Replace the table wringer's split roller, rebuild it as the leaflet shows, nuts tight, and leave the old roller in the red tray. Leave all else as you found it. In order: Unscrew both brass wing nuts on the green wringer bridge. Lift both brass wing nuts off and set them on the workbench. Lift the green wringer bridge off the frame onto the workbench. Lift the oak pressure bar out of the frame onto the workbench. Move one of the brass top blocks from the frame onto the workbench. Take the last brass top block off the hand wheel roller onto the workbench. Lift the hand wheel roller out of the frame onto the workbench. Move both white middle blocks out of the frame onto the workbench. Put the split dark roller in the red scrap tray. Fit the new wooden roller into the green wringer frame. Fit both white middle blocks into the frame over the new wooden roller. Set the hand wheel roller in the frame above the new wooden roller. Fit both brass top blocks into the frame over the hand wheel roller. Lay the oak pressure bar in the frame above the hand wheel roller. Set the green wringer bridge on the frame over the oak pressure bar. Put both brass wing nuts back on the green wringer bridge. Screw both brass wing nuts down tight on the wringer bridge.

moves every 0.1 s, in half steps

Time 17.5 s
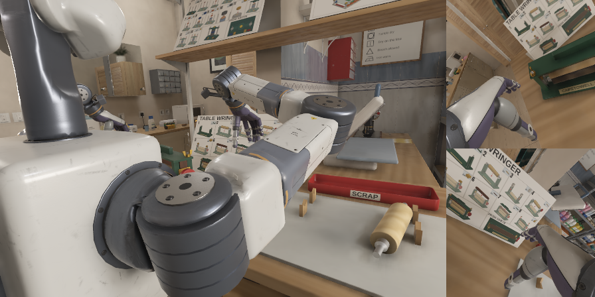C512 R513536450500600500556500583096t515488623i521606624m504606625r487607622l472604602e546514365 L393536472500600500444500417096t515512623i521394624m504394625r487393622l472396602e328542418

hold
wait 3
R500502500e502496500 Le502502500
Re504492498
Re504492500 L500502500e504504500
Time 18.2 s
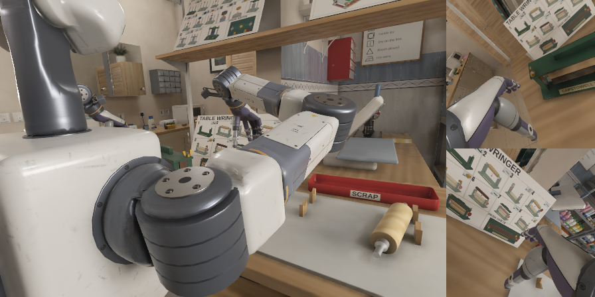C512 R513536450500600500556500583096t515488623i521606624m504606625r487607622l472604602e546513365 L393536472500600500444500417096t515512623i521394624m504394625r487393622l472396602e328542418

Re504494500 Le504504498
hold
Re504490498 Le504502498
Re504488498 Le506504498
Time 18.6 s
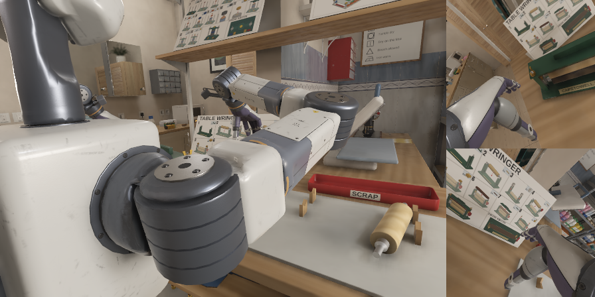C512 R513536450500600500556500583096t515488623i521606624m504606625r487607622l472604602e547512364 L393536472500600500444500417096t515512623i521394624m504394625r487393622l472396602e329543418

Re506484498 Le506502496
Re506486498 Le506502494
Re506484498 Le506500492
Re506484498 Le506500492
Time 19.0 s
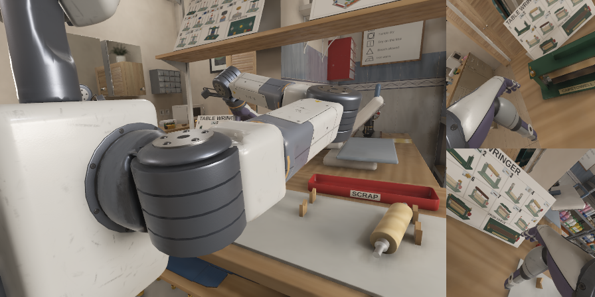C512 R513536450500600500556500583096t515488623i521606624m504606625r487607622l472604602e548509364 L393536472500600500444500417096t515512623i521394624m504394625r487393622l472396602e330543417

Re504484498 Le506500490
Re504482498 Le506498490
Re504482498 L500502500e506498488
Re504484498 Le506496486
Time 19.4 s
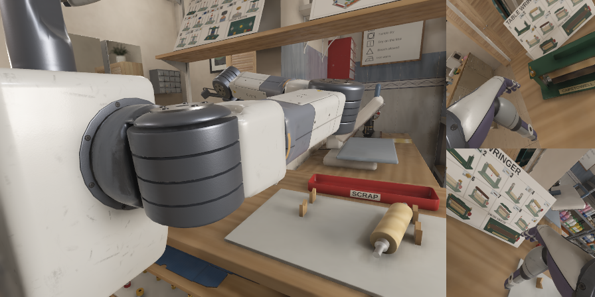C512 R513536450500600500556500583096t515488623i521606624m504606625r487607622l472604602e549505364 L393537472500600500444500417096t515512623i521394624m504394625r487393622l472396602e331543415

Re504482498 Le508494484
Re504478498 Le508492482
Re504478498 Le507490480
Re504478498 Le505488478
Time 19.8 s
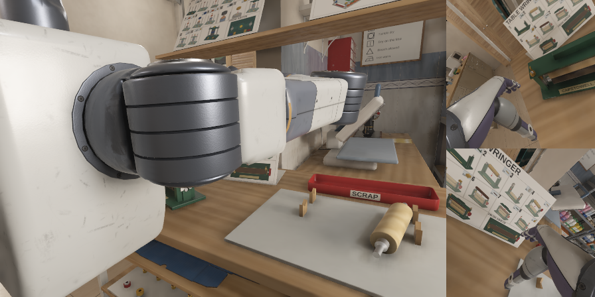C512 R513536450500600500556500583096t515488623i521606624m504606625r487607622l472604602e550501363 L393537472500600500444500417096t515512623i521394624m504394625r487393622l472396602e332541411

Re504478498 Le505488478
Re502478498 Le505486478
R500502500e502478498 Le505484478
Re502478498 Le505484478
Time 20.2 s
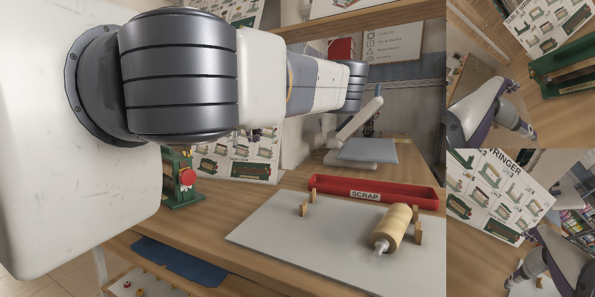C512 R513536450500600500556500583096t515488623i521606624m504606625r487607622l472604602e550497363 L393537472500600500444500417096t515512623i521394624m504394625r487393622l472396602e333539407

Re500480498 Le505484478
Re500480498 Le505482478
Re500478498 Le505480476
Re500478498 Le505478476
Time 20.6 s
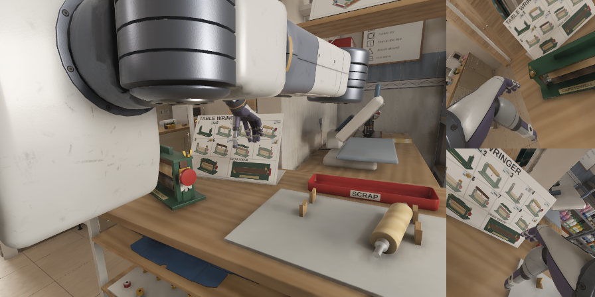C512 R513537450500600500556500583096t515488623i521606624m504606625r487607622l472604602e550493363 L393537472500600500444500417096t515512623i521394624m504394625r487393622l472396602e335535402

Re500478498 Le505476476
Re498478498 Le505476476
Re498476498 Le505474476
Re498476498 L500500500e505474476
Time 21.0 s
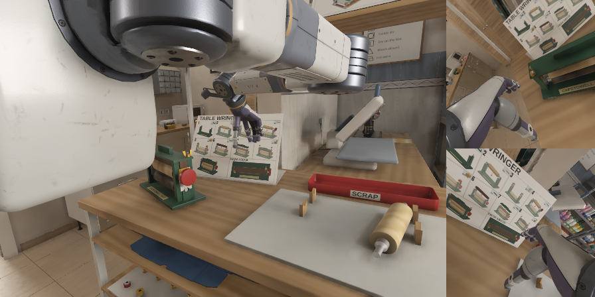C512 R513537450500600500556500583096t515488623i521606624m504606625r487607622l472604602e550488362 L393537472500600500444500417096t515512623i521394624m504394625r487393622l472396602e336530397

Re498478498 Le505472476
Re496478498 Le505472476
Re496478498 Le505470476
Re496476498 Le505470478
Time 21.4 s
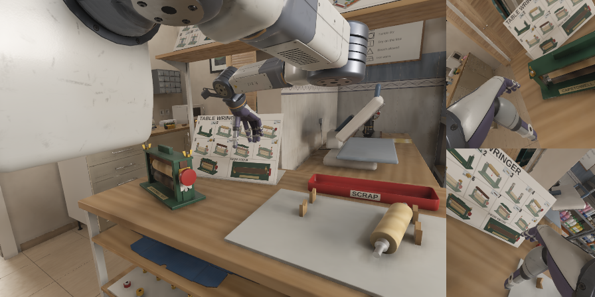C512 R513537450500600500555500583096t515488623i521606624m504606625r487607622l472604602e549484362 L393537472500600500444500417096t515512623i521394624m504394625r487393622l472396602e337524393

Re496476498 Le505470478
R500498500e496476498 Le505470480
Re494478498 Le507470480
Re494478498 L500498500e507468480
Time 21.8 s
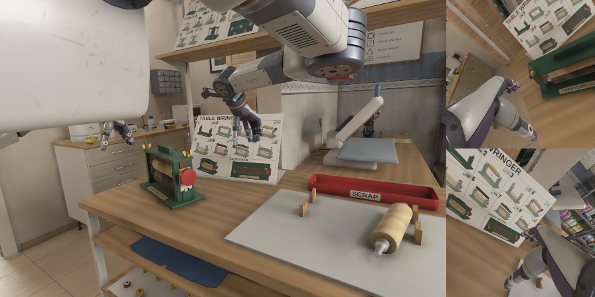C512 R513536450500600500555500583096t515488623i521606624m504606625r487607622l472604602e548479362 L393537472500600500444500417096t515512623i521394624m504394625r487393622l472396602e338518389

Re494476498 Le507468480
Re494478498 Le506470484
Re494482498 Le506474486
Re494484498 Le506476488
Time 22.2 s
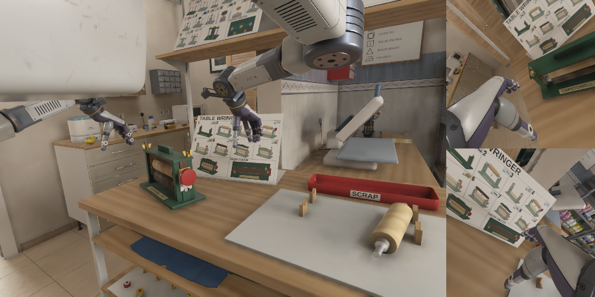C512 R513536450500600500556500583096t515488623i521606624m504606625r487607622l472604602e547475361 L393536472500600500444500417096t515512623i521394624m504394625r487393622l472396602e339512385

Re494486498 Le506478490
Re496486500 Le504482490
Re496488500 Le504484492
Re496490500 L500498500e504486494
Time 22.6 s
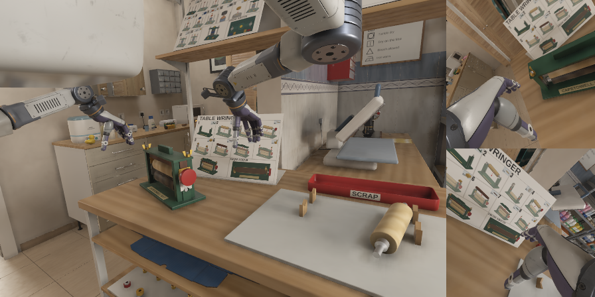C512 R513536450500600500556500583096t515488623i521606624m504606625r487607622l472604602e546472361 L393537472500600500444500417096t515512623i521394624m504394625r487393622l472396602e340508384

R500498500e496490500 Le502486494
Re498490500
hold
Re498496500 Le502494496
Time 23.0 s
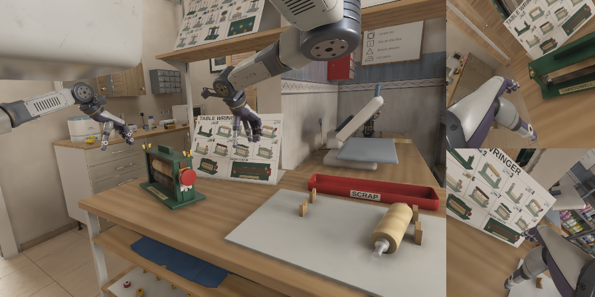C512 R513536450500600500555500583096t515488623i521606624m504606625r487607622l472604602e546470361 L393536472500600500444500417096t515512623i521394624m504394625r487393622l472396602e341506383

hold
hold
hold
hold
E499500
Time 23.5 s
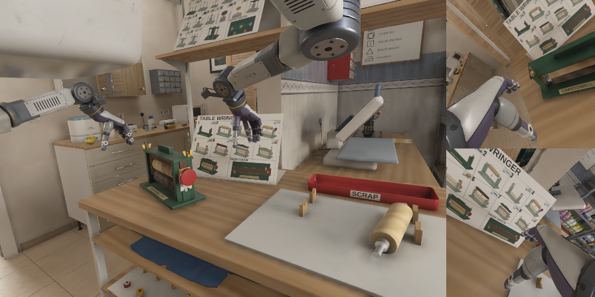C512 R513536450500600500556500583096t515488623i521606624m504606625r487607622l472604602e545470361 L393536472500600500444500417096t515512623i521394624m504394625r487393622l472396602e341506382

E485506
E458518
E428532
E410540
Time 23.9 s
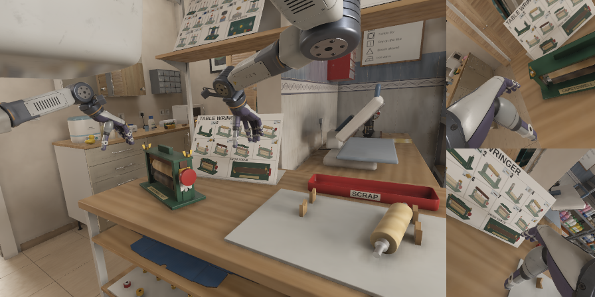C512 R513536450500600500556500583096t515488623i521606624m504606625r487607622l472604602e545470361 L393536472500600500444500417096t515512623i521394624m504394625r487393622l472396602e341506383

E414538
E440527
hold
hold
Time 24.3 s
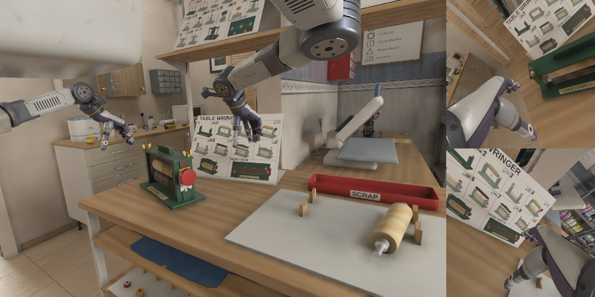C512 R513536450500600500556500583096t515488623i521606624m504606625r487607622l472604602e545470361 L393536472500600500444500417096t515512623i521394624m504394625r487393622l472396602e341506383

hold
hold
hold
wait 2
B500505497
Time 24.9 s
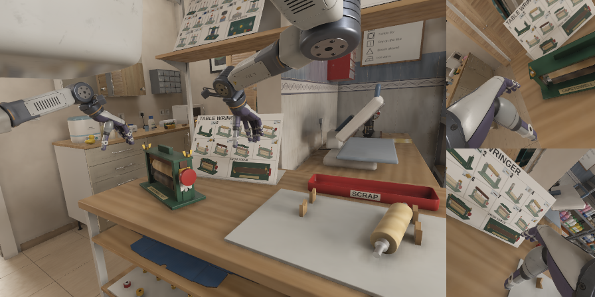C512 R513536450500600500556500583096t515488623i521606624m504606625r487607622l472604602e545470361 L393536472500600500444500417096t515512623i521394624m504394625r487393622l472396602e341506383

B500515490
B500527481
B499539474
B498550467
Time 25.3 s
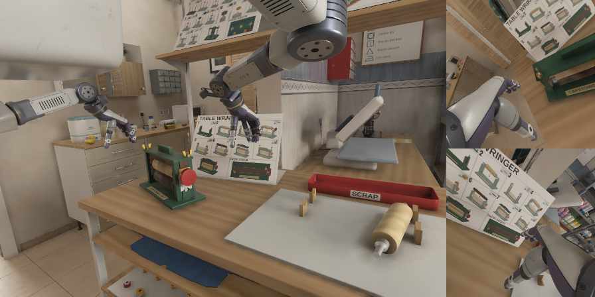C512 R511536451500600500561500579096t515488623i521606624m504606625r487607622l472604602e538470361 L392536481500600500439500421096t515512623i521394624m504394625r487393622l472396602e335506393

B497557462
B495561458
B493563457
B491563457
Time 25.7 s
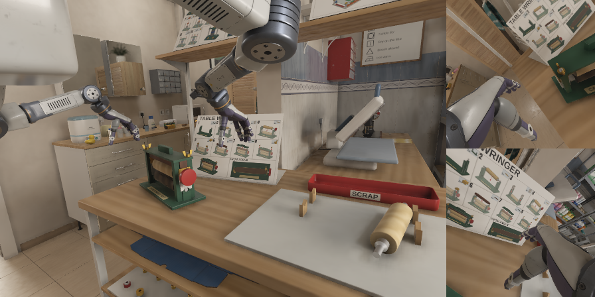C512 R502536454500600500570500571096t515488623i521606624m504606625r487607622l472604602e520470361 L389536499500600500430500429096t515512623i521394624m504394625r487393622l472396602e322506418

B489559460
B489554463
B489546468
B490536474
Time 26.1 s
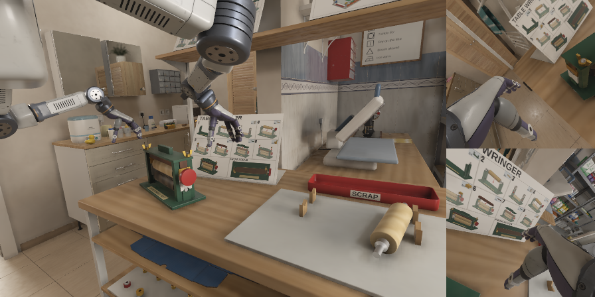C512 R494536456500600500577500563096t515488623i521606624m504606625r487607622l472604602e501470361 L386537512500600500422500437096t515512623i521394624m504394625r487393622l472396602e311506440

B493525482
B496512491
hold
hold
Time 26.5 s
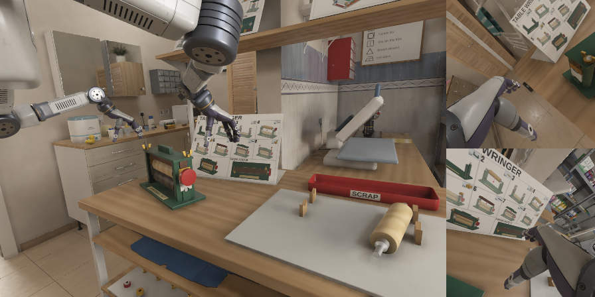C512 R492536455500600500579500561096t515488623i521606624m504606625r487607622l472604602e495470361 L386536515500600500421500439096t515512623i521394624m504394625r487393622l472396602e308506446

hold
hold
hold
hold
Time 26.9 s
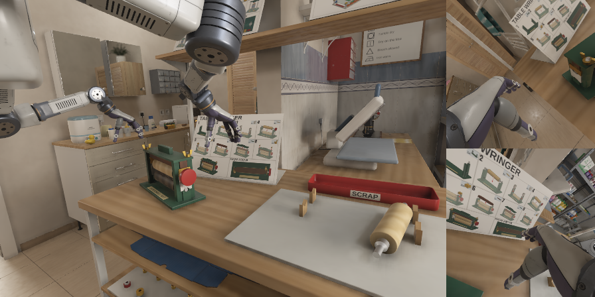C512 R493536455500600500579500561096t515488623i521606624m504606625r487607622l472604602e496470361 L386536515500600500421500439096t515512623i521394624m504394625r487393622l472396602e308506446

hold
hold
hold
hold
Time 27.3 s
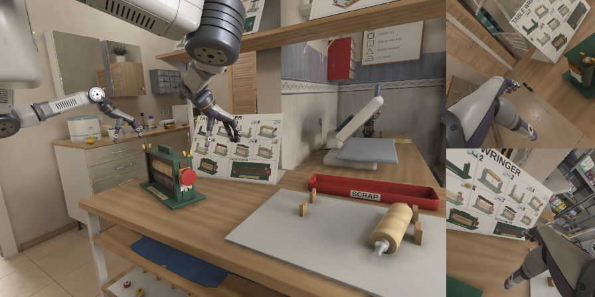C512 R493536455500600500579500561096t515488623i521606624m504606625r487607622l472604602e495470361 L386536514500600500421500439096t515512623i521394624m504394625r487393622l472396602e308506446

R490504502501502504500
R479508502504502513500
R462514502509504522500e501506493
R449518501512508534500e503504491
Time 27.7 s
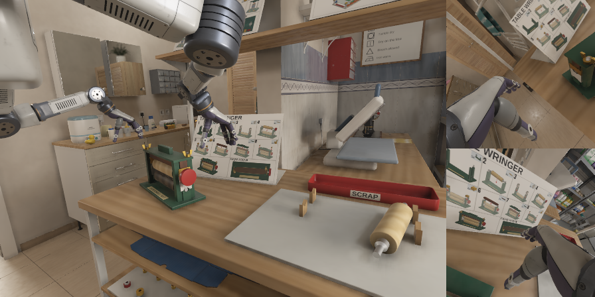C512 R487538456490599504580506560096t515488623i521606624m504606625r487607622l472604602e495471360 L386536514500600500421500439096t515512623i521394624m504394625r487393622l472396602e308506446

R432522501515512542500e501508490
R417520503517516552500e501514487
R402516503517522563500e501516484
R390508502517528575500e501518479
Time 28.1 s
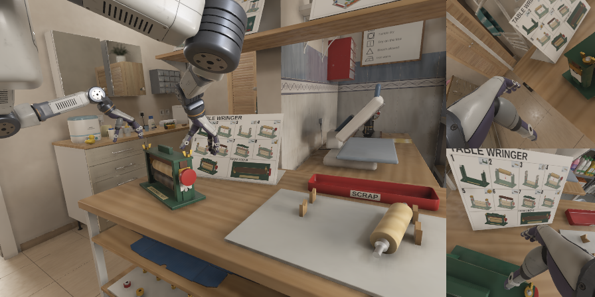C512 R469541457455587518580531551096t515488623i521606624m504606625r487607622l472604602e496473358 L386536514500600500421500439096t515512623i521394624m504394625r487393622l472396602e308506446

R384496499516534585500e501520476
R381482497513540593500e501522473
R384466497509546603500e501524470
R392450499504552612500e499524469
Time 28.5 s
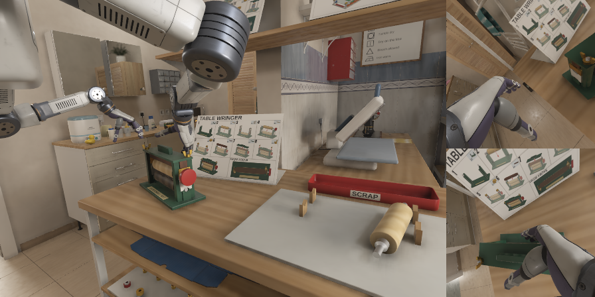C512 R447534459421543543559572536096t515488623i521606624m504606625r488607622l475611597e496478353 L386536515500600500421500439096t515512623i521394624m504394625r487393622l472396602e308506446

R397436498497556622500e497528469
R388432489487562632500l497491507e491538469
R401418491482568640500l495490507e488542466
R436408500480570645500l493492506e488540463
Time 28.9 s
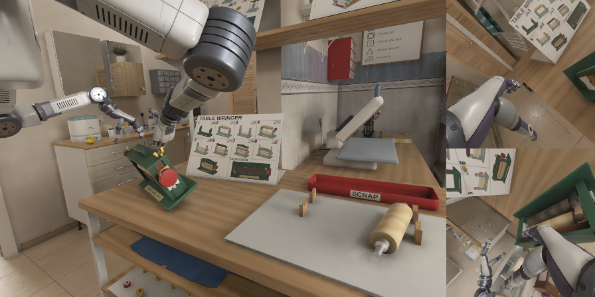C512 R432518460435483574494598517096t515488623i521606624m504606625r488607622l474609599e496481347 L387536514500600500421500439096t515512623i521394624m504394625r487393622l472396602e308506446

R480400509480570647500l493491507e489534465
R533410515476568646500l498497502e492526465
R562420513477566642500l501500500e492528468
R575428506480564639500l502501499e490526470
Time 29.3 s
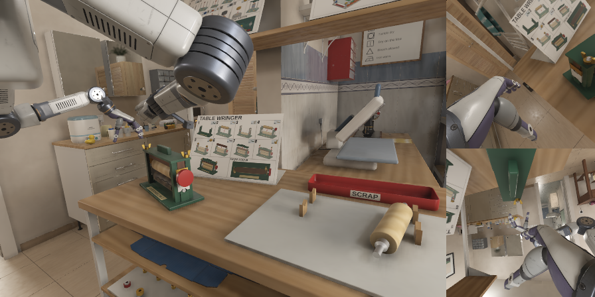C512 R441499463505465593421556525096t515488623i521606624m504606625r488607622l471604603e495486341 L387536515500600500421500439096t515512623i521394624m504394625r487393622l472396602e308506446

R581444497480562633500e490524473
R576460487481560629500e488524475
R576482479481558623500e490522479
R573500470480556616500e491518480
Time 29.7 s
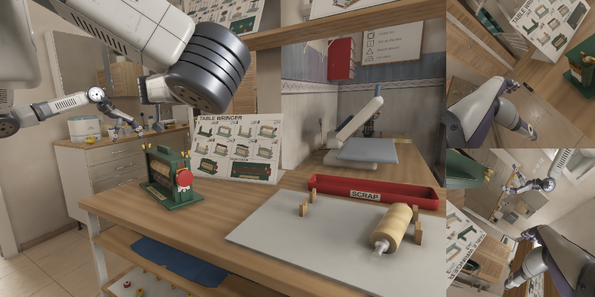C512 R458494460557508582419487558096t515488623i521606624m504606625r488607622l473602604e493490336 L386536514500600500421500439096t515512623i521394624m504394625r487393622l472396602e308506446

R562518462477554611500e491516483
R542528451475550601500e490514485
R523536442474548594500e491514486
R507540435472546587500e494512486
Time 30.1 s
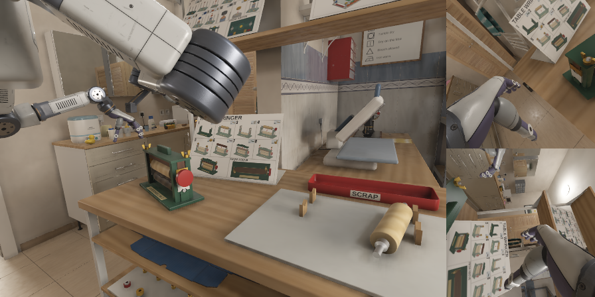C512 R466502449556562555465458584096t515488623i521606624m504606625r488607622l473602604e492493333 L386536514500600500421500439096t515512623i521394624m504394625r487393622l472396602e308506446

R494542434470542580500e493510487
R487538432469538570500e494508489
R480534431469534561500e494508489
R475528431470528551500e496508490
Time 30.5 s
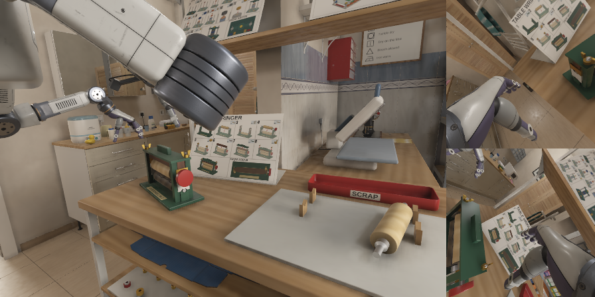C512 R462511434530591527506469595096t515488623i521606624m504606625r488607622l473602604e490495330 L386536515500600500421500439096t515512623i521394624m504394625r487393622l472396602e308506446

R470522436471524544500e496506493
R472518440472522537500e497506494
R474514447477518530500e499504496
R479510455479514524500e499502496
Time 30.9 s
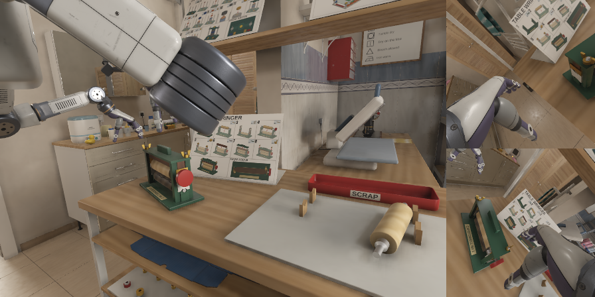C512 R455515422508599508525490596096t515488623i521606624m504606625r488607622l473602604e490496328 L386536514500600500421500439096t515512623i521394624m504394625r487393622l472396602e308506446

R482506464482510519500e497502497
R488504472488508513500e499502499
R491504483493506507500e500502500
R496502493496502504500
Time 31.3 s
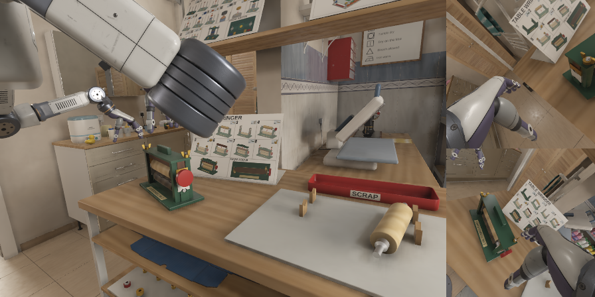C512 R453516416501600501530499595096t515488623i521606624m504606625r488607622l473602604e489496327 L386536514500600500421500439096t515512623i521394624m504394625r487393622l472396602e308506446

R499498499
hold
hold
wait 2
Li499500500m500510500r500504501
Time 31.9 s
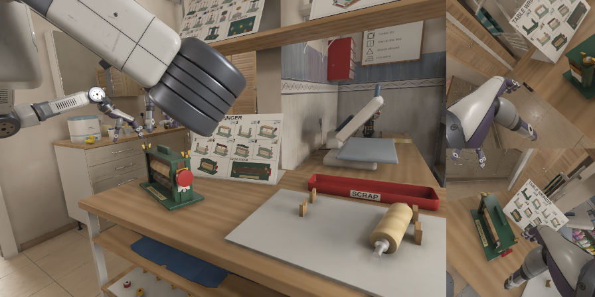C512 R453515416500600500530500595096t515488623i521606624m504606625r488607622l473602604e489496328 L386536514500600500421500439096t515512623i521394624m504394625r487393622l472396602e308506446

Li497500500m500534493r500524499l501512505
Li495500500m501554471r501557481l505543504
Li495500500m502547457r502558455l507562480
Lm502524463r503535451l505547456
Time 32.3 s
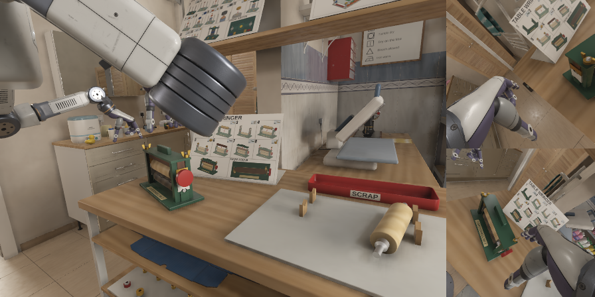C512 R453515416500600500530500595096t515488623i521606624m504606625r488607622l473602604e489496328 L386536514500600500421500439073t515512623i516395624m505454589r489457588l478454594e308506446

Lr501509470l502519459
Lm500502493l500501478
Lm500500495r500500498l501500495
Lr500500498l501500498
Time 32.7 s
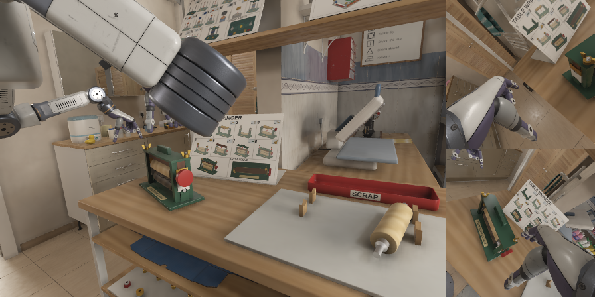C512 R453515416500600500530500595096t515488623i521606624m504606625r488607622l473602604e489496328 L386536514500600500421500439072t515512623i515395624m506457576r490460570l478462562e308506446

Ri499500500m500496500 Ll501500498
Ri498500500m500476497r500484501l499498501 Lr500500498
Ri496500500m501450480r500456492l502472505 Lr500500498
Ri495500500m502447457r502439465l506445490 Ll500499499
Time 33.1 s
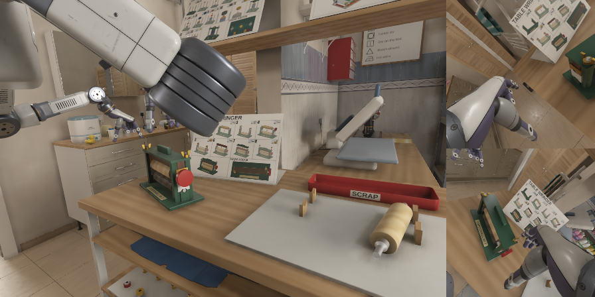C512 R453515416500600500530500595082t515488623i518606624m505564612r487571618l474581610e489496328 L386536514500600500421500439072t515512623i515395624m506456574r490461567l479462560e308506446

Rm502468458r503455448l506445461
Rm501489476r502481461l503471454 Lr500499499
Rl501495473
Rm500499495l501501492
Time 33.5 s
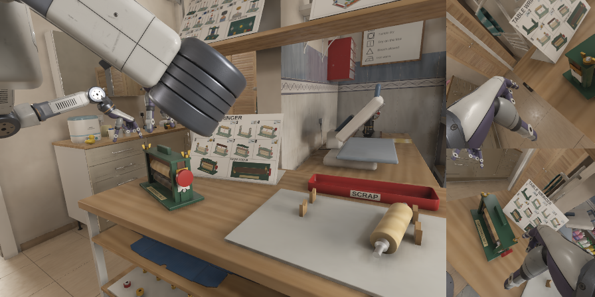C512 R453515416500600500530500595071t515488623i515604624m506544578r490539571l479538564e489496328 L386536514500600500421500439072t515512623i515395624m506456574r490460566l479461559e308506446

Rr500500498l501500498
R500502500t500502501i500498501r500501495l500500496 Lt500498501i500504501
R507508513t500512501i500488501 L510496487500506500500t500488502i500517502
R519520532 L525492471500516500500t500488501i500517501
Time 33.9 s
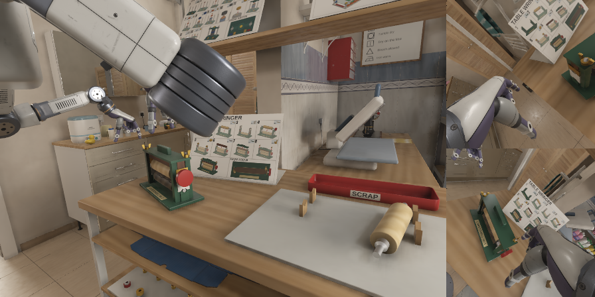C512 R454516418500600500530500595060t515494624i515595626m506543575r490540566l479539560e489496328 L387536513500600500419500441060t515506624i515407626m506456574r490460566l479461559e308506446

R526526548t500513501i500489500 L537488458500522500500t500488500i500513500
R528530552i500489500 L542488454500526500500t500493500i500511500
R528528552501500499500t500506499i500489500 L540486453500526500500i500513500
R528528552t500509500i500489500 L540486453500526500500t500496498i500511500
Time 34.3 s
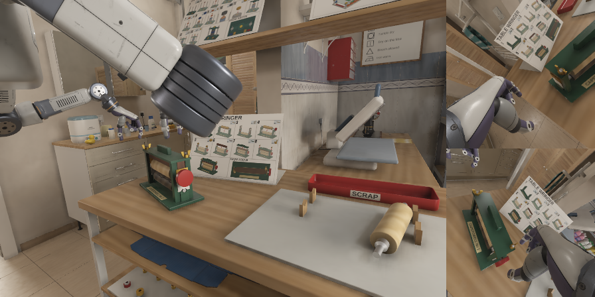C512 R459522428500600500530500595041t515506625i515581626m506543575r490540566l479539560e488497332 L395533504500600501410500456042t515496625i515423625m506456574r490460566l479461559e308505448

R525530549t500510500i500490500 L541486451500526500500t500491500i500505500
R523534545t500509500i500495500 L541488451499526499500t500488500i500503500
R519540535t500509500i500497500 L541486451499526499500t500488500
R515544522t500503500i500492499m500500499 L540486453500524500500t500500499i500503500
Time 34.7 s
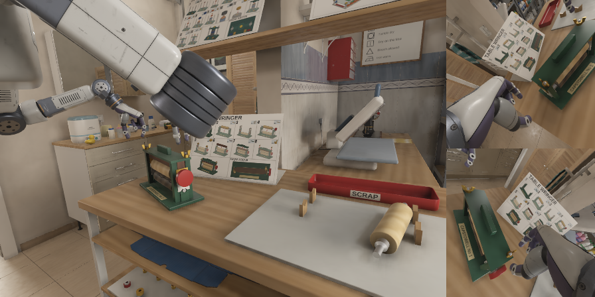C512 R463529436500600500530500595026t515518625i515574626m506543574r490540566l479539560e487498337 L404531494500600501404500472026t515483624i515427625m506456574r490460566l479461559e310504452

R507536510t500499500i500499500m500501500 L541486451500526500500t500490498i501514497m500500499r500500498l500500499
Rt500503500m500501500 L540486453500526500500t500496500i500499500m500500501r500500499l500500501
Rm500500501 L536490457497526500500t500486499i501509498m500500499r500500499l500500499e524504518
L532496461497524500500t500501501i500493501m500500501r500500501l500500501
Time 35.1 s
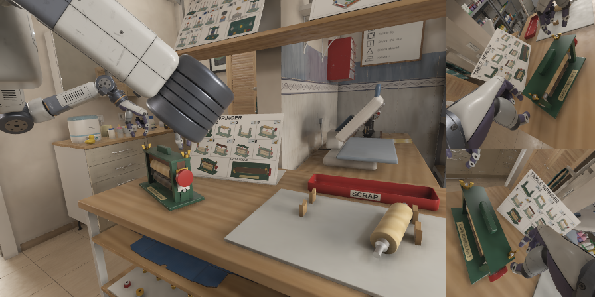C512 R464533437500600500530500595023t515520625i515573626m506544575r490540566l479539560e486499336 L411528485500600500401500489014t515474624i516435624m506456574r490460565l479461559e314504456

L525510471499518499500
L518526478i499493501
L510528487
L504516493500500500500
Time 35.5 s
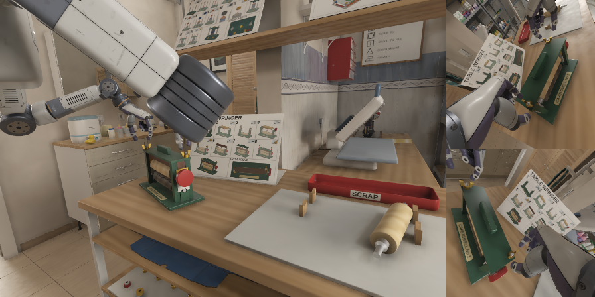C512 R464533437500600500530500595023t515521625i515573626m506544575r490540566l479539560e486499336 L414532481500600500400500495022t515479624i515428625m506456575r490460566l478461560e316506456

hold
hold
hold
R486506492500502500500 L482504510500502500500
R473510485 L466510518
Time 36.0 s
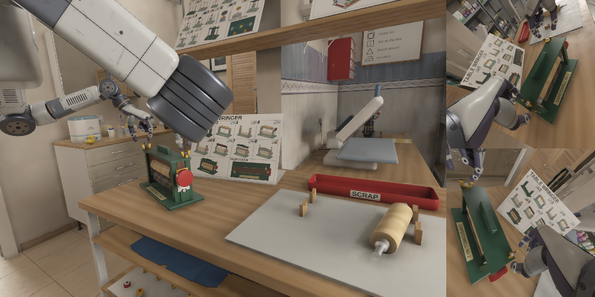C512 R464533436500600500530500595023t515521625i515573626m506544575r490540566l479539560e485500336 L414533482500600500400500496023t515480624i515428625m506456575r490460566l478461560e316505455

R470518485499502501500 L464516518500502500500
R481522490 L475522512
R491528495 L487528507
R501526499e497504494 L497528503
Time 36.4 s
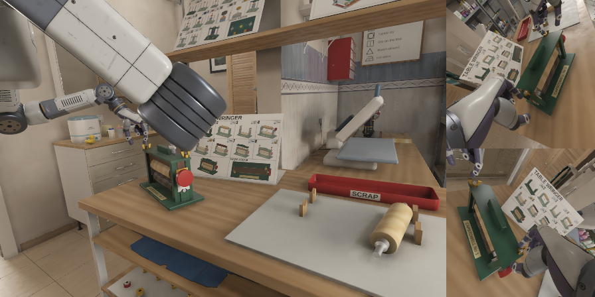C512 R459537434500600500531500595023t515521625i515573626m506544575r490540566l479539560e483502334 L408537484500600500400500497023t515480624i515428625m506456575r490460566l478461560e311504453

R503518500e500500497 L501520499
Re501498499
L500500500
hold
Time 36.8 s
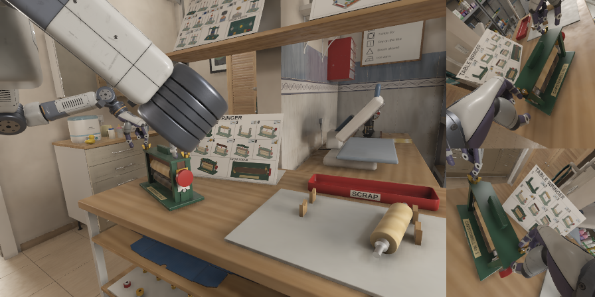C512 R459539434500600500531500595023t515521625i515573626m506544575r490540566l479539560e483502334 L408539484500600500400500497023t515480624i515428625m506456575r490460566l478461560e311504452

hold
R493500487 L491500489
R488500472 L484500476
R496500463 L489498465
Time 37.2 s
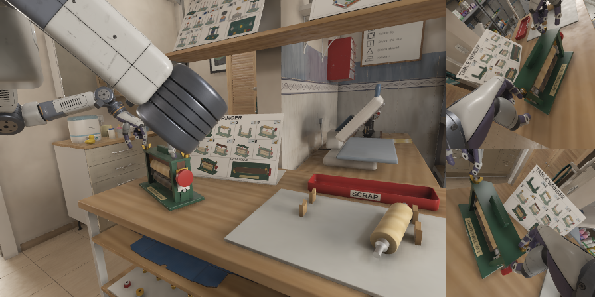C512 R458539432499600500531501595023t515521625i515573626m506544575r490540566l479539560e483503332 L407539482500600500400500497023t515480624i515428625m506456575r490460566l478461560e309504451

R515498464 L505498463
R531500477 L523500470
R541500489i499498499 L535500481i500499500
R541502509500502500500i499498499 L540500499
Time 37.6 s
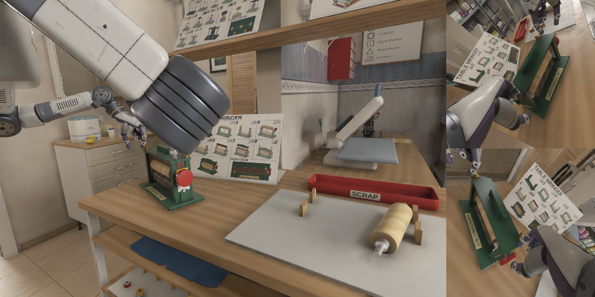C512 R462539427500600500531500595022t515521625i516573625m506544575r490540566l479539560e485501326 L409539477500600500400500497022t515480624i515428625m506456575r490460566l478461560e311506450

R533500526 L537500516
R516500538i499501500 L526500531i500497501
R498498542 L511502538e520502517
R481500534i499502501 L491500538e503496511
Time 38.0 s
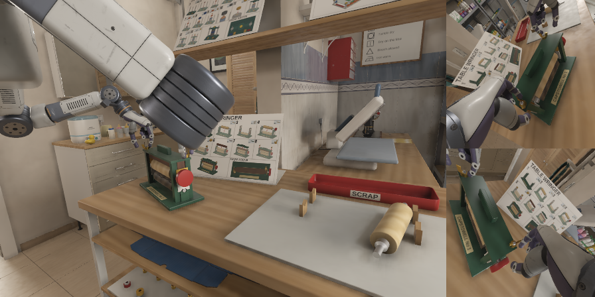C512 R466539433500600500532500595021t515521625i515571625m506543575r490540566l479539560e485500331 L415539481500600500400500497023t515480624i515427626m506456575r490460566l478461560e316507453

R467500523i500503501 L478500532e487490504
R460500504 L466500518e474486498
R460500487 L460500504e467486488
R471500472 L464500485i500503499e467490479
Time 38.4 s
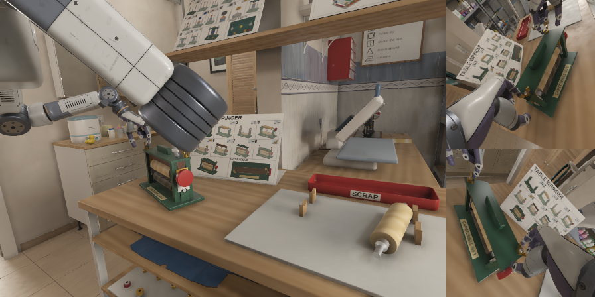C512 R460539434500600500532500595024t515521625i514576626m506544575r490540566l479539560e483503334 L410539485500600500400500497025t515480624i515424626m506456575r490460566l478461560e312505453

R485500464 L473498471i500504499e473494476
R504500462i501497499 L489498462e484500479
R521500464i500495499 L505500460i500503500e498506484
R536500480 L523500467e514512494
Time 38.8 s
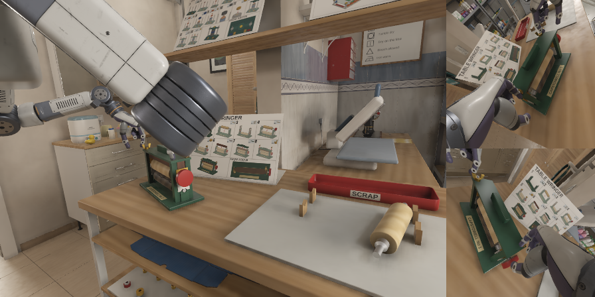C512 R459539428500600500532500595023t515521625i515574625m506544575r490540566l479539560e484502328 L406539479500600500400500497023t515480624i515427625m506456575r490460566l478461560e309504449

R542500496i500497500 L535500478i500501500e526516505
R540500516 L540500499e536516515
R527500532i499500500 L537502516i500499500
R511500541 L526500531i500498500
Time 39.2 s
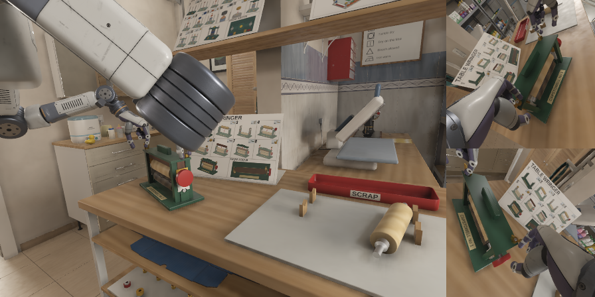C512 R466539429500600500532500595021t515521625i516570625m506543575r490540566l479539560e486500328 L413539477500600500400500497022t515480624i515430625m506456575r490460566l478461560e315507451

R492500540i499502500e498498540 L512500537i500497500
R474500530i499503500 L494500538
R464498518 L479500533i499497500
R459500499i500503501 L466500520
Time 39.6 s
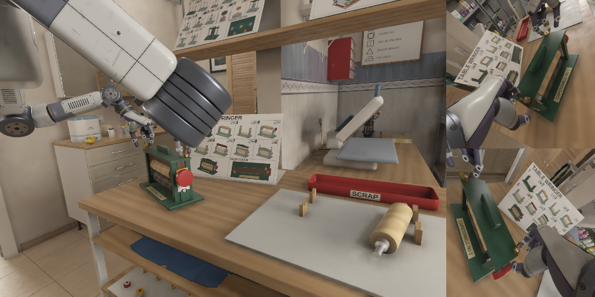C512 R463539435500600500532500595022t515521625i514572625m506544575r490540566l479539560e484501334 L413539484500600500400500497024t515480624i515426625m506456575r490460566l478461560e316506454

R461500482 L461500506
R475500468 L463500487i500502500
R492500459i501498500 L471498472
R512500462i501496499 L487498462i501504500
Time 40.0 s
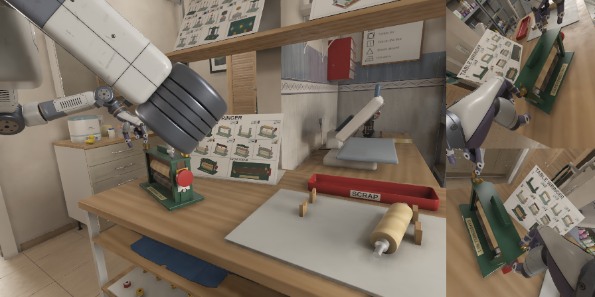C512 R458539431500600500532500595024t515521625i515577626m506544575r490540566l479539560e483503331 L407539483500600500400500497024t515480624i514424625m506456575r490460566l478461560e309504451

R529498470i500495499 L503500459
R538498487 L522500466i501503500
R541500503i500497500 L534500477i500502500
R534502522 L538500498
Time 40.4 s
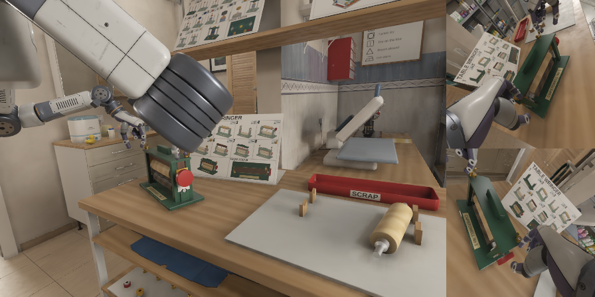C512 R464539427500600500532500595021t515521625i516571625m506544575r490540566l479539560e485500326 L409538476500600500400500497022t515480624i515429625m506456575r490460566l478461560e310505449

R525500535i499501500 L538500515i500499501
R504500540 L527500529i500498501e534510519
R487500537i499503500 L515500536i500497501
R469500526i499504500 L496500538i499497500
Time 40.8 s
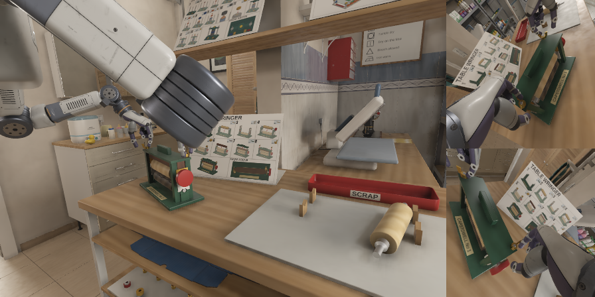C512 R466539434500600500532500595021t515521625i515570625m506544575r490540566l479539560e485500332 L415538481500600500400500497022t515480624i516429626m506456575r490460566l478461560e317507453

R461500512 L481500534i499497500
R460500492i500503500e493506504 L468500522
R466498478 L461500506i499500499
R482500464 L462500488
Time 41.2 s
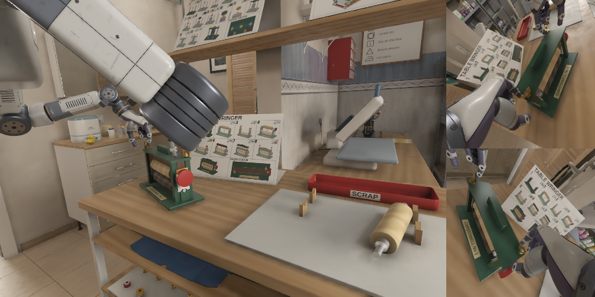C512 R459539434500600500532500595024t515521625i514577625m506544575r490540566l479539560e484502334 L410539485500600500400500497024t515480624i515424626m506456575r490460566l478461560e313505453

R496500460i501497500 L470498474i500503499
R518500464i501496500 L487498462
R533498474i500495500 L503500459i501504500
R541500492i500496500 L521500467
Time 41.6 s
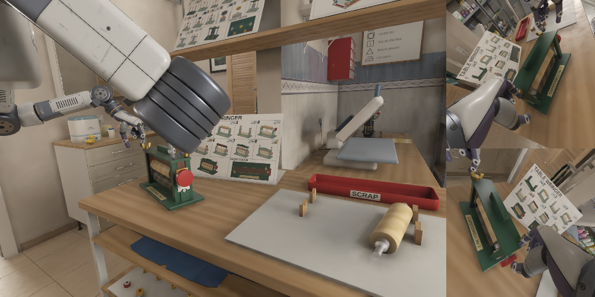C512 R460538427500600500532500595023t515521625i516574625m506544575r490540566l479539560e485501327 L406538480500600500400500497023t515480624i514427625m506456575r490460566l478461560e309504449

R541500509i499497500 L532500475
R532500528 L538500495
R516500538i499501500 L538502512
R495500540i499502500 L529502528i500498500
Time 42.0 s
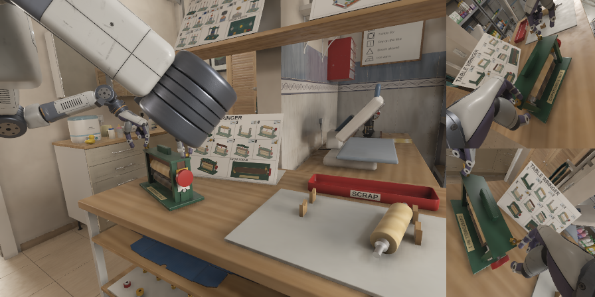C512 R467538431500600500532500595021t515521625i515570625m506543575r490540566l479539560e486500329 L413538477500600500400500497022t515480624i515430625m506456575r490460566l478461560e314507451

R479500536i500503500 L515500536
R466500520i500503501 L496498538i500497501e507496513
R459500505i500503501 L482498536i499497501e494492506
R463500487i500503500 L469500523e480488498
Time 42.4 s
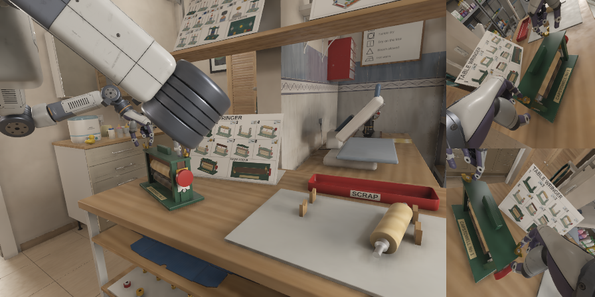C512 R462538435500600500532500595023t515521625i515574626m506544575r490540566l479539560e484501335 L414538484500600500400500497024t515480624i516426626m506456575r490460566l478461560e316506454

R471500472 L462500508e470486491
R487500462i500499499 L462500488e466490481
R502500460i500496500 L468500475i500503499
R523500467i500495500 L484500465
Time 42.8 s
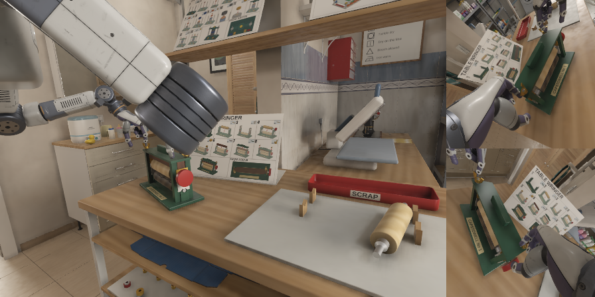C512 R458538429500600500532500595024t515521625i515576625m506544575r490540566l479539560e484502330 L407538483500600500400500497024t515480624i515425626m506456575r490460566l478461560e310504451

R536500480 L502500460i500503499
R540500499e518482490 L519500466i500502500
R537500516 L531500477
R523500533 L535500495i501500500
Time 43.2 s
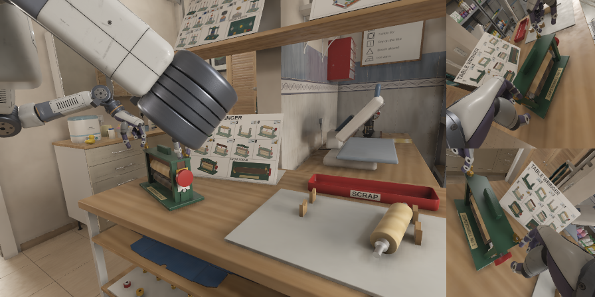C512 R465538428500600500532500595022t515521625i515573626m506543575r490540566l479539560e487499327 L409538477500600500400500497023t515480624i515427625m506456575r490460566l478461560e311506449

R508500541 L537500511
R491498538 L529500525
R475500529 L518500534
R465500511 L498500534
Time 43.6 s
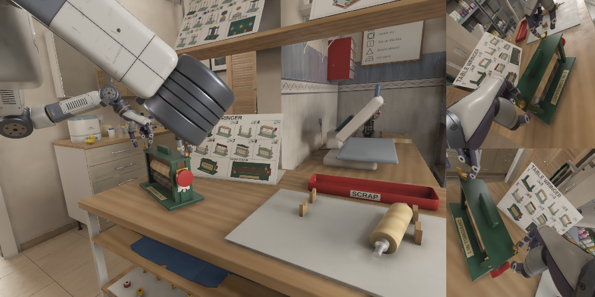C512 R465538435500600500532500595022t515521625i515573626m506543575r490540566l479539560e485500334 L415538481500600500400500497023t515480624i516427625m506456575r490460566l478461560e317507453

R465500496 L484500529
R476500491 L483498517
hold
R499500499
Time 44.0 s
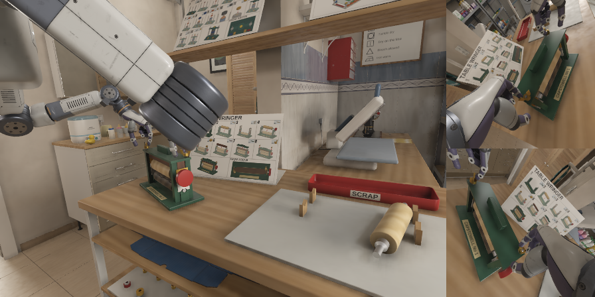C512 R459538434500600500532500595022t515521625i515573626m506543575r490540566l479539560e484502334 L412538484500600500400500497023t515480624i516427625m506456575r490460566l478461560e315506454

hold
hold
R510500518t500506500i500498500 L520502500t500495500i500503500
R523500531 L535500498
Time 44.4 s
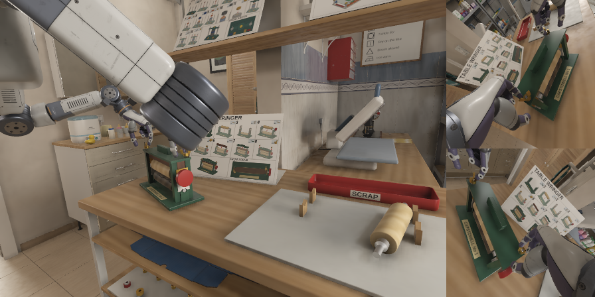C512 R460538435500600500532500595021t515522625i515573626m506543575r490540566l479539560e484502335 L414538484500600500400500497022t515479624i516428625m506456575r490460566l478461560e316506455

R540500522t500506500i500499500 L533500501t499495500i499503500
R545502502t500505499i501493499m500500499 L517502500t499496500i499503500
R532500492t501517495i502480495m500500497r500500498l500501498 Lt500496500i500504500
Rt500501500i500495500m500501500r500501500l500501500 Li500504500
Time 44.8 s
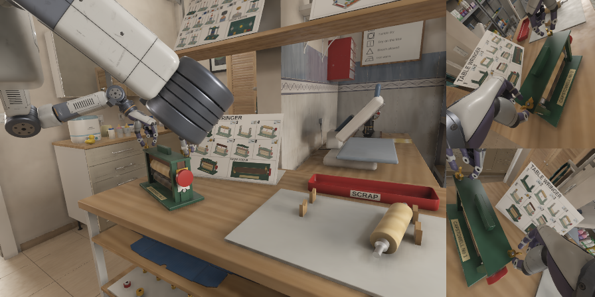C512 R468539437500600500532500595005t516533623i516563624m506543573r490540565l478539559e486500335 L418539484500600500400500497013t515473624i515432625m506456575r490460566l478461560e320507456

Rt500502500i500499500m500500501r500500501 Lt500499500i500501500
Rt501513495i502489496m500500499r500500499l501500499 Lt501489497i501510497m500500498r500500498l501500499
Rt499496501i499502501m500500501r500500501l501500500 Lt500499500i500502500m500500499r500500499l501500500
Rm500500501 L501500501t501491497i501509498m500500499r500500499l500500499
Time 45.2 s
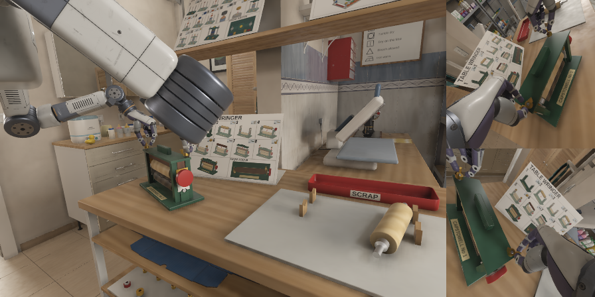C512 R467538437500600500532500595000t516539622i517557623m506544573r490540565l479539559e486500335 L418538484500600500400500497003t515466623i516439624m506456573r490460565l479461559e320507456

Rt499488503i498509503r500500501 Lt499505501i499497501m500500501r500500501l500500501
Rt500495501i499503501 Li499497501
Rt501499500
R500500500500492500500 L499498501500490500500t500502501
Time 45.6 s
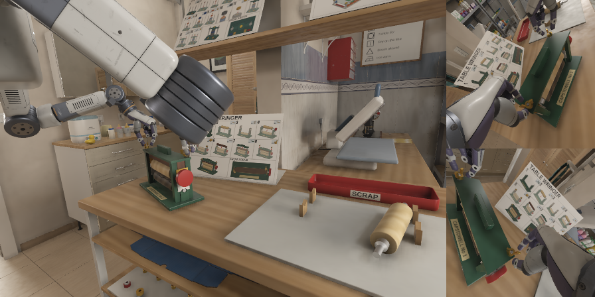C512 R468538437500600500532500595010t515529625i515565626m506544574r490540566l479539560e486500335 L418538484500600500400500497009t515470624i515437625m506456574r490460566l479461560e320507456

R503500503500480500500 L497496506500474500500e502514477
R503500503500480500500 L497496503500474500500l500500499
L499498501500486500500
hold
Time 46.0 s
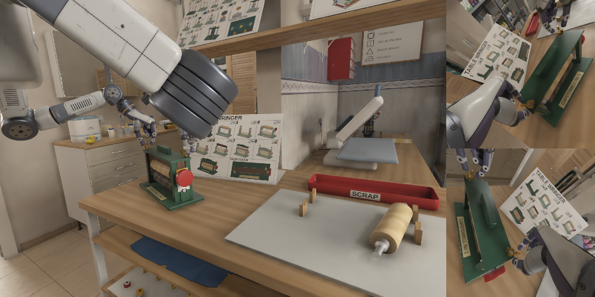C512 R468538437500600500522500598010t515529624i515565626m506544574r490540566l479539560e487498334 L417538485500600500401500483009t515471625i515436625m506456574r490460566l478461560e320510453

hold
hold
hold
Rt500505500i501493500 Lt500494500i500504501
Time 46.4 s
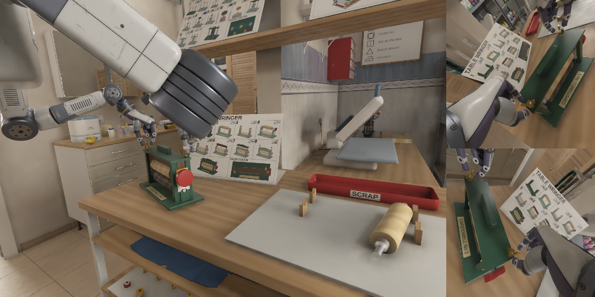C512 R468538438500600500522500598010t515529624i515565626m506544574r490540566l479539560e487498334 L417538485500600500401500483009t515471625i515436625m506456574r490460566l478461559e320510453

hold
Rt500505500i501492499 Lt500494500i501506500
Rt500505500i501493500 Lt500494499i501508499
Rt500505500i501494500 Lt500495500i501507500
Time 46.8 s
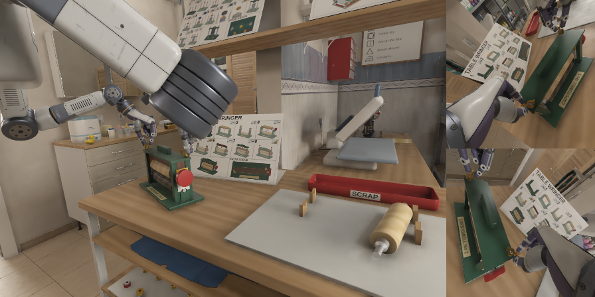C512 R468538437500600500522500598000t516535625i516556626m506544574r490540566l479539560e487498334 L417538485500600500401500483000t515463625i516443626m506456574r490460566l478461559e320510453

Rt500505500i501495499 Lt500495500i501506500
Rt499502500 Lt500499500i500503499
R500498500t500505498i501493498m500500499r500500499 L500498497t501495498i501507497m500500499r500500499
R500496500t501509496i502489496m500500497r500500497l500500497 Lt502490496i502510496m500500497r500500497l501500497
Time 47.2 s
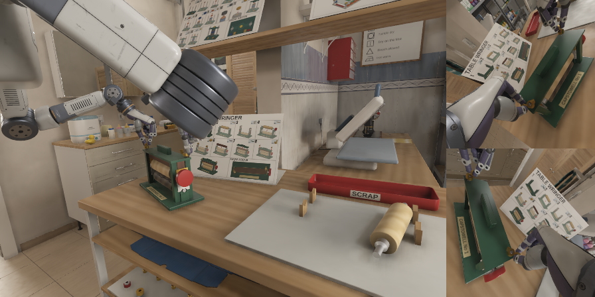C512 R468538437500600500522500598000t515538625i517553626m506544574r490540566l479539560e487498334 L417538485500600500401500483000t515462625i516446626m506456574r490460566l478461559e320509453

R500494500t501510496i502487496 L500496500
R500494500m500500497r500500497 L500494500t501490496i502510496m500500497r500500497
R500494500m500500497r500500497l501500498 L500492500i501511496m500500497r500500497l501500498
R501492499t501510497m500500497r500500497l501501498 L500492500m500500497r500500497l501500498
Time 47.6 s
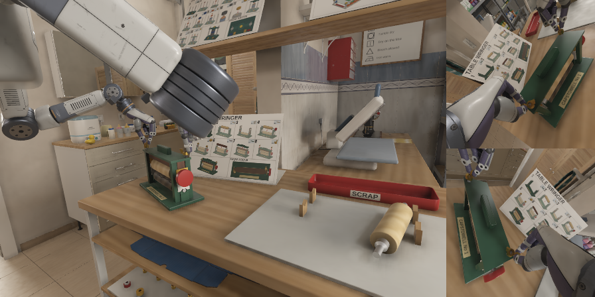C512 R468537438500600500522500598000t516538624i517552626m506544570r490540562l479540556e488498335 L417537485500600500401500483000t515461624i517447625m506456570r490460562l479461556e320509453

R500486500m500500497r500500497l501501498 L500488500
R503476497m500500497r500500497l500500498 L500476500m500500497r500500497l500500498
R508460489e518478495 L496458499
R518454473501502499500i501490496m500500497r500501497l500500498 L481454493500502500500m500500497r500499497l500500498
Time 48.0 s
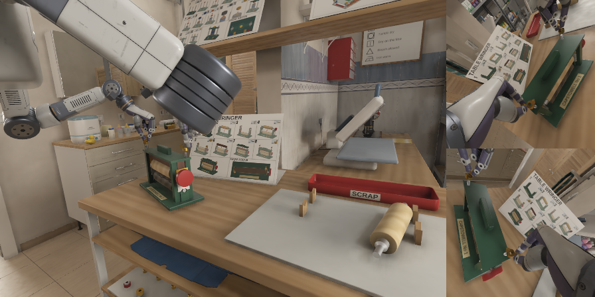C512 R468533437500600500522500598000t515537624i517551626m506544566r490540559l479540554e489496334 L417532485500600500401500483000t515461624i516447625m506456566r490460559l479461553e320508455

R536470446504510499500 L453474483500508497500
R548502427506514500500 L424506472500514497500m500500497l500499499e421478455
R547540426506514500500m500501498r499501499l500501499 L409542465501516496500e409480427
R536570440504510499500 L410568466501516496500m500499498r499499499l500499499e416482414
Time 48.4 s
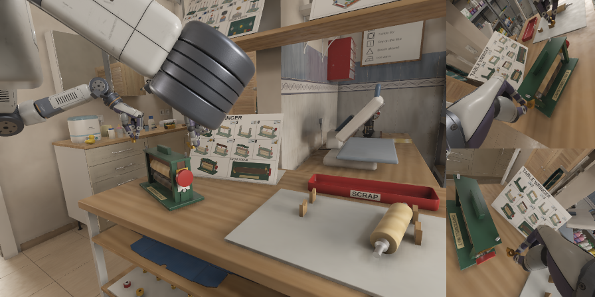C512 R477532425500600503529497596000t515538624i517552626m506544564r490541557l479541552e491494320 L405532480502600501400502491000t515461624i516447625m507456563r490459557l479460552e307504448

R521592470 L429590476500512497500
R508604491r500502499l500501499 L453602488499508499500
R503612503 L476608496i502510497r500498499l500499499
R500610503 L490606499500502500500
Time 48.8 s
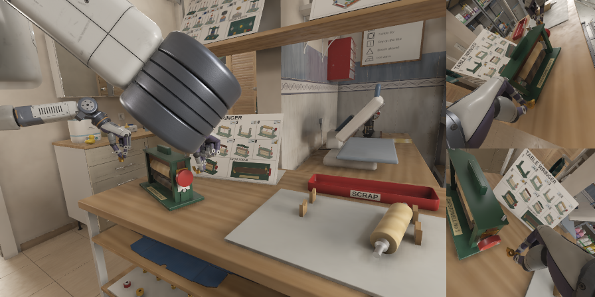C512 R479551421501600504531496595000t515538624i517552626m506545563r490543556l478542551e486499314 L394551477504600500400504497000t515461624i516447626m507455562r490458556l478459551e299503435

R500606500e472530506 L497602497
R499600499e473528508 L500596497
R500590497e475524509 L500588497
R500574500 L500576500
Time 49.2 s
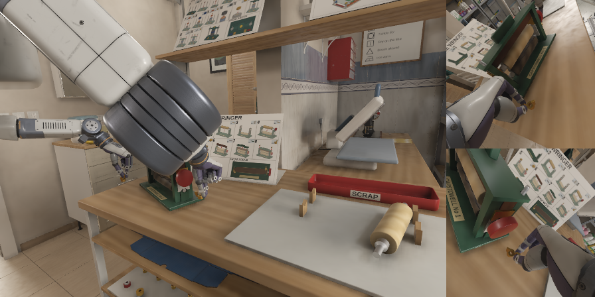C512 R479571421501600504531496595000t515538624i517552626m506545563r490543556l478542551e480505316 L394570476504600500400504498000t515461624i517447626m507455562r490457556l478458550e303507432

R500552500 L500556500
R500530500 L501532501
L500514500e507508493
hold
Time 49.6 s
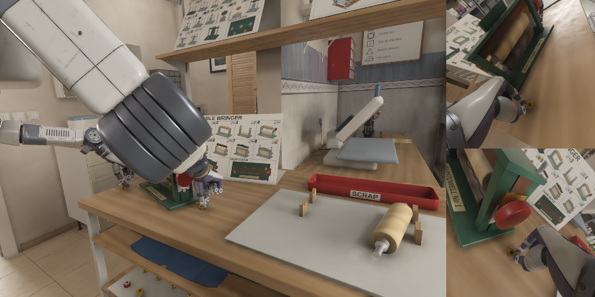C512 R479579421501600504531496595000t515538624i517552626m506545563r490543556l478542551e478507317 L394578477504600500400504498000t515461624i517447626m507455562r490457556l478458550e305509431

Lt502490497i501510496
R500500500
Rt502510497i502491497 Lt502491498i501509497
Rt501504499i501496499 Lt501496499i501504499
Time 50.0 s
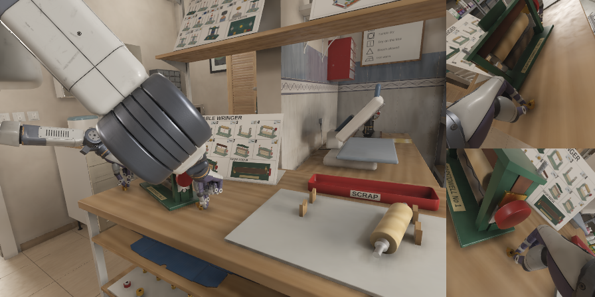C512 R479579421501600504531496595000t515538624i517552626m506545563r490543556l478542551e478507317 L394578476504600500400504498000t515461624i516447626m507455562r490457556l478458550e306510431

Rt500499500i500501500 Lt500500499i501500500
Rt500497500i499502500 Lt500502500i500498500
Rt500495500i499504500 Lt500504500i500495500
Rt500491500i499511499m500500502r500499502l500499501 Lt500509500i498489499m500500502r500501502l500501501
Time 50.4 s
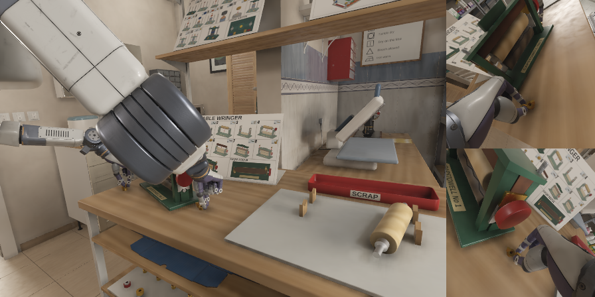C512 R479579421501600504531496595000t515535624i516555626m506545563r490543556l478542551e478507317 L394578476504600500400504498000t514464624i517445626m507455562r490457556l478458550e306510431

Rt500494500i499509499m500499507r500498506l501497503 Li498491499m500501507r500502506l501502505
Rt500498500i499506500m500499505r500499504l500498504 Lt501503500i499495500m500501505r500501505l501501504
Rm500498505r500497504l501498504 Lm500502505r500501503l500500504
R500478500m500499504r500498504l501499505 L500478500m500502504r500502504l500501504
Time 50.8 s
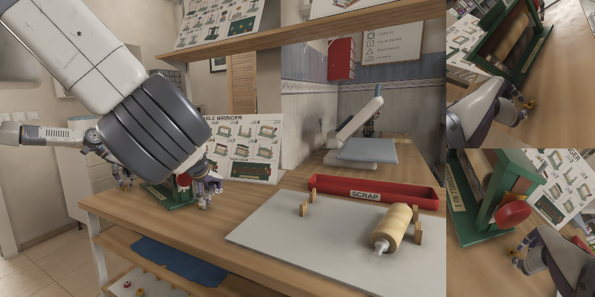C512 R479579421501600504531496595009t515530624i515564626m506543569r490541561l478539555e478507317 L394578476504600500400504498009t515470624i515436626m507457568r490459561l478460555e306510431

R500450500 L500450500m500501504l501501504
R500436500m500500502r500500502l500501503 L500436500
R500444500m500500502r500500502l500500501 L500446500m500499502r500500502
R500464500m500501502l500500501 L500466500l500500501
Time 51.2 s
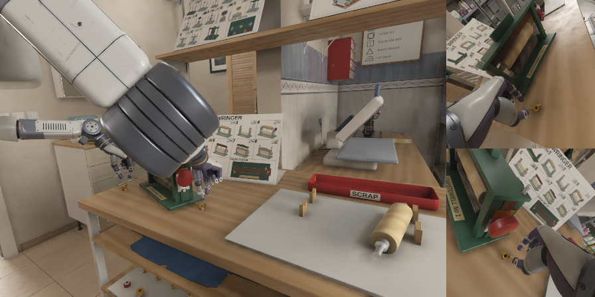C512 R479569421501600504531495595008t515530624i515564626m507542573r490539565l479539559e481504315 L394568476504600501400504498008t515470624i516436626m507458572r490461565l479461559e302507432

Rr500501501 Lr500499501
Rr500501501 L501496501m499499501
hold
hold
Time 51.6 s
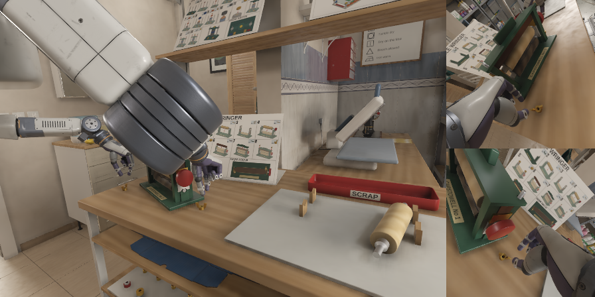C512 R479567421501600504531496595009t515530624i515564626m507543574r490540566l479539559e481504315 L394566476504600500400504498008t515470624i516436626m506457574r490460566l479461560e302506432

Ri500501500
Rt499494502i500508502m499500507r500499502
Rt499480502i501522502m498506525r500497515l501498509
Rt500467500i503532500m497531545r498515543l500504531
Rt501466497i505532496m496554540r496554552l496531546
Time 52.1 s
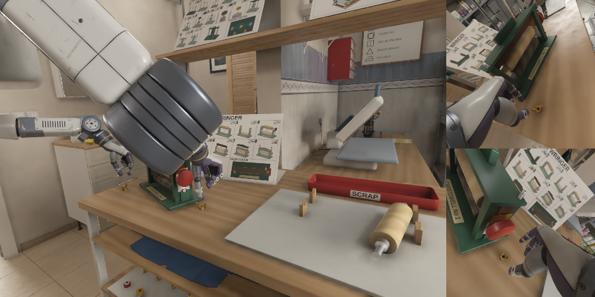C512 R479567421501600504531496595058t515504626i517593627m502561614r489545601l480539583e481504315 L394566476504600500400504498008t515470624i516436626m506457574r490460566l479461560e302506432

Ri505519496m499553521r498567534l490560533
Rm502532505r500541510l492556510
Rm502513500r501517498l498532494
Rr500508498l501512494
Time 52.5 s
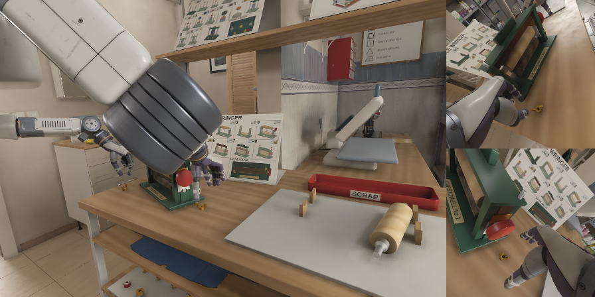C512 R479567421501600504531496595096t515488623i521601626m504605626r488602622l471601604e481504315 L394566476504600500400504498008t515470624i516436626m506457574r490460566l479461560e302506432

R500492500t500507501i500495500m500492500r500495499l502493503 L500492503
R500470500t500515501i500491500m500489500r500489500l501494503 L499466513
R501450501t500514501m500489500r500488500 L495440531
R501440501t500512500i500496498m500489500r500489500l500492503e521478498 L490430562e497480547
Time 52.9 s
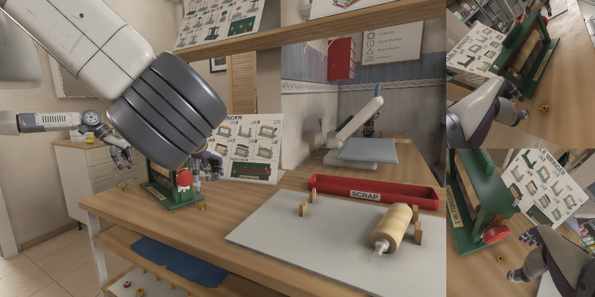C512 R479560421501600504531495595075t516503625i521592626m504594626r488592622l472595607e483502314 L393559480504600501400504498008t515470624i516436626m506456574r490460566l479461560e301505435

R500438500t499512500i500493499m500488500r500489500e523476500 L486432592
R500438500t500512500i500490500m500488500r500488500l500486502e521478498 L485434611
R497436503t500511500i500489500m500488500r500488500l500488500e517482503 L485436616
R492436509500502500500t500509500i500489500m500488500r500489500l500491499e514486511 L485436616
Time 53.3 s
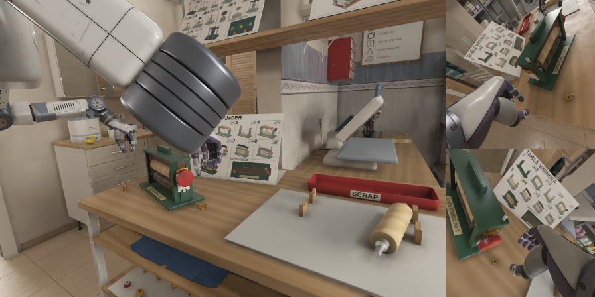C512 R479548421501600504531495595047t515517625i521580626m504578626r488576622l472578609e487498314 L390545502504600500400504498008t515470624i516436626m506456574r490460566l479461560e302500449

R485436516500506500500t500508500i500489500m500494500r500495500l500498499e510492524 L485438611
R475440526499510501500t500502500i500494500m500495500r500497500l500496500 L485444599
R465442536499514501500i500499500m500499500l500496500 L487454582
R456450543499514501500t501510498i500494499m500495499 L491466561
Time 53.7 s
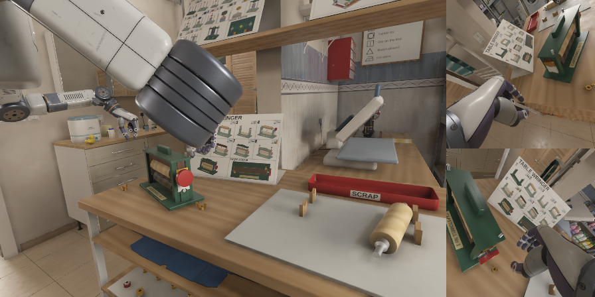C512 R473536427501600504538496592036t515521625i521572626m504572626r488571622l472574609e488498321 L388535520504600500400504498008t515470624i516436626m506456574r490460566l479461560e307494462

R451458550497516500500t500503499i500497499m500498499 L494478541
R446470553497520500500t499500500i500499500m500499500 L496488521
R444478555497524500500t499496501
R444486555499526501500
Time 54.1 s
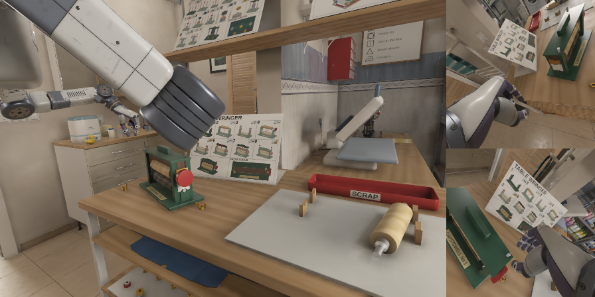C512 R463530437501600502551498586031t515523624i521570625m504570625r488571622l472573609e482502338 L387533524504600500400504498008t515470624i516436626m506456574r490460566l479461560e308492465

R443488556499524501500e458510590
R442490558499522501500
R445490558499522499500
R442492558499522499500
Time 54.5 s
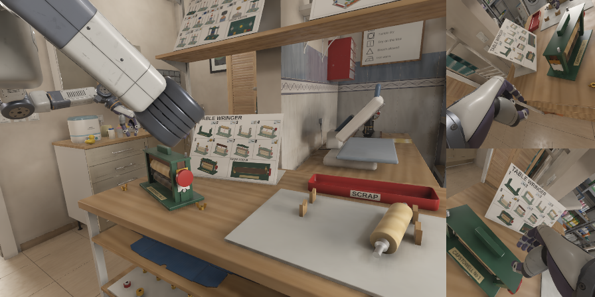C512 R452528448501600501564499577032t515523625i521570625m504570625r488571622l472573609e473504355 L387533524504600500400504498008t515470624i516436626m506456574r490460566l479461560e308492465

R444494555499522501500e449492579
R449504550499522501500e466478573
R456520543499518501500e481470563
R471540530500512500500e496476538
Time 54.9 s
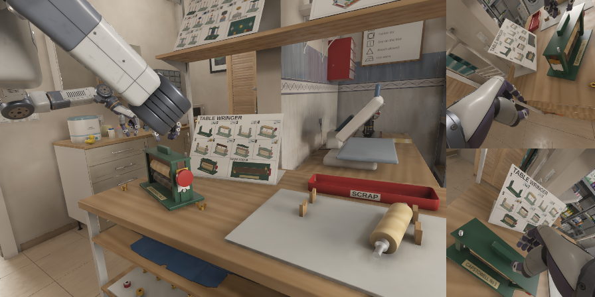C512 R442530458500600500574500567032t515523625i521570625m504570625r488571622l472573609e465501370 L387533524504600500400504498008t515470624i516436626m506456574r490460566l479461560e308492465

R486552517e505484515
R494556506e513488504
R500546500e514488500
R501528499e510494498
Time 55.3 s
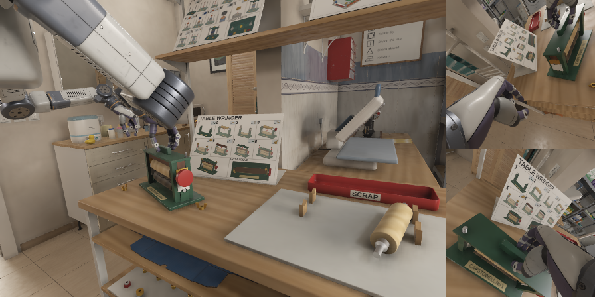C512 R441540459500600500575500566032t515523625i521570625m504570625r488571622l472573609e467498372 L387533524504600500400504498008t515470624i516436626m506456574r490460566l479461560e308492465

hold
hold
hold
hold
Rt500503500i500497500m500497500r500497500l500497500
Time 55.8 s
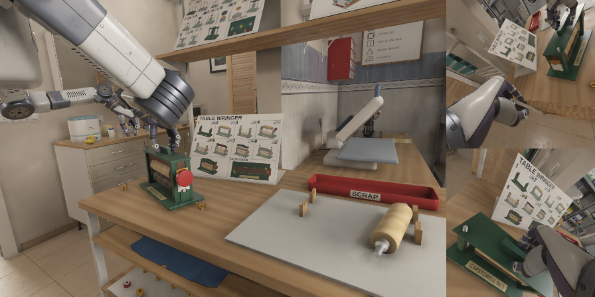C512 R441540459500600500575500566032t515523625i521570625m504570625r488571622l472573609e467498372 L387533524504600500400504498008t515470624i516436626m506456574r490460566l479461560e308492465

Rt500506500i500495500m500495500r500494500l500495500
Ri500495500m500495500l500495500
Rt500505500i500495500m500495500r500494500l500495500
Rt500505500i500495500m500495500r500494500l500495500
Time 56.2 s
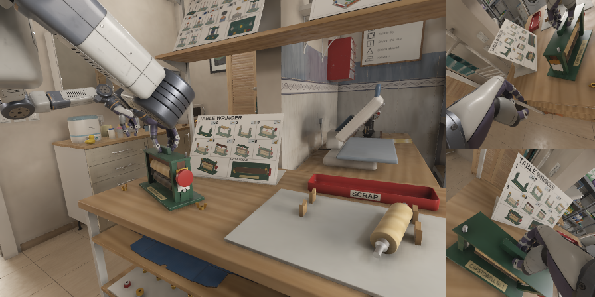C512 R441540459500600500575500566019t515530625i521563626m504563625r488564622l472566609e467498372 L387533524504600500400504498008t515470624i516436626m506456574r490460566l479461560e308492465

Rt500504500i500495500m500495500r500494500l500495500
Rt500500499i500494500m500495500r500494500l500495500
Ri500494500m500495500r500494500l501495500
Ri500499500m500497500r500494500l501495500
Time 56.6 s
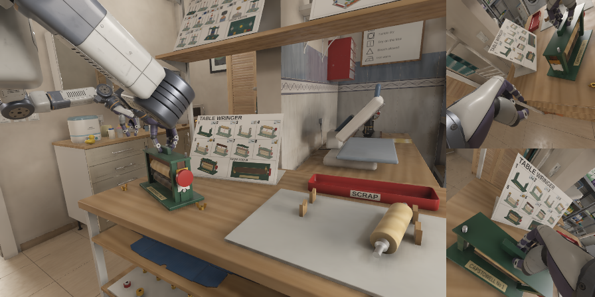C512 R441540460500600500575500566014t515530624i521559626m504558626r488556622l472560609e467498372 L387533524504600500400504498008t515470624i516436626m506456574r490460566l479461560e308492465

Rt501510498i500496498m500499499l500495500
Rt502520495i500491496m500498498r500497499
Rt503528491i499487495m500495497r500496498
Rt503526490m500494497r501494497
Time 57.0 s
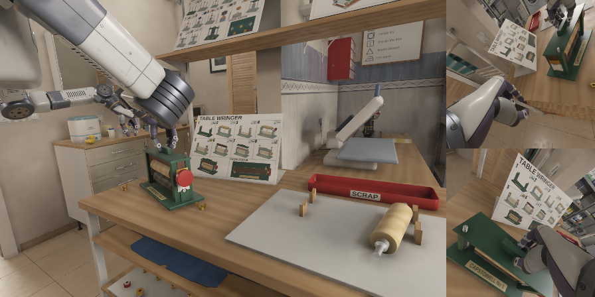C512 R441540459500600500575500566010t515533624i520559626m504558625r487556623l472556609e467498372 L387533524504600500400504498008t515470624i516436626m506456574r490460566l479461560e308492465

R500494500i499485494m500493497l500499500
R500486500e511486505
R500474500e519472512
R500464500e524460518
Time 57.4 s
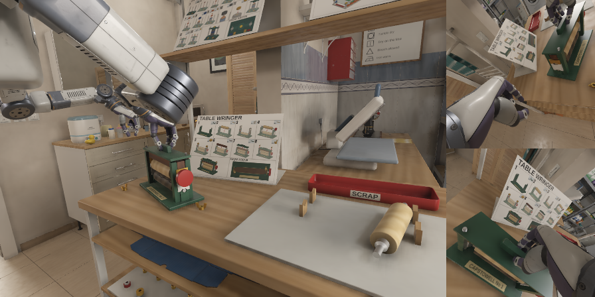C512 R441538459500600500575500566010t515533624i520559626m503558625r488556622l472555609e469495373 L387533524504600500400504498008t515470624i516436626m506456574r490460566l479461560e308492465

R500456500e526456519
R499450499e522460518
R490446496e514468517
R480444492t501524490r500496498e513460521
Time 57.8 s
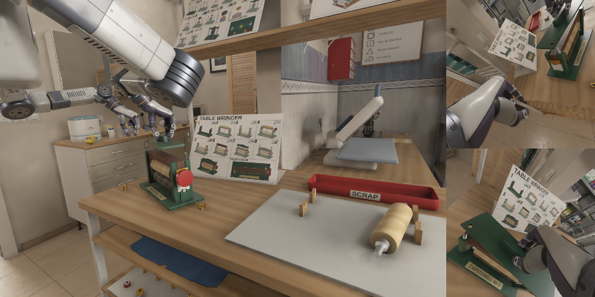C512 R440529459500600500575500566010t517533624i520560626m503557625r488553621l472555609e473488377 L387533524504600500400504498008t515470624i516436626m506456574r490460566l479461560e308492465

R457460481500492500500e509468517
R433484469500480500500t499524491i500483494e500488508
R407512458499472501500e482524499
R396528453499470501500
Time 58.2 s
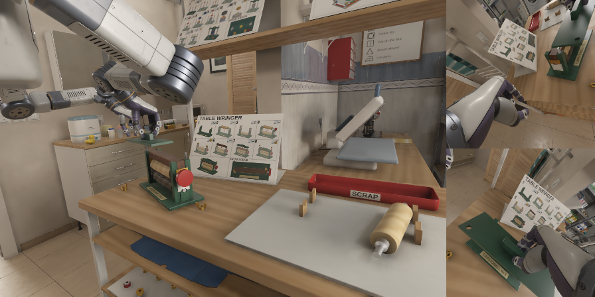C512 R426527453500600500565500576010t516533624i521559626m503557625r487554621l472555609e473486379 L387533524504600500400504498008t515470624i516436626m506456574r490460566l479461560e308492465

R402550455499474501500e457558487
R417574462500478500500e444582466
R434596470500484500500e431602442
R450610477500488500500t499525490i499485494r501497499e422606425
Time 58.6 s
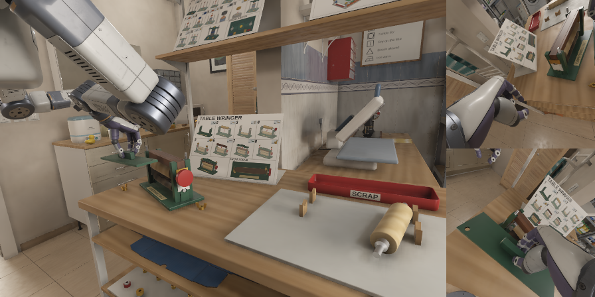C512 R410543446500600500554500584010t516532624i521559626m503557625r487554621l472555609e462501373 L387533524504600500400504498008t515470624i516436626m506456574r490460566l479461560e308492465

R460616481500490500500e419596420
R463620481500490500500e421580421
R469612484500492500500e437554439
R476602488500494500500e454534456
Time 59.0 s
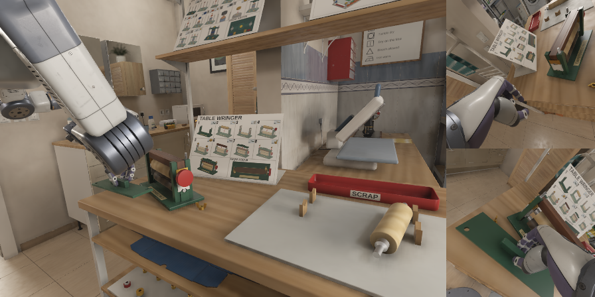C512 R403566442500600499549501587010t516533624i521559626m503557625r488555622l472555609e447517358 L387533524504600500400504498008t515470624i516436626m506456574r490460566l479461560e308492465

R487582493e461524465
R494564497e468518475
R499538499
hold
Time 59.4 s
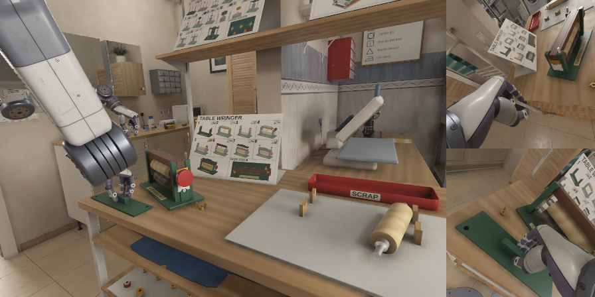C512 R402578442500600499548501588010t515533624i521559626m503557625r488555622l472555609e441520354 L387533524504600500400504498008t515470624i516436626m506456574r490460566l479461560e308492465

R500500500
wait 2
R500502500500498500500t499517494i499490496m501496498r500497499
R500500500t500504499i500498499m500499500r500499500
Rt500499500i500502500m500502500r500502500l500502500
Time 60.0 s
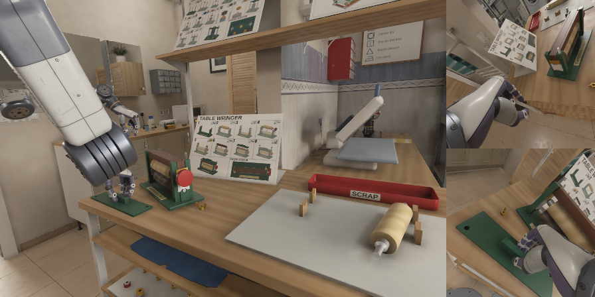C512 R402578442500600499547501588012t516531624i521560626m504558625r488555622l472555609e441520354 L387533524504600500400504498008t515470624i516436626m506456574r490460566l479461560e308492465

Rt500497500i500503500m500504500r500504500l500504500
Rt500494500i500507500m500507500r500509500l500508500
R500496500t500482499i500518499m500518500r500519500l500520500
R500474500t500480500i500521500r500523500l500524501
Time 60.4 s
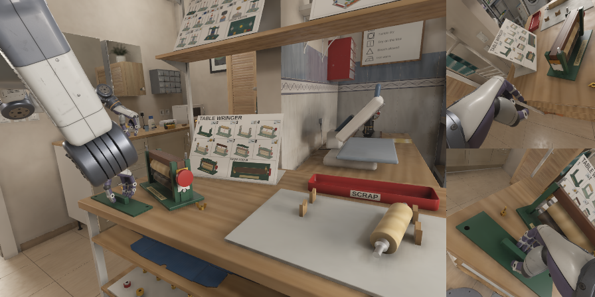C512 R402577442500600499547501588038t516519624i521573625m504571625r487571622l472571610e441520354 L387533524504600500400504498008t515470624i516436626m506456574r490460566l479461560e308492465

R503446500t499486500i500515500m500516500l500516500
R509424503500502500500t499495500i500506500r500509499l501509499
R520412508500504500500l501505499e522488515
R536404518500510500500e525484524
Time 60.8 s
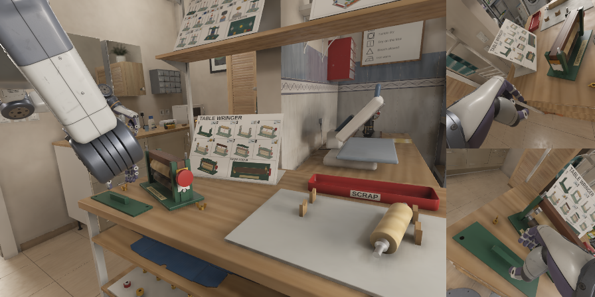C512 R404562443499600500549500587058t515510624i521583626m504583625r487584622l473585609e444519355 L387533524504600500400504498008t515470624i516436626m506456574r490460566l479461560e308492465

R553402526500516500500e536472537
R563404530500520500500e556456554
R571406533500520500500e578436566
R580416535500522500500e583422566
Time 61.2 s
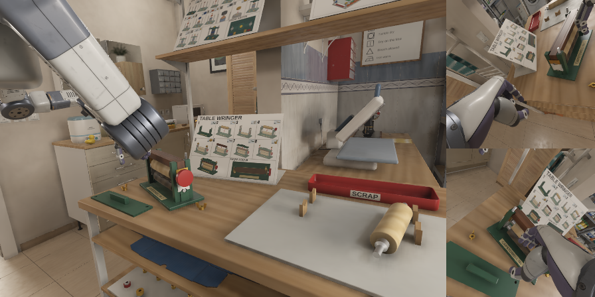C512 R417543449499600500560500580058t515510624i521583626m504583625r487584621l473586609e454511364 L387533524504600500400504498008t515470624i516436626m506456574r490460566l479461560e308492465

R587432539499524499500e579416559
R598456545499528499500e572414550
R603482546499530499500e554430536
R584520537500524500500e529466514
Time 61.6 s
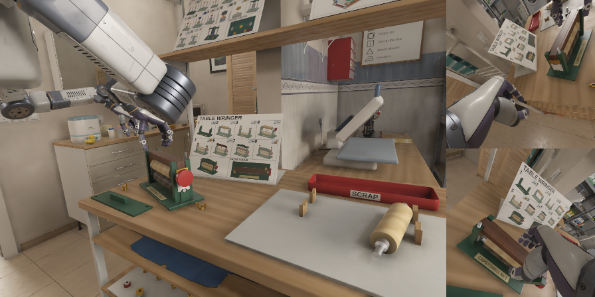C512 R436536457500600500574500567058t515510624i521583626m504583625r487584621l473586609e468495374 L387533524504600500400504498008t515470624i516436626m506456574r490460566l479461560e308492465

R557552524500516500500
R527562512
R509552505
R500532500
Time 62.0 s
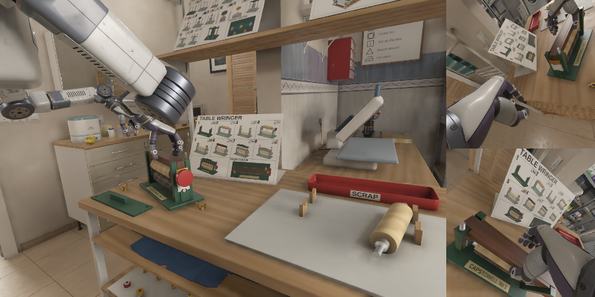C512 R441547460500600499577501564058t515510624i521583626m504583625r487584621l473586609e468496373 L387533524504600500400504498008t515470624i516436626m506456574r490460566l479461560e308492465

hold
hold
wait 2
R497502500
R496506499
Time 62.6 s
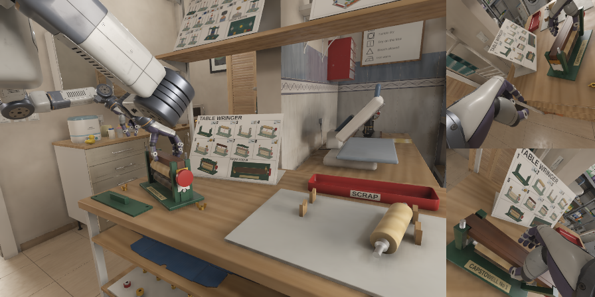C512 R441548459500600500577500564058t515510624i521583626m504583625r487584621l473586609e467497373 L387533524504600500400504498008t515470624i516436626m506456574r490460566l479461560e308492465

hold
R499502499
hold
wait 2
Rt500506500i500495500m500495500r500495500l500495500
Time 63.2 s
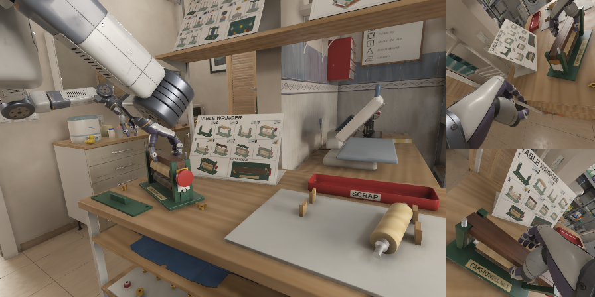C512 R441548459500600500577500564058t515510624i521583626m504583625r487584621l473585609e467498373 L387533524504600500400504498008t515470624i516436626m506456574r490460566l479461560e308492465

hold
Rt500505500i500495500m500495500r500495500l500495500
Rt500504500i500495500m500495500r500495500l500495500
Rt500504500i500495500m500495500r500495500l500495500
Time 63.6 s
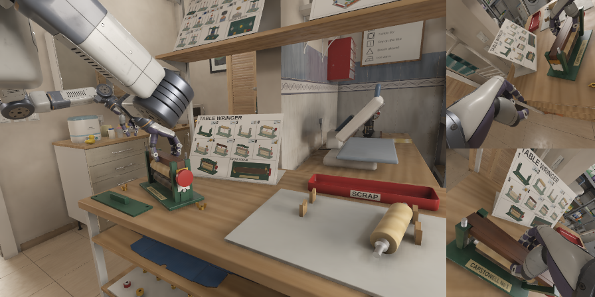C512 R441548459500600500577500564044t515517624i521576626m504576625r488576621l473578609e467498373 L387533524504600500400504498008t515470624i516436626m506456574r490460566l479461560e308492465

Rt500504500i500495500m500495500r500495500l500495500
Rt500504500i500494500m500495500r500495500l500495500
Rt500499500i500499500m500495500r500495500l500495500
Rt500505499i500497499m500499499r500495500l500495500
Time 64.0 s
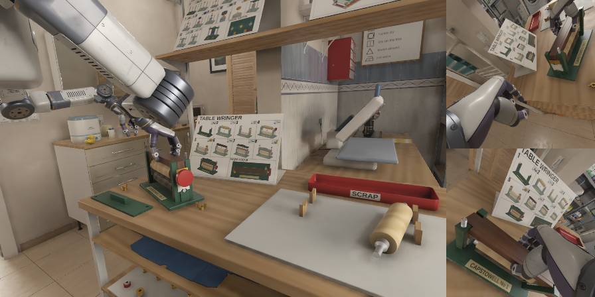C512 R441548459500600500577500564040t515517625i521573626m504571626r487571622l473571609e467498373 L387533524504600500400504498008t515470624i516436626m506456574r490460566l479461560e308492465

Rt501516497i500492498m501497498
Rt502525494i500488497m501495498
Rt502527493i500487497m500494498r500496499
R500482500i499486497m500493498l500499500
R500452500501502501500
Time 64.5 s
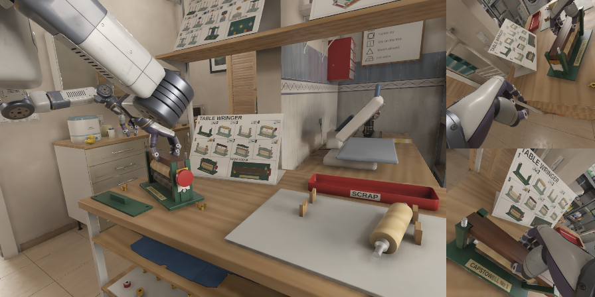C512 R441548459500600500577500564037t515520624i521572625m504572625r487570622l473569609e467497373 L387533524504600500400504498008t515470624i516436626m506456574r490460566l479461560e308492465

R501422496e523470511
R504406487i500486497e540446516
R515416464500492500500e559448493
R530446429500476500500e578468445
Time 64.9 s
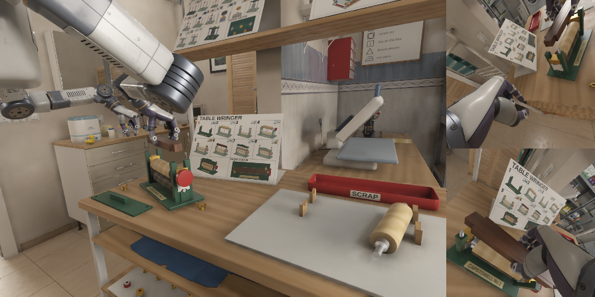C512 R442531456499600501576500565036t516520624i521572625m504571625r487570622l473568609e474490374 L387533524504600500400504498008t515470624i516436626m506456574r490460566l479461560e308492465

R545478396500466500500e590486398
R553496376500460500500e585498363
R557504369500460500500e578492344
R554510369500458500500e568478335
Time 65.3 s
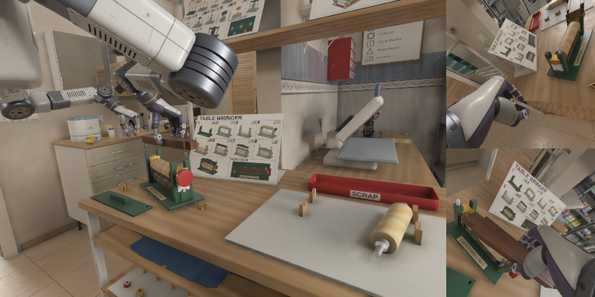C512 R451529434500600501558499582036t516520624i521572625m504571625r487570622l473568609e491488349 L387533524504600500400504498008t515470624i516436626m506456574r490460566l479461560e308492465

R550520373499460501500e553466332
R547538379499464501500e535462331
R542560393499468501500e514468350
R538584409500472500500e498480376
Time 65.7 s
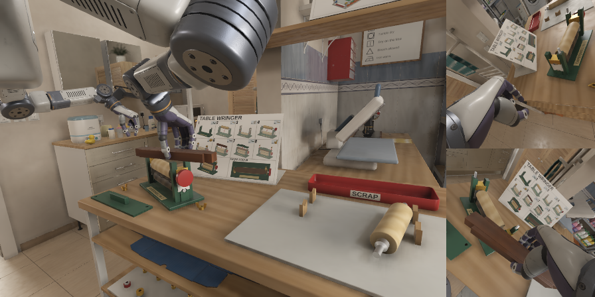C512 R461536410499600501535500594036t516520624i521572625m504571625r487570622l473568609e499481317 L387533524504600500400504498008t515470624i516436626m506456574r490460566l479461560e308492465

R526598439500482500500e487500421
R515606467500492500500t500525493r501496499
R504606490
R500608500
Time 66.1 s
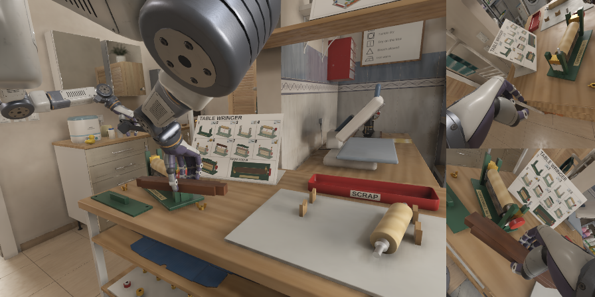C512 R465557402499600501527500596036t516520624i521572625m504571625r488570622l473568609e495485307 L387533524504600500400504498008t515470624i516436626m506456574r490460566l479461560e308492465

R499602501500500500500
R499594499e476540513
R499576499e480530515
R499554499
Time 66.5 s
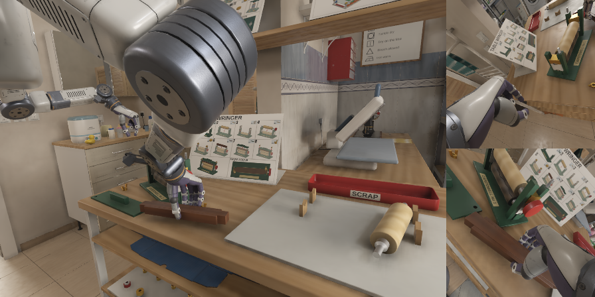C512 R464576402499600500527500596036t516520624i521572625m504571625r488570622l473568609e490493309 L387533524504600500400504498008t515470624i516436626m506456574r490460566l479461560e308492465

R500528500
R500510500
hold
hold
Rt499525494m500493499l500499500 Lt500501500i499498500m500500501
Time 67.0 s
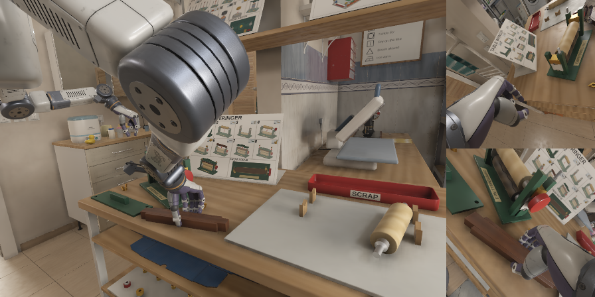C512 R464579402499600501527500596036t516520624i521572625m504571625r488570622l473568609e489494309 L387533524504600500400504498008t515470624i516436626m506456574r490460566l479461560e308492465

Lt499510502i500488502m500499512r500501505l500500501
Lt499525503i499473502m499491532r499499525l501503513
Lt500535500i503469500m498462546r497474550l499491537
Lt501531496i505473496m498441535r497443548l494458546
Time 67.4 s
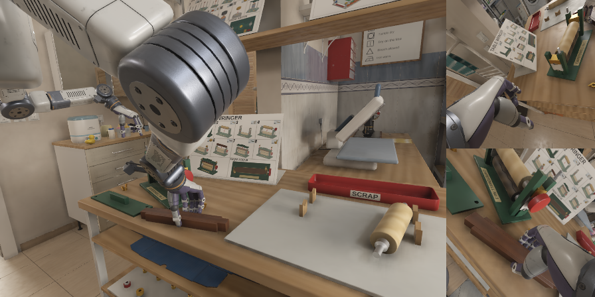C512 R464579402499600501527500596036t515520624i521572625m504571626r488570622l473568609e489494309 L387533524504600500400504498065t515500626i517405627m504433619r488447609l479459590e308492465

Lm499450515r499444526l492438527
Li503492498m500477501r500465504l495451504
Lm500492499r500482498l499475493
Ll500490495
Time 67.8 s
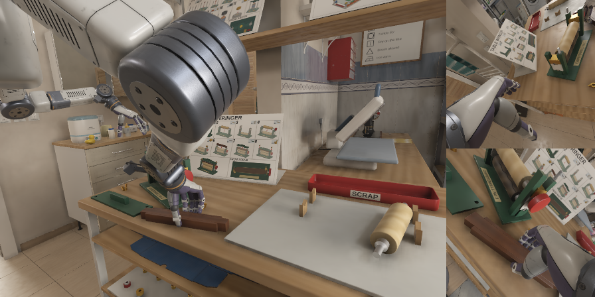C512 R464579402499600501527500596036t515520624i521572625m504571626r488570622l473568609e489494309 L387533524504600500400504498096t515512623i521394624m504395625r487396622l472399604e308492465

R500502500t499523494i500487497m500494498l501499500 Lt500496501i500503501m500504500r500500499l500501500
R500500500t499511498i500494499m500497499r500498500l500499500 L510498487500508500500t500483501i500515501m500513500r500511500l500509504
Rt500499500i500501500m500501500r500501500l500501500 L526496470500520500500i500515501m500513500r500511500l500507503
Rt500497500i500503500m500503500r500503500l500503500 L539496457500530500500t500488500i500511500m500513501r500511500l500506503
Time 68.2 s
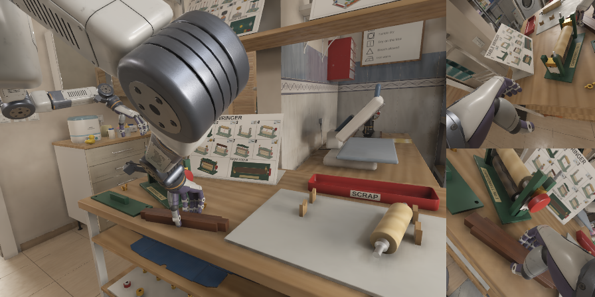C512 R464579402499600501527500596040t516518624i521573626m504572626r488571622l473569609e489494309 L390532521504600500400504506073t515496624i521409626m504408625r487405622l472405607e309492466

Rt500496500i500504500m500505500r500505500l500505500 L543496452500534503500t500488500i500511500m500513501r500511500l501514503
Rt500493500i500508500m500509500r500510500l500512500 L541494451500534503500t500486500i500511500m500512500r500511500l501518502
R501498501t500495500i500505500m500506500 L541494451499534501500t500488500i500510500m500511500r500512500
R500482500t500498500l500508500 L540494453500532500500t500497500i500504500m500505500r500510500l500503500
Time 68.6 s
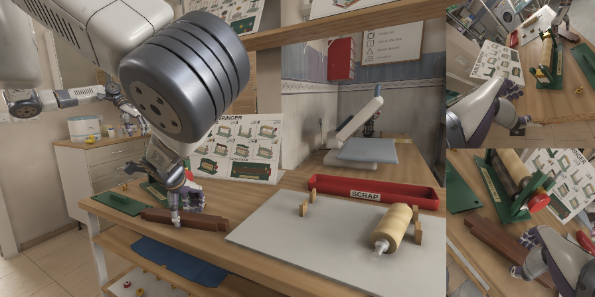C512 R464579402499600501527500596053t515512624i521580626m503580626r488580622l473581609e489494309 L398531511502600499404502529045t515482624i521422626m504423626r487420622l473423609e313491469

R500458500r500501500 L541494451500532500500t500498500i500505500m500504500r500505500l500501500
R503434497 L541494451500532500500t500496499i500504499r500503500
R505420491t500501500 L541496451499534501500t499500500i500502500l499500500
R511414486e528452480 L541494451499534501500t500492499i500505499m500503499
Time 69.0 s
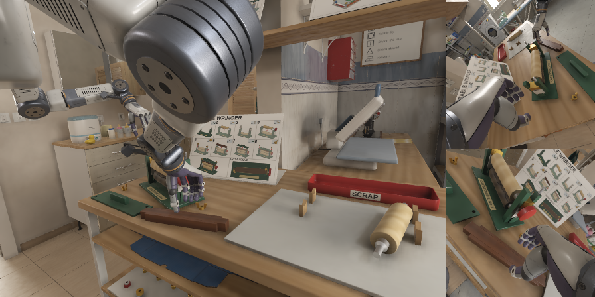C512 R465566401499600501527499596052t515513624i521580626m503580626r488581622l473583610e492489307 L406530501501600499413502550040t515481624i521425625m504426625r487425622l472423609e319492472

R514416480 L543494452501534501500t500501500i501500500m501500500
R515430478 L544494451501534501500t500501500i500499500m500499500
R512448481 L543494452500532500500l501500500
R508468489 L537498455500532500500
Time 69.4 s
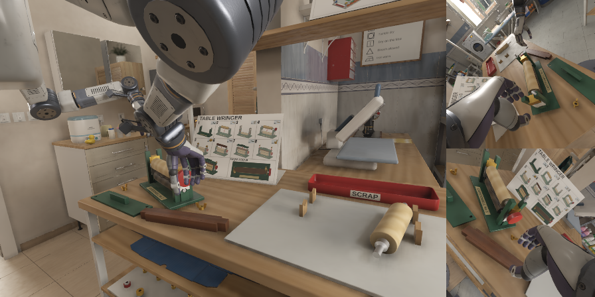C512 R468553397499600501527499596052t515513624i521580626m503580626r488581622l473583610e496481301 L415529492501600500427501568040t515480624i521426625m504425625r487425622l472423609e327494475

L533502460500532500500
L529510467501528501500
L524520473500520500500
L517534480500510500500
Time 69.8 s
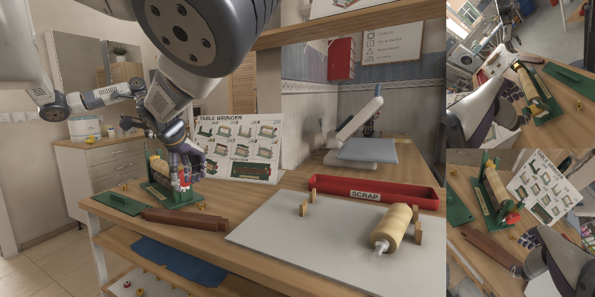C512 R468552397499600501527500596052t515513624i521580626m503580626r488581622l473583610e496480301 L420532485500600500440500580040t515480624i521426625m504425625r487425622l473423609e335496476

L510544487500504500500
L504550493
R500500500 L503552497
L501552499
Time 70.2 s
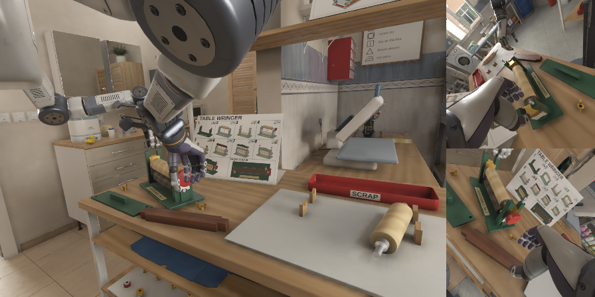C512 R468552397499600501527500596052t515513624i521580626m503580626r488581622l473583610e496480301 L422542484500600500441500580040t515480624i521426625m504425625r487425622l473423609e336500474

L500552500
L499550501
L500546500
L500532500
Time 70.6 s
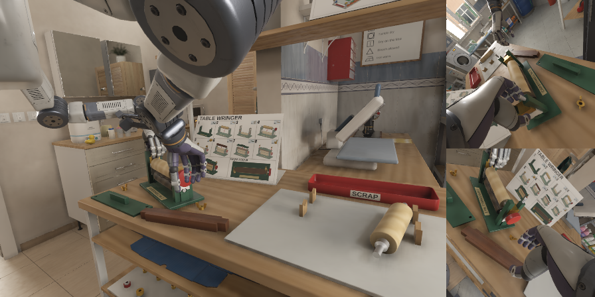C512 R468552397499600501527500596052t515513624i521580626m503580626r488581622l473583610e496480301 L421551484500600500441500580040t515480624i521426625m504425625r487425622l473423609e337502472

hold
hold
hold
hold
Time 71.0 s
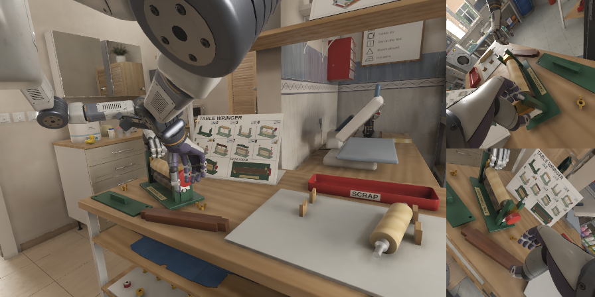C512 R468552397499600501527500596052t515513624i521580626m503580626r488581622l473583610e496480301 L421552484500600500441500580039t515480624i521426625m504426625r487425622l473423609e337503471

Lt500496500i500504500m500504500r500506500l500504500
hold
Lt500496500i500504500m500505500r500506500l500504500
Lt500497500i500504500m500504500r500506500l500504500
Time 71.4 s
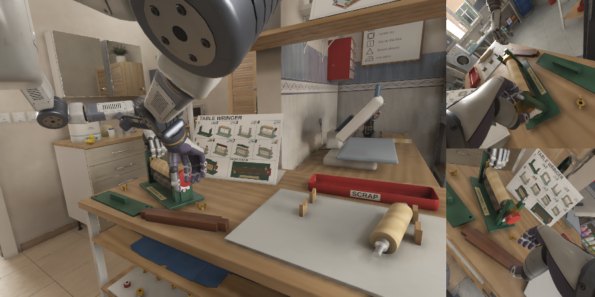C512 R468552397499600501527500596052t515513624i521580626m503580626r488581622l473583610e496480301 L421552484500600500441500580031t515476624i521430625m504431625r487432622l473427609e337503471

Lt500497500i500504500m500504500r500506500l500504500
Lt500497500i500504500m500505500r500506500l500505500
Lt500501500i500504500m500505500r500501499l500505500
Li500505500m500499500l500505500
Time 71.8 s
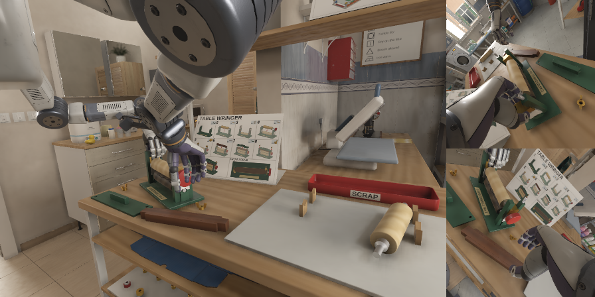C512 R468552397499600501527500596052t515513624i521580626m503580626r488581622l473583610e496480301 L422552484500600500441500580027t515476624i521434625m504435626r487435622l472433609e337503471

Lt500492498i500502499m500501499r500502499l500504500
Lt501481496i500506498m500504499
Lt502476494i500509497m501506498
Lt502479494i500510497r501503499
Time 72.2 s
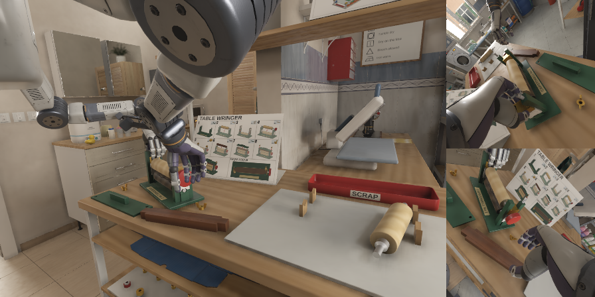C512 R468552397499600501527500596052t515513624i521580626m503580626r488581622l473583610e496480301 L421552484500600500441500580024t515473624i521434625m504434625r487435622l472437609e337503471

L501492499t501483496m500507498l500501500
L501466499t501483495
L500436500t501482495l500501500
L500410500t501481494
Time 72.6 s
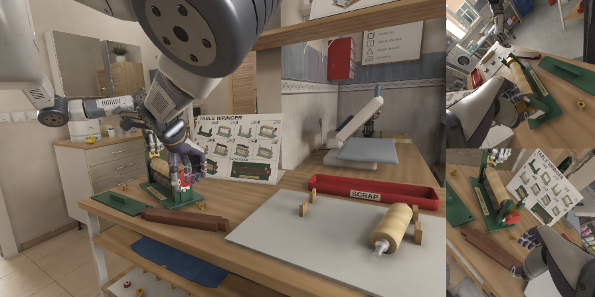C512 R468552397499600501527500596052t515513624i521580626m503580626r488581622l473583610e496480301 L422544484500600500441500580024t516474624i521435625m504435626r488436621l472438609e337501473

L497402503t501482495
L493406510t501479494i499511497
L485424530t501477492i499512496m501507497r500503499
L466466564499500501500t501475492i500513496m501508497
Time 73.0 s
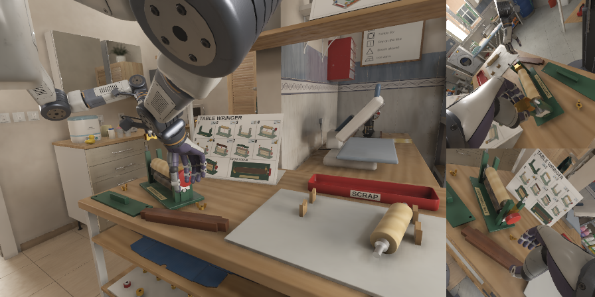C512 R468552397499600501527499596052t515513624i521580626m503580626r488581622l473583610e496480301 L419528488500600501441500580023t516473624i520434625m504435625r487436621l472438609e336495477

L452510590
L449550590
L460572570
L479588536
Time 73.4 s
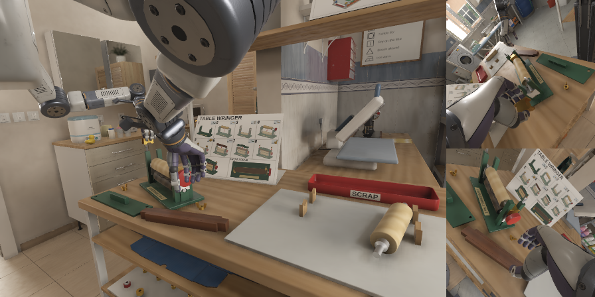C512 R468552397499600501527500596052t515513624i521580626m503580626r488581622l473583610e496480301 L411538504500600500440500580023t516473624i522434625m504435625r487436621l472438609e334493479

L493598510
L500602497
L501602499
L501602499
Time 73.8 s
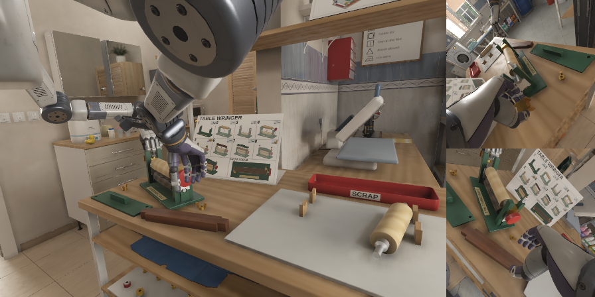C512 R468552397499600501527500596052t515513624i521580626m503580626r488581622l473583610e496480301 L410558504500600500441500580023t516473624i522434625m504435625r487436621l472438609e338498476

L500598500
L500588500
L500570500
L501546499
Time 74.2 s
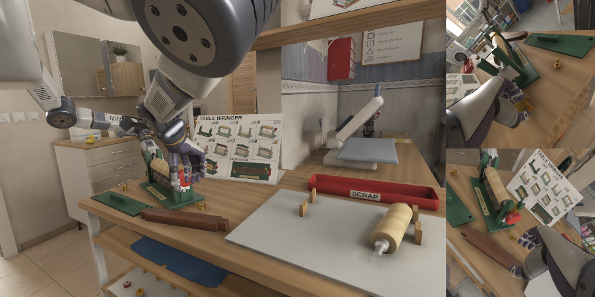C512 R468552397499600501527500596052t515513624i521580626m503580626r488581622l473583610e496480301 L410575504500600500441500580023t516473624i522434625m504435625r487436621l472438609e344503473

L500526497
L500510500
hold
hold
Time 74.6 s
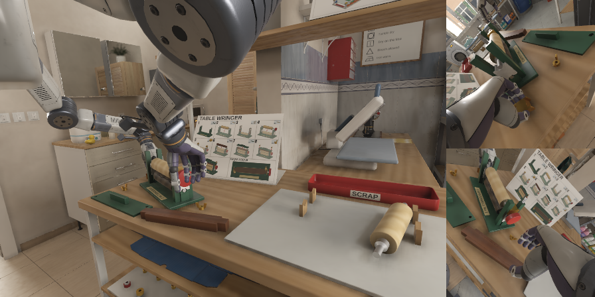C512 R468552397499600501527499596052t515513624i521580626m503580626r488581622l473583610e496480301 L410577504500600500441500580023t516473624i522434625m504435625r487436621l472438609e346504472

hold
R496478516500488500500t500492500i500508500m501508500r500508500l500507499 Lt500484496i499509498m500506498
R492456534501476499500t500491500i500509500m501509500r500509500 L500500500t500496499i500502499m500501499r500501500
R487432557504462499500l500504500e533454549 Lt500501500i500498500m500498500r500498500l500498500
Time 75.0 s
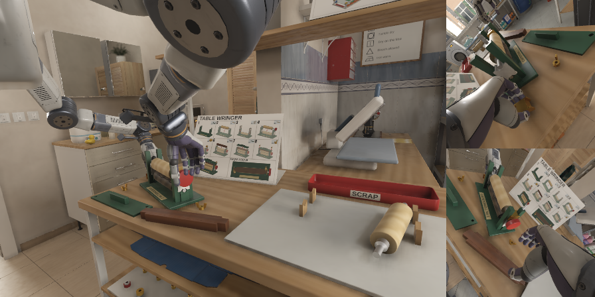C512 R467547401500600501517499599067t515506625i521588626m504588626r488588622l473590609e498477303 L410577504500600500441500580025t516474624i521434625m504434625r487436622l472438609e346504472

R483422567504454501500 Lt500503500i500496500m500496500r500496500l500496500
R482424577504448501500l500501500 Lt500506500i500494500m500493500r500494500l500491500
R479436582506442500500l500502499 L500496500t499519500i500482500m500483500r500484500l500479500
R479452585506438500500 L500470500t499516500m500484500l499479500
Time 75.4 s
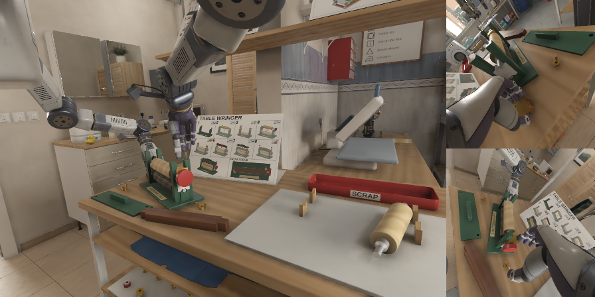C512 R463533416499600505480495598070t515504624i521589626m504589626r488590622l473590609e505466317 L410576504500600500441500580052t515487625i521420626m504420626r487423622l472420610e346503472

R480468584506438503500 L500442500r500487500l501486499
R483482575506440503500 L499416501
R486494567506444503500l499503499 L499404499l501499500
R488512547504464501500 L499396501
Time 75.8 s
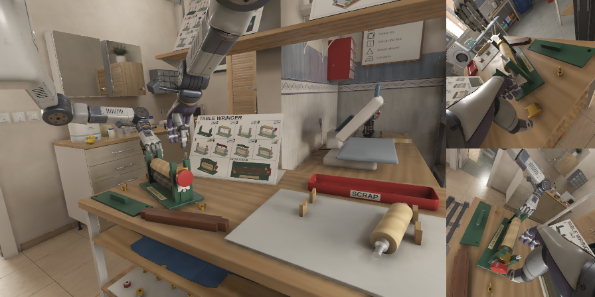C512 R460530431495600506444492582070t515504624i521589626m504589626r488590622l473589609e507455337 L410560504500600501441499580064t515493624i521414625m504414625r487414622l473411609e339500474

R489528531503484503500 L500392500t500499500
R495528514 L501390499
L504394493l500499500
R500502500 L515410478499486501500
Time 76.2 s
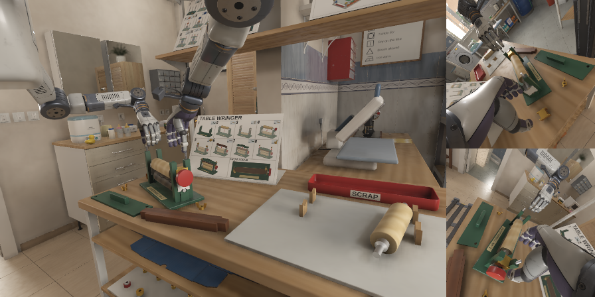C512 R459534434494600507441491580070t515504624i521589626m504589626r488590622l473589609e505459342 L411538503500600501440499580063t515492624i521414625m504414625r487414622l473411609e335494478

L529430458497466503500
L543462438494448503500l499498499
L554484424494438503500
L561498414494432503500
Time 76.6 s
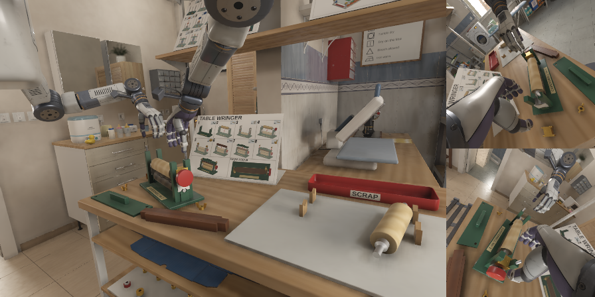C512 R459534434494600507441491580070t515504624i521589626m504589626r488590622l473589609e505459342 L420531491497600498416499554063t515492624i521414625m504414625r487414622l473413610e330496475

L562498413494430503500
L558502414493430502500e503548453
L556506415492430500500e514556445
L558514414493430499500e527564434
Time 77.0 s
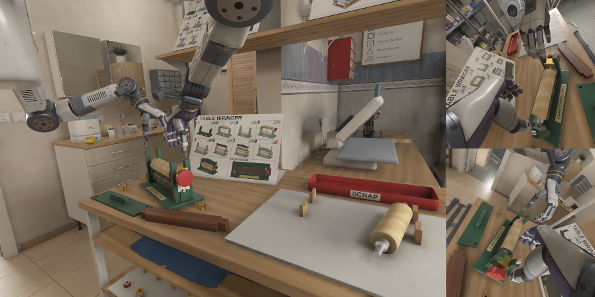C512 R459534434494600507441491581070t515504624i521589626m504589626r488590622l473589609e505459341 L431532474499600492400499509063t515492624i521414625m504414625r487414622l473413610e331505466

L562520410493430499500e541568423
L563528408493430499500e552572406
L561532411496430499500e560570391
L554542421496434499500
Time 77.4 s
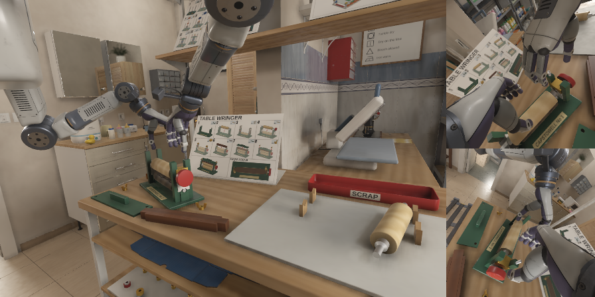C512 R459534434494600507441491581070t515504624i521589626m504589626r488590622l473589609e505458342 L444538456505599488407500462063t515492624i521414625m504414625r487414622l473413610e341518449

L543550436497444497500
R500500500 L527572457499464499500
L514590477
L504588493
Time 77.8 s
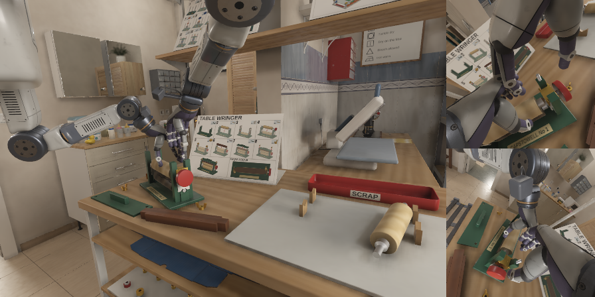C512 R459534434494600507441491580070t515504624i521589626m504589626r488590622l473589609e505459341 L449552448508599488417500444063t515492624i521414625m504414625r487414622l473413610e345525432

L500570500500500500500
L499540501
L500514500
hold
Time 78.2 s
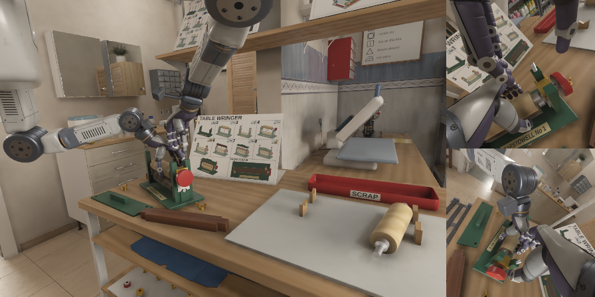C512 R459534434494600507441491581070t515504624i521589626m504589626r488590622l473589609e505459341 L449559448508599488417500444063t515492624i521414625m504414625r487414622l473413610e343525430

L500500500
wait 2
Rt497489500i500486500m500487500r500491500l500501500
Rt497488500i500484500m499487500
Rt498488499i500486500m499487500
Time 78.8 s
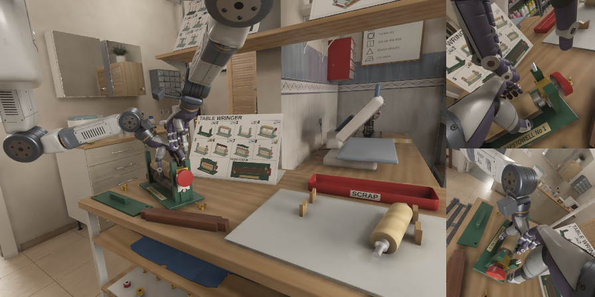C512 R459534434494600507441491581068t513495625i521577626m504579626r488583622l473590609e505459341 L449559448508599488417500444063t515492624i521414625m504414625r487414622l473413610e343525430

Rm500492500
hold
hold
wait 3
Lt500495500i500505500m500505500r500505500l500501499
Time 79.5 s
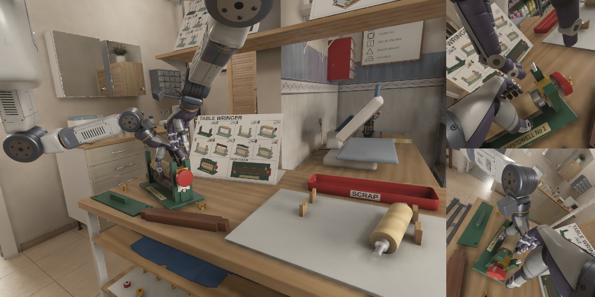C512 R459534434494600507441491581067t513489623i521571626m504571626r488581622l473590609e505459341 L449559448508599488417500444063t515492624i521414625m504414625r487414622l473413610e343525430

Ll500501499
Lt500495500i500505500m500505500r500505500l500500499
Lt500496500i500505500m500505500r500505500l499498499
Lt500496500i500505500m500505500r500505500l499497498
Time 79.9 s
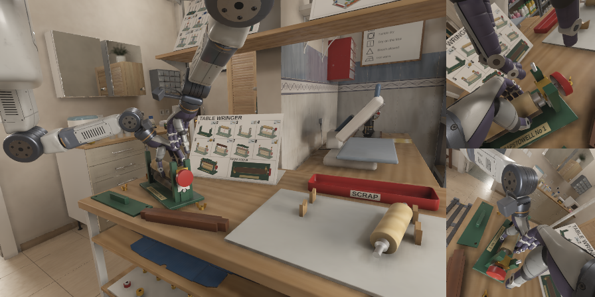C512 R459534434494600507441491581067t513489623i521571626m504571626r488581622l473590609e505459341 L449559448508599488417500444051t515487624i521420625m504420625r487420622l474418611e343525430

Lt500501500i500505500m500505500r500505500l499493498
Li500505500m500505500r500505500l499492498
Li500505500m500505500r500505500
Li500505500m500505500r500505500
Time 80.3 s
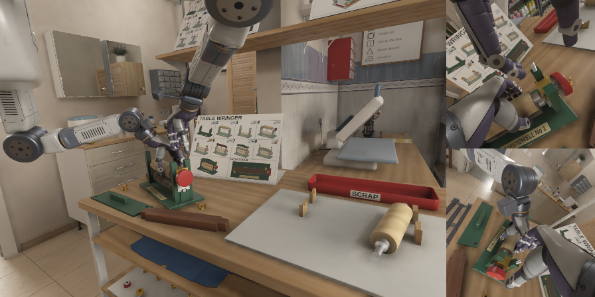C512 R459534434494600507441491581067t513489623i521571626m504571626r488581622l473590609e505459341 L449559448508599488417500444046t515487624i521426625m504427625r487427622l473411609e343525430

Li499500500m500505500r500505500
Lt500498500i500501500m500501500r500505500
Lt501481497i500509498m500504498r500503499
Lt503465492i500518496m500508497r501505498l500501500
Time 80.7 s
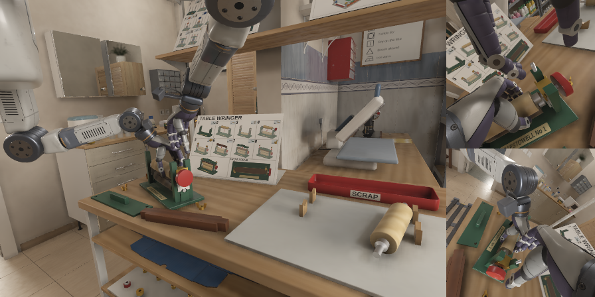C512 R459534434494600507441491581067t513489623i521571626m504571626r488581622l473590609e505459341 L449559448508599488417500444041t515485624i521428625m504429625r487430622l472410609e343525430

Lt504456486i499523493m500512496r501507498l500502501
R499508501 L500496500499500499500m500512496
R500524503500498497500 L500488503499498496500t504457485i499525492m501515495l500502501
R499538504e493516513 L500482503496498493500m501515495l500501500
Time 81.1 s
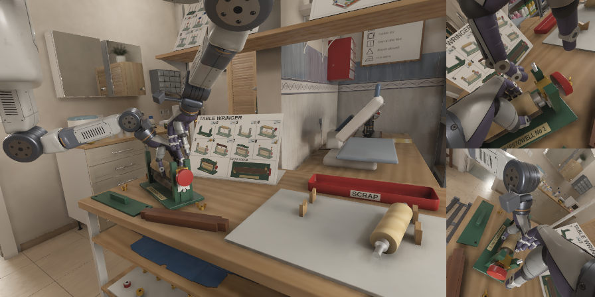C512 R459537434495600507441491580067t513489623i521571626m504571626r488581622l473590609e505460342 L449559448509599487417500444039t515484624i521429625m504430625r487430622l472412610e343525430

R499544501e493520510 L500476503493498493500
R499542499e493522507 L497474503490500493500l500499500
R499536499e493522504 L496470504490500493500
R499526499e494516503 L497474503494500494500
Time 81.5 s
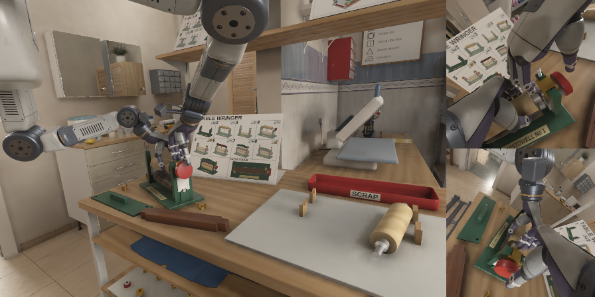C512 R459545435495600507441492580067t513489623i521571626m504571626r488581622l473590609e504464344 L449554449514597481417501444039t516484624i522429625m504430625r488430622l472413610e341524432

R500516497
R504508493
R508502489
R510500487
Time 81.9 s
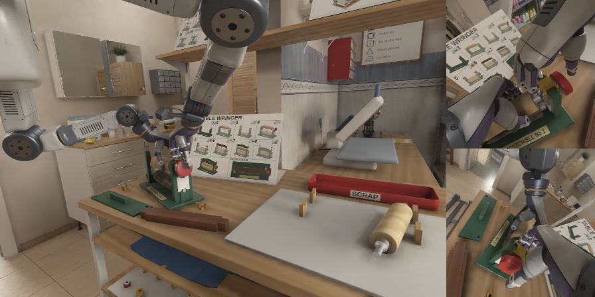C512 R460546433495600507441492580068t513489623i521572626m504572626r488581622l473590609e503465343 L449554449514597481417501444039t516484624i522429625m504430625r488430622l472413610e341524432

R508500486m500500499
R507500487i500497499m500498498
Ri500495498m500495497 L500494500
Ri500492498m500492497 L501496499
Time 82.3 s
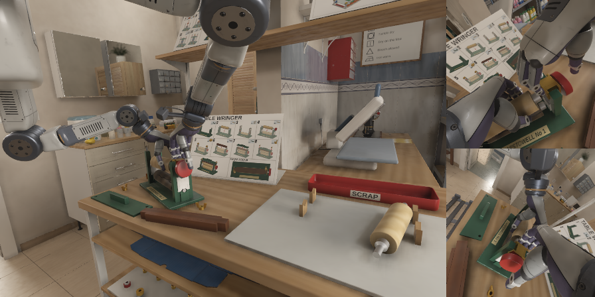C512 R460546432495600507440491580070t513489623i521574625m504574625r488581622l473590609e504465341 L449554449514597481418501443039t516484624i522429625m504430625r488430622l472413610e341524432

Ri499489497m500489497 L501500499503500503500
R504500493i499487497m500486497 L501506496506500506500
Ri499485497m500487498 L501512496510500507500
Ri500487498m500487498 L501518493510500507500
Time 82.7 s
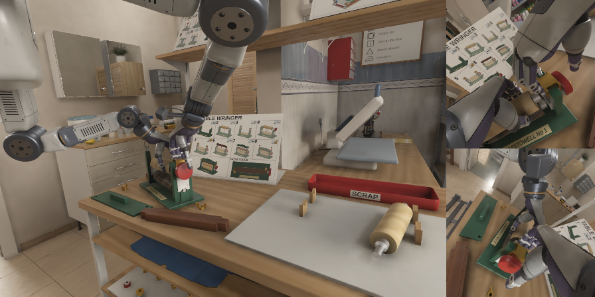C512 R460546433495600507440491580066t513489623i520571625m503571626r488581622l473590609e504465341 L449556449511598485417501444039t516484624i522429625m504430625r488430622l472413610e342524431

Ri500488499m501488498 L501518493510498507500
Ri501489499m502490497 L503512494507498507500
Ri501490499m502491496 L501508496
Ri501491498m501493496
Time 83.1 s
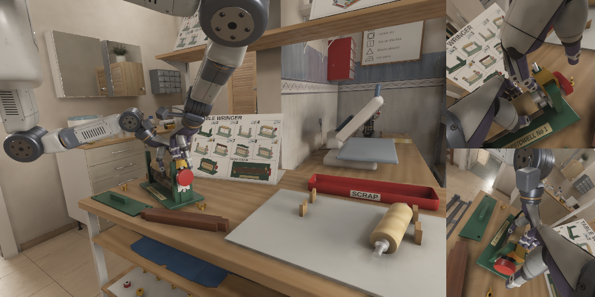C512 R460546433495600508440491580067t513489623i522571626m505571626r488581622l473590609e504465341 L449559449508599489418500443039t516484624i522429625m504430625r488430622l472413610e343525430

Ri500492497m500494496
Ri498495498m499495496
Rt501510501i498498498m499496498
Rt503521502i499499499m499499500
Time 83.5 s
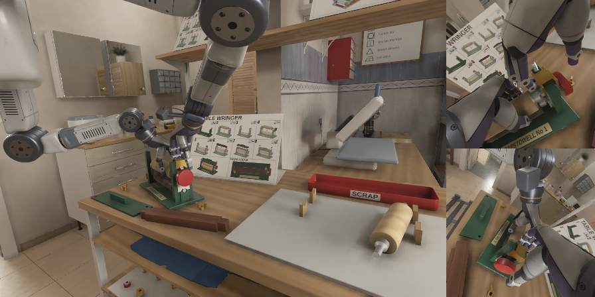C512 R460546432495600507441491580063t513496624i521574625m504574625r488581622l473590609e504465341 L449559449508599489418500443039t516484624i522429625m504430625r488430622l472413610e343525430

Rt505534502i500500499m500499500
Rt504534500i500496500m500496500
Rt503529498i500491500m500492499
Rt502520497i500489500m500488498
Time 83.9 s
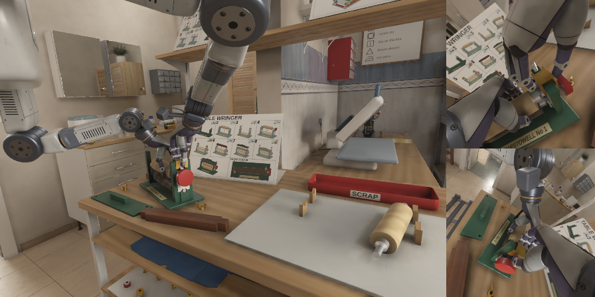C512 R460546432495600507441491580025t518534625i521575626m504575626r488581622l473590609e504465341 L449559449508599489418500443039t516484624i522429625m504430625r488430622l472413610e343525430

Ri500487499
Rt501514497m501489498
Rt502523493
Rt502529489
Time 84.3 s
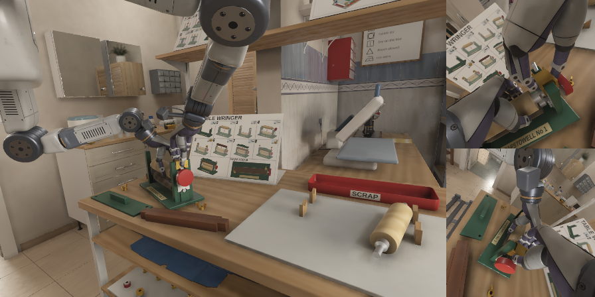C512 R461546432495600507440491580023t518537625i522575627m504575627r488581622l473590609e504465341 L449559449508599489418500443039t516484624i522429625m504430625r488430622l472413610e343525430

Rt501530488
Rt500529488 Lt502457484m500514495
Rt499528488
hold
Rt495509496 L500498497t501477495i499513497m500507498r500504499
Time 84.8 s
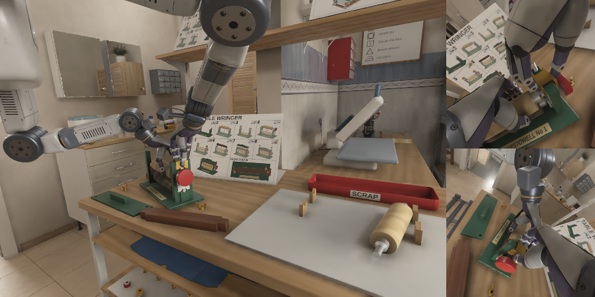C512 R461547432495600507441492580023t517539625i521577627m504577627r488581622l473590609e504465341 L449559449508599489418500443039t515484624i522429625m504430625r488430622l472413610e343525430

R500500500t494506496 Lt501500500i500501500m501500500r500501500
R501482501t492505497 Lt500502500i500498500m500498500r500498500l500498499
R501452499t494510495 Lt500503500i500496500m500496500r500496500l500496499
R507420496t497517494e515450487 Lt500507500i500490500m500489500r500489500l500492497
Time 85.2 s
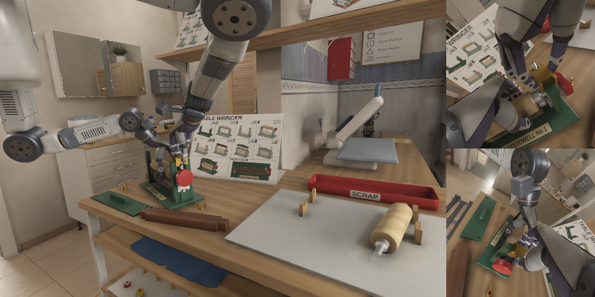C512 R460541432495600507441492580024t512534625i521573627m504573627r488581622l473590609e504464341 L449559449508599489418500443047t515488624i521425626m504426626r487426622l473412609e343525430

R515402490t499523491e517440480 Lt500510500i500486500m500486500r500486500l499487495
R541424478e515458459 L500482500t500505500i500491500l500492497
R574470463e509492439 L500454500t499500500m500496500l500498499
R597528454t504522492e501526432 L497426506t500498500l500503502
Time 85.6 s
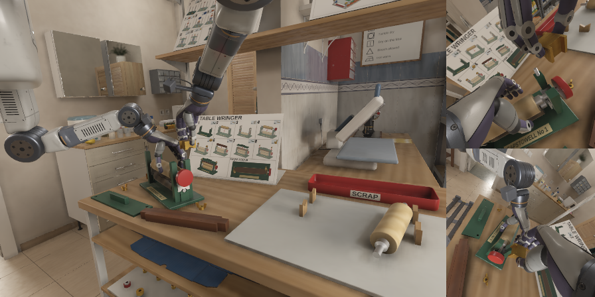C512 R471530427496600507441492580023t507535624i522572627m505575627r488581622l473590609e507456333 L449553449508599489418501443065t515494624i522414626m504414626r487414622l472404606e344525430

R598574453t505522492m500488497e492554445 L490406513t500498500l500505502
R587600456e485566464 L472410534l500507503
R581608459t506522492e481568473 L446424565
R578608462e478566485 L425442589
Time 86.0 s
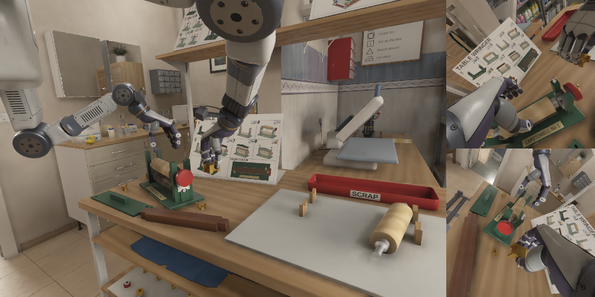C512 R489550418495600507441491580023t509535624i522572627m505575627r488581622l473590609e505468324 L442537457508599489418501443063t515493624i522414626m504414626r487414622l472411609e343523437

R576608465e474566495 L414454601
R566604469e473564508 L414468603
R552604472e471562516 L412482606
R532590481e472556523 L412494606
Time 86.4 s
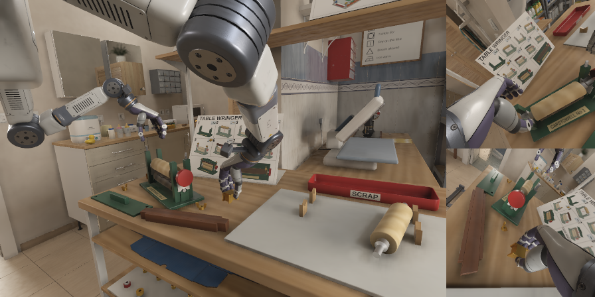C512 R500571412495600507441491580023t509535624i522572627m505574627r488581622l473590609e499481325 L425531478508599489418500443063t515493624i522414626m504414626r487414622l472411609e329516448

R515570493e475542523 L410500608
R504544499e483526517 L409504609
L409506609
L414508604
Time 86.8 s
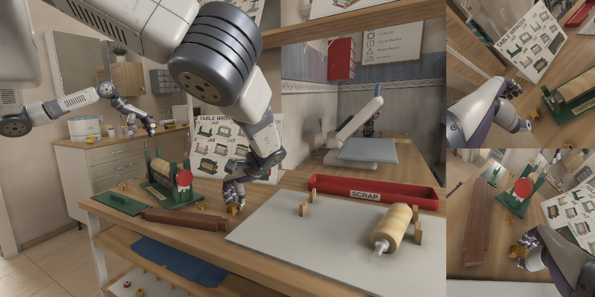C512 R502578412495600507441491580023t509535624i522573627m504574627r488581622l473590609e496487329 L407532499508599489418500443063t515493624i522414626m504414626r487414622l472411609e314506452

L423508595
L438508579
L453506560
L471504536
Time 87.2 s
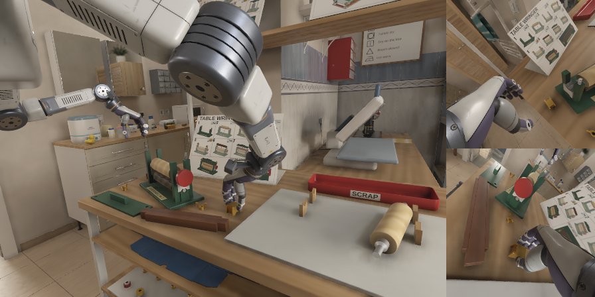C512 R502578412495600507441491580023t509535624i522573627m504574627r488581622l473590609e496487329 L395533514508599489418500443063t515493624i522414626m504414626r487414622l472411609e309501455

L488502516
hold
hold
hold
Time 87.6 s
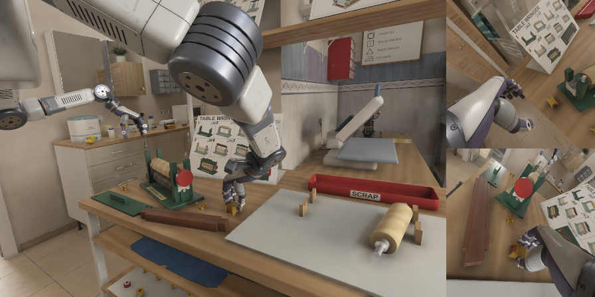C512 R502578412495600507441491580023t509535624i522573627m504575627r488581622l473590609e496487329 L394533515508599489418500443063t515493624i522414626m504414626r487414622l472411609e308500455

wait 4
R500506500t502511497i500495499m500494499
R500504500t500499500i500499500m500499500
Rt500498500i500502500m500502500r500502500l500502499
Rt500496500i500504500m500504500r500505500l500504498
Rt502486500i500509499m500509499r500511500l500509496
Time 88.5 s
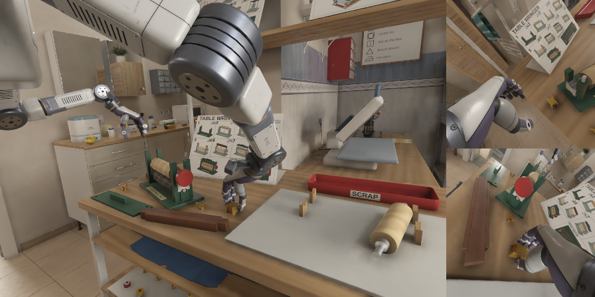C512 R502578412495600507441492580031t509531624i522576627m504578627r488585622l473593608e496487329 L394533515508599489418500443063t515493624i522414626m504414626r487414622l472411609e308500455

R500496500t504474500i499516498m500517498r500516500l499513494
R499470499t504479500i499509499m500510498 L500500500
R496440501t503488500m500501499r500504499l500503499
R487418510500506500500i500498500m500496500r500496500l500497502
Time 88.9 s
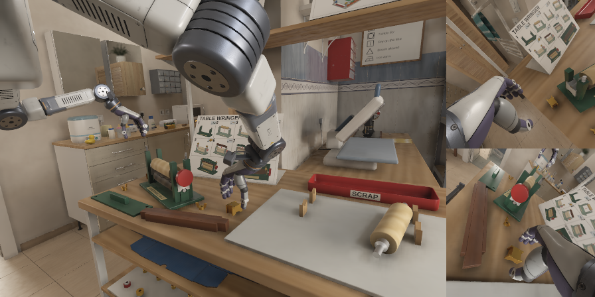C512 R501571412496600507441492580065t514508625i521587626m504589625r488597622l472603603e498484326 L394533515508599489418500443063t515493624i522414626m504414626r487414622l472411609e308500455

R476412519500516500500t501499500r500492500l500494503e531438471
R461416529499528499500t501500500m500498500r500491500l500494503
R451426536497538500500r500493500l500494503
R447436541497540500500l500494502e530408526
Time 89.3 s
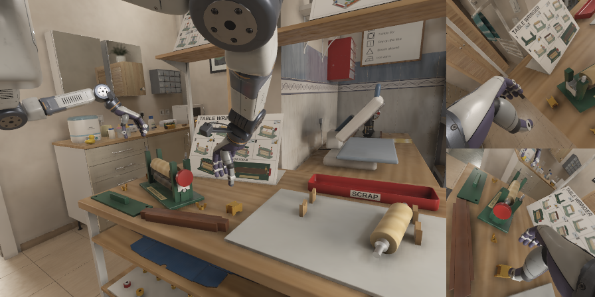C512 R494555418498600507458493591063t515508625i521586625m504586626r488587622l472595607e504471323 L394533515508599489418500443063t515493624i522414626m504414626r487414622l472411609e308500455

R455448535499534501500l500493503e526404542
R462456528499528501500l500495502e518416545
R466464520499524501500e509448528
R468464522499522501500e502490507
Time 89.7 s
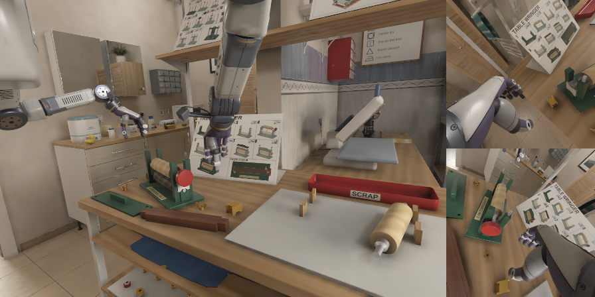C512 R486547423499600506475494597063t515508625i521586625m504586626r488586622l472589609e508455330 L394534515508599489418500443063t515493624i522414626m504414626r487414622l472411609e308500455

R462460525499526501500l500501500e496530487
R450442538497536500500
R439428549496548499500
R426436562499558499500
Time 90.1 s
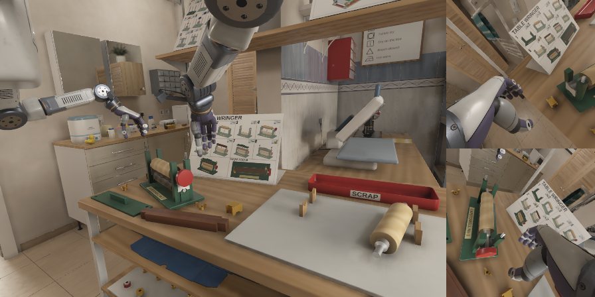C512 R476535431500600504501496600063t515508625i521586625m504586626r488586622l472589609e506462330 L394533515508599489418500443063t515493624i522414626m504414626r487414622l472411609e308500455

R419458567497562500500
R412480571497566500500e458558615
R412494571497566500500e443554631
R411516570497566500500e423560634
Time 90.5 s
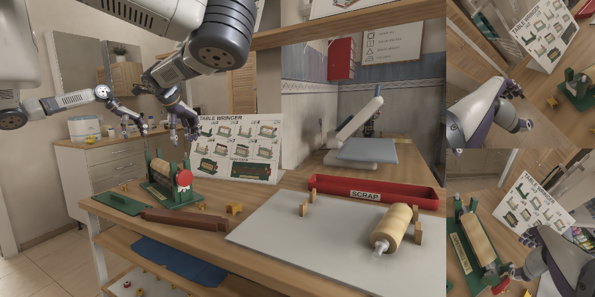C512 R459531444501600502544498590063t515508625i521586625m504586626r488586622l472589609e499473350 L394533515508599489418500443063t515493624i522414626m504414626r487414622l472411609e308500455

R409536565496566501500e405564631
R416558561497562503500e395564612
R429578551499552501500e393564586
R454594533497534500500e405578536
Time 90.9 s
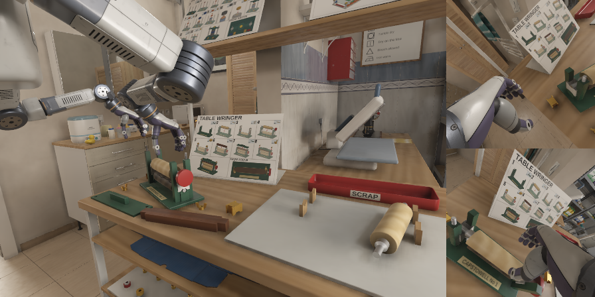C512 R444543456500600500575500566063t515508625i521586625m504586626r488586622l472589609e479486372 L394533515508599489418500443063t515493624i522414626m504414626r487414622l472411609e308500456

R478598515e424584496
R494586500e450564480
R500566497
R501538499
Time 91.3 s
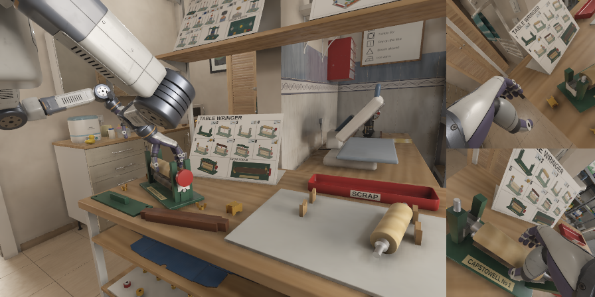C512 R442558457500600499578501563063t515508625i521586625m504586626r488586622l472589609e468498371 L394533515508599489418500443063t515493624i522414626m504414626r487414622l472411609e308500455

hold
R499504501
hold
hold
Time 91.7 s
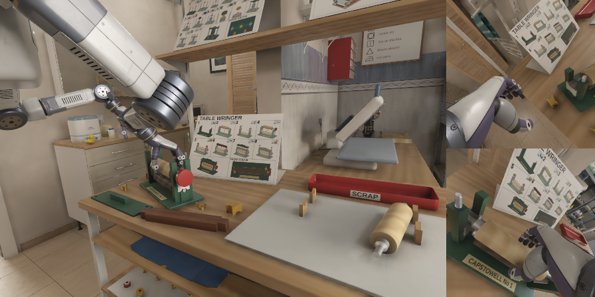C512 R442559457500600500577500563063t515508625i521586625m504586626r488586622l472589609e467499371 L394533515508599489418500443063t515493624i522414626m504414626r487414622l472411609e308500455

hold
Rt500504500i500495500m500495500r500495500l500497500
Rl500497500
Rt500504500i500495500m500495500r500495500l500498499
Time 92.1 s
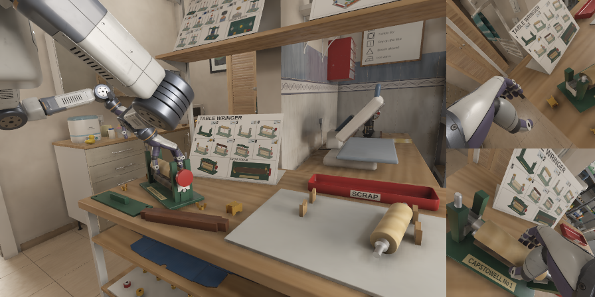C512 R442559457500600500577500563055t515511625i521582625m505581626r488582622l473584611e467499371 L394533515508599489418500443063t515493624i522414626m504414626r487414622l472411609e308500455

Rt500504500i500495500m499495500r500495500
Rt500504500i500495500m499495500r500495500
Rt500504500i500495500m500494500r500495500l499497500
Rt500504500i500495500m500494500r500495500l500494500
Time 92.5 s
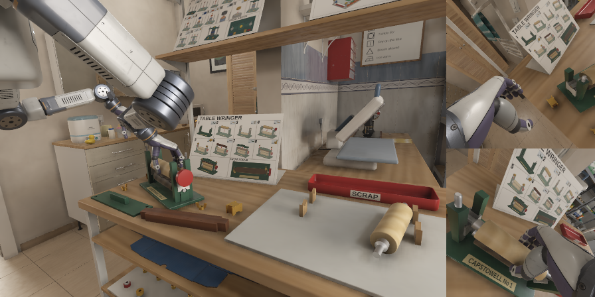C512 R442559457500600500577500563045t515515625i521576625m504575626r488576622l472583609e467499371 L394533515508599489418500443063t515493624i522414626m504414626r487414622l472411609e308500455

Rt500499500i500495500m500494500r500495500
Rt500501500i500499500m500499500r500494500l500493500
Rt501512498i500496499m500498499l500492500
Rt501523496i500491498m500496498r500497499l500493500
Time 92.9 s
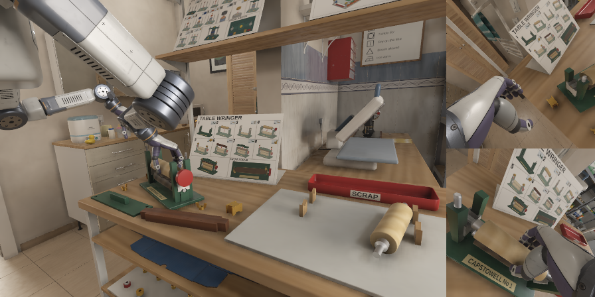C512 R442559457500600499577500563043t515516624i521574625m504573626r488572622l473573609e467499371 L394533515508599489418500443063t515493624i522414626m504414626r487414622l472411609e308500455

Rt502528494i499488498m500494498r500496499
R500482500t502526494i499488497m500493498
R500450500t502527494i500485497m501491498l500498500
R500418503t501526494i500485497
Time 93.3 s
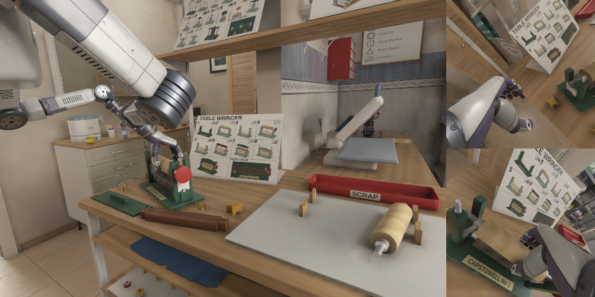C512 R442554457500600500577500563041t517517624i521574625m504573626r487572622l473570609e468498371 L394533515508599489418500443063t515493624i522414626m504414626r487414622l472411609e308500455

R500396500l500498500e526466514
R500390500e529460516
R503388500e527456518
R527406501500498500500e538452509
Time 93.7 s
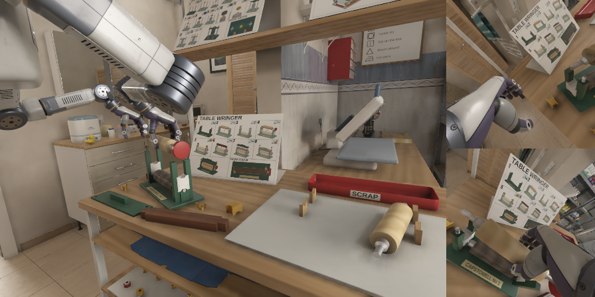C512 R443533457500600500577500564041t517517625i521573625m504572626r487572622l473569609e473491374 L394533515508599489418500443063t515493624i522414626m504414626r487414622l472411609e308500455

R565432502500494500500t499527493r501495499e554452488
R603468499500492500500e562464462
R626498499500490500500e558476445
R626536499500490500500e547490443
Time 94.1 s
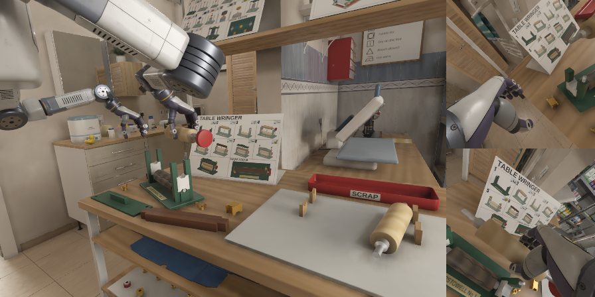C512 R463529457500600500573500568041t516517624i521573625m504572626r488572622l473569609e484484368 L394533515508599489418500443063t515493624i522414626m504414626r487414622l472411609e308500455

R613570501500490500500e529506447
R596594501501492501500e512518459
R588604501503492500500e502522469
R586608500501492499500e495522479
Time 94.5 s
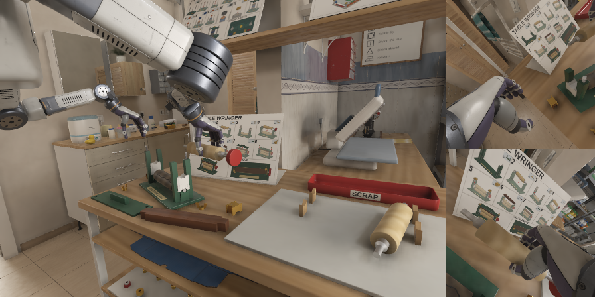C512 R483547457499600500569500572041t516517624i521573625m504572626r488572622l473569609e488486360 L394533515508599489418500443063t515493624i522414626m504414626r487414622l472411609e308500455

R588608498501492499500e490522493
R579606498501494499500t498527493l501499500e482524502
R565602499501494499500e473526513
R540592499e468526519
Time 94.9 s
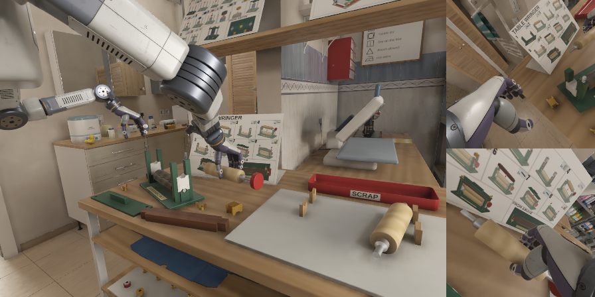C512 R498569457500600500566500575041t516517624i521573625m504572626r488572622l473569609e484491360 L394533515508599489418500443063t515493624i522414626m504414626r487414622l472411609e308500455

R520574500e468522522
R504548501e476516516
R499520501
hold
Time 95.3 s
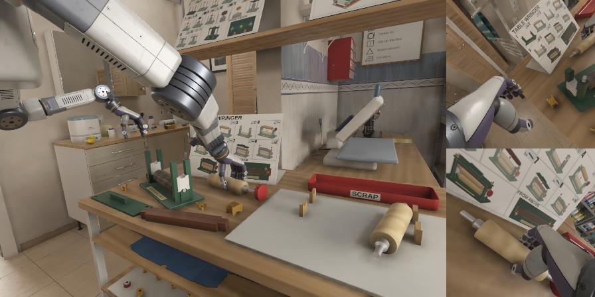C512 R499577457500600500565500576041t516517624i521573626m504572626r488572622l473569609e479494363 L394533515508599489418500443063t515493624i522414626m504414626r487414622l472411609e308500455

hold
hold
R499500499t498520496i500489498m500494498r500496499l500499500 L515496481501526499500t500494500i499505500m500505500r500506500l500504500
R500498500t499507499i500496499m500498499r500499500l500499500 L532494464500552500500t500490500i499510500r500510500l500510500e510486530
Rt500499500i500501500m500501500r500501500l500501500 L543492455500566500500t500495500i500504500m500506500r500505500
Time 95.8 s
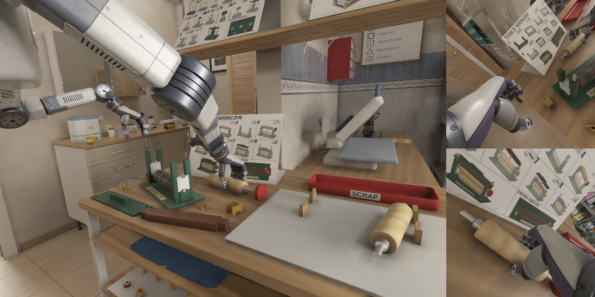C512 R499577457500600500566500576042t516516624i521573626m504573626r488572622l473569609e479494363 L397533511506599488409501458054t515487624i521420626m504418626r487420622l472417610e309499458

Rt500497500i500503500m500503500r500503500l500504500 L543492455500568500500t500496500i500505500m500506500r500504500l500503499
Rt500496500i500505500m500505500r500505500l500506500 L544492454500568500500t500501500i500502500m500501500l500501500
R500494497t500494500i500509500m500510500r500510500l500513500 L543492452499568499500t501489499i500508499m500502499
R500472497i500506500m500507500 L544492454499568499500t500497500i500501500l500501500
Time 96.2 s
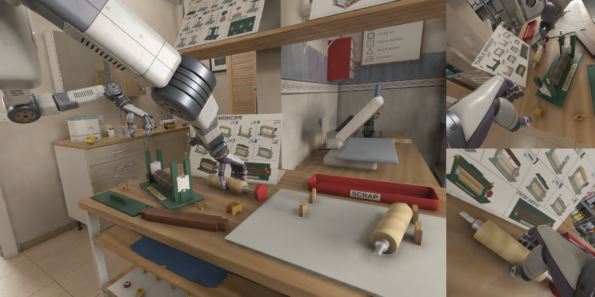C512 R499577457500600500566500576050t516512625i521578626m504577626r488576622l473575609e480494363 L405532504501599487400500497047t515485624i521424626m504422626r487423622l472421609e315495467

R499444499t499500500 L543492452499568499500t500489498i500506499m500506499
R496420499l499503500 L544492454499568501500t499503500i500497500m500501500
R490410493500496500500e543464472 L543492452499568501500
R477412486497480497500t500501500 L542494454500570500500
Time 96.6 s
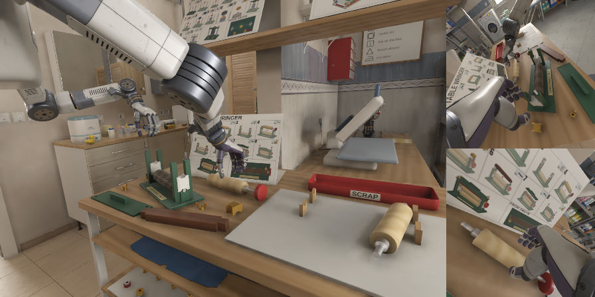C512 R498563457501600501565499576057t515511625i521582626m504583626r488583622l472585609e486489358 L414530493493599488412500548040t515480624i521425625m504425625r487423622l472422609e328495475

R464422479493462493500 L539500457500566500500i500499500
R447430471491446489500 L536520463500556500500
R437430464493438487500 L529544470500542500500
R430430460494434486500e542446462 L518574478500524500500
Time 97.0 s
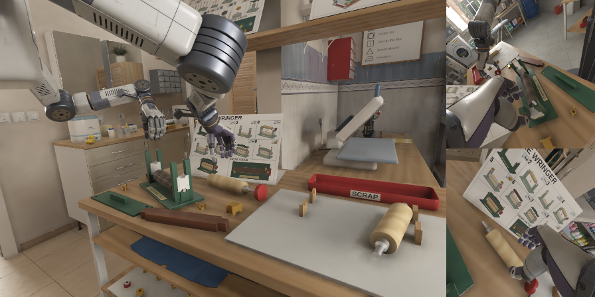C512 R489548451508600498538499593056t515511625i521582626m504583626r488583622l472585609e495481350 L421534486489599492437500578043t514482624i521424625m504424625r487423622l472422609e341497477

R430430460495436485500e538442470 L507594490
R433436463495436485500e533442474 L500602497
R434442464498436484500e528448477 L499598501500500500500
R433452460500436486500e524452475 L500580500
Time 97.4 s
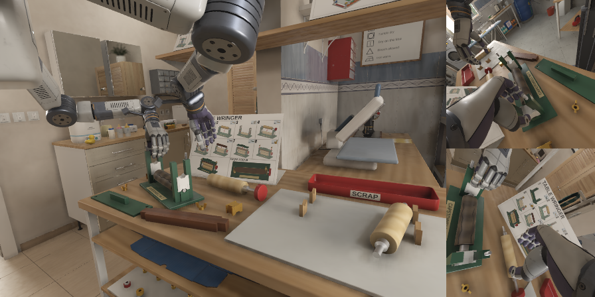C512 R477535444520598502495499600056t515511625i521582626m504583626r488583622l472585609e501470345 L422553484489599492441500580043t515482624i521424625m504424625r487423622l472422609e344502473

R430462457501436484500e519456477 L500560500
R431476456504436484500e515462478 L500532500
R434492459505438486500
R447526468504450490500
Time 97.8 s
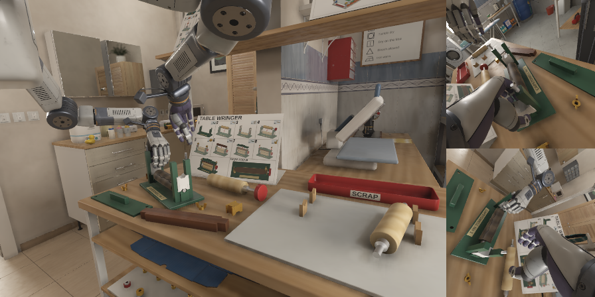C512 R463529436527595515453500588056t515511625i521582626m504583626r488583622l472585609e505463340 L422561484489599492441500581043t515482624i521424625m504424625r487423622l472422609e346504471

R463560478503466494500 L500500500
R483588489501484499500
R494598497
R500600500
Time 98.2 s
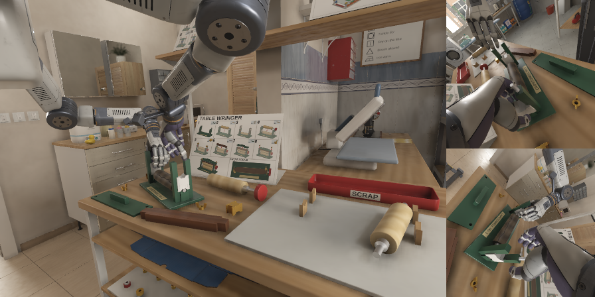C512 R459544434527594520440500580056t515511625i521582626m504583626r488583622l472585609e502471340 L422561485489599492441500581043t515482624i521424625m504424625r487423622l472422609e346504471

R500594500
R499576499
R499556499
R500530500
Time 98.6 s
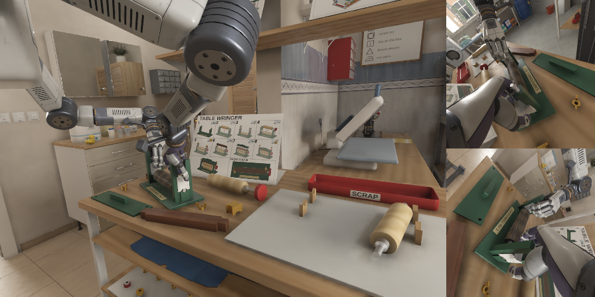C512 R458560433527594520440500580056t515511625i521582626m504583626r488583622l472585609e498480340 L422561484489599492441500581043t515482624i521424625m504424625r487423622l472422609e346504471

hold
hold
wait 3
R497502500
R494502503
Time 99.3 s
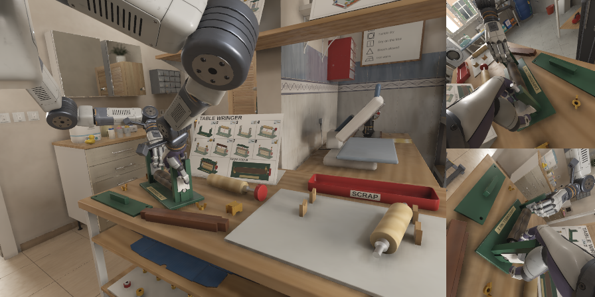C512 R458561434527594520440500580056t515511625i521582626m504583626r488583622l472585609e498481340 L422561484489599492441500580043t515482624i521424625m504424625r487423622l472422609e346504471

hold
hold
hold
R500500500501500499500t500505500i500495500m500494500r500495499l500496500 Lt500496500i500505500m500504500r500506500l500505500
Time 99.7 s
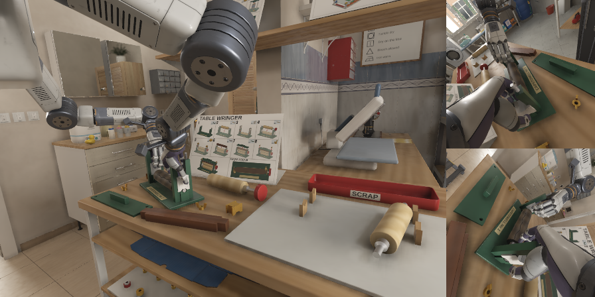C512 R458561434527594520440500580056t515511625i521582626m504582626r488583622l472585609e497482340 L422561484489599492441500580042t515482624i521424625m504424625r487424622l472422609e346504471

hold
Rt500505500i500495500m500494500r500495500l500496500 Lt500496500i500505500m500504500r500506499l500505500
Rt500504500i500494500m500494500r500495500l500496500 Lt500496500i500505500m500504500r500506499l500505500
Rt500504500i500494500m500494500r500495500l500496500 Li500504500m500504500r500506500l500505500
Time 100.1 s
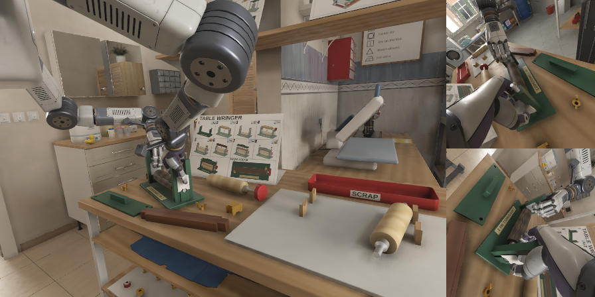C512 R458561434528594521441500580042t515517625i521574626m504574626r488576621l472579609e497482340 L422561484489599492441500580031t515476624i521432625m504430625r487432621l472429609e346504471

Rt500504500i500494500m500494500r500495500l500496500 Lt500497500i500505500m500504500l500505500
Rt500504500i500494500m500494500r500495500l500496500 Lt500496500i500505500m500504500r500505500l500505500
Rt500505500i500494500m500494500r500495500l500496500 Li501500500m500504500r500503500l500505500
Rt500505500i500494500m500494500r500495500l500496500 Lt500501500i500499500m500502500r500500499l500505500
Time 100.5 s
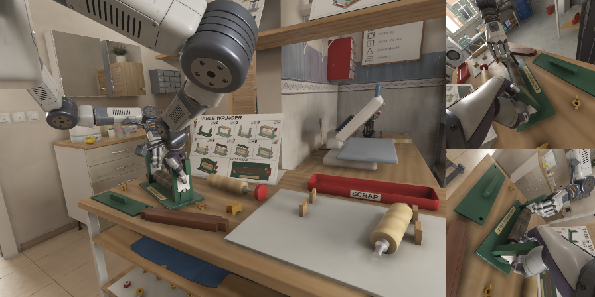C512 R458561434528594521441500580029t515523625i521567626m504566626r488569621l472574609e497482340 L422561484489599492441500581027t515475625i521433626m504434625r487436622l472436609e346504471

Rt500505500i500494500m500494500r500495500l500495500 Lt501491498i500506498m500501499r500502499l501502500
Rt500501500i500494500m500498500r500495500l500495500 Lt502481495i499512497m500504498
Rt500510498i500495498m500497498r500492500l500489500 Lt503474492i499515496m500506498
Rt501520494i499491496m500495497 Lm500507498r501503499
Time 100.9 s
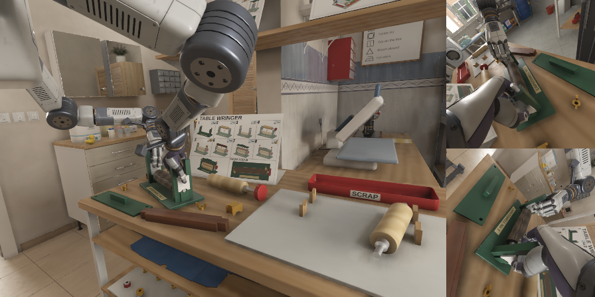C512 R458561434528594521440500580025t515524625i521564626m504564626r488563622l472564610e497482340 L422561485489599492441500581024t515473624i521434625m504434625r487436621l473437609e346504471

Rt503528491i499488496m500493497r500497499 Li499515496l500501500
R500494500i499487496r500495498 L500496500t502476492
R500470500t502526492i500486496m501491497l500499500e511478503 L500472500
R500442500t501525492i500485495r501495498 L500440500
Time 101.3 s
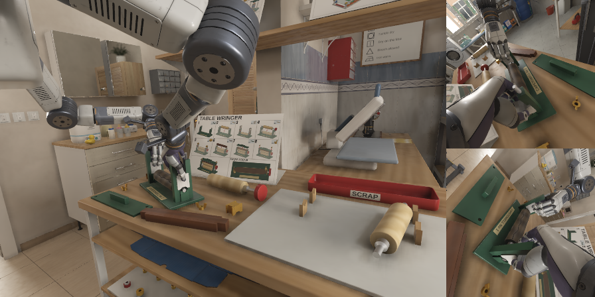C512 R458558434528594521440500580023t516526624i521564626m504564626r487563622l472560609e498481340 L422558485489599492441500581024t515473624i520434626m504434625r487436621l473438609e346504472

R499418499 L500414500
R499408499 L497402500
R499402499 L499398501
R501402499m500492497r500497499 L500398503
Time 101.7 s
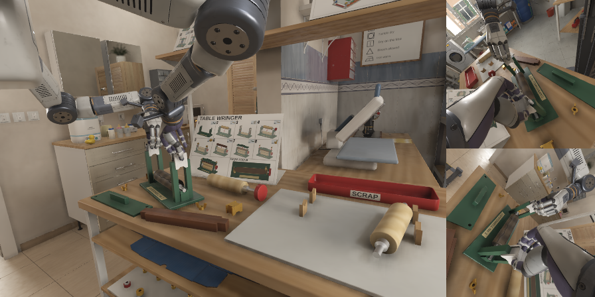C512 R458539434528594521440500580023t516525624i521564625m505564626r488562621l472560609e502471340 L422538485489599492441500581024t515473624i520434626m504434625r487436621l473438609e343499476

R504402499e520432502 L502400510
R514408497 L505410524
R549438492 L513448562
R587478484 L520490600e552462533
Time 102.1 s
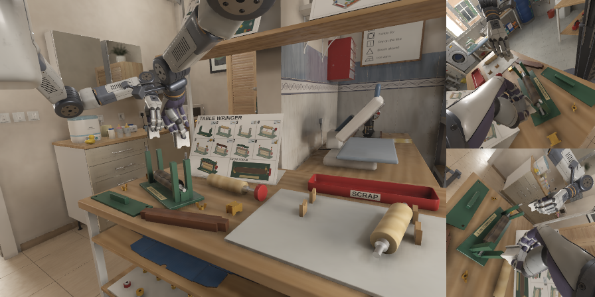C512 R464524433528594521440500580023t516525624i521564625m504564626r487563621l472560609e506458338 L423524493489599492441500580024t515473624i520434626m504434625r487436621l473438609e346494481

R609526480 L525530618e564460531
R606562480 L525556613
R592588483499500501500 L517582577
R575596486 L509598542
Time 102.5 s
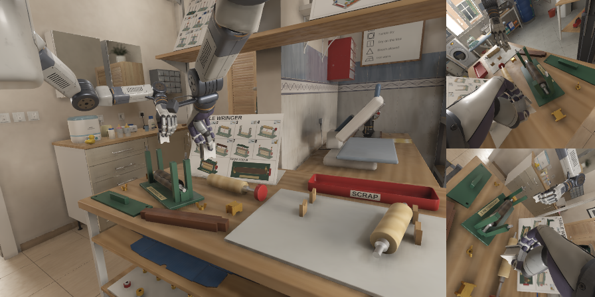C512 R484537429527594520440500580023t516525624i521564625m504564626r487563621l472560609e508455330 L427536512489599491440501580024t515473624i520434626m504434625r487436621l473438609e359488485

R549602489 L502608516
R525602494 L499608504
R508602497 L499608499
R503600500 L500606500
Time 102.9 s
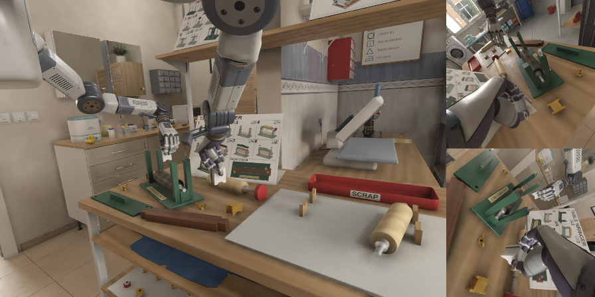C512 R489557428527594520440500580023t516525624i521564625m504564626r487563621l472560609e506463333 L427557513489599491441500580024t515473624i520434626m504434625r487436621l473438609e367491482

R500594500e482548530 L501598501
R500584500e482540533 L501584501
R500562500t500526491r501496499e486528526 L501558501t500476492i500516495m500508497
R500540500e489518517 L499536499e562474493
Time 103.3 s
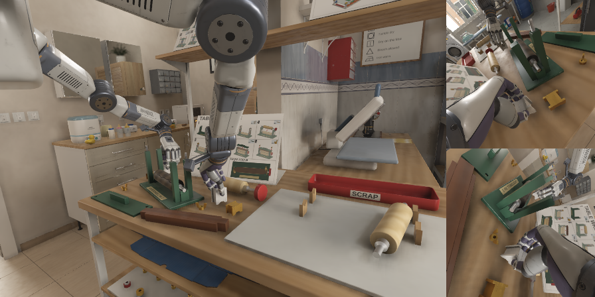C512 R489572428527594520440500580023t516526624i521564625m504564626r488563622l472560609e502471340 L427572513489599491441500580023t515473624i521435626m504434625r487436621l473438609e381490479

R500518500e495508509 L499516499e540480496
Re499502501 Le518490498
R499502499e500502500
Re501500499
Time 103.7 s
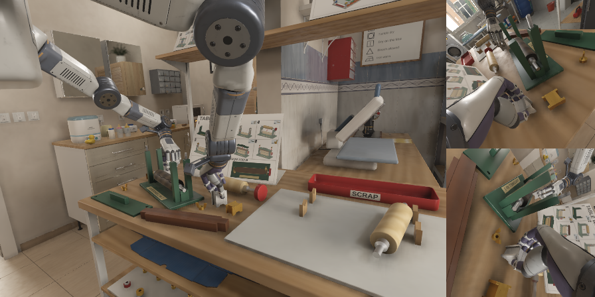C512 R489574428527594520440500580023t516526624i521564625m504564626r488563622l472560609e501472341 L427573513489599492441500581023t514473624i521435626m504434625r487436621l473438609e385487479

R500500500 Le504498501
hold
hold
hold
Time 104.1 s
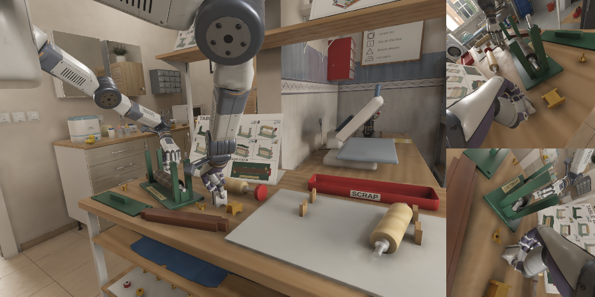C512 R489574428527594520440500580023t516526624i521564626m504564626r488563622l472560609e502472341 L427573513489599492441500581023t514473624i521435626m504434625r487436621l473438609e386487479

Rt499513497i499493498m500496499r500498499 Lt501487497i500508498m500504499r500501500e494504500
Rt501500500i500499500m500499500r500499500 L500500500t500499500i500501500m500501500r500501500
Rt500498500i500502500m500502500r500502500l500502500 Lt500502500i500498500m500498500r500498500l500498500
Rt500497500i500504500m500504500r500505500l500505500 Lt500503500i500496500m500496500r500496500l500495500
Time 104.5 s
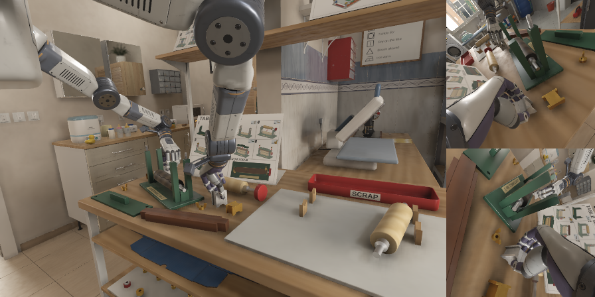C512 R489574428527594520440500580028t516523625i521566626m504565626r488564622l472561609e502472341 L427573513489599492441500581028t514476624i521433626m504432625r487435622l473437609e385488479

Rt499492499i500511499m500511499r500513500l500515500 Lt500507500i500490500m500491500r500490500l500489500
R500494500t499482500i500520500m500517500r500521500l500523500 L500496500i500492500m500494500l500489500
R500472500t499486500m500517500r500516500l499521500 L501478501t501503500i500496500l500491500
R500448500t500493500i500509500r500510500l501512499 L499460501i500500499l500496500
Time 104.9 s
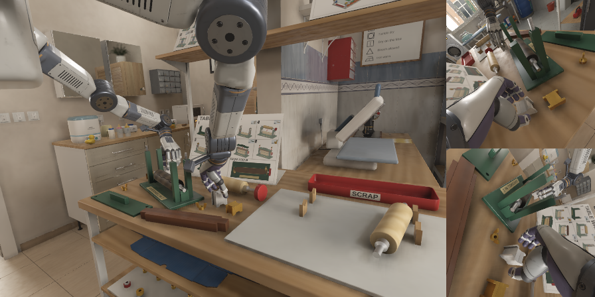C512 R489570428527594520440500580062t515507624i521585626m504584626r488584622l471586610e502471340 L427571513489599492441500581041t515481624i521425626m504426625r487426622l473424609e381490479

R493424504500504500500l501504499 L490440504
R483408509499510501500r500501500 L476428510i500501500
R466398520497526506500 L452432526
R454390533496544510500 L430448541
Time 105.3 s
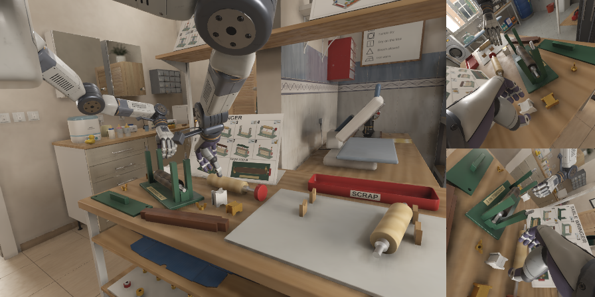C512 R484552430527595516450500587064t515507624i521586625m504586626r488586622l473588609e504470332 L421558516489599492441499581040t515481624i521426626m504426625r487425622l473424609e368492481

R443388542495556511500e492522511 L420464548
R440384548495560511500e492512540 L425474547
R436408549496562513500e484518563 L438482538
R434446548497562514500e472532576 L455486529
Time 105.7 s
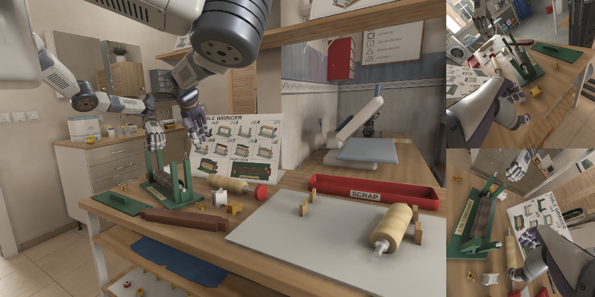C512 R472532439522597503489500599064t515507624i521586625m504586626r488586622l473588609e502474338 L407553525489599492441500580040t515481624i521426626m504426625r487425622l473424609e359489485

R430478547500564514500e459546583 L473492516
R429496548502566516500e448550589
R429512548503568514500
R429528548503566514500 L500500500
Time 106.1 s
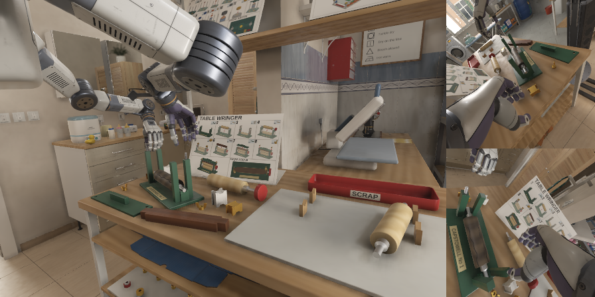C512 R458532448512599496534499594064t515507624i521586625m504586626r488586622l473588609e492484354 L405552526489599492441500580040t515481624i521426626m504426625r487425622l473424609e358487486

R429556548504566513500
R430584547507564513500
R434602539509560511500e396566553
R445606531509554508500e403554540
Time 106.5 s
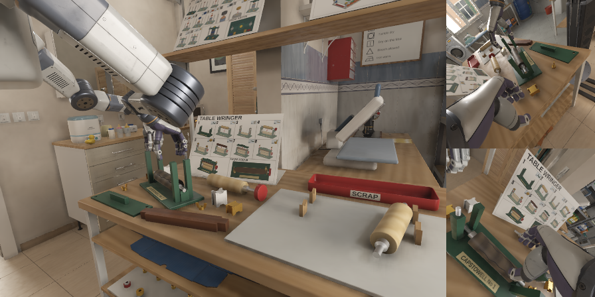C512 R445548457501600498570500572064t515507624i521586625m504586626r488586622l473588609e473497367 L405552526489599492441500581040t515481624i521426626m504426625r487425622l473424609e358487486

R462606522507538504500e420542526
R479606513e441534510
R493592504e463522501
R499572499
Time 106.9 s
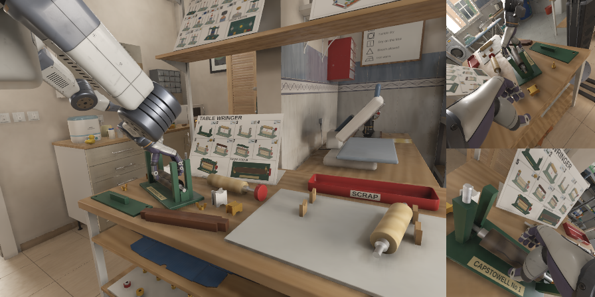C512 R440567460500600500578500562064t515507624i521586625m504586626r488586622l473588609e460504371 L405552526489599492441500581040t515481624i521426626m504426625r487425622l473424609e358487486

R501544499
R501520499
hold
hold
hold
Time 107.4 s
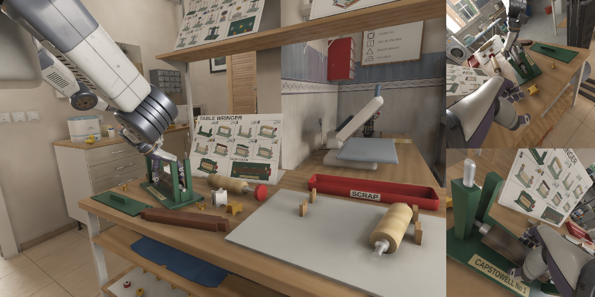C512 R441571459500600500578499563064t515507624i521586625m504586626r488586622l473588609e458505370 L405552526489599492441500581040t515481624i521426626m504426625r487425622l473424609e358487486

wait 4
Rt500506500i500495500m500495500r500495500l500494500
hold
Ri500495500m500495500r500495500l500495500
Rt500504500i500495500m500494500r500495500l500495500
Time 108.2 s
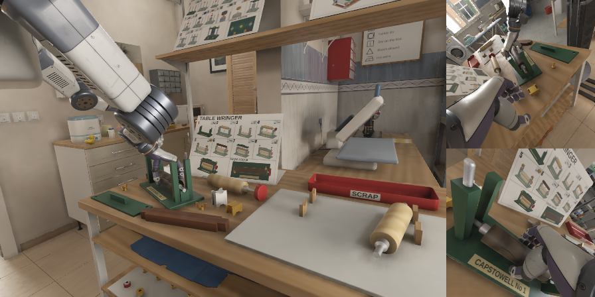C512 R441571459500600500578499563053t516513624i521581625m504581626r488581622l473582609e458505370 L405552526489599492441500581040t515481624i521426626m504426625r487425622l473424609e358487486

Rt499504500i500495500m500494500r500495500l500495500
Rt499504500i500495500m500494500r500495500l500495500
Rt500504500i500499500m500499500r500495500l500495500
Rt500504500r500494500l500495500
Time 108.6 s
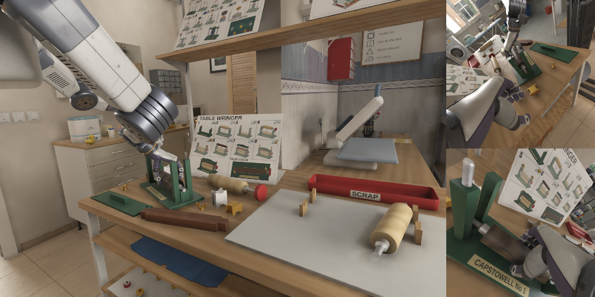C512 R441571459500600500578499563045t515516624i521577626m504576626r488575622l473575609e458505370 L405552526489599492441500581040t515481624i521426626m504426625r487425622l473424609e358487486

Rt501506499i500496499m500497499r500498499
Rt501516497i499490498m500493498r500497499
Rt502525494i499486497m500491497r500496499
Rt502525494m500492498
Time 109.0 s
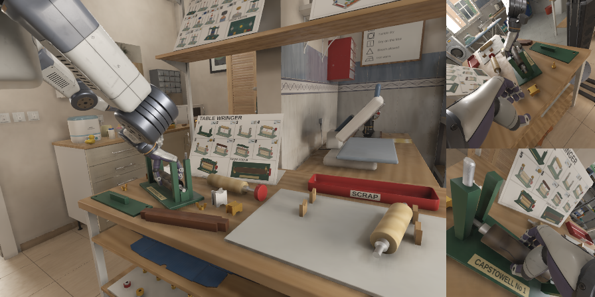C512 R441571459500600500578500563042t515518624i521575625m504575625r488574622l473572609e458505370 L405552526489599492441500580040t515481624i521426626m504426625r487425622l473424609e358487486

R500492500t502526494i500486498m500491498l500499500 L500486500
R500466500 L500448500e472488509
R499436501 L500414500
R499406501t501526494 L497404500
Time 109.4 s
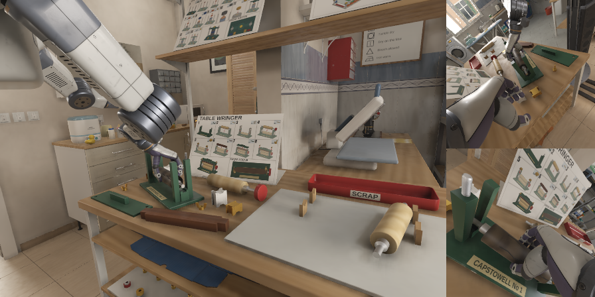C512 R441566459500600500578500563042t516518624i521575625m504574625r487574622l473571609e460504370 L405543526489599492441500581040t515481624i521426626m504426625r487425622l473424609e354485487

R497398500e528474511 L497418497
R500394500e530468515 L499438499
R501396501e536454523 L500458500
R501396501e537446528 L501478501
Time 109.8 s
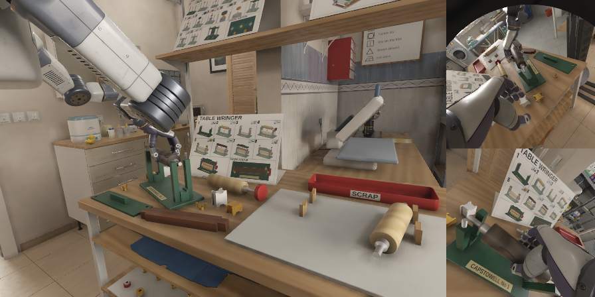C512 R440546459500600501578499563042t516518624i521575625m504574625r487574622l473571609e466498373 L405530526489599492441500581040t515481624i521426626m504426625r487425622l473424609e350482489

R501400501e539436532
R500412500t500526493e533438529
R500428500e529444525 L499500499
R499458499e516466515
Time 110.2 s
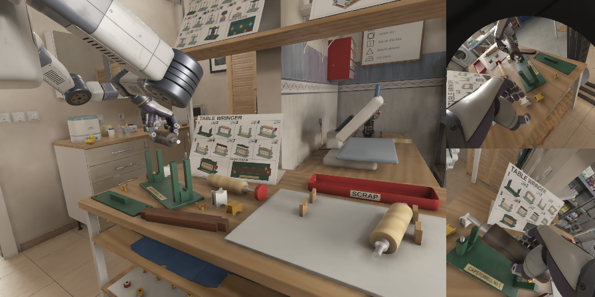C512 R441529460500600501578499563042t516518624i521575625m504574625r487574622l473571609e473487378 L405529526489599492441500580040t515481624i521426626m504426625r487425622l473424609e350482489

Re507484507
hold
hold
Rt499525493
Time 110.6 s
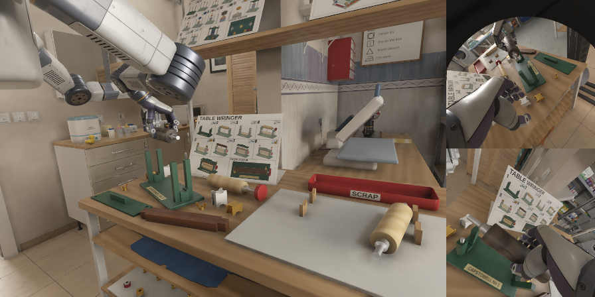C512 R441527459500600500578500563041t516518624i521575625m504574625r487574622l473571609e474485379 L405529526489599492441500581040t515481624i521426626m504426625r487425622l473424609e350482489

hold
hold
B500499501
B502493504
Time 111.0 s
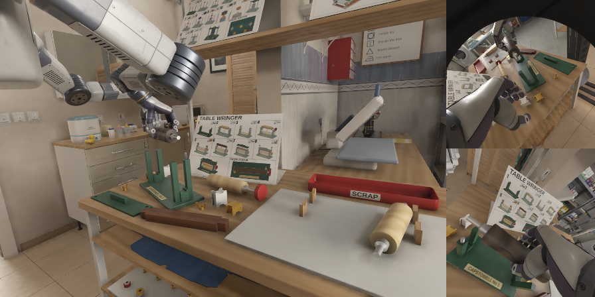C512 R441527459500600500578500563042t515518624i521575625m504574625r487574622l473571609e474485379 L405529526489599492440500580040t515481624i521426626m504426625r487425622l473424609e350482489

B506483509
B509473515
B512463521
B514454526
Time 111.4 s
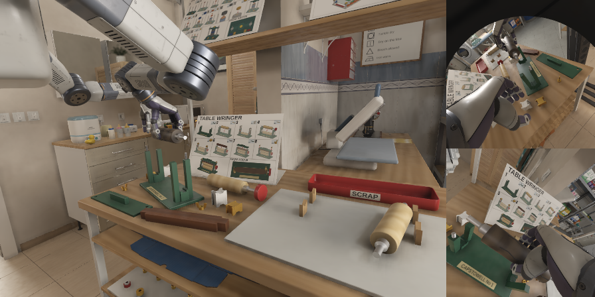C512 R446527455501600500574499567042t515518624i521575625m504574625r487574622l473571609e482485377 L407529520490599491436500577040t515481624i521426626m504426625r487425622l473424609e354482481

B516446530
B516442533
B515437535
B514435536
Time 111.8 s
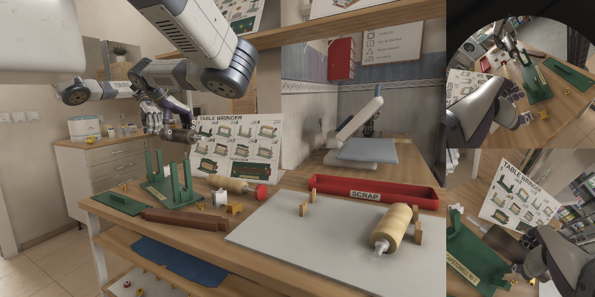C512 R458527446500600500567500574042t515518624i521575625m504574625r487574622l473571609e501485372 L413529506490599490429500570040t515481624i521426626m504426625r487425622l473424609e363482463

B512435535
B510437534
B508442532
B505447529
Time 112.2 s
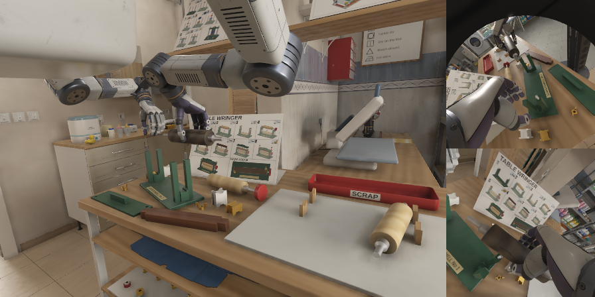C512 R470527435500600501559500581042t515518624i521575625m504574625r487574622l473571609e521485366 L419529490491599489422500563040t515481624i521426626m504426625r487425622l473424609e374482443

R495498503 B503454526
B502463521
B501473515
B501483509
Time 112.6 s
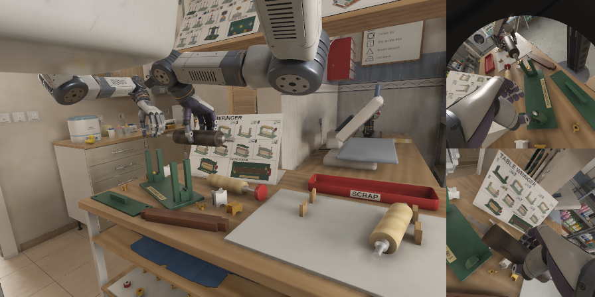C512 R476527428500600501555499584042t515518624i521575625m504574625r487574622l473571609e532485362 L421529481492599489419500558040t515481624i521426626m504426625r487425622l473424609e380482429

hold
hold
hold
hold
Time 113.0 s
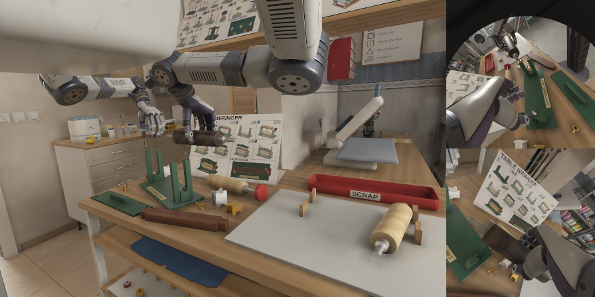C512 R475527429500600500554500584042t515518624i521575625m504574625r487574622l473571609e533485362 L421529481492599489419500558040t515481624i521426626m504426625r487425622l473424609e381482428

hold
hold
Rt499526494m501492498l499499500
hold
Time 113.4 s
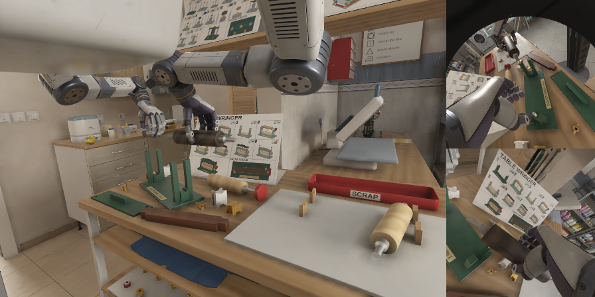C512 R476527428500600501554500584042t514518624i521575625m504574625r487574622l472571609e533485362 L421529481492599489419500558040t515481624i521426626m504426625r487425622l473424609e381482428

hold
hold
hold
R520476499e519484501
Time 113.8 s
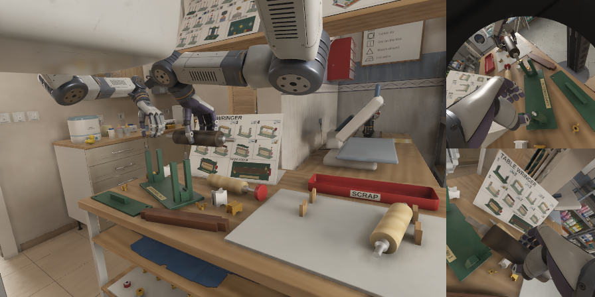C512 R476527428500600500554500584042t514518624i521575625m505574625r487574622l472571609e533485362 L421529481492599489419500558040t515481624i521426626m504426625r487425622l473424609e381482428

R545462499502500499500e542470498
R581476500505500497500e567474478
R608508499507498496500e582490454
R626530499506498494500l501498500e588498440
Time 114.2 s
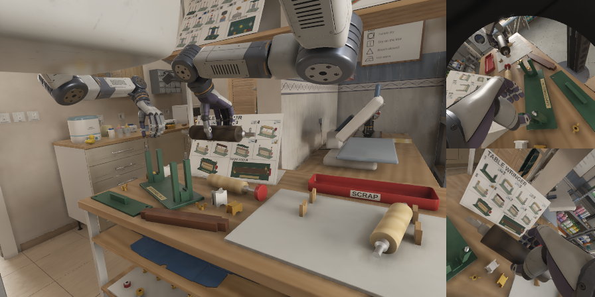C512 R493525429502600504554495584042t514518624i521574625m505574625r487574622l472571609e544481358 L421529481492599489419500558040t515481624i521426626m504426625r487425622l473424609e381482428

R632534498506498494500e584498433
R631534499507498496500e579494431
R631532499509498495500e571492429
R629534500509498495500e563492431
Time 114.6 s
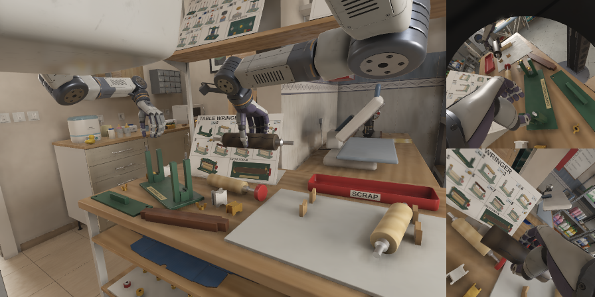C512 R519533429505599509552490585042t514518624i521574625m505574625r487574622l473571609e560480344 L421529481492599489419500558040t515481624i521426626m504426625r487425622l473424609e381482428

R631534499509498495500e553492433
R631534499507498496500e546492437
R633532500507498496500e539492441
R629534500509498495500e531494447
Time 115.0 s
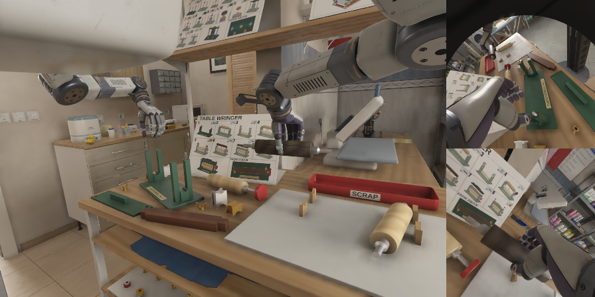C512 R546540429508599514550484585042t514517624i521574625m505574625r487574622l473571609e569479332 L421529481492599489419500558040t515481624i521426626m504426625r487425622l473424609e381482428

R631534499508498494500e526494455
R629534500508498494500e521494462
R631532499509498495500e516496471
R631534499509498495500e510498476
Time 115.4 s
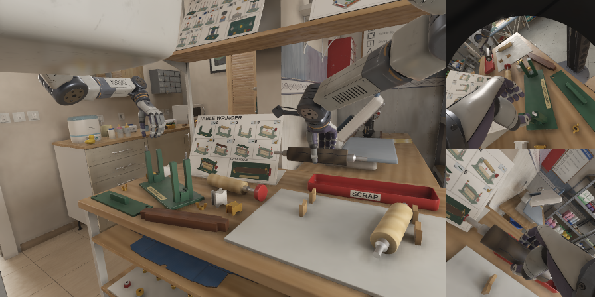C512 R572548429511598519548478585042t514517624i521574625m505574625r487574622l473571609e574478324 L421529481492599489419500558040t515481624i521426626m504426625r487425622l473424609e381482428

R631532499509500495500t501527493m500493498e504502486
R632532500509500495500e499504498
R629534500509500495500e494506510
R620538500507498496500
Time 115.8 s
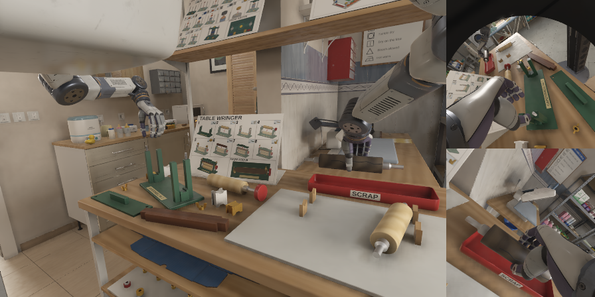C512 R595554430513596524547473584042t514517624i521574625m504574625r487574622l473571609e574478323 L421529481492599489419500558040t515481624i521426626m504426625r487425622l473424609e381482428

R607542502507498496500
R576550503
R541554501
R512538501
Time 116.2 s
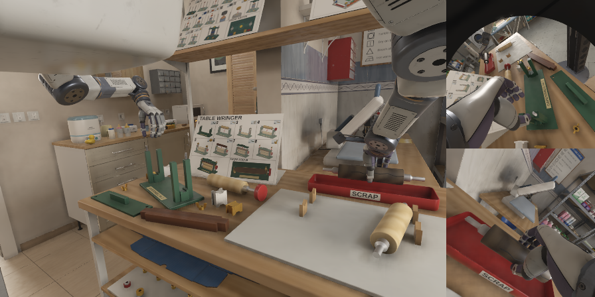C512 R612566430514595527546470584042t514517624i521574625m504574625r487574622l473571609e567482332 L421529481492599489419500558040t515481624i521426626m504426625r487425622l473424609e381482428

R503514501
hold
hold
hold
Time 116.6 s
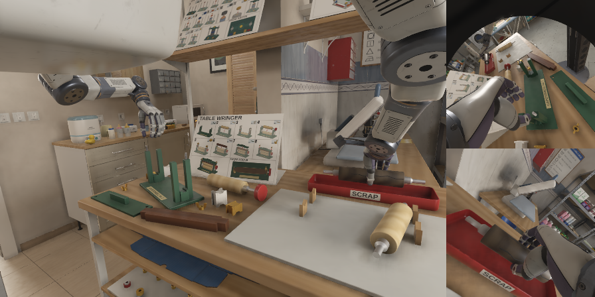C512 R612566430515595527546470583042t514517624i521574625m504574625r487574622l473571609e565484334 L421529481492599489419500558040t515481624i521426626m504426625r487425622l473424609e381482428

hold
hold
hold
R497496499502500499500
R501496497 L501500497
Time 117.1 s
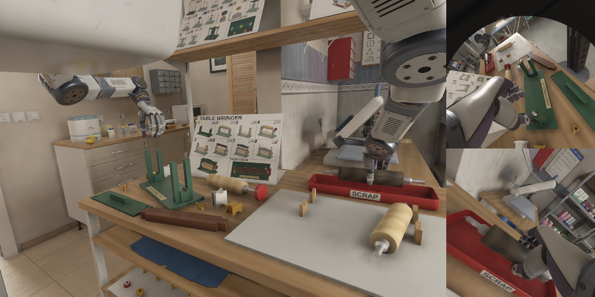C512 R611567430515595527546469583042t514517624i521574625m504574625r487574622l473571609e565484333 L421529481492599489419500558040t515481624i521426626m504426625r487425622l473424609e381482428

R504496495 L505500497 B500502501
R510496493 L509500495 B500504501
R512496489500502500500 L513500495 B500506502
R517496482 L519500492500502500500 B500507503
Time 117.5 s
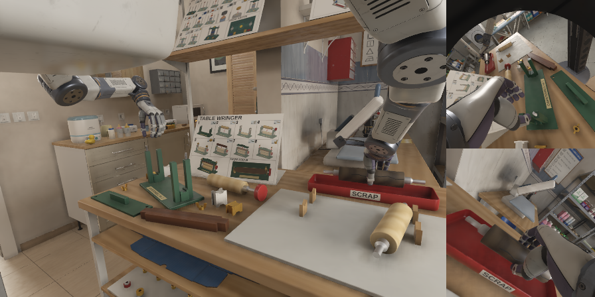C512 R612567430515595527546469583042t514517624i521574625m504574625r487574622l473571609e564484334 L421529481492599489418500558040t515481624i521426626m504426625r487425622l473424609e380483429

R520496478t502527493m500494499 L524500490 B500509504
R526496475500502500500 L529500487500502500500 B500511504
R531496473 L533500485 B500512505
R532496470500502500500 L535500484500502500500 B500513505
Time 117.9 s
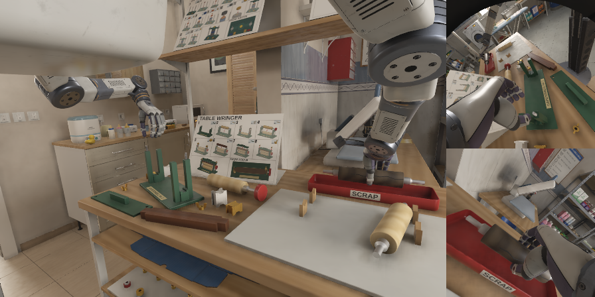C512 R612567430515595527546469583042t515518624i521574625m504574626r487574622l473570609e562484336 L421529481492599489418500558040t515481624i521426626m504426625r487425622l473424609e376484430

R535496467500502500500 L537500485500504500500 B500514506
R536496464500504500500 L541500484 B500515506
R539494462 L544500480499502498500 B500516506
R539496461500504500500 L545500478499502498500 B500516506
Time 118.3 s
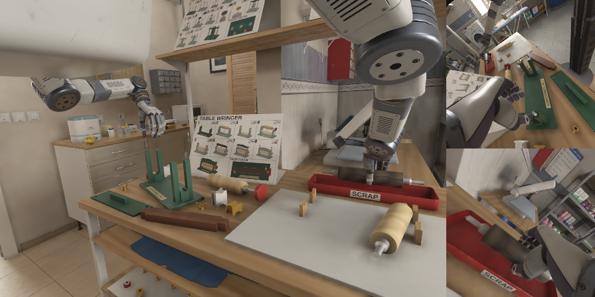C512 R611567430515595527546469583042t515518624i521574625m504574626r487574622l473570609e558483339 L421529481492599489418500558040t515481624i521426626m504426625r487425622l473424609e372486432

R542494462 L544498481500504500500 B501516507
R539496461 L544498481500504500500 B501516507
R538496464500502500500 L542500482 B500516506
R536496463500504500500 L542500481500502500500 B500515506
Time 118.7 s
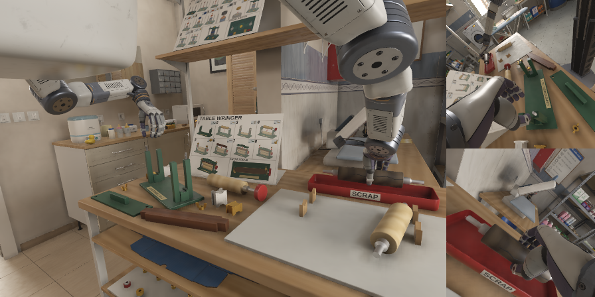C512 R611567430515595527546469583042t515518624i521574625m504574626r487574622l473570609e554482343 L421529481492599489419500558040t515481624i521426626m504426625r487425622l473424609e367488434

R536496464 L539498480 B501514506
R533496467500502500500 L536498483500502500500 B501513505
R531498471499502498500 L535500484499502498500 B500512504
R526498475 L529500487 B501511504
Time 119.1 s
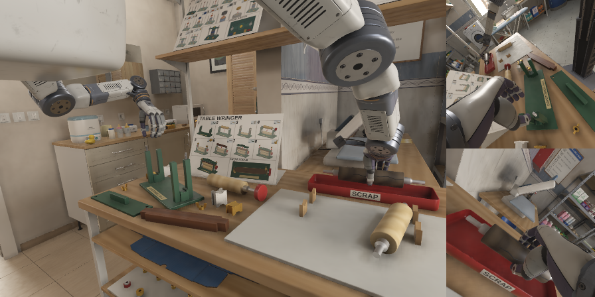C512 R612567430515595527546469583042t515518624i521574625m504574626r487574622l473570609e549482347 L421529481492599488418500558040t515481624i521426626m504426625r487425622l473424609e364490437

R523496477500502500500 L523500488500502500500 B501509504
R518496481 L520500491 B500507503
R513496485500502500500 L516498491500502500500 B500506502
R512496488 L510498493 B500504502
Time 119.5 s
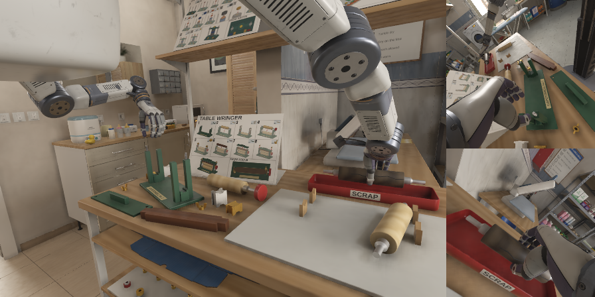C512 R612567429515595527546469583042t515518624i521574625m504574626r487574622l473570609e545483350 L421529481492599488419500558040t515481624i521426626m504426625r487425622l473424609e362491438

L505500496
L501500497
R500498500
Rt500527493r501497499
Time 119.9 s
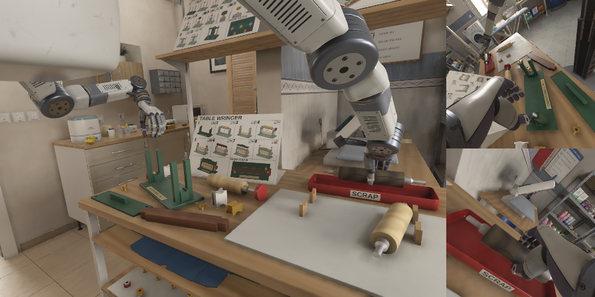C512 R612567430515595527546469583042t515518624i521574625m504574626r487574622l473570609e545483351 L422529480492599488419500558040t515481624i521426626m504426625r487425622l473424609e362491438

hold
hold
hold
R499496498e509496492
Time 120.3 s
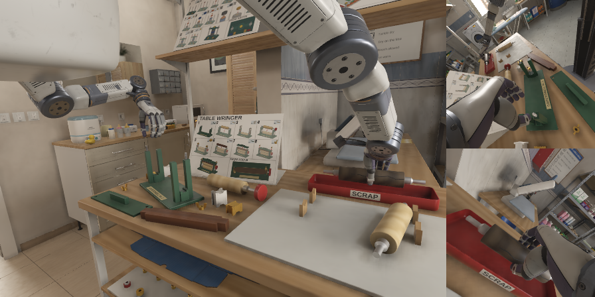C512 R612567430515595527546469583042t515518624i521574625m504574626r488574621l473570609e545483351 L422529480492599488419500558040t515481624i521426626m504426625r487425622l473424609e362491438

R499494498e520492481 L499498498e499506503
Re528490475 Le499512503
Re530492474 Le498518505
Re531496471 L498498501e499522507
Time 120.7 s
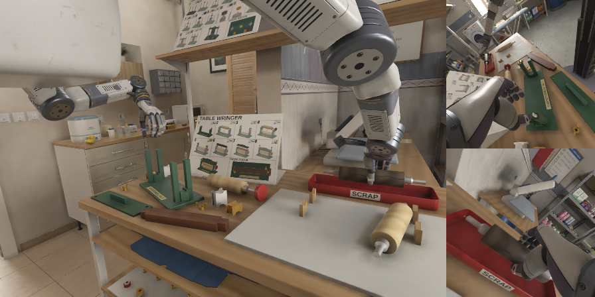C512 R612566429515595527546469583042t515518624i521574625m504574626r488574621l473570609e549482347 L422529480492599488419500558040t515481624i521426626m504426625r487425622l473424609e362493438

Re530498470 Le499526507
Re529500472 Le499528509
Re528500473 Le499530509
Re525500476 Le499532509
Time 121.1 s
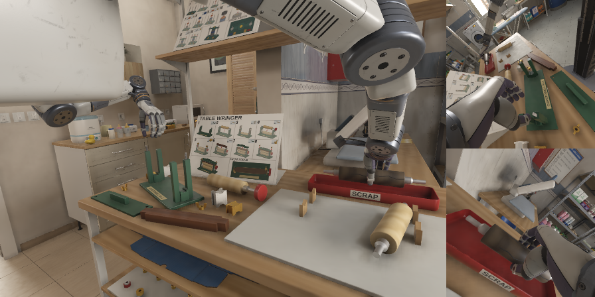C512 R612566429515595527546469583042t515518624i521574625m504574626r488574621l473570609e554482342 L422529480492599489418500558040t515481624i521426626m504426625r487425622l473424609e362499440

Re522500480 L499498498e502532510
Re519500483 Le502530510
Re517500484 Le502530510
Re516502487 Le502530510
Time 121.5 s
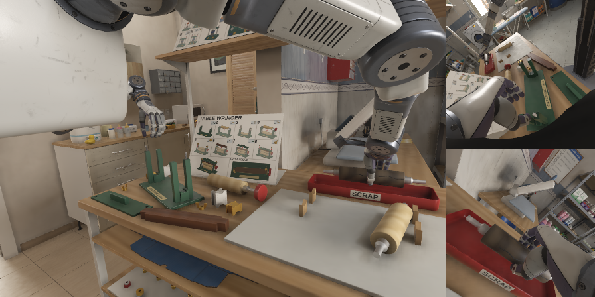C512 R612566429515595527546469583042t515518624i521574625m504574626r488574621l473570609e558483338 L422529480492599489418500558040t515481624i521426626m504426625r487425622l473424609e362505442

Re513500490 Le504528509
R498496501e510500493 Le504524509
Re508500494 Le503520507
Re507500495 L497502499e502518506
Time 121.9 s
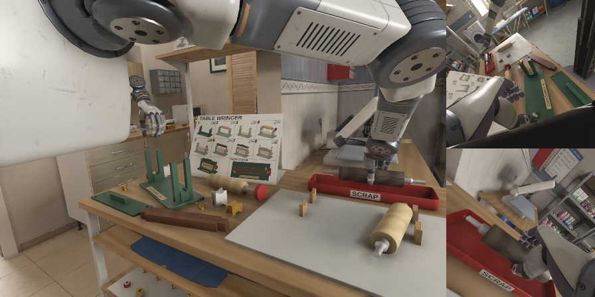C512 R612566430515595527546469583042t515518624i521574625m504574626r488574621l473570609e560484336 L422529480492599489419500558040t515481624i521426626m504426625r487425622l473424609e362510443

Re505498496 Le502514504
R499498498
Rr500498500l501499500 L500500500
hold
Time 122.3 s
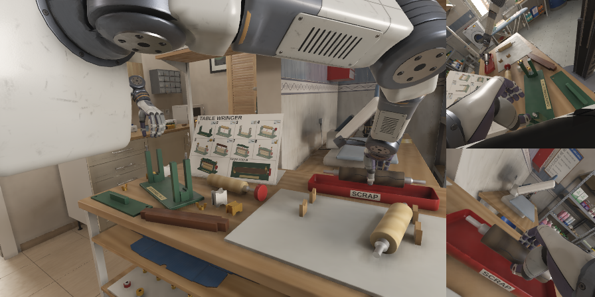C512 R612567429515595527546469583042t515518624i521574625m504574626r488574622l473571609e560484336 L422529480492599488418500558040t515481624i521426626m504426625r487425622l473424609e363512444

hold
hold
R498510510501502502500
R495524519
R495534518501502502500
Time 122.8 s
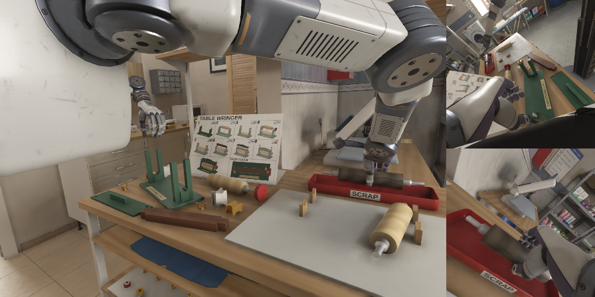C512 R612569431515595527547469583042t515518624i521574625m504574626r488574622l473571609e559486339 L422529480492599488419500558040t515481624i521426626m504426625r487425622l473424609e363512444

R498532510
R501528502
R500522500
R499512498
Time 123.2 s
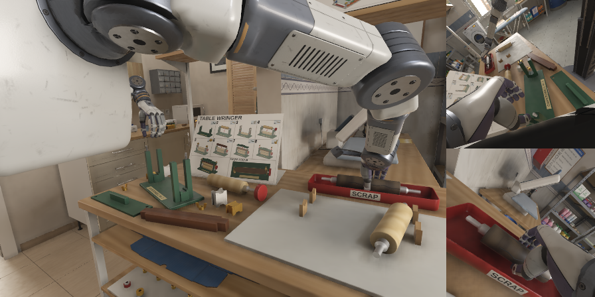C512 R612575433514595527547469582042t515518624i521574625m504574626r488574622l473571609e557492342 L422529480492599488419500558040t515481624i521426626m504426625r487425622l473424609e363512444

hold
hold
R498498501t500520496i500490498m500495499l500499500 L481478506e481478506
Rt500507499i500497500m500498500r500499500l500499500 L460460513e456454510
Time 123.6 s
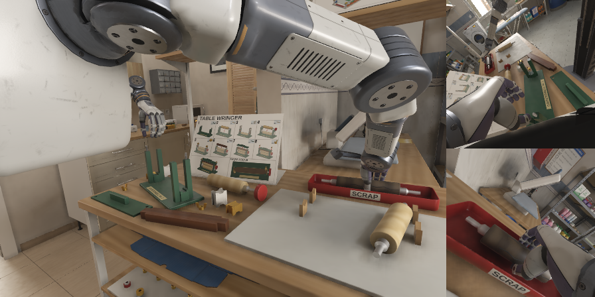C512 R612576433514595527547469582042t515518624i521575626m504574626r488574622l473571609e557493342 L421528481492599488419500558040t515481624i521426626m504426625r487425622l473424609e362510444

Rt500499500i500501500m500501500r500501500l500501500 L424472526e430436508
Rt500497500i500503500m500503500r500504500l500504500 L398502535e414434498
R497498499t500496500i500505500m500505500r500506500l500506500 L377522544e414432491
R499494498t500489499i500512499m500512499r500511500l500513500 L374526546e432444488
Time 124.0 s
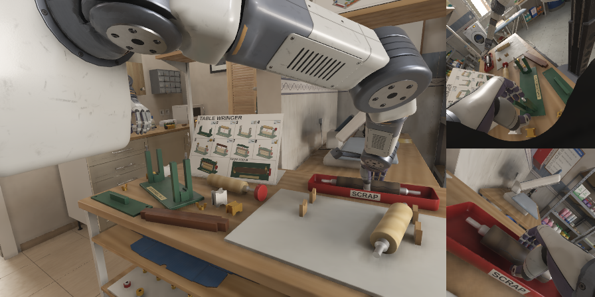C512 R611576433514595527547469582049t515514624i521578626m504578626r488578622l473575609e557493342 L403526487492599488419500558040t515481624i521426626m504426625r487425622l473424609e347498445

R500472500t500492500i500508500m500509499l500511500 L374526546e454462489
R501446497t500495500l500507500 L381524542e475478493
R499420494l500503500 L390522538
R494412487500498500500t500501500l499503500 L407518531
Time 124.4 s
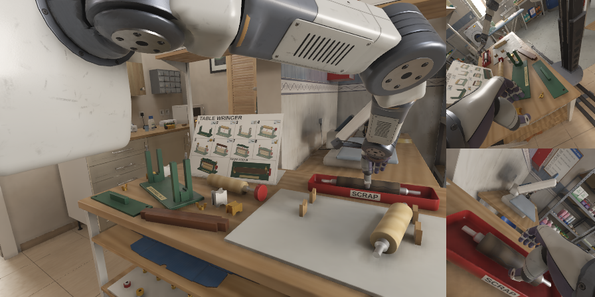C512 R612566432515595527547469582065t515507624i521586626m504587625r488586622l473586610e560484339 L379531496492599488418501558040t515481624i521426626m504426625r487425622l473424609e340492443

R487428471496484502500m500499500 L430514524
R482454449493468503500 L453510518
R476480423489454505500e508434468 L480506509
R467498403487444506500e509462444 L494502502
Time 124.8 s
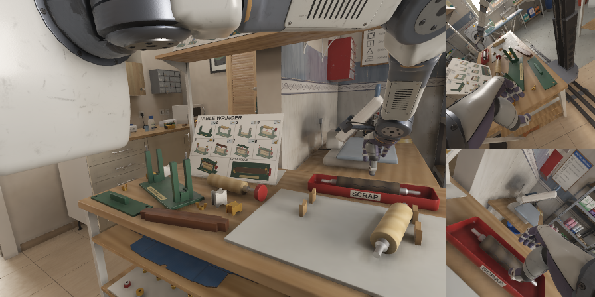C512 R608555424509596526532472591063t515508624i521586626m504586625r488587622l472589609e562469333 L368533499492599488418501558040t515481624i521426626m504426625r487425622l473424609e341490444

R461510388485436504500e510488432
R460512387484434503500e508502431
R458510387483434501500e504504433
R457508390482436499500e501508432 L501500502
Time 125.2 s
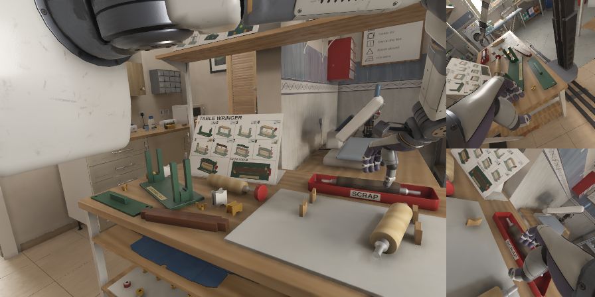C512 R600557402498598518491482598063t515508624i521586626m504586625r488587622l472589609e564467319 L368533499492599488419500558040t515481624i521426626m504426625r487425622l473424609e341491444

R458508392483436496500e499514433
R457512390482436495500e498520435
R457510390484436494500e495518439
R459510394486438493500e492518440 Le500502500
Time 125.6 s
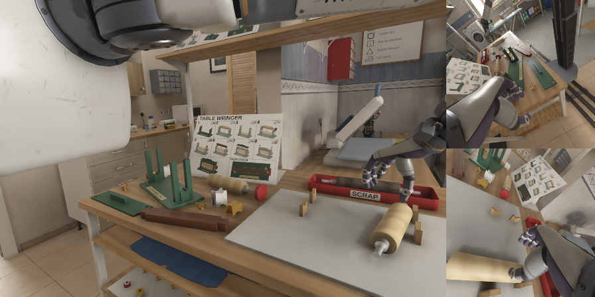C512 R591559380497600506450493586063t515508624i521586626m504586625r488587622l472589609e563470305 L368533499492599488419500558040t515481624i521426626m504426625r487425622l473424609e341491444

R467514414489450494500e493518453
R477518436491462495500e494516472 Le497492499
R488516466495480498500
hold
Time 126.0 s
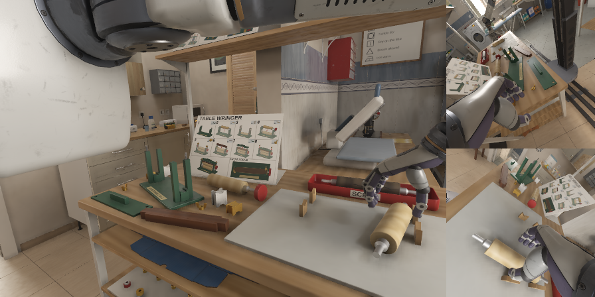C512 R586561366500600501429500570063t515508624i521586626m504586625r488587622l472589609e562473298 L368533499492599489419500558040t515481624i521426626m504426625r487425622l473424609e341490444

R499502498498498501500
hold
hold
hold
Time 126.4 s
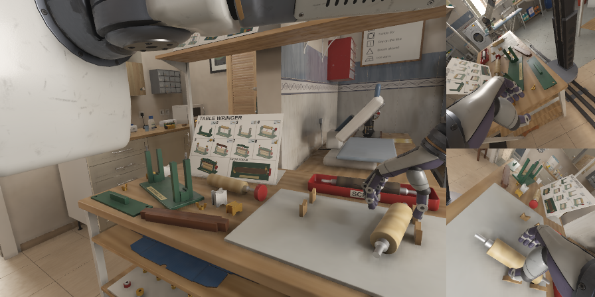C512 R586562366500600500428500569063t515508624i521586626m504586625r488587622l472589609e562473298 L368533499492599488419500558040t515481624i521426626m504426625r487425622l473424609e341490444

R500522500500498500500
R499542503500496500500e502522519
R499550503
R499548503
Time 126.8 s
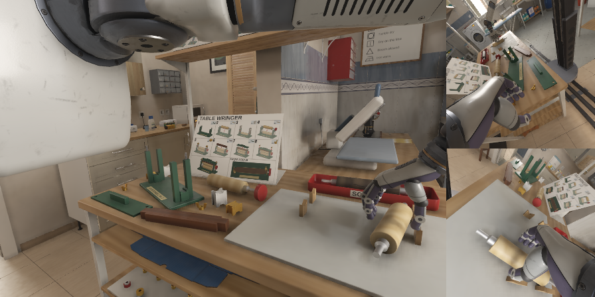C512 R586569367500600500427500568063t515508624i521586626m504586625r488587622l472589609e562476301 L368533499492599488419500558040t515481624i521426626m504426625r487425622l473424609e341490444

R498542501
R500536500
R500522500
hold
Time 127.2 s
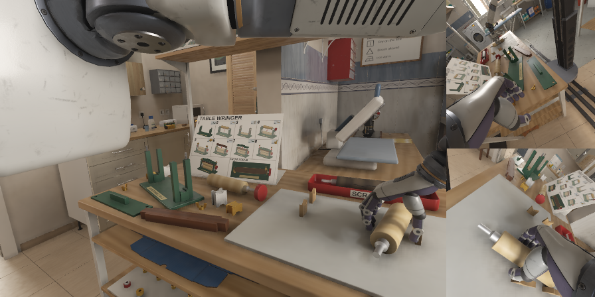C512 R586575367500600500427500568063t515508624i521586626m504586625r488587622l472589609e563479305 L368533499492599488419500558040t515481624i521426626m504426625r487425622l473424609e341490444

hold
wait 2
Rt500505500i500496500m500495500r500495500l500497500
hold
Rt500505500i500496500m500495500r500495500l500497499
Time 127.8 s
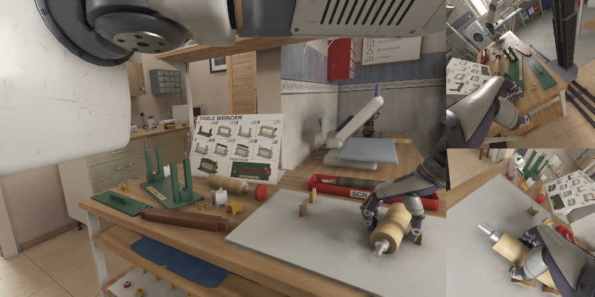C512 R585575367500600500427500568055t515512624i521583626m504581625r488582622l472585610e563479305 L368533499492599488419500558040t515481624i521426626m504426625r487425622l473424609e341490444

Rt500504500i500495500m500495500r500495500l500497499
Rt500504500m500495500r500495500l500496500
Rt500504500i500495500m500495500r500495500l500494500
Rt500504500i500495500m500498500r500495500l500494500
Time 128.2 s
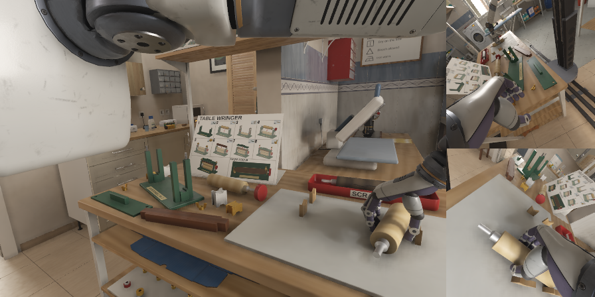C512 R585575367500600500427500568046t515516624i521577626m504576625r488576622l472579609e563479305 L368533499492599488419500558040t515481624i521426626m504426625r487425622l473424609e341490444

Rt500504500i500494500m500501500r499495500l500495500
Ri500497499m500498499r499496500l500495500
Rt501514498i499493499m500495499r500498499
Rt502524495i499489498m500493499r501496499
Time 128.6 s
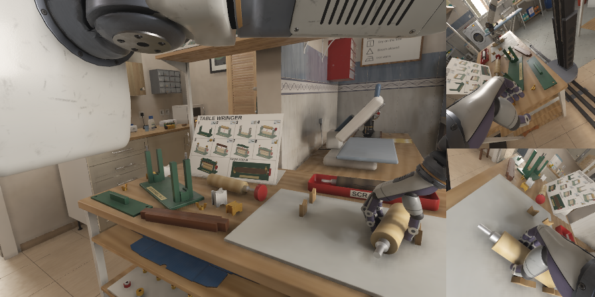C512 R585575367500600500427500568043t515518625i521576626m504575625r487574622l472573609e563479305 L368533499492599488419500558040t515481624i521426626m504426625r487425622l473424609e341490444

Rt502526494i499487498
R497500503t502527493i500485497m500491498l500498500
R489500509l500497500
R483500516l500498500
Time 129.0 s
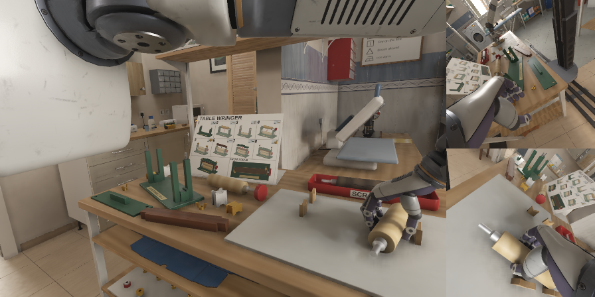C512 R584575368500600500427500568041t516518624i521575626m504574625r488574622l472571609e563479305 L368533499492599488419500558040t515481624i521426626m504426625r487425622l473424609e341490444

R479500518
R483500516
hold
hold
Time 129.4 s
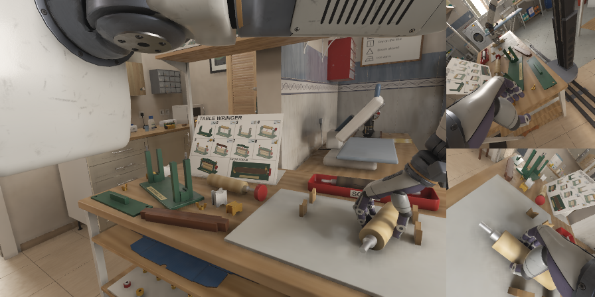C512 R582575370500600500427500568041t517518624i521575626m504574625r488573622l472571609e563479305 L368533499492599488419500558040t515481624i521426626m504426625r487425622l473424609e341490444

Rt499526493
hold
Rt499520496i500489498m500494499
Rt499507499i500496499m500498499r500499500
Rt500499500i500501500m500501500r500501500l500501500
Rt500497500i500503500m500503500r500504500l500504500
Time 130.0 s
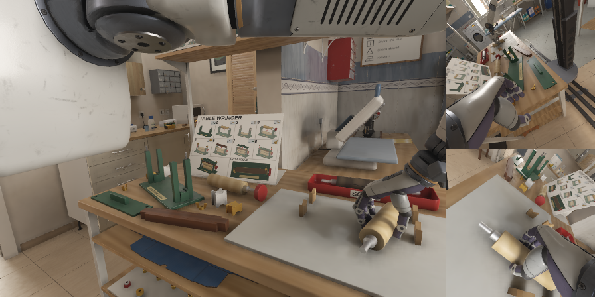C512 R582575370500600500427500568044t517516625i521576625m504575625r488574622l472571609e563479305 L368533499492599488419500558040t515481624i521426626m504426625r487425622l473424609e341490444

Rt500496500i500505500m500505500r500506500l500506500
Rt499490500i500512500m500511500r500512500l500514500
Rt499492500i500508500m500509500
Rt499496500m500505500l501507500
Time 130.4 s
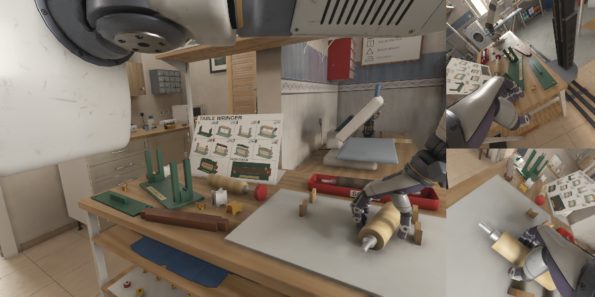C512 R582575370500600500427500568064t516507625i521587626m504586625r488586622l472586609e563479305 L368533499492599488419500558040t515481624i521426626m504426625r487425622l473424609e341490444

R501500502i500499500
R509500511l500502500
R519500520
R524500525
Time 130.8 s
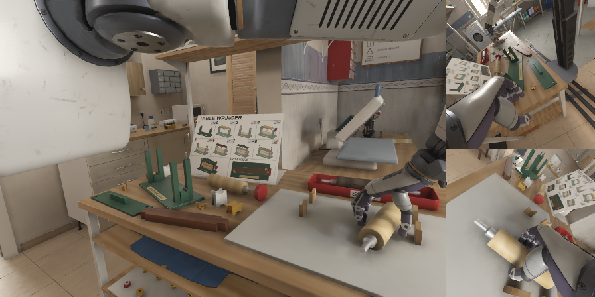C512 R584575372500600500427500568063t515507625i521586626m504586625r488587622l473588609e563480308 L368533499492599488419500558040t515481624i521426626m504426625r487425622l473424609e341490444

R523500523
R513500516
R505500507
hold
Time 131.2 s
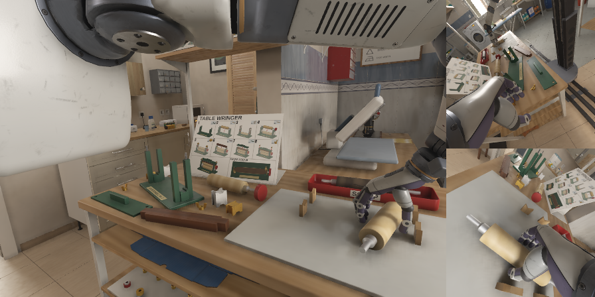C512 R586575375500600500427500568063t515507625i521586626m504586625r488587622l473588609e563481312 L368533499492599488419500558040t515481624i521426626m504426625r487425622l473424609e341490444

hold
hold
R504500498500506500500
R507498495500510500500
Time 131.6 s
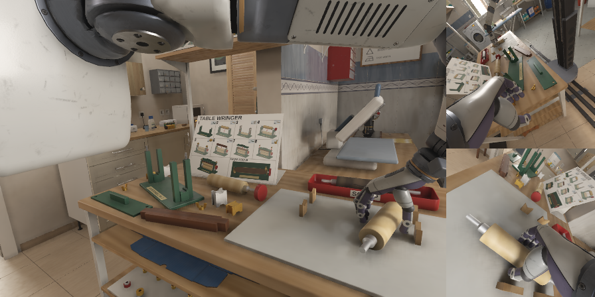C512 R587575375500600500428500570063t515507625i521586626m504586625r488587622l473588609e563481312 L368533499492599488419500558040t515481624i521426626m504426625r487425622l473424609e341490444

R505498496500510500500
hold
hold
hold
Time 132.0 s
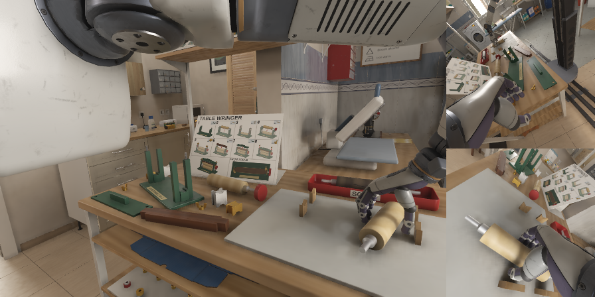C512 R587575374500600500431500572063t515507625i521586626m504586625r488587622l473588609e563481310 L368533499492599488419500558040t515481624i521426626m504426625r487425622l473424609e341490444

Rt500504500i500496500m500495500r500495500l500495500
hold
Rt500504500i500496500m500495500r500495500l500496500
Rt500504500i500495500m500495500r500495500l500496500
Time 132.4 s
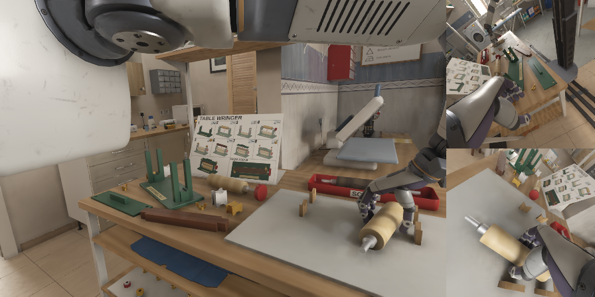C512 R587575375500600500431500572054t516511625i521581626m504580625r488581622l473583609e563481310 L368533499492599488419500558040t515481624i521426626m504426625r487425622l473424609e341490444

Rt499504500i500495500m500495500r500495500l500495500
Rt499504500i500495500m500495500r500495500
Rt500504500i500494500m500495500r500495500l500496500
Rt500504500i500498500m500499500r500495500l500496500
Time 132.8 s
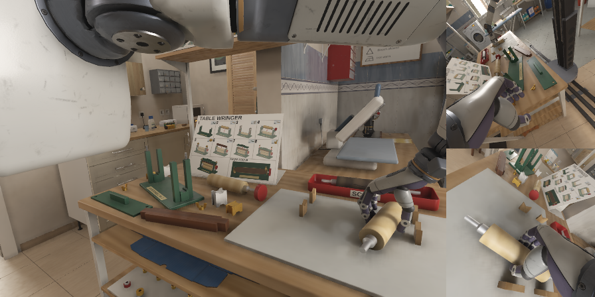C512 R587575375500600500431500572045t515515625i521576626m504575626r488575622l473577609e563481310 L368533499492599488419500558040t515481624i521426626m504426625r487425622l473424609e341490444

Rt500501500r500495500l500494500
Rt501511498i500495499m500497499r500498500
Rt502521496i500489498m500494499r500497499
Rt502526494i499486497m500493498r500496499
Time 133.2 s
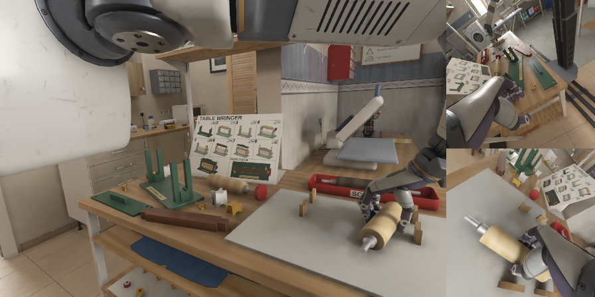C512 R587575375500600500431500572042t515518624i521575625m504575625r488574622l473572609e563481310 L368533499492599488419500558040t515481624i521426626m504426625r487425622l473424609e341490444

hold
Rt502526494i499484497m501491498l500498500
Re497514488
Re494522481
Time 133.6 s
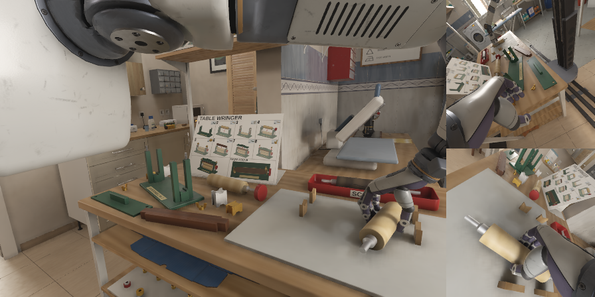C512 R587575375500600500430500572042t515517624i521574625m504574625r488573622l473571609e563482310 L368533499492599488419500558040t515481624i521426626m504426625r487425622l473424609e341490444

Rm500492498r500496499e494522481
Re496522486
Re497524488
Re494522487
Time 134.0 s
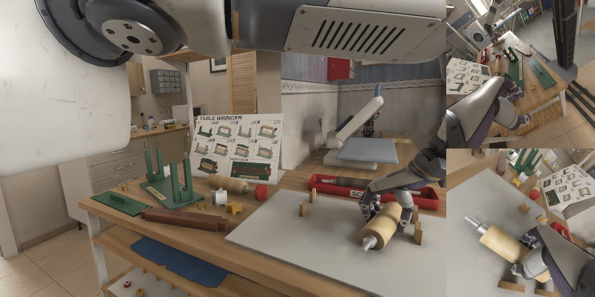C512 R587575375500600500430500572042t515517624i521574626m504574625r487573622l473571609e562486307 L368533499492599488419500558040t515481624i521426626m504426625r487425622l473424609e341490444

Re496522491
Re493522488
R500492500
R500466500
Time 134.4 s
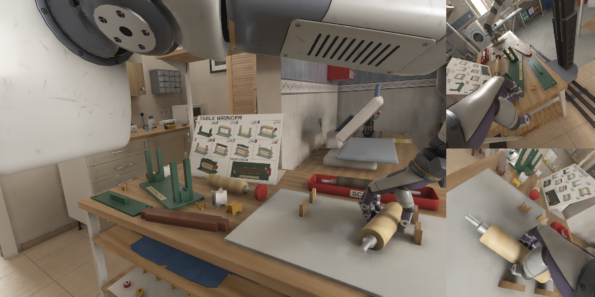C512 R587575374500600500431500572042t516517625i521574626m504574625r487573622l473570609e561490305 L368533499492599488419500558040t515481624i521426626m504426625r487425622l473424609e341490444

R498434501t500527493i500485497l500499500
R493406503
R480406504503506503500
R471428508510526509500
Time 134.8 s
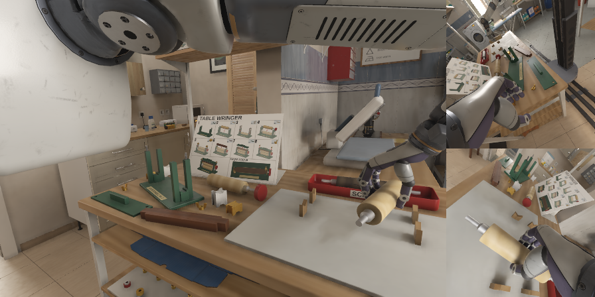C512 R585559375499600501433498574042t515517624i521574626m504574625r487573622l473570609e561484298 L368533499492599488419500558040t515481624i521426626m504426625r487425622l473424609e341490444

R461454510516546513500
R451470512522556515500
R442476512525560513500
R436478512526560510500
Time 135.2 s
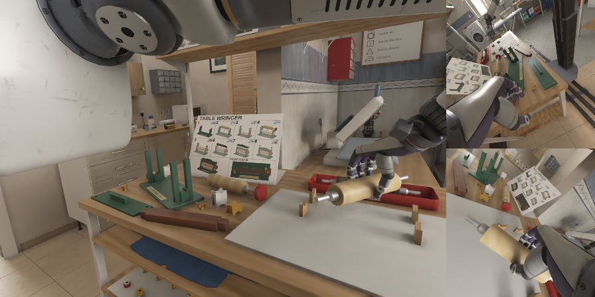C512 R575553378494598517466482592042t515517624i521574626m504574625r487573622l473570609e557478284 L369533499492599488419500558040t515481624i521426626m504426625r487425622l473424609e341490444

R432480514527562508500
R432478518528560505500
R430480519528560503500
R426484521520558500500
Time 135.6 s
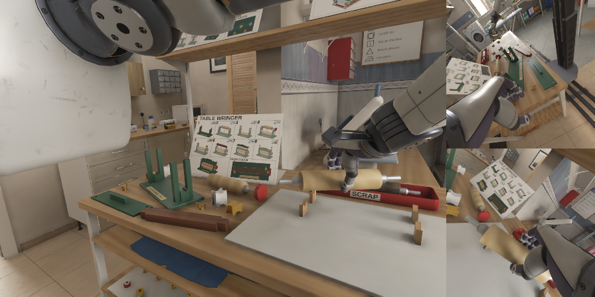C512 R562549383502593536505464593042t515517624i521574626m504574625r487573621l473570609e553471274 L368533499492599488419500558040t515481624i521426626m504426625r487425622l473424609e341490444

R423486524511550500500
R424494526498534501500
R424500531486522504500
R425506532478516505500
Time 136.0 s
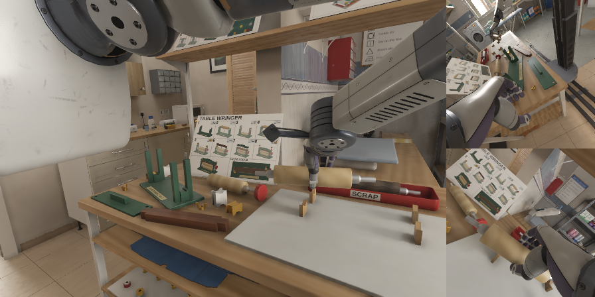C512 R547549388509594532527467590042t515517624i521574626m504574625r487573621l473570609e554474277 L368533499492599488419500558040t515481624i521426626m504426625r487425622l473424609e341490444

R408506539473516509500
R394506548472520510500t499527493l500499500
R385506552470522511500
R389504550471520513500
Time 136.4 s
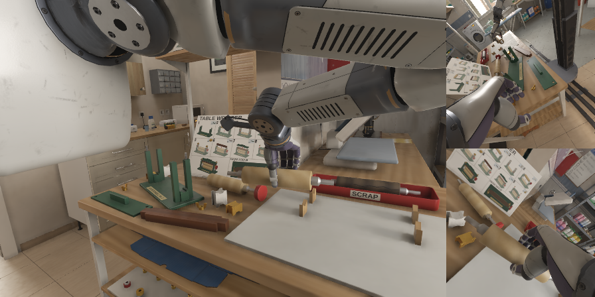C512 R526551396505599512541487590042t515517624i521574626m504574625r487573622l473570609e560489296 L368533499492599488419500558040t515481624i521426626m504426625r487425622l473424609e341490444

R409502541474516511500
R429500533482514508500
R460500517489510505500
R483498505
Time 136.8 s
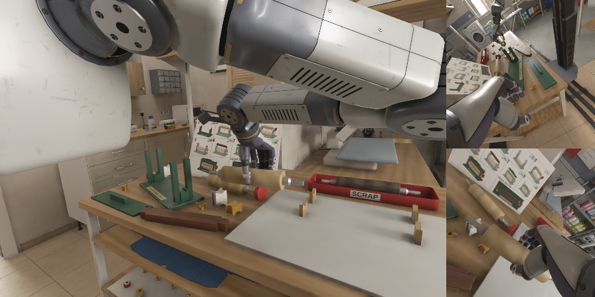C512 R514552402500600500549500587042t515517624i521574626m504574625r487573622l473570609e559501317 L368533500492599488419500558040t515481624i521426626m504426625r487425622l473424609e341490444

hold
R500496500
hold
hold
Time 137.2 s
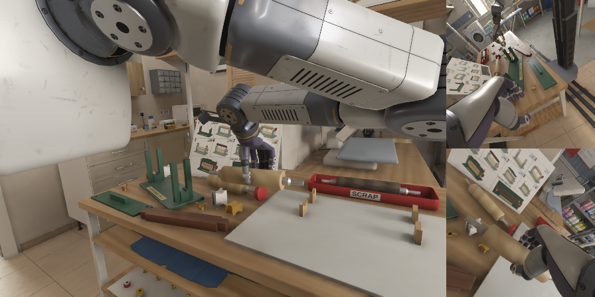C512 R514552402500600500549500587042t515517624i521574626m504574625r487573622l473570609e558501318 L368533499492599488419500558040t515481624i521426626m504426625r487425622l473424609e341490444

hold
R500490500e503488501 L499492498
R500476500e503474501 L499480498e500484500
R499460498e502460499 L499464498e500468500
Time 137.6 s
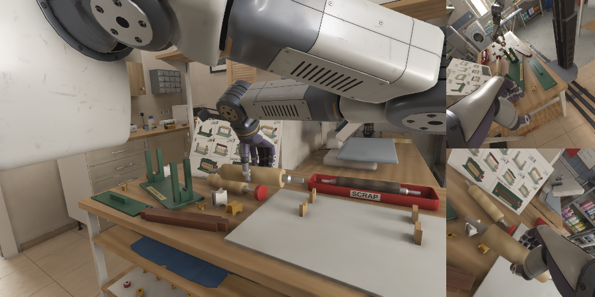C512 R514549402500600500549500587042t515517624i521574626m504574625r487573622l473570609e559499318 L368531499492599488419500558040t515481624i521426626m504426625r487425622l473424609e341488444

R499448498e502452499 L500452500e500456500
R499440498e502450499 L500444500e501450502
R500442500e503450501 L497444499e500452500
R500448500e500452500 L499450498e500454500
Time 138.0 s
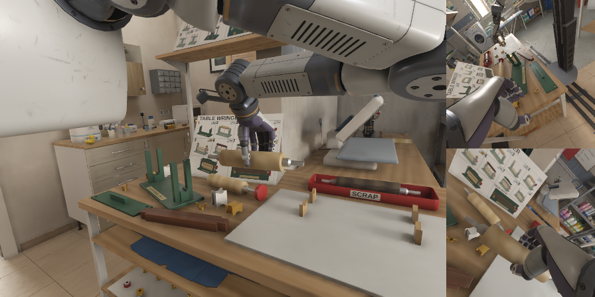C512 R514538402500600500549500587042t515517624i521574626m504574625r487573622l473570609e559489318 L368520499492599488419500558040t515481624i521426626m504426625r487425622l473424609e341479444

R500452500e500452500 L500454500e500454500
R498454501e500454500 L500456500e500454500
R498450501e500452500 L500454500e500452500
R497448499e500450500 L499452498e500452500
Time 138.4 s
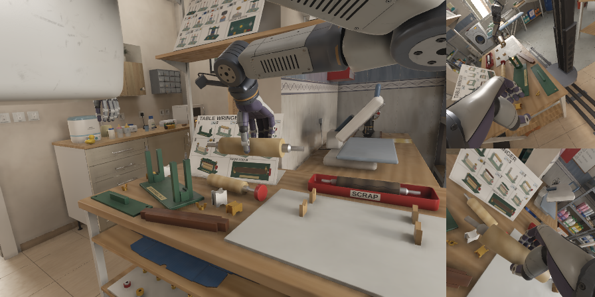C512 R514529402500600500549500587042t515517624i521574626m504574625r487573622l473570609e559480318 L368511499492599488419500558040t515481624i521426626m504426625r487425622l473424609e341470444

R499448498e502450499 L497452499e500450500
R499456498e499454498 L497460499e500454500
R500472500e499466498 L500474500e500466500
hold
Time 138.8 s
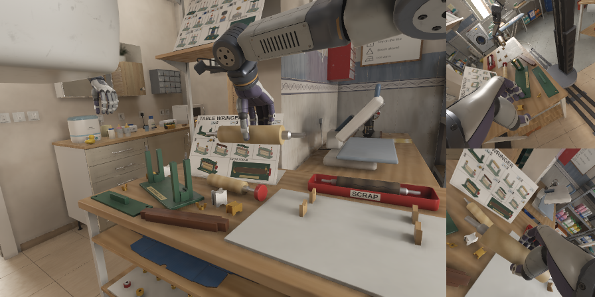C512 R514522402500600500549500587042t515517624i521574626m504574625r487573622l473570609e559472318 L368504499492599489418500558040t515481624i521426626m504426625r487425622l473424609e341461444

hold
hold
hold
hold
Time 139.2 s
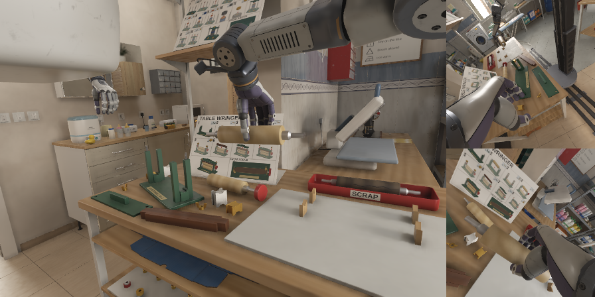C512 R514523402500600500549500587042t515517624i521574626m504574625r487573622l473570609e559471318 L369504499492599488419500558040t515481624i521426626m504426625r487425622l473424609e341461444

hold
B501505494
B502516483
B502530469
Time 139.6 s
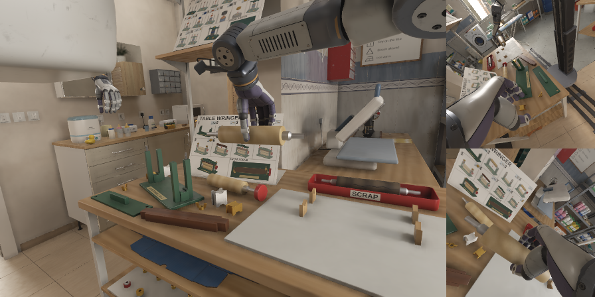C512 R514523400500600501552500586042t515517624i521574626m504574625r487573622l473570609e556471316 L372503503491599489421499561040t515481624i521426626m504426625r487425622l473424609e341461448

B502542457
B501552447
B499558441
B497562437
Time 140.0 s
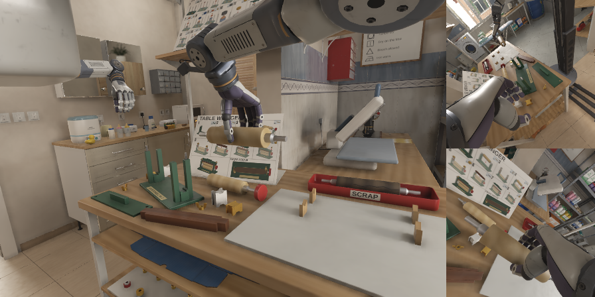C512 R504522397500600500565500576042t515517624i521574626m504574625r487573622l473570609e535471307 L380504522490599490432500573040t515481624i521426626m504426625r487425622l473424609e342461469

B494561438
B492555443
B491548449
B490538459
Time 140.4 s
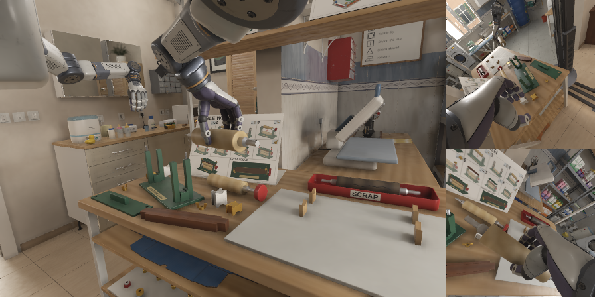C512 R491522392500600500577500564042t515517624i521574626m504574625r487573622l473570609e506471298 L390504536488599492445500583040t515481624i521426626m504426625r487425622l473424609e345461492

B492526471
B496513485
hold
hold
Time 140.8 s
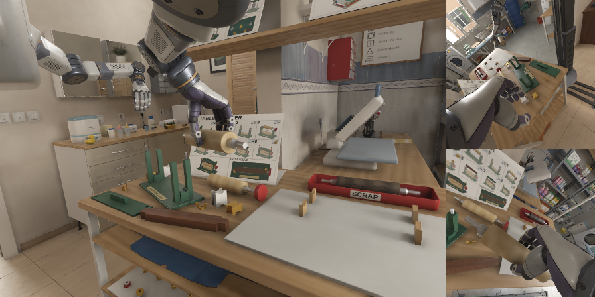C512 R488522390500600500579500561042t515517624i521574626m504574625r487573622l473570609e496471295 L393504538488599493448500585040t515481624i521426626m504426625r487425622l473424609e346461498

hold
hold
hold
hold
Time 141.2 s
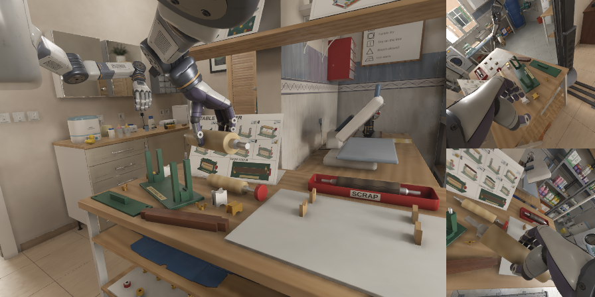C512 R489522390500600500579500561042t515517624i521574626m504574625r487573622l473570609e497471295 L393504537488599493448500585040t515481624i521426626m504426625r487425622l473424609e346461497

hold
hold
R500498503 L503504497
R485498522 L505524489
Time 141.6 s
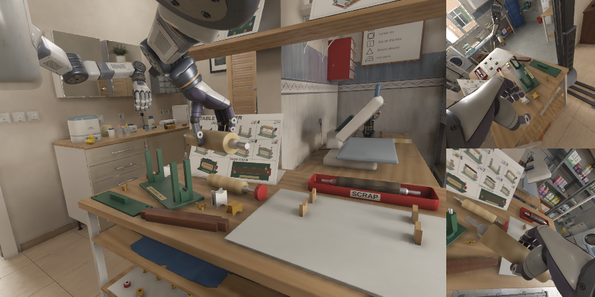C512 R489523391500600500579500561042t515517624i521574626m504574625r487573622l473570609e497471296 L394504537488599493448500585040t515481624i521426626m504426625r487425622l473424609e346461497

R466498548 L508548480
R445500578 L509564479
R433500599e506550627 L512568478
R425502611501498501500e495546644 L514566477
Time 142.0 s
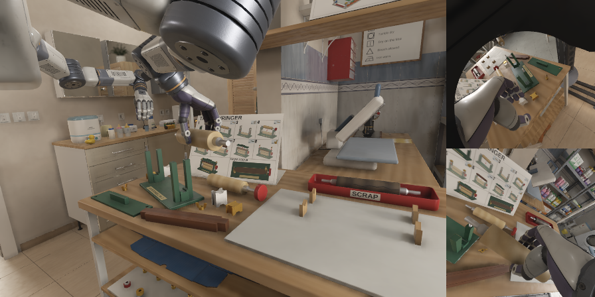C512 R478523406500600500579500561042t515517624i521574626m504574625r487573622l473570609e498480313 L396517532488599493448500585040t515481624i521426626m504426625r487425622l473424609e344466496

R422502614e484540648 L513566474
R421502612e471536646 L512564473
R419500614e461528642 L512564473
R418500615501498501500e450520637 L512564473
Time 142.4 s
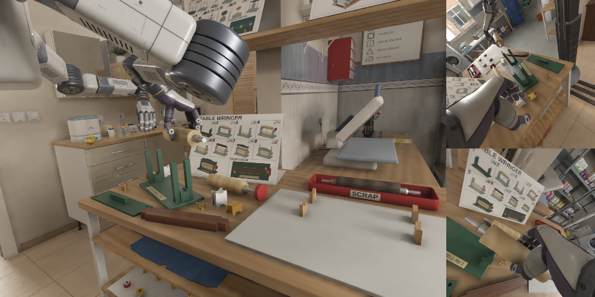C512 R462524429499600501579500562042t515517624i521574626m504574625r487573622l473570609e493487342 L399530527488599493448500585040t515481624i521426626m504426625r487425622l473424609e344471494

R418502615e441514629 L511564474
R421502615e435508621 L509556479
R421506612e429502612 L508544483
R433524594503500500500e434504587 L504524490
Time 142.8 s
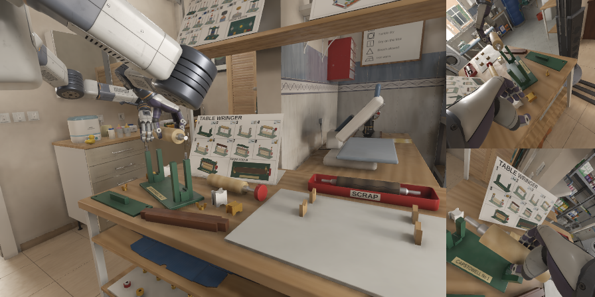C512 R447526452499600501578501562042t515517624i521574626m504574625r487573622l473570609e480489367 L401540523488599493448500585040t515481624i521426626m504426625r487425622l473424609e344476492

R447546574e449500562
R471562542t499527493m500493498r501497500l500498500e474496533
R491562516e489502509
R503542500e498506496
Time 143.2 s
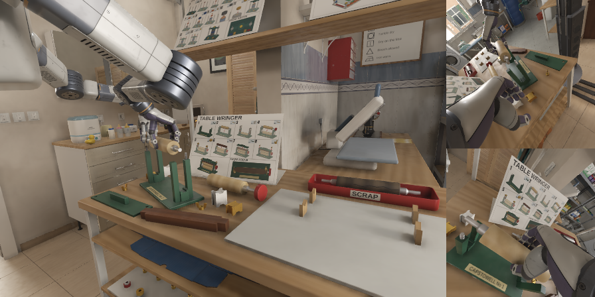C512 R441536460499600501578500562042t514517624i521574626m504574625r488573622l472570609e472489376 L400541523488599493448500585040t515481624i521426626m504426625r487425622l473424609e344477492

hold
hold
hold
hold
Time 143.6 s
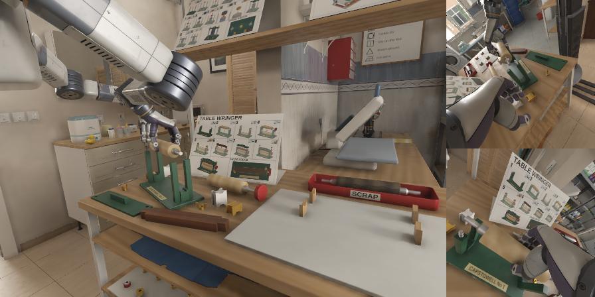C512 R441539460499600502578500562042t514517624i521574626m503574625r488573622l472570609e472490376 L401541523488599493448500585040t515481624i521426626m504426625r487425622l473424609e344477492

hold
R500512497
R498526496
R498536496
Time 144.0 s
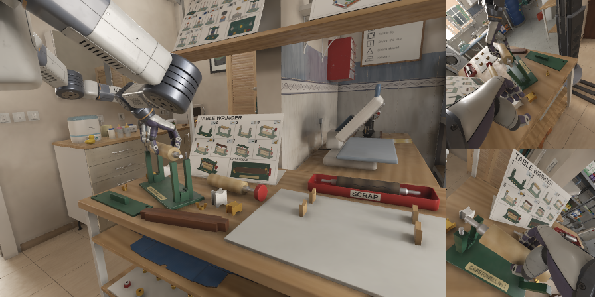C512 R441543459499600502578500562042t514517624i521574626m503574625r488573622l472570609e472491375 L401541523488599493448500585040t515481624i521426626m504426625r487425622l473424609e344477492

R499536499
R500542500
R499552501
R500560500e474532489
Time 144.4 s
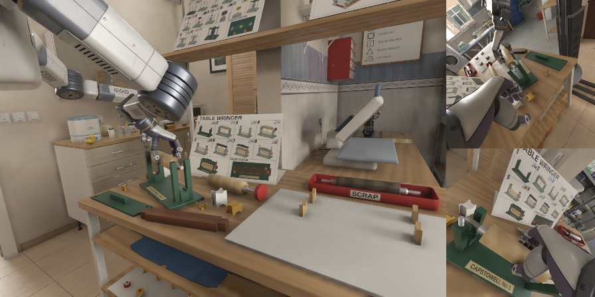C512 R441553459499600502578500562042t514517624i521574626m503574625r488573622l472570609e469494374 L401541523488599493448500585040t515481624i521426626m504426625r487425622l473424609e344477492

R499568499e469538487
R499570499500500500500
R499568499
R499556499e472526492
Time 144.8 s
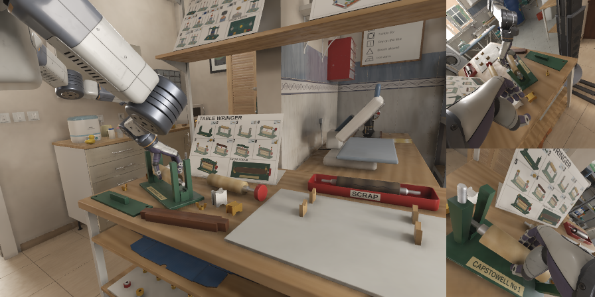C512 R441567459499600501578500562042t514517624i521574626m503574625r488573622l472570609e463501372 L401541523488599493448500585040t515481624i521426626m504426625r487425622l473424609e344477492

R499542499e473528488
R499522499e481520491
hold
hold
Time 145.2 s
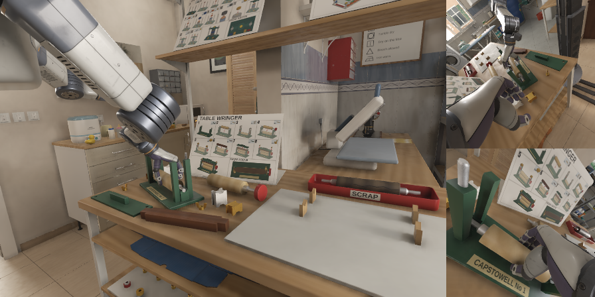C512 R441571459499600501578500562042t514517624i521574626m503574625r488573622l473570609e460505370 L401541523488599493448500585040t515481624i521426626m504426625r487425622l473424609e344477492

R500500500t501527494r500496499l501499499
hold
R500502500t500514498i500493499m500497500r500498500l500499500 L510508496t500501500i500498500m500498500r500498500l500498500
Rt499500500i500500501m500500501r500500501l499500501 L529522487500498500500
R500500500t500498500i500502500m500502500r500502500l500502501 L555542477500496500500m500499500l500498500
Rt500496499i500504499m500504499r500504500l500504500 L573556473500494500500t500501500
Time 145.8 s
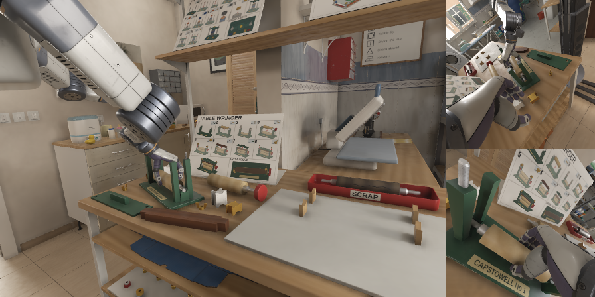C512 R441571459499600501578500562045t514515625i521576626m503575626r488574622l472571610e460505370 L406545521488599492447500585042t515481624i521425626m504424625r487424622l473422609e348479491

Rt500493499i500508499m500508499r500508499l500513500 L584564467500494500500
Rt501495500r500508499l500513499 L587568464500494500500
R500484500t501499500i500503500m501504500l500508499 L578566467501496499500
R500456500 L560560474501496499500
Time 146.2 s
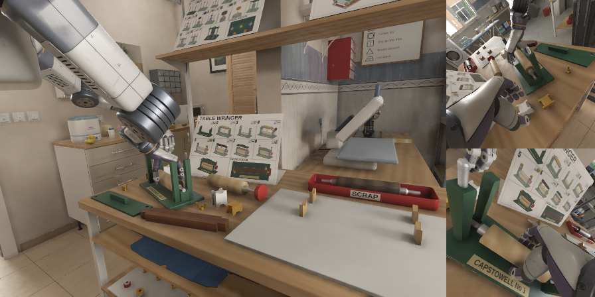C512 R441570459499600501578500562058t515510624i521583625m504583625r488583621l472584609e460505370 L422558514488599491444500583043t515482624i521424626m504424625r487424622l473422609e363486487

R504426498 L536542485
R508408494 L515522493
R519400485497486497500r500499500e555464492
R538396475493464493500e583448479 L500500500
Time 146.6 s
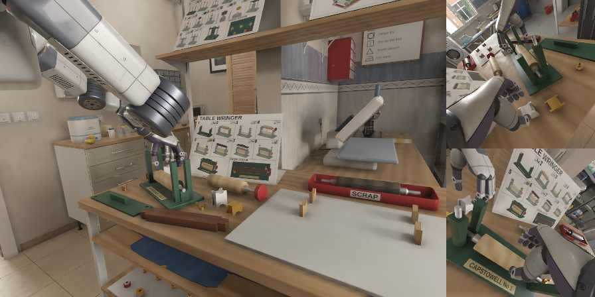C512 R443553458499600501576500565057t515511624i521582625m504583625r488583621l472585609e467500369 L427564512488599492443500582043t515482624i521424626m504424625r487424622l473422609e369488485

R554396466490446490500e600434465
R564398459488438489500e602426451
R567416456490436488500
R571446451491434486500
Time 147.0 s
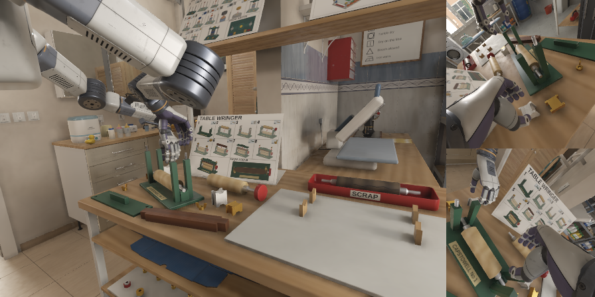C512 R455534450508600496546500589057t515511624i521582625m504583625r488583621l472585609e486487360 L427563512489599492443500582043t515482624i521424626m504424625r487424622l473422609e369488485

R571476451494434486500
R572492450497434486500
R569508450500436486500e550448412
R568528452500438486500
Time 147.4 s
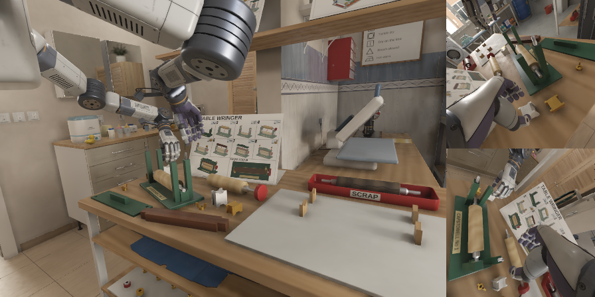C512 R469531441520598500502500600057t515511624i521582625m504583625r488583621l472585609e498476343 L427563512489599492443500582043t515482624i521424626m504424625r487424622l473422609e369488485

R567558453500440486500
R564588456502442486500
R560604457505442489500
R553606459505442489500e511472488
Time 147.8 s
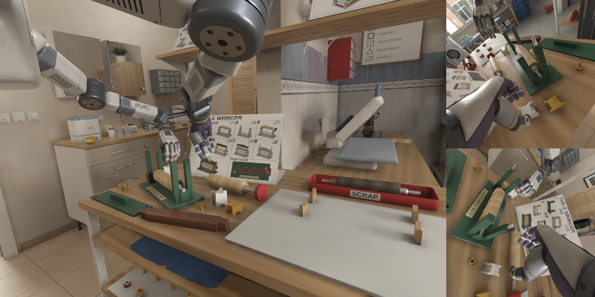C512 R481546432527596511462500593057t515511624i521582625m504583625r488583621l472585609e502472331 L427563512489599492443500582043t515482624i521424626m504424625r487424622l473422609e369488485

R547596468507454490500
R535586481
R517562491501492499500
R504532496
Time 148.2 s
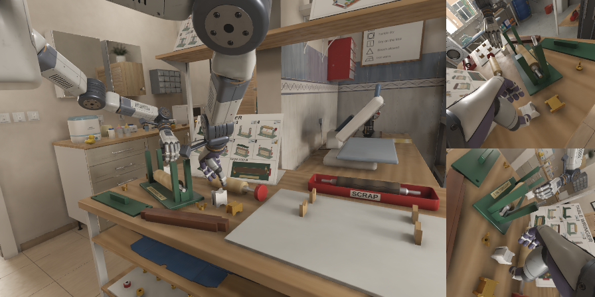C512 R489563428528594519444500583057t515511624i521582625m504583625r488583621l472585609e502470334 L427564512489599492443500582043t515482624i521424626m504424625r487424622l473422609e369488485

hold
hold
hold
hold
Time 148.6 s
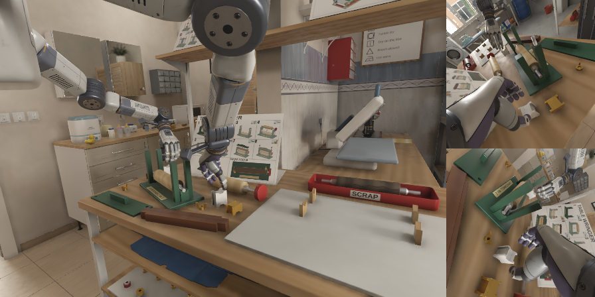C512 R489564427528594519444500583057t515511624i521582625m504583625r488583621l472585609e502470335 L427563512489599492443500582043t515482624i521424626m504424625r487424622l473422609e369488485

R500522500t500506500i500495500m500495500r500495500l500494500 L499520501
R500540500 L499540501
R497548500501502499500i500495500m500495500r500495500 L499548501
R501542501t500504500i500498500m500499500 L501542501501500501500
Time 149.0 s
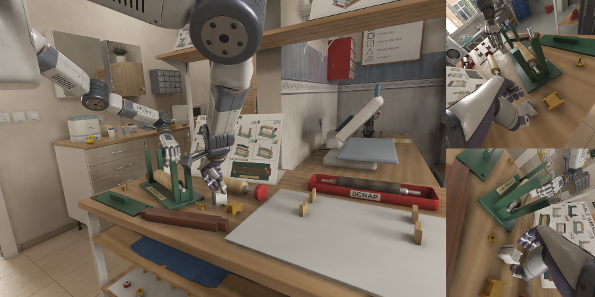C512 R489570428528594519444500583046t515516624i521577625m504578625r488578621l472579609e501473336 L427569512489599492443501582043t515482624i521424626m504424625r487424622l473422609e375489483

R500528500t501517498i500492499m500496499 L500526500
Rt500505500i500497500m500498500 L500510500
Rt500496500i500501500 L499502501
Rt499491501
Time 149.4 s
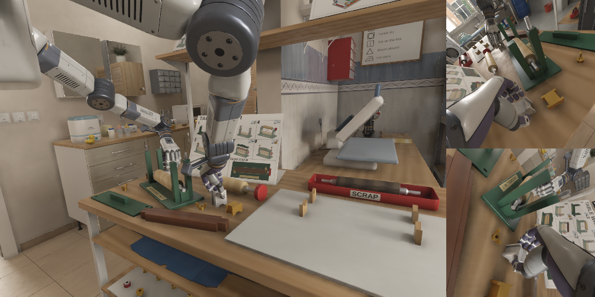C512 R489574428529594519445500583034t515525623i521573625m504575625r488577621l472579609e499476337 L427573512488599492443500582043t515482624i521424626m504424625r487424622l473422609e380488481

Rt500495501
R501500499
hold
hold
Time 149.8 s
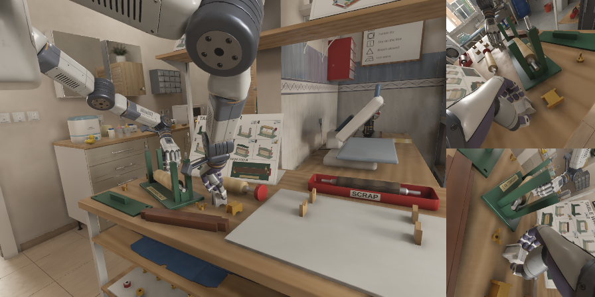C512 R489574427529594519445500583043t515518625i521576625m504575625r488577621l472579609e499476336 L427573513488599492443500582043t515482624i521424626m504424625r487424622l473422609e380488481

hold
Rt500506500i500496500m500495500r500495500l500494500 Lt500495500i500506500m500505500r500505500l500504500
hold
Rt500505500i500496500m500495500r500495500l500494500 Lt500495500i500506500m500505500r500505500l500504500
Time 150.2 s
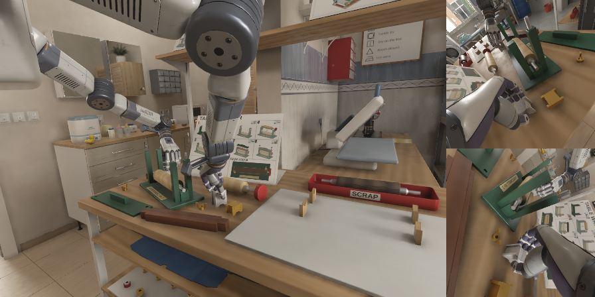C512 R489573428529594519445500583033t515523625i521572625m504571625r488572621l472574609e499476336 L427573513488599492443500582034t515478624i521430626m504429625r487428622l473425609e380488481

Rt500505500i500496500m500495500r500496500l500494500 Lt500496500i500507500m500505500r500505500l500505500
Rt500504500i500496500m500495500r500496500l500495500 Lt500496500i500507500m500505500r500505500l500505500
Rt500505500i500496500m500495500r500496500l500495500 Lt500496500i500507500m500505500r500505500l500505500
Rt499500500i500496500m499500500r500496500l500495500 Lt500501500i499501499m500505500r500505500l500505500
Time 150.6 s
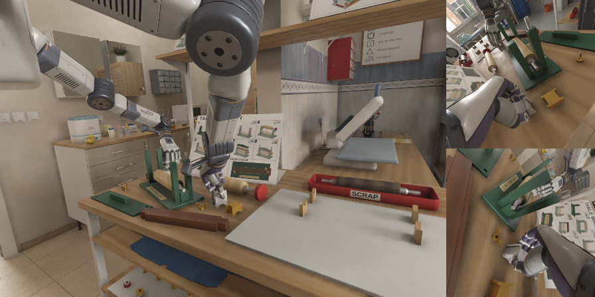C512 R489573427529594519445500583026t515526625i521568625m504567626r488567621l472567609e499476336 L427573513488599492443500582026t515476625i522435626m504434626r487434622l472431609e380488481

Rt500501499i500501500m500499499r500495500 Lt500498500i499503499m500501500r500506500l500506500
Rt501511497i500496499m500497499 Lt501487497i499508498m500502499r500507500l500508500
Rt502522494i500492498m500494499r500498500 Lt502477494i500512497m500503498r500502499
Rt502527491i500487496m500493498r500497499 Lt502471490i500515495m501506497r501504499
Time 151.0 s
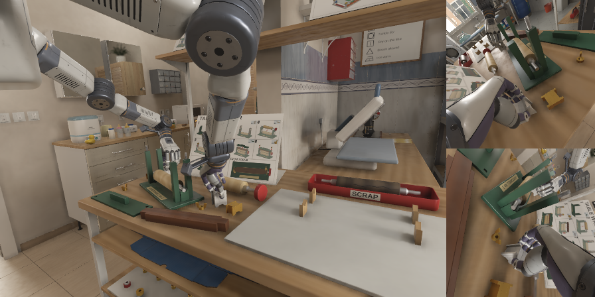C512 R489573427529594519445500583024t516528624i521568625m504566626r488565622l472564609e499476336 L427573513488599492443500582024t516475625i521436626m504435625r487437622l472440609e380488481

Rm500492497 Li499516495r501505498
R500486500i499485496r500496499l500499500 L500486500t501473491m500506498r501504499
R500460500t500524492 L500458500i499517494r501505498
R501432501m501492497 L500430500e422488530
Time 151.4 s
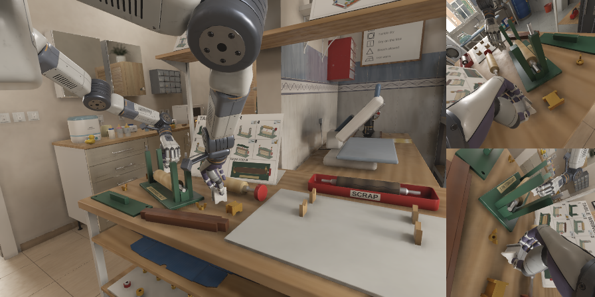C512 R489569428529594519445500583023t517528624i521568625m503566625r487564622l473563609e500475335 L427568513488599493443499582023t516474624i521436626m504436625r487437622l472440609e375489483

R497414500 L499410499
R499406499 L497402497
R500406500 L500400500
R496406502e517442485 L501400501
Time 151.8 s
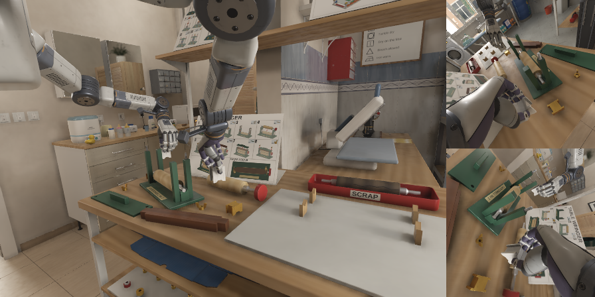C512 R489550428529594519445500583023t517528624i520567625m504566625r487564622l473563609e504466330 L427549513488599493443499582023t516474624i521436626m504436625r488437622l472440609e362484489

R484406502500498503500 L503400500
R465406505504498504500 L497404486497500497500
R439408509507498507500 L489408462493498496500
R418416511509496508500 L480420434490498493500t499474491r500504499
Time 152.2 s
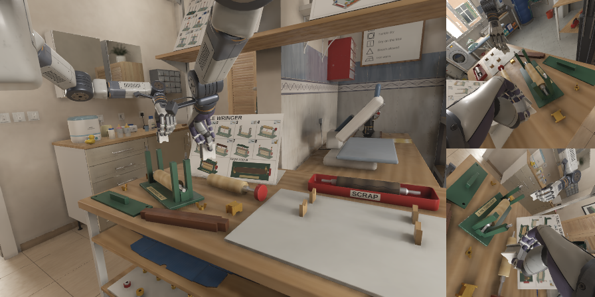C512 R480532429526594523444495582023t517528624i520567625m504566625r487564622l473563609e506458326 L426530508490599490442502582023t516474624i521436626m504436625r488437622l472440609e353479492

R406426512512496508500 L475436407486498492500e415486499
R404458514513496510500t499525491i500486496r501496499 L472468396483498489500
R411502512512496508500 L475506402484498491500
R437538509507498507500 L481538430488498492500
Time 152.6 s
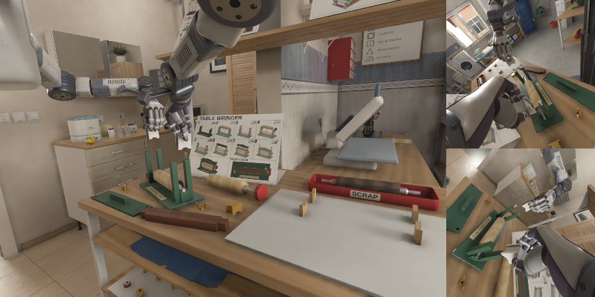C512 R462527431520593531442486580023t516528624i521567625m504566625r488564622l473563609e505463327 L421525488497598482442513580023t515474624i521436626m504436625r487437622l472440609e338477491

R468556505504498504500 L492556465
R492548503 L500552492
R500528500 L503530500497500500500
hold
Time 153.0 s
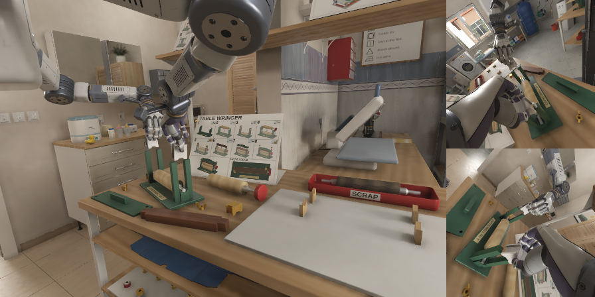C512 R460534432518593532442484580023t516528624i521567625m504566625r488564622l473563609e502471328 L421533486498598479442516580023t515474624i521436626m504436625r487437622l472440609e336481488

L499500499
Rt498524492
hold
hold
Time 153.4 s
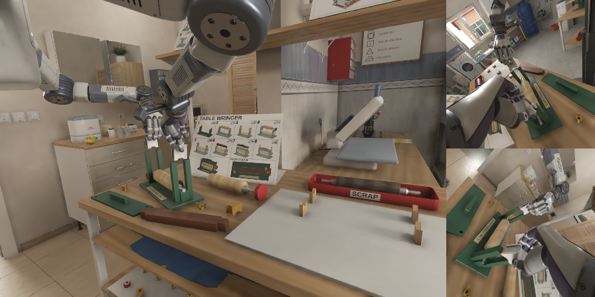C512 R459534432519593532441484580023t515528624i521567625m504566625r488564622l473563609e502471328 L420533486498598479442516580023t515474624i521436626m504436625r487437622l472440609e336481488

Lr501505498
hold
R501502499501498499500 L500504500
R501508499501492496500 L501510499503500500500
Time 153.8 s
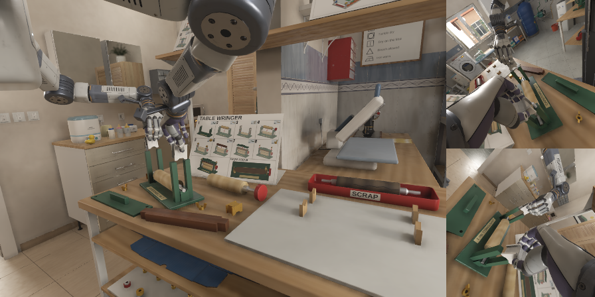C512 R460534432519593533441484579023t515528624i521567625m504566625r488564622l473563609e502471328 L420534486498598479442516580023t515474624i521436626m504436625r487437622l472440609e336481488

R503512500501490496500 L503512497
R503510500501492499500 L503510497
R501506501 L501506499
R497504503 L503504497
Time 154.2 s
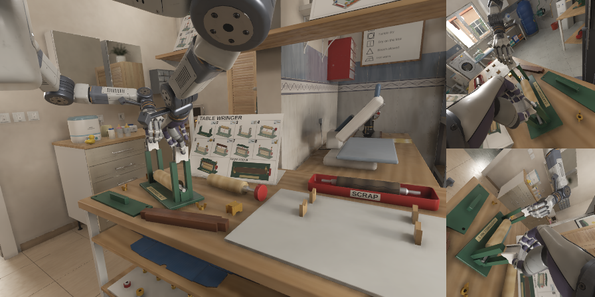C512 R460536432518592534437484576023t515528624i521567625m504566625r488564622l473563609e503469328 L421536486498598480442515580023t515474624i521436626m504436625r487437622l472440609e336482488

hold
R494500503 L501502496
R496502504497500497500 L503502494503500503500
R494504506491500495500 L506502494509500505500
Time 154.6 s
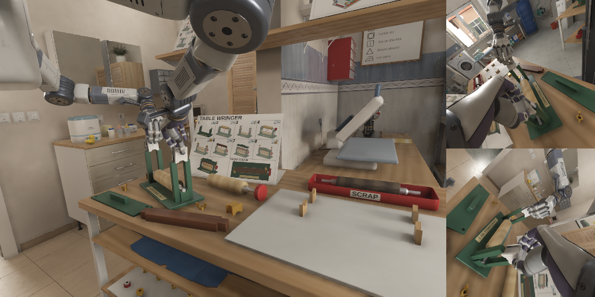C512 R459537433519592533437486576023t515528624i521567625m504566625r488565622l473563609e503470330 L421536485497598481442513580023t515474624i521436626m504436625r487437622l472440609e336482488

R497504506487500490500 L507504496513500507500
R499504504486500489500t501525491i500488496r500495498 L504504496514500508500
R499504504487500490500 L501506496513500510500
R497504503488500492500 L503504497512500508500
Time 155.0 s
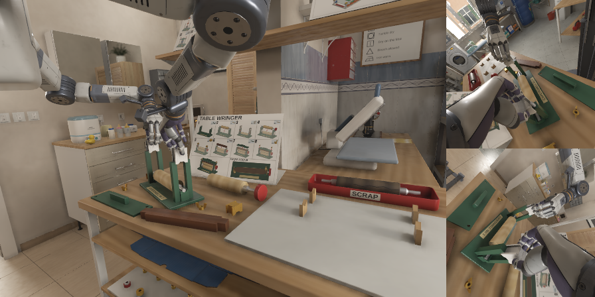C512 R459538433525594524436497577023t515528624i521567625m504566625r487564622l473563609e503468336 L422537484491599490441502581023t515474624i521436626m504436625r487437622l472440609e338481489

L503502497
R500500500497500497500 L501500499503500503500
R500500500
hold
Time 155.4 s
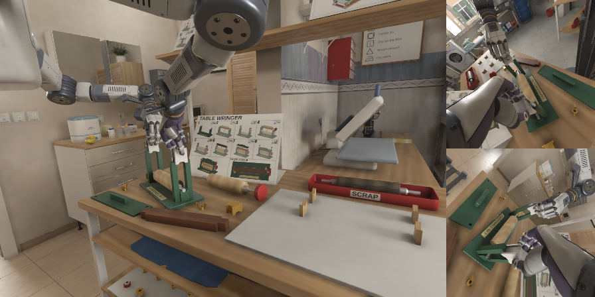C512 R459538433527594522436500577023t515528624i521567625m504566625r487564622l473563609e503468338 L422537484489599492441500581023t515474624i521436626m504436625r487437622l472440609e338481489

hold
L500500500
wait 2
R500524500 L500524500
R500548500499500499500 L500550500
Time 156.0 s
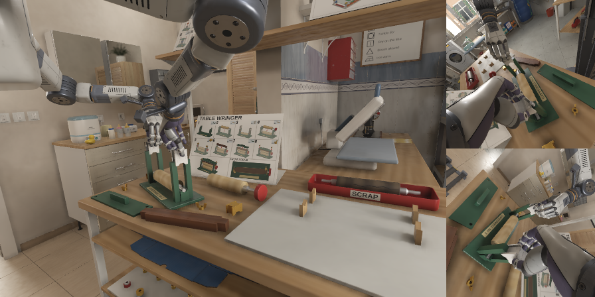C512 R459541433527594522436500577023t515528624i521567625m504566625r487564622l473563609e502468338 L422540484489599492441500581023t515474624i521436626m504436625r487437622l472440609e338482489

R500566500 L500568500
R501570501499498499500 L501568501
R500570500e485530510 L500568500
R500566500 L500566500
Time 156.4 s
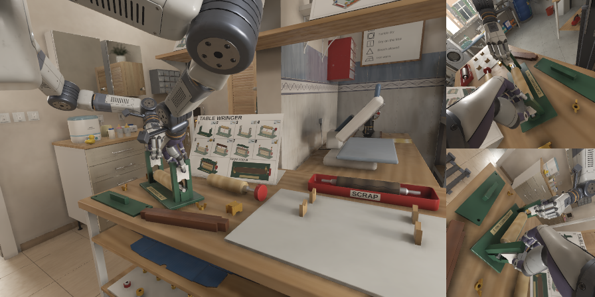C512 R459554434527594522435501576023t515528624i521567625m504566625r487564622l473563609e499475340 L422554484489599492441500581023t515474624i521436626m504436625r487437622l472440609e341487486

R500554500 L500556500
R500540500 L500540500t499474491i500516495
R500520500500498500500 L500520500
hold
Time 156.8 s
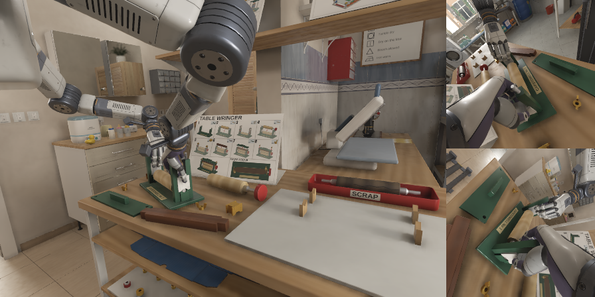C512 R459561434527594522435501576023t515528624i521567625m504566625r487564621l473563609e497479341 L422560484489599492441500581023t515475624i522437626m504436625r487437622l472440609e343490484

hold
Rt500519495i499490498m500494498r501496499 Lt499479494i499511497m501504499r500504498
Rt500506498i500497499m500498499r500499500 L500502500t500493499i499504499m500501500r500501500
Rt500499500i500501500m500501500r500501500l500501500 Lt500501500i500499500m500499500r500499500l500499500
Rt500497500i500503500m500503500r500503500l500504500 Lt500503500i500497500m499497500r500497500l500496500
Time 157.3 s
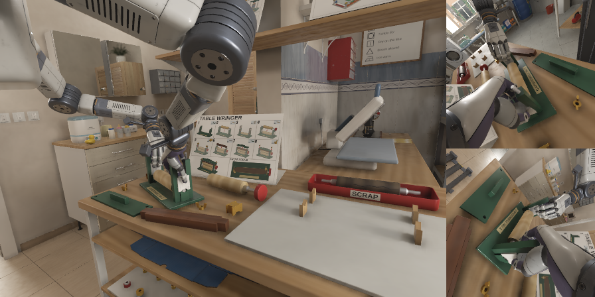C512 R458561434527594522435501576027t516526624i521568625m504567625r487565622l473564609e497479341 L422560484489599492441500581027t515477625i522435626m504435625r487436622l472440609e343490484

Rt500496500i500505500m500505500r500505500l500506500 Lt500504500i501495500m500495500r500495500l500494500
R500494500t500483499i500517500m500516500r500513500l499518501 L500496500t500507499i500489499m500491500r500489500l500488500
R500468500t500482500m500517500r500518500l499518501 L500474500t500504500i499492499m500494500r501492500l500489500
R500440500t500487500r500513500l501513500 L500446500t500501500m500497500l500491500e488474516
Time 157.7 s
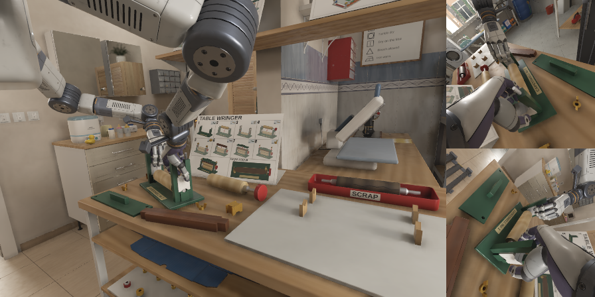C512 R459557434527594522435501576059t515510624i521584625m504584625r487582622l472583610e498478340 L422558484489599492441500581041t514482624i522426625m504426625r488426622l472427609e342490484

R500412500t500496500r500508500l501505499 L500422500t501498500i499500500r500499500e484464520
R500400500l500504499 L499410499e484462520
R501392501 L500402500
R504396504499504501500l500502500 L496404504
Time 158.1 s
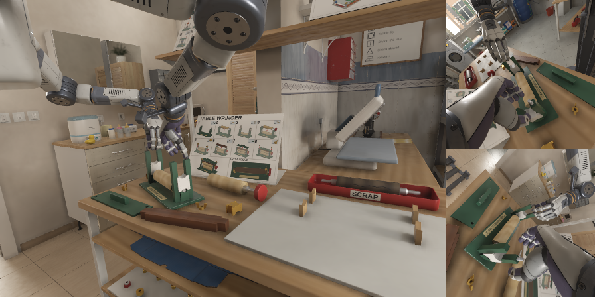C512 R459537434527594522435501576063t515508624i521586625m504586625r487586622l472588609e502467339 L422540484489599493441499581039t515481624i521426625m504426625r487425622l472424609e339482488

R522422515496522504500 L481420523
R542452526493544510500 L462438546
R556488537492558514500 L440470569
R565512542495564514500e489528520 L426496584
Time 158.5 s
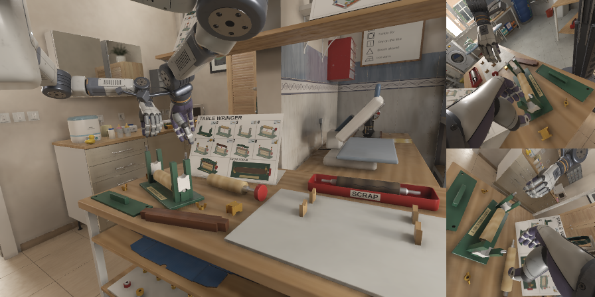C512 R467530438525596510460501592063t515508624i521586625m504586625r487586622l473589609e503464340 L413530494489599493441499581039t515481624i521426625m504426625r487425622l472424609e333475490

R568532542495568514500e484538526 L419512591
R566542541498568514500e481544523 L422514591
R566556538499568516500 L429514581
R567568536502568516500 L438512568
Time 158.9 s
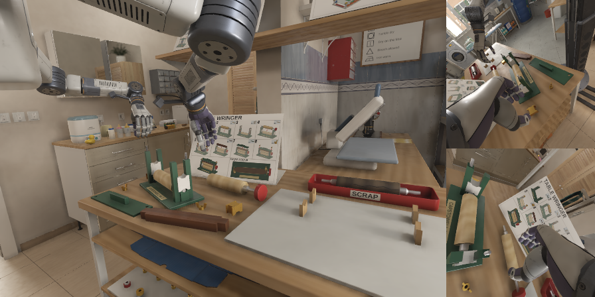C512 R479537445518598499500501600063t515508624i521586625m504586625r487586622l473589609e499472345 L400532509489599492441500581039t515481624i521426625m504426625r487425622l472424609e328472490

R567576536505568515500 L453508552
R567578536506566514500 L468504536
R569578538507568513500e456552541 L484502520
R566576535509566511500e454546545
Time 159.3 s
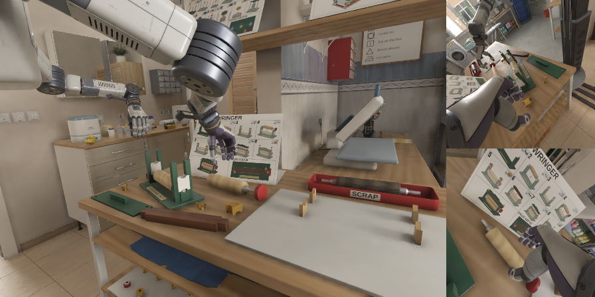C512 R493554453504600497550501587063t515508624i521586625m504586625r487586622l473589609e492484352 L392533517489599492441500581039t515481624i521426625m504426625r487425622l472424609e328471490

R552570527509552508500
R536560517506536506500
R519538509504520501500
hold
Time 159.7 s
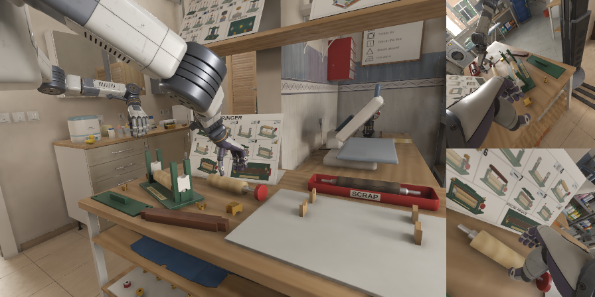C512 R500564457499600500568501573063t515508624i521586625m504586625r487586622l473589609e484490359 L392533517489599492441500581039t515481624i521426625m504426625r487425622l472424609e328471490

hold
hold
hold
R500520500500498500500
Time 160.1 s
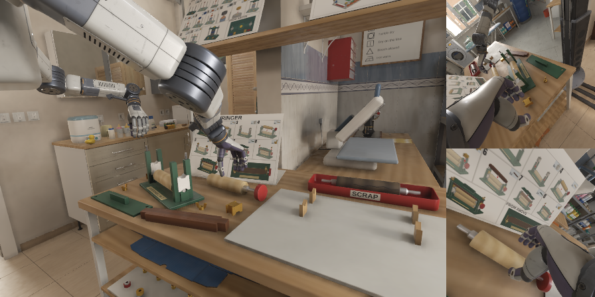C512 R500564457500600500568500573063t515508624i521586625m504586625r487586622l473589609e484490359 L392533517489599493441500581039t515481624i521426625m504426625r487425622l472424609e328471490

R499538501
R497550500500498500500
R497548500500498500500
R500546500
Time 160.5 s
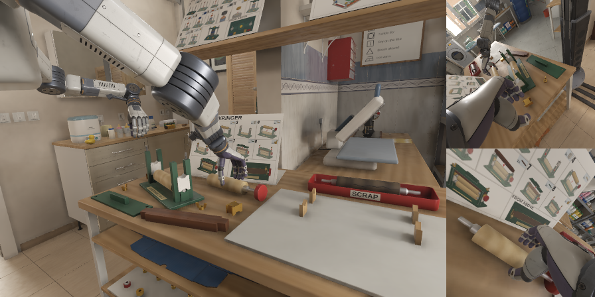C512 R499573457500600500567500574063t515508624i521586625m504586625r487586622l473589609e481493361 L392533517489599493441500581039t515481624i521426625m504426625r487425622l472424609e328471490

R500538500500498500500
R501524499
R500510500
hold
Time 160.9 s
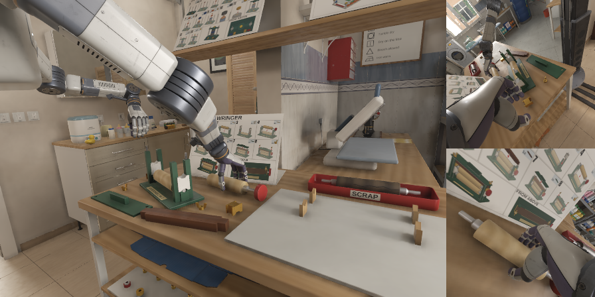C512 R499577457500600500567500574063t515508624i521586625m504586625r487586622l473589609e478495362 L392533517489599493441500581039t515481624i521426625m504426625r487425622l472424609e328471490

R500500500
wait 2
Rt500506500i500494500m500495500r500495500l500496500
hold
Ri500495500m500495500r500495500l500496500
Rt499504500i500495500m500495500r500495500l500496500
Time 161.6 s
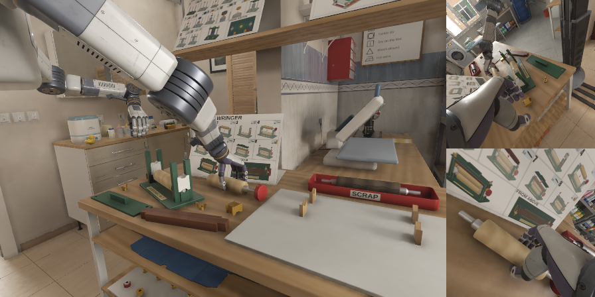C512 R499577457500600500567500574052t516513624i521580625m504581625r488582622l473584609e478495362 L392533517489599492441500581039t515481624i521426625m504426625r487425622l472424609e328471490

Rt499504500i500495500m500495500r500495500l500496500
Rt500504500i500495500m500495500r500495500l500496500
Rt500499500i500495500m500495500r500495500l500496500
Ri499500500m500495500r500494500l500496500
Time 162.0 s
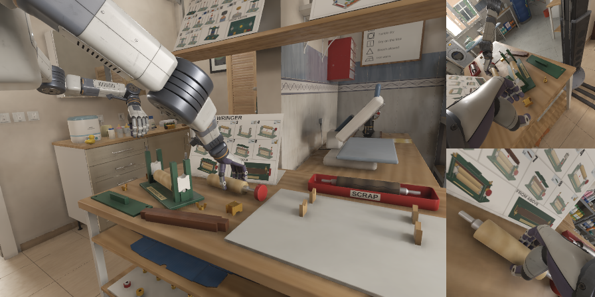C512 R499577457500600500567500574045t515515624i521575625m504575625r488575622l473579609e478495362 L392533517489599492441500581039t515481624i521426625m504426625r487425622l472424609e328471490

Rt500501500m500499500r500495500l500495500
Rt501512499i500496500m500499500r500498499l500494500
Rt501522496i500490498m500497498r500497499
Rt502527494i500486497m500494498r500496499
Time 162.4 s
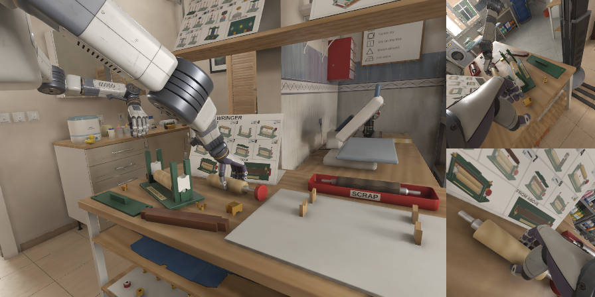C512 R499577457500600500567500574042t515517624i521574625m504574625r487573622l473572609e478495362 L392533517489599492441500581039t515481624i521426625m504426625r487425622l472424609e328471490

R500484500
R500456500t502526494i500485497m500492498e525480488
R497424503t501526494e538470481
R490404502l500499500e539466479
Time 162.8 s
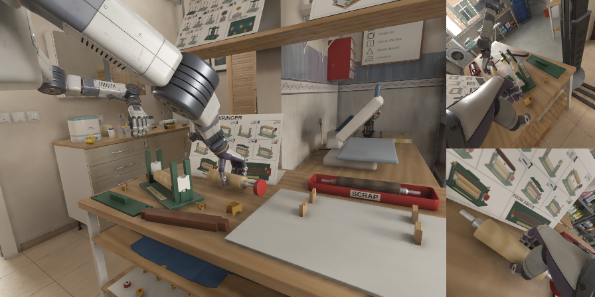C512 R499571457500600500567500574041t516518624i521574625m504573625r487573622l473571609e482492360 L393533517489599492441500581039t515481624i521426625m504426625r487425622l472424609e328471490

R475400501e535470481
R453402500500504500500e525474488
R431404500500506500500e517480497
R415408499500508500500e509482505
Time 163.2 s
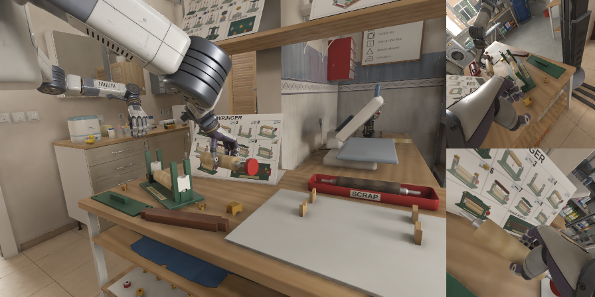C512 R491552457500600500569500573041t516517624i521574625m504573625r487573622l473571609e487488357 L393533517489599492441500581039t515481624i521426625m504426625r487425622l472424609e328471490

R408408501500508500500e503484517
R404408500500508500500e496486527
R400412501499508501500e488488536
R394422501499508501500t499526494r501496499e480490544
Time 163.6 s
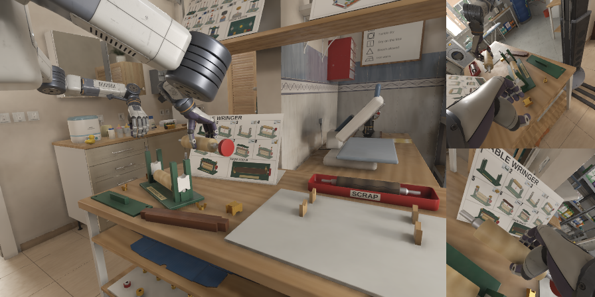C512 R473535456500600500573500569041t516517624i521574625m504573625r487573622l473571609e486485361 L393533517489599492441500581039t515481624i521426625m504426625r487425622l472424609e328471490

R385440502499508501500e469498553
R377458499500510500500e456506558
R385488499499508499500e448516552
R407526500499506499500e449526537
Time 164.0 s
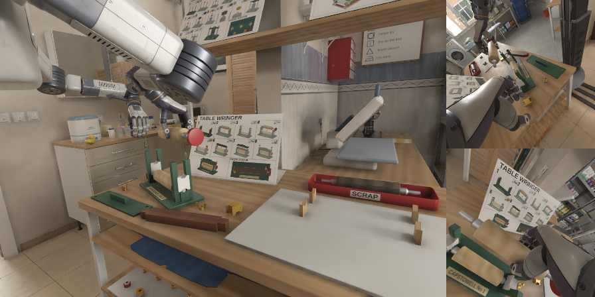C512 R451527456500600500577499564041t515517624i521573625m504573625r488573622l473571609e479486371 L393533517489599492441500581039t515481624i521426625m504426625r487425622l472424609e328471490

R441552499499504501500e459530519
R473562499e475528501
R494546500e487518496
R501524499e496508496
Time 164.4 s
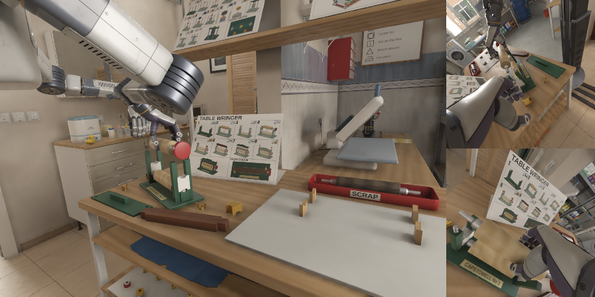C512 R443538456500600499578500563041t515517624i521573625m504573625r488573622l473571609e473492373 L393533517489599492441500581039t515481624i521426625m504426625r487425622l472424609e328471490

Re500502500
hold
hold
hold
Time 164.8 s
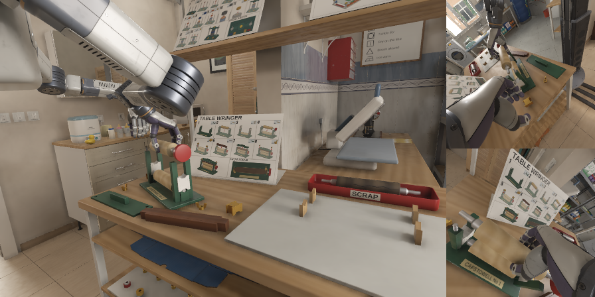C512 R443539456500600500578500563041t515517624i521573625m504573625r488573622l473571609e473492373 L392533517489599492441500581039t515481624i521426625m504426625r487425622l472424609e328471490

hold
R500508500503500500500
R500522500504498501500
R500530497504498501500
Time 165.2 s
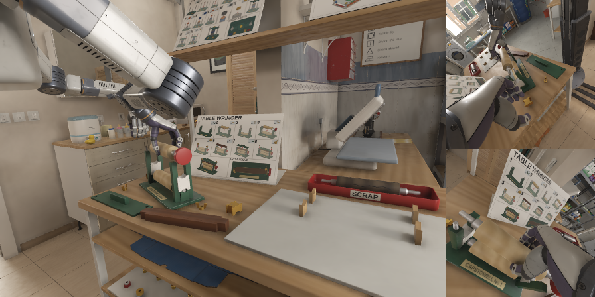C512 R443543456499600501577500563041t515517624i521573625m504573625r488573622l473571609e473493372 L393533517489599492441500581039t515481624i521426625m504426625r487425622l472424609e328471490

R500530497503500503500
R500530500
R500534500
R499542501e491510497
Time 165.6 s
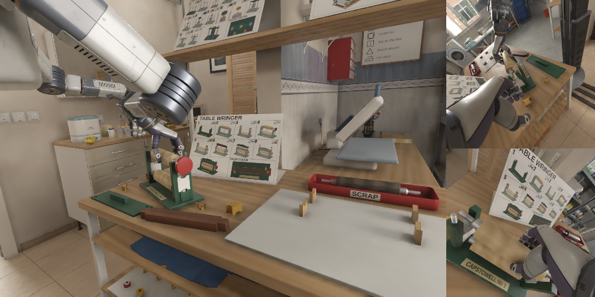C512 R443550456498600502578500563041t515517624i521573625m504573625r488573622l473571609e471496370 L393533517489599492441500581039t515481624i521426625m504426625r487425622l472424609e328471490

R499550499e490512496
R499548499e487512496
R499536499e490512496
R500518500e496506499
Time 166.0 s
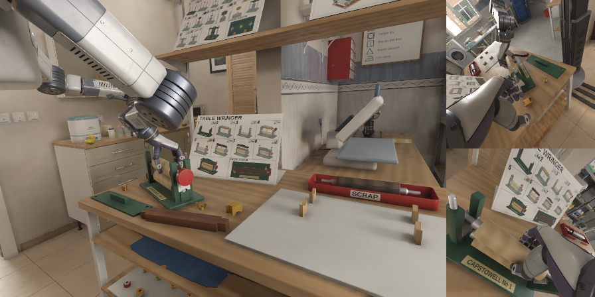C512 R443559456498600502577500563041t515517624i521573625m504573625r488573622l473571609e469498369 L393533517489599492441500581039t515481624i521426625m504426625r487425622l472424609e328471490

Re499502499
hold
hold
hold
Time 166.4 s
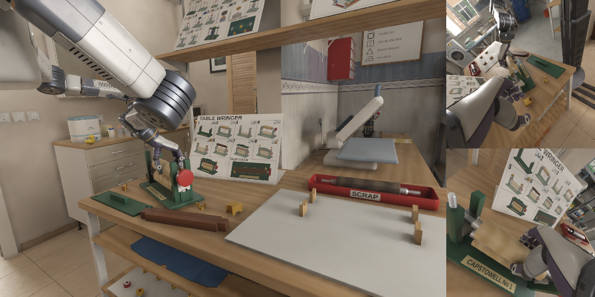C512 R443559456498600502578500563041t515517624i521573625m504573625r488573622l473571609e469499369 L392533517489599493441500581039t515481624i521426625m504426625r487425622l472424609e328471490

R500500500t499514498i499493499m500497500r500498500 L512526490501500499500m500499500l500499500
Rt501500500i500499500m500499500r500499500 L528554479504500496500
Rt500498500i500502500m500502500r500502500l500502500 L544584465504500493500e517534491
Rt500496500i500504500m500504500r500504500l500505500 L553600459507498490500
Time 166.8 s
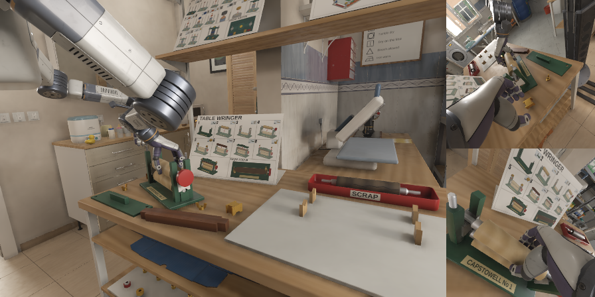C512 R443559456498600502578500563045t516515625i521575626m504575625r488574622l473572610e469499369 L399545513492600494441500581040t515480624i521426625m504425625r487425622l472423609e330475489

Rt500494500i500508500m500509500r500508500l500511500 L558610456507498490500
R500494500t500495500m500507500r500508500 L555610456508498488500
R499470499t500498500l500507500 L546598463507500490500
R501440499t500501500i500501500l500504500 L533580474
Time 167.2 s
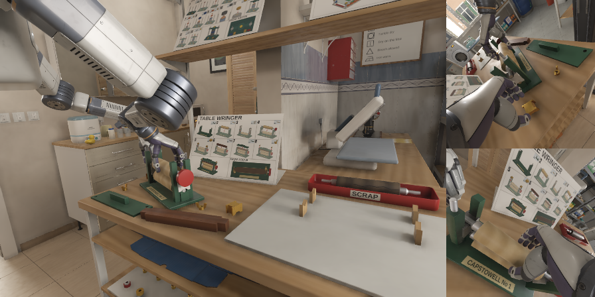C512 R443555456498600502578500563057t515510625i521582626m504582625r488582622l473584610e469498369 L409565505499600499440500580040t515480624i521426625m504425625r487425622l472423609e336486485

R506414494500498500500e530468503 L518546487503500497500
R515402490500494500500e542460499
R536406474499472499500e571450468
R558422456499448499500e594444430 L500498500501500499500
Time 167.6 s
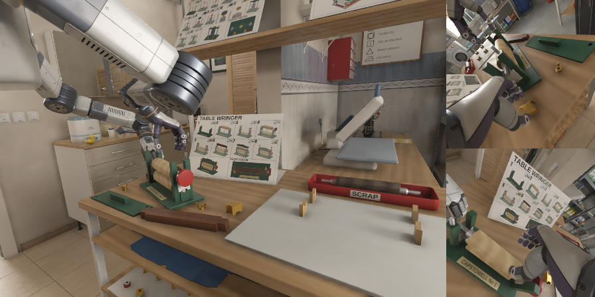C512 R448537453499600502569499572056t516511625i521582626m504582625r488583622l473585610e478491367 L410570504499600500440500580040t515480624i521426625m504425625r487425622l472423609e339490484

R576442443499434499500e602438398
R582464437499432501500e592438386
R585484434499430501500e578438381
R583498436499430501500e562438385
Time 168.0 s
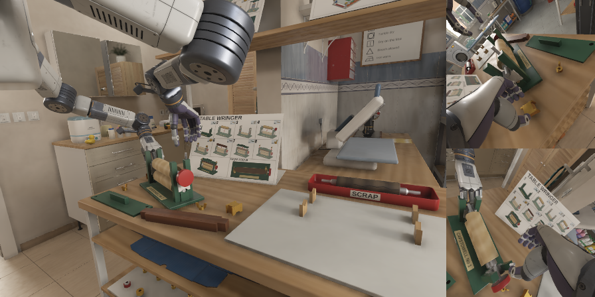C512 R464531441499600500529500596056t516511625i521582626m504582625r488583622l473585610e496479347 L411569504500600500440500580040t515480624i521426625m504425625r487425622l472423609e338489484

R583514436500432500500e545440397
R583528438500434500500
R575552444500440500500
R565570452500446500500e512468467
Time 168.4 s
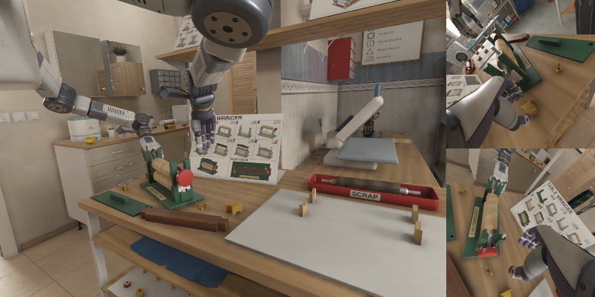C512 R478538429499600499486501599056t516511625i521582626m504582625r488583622l473585610e503469329 L411569504500600500440500580040t515480624i521426625m504425625r487425622l472423609e338489484

R561582456501450501500
R560580460503454500500
R557584460501456499500e484548488
R558588456500452497500e476566496
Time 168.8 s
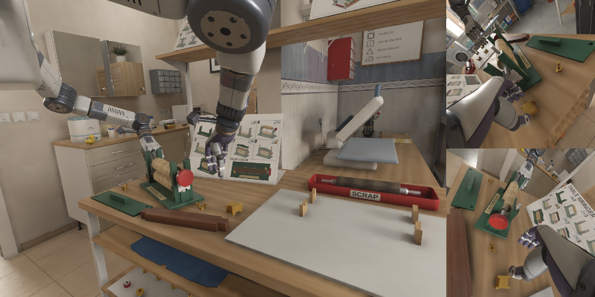C512 R490554421500600500456500590056t516511625i521582626m504582625r488583622l473585610e502471326 L411569504500600500440500580040t515480624i521426625m504425625r487425622l472423609e338489484

R558590453500450500500
R550580459501456501500
R537560469503466500500
R524534484501480499500
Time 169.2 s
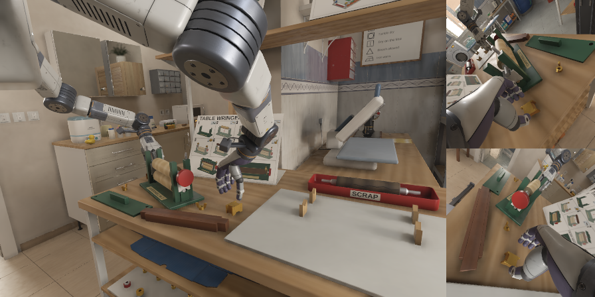C512 R499569413499600500434499575056t516511625i521582626m504582625r488583622l473585610e497482329 L411569504500600500440500580040t515480624i521426625m504425625r487425622l472423609e338489484

R508512494
hold
hold
hold
hold
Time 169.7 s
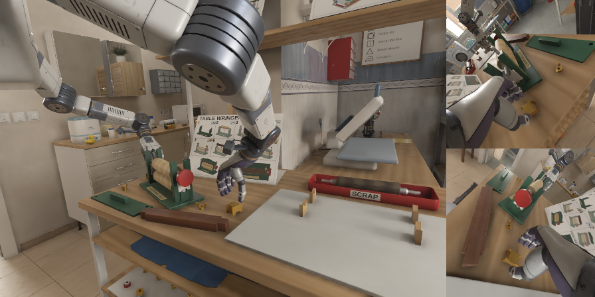C512 R500569413499600500432499574056t516511625i521582626m504582625r488583622l473585610e497483329 L411569504500600500440500580040t515480624i521426625m504425625r487425622l472423609e338489484

hold
R503518500499498499500t499505500i500495500m500495500r500495500l500497500 L499518499500498500500
R504534501 L497534500
R501540501t500505500i500495500m500495500r500495500l499497500 L497542500500498500500
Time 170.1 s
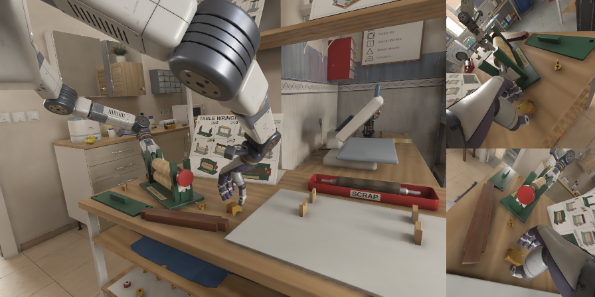C512 R500574413500600500432500573048t515515625i521578626m504578625r488578622l473582610e496485331 L410573504500600500440500580040t515480624i521426625m504425625r487425622l472423609e339491483

R501534501t500504500i500496500m500496500r500496500l499497500 L499534501500498500500
R501520501501500499500t500504500m500499500l500495500 L500520500
Rt501517497i500490499m500495499
Rt500506499i500496499m500498499
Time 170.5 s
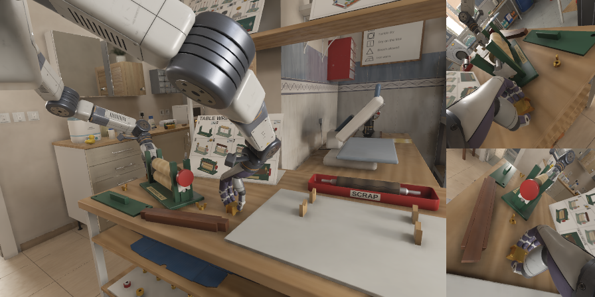C512 R501577413500600500432500573031t515526624i521570625m504573625r488575622l473577610e494488333 L410577504500600500439500579040t515480624i521426625m504425625r487425622l472423609e341493482

Rt500497500i500502500m500499500
R500500500t500491501
Rt500494501m500501501
Rt500498500
hold
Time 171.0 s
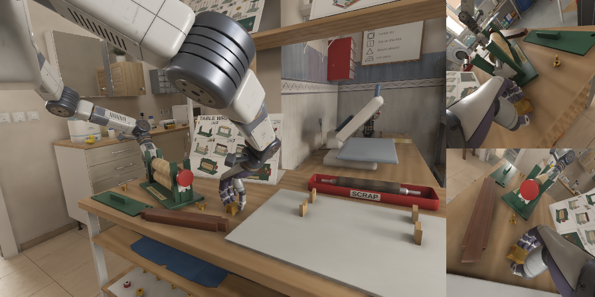C512 R501577413501600500432500573040t515519624i521574625m504574626r488575622l473577610e494488333 L410577504500600500439500579040t515480624i521426625m504425625r487425622l472423609e341493482

hold
Rt500505500i500495500m500494500r500494500l500497500 Lt500495500i500505500m500505500r500505500l500504500
hold
Ri500495500m500494500r500494500l500497500 Li500505500m500505500r500506500l500504500
Rt500504500i500495500m500494500r500494500l500497500 Lt500497500i500505500m500505500r500506500l500505500
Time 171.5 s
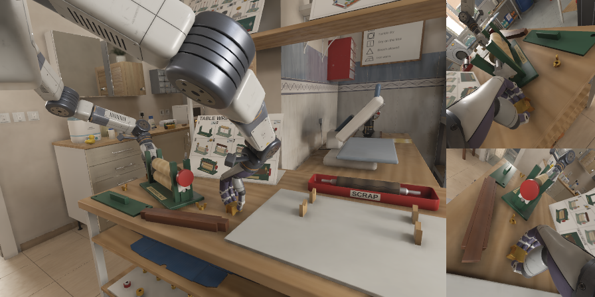C512 R501577413500600500432500573030t515524624i521569625m504568626r488568622l473574610e494488333 L410577504500600500439500579029t515476624i521432625m504431625r487432622l472428610e341493482

Ri500495500m500499499r500494500l500497500 Lt500497500i500505500m500505500r500506500l501505500
Rt500504500i500495500r500494500l500496500 Lt500497500i500502500m500505500r500506500l501505500
Rt500504499i500498499m500497499r500495500l500491500 Lt500499500m500501500r500502500l500507500
Rt501514497i500493498m500494499r500497499 Lt500489498i500505499m501502499r500502499
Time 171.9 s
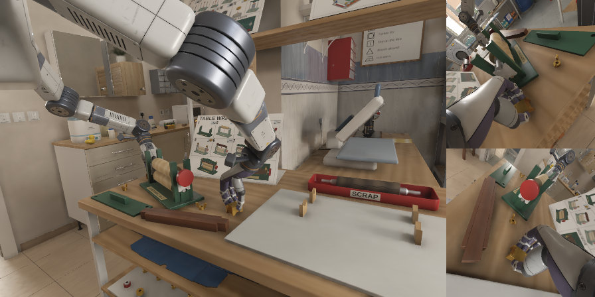C512 R501577413501600500432500573026t515525624i521566625m504566625r488563622l473566610e494488333 L410577504500600500439500579027t516476625i521434626m504434626r487436622l472436610e341493482

Rt501518495i500491497m500493499r500496499 Lt501480494i499510497m501504498r501503499
Rm501495499 Lt502474491i499513496m500506497r501504499
R497482500t501518495i499490498m501494499l500498500 L500486500
R492452503m500494498e521468484 L500460500t501475492i500515496m500508498l500501500
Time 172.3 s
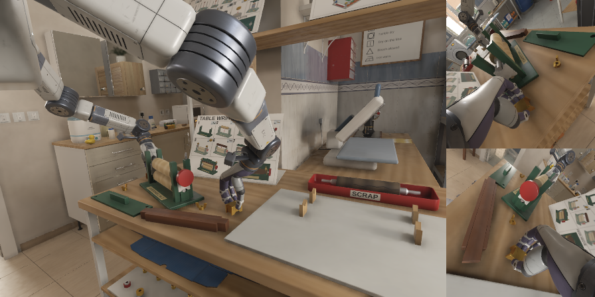C512 R500575413501600500432500573024t516526624i521566626m504565626r487562622l473562610e494487332 L410576504500600500439500579023t517473624i521434626m504435625r488436622l472438610e341493482

R479420510501500501500t500519495i499489497r501497499e529452475 L500430500i500516495
R461402518504502504500t500522493i500488496m500493497r501496499e528450471 L499410499t500476492
R443394526506506506500t501524492i500487495m501492497e525454471 L499402499i499515495r500504498
R431392531506506506500t501525491e522454480 L500400500
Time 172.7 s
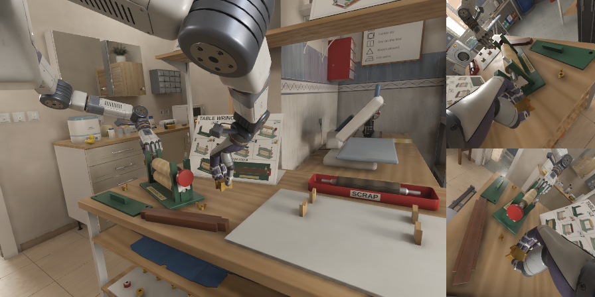C512 R492556417498600503433497575023t516527624i521565625m504565625r488561622l473561610e500478327 L410558504500600500439500579023t516473624i521434626m504435626r487437622l472438609e334485485

R424390533504506507500i499487496e520454488 L500400500
R426390534506506508500e517454494 L500402500
R420394537507508507500e516456504 L500402497
R413404539507508507500e512464514 L505404491499500499500
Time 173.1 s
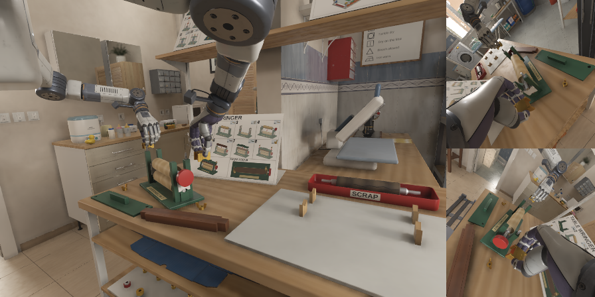C512 R476535425495600507437491577023t517527624i520566625m504565625r488561622l473561610e503469326 L411539504500600500439500579023t516473624i521434626m504435626r487437621l472438609e329477488

R408434539509508508500e506478525 L518416467493500496500
R408478542509508508500t499524492i500485496r500496498e498498537 L535438434486502489500e497488503
R426522532507506507500 L546470417481504488500e504506498
R459550519 L546506420483504489500t499475492m501507497r501502499
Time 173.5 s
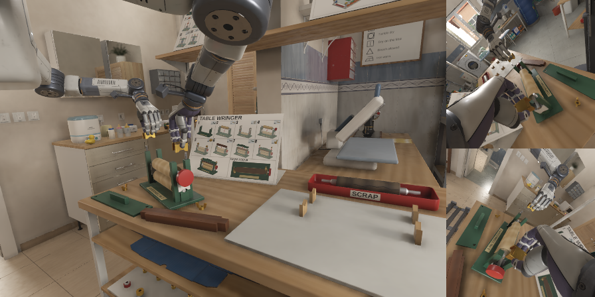C512 R460532432491599513441484580023t516527624i521566626m504565625r487560621l473561610e503467332 L417528491506599491441511580023t516473624i521434626m504435626r487437621l472438609e327474489

R489552506 L532536443488502492500
R500530500 L516552471
Rt499524492m500491496r501499500 L503546491
L499526499
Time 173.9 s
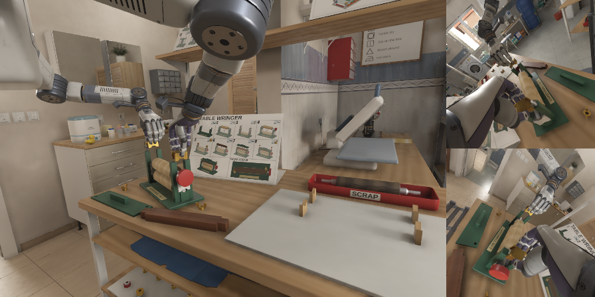C512 R460538432490599513442484580023t515527624i521566626m504565625r487560621l473561610e502472333 L421537485509599488442515580023t515473624i521435625m504435626r488436621l472438609e330480487

hold
hold
L500498500
hold
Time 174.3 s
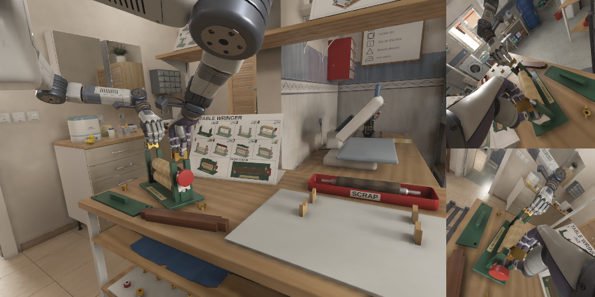C512 R459538432490599513442484580023t515527624i521565626m504565625r487560622l473561610e502472333 L421538485509599488441515580023t515473624i521435625m504435626r488436621l472438609e330480487

hold
hold
R500502503497498500500 L499502499499502501500
R500508506 L501508499500502503500
R500510506 L501510499
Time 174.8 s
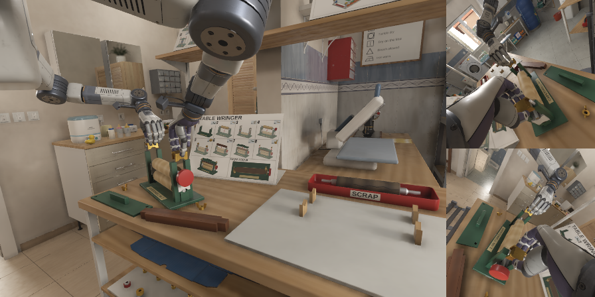C512 R460538433490599512441485579023t515527624i521565626m504565625r487560622l473561610e502472334 L421538485508599487442515580023t515473624i521435625m504435626r488436621l472438609e331481487

R499508501 L501508499
R497504500 L501504496
R496500502 L503500494
R497500503 L503498494
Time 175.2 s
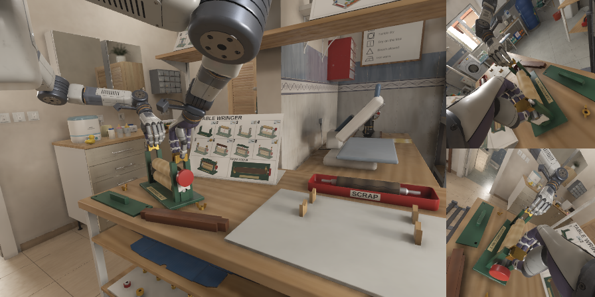C512 R459540433490599512441485579023t515527624i521565626m504565625r487560622l473561610e501473335 L421540485508599488442514580023t515473624i521435625m504435626r488436621l472438609e331481487

R497500503499500499500t502524492i499486495m500490496r500498499 L501498496
R497502503493500496500 L501502496504502504500t502475492
R496502504488500492500 L503504494512502508500
R496504504487500490500 L504504496514500511500
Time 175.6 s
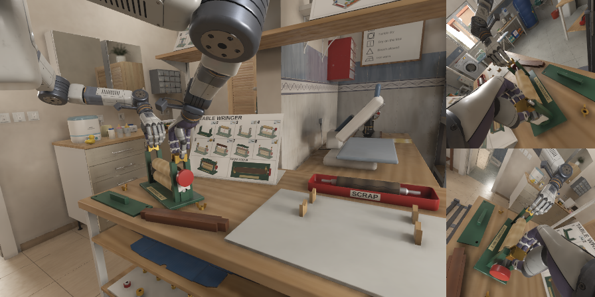C512 R459540434493599507441490580023t515527624i521565625m504565625r487560621l473561610e501472338 L421540484505599491442510581023t515474624i521435625m505435625r488435621l472438609e332481487

R497504503487500490500e502478532 L503504497514500511500
R499504501488500492500 L501504499512500508500
R500500503491500492500 L501502499509500505500
hold
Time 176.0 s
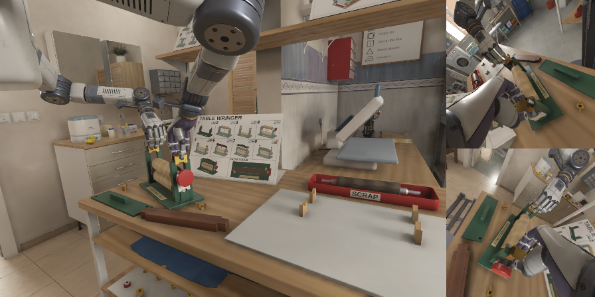C512 R459541434499600499440500580023t515527624i521565625m504565625r487560621l473561610e501468343 L422541484499600499442500581023t516474624i521435625m505435625r488436621l472438609e333481488

R500498500
L499498499i499514496r500502500
hold
hold
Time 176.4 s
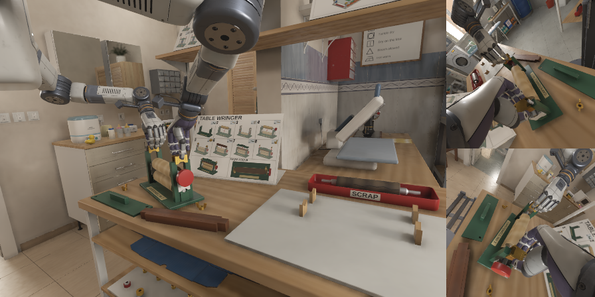C512 R459541434499600499440500580023t515527624i521565625m504565625r487560621l473561610e501468344 L422541484498600500442499581023t516473624i521435626m505435625r488435622l472438609e333481488

hold
R499514499497498500500 L500526500t502475491m500508497r500504499
R499526499 L499550499501502501500
R499534501497496500500 L499560499
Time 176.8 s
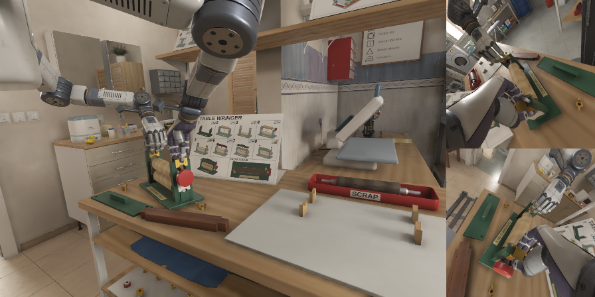C512 R459545434499600498439502579023t515527624i521565625m504565625r487560621l473561610e501469344 L422548484498600500443499582023t516473624i521435626m504435625r487436622l472438609e334483487

R501530501499496501500 L500546500500504500500
R501520496 L499526499
R504506493
R504498490 L499500499
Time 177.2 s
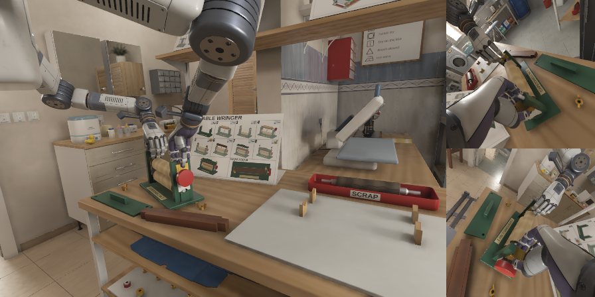C512 R459548434499600497438501578023t515527624i521566625m504565625r487561621l473561610e500472345 L422552484498600500444499583023t516473624i521434626m504435625r487436622l472438609e336485486

R505498489
R507500490
hold
Rt500522492m501488495r501497499
R505500491
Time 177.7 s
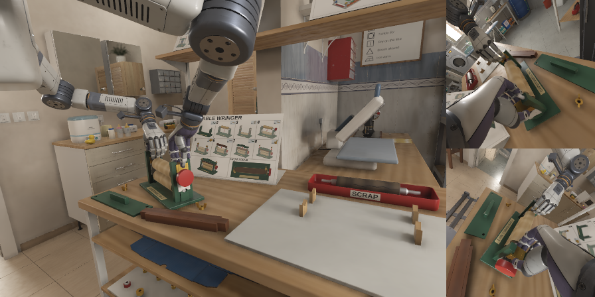C512 R459548434498600498438501578023t515528624i521567626m504566625r487562622l473561610e500472344 L422552484498600500444499583023t516473624i521434626m504435625r487436622l472438609e336485486

Lt500476492i500515495m500508497
Rt498483500i500499500m499500500r500506500l500508500
Rt496478501i500499500r501505499l500510501
Rt496479502i500499500m500499500r502505499l500510501
Rt498488501r503506499l501509500
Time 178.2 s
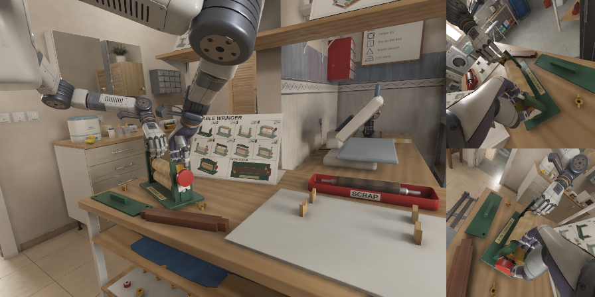C512 R459548433498600498438501578045t512509625i521570626m503569626r488568621l473571611e500472343 L421552484498600500444499583023t516473624i521435626m504435625r487436622l472438609e336485486

Rt498490500r502507500l502508499
Rt498490499i500497499r500509501l501507499
Rt498489499i500498500r497509501l500504500
hold
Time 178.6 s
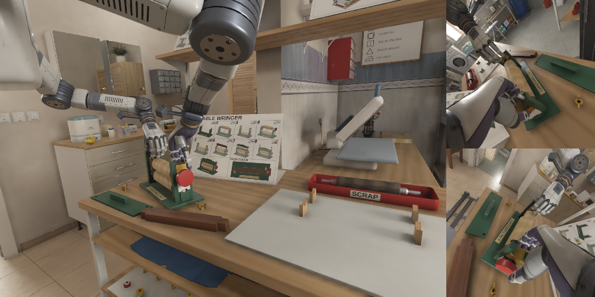C512 R459548433499600497438501578059t509496625i521570626m504570626r488578622l474581610e500472344 L421552484498600500444499583023t516473624i521435626m504435625r487436622l472438609e336485486

Rt499496499i500498500l500502500
Ri500498500r499500500l500502500
Rl500503500
Ri500499500l499502500
Rl499503500
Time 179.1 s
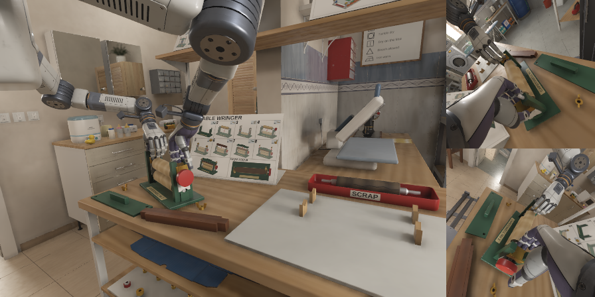C512 R459548433499600497438501578063t509492624i521571627m503570627r486580622l474584610e500472344 L421552484498600500444499583023t516473624i521435626m504435625r487436622l472438609e336485486

R504502496l499503499
R504510496l499504499
R503518494
R501522496i500499500l500501500
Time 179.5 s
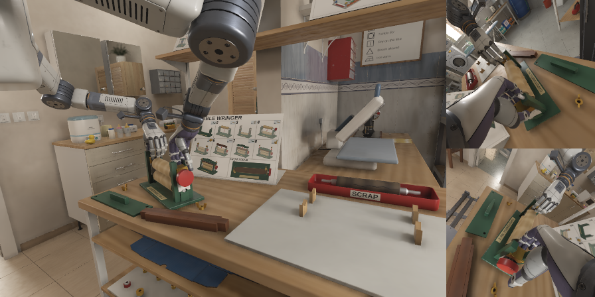C512 R459550433499600497438501578064t509492624i521572627m503571627r486580622l472589609e500473344 L421552484498600500444499583023t516473624i521435626m504435625r487436622l472438609e336485486

R503520497l500501500
R500512503
R496504507
R493492507i500501500
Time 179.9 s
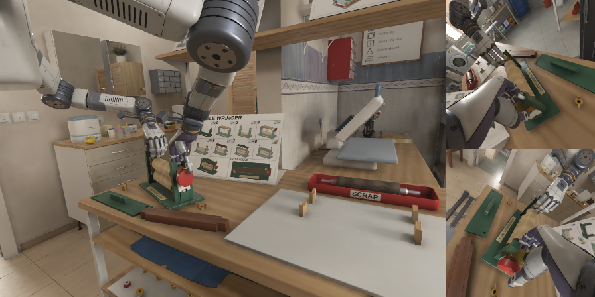C512 R459552434499600497438501578062t509492624i521571627m504568626r486580622l472589609e499474345 L421552484498600500444499583023t516473624i521435626m504435625r487436622l472438609e336485486

R496480504i500501500
R499468501e509476503
R500468500t500499500
R500478500t500498500r501500500
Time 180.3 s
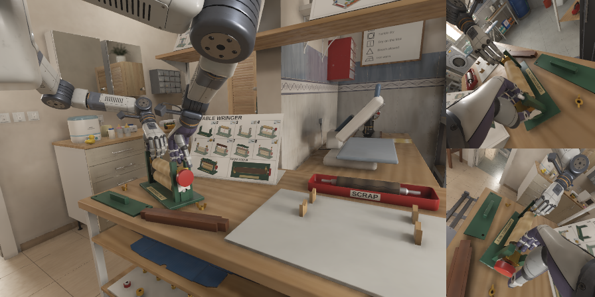C512 R458546434499600497438501578062t509492623i521572627m504566626r486580622l472589609e500471345 L422552484498600500444499583023t516473624i521435626m504435625r487436622l472438609e336485486

hold
R500498500
Rt500499500
hold
R500484500t506520501i500511498m500517499r500504500 Lt500487497i500507498m500504499r500502500
R500456500m500517499 Lt501500500i500501500m500501500r500501500
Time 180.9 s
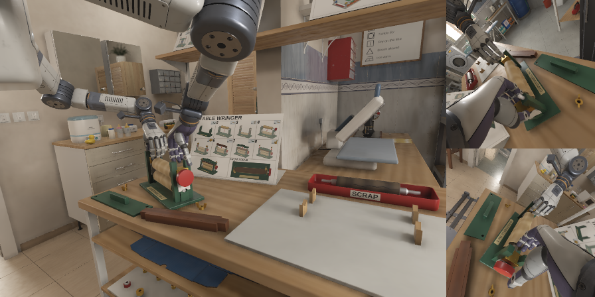C512 R458545434499600497438502578062t510496624i521575627m504570626r487581622l472589609e500470345 L422552484498600500444499583024t516474624i522435626m504435625r487436622l472438609e336485486

R501430493500502500500m500513500 Lt500502500i500498500m500498500r500498500l500498500
R502418480500508500500 L500500500t500503500i500496500m500496500r500495500l500495500
R505432466499524499500t501501500 Lt500506500i500492500m500491500r501494499l500487500
R507460452500544500500 Lt499505500m500491500r500492500l500488500
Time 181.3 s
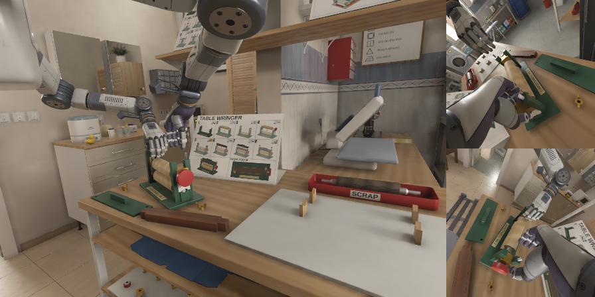C512 R459531431499600497444502583058t514510624i521583625m504583625r487584622l472589609e504462340 L421552484498600500444499583032t516478625i522430626m504431625r487432622l472432610e336485486

R510490440501558499500 L501486499t499502500i499497500m500492500r500494500
R510504432501564499500 L501460499m500494500
R511516428501566499500 L501432499
R511524428501568499500 L500414500m500502500e489460517
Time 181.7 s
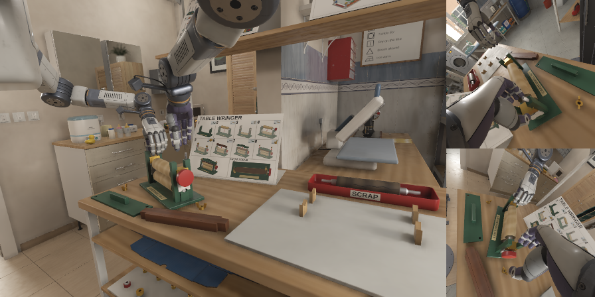C512 R461531418499600498482501598058t515510624i521583625m504583625r487584622l472589609e504465323 L422545484498600500444499583040t515480625i521427626m504423625r487426622l472424610e334483487

R511542428501566499500 L490412510
R511564428501566499500 L474420530499500501500
R511586439501554499500 L452448554m500501500
R506596462500532497500e468558470 L434480575
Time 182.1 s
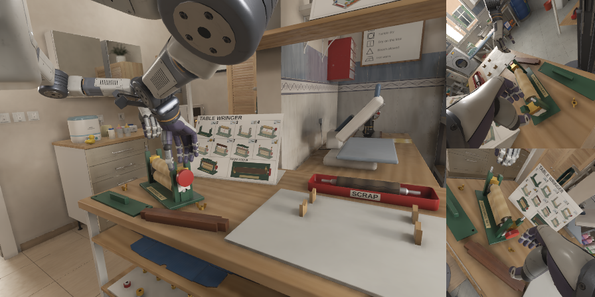C512 R463542404499600500525500597058t515510624i521583625m504583625r487584622l472589609e498477309 L417530489498600500444499583039t515480625i521427626m504426625r487426622l472424610e330474490

R504602484500514497500e474548492 L422506588
R501604496e476546505 L416514597
R500598500e476542508 L422514591
R500584500 L431512578
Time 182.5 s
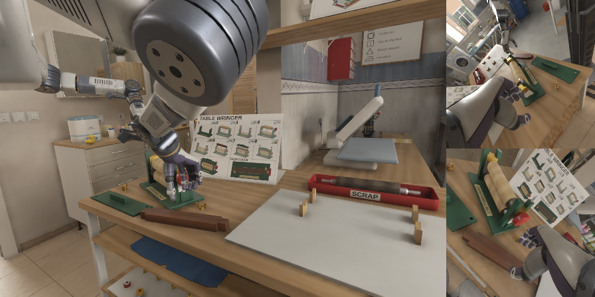C512 R464562402500600500531500595058t515511624i521583625m504583625r487584622l472589609e493487308 L401531507498600499444499583039t515480625i521427626m504426625r487426622l472424610e323469489

R499560499 L445508561
R500530497 L460506545
R500508500 L475504529
L489502514
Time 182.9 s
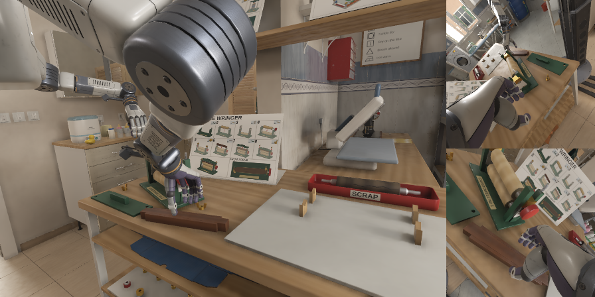C512 R464570402500600500531500595058t515511624i521583625m504583625r487584622l472589609e491490309 L392533516498600499444499583039t515480625i521427626m504426625r487426622l472424610e322468489

hold
hold
hold
hold
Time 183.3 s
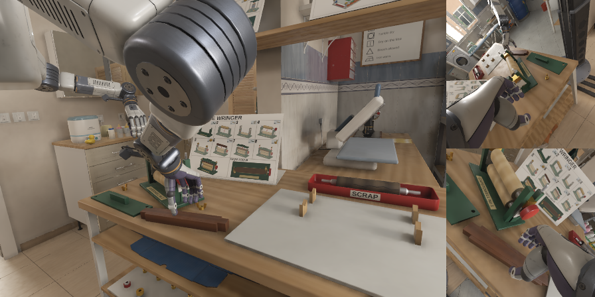C512 R464570402500600500531500595058t515511624i521583625m504583625r487584622l472589609e491490309 L392533517498600499444499583039t515480625i521427626m504426625r487426622l472424610e322468489

R501520499
R503540500
R503548500499498501500
R503540500
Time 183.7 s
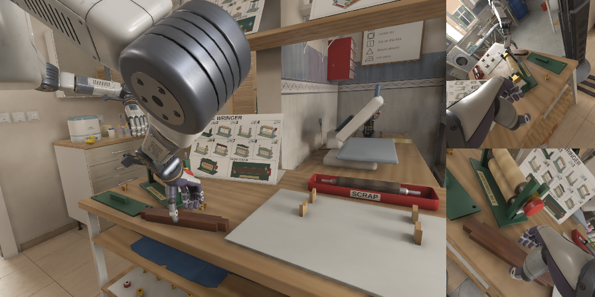C512 R464576402500600500530500595058t515511624i521583625m504583625r487584622l472589609e489493310 L392533517498600500444499583039t515480625i521427626m504426625r487426622l472424610e322468489

R501526499
hold
hold
hold
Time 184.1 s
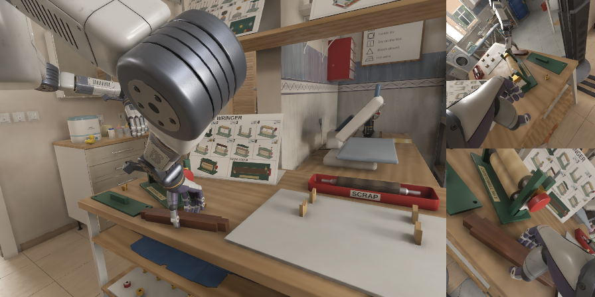C512 R464579402500600500530501595058t515511624i521583625m504583625r487584622l472589609e488494310 L392533517498600500444499583039t515480625i521427626m504426625r487426622l472424610e322468489

hold
Rt500505500i500495500m500495500r500495500l500496500
hold
Rt500505500i500495500m500495500r500495500l500496500
Rt500504500i500495500m500495500r500495500l500496500
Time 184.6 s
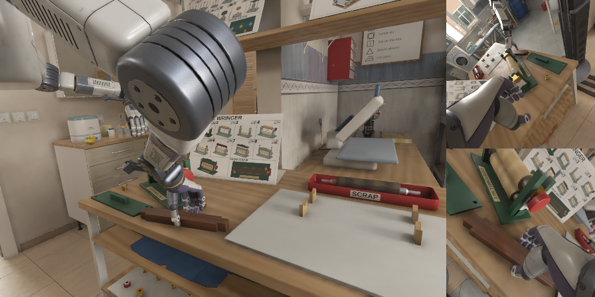C512 R464579402500600500530501595047t515516624i521577625m504578626r487579622l472584609e488494310 L392533517498600500444499583039t515480625i521427626m504426625r487426622l472424610e322468489

Rt500504500i500495500m500495500r500495500l500496500
Rt500504500i500496500m500495500r500495500l500496500
Rt500504500i500496500m500495500r500495500l500496500
Rt500499500i500501500m500494500r500495500l500496500
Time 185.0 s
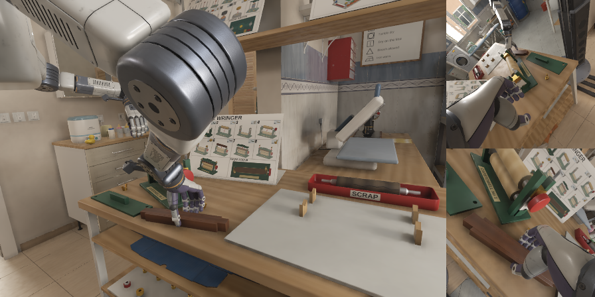C512 R464579402500600500530501595039t515518625i521573625m504572626r487572622l472578609e488494310 L392533517498600500444499583039t515480625i521427626m504426625r487426622l472424610e322468489

Rt500504499i500498500m500498499r500495500l500491500
Rt501515497i500493499m501497498
Rt502525494i500488498m501496498r501497499
Rt502527493i500488497m500494498r501496499
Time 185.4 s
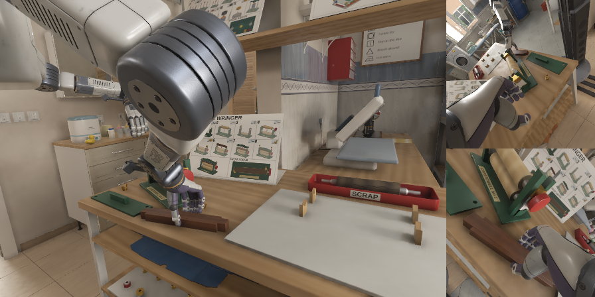C512 R464579402500600500530501595037t516520624i521572625m504572625r488571622l472570609e488494310 L392533517498600500444499583039t515480625i521427626m504426625r487426622l472424610e322468489

R500484500i500487497m500492498l500498500
R500458500e515478495
R500430503e524466492
R500412500e527460489
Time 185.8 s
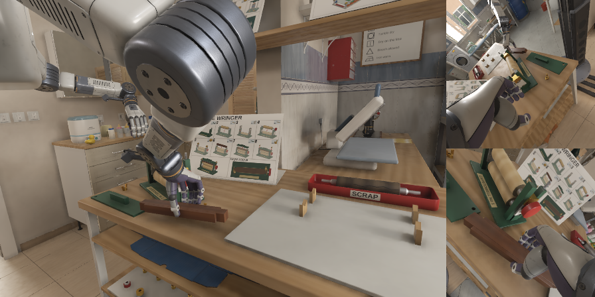C512 R464570402500600500530500595036t516520624i521572625m504571625r488570622l472569609e491491309 L392533517498600500444499583039t515480625i521427626m504426625r487426622l472424610e322468489

R500402500e527456489
R500400500e525454491
R499402504e523458497
R496402510500502500500e521462507
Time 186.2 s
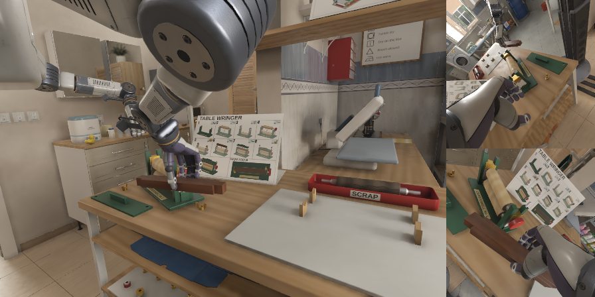C512 R464550402500600500530500595036t516520624i521572625m504571625r488570622l472569609e495482307 L392533517498600500444499583039t515480625i521427626m504426625r487426622l472424610e322468489

R488404530500508500500e521476533
R477408556500516500500e517492572
R465418583500522500500
R457434603500528500500
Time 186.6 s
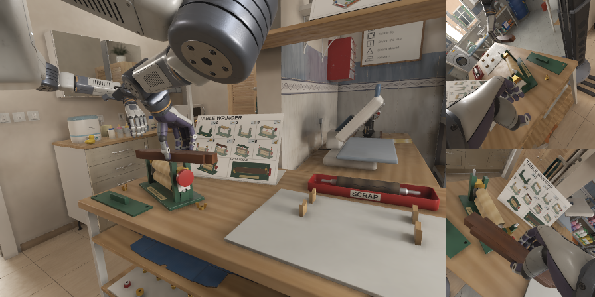C512 R459533414500600500541500591036t516520624i521572625m504571625r488570622l472569609e498480320 L392533517498600500444499583039t515480625i521427626m504426625r487426622l472424610e322468489

R455458614500532500500e474532655
R452476620500536500500e457532658
R451488622500536500500e442528654
R449492620500536500500t500525493e429522648 L499500499
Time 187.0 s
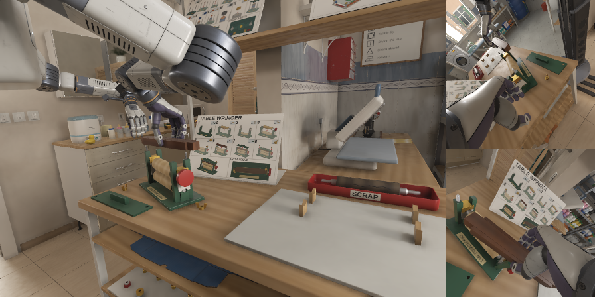C512 R450529437499600500562501579036t516520624i521572625m504571625r488570622l472569609e491486350 L392533517498600500444499583039t515480625i521427626m504426625r487426622l472424610e322468489

R452494617501536499500e420514634
R453498613501536499500e417504622
R461514593501528499500e433486599
R476536560501516499500e459488558
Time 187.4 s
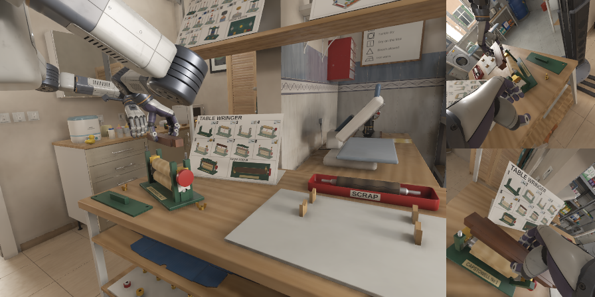C512 R441530458500600500577500564036t516520624i521572625m504571625r488570622l472569609e475487375 L392533517498600500444499583039t515480625i521427626m504426625r487426622l472424610e322468489

R491540527e479498522
R499526507
hold
hold
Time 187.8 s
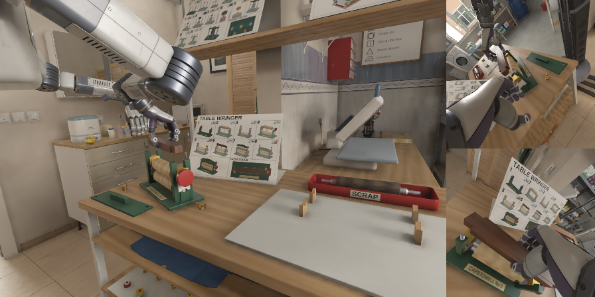C512 R441535460500600500578500563036t516520624i521572625m504571625r488570622l472569609e472487378 L392533517498600500444499583039t515480625i521427626m504426625r487426622l472424610e322468489

hold
hold
R503510497501496499500
R503522494501494499500
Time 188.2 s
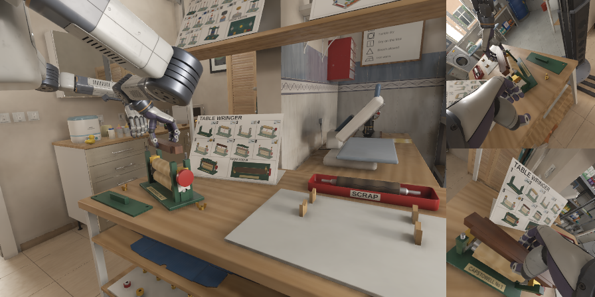C512 R441536460501600501577499564036t516520624i521572625m504571625r488570622l472569609e473487377 L392533517498600499444499583039t515480625i521427626m504426625r487426622l472424610e322468489

R504530493t499525493
R501532496
R501534499500498500500
R499534501
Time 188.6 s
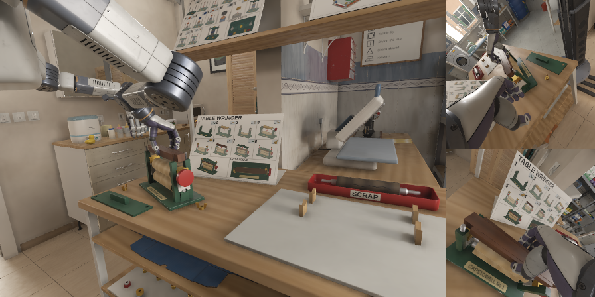C512 R441543459501600501576499565036t516520624i521572625m504571625r488570622l472569609e472490375 L392533517498600500444499583039t515480625i521427626m504426625r487426622l472424610e322468489

R500534500
R499530499e483530486
R501520499
hold
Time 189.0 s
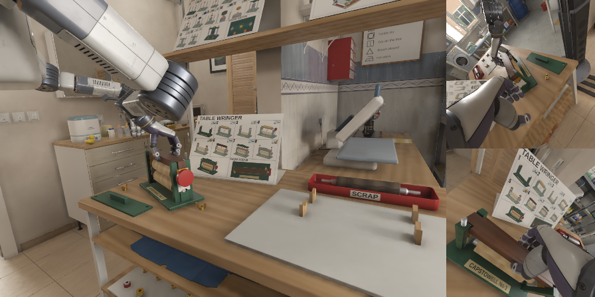C512 R441548459501600501576499566036t516520624i521572625m504571625r488570622l472569609e470494373 L392533517498600500444499583039t515480625i521427626m504426625r487426622l472424610e322468489

hold
hold
Rt499519496i499490498m500495499r500496499 L491500516
R500500500t500507499i500497499m500498499r500499500 L480500530
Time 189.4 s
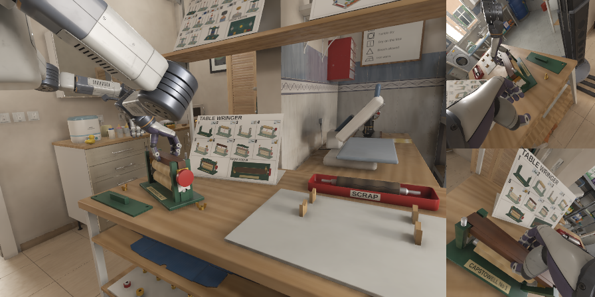C512 R441548459501600501576499566037t516520624i521572625m504572625r488570622l472569609e470494373 L391533519498600500444499583039t515480625i521427626m504426625r487426622l472424610e322468489

Rt500499500i500501500m500501500r500501500l500501500 L474500536
R500500500t500497500i500503500m500503500r500503500l500504500 L477500530
Rt500495500i500505500m500505500r500505500l500506500 L486500517
R500494500t499493500i500508500m500508500r500510500l501511500
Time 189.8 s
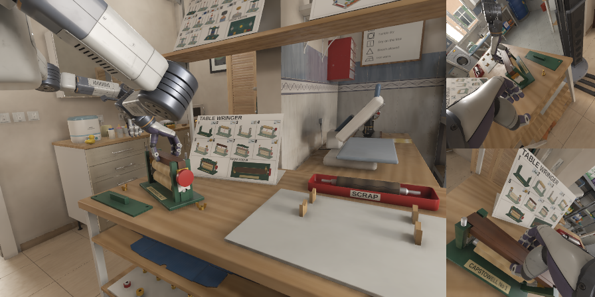C512 R441548459501600501575499566046t516516624i521577625m504576625r488575622l472574610e470494373 L387533524498600499444499583039t515480625i521427626m504426625r487426622l472424610e323468490

R499468499t499496500i500505500m500506500r500508500l501510500
R493442496i500502500m500503500r500504499l500507500
R466438484500492500500
R431454471500484500500t500501500e499494507
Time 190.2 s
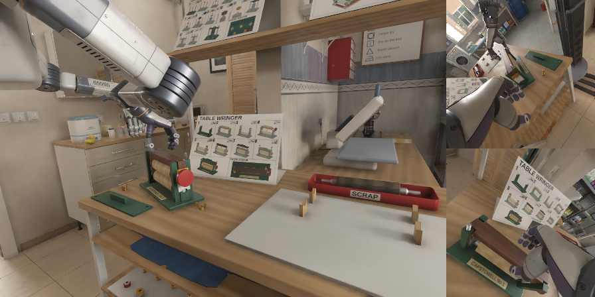C512 R437538457501600501573499568053t515513624i521581625m504581625r487581621l472583610e471492374 L387533524498600500444499583039t515480625i521427626m504426625r487426622l472424610e323468490

R401488456499478501500e486508506
R390522450499476501500e463536495
R397564455497478500500e437578468
R413592461499482501500e416602443
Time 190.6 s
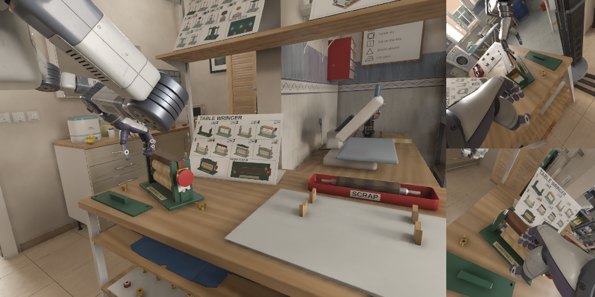C512 R417545448500600500562499578052t515513624i521581625m504581625r487581621l472583610e464499372 L387533524498600500444499583039t515480625i521427626m504426625r487426622l472424610e323468490

R423608462499482501500e405606426
R428606465500484500500e410586426
R441592472500486500500e422562437
R456576480500490500500e445538456
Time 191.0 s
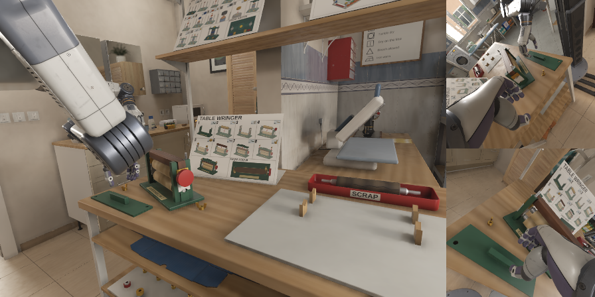C512 R404564442500600500554500584052t515513624i521581625m504581625r487581621l472583610e447517359 L387533523498600500444499583039t515480625i521427626m504426625r487426622l472424610e323468490

R477546489e473518477
hold
hold
hold
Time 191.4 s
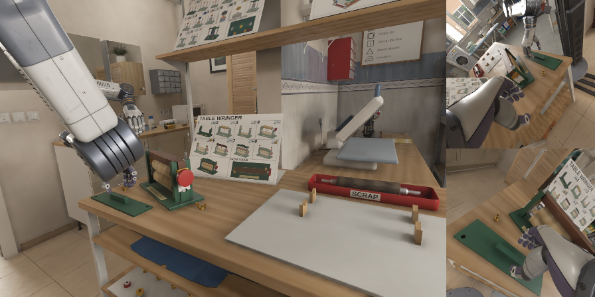C512 R402568441500600500553500585052t515513624i521581625m504581625r487581621l472583610e443519356 L387533524498600500444499583039t515480625i521427626m504426625r487426622l472424610e323468490

R500500500
hold
hold
hold
R500520500t500505500i500494500m500495500r500495500l500496500
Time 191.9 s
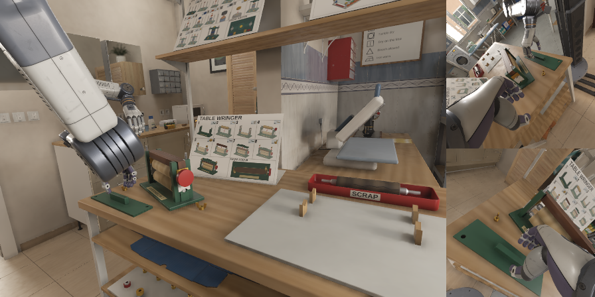C512 R402568441500600500553500585052t515513624i521581625m504581625r487581621l472583610e443519356 L387533524498600500444499583039t515480625i521427626m504426625r487426622l472424610e323468490

R499540501i500490500l500490500
R499550501t500505500i500495500m500495500r500495500e480510486
R499542501501498499500t500504500i500495500m500495500r500495500l500497499e474512481
R500526500t500504500m500495500r500495500l500499500e480510484
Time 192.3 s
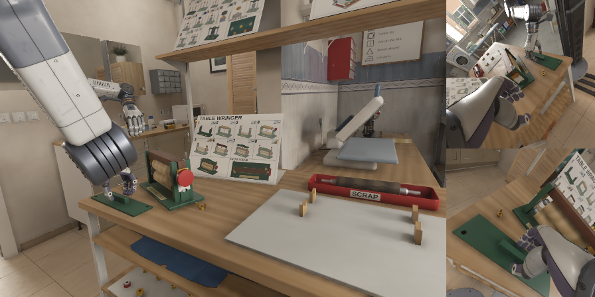C512 R402576441500600500552500585039t515519624i521573625m504574625r488574621l472574609e440521354 L387533524498600500444499583039t515480625i521427626m504426625r487426622l472424610e323468490

Rl500499500
Rt500503500i500498500
R500500500t501514497i500492498m500496498
Rt500504500i500498500m500498500
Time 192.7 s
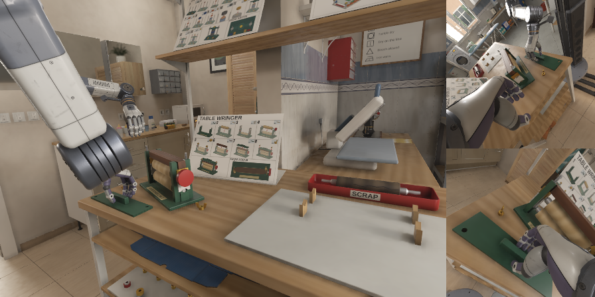C512 R402578441500600500552500585028t516526624i521567625m504570625r488571621l472573609e439521353 L387533524498600500444499583039t515480625i521427626m504426625r487426622l472424610e323468490

Rt500497501i500503501m500501501
R500500500i500505501m500502501
hold
hold
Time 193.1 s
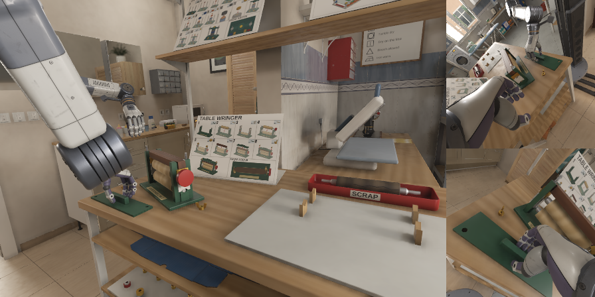C512 R402578441500600500552500585032t515523625i521570625m504570625r488571621l472573609e439521353 L387533524498600500444499583039t515480625i521427626m504426625r487426622l472424610e323468490

Rt500506500i500495500m500495500r500496500l500495500
hold
Rt500506500i500495500m500494500r500496500l500495500
Rt500505500i500495500m500494500r500496500l500494500
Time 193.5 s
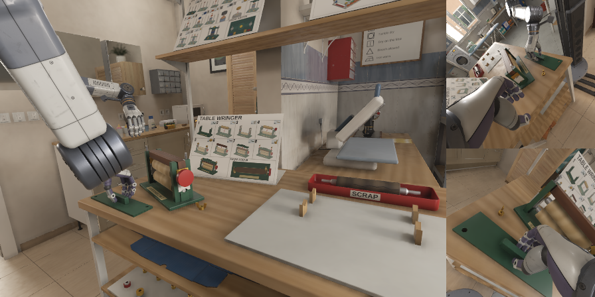C512 R402578441500600500552500585020t516530625i521565625m504564626r488566621l472567609e439521353 L387533524498600500444499583039t515480625i521427626m504426625r487426622l472424610e323468490

Rt499505500i500495500m500494500r500496500l500494500
Rt499505500i500495500m500494500r500496500l501494500
Rt500500499i500494500m500494500r500496500l501494500
Rt500506498i500497499m500498499r500491500l500494500
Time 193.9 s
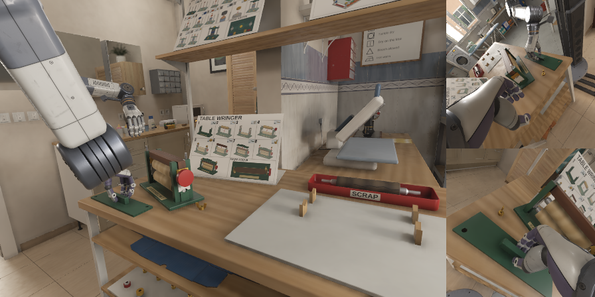C512 R402578441500600500552499585013t515531625i521560626m504558626r488561621l473559610e439521353 L387533524498600500444499583039t515480625i521427626m504426625r487426622l472424610e323468490

Rt501516495i500493497m500497498
Rt502526491i499489496m501495497
R500486500t503528489i499488495m501494497r500497499
R503460503i499487495m500493497r501495498
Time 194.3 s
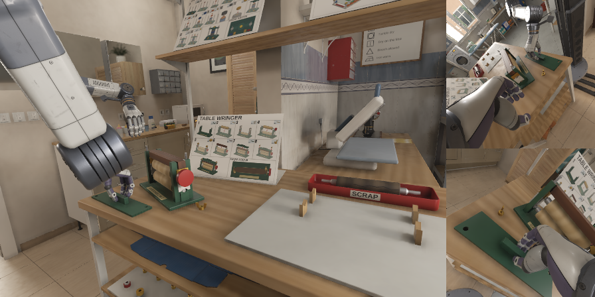C512 R402577441500600500552500585010t516534624i521561626m504559626r487557622l472556609e439521353 L387533524498600500444499583039t515480625i521427626m504426625r487426622l472424610e323468490

R506434506501502501500i499486495
R511420505t501525490i499484494
R519412507500504500500r500497499e519490518
R527402512500506500500e525482529
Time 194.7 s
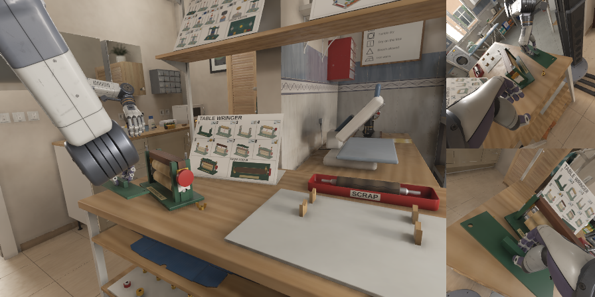C512 R404561442500600500554500584010t517535624i520561626m503558625r487555621l472556609e441520354 L387533524498600500444499583039t515480625i521427626m504426625r487426622l472424610e323468490

R533392518500508500500e539468546
R539382520500510500500e552456558
R546382524500510500500t499524490e568438570
R554390527499510501500e577424573
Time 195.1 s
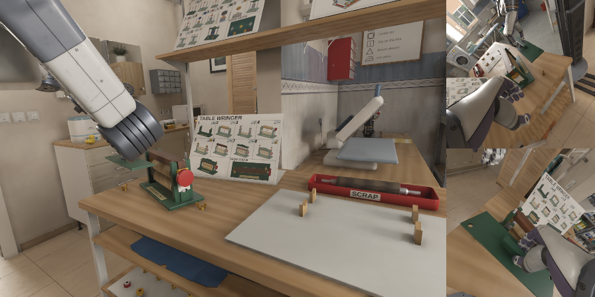C512 R413539447500600501559499581010t516535624i520561626m503558625r487555622l472556609e451512364 L387533524498600500444499583039t515480625i521427626m504426625r487426622l472424610e323468490

R572408535497516500500e584412566
R592432543499520499500e583406554
R603460548500524500500e577408538
R607482550500528500500e569410529
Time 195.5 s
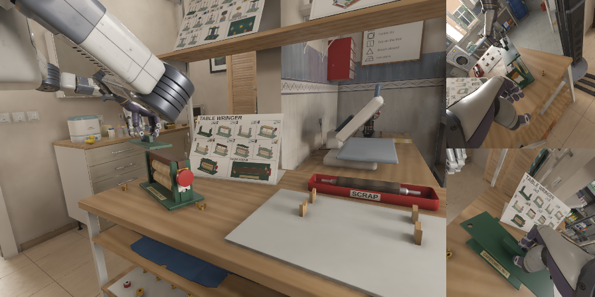C512 R430528455500600500570500572010t516535624i520561626m503558626r487555622l472556609e467495375 L387533524498600500444499583039t515480625i521427626m504426625r487426622l472424610e323468490

R589506540500524500500e547434517
R559530525e523472502
R527536512e507500493
Rt498524491r501496499e501506496
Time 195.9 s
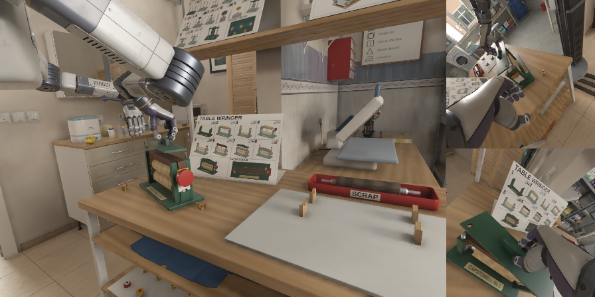C512 R441533460500600500575500566010t516535624i520561626m503558626r487555622l472556609e473487377 L387533524498600500444499583039t515480625i521427626m504426625r487426622l472424610e323468490

R500504500
hold
hold
hold
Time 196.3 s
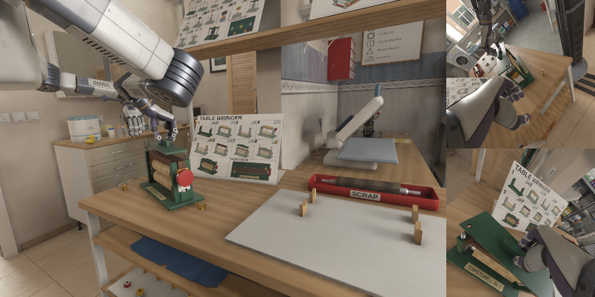C512 R441534460500600500575500566010t516534625i520561626m503558626r488555622l472556609e473488376 L387533524498600499444499583039t515480625i521427626m504426625r487426622l472424610e323468490

R497500494506486500500
R494504492508474500500
R494506492507478498500
R496502496
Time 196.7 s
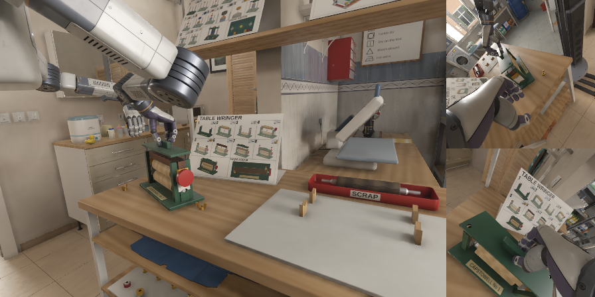C512 R440535459500600504567497574010t516534625i520561626m503558626r488555622l472556609e476488373 L387533524498600500444499583039t515480625i521427626m504426625r487426622l472424610e323468490

R499500499t497524490r500495498
hold
R501498501
R503498503
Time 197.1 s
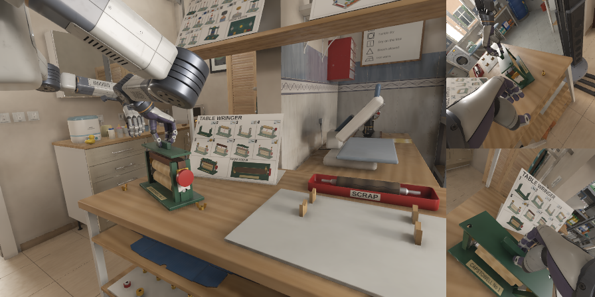C512 R440535459500600504567497575010t515534625i520561626m503558626r487555622l472556609e476488373 L387533524498600499444499583039t515480625i521427626m504426625r487426622l472424610e323468490

R504498501
R503498503
hold
R500498500
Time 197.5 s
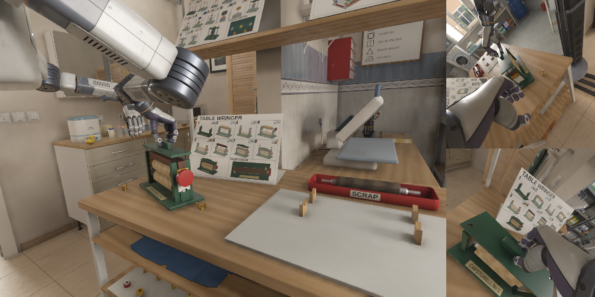C512 R441535459500600504567497574010t515534625i520561626m503558625r487555622l472556609e476488373 L387533524498600500444499583039t515480625i521427626m504426625r487426622l472424610e323468490

R499498499
hold
R497500497
R496500496
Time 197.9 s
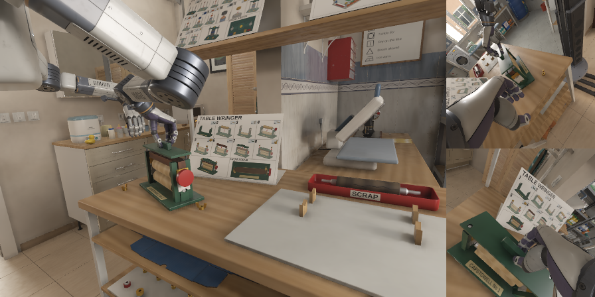C512 R441536459500600504567497574010t515534625i520561626m503558625r487555622l472556609e476489373 L387533524498600500444499583039t515480625i521427626m504426625r487426622l472424610e323468490

R497500497
R500502500
hold
hold
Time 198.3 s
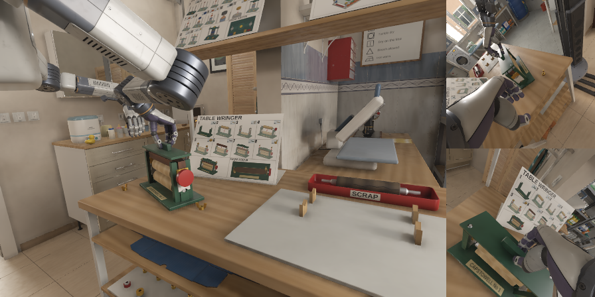C512 R441537459500600504567497574010t515534625i520561626m503558625r487555622l472556609e476489372 L387533524498600500444499583039t515480625i521427626m504426625r487426622l472424610e323468490

Rt496524490i501484494m501493497r501495498
hold
hold
R500510500499500501500
R501524501496500502500e496502502
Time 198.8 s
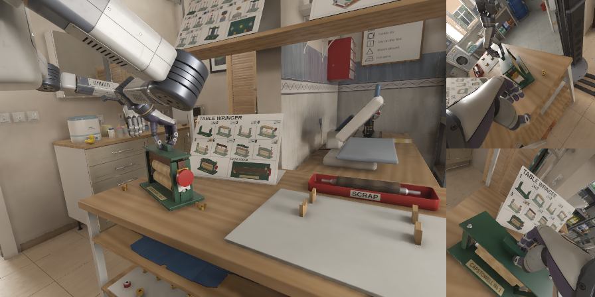C512 R441538459500600504567497574010t515534625i522561626m504558625r487554622l472556609e476489372 L387533524498600500444499583039t515480625i521427626m504426625r487426622l472424610e323468490

R500522500e496500502
hold
L500500500
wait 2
R500502500t497513496i499492498m500497499r501497499
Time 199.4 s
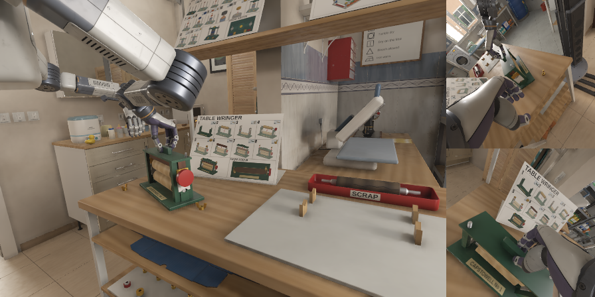C512 R441540459500600502567498574010t515534625i522560626m504558625r487554622l472556609e475489373 L387533524498600500444499583039t515480625i521427626m504426625r487426622l472424610e323468490

Rt501500500i500499500m500499500r500499500
Rt500498500i500502500m500502500r500502500l500502500
Rt500496500i500504500m500504500r500504500l500505500
Rt499493499i500507499m500509499r499512500l500511500
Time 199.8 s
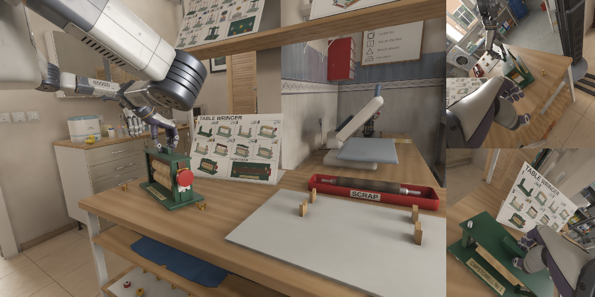C512 R441540459500600502567498574018t516530625i522564626m504561626r487558622l472560609e475489373 L387533524498600500444499583039t515480625i521427626m504426625r487426622l472424610e323468490

Rt499495499r500509499
Rt499498500i500502500m500504500r500507500l500507500
Ri499499500
R500480500t500501500
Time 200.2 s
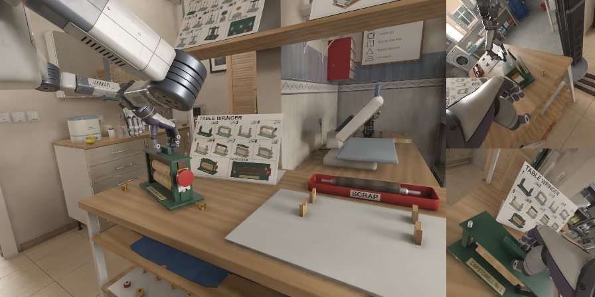C512 R441540459500600502567498574026t515526625i521567625m503567625r487567622l472568610e475490372 L387533524498600500444499583039t515480625i521427626m504426625r487426622l472424610e323468490

R500448500
R500428500
R500434500
R500456500e509478511
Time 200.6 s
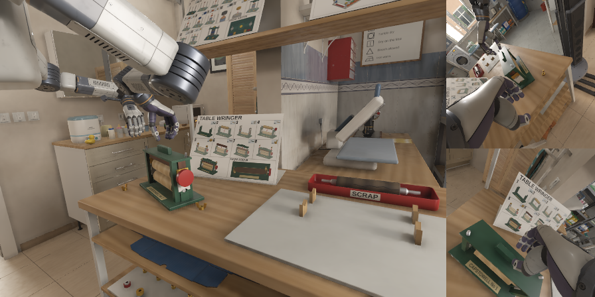C512 R441528459500600503567498574025t515527624i521567625m503567625r487567622l472569610e477486374 L387533524498600500444499583039t515480625i521427626m504426625r487426622l472424610e323468490

R500478500
hold
hold
hold
Lt500503501i500495501m500504498r500501499
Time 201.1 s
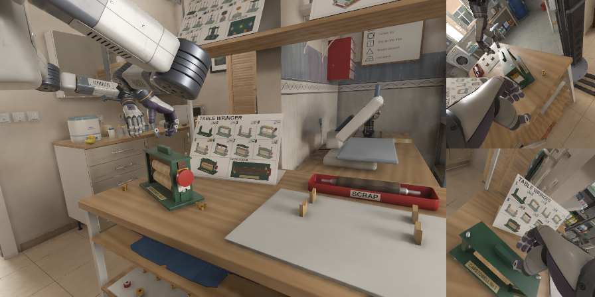C512 R441526459500600502567498574025t515527624i521567625m503567625r487567622l472569610e478484375 L387533524498600500444499583039t515480625i521427626m504426625r487426622l472424610e323468490

Lt500513502i498485502m501519487r501514493l502506499
Lt500523500i496475499m501527471r502530476l504523490
Lt500526498i495475497m502521461r502530458l507536469
Lt500519497m501510469r502516456l505526459
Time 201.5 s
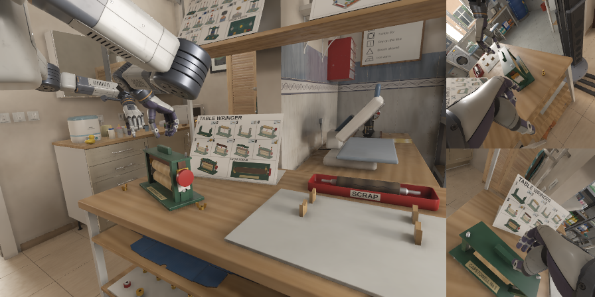C512 R441526459500600502567498574025t515527624i521567625m503567625r487567622l472569610e478484375 L387533524498600500444499583065t515507625i516398625m505455587r490459585l478458587e323468490

Li498493498m501503481l501510464
Ll500501484
Lm500500496r500500497l501500497
Ll501500498
Rt500498501i500503501m501498499
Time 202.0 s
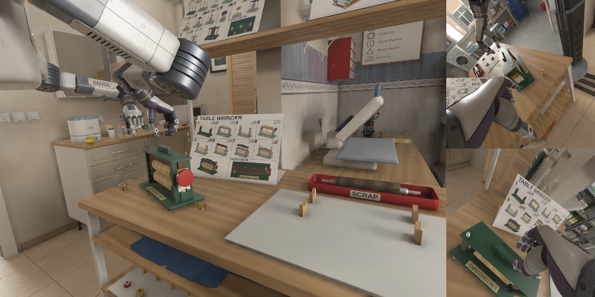C512 R441526459500600502567498574025t515527624i521567625m503567625r487567622l472569610e478484375 L387533524498600500444499583072t515512623i515394624m506456575r490460567l479462562e323468490

Rt500488502i499514503m501488491r501493496l501498499
Rt500475501i497527501m501481474r502480481l504484492 Ll500500499
Rt500467498i495532497m501482462r503473461l507471474
Rt500473497i495523496m501491464r502482456l506475458
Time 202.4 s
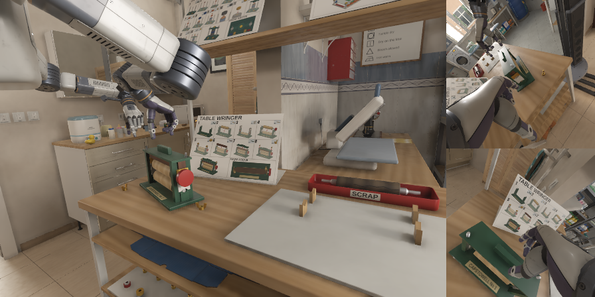C512 R441526459500600502567498574052t515503626i518594627m505547597r489544599l477549598e478484375 L387533524498600500444499583072t515512623i515394624m506456574r490460567l479461560e323468490

Ri497512497m501497481r501495471l501490463
Rm501499491r500501485
Rm500499495r500502495l500502494
Rr500501496l501500497
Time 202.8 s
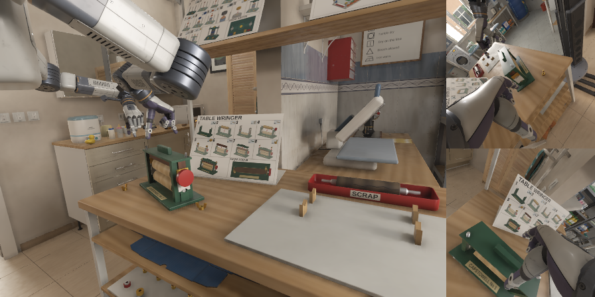C512 R441526459500600502567498574072t515488623i515606624m506543576r490540568l478539561e478484375 L387533524498600500444499583072t515512623i515394624m506456574r490460567l479461560e323468490

Rt500506501i500497501 L501500499500498500500t500494501i500506501
R514502485500496500500t500517502i500488502 L502504483500488500500t500484502i500517502
R533504468500490500500i500486502 L505506460501476499500t500485501i500516501
R547506454500484500500t500512500i500487500 L506508442501468499500t500488500i500513500
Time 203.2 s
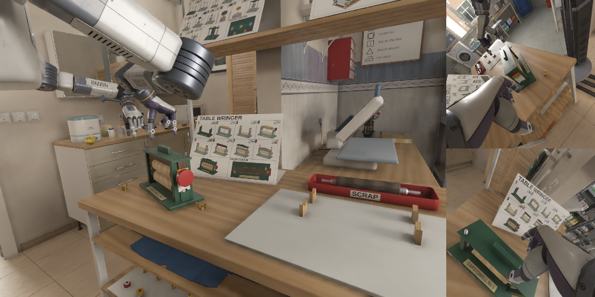C512 R443527457500600502565498576052t515502625i515594626m506543574r490540566l479539559e480484371 L388534521498600500437499578050t515498625i515410625m506456574r490460567l479461560e319466489

R550506448500482500500t500510500i500490500 L508506436501464499500t500491500i500512500
R550506448499482501500t500511500i500489500e548488432 L508506436500462500500t500488500i500512500
R550508451499484501500t500512500i500488500e546484431 L510508438499462499500t500488500i500512500
R551508452497484500500t500509500i500489500 L508512439499462499500t500490500i500512500
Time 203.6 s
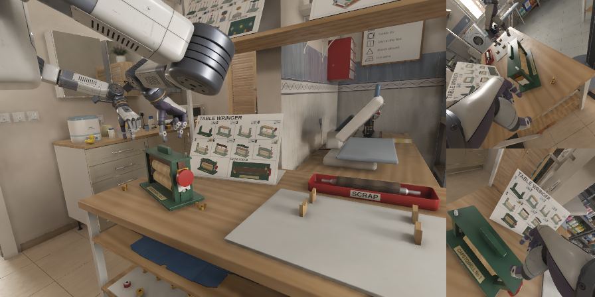C512 R453528447499600502555499584031t515515625i515580626m506543574r490540566l479539559e490482358 L389535508498600500420498560029t515485625i515425625m506456574r490460567l479461560e310457486

R551508452499482499500t500509500i500488500 L508512439500462497500t500491500i500511500
R550508451500482500500t500509500i500488500 L507510438501462499500t500491500i500505500
R548508449500482500500t500509500i500494500 L507508438501462499500t500498499i500503499
R548514449499482501500t500505500i500496500 L508508439501464499500t501487497i502516496m500500498r500500498l500499498
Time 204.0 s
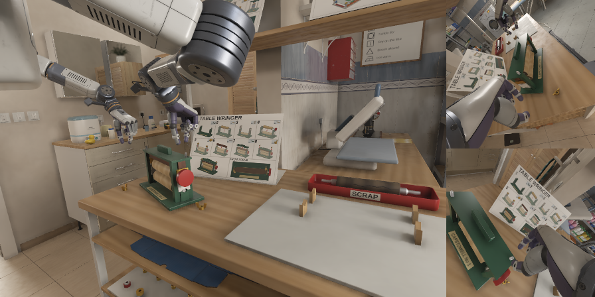C512 R463530437500600501544499590013t515526625i515566626m506543574r490540566l479539559e497480343 L391537496498600500407499537015t515475625i515434625m506456574r490460567l479461560e305446485

R548520452497482500500t500503499i500495499e522478430 L508510439501464499500t500497499i500503499m501500500r500500499l500500499
R541528462500486500500i500498499e514484442 L507510446500466500500t502483496i502513496m500500498r500500498l500500498
R532534469500490500500 L506508453500468500500t500503501i499496502m500500501r500500501l501500501
R526540475500492500500 L506510459499472499500t501491497i501508497m500500499r500500499l501500499
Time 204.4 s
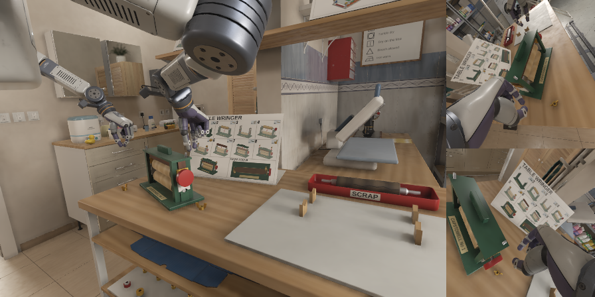C512 R471535429499600501535500594009t515529624i516564625m506543574r490540566l479539559e500477331 L392539485498600500401498515000t516464622i517445623m506456573r490460565l478461559e305441484

R519546480500494500500 L506514462500474497500t499507502i498491502m500500501r500500501l500500501
R515552484500496500500 L505520466501474499500m500500501l500500501
R514558485500496500500 L506530473501480499500
R514564488500496500500 L505542480
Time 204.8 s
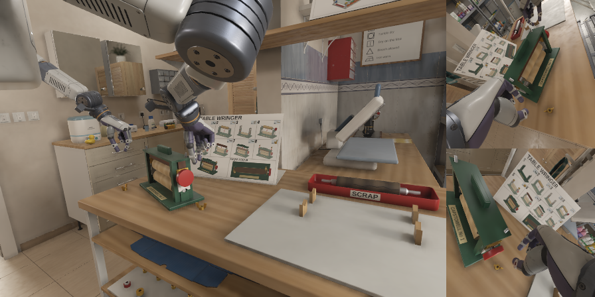C512 R475545425499600500532500595009t515529624i516564625m506543574r490540566l479539559e499480326 L393543478500600500400500499008t515470624i515437625m506456574r490460566l479461560e305444484

R512568490500496500500 L504552487
R511570488499496499500e490520493 L500558494i500499501
R511568488500496500500e490518496 L500558500
R511566488500496500500e490520496 L500558500
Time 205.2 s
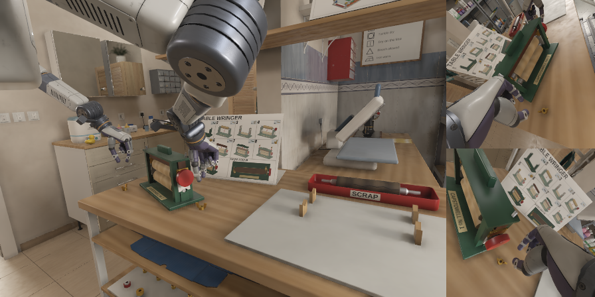C512 R477558423500600500529500596009t515529624i516564625m506543574r490540566l479539559e496484324 L394554476500600500400500497010t515471624i515436626m506456574r490460566l479461560e305455484

R511566488e487524496 L500558500500500500500
R511564488500496500500e486524498 L500560500
R508546491e490516499 L500556500
L500554500
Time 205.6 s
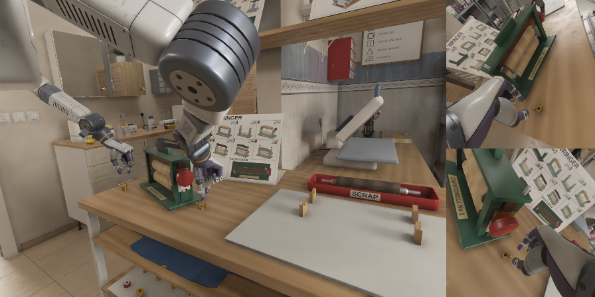C512 R479570421499600500526500596009t515529624i516564625m506543574r490540566l479539559e494488324 L394565476500600500400500497010t515471624i515436626m506456574r490460566l479461560e307465482

L500540500
L500520500
hold
hold
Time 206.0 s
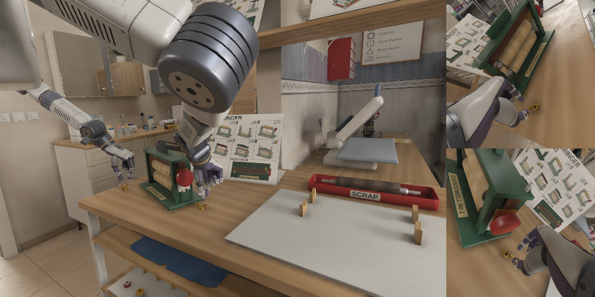C512 R479571421499600500526500596009t515529624i516564625m506543574r490540566l479539559e494488324 L394571476500600500400500497010t515471624i515436626m506456574r490460566l479461560e308469481

hold
R499518501 L500518500500512500500
R497534503 L501534499500522500500
R497542503 L503542500500526500500
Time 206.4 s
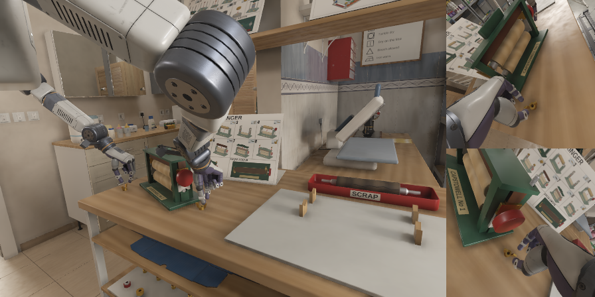C512 R479575421499600500526500596009t515529624i516564625m506543574r490540566l479539559e493490325 L394575476500600500400500507010t515471624i515436626m506456574r490460566l479461560e310470483

R499536504501500499500 L501536499500524500500
R500522500 L499522501500516500500
L499508501
R500498500
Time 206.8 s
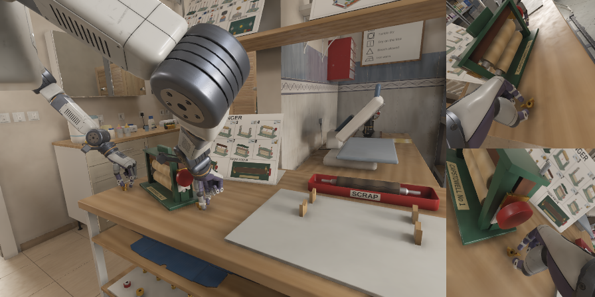C512 R479579421500600500527500596009t515529624i516564625m506543574r490540566l479539559e491493325 L394579476500600500401500516010t515471624i515436626m506456574r490460566l479461560e317469487

hold
hold
hold
hold
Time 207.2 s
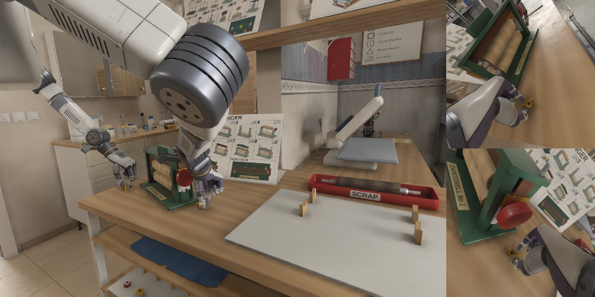C512 R479579421500600500527500596009t515529624i516564625m506543574r490540566l479539559e491493325 L394579476500600500401500516010t515471624i515436626m506456574r490460566l479461560e317469487

L500498497500498500500
L498498496
hold
hold
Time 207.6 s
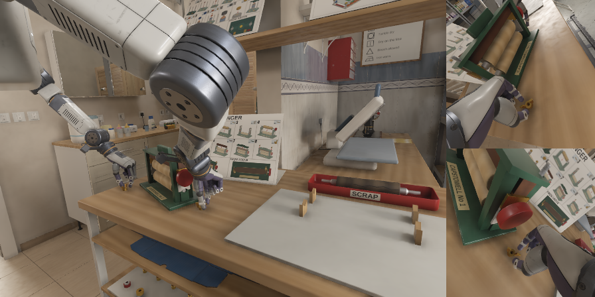C512 R479579421500600500527500596009t515529624i516564625m506543574r490540566l479539559e491493325 L394578475500600500401500515010t515471624i515436626m506456574r490460566l479461560e316469486

hold
Rt500503501i500497501 Lt500496501i501506500
hold
Rt500504500i500496500 Lt500495500i501507500
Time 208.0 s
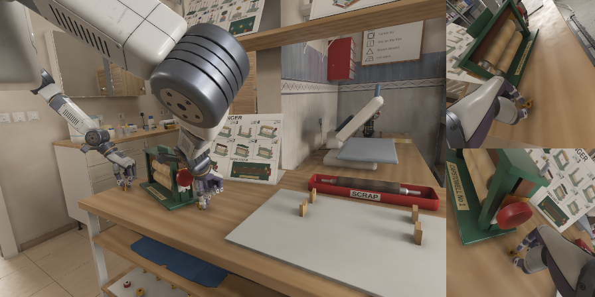C512 R479579421500600500527500596006t515532625i516562626m506543574r490540566l479539559e491493325 L394579475500600500401500515004t515467625i516441626m506456574r490460566l479461560e316469486

Rt500506500i500494500 Lt500494500i500506500
Rt500506500i501494500 Lt500494500i500506500
Rt500505500i501494500 Lt500494499i501506499
Rt500506500i501494500 Lt500495499
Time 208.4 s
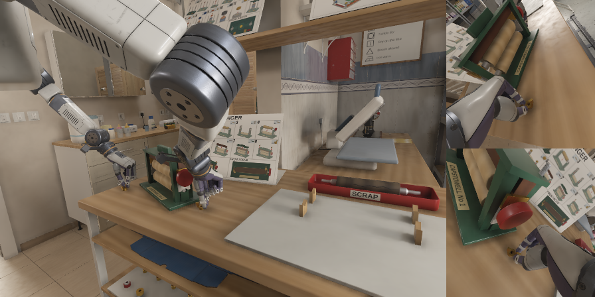C512 R479579421500600500527500596000t515538625i516555626m506543574r490540566l479539559e491493325 L394578476500600500401500515000t515462625i517446626m506456574r490460566l479461560e316469486

Rt500506499i500495499 Lt500495498i501506498l500500499
Rt500504498i500495498 Lt500491497i501510497m500500497r500500498l501500498
Rt501508496i501491496m500500498r500500497l500501498 Lt501489496i502512496r500500497l501500497
R500498500t501510496i502489496m501500497l501500497 L500496500m500500497r500500497
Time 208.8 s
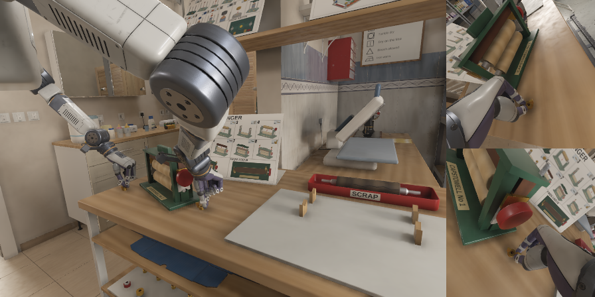C512 R479579421500600500527500596000t515539624i516553625m506543573r490540564l479539558e491493325 L394578476500600500401500515000t515461624i517447626m506456572r490460563l479461557e316469486

R500482500i502490496m501500497r500500497l501500497 L500480500i502512496m500500497r500500497l501500497
R500462500m500500497r500500497l501500498 L500460500t501492498i500508497m500500497r500500497
R500450500m500500497r500500497l500500498 L500448500t501495499i500506498m500500497r500500497l500500498
R500448500m500500497r500500497l500500498e520468497 L500446500m500500497r500499498l500499499
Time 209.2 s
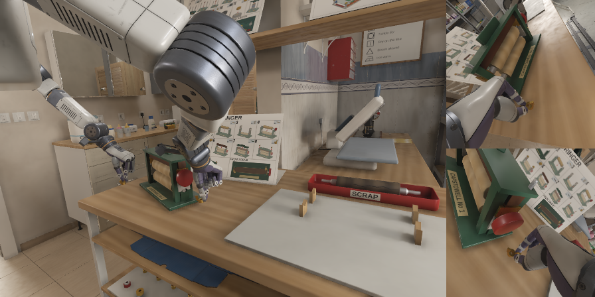C512 R479571421500600501527499596000t515539624i517553625m506543569r490540561l479539555e493490324 L394571476500600500401500515000t515464625i517449625m506456568r490460560l479461554e314465486

R500448500e520468497 L500446500t502492498i501503499m500500499
R500448500i501491497m500500497r500501497l500501498 L500446500r500498500l500499500
R500452500 L501446499
R500450500m500500497l500501498 L501446499
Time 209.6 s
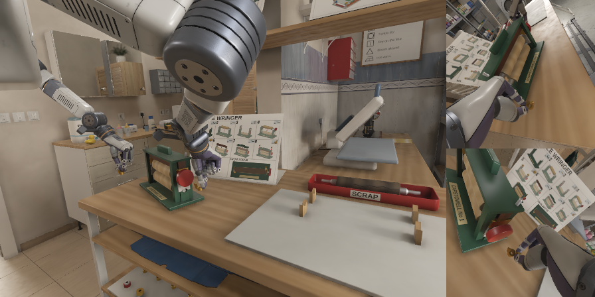C512 R479561421500600500527499596000t515539624i516553626m507543566r490541558l479540553e496485323 L394560476500600500401500515000t515463625i517449625m506456567r490458560l479460554e310458486

R501450499t502510497m500501498r499501498 L500446500
R500448500 L500448500
R499448501m500501498r500501499l500501499 L501448499
R499450501 L504446501
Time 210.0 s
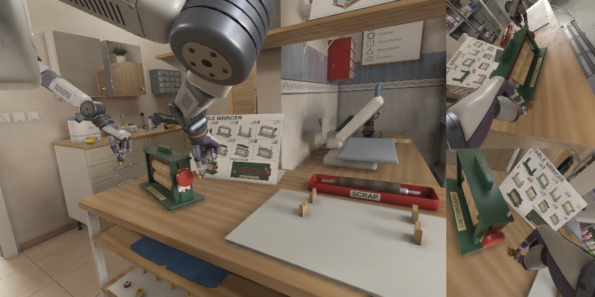C512 R479552421500600501527499596000t515539624i516554626m507544564r490541556l478541551e498480321 L394551475500600500401500515000t515463625i517449625m506456567r490458560l479460554e307451485

R500450500e514470500 L510444504
R501450499i502490496r499502499 L520440508499496499500
R500450500 L541430514499490499500
R500450500 L563422524500486497500
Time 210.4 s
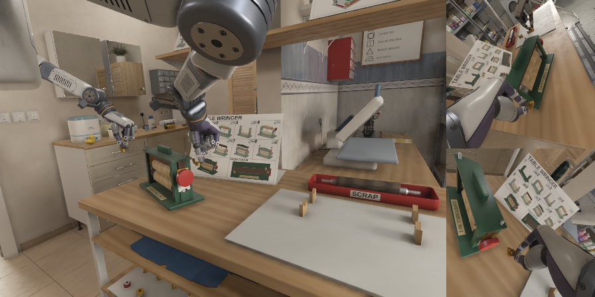C512 R479541421500600500527499596000t515539624i517553625m507545563r490543556l478542551e501475321 L399536478501600500401501511000t515463625i517449625m506456567r490458560l479460554e305446484

R499450504 L589434532500480494500
R496450510 L599460536500478494500e547544526
R485454524 L580502529498484496500e552550524
R473458540503504500500 L551532521500490497500i500503499e543538519
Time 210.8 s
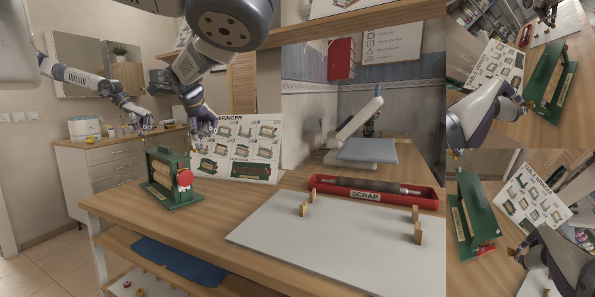C512 R477532424500600501527499596000t515539624i517553625m507545562r489543556l478542551e502471323 L416531484504600499400504499000t515463625i517449626m506456567r490458560l479460554e313453488

R455472562504508498500 L521534509t502491497e523526508
R445488572506510497500
R452518559504506498500
R471538536 L499500499
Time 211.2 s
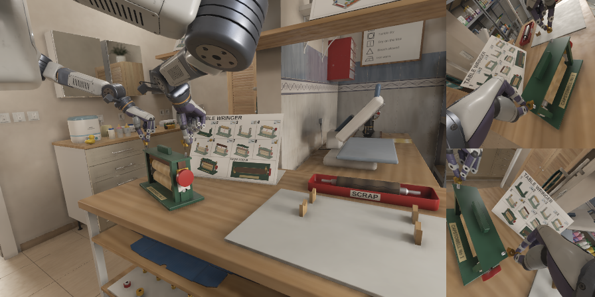C512 R468531436501600503532496595000t515539624i517553625m507545562r489543556l478542551e500475336 L418534485504600500400504498000t516463625i517448626m506456567r490458560l479460554e316456489

R489536514e489518517
Lt502492498
hold
hold
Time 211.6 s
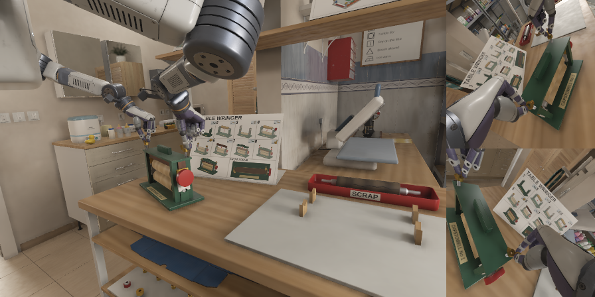C512 R467535437501600504531496595000t515539624i517553625m507545562r489543556l478542551e499478339 L418534484504600500400504498000t516463625i517448626m506456567r490458560l479460554e316456489

hold
hold
hold
R503506497502510504500 L503504500496494504500
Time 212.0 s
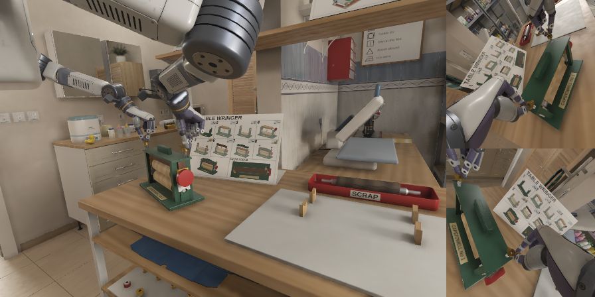C512 R467534437501600504532496595000t515539624i517553625m507545562r489543556l478542551e499478339 L418534484504600500400504497000t516463625i517448626m506456567r490458560l479460554e316456489

R504510496504516507500 L504508501492490509500
R504508496504514507500 L504508501
R503504500 L502504504497496503500
R500502503 L500502503
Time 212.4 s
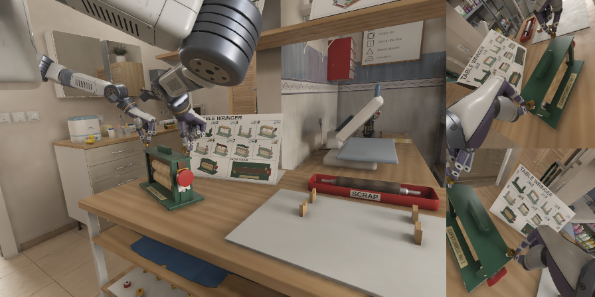C512 R468536437498600506539495592000t515539624i517553625m507545562r489543556l478542551e498480337 L418536485500600496400500493000t516463625i517448626m506456567r490458560l479460554e317458490

R496502504 L497502503
R496502502 L497502500
R496502499 L496500499
R498502496 L498500496
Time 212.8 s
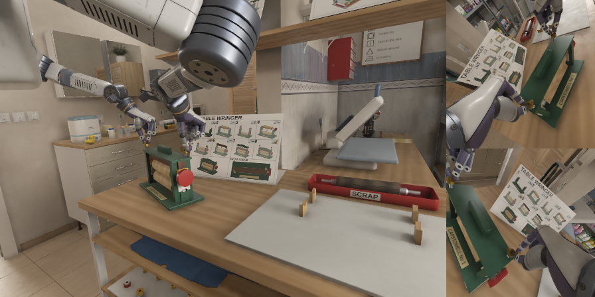C512 R467536437498600506539495592000t515539624i517553625m507545562r489543556l478542551e497481337 L418536485500600496400500492000t516463625i517448626m506456567r490458560l479460554e317458490

hold
R503502497 L503502497
hold
L501502501
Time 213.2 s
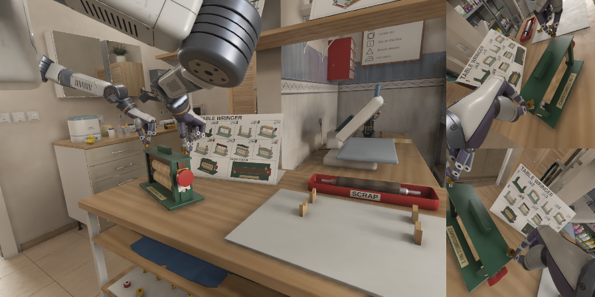C512 R468537437498600506539495592000t515539624i517553625m507545562r489543556l478542551e497481337 L418536484500600496400500492000t516463625i517448626m506456567r490458560l479460554e317458490

R500502503
L501502501
R499504501 L500504500
R500508500 L499508501
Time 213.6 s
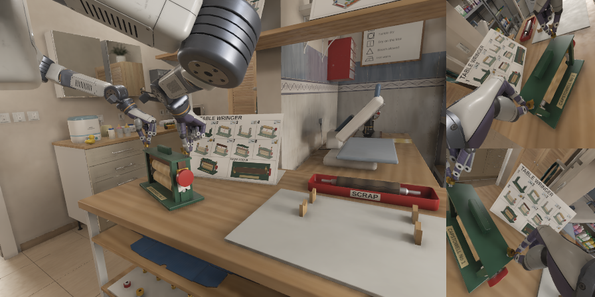C512 R467537437498600506539495592000t515539624i517553625m507545562r489543556l478542551e497481337 L418537484500600496400500492000t516463625i517448626m506456567r490458560l479460554e317458490

R500510500 L499510501
R500508500 L500508500
hold
hold
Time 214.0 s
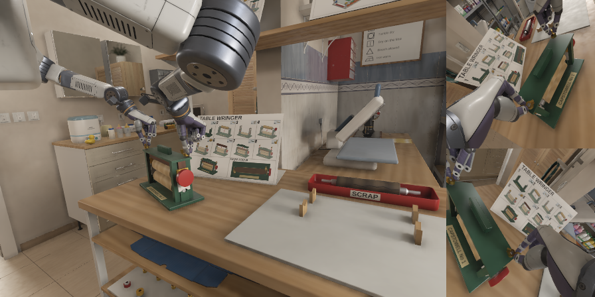C512 R467538437498600506539495592000t515539624i517553625m507545562r489543556l478542551e497482337 L418538484500600496400500493000t516463625i517448626m506456567r490458560l479460554e318459490

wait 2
Rt501505499i500495499 Lt500496499i500502500
Rt500501500i500500501 Lt500499500i500499500
Rt500498500i500502500 Lt500502500i500498500
Rt500496499i500504499 Lt500504500i499496500
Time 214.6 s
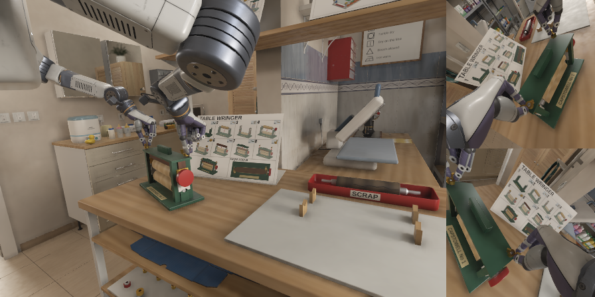C512 R467538437498600506539495592000t515537625i517554626m507545562r489543556l478542551e497482337 L418538484500600496400500493000t516464625i517446626m506456567r490458560l479460554e318459490

Rt500490499i499511498m500499503r500499502l500499501 Lt500510499i498488500m500500502r500501502l500500501
Rt500482500i498523499m500499507r501496503l501497503 Lt500518499i499480500r500500502l500500502
Rt500486501i499516500m500499505r500499505l500499504 Lt499512500i499484500m500499503r500500502l500500503
Rt500493500m500500507r500499503l501499503 Lm500500502r500500502l500500502
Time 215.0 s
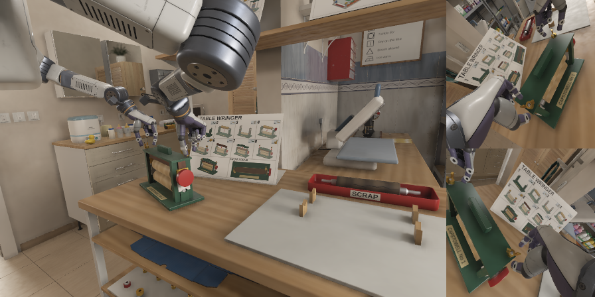C512 R468538437498600506539495592022t515521625i515574625m507543568r490541560l478540554e497482337 L418538484500600496400500492023t515480625i515427626m507456570r490459562l478460557e318459490

Rm500500505r500501505 Lm500500502l500500502
Ri500499500m500500504l500500503 Lm500500502r500500502
Rr500501503l500500503 Lm500500502r500500502
Rm500500501r500500502 Lm500500502
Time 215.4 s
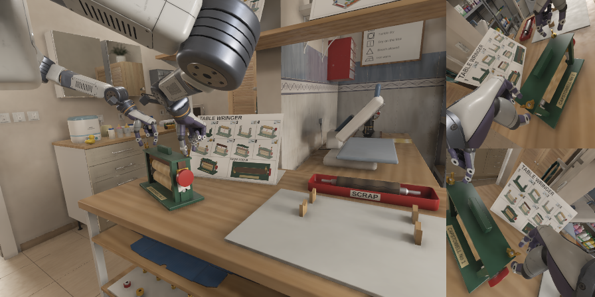C512 R467538437498600506539495592022t515521624i515573625m507543574r490541565l478539558e497482337 L418538484500600496400500492024t515480625i515426626m507456573r490459565l478460558e318459490

Rl501500502 Lr500501501l501501501
Rr500499501 Lm500500502r500501501
Rr500499501 Li500501499
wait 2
R487500493494492497500 L487500482504506501500
R477500486489484495500 L475498465507510501500
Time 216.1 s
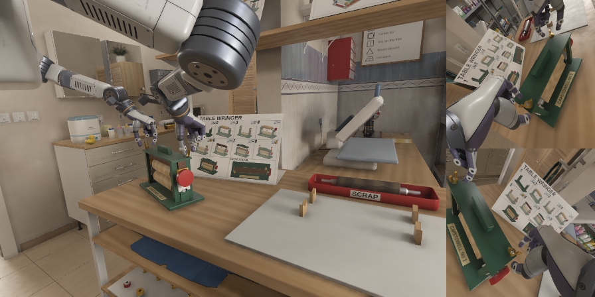C512 R466539436499600504536497593022t515521624i515573625m507543574r490540566l479539559e497481337 L417538482500600498400500495023t515480625i515427625m507456575r490460566l479461559e317458490

R488498478490486496500 L471498458507510501500
R506498470e511484480 L471498464
R508500463e511488469 L467500477
R495502462 L463500492
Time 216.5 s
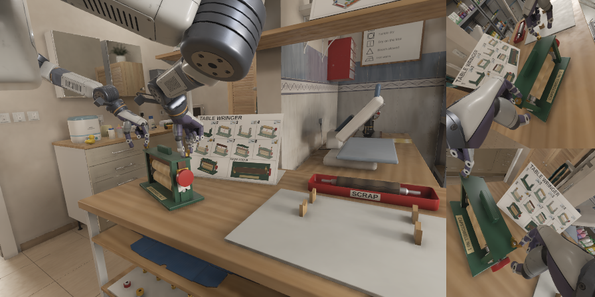C512 R466538430500600501532499595023t515521624i515574626m507543574r490540566l479539559e499479335 L410538477500600500400500498024t515480625i515425625m507456575r490460566l479461559e313455488

R479500469 L465502511i500502500
R467500480 L471502525
R459500500 L487500537i500503500
R461500518i500498500 L502500541
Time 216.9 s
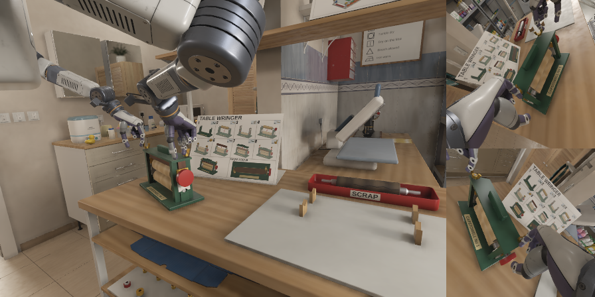C512 R460538427500600501532499595022t515521624i515574625m507543574r490540566l479539559e498481333 L406538481499600500400499498023t515480625i515427625m507456575r490460566l479461559e309451487

R475502532i500498500 L521500536
R490502540i500499500 L533502523t500499499
R511502538 L540502505i500499501
R526500530 L538502486
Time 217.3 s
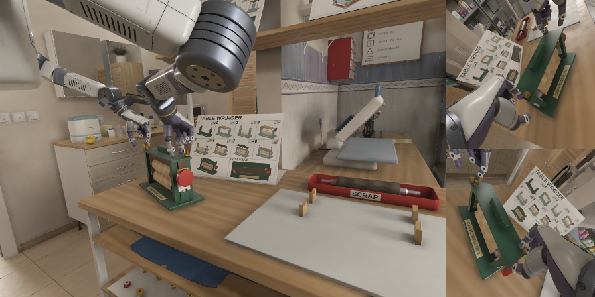C512 R459539434500600500532500595021t515521624i515571625m507543574r490540566l479539559e496482340 L412538485500600500400500498021t515479624i515430625m507456575r490460566l479461559e313455488

R539500515i500502500e507484501 L526500472i500497501
R541500498i500503500e512480487 L512500462i500497500
R538500481 L493500461i500497500
R523500467i499502500 L479500464
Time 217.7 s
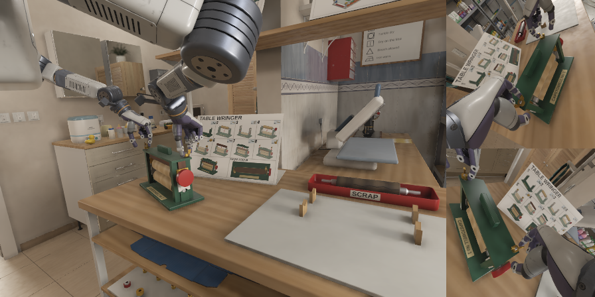C512 R466539433500600500532500595023t515521624i515574625m507543574r490540566l479539559e498479338 L413538478500600500400500498023t515479624i515425626m507456575r490460566l479461559e315457489

R505500460 L466500481
R488500461 L459500497i500502499
R471500472 L464502518i500503499
R463500487i500498500 L474502530i500504499
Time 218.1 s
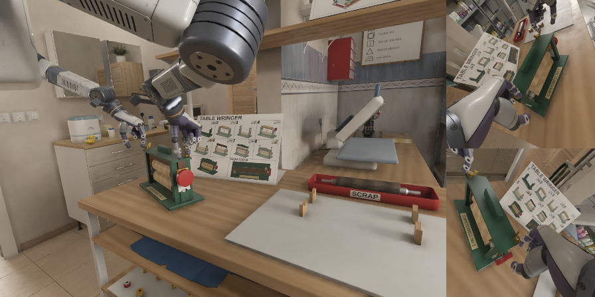C512 R463539427500600501532499595023t515521624i514575625m507543574r490540566l479539559e499480332 L407538478500600500400500498023t515479624i515425625m507456575r490460566l479461559e310453487

R461502507i501497500 L493502540
R465502522 L510500539i500503500
R480502536i501497500 L526500530
R497500541 L536502517
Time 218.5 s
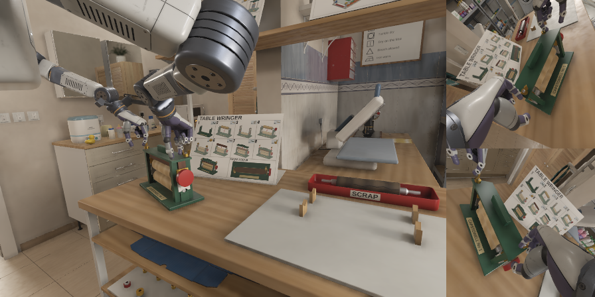C512 R457539431500600501532500595021t515521624i515571625m507543574r490540566l479539559e496483337 L409538485500600500400500498021t515479624i516430625m507456575r490460566l479461559e311453487

R517500538e501490528 L540502499i499498500
R530502526i500502500 L535502481
R540502507 L523500467i499496500
R542500490i500503500 L506500459i500496501
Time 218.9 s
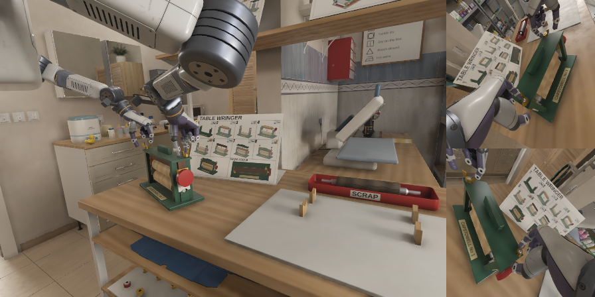C512 R463539435500600500532500595021t515521624i516571625m507543574r490540566l479539559e497481340 L414539481500600500400500498022t515479624i514428625m507456575r490460566l479461559e315458489

R532500475 L488500461
R516500463i499502500 L471500470
R498500459 L462500488
R482500464 L459500505
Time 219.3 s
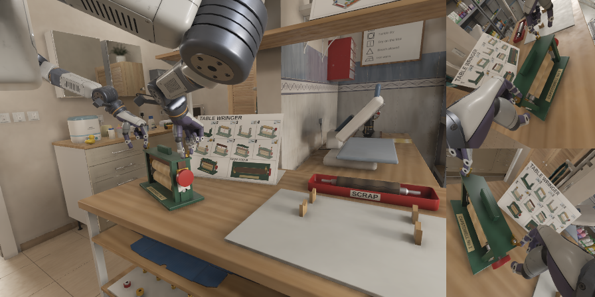C512 R466539429500600501532499595023t515521624i515576625m507543574r490540566l479539559e498480333 L409539477500600500400500498024t515479624i515424626m507456575r490460566l479461559e312455488

R467502477i500498500 L469500523i501503499
R460500495i500497500 L481502534i500504499
R461500512e491508530 L500502541
R471500528i501497500 L515500536i500502500
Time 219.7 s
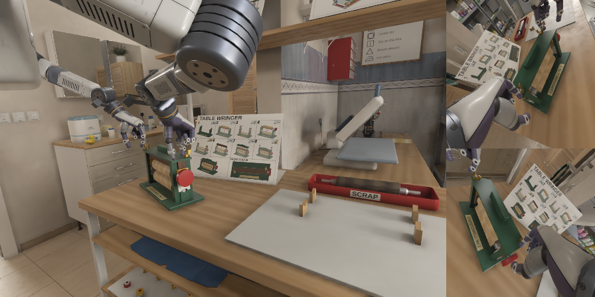C512 R459539428500600501532499595022t515521624i514573625m507543574r490540566l479539559e497482334 L406539483499600500400499498022t515479624i515428625m507456575r490460566l479461559e310452487

R485502539i501498500 L530500526
R502502541 L538502512
R523502533 L538502492i499498500
R536500523 L532502478
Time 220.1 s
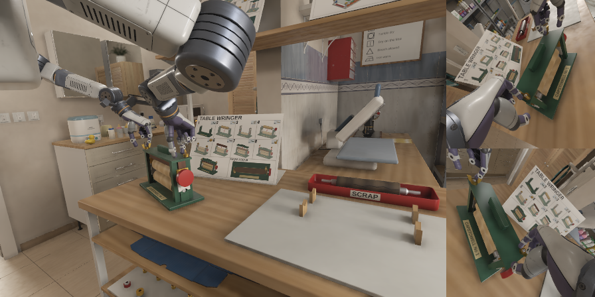C512 R460539435500600500532500595021t515521624i515571625m507543574r490540566l479539559e496482340 L413539484499600500400499498021t515479624i515430625m507456575r490460566l479461559e314456488

R541500503i500502500 L517500464i499496501
R538500483 L500500459
R527500468i499503500 L481498462
R512500459e509490464 L467500474
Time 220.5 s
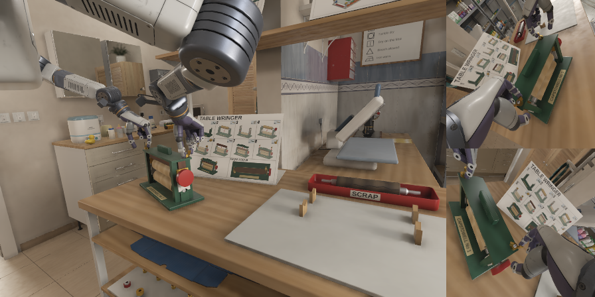C512 R466539432500600500532500595023t515521624i515574625m507543574r490540566l479539559e498480336 L412539477500600500400500498024t515479624i514424626m507456575r490460566l479461559e314458488

R491500461 L462500494
R475500468i500499500 L461502512i501502499
R464502485i500498500 L472500529i501503499
R460500501i500497500 L485500539
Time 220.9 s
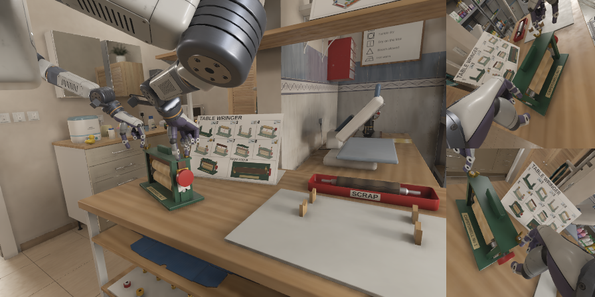C512 R462539427500600501532499595023t515521624i514575625m507543574r490540566l479539559e498481332 L406539480499600500400499498023t515479624i515426625m507456575r490460566l479461559e310453487

R464500518 L504502540i500503500
R474500530i501497500 L521502533
R493502540 L534502519
R511502541 L540500505i499499500
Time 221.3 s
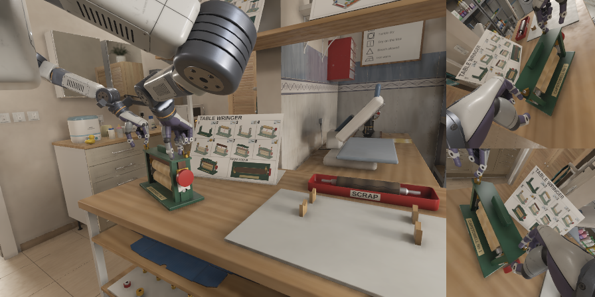C512 R458539432500600500532500595021t515521624i515571625m507543574r490540566l479539559e496483338 L410539485500600500400500498021t515479624i516430625m507456575r490460566l479461559e312454488

R529502530e505486518 L536500488i499497500
R537500516 L529500472e520516508
R541500495i500503501 L510502460i499496500
R536500479 L495500459
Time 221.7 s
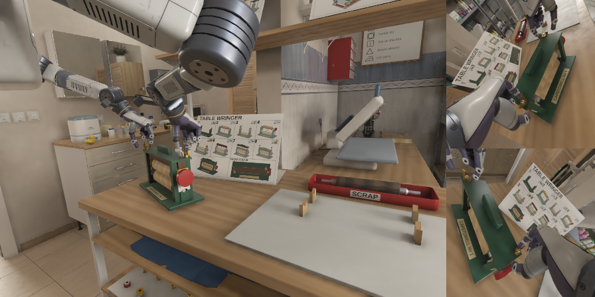C512 R464540435500600500532500595022t515521624i516573626m507543574r490540566l479539559e497480339 L414539480500600500400500498023t515479624i514426625m507456575r490460566l479461559e315458489

R522500471 L481500468
R505500469 L474498484
R495500476 L476500494i501501500
R494500483i499497499 L479500499i501503500
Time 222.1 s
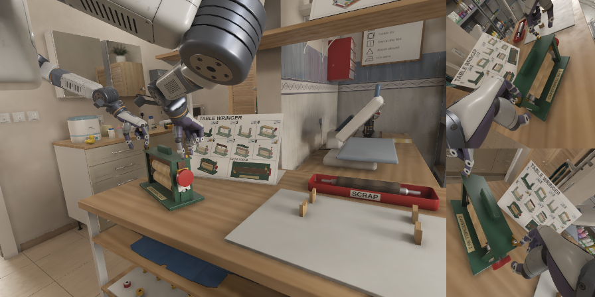C512 R466539430500600501532499595024t515521624i515577626m507543574r490540566l479539559e498480334 L410539477500600500400500498025t515479624i514422625m507456575r490460566l479461559e313456488

R493500487 L484500502i501504500
R493500487i500495498 L486500503i501506500
R491500489i501493499 L487502505i501508500
R491500492i501492499 L489502503i501509500
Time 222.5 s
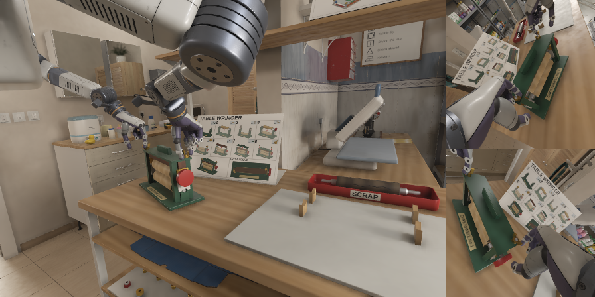C512 R465540428500600501532499595025t515521624i514579625m507543574r490540566l479539559e498480332 L409539477500600500400500498026t515479624i515421626m507456575r490460566l479461559e311454487

R491500495i501490499 L490502504i501511499
Ri501489499 Li500512499
Ri502488499 Li500513498
Ri502487498 Li500514498
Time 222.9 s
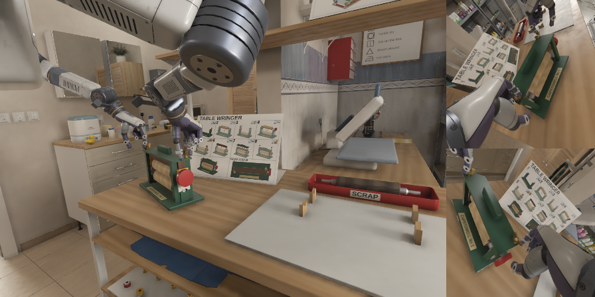C512 R465540428500600501532499595024t515521624i514577625m507543574r490540566l479539559e498480332 L409539477500600500400500499025t515479624i515422626m507456575r490460566l479461559e311454487

Ri502487498 Li501514498
Ri502487498 L493502502i501514498
R496498504i503488499 L499500499i501515498
R502494513 L508496494i501515497
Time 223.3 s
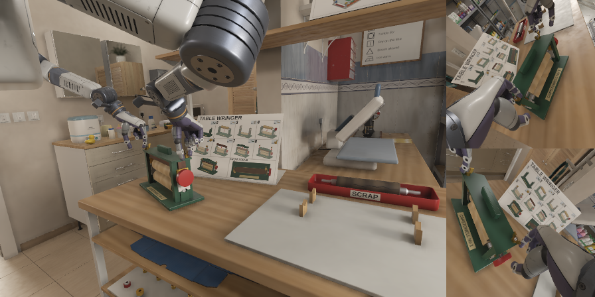C512 R466540428500600500533500595021t515521624i515571625m507543574r490540566l479539559e498480332 L409539477500600500400500498023t515479624i515427626m507456575r490460566l479461559e311454487

R502474513 L507470496i501514497
R499448507i501494499 L501442501
R503428494i501497499e517458500 L482422516i500503499
R511424480i500503500 L464422526i499492502
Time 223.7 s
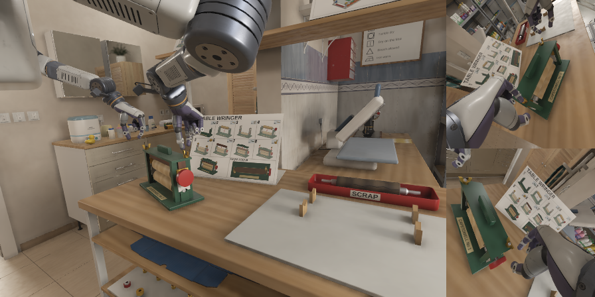C512 R467530429500600500532500595018t515521624i517564624m507543574r490540566l479539559e500476333 L408528478499600500400499498017t515479624i516438623m507456575r490460566l479461559e309450487

R527432460i499508501 L436436547i499489502
R541446442 L418454560i499491502
R548460435i499505501 L413468566
R542472441 L426476554
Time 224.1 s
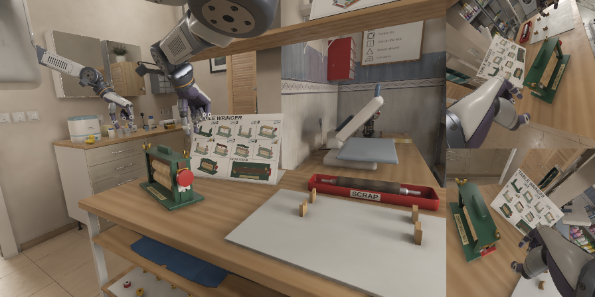C512 R474520418500600501532499595022t515521624i516573625m507543574r490540566l479539559e503468321 L393519489500600500400500498022t515479624i515427626m507456575r490460566l479461559e298434479

R527484463 L453488535
L481496517500500500500
hold
hold
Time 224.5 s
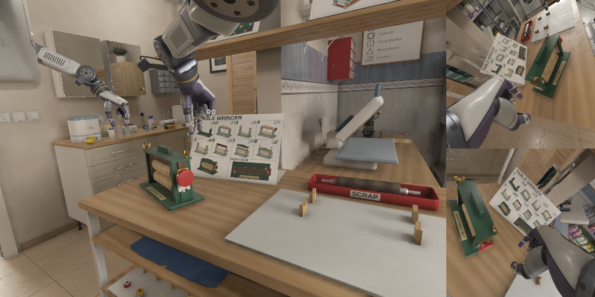C512 R477518415500600501532499595022t515521624i515573625m507543574r490540566l479539559e503465315 L389518493500600500400500498022t515479624i515427626m507456575r490460566l479461559e296430476

hold
hold
hold
hold
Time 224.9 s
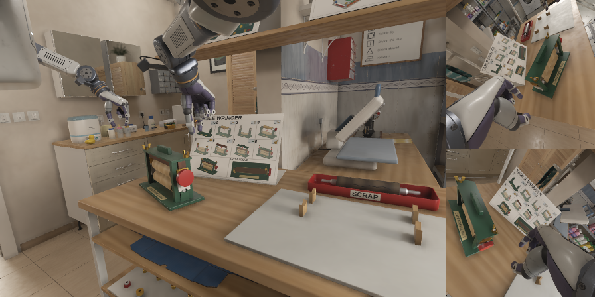C512 R477518414500600501532500595022t515521624i515573625m507543574r490540566l479539559e503465315 L389518493500600500400500498022t515479624i515427626m507456575r490460566l479461559e296430476

hold
hold
hold
hold
hold
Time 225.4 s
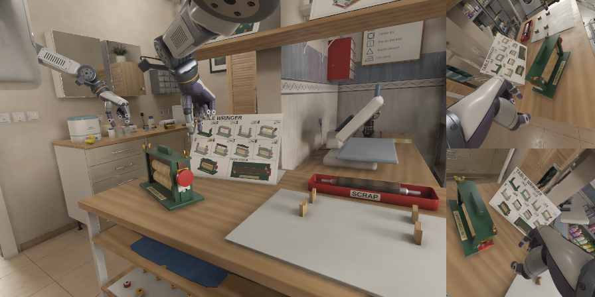C512 R477518415500600500532500595022t515521624i515573625m507543574r490540566l479539559e503465315 L389518493500600500400500498022t515479624i515427626m507456575r490460566l479461559e296430476

hold
hold
hold
hold
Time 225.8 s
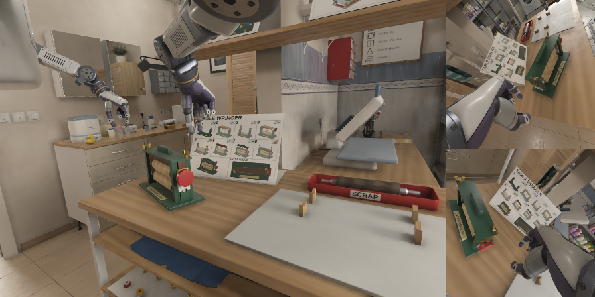C512 R477518415500600500532500595022t515521624i515573625m507543574r490540566l479539559e503465315 L389518493500600500400500498022t515479624i515427626m507456575r490460566l479461559e296430476

done
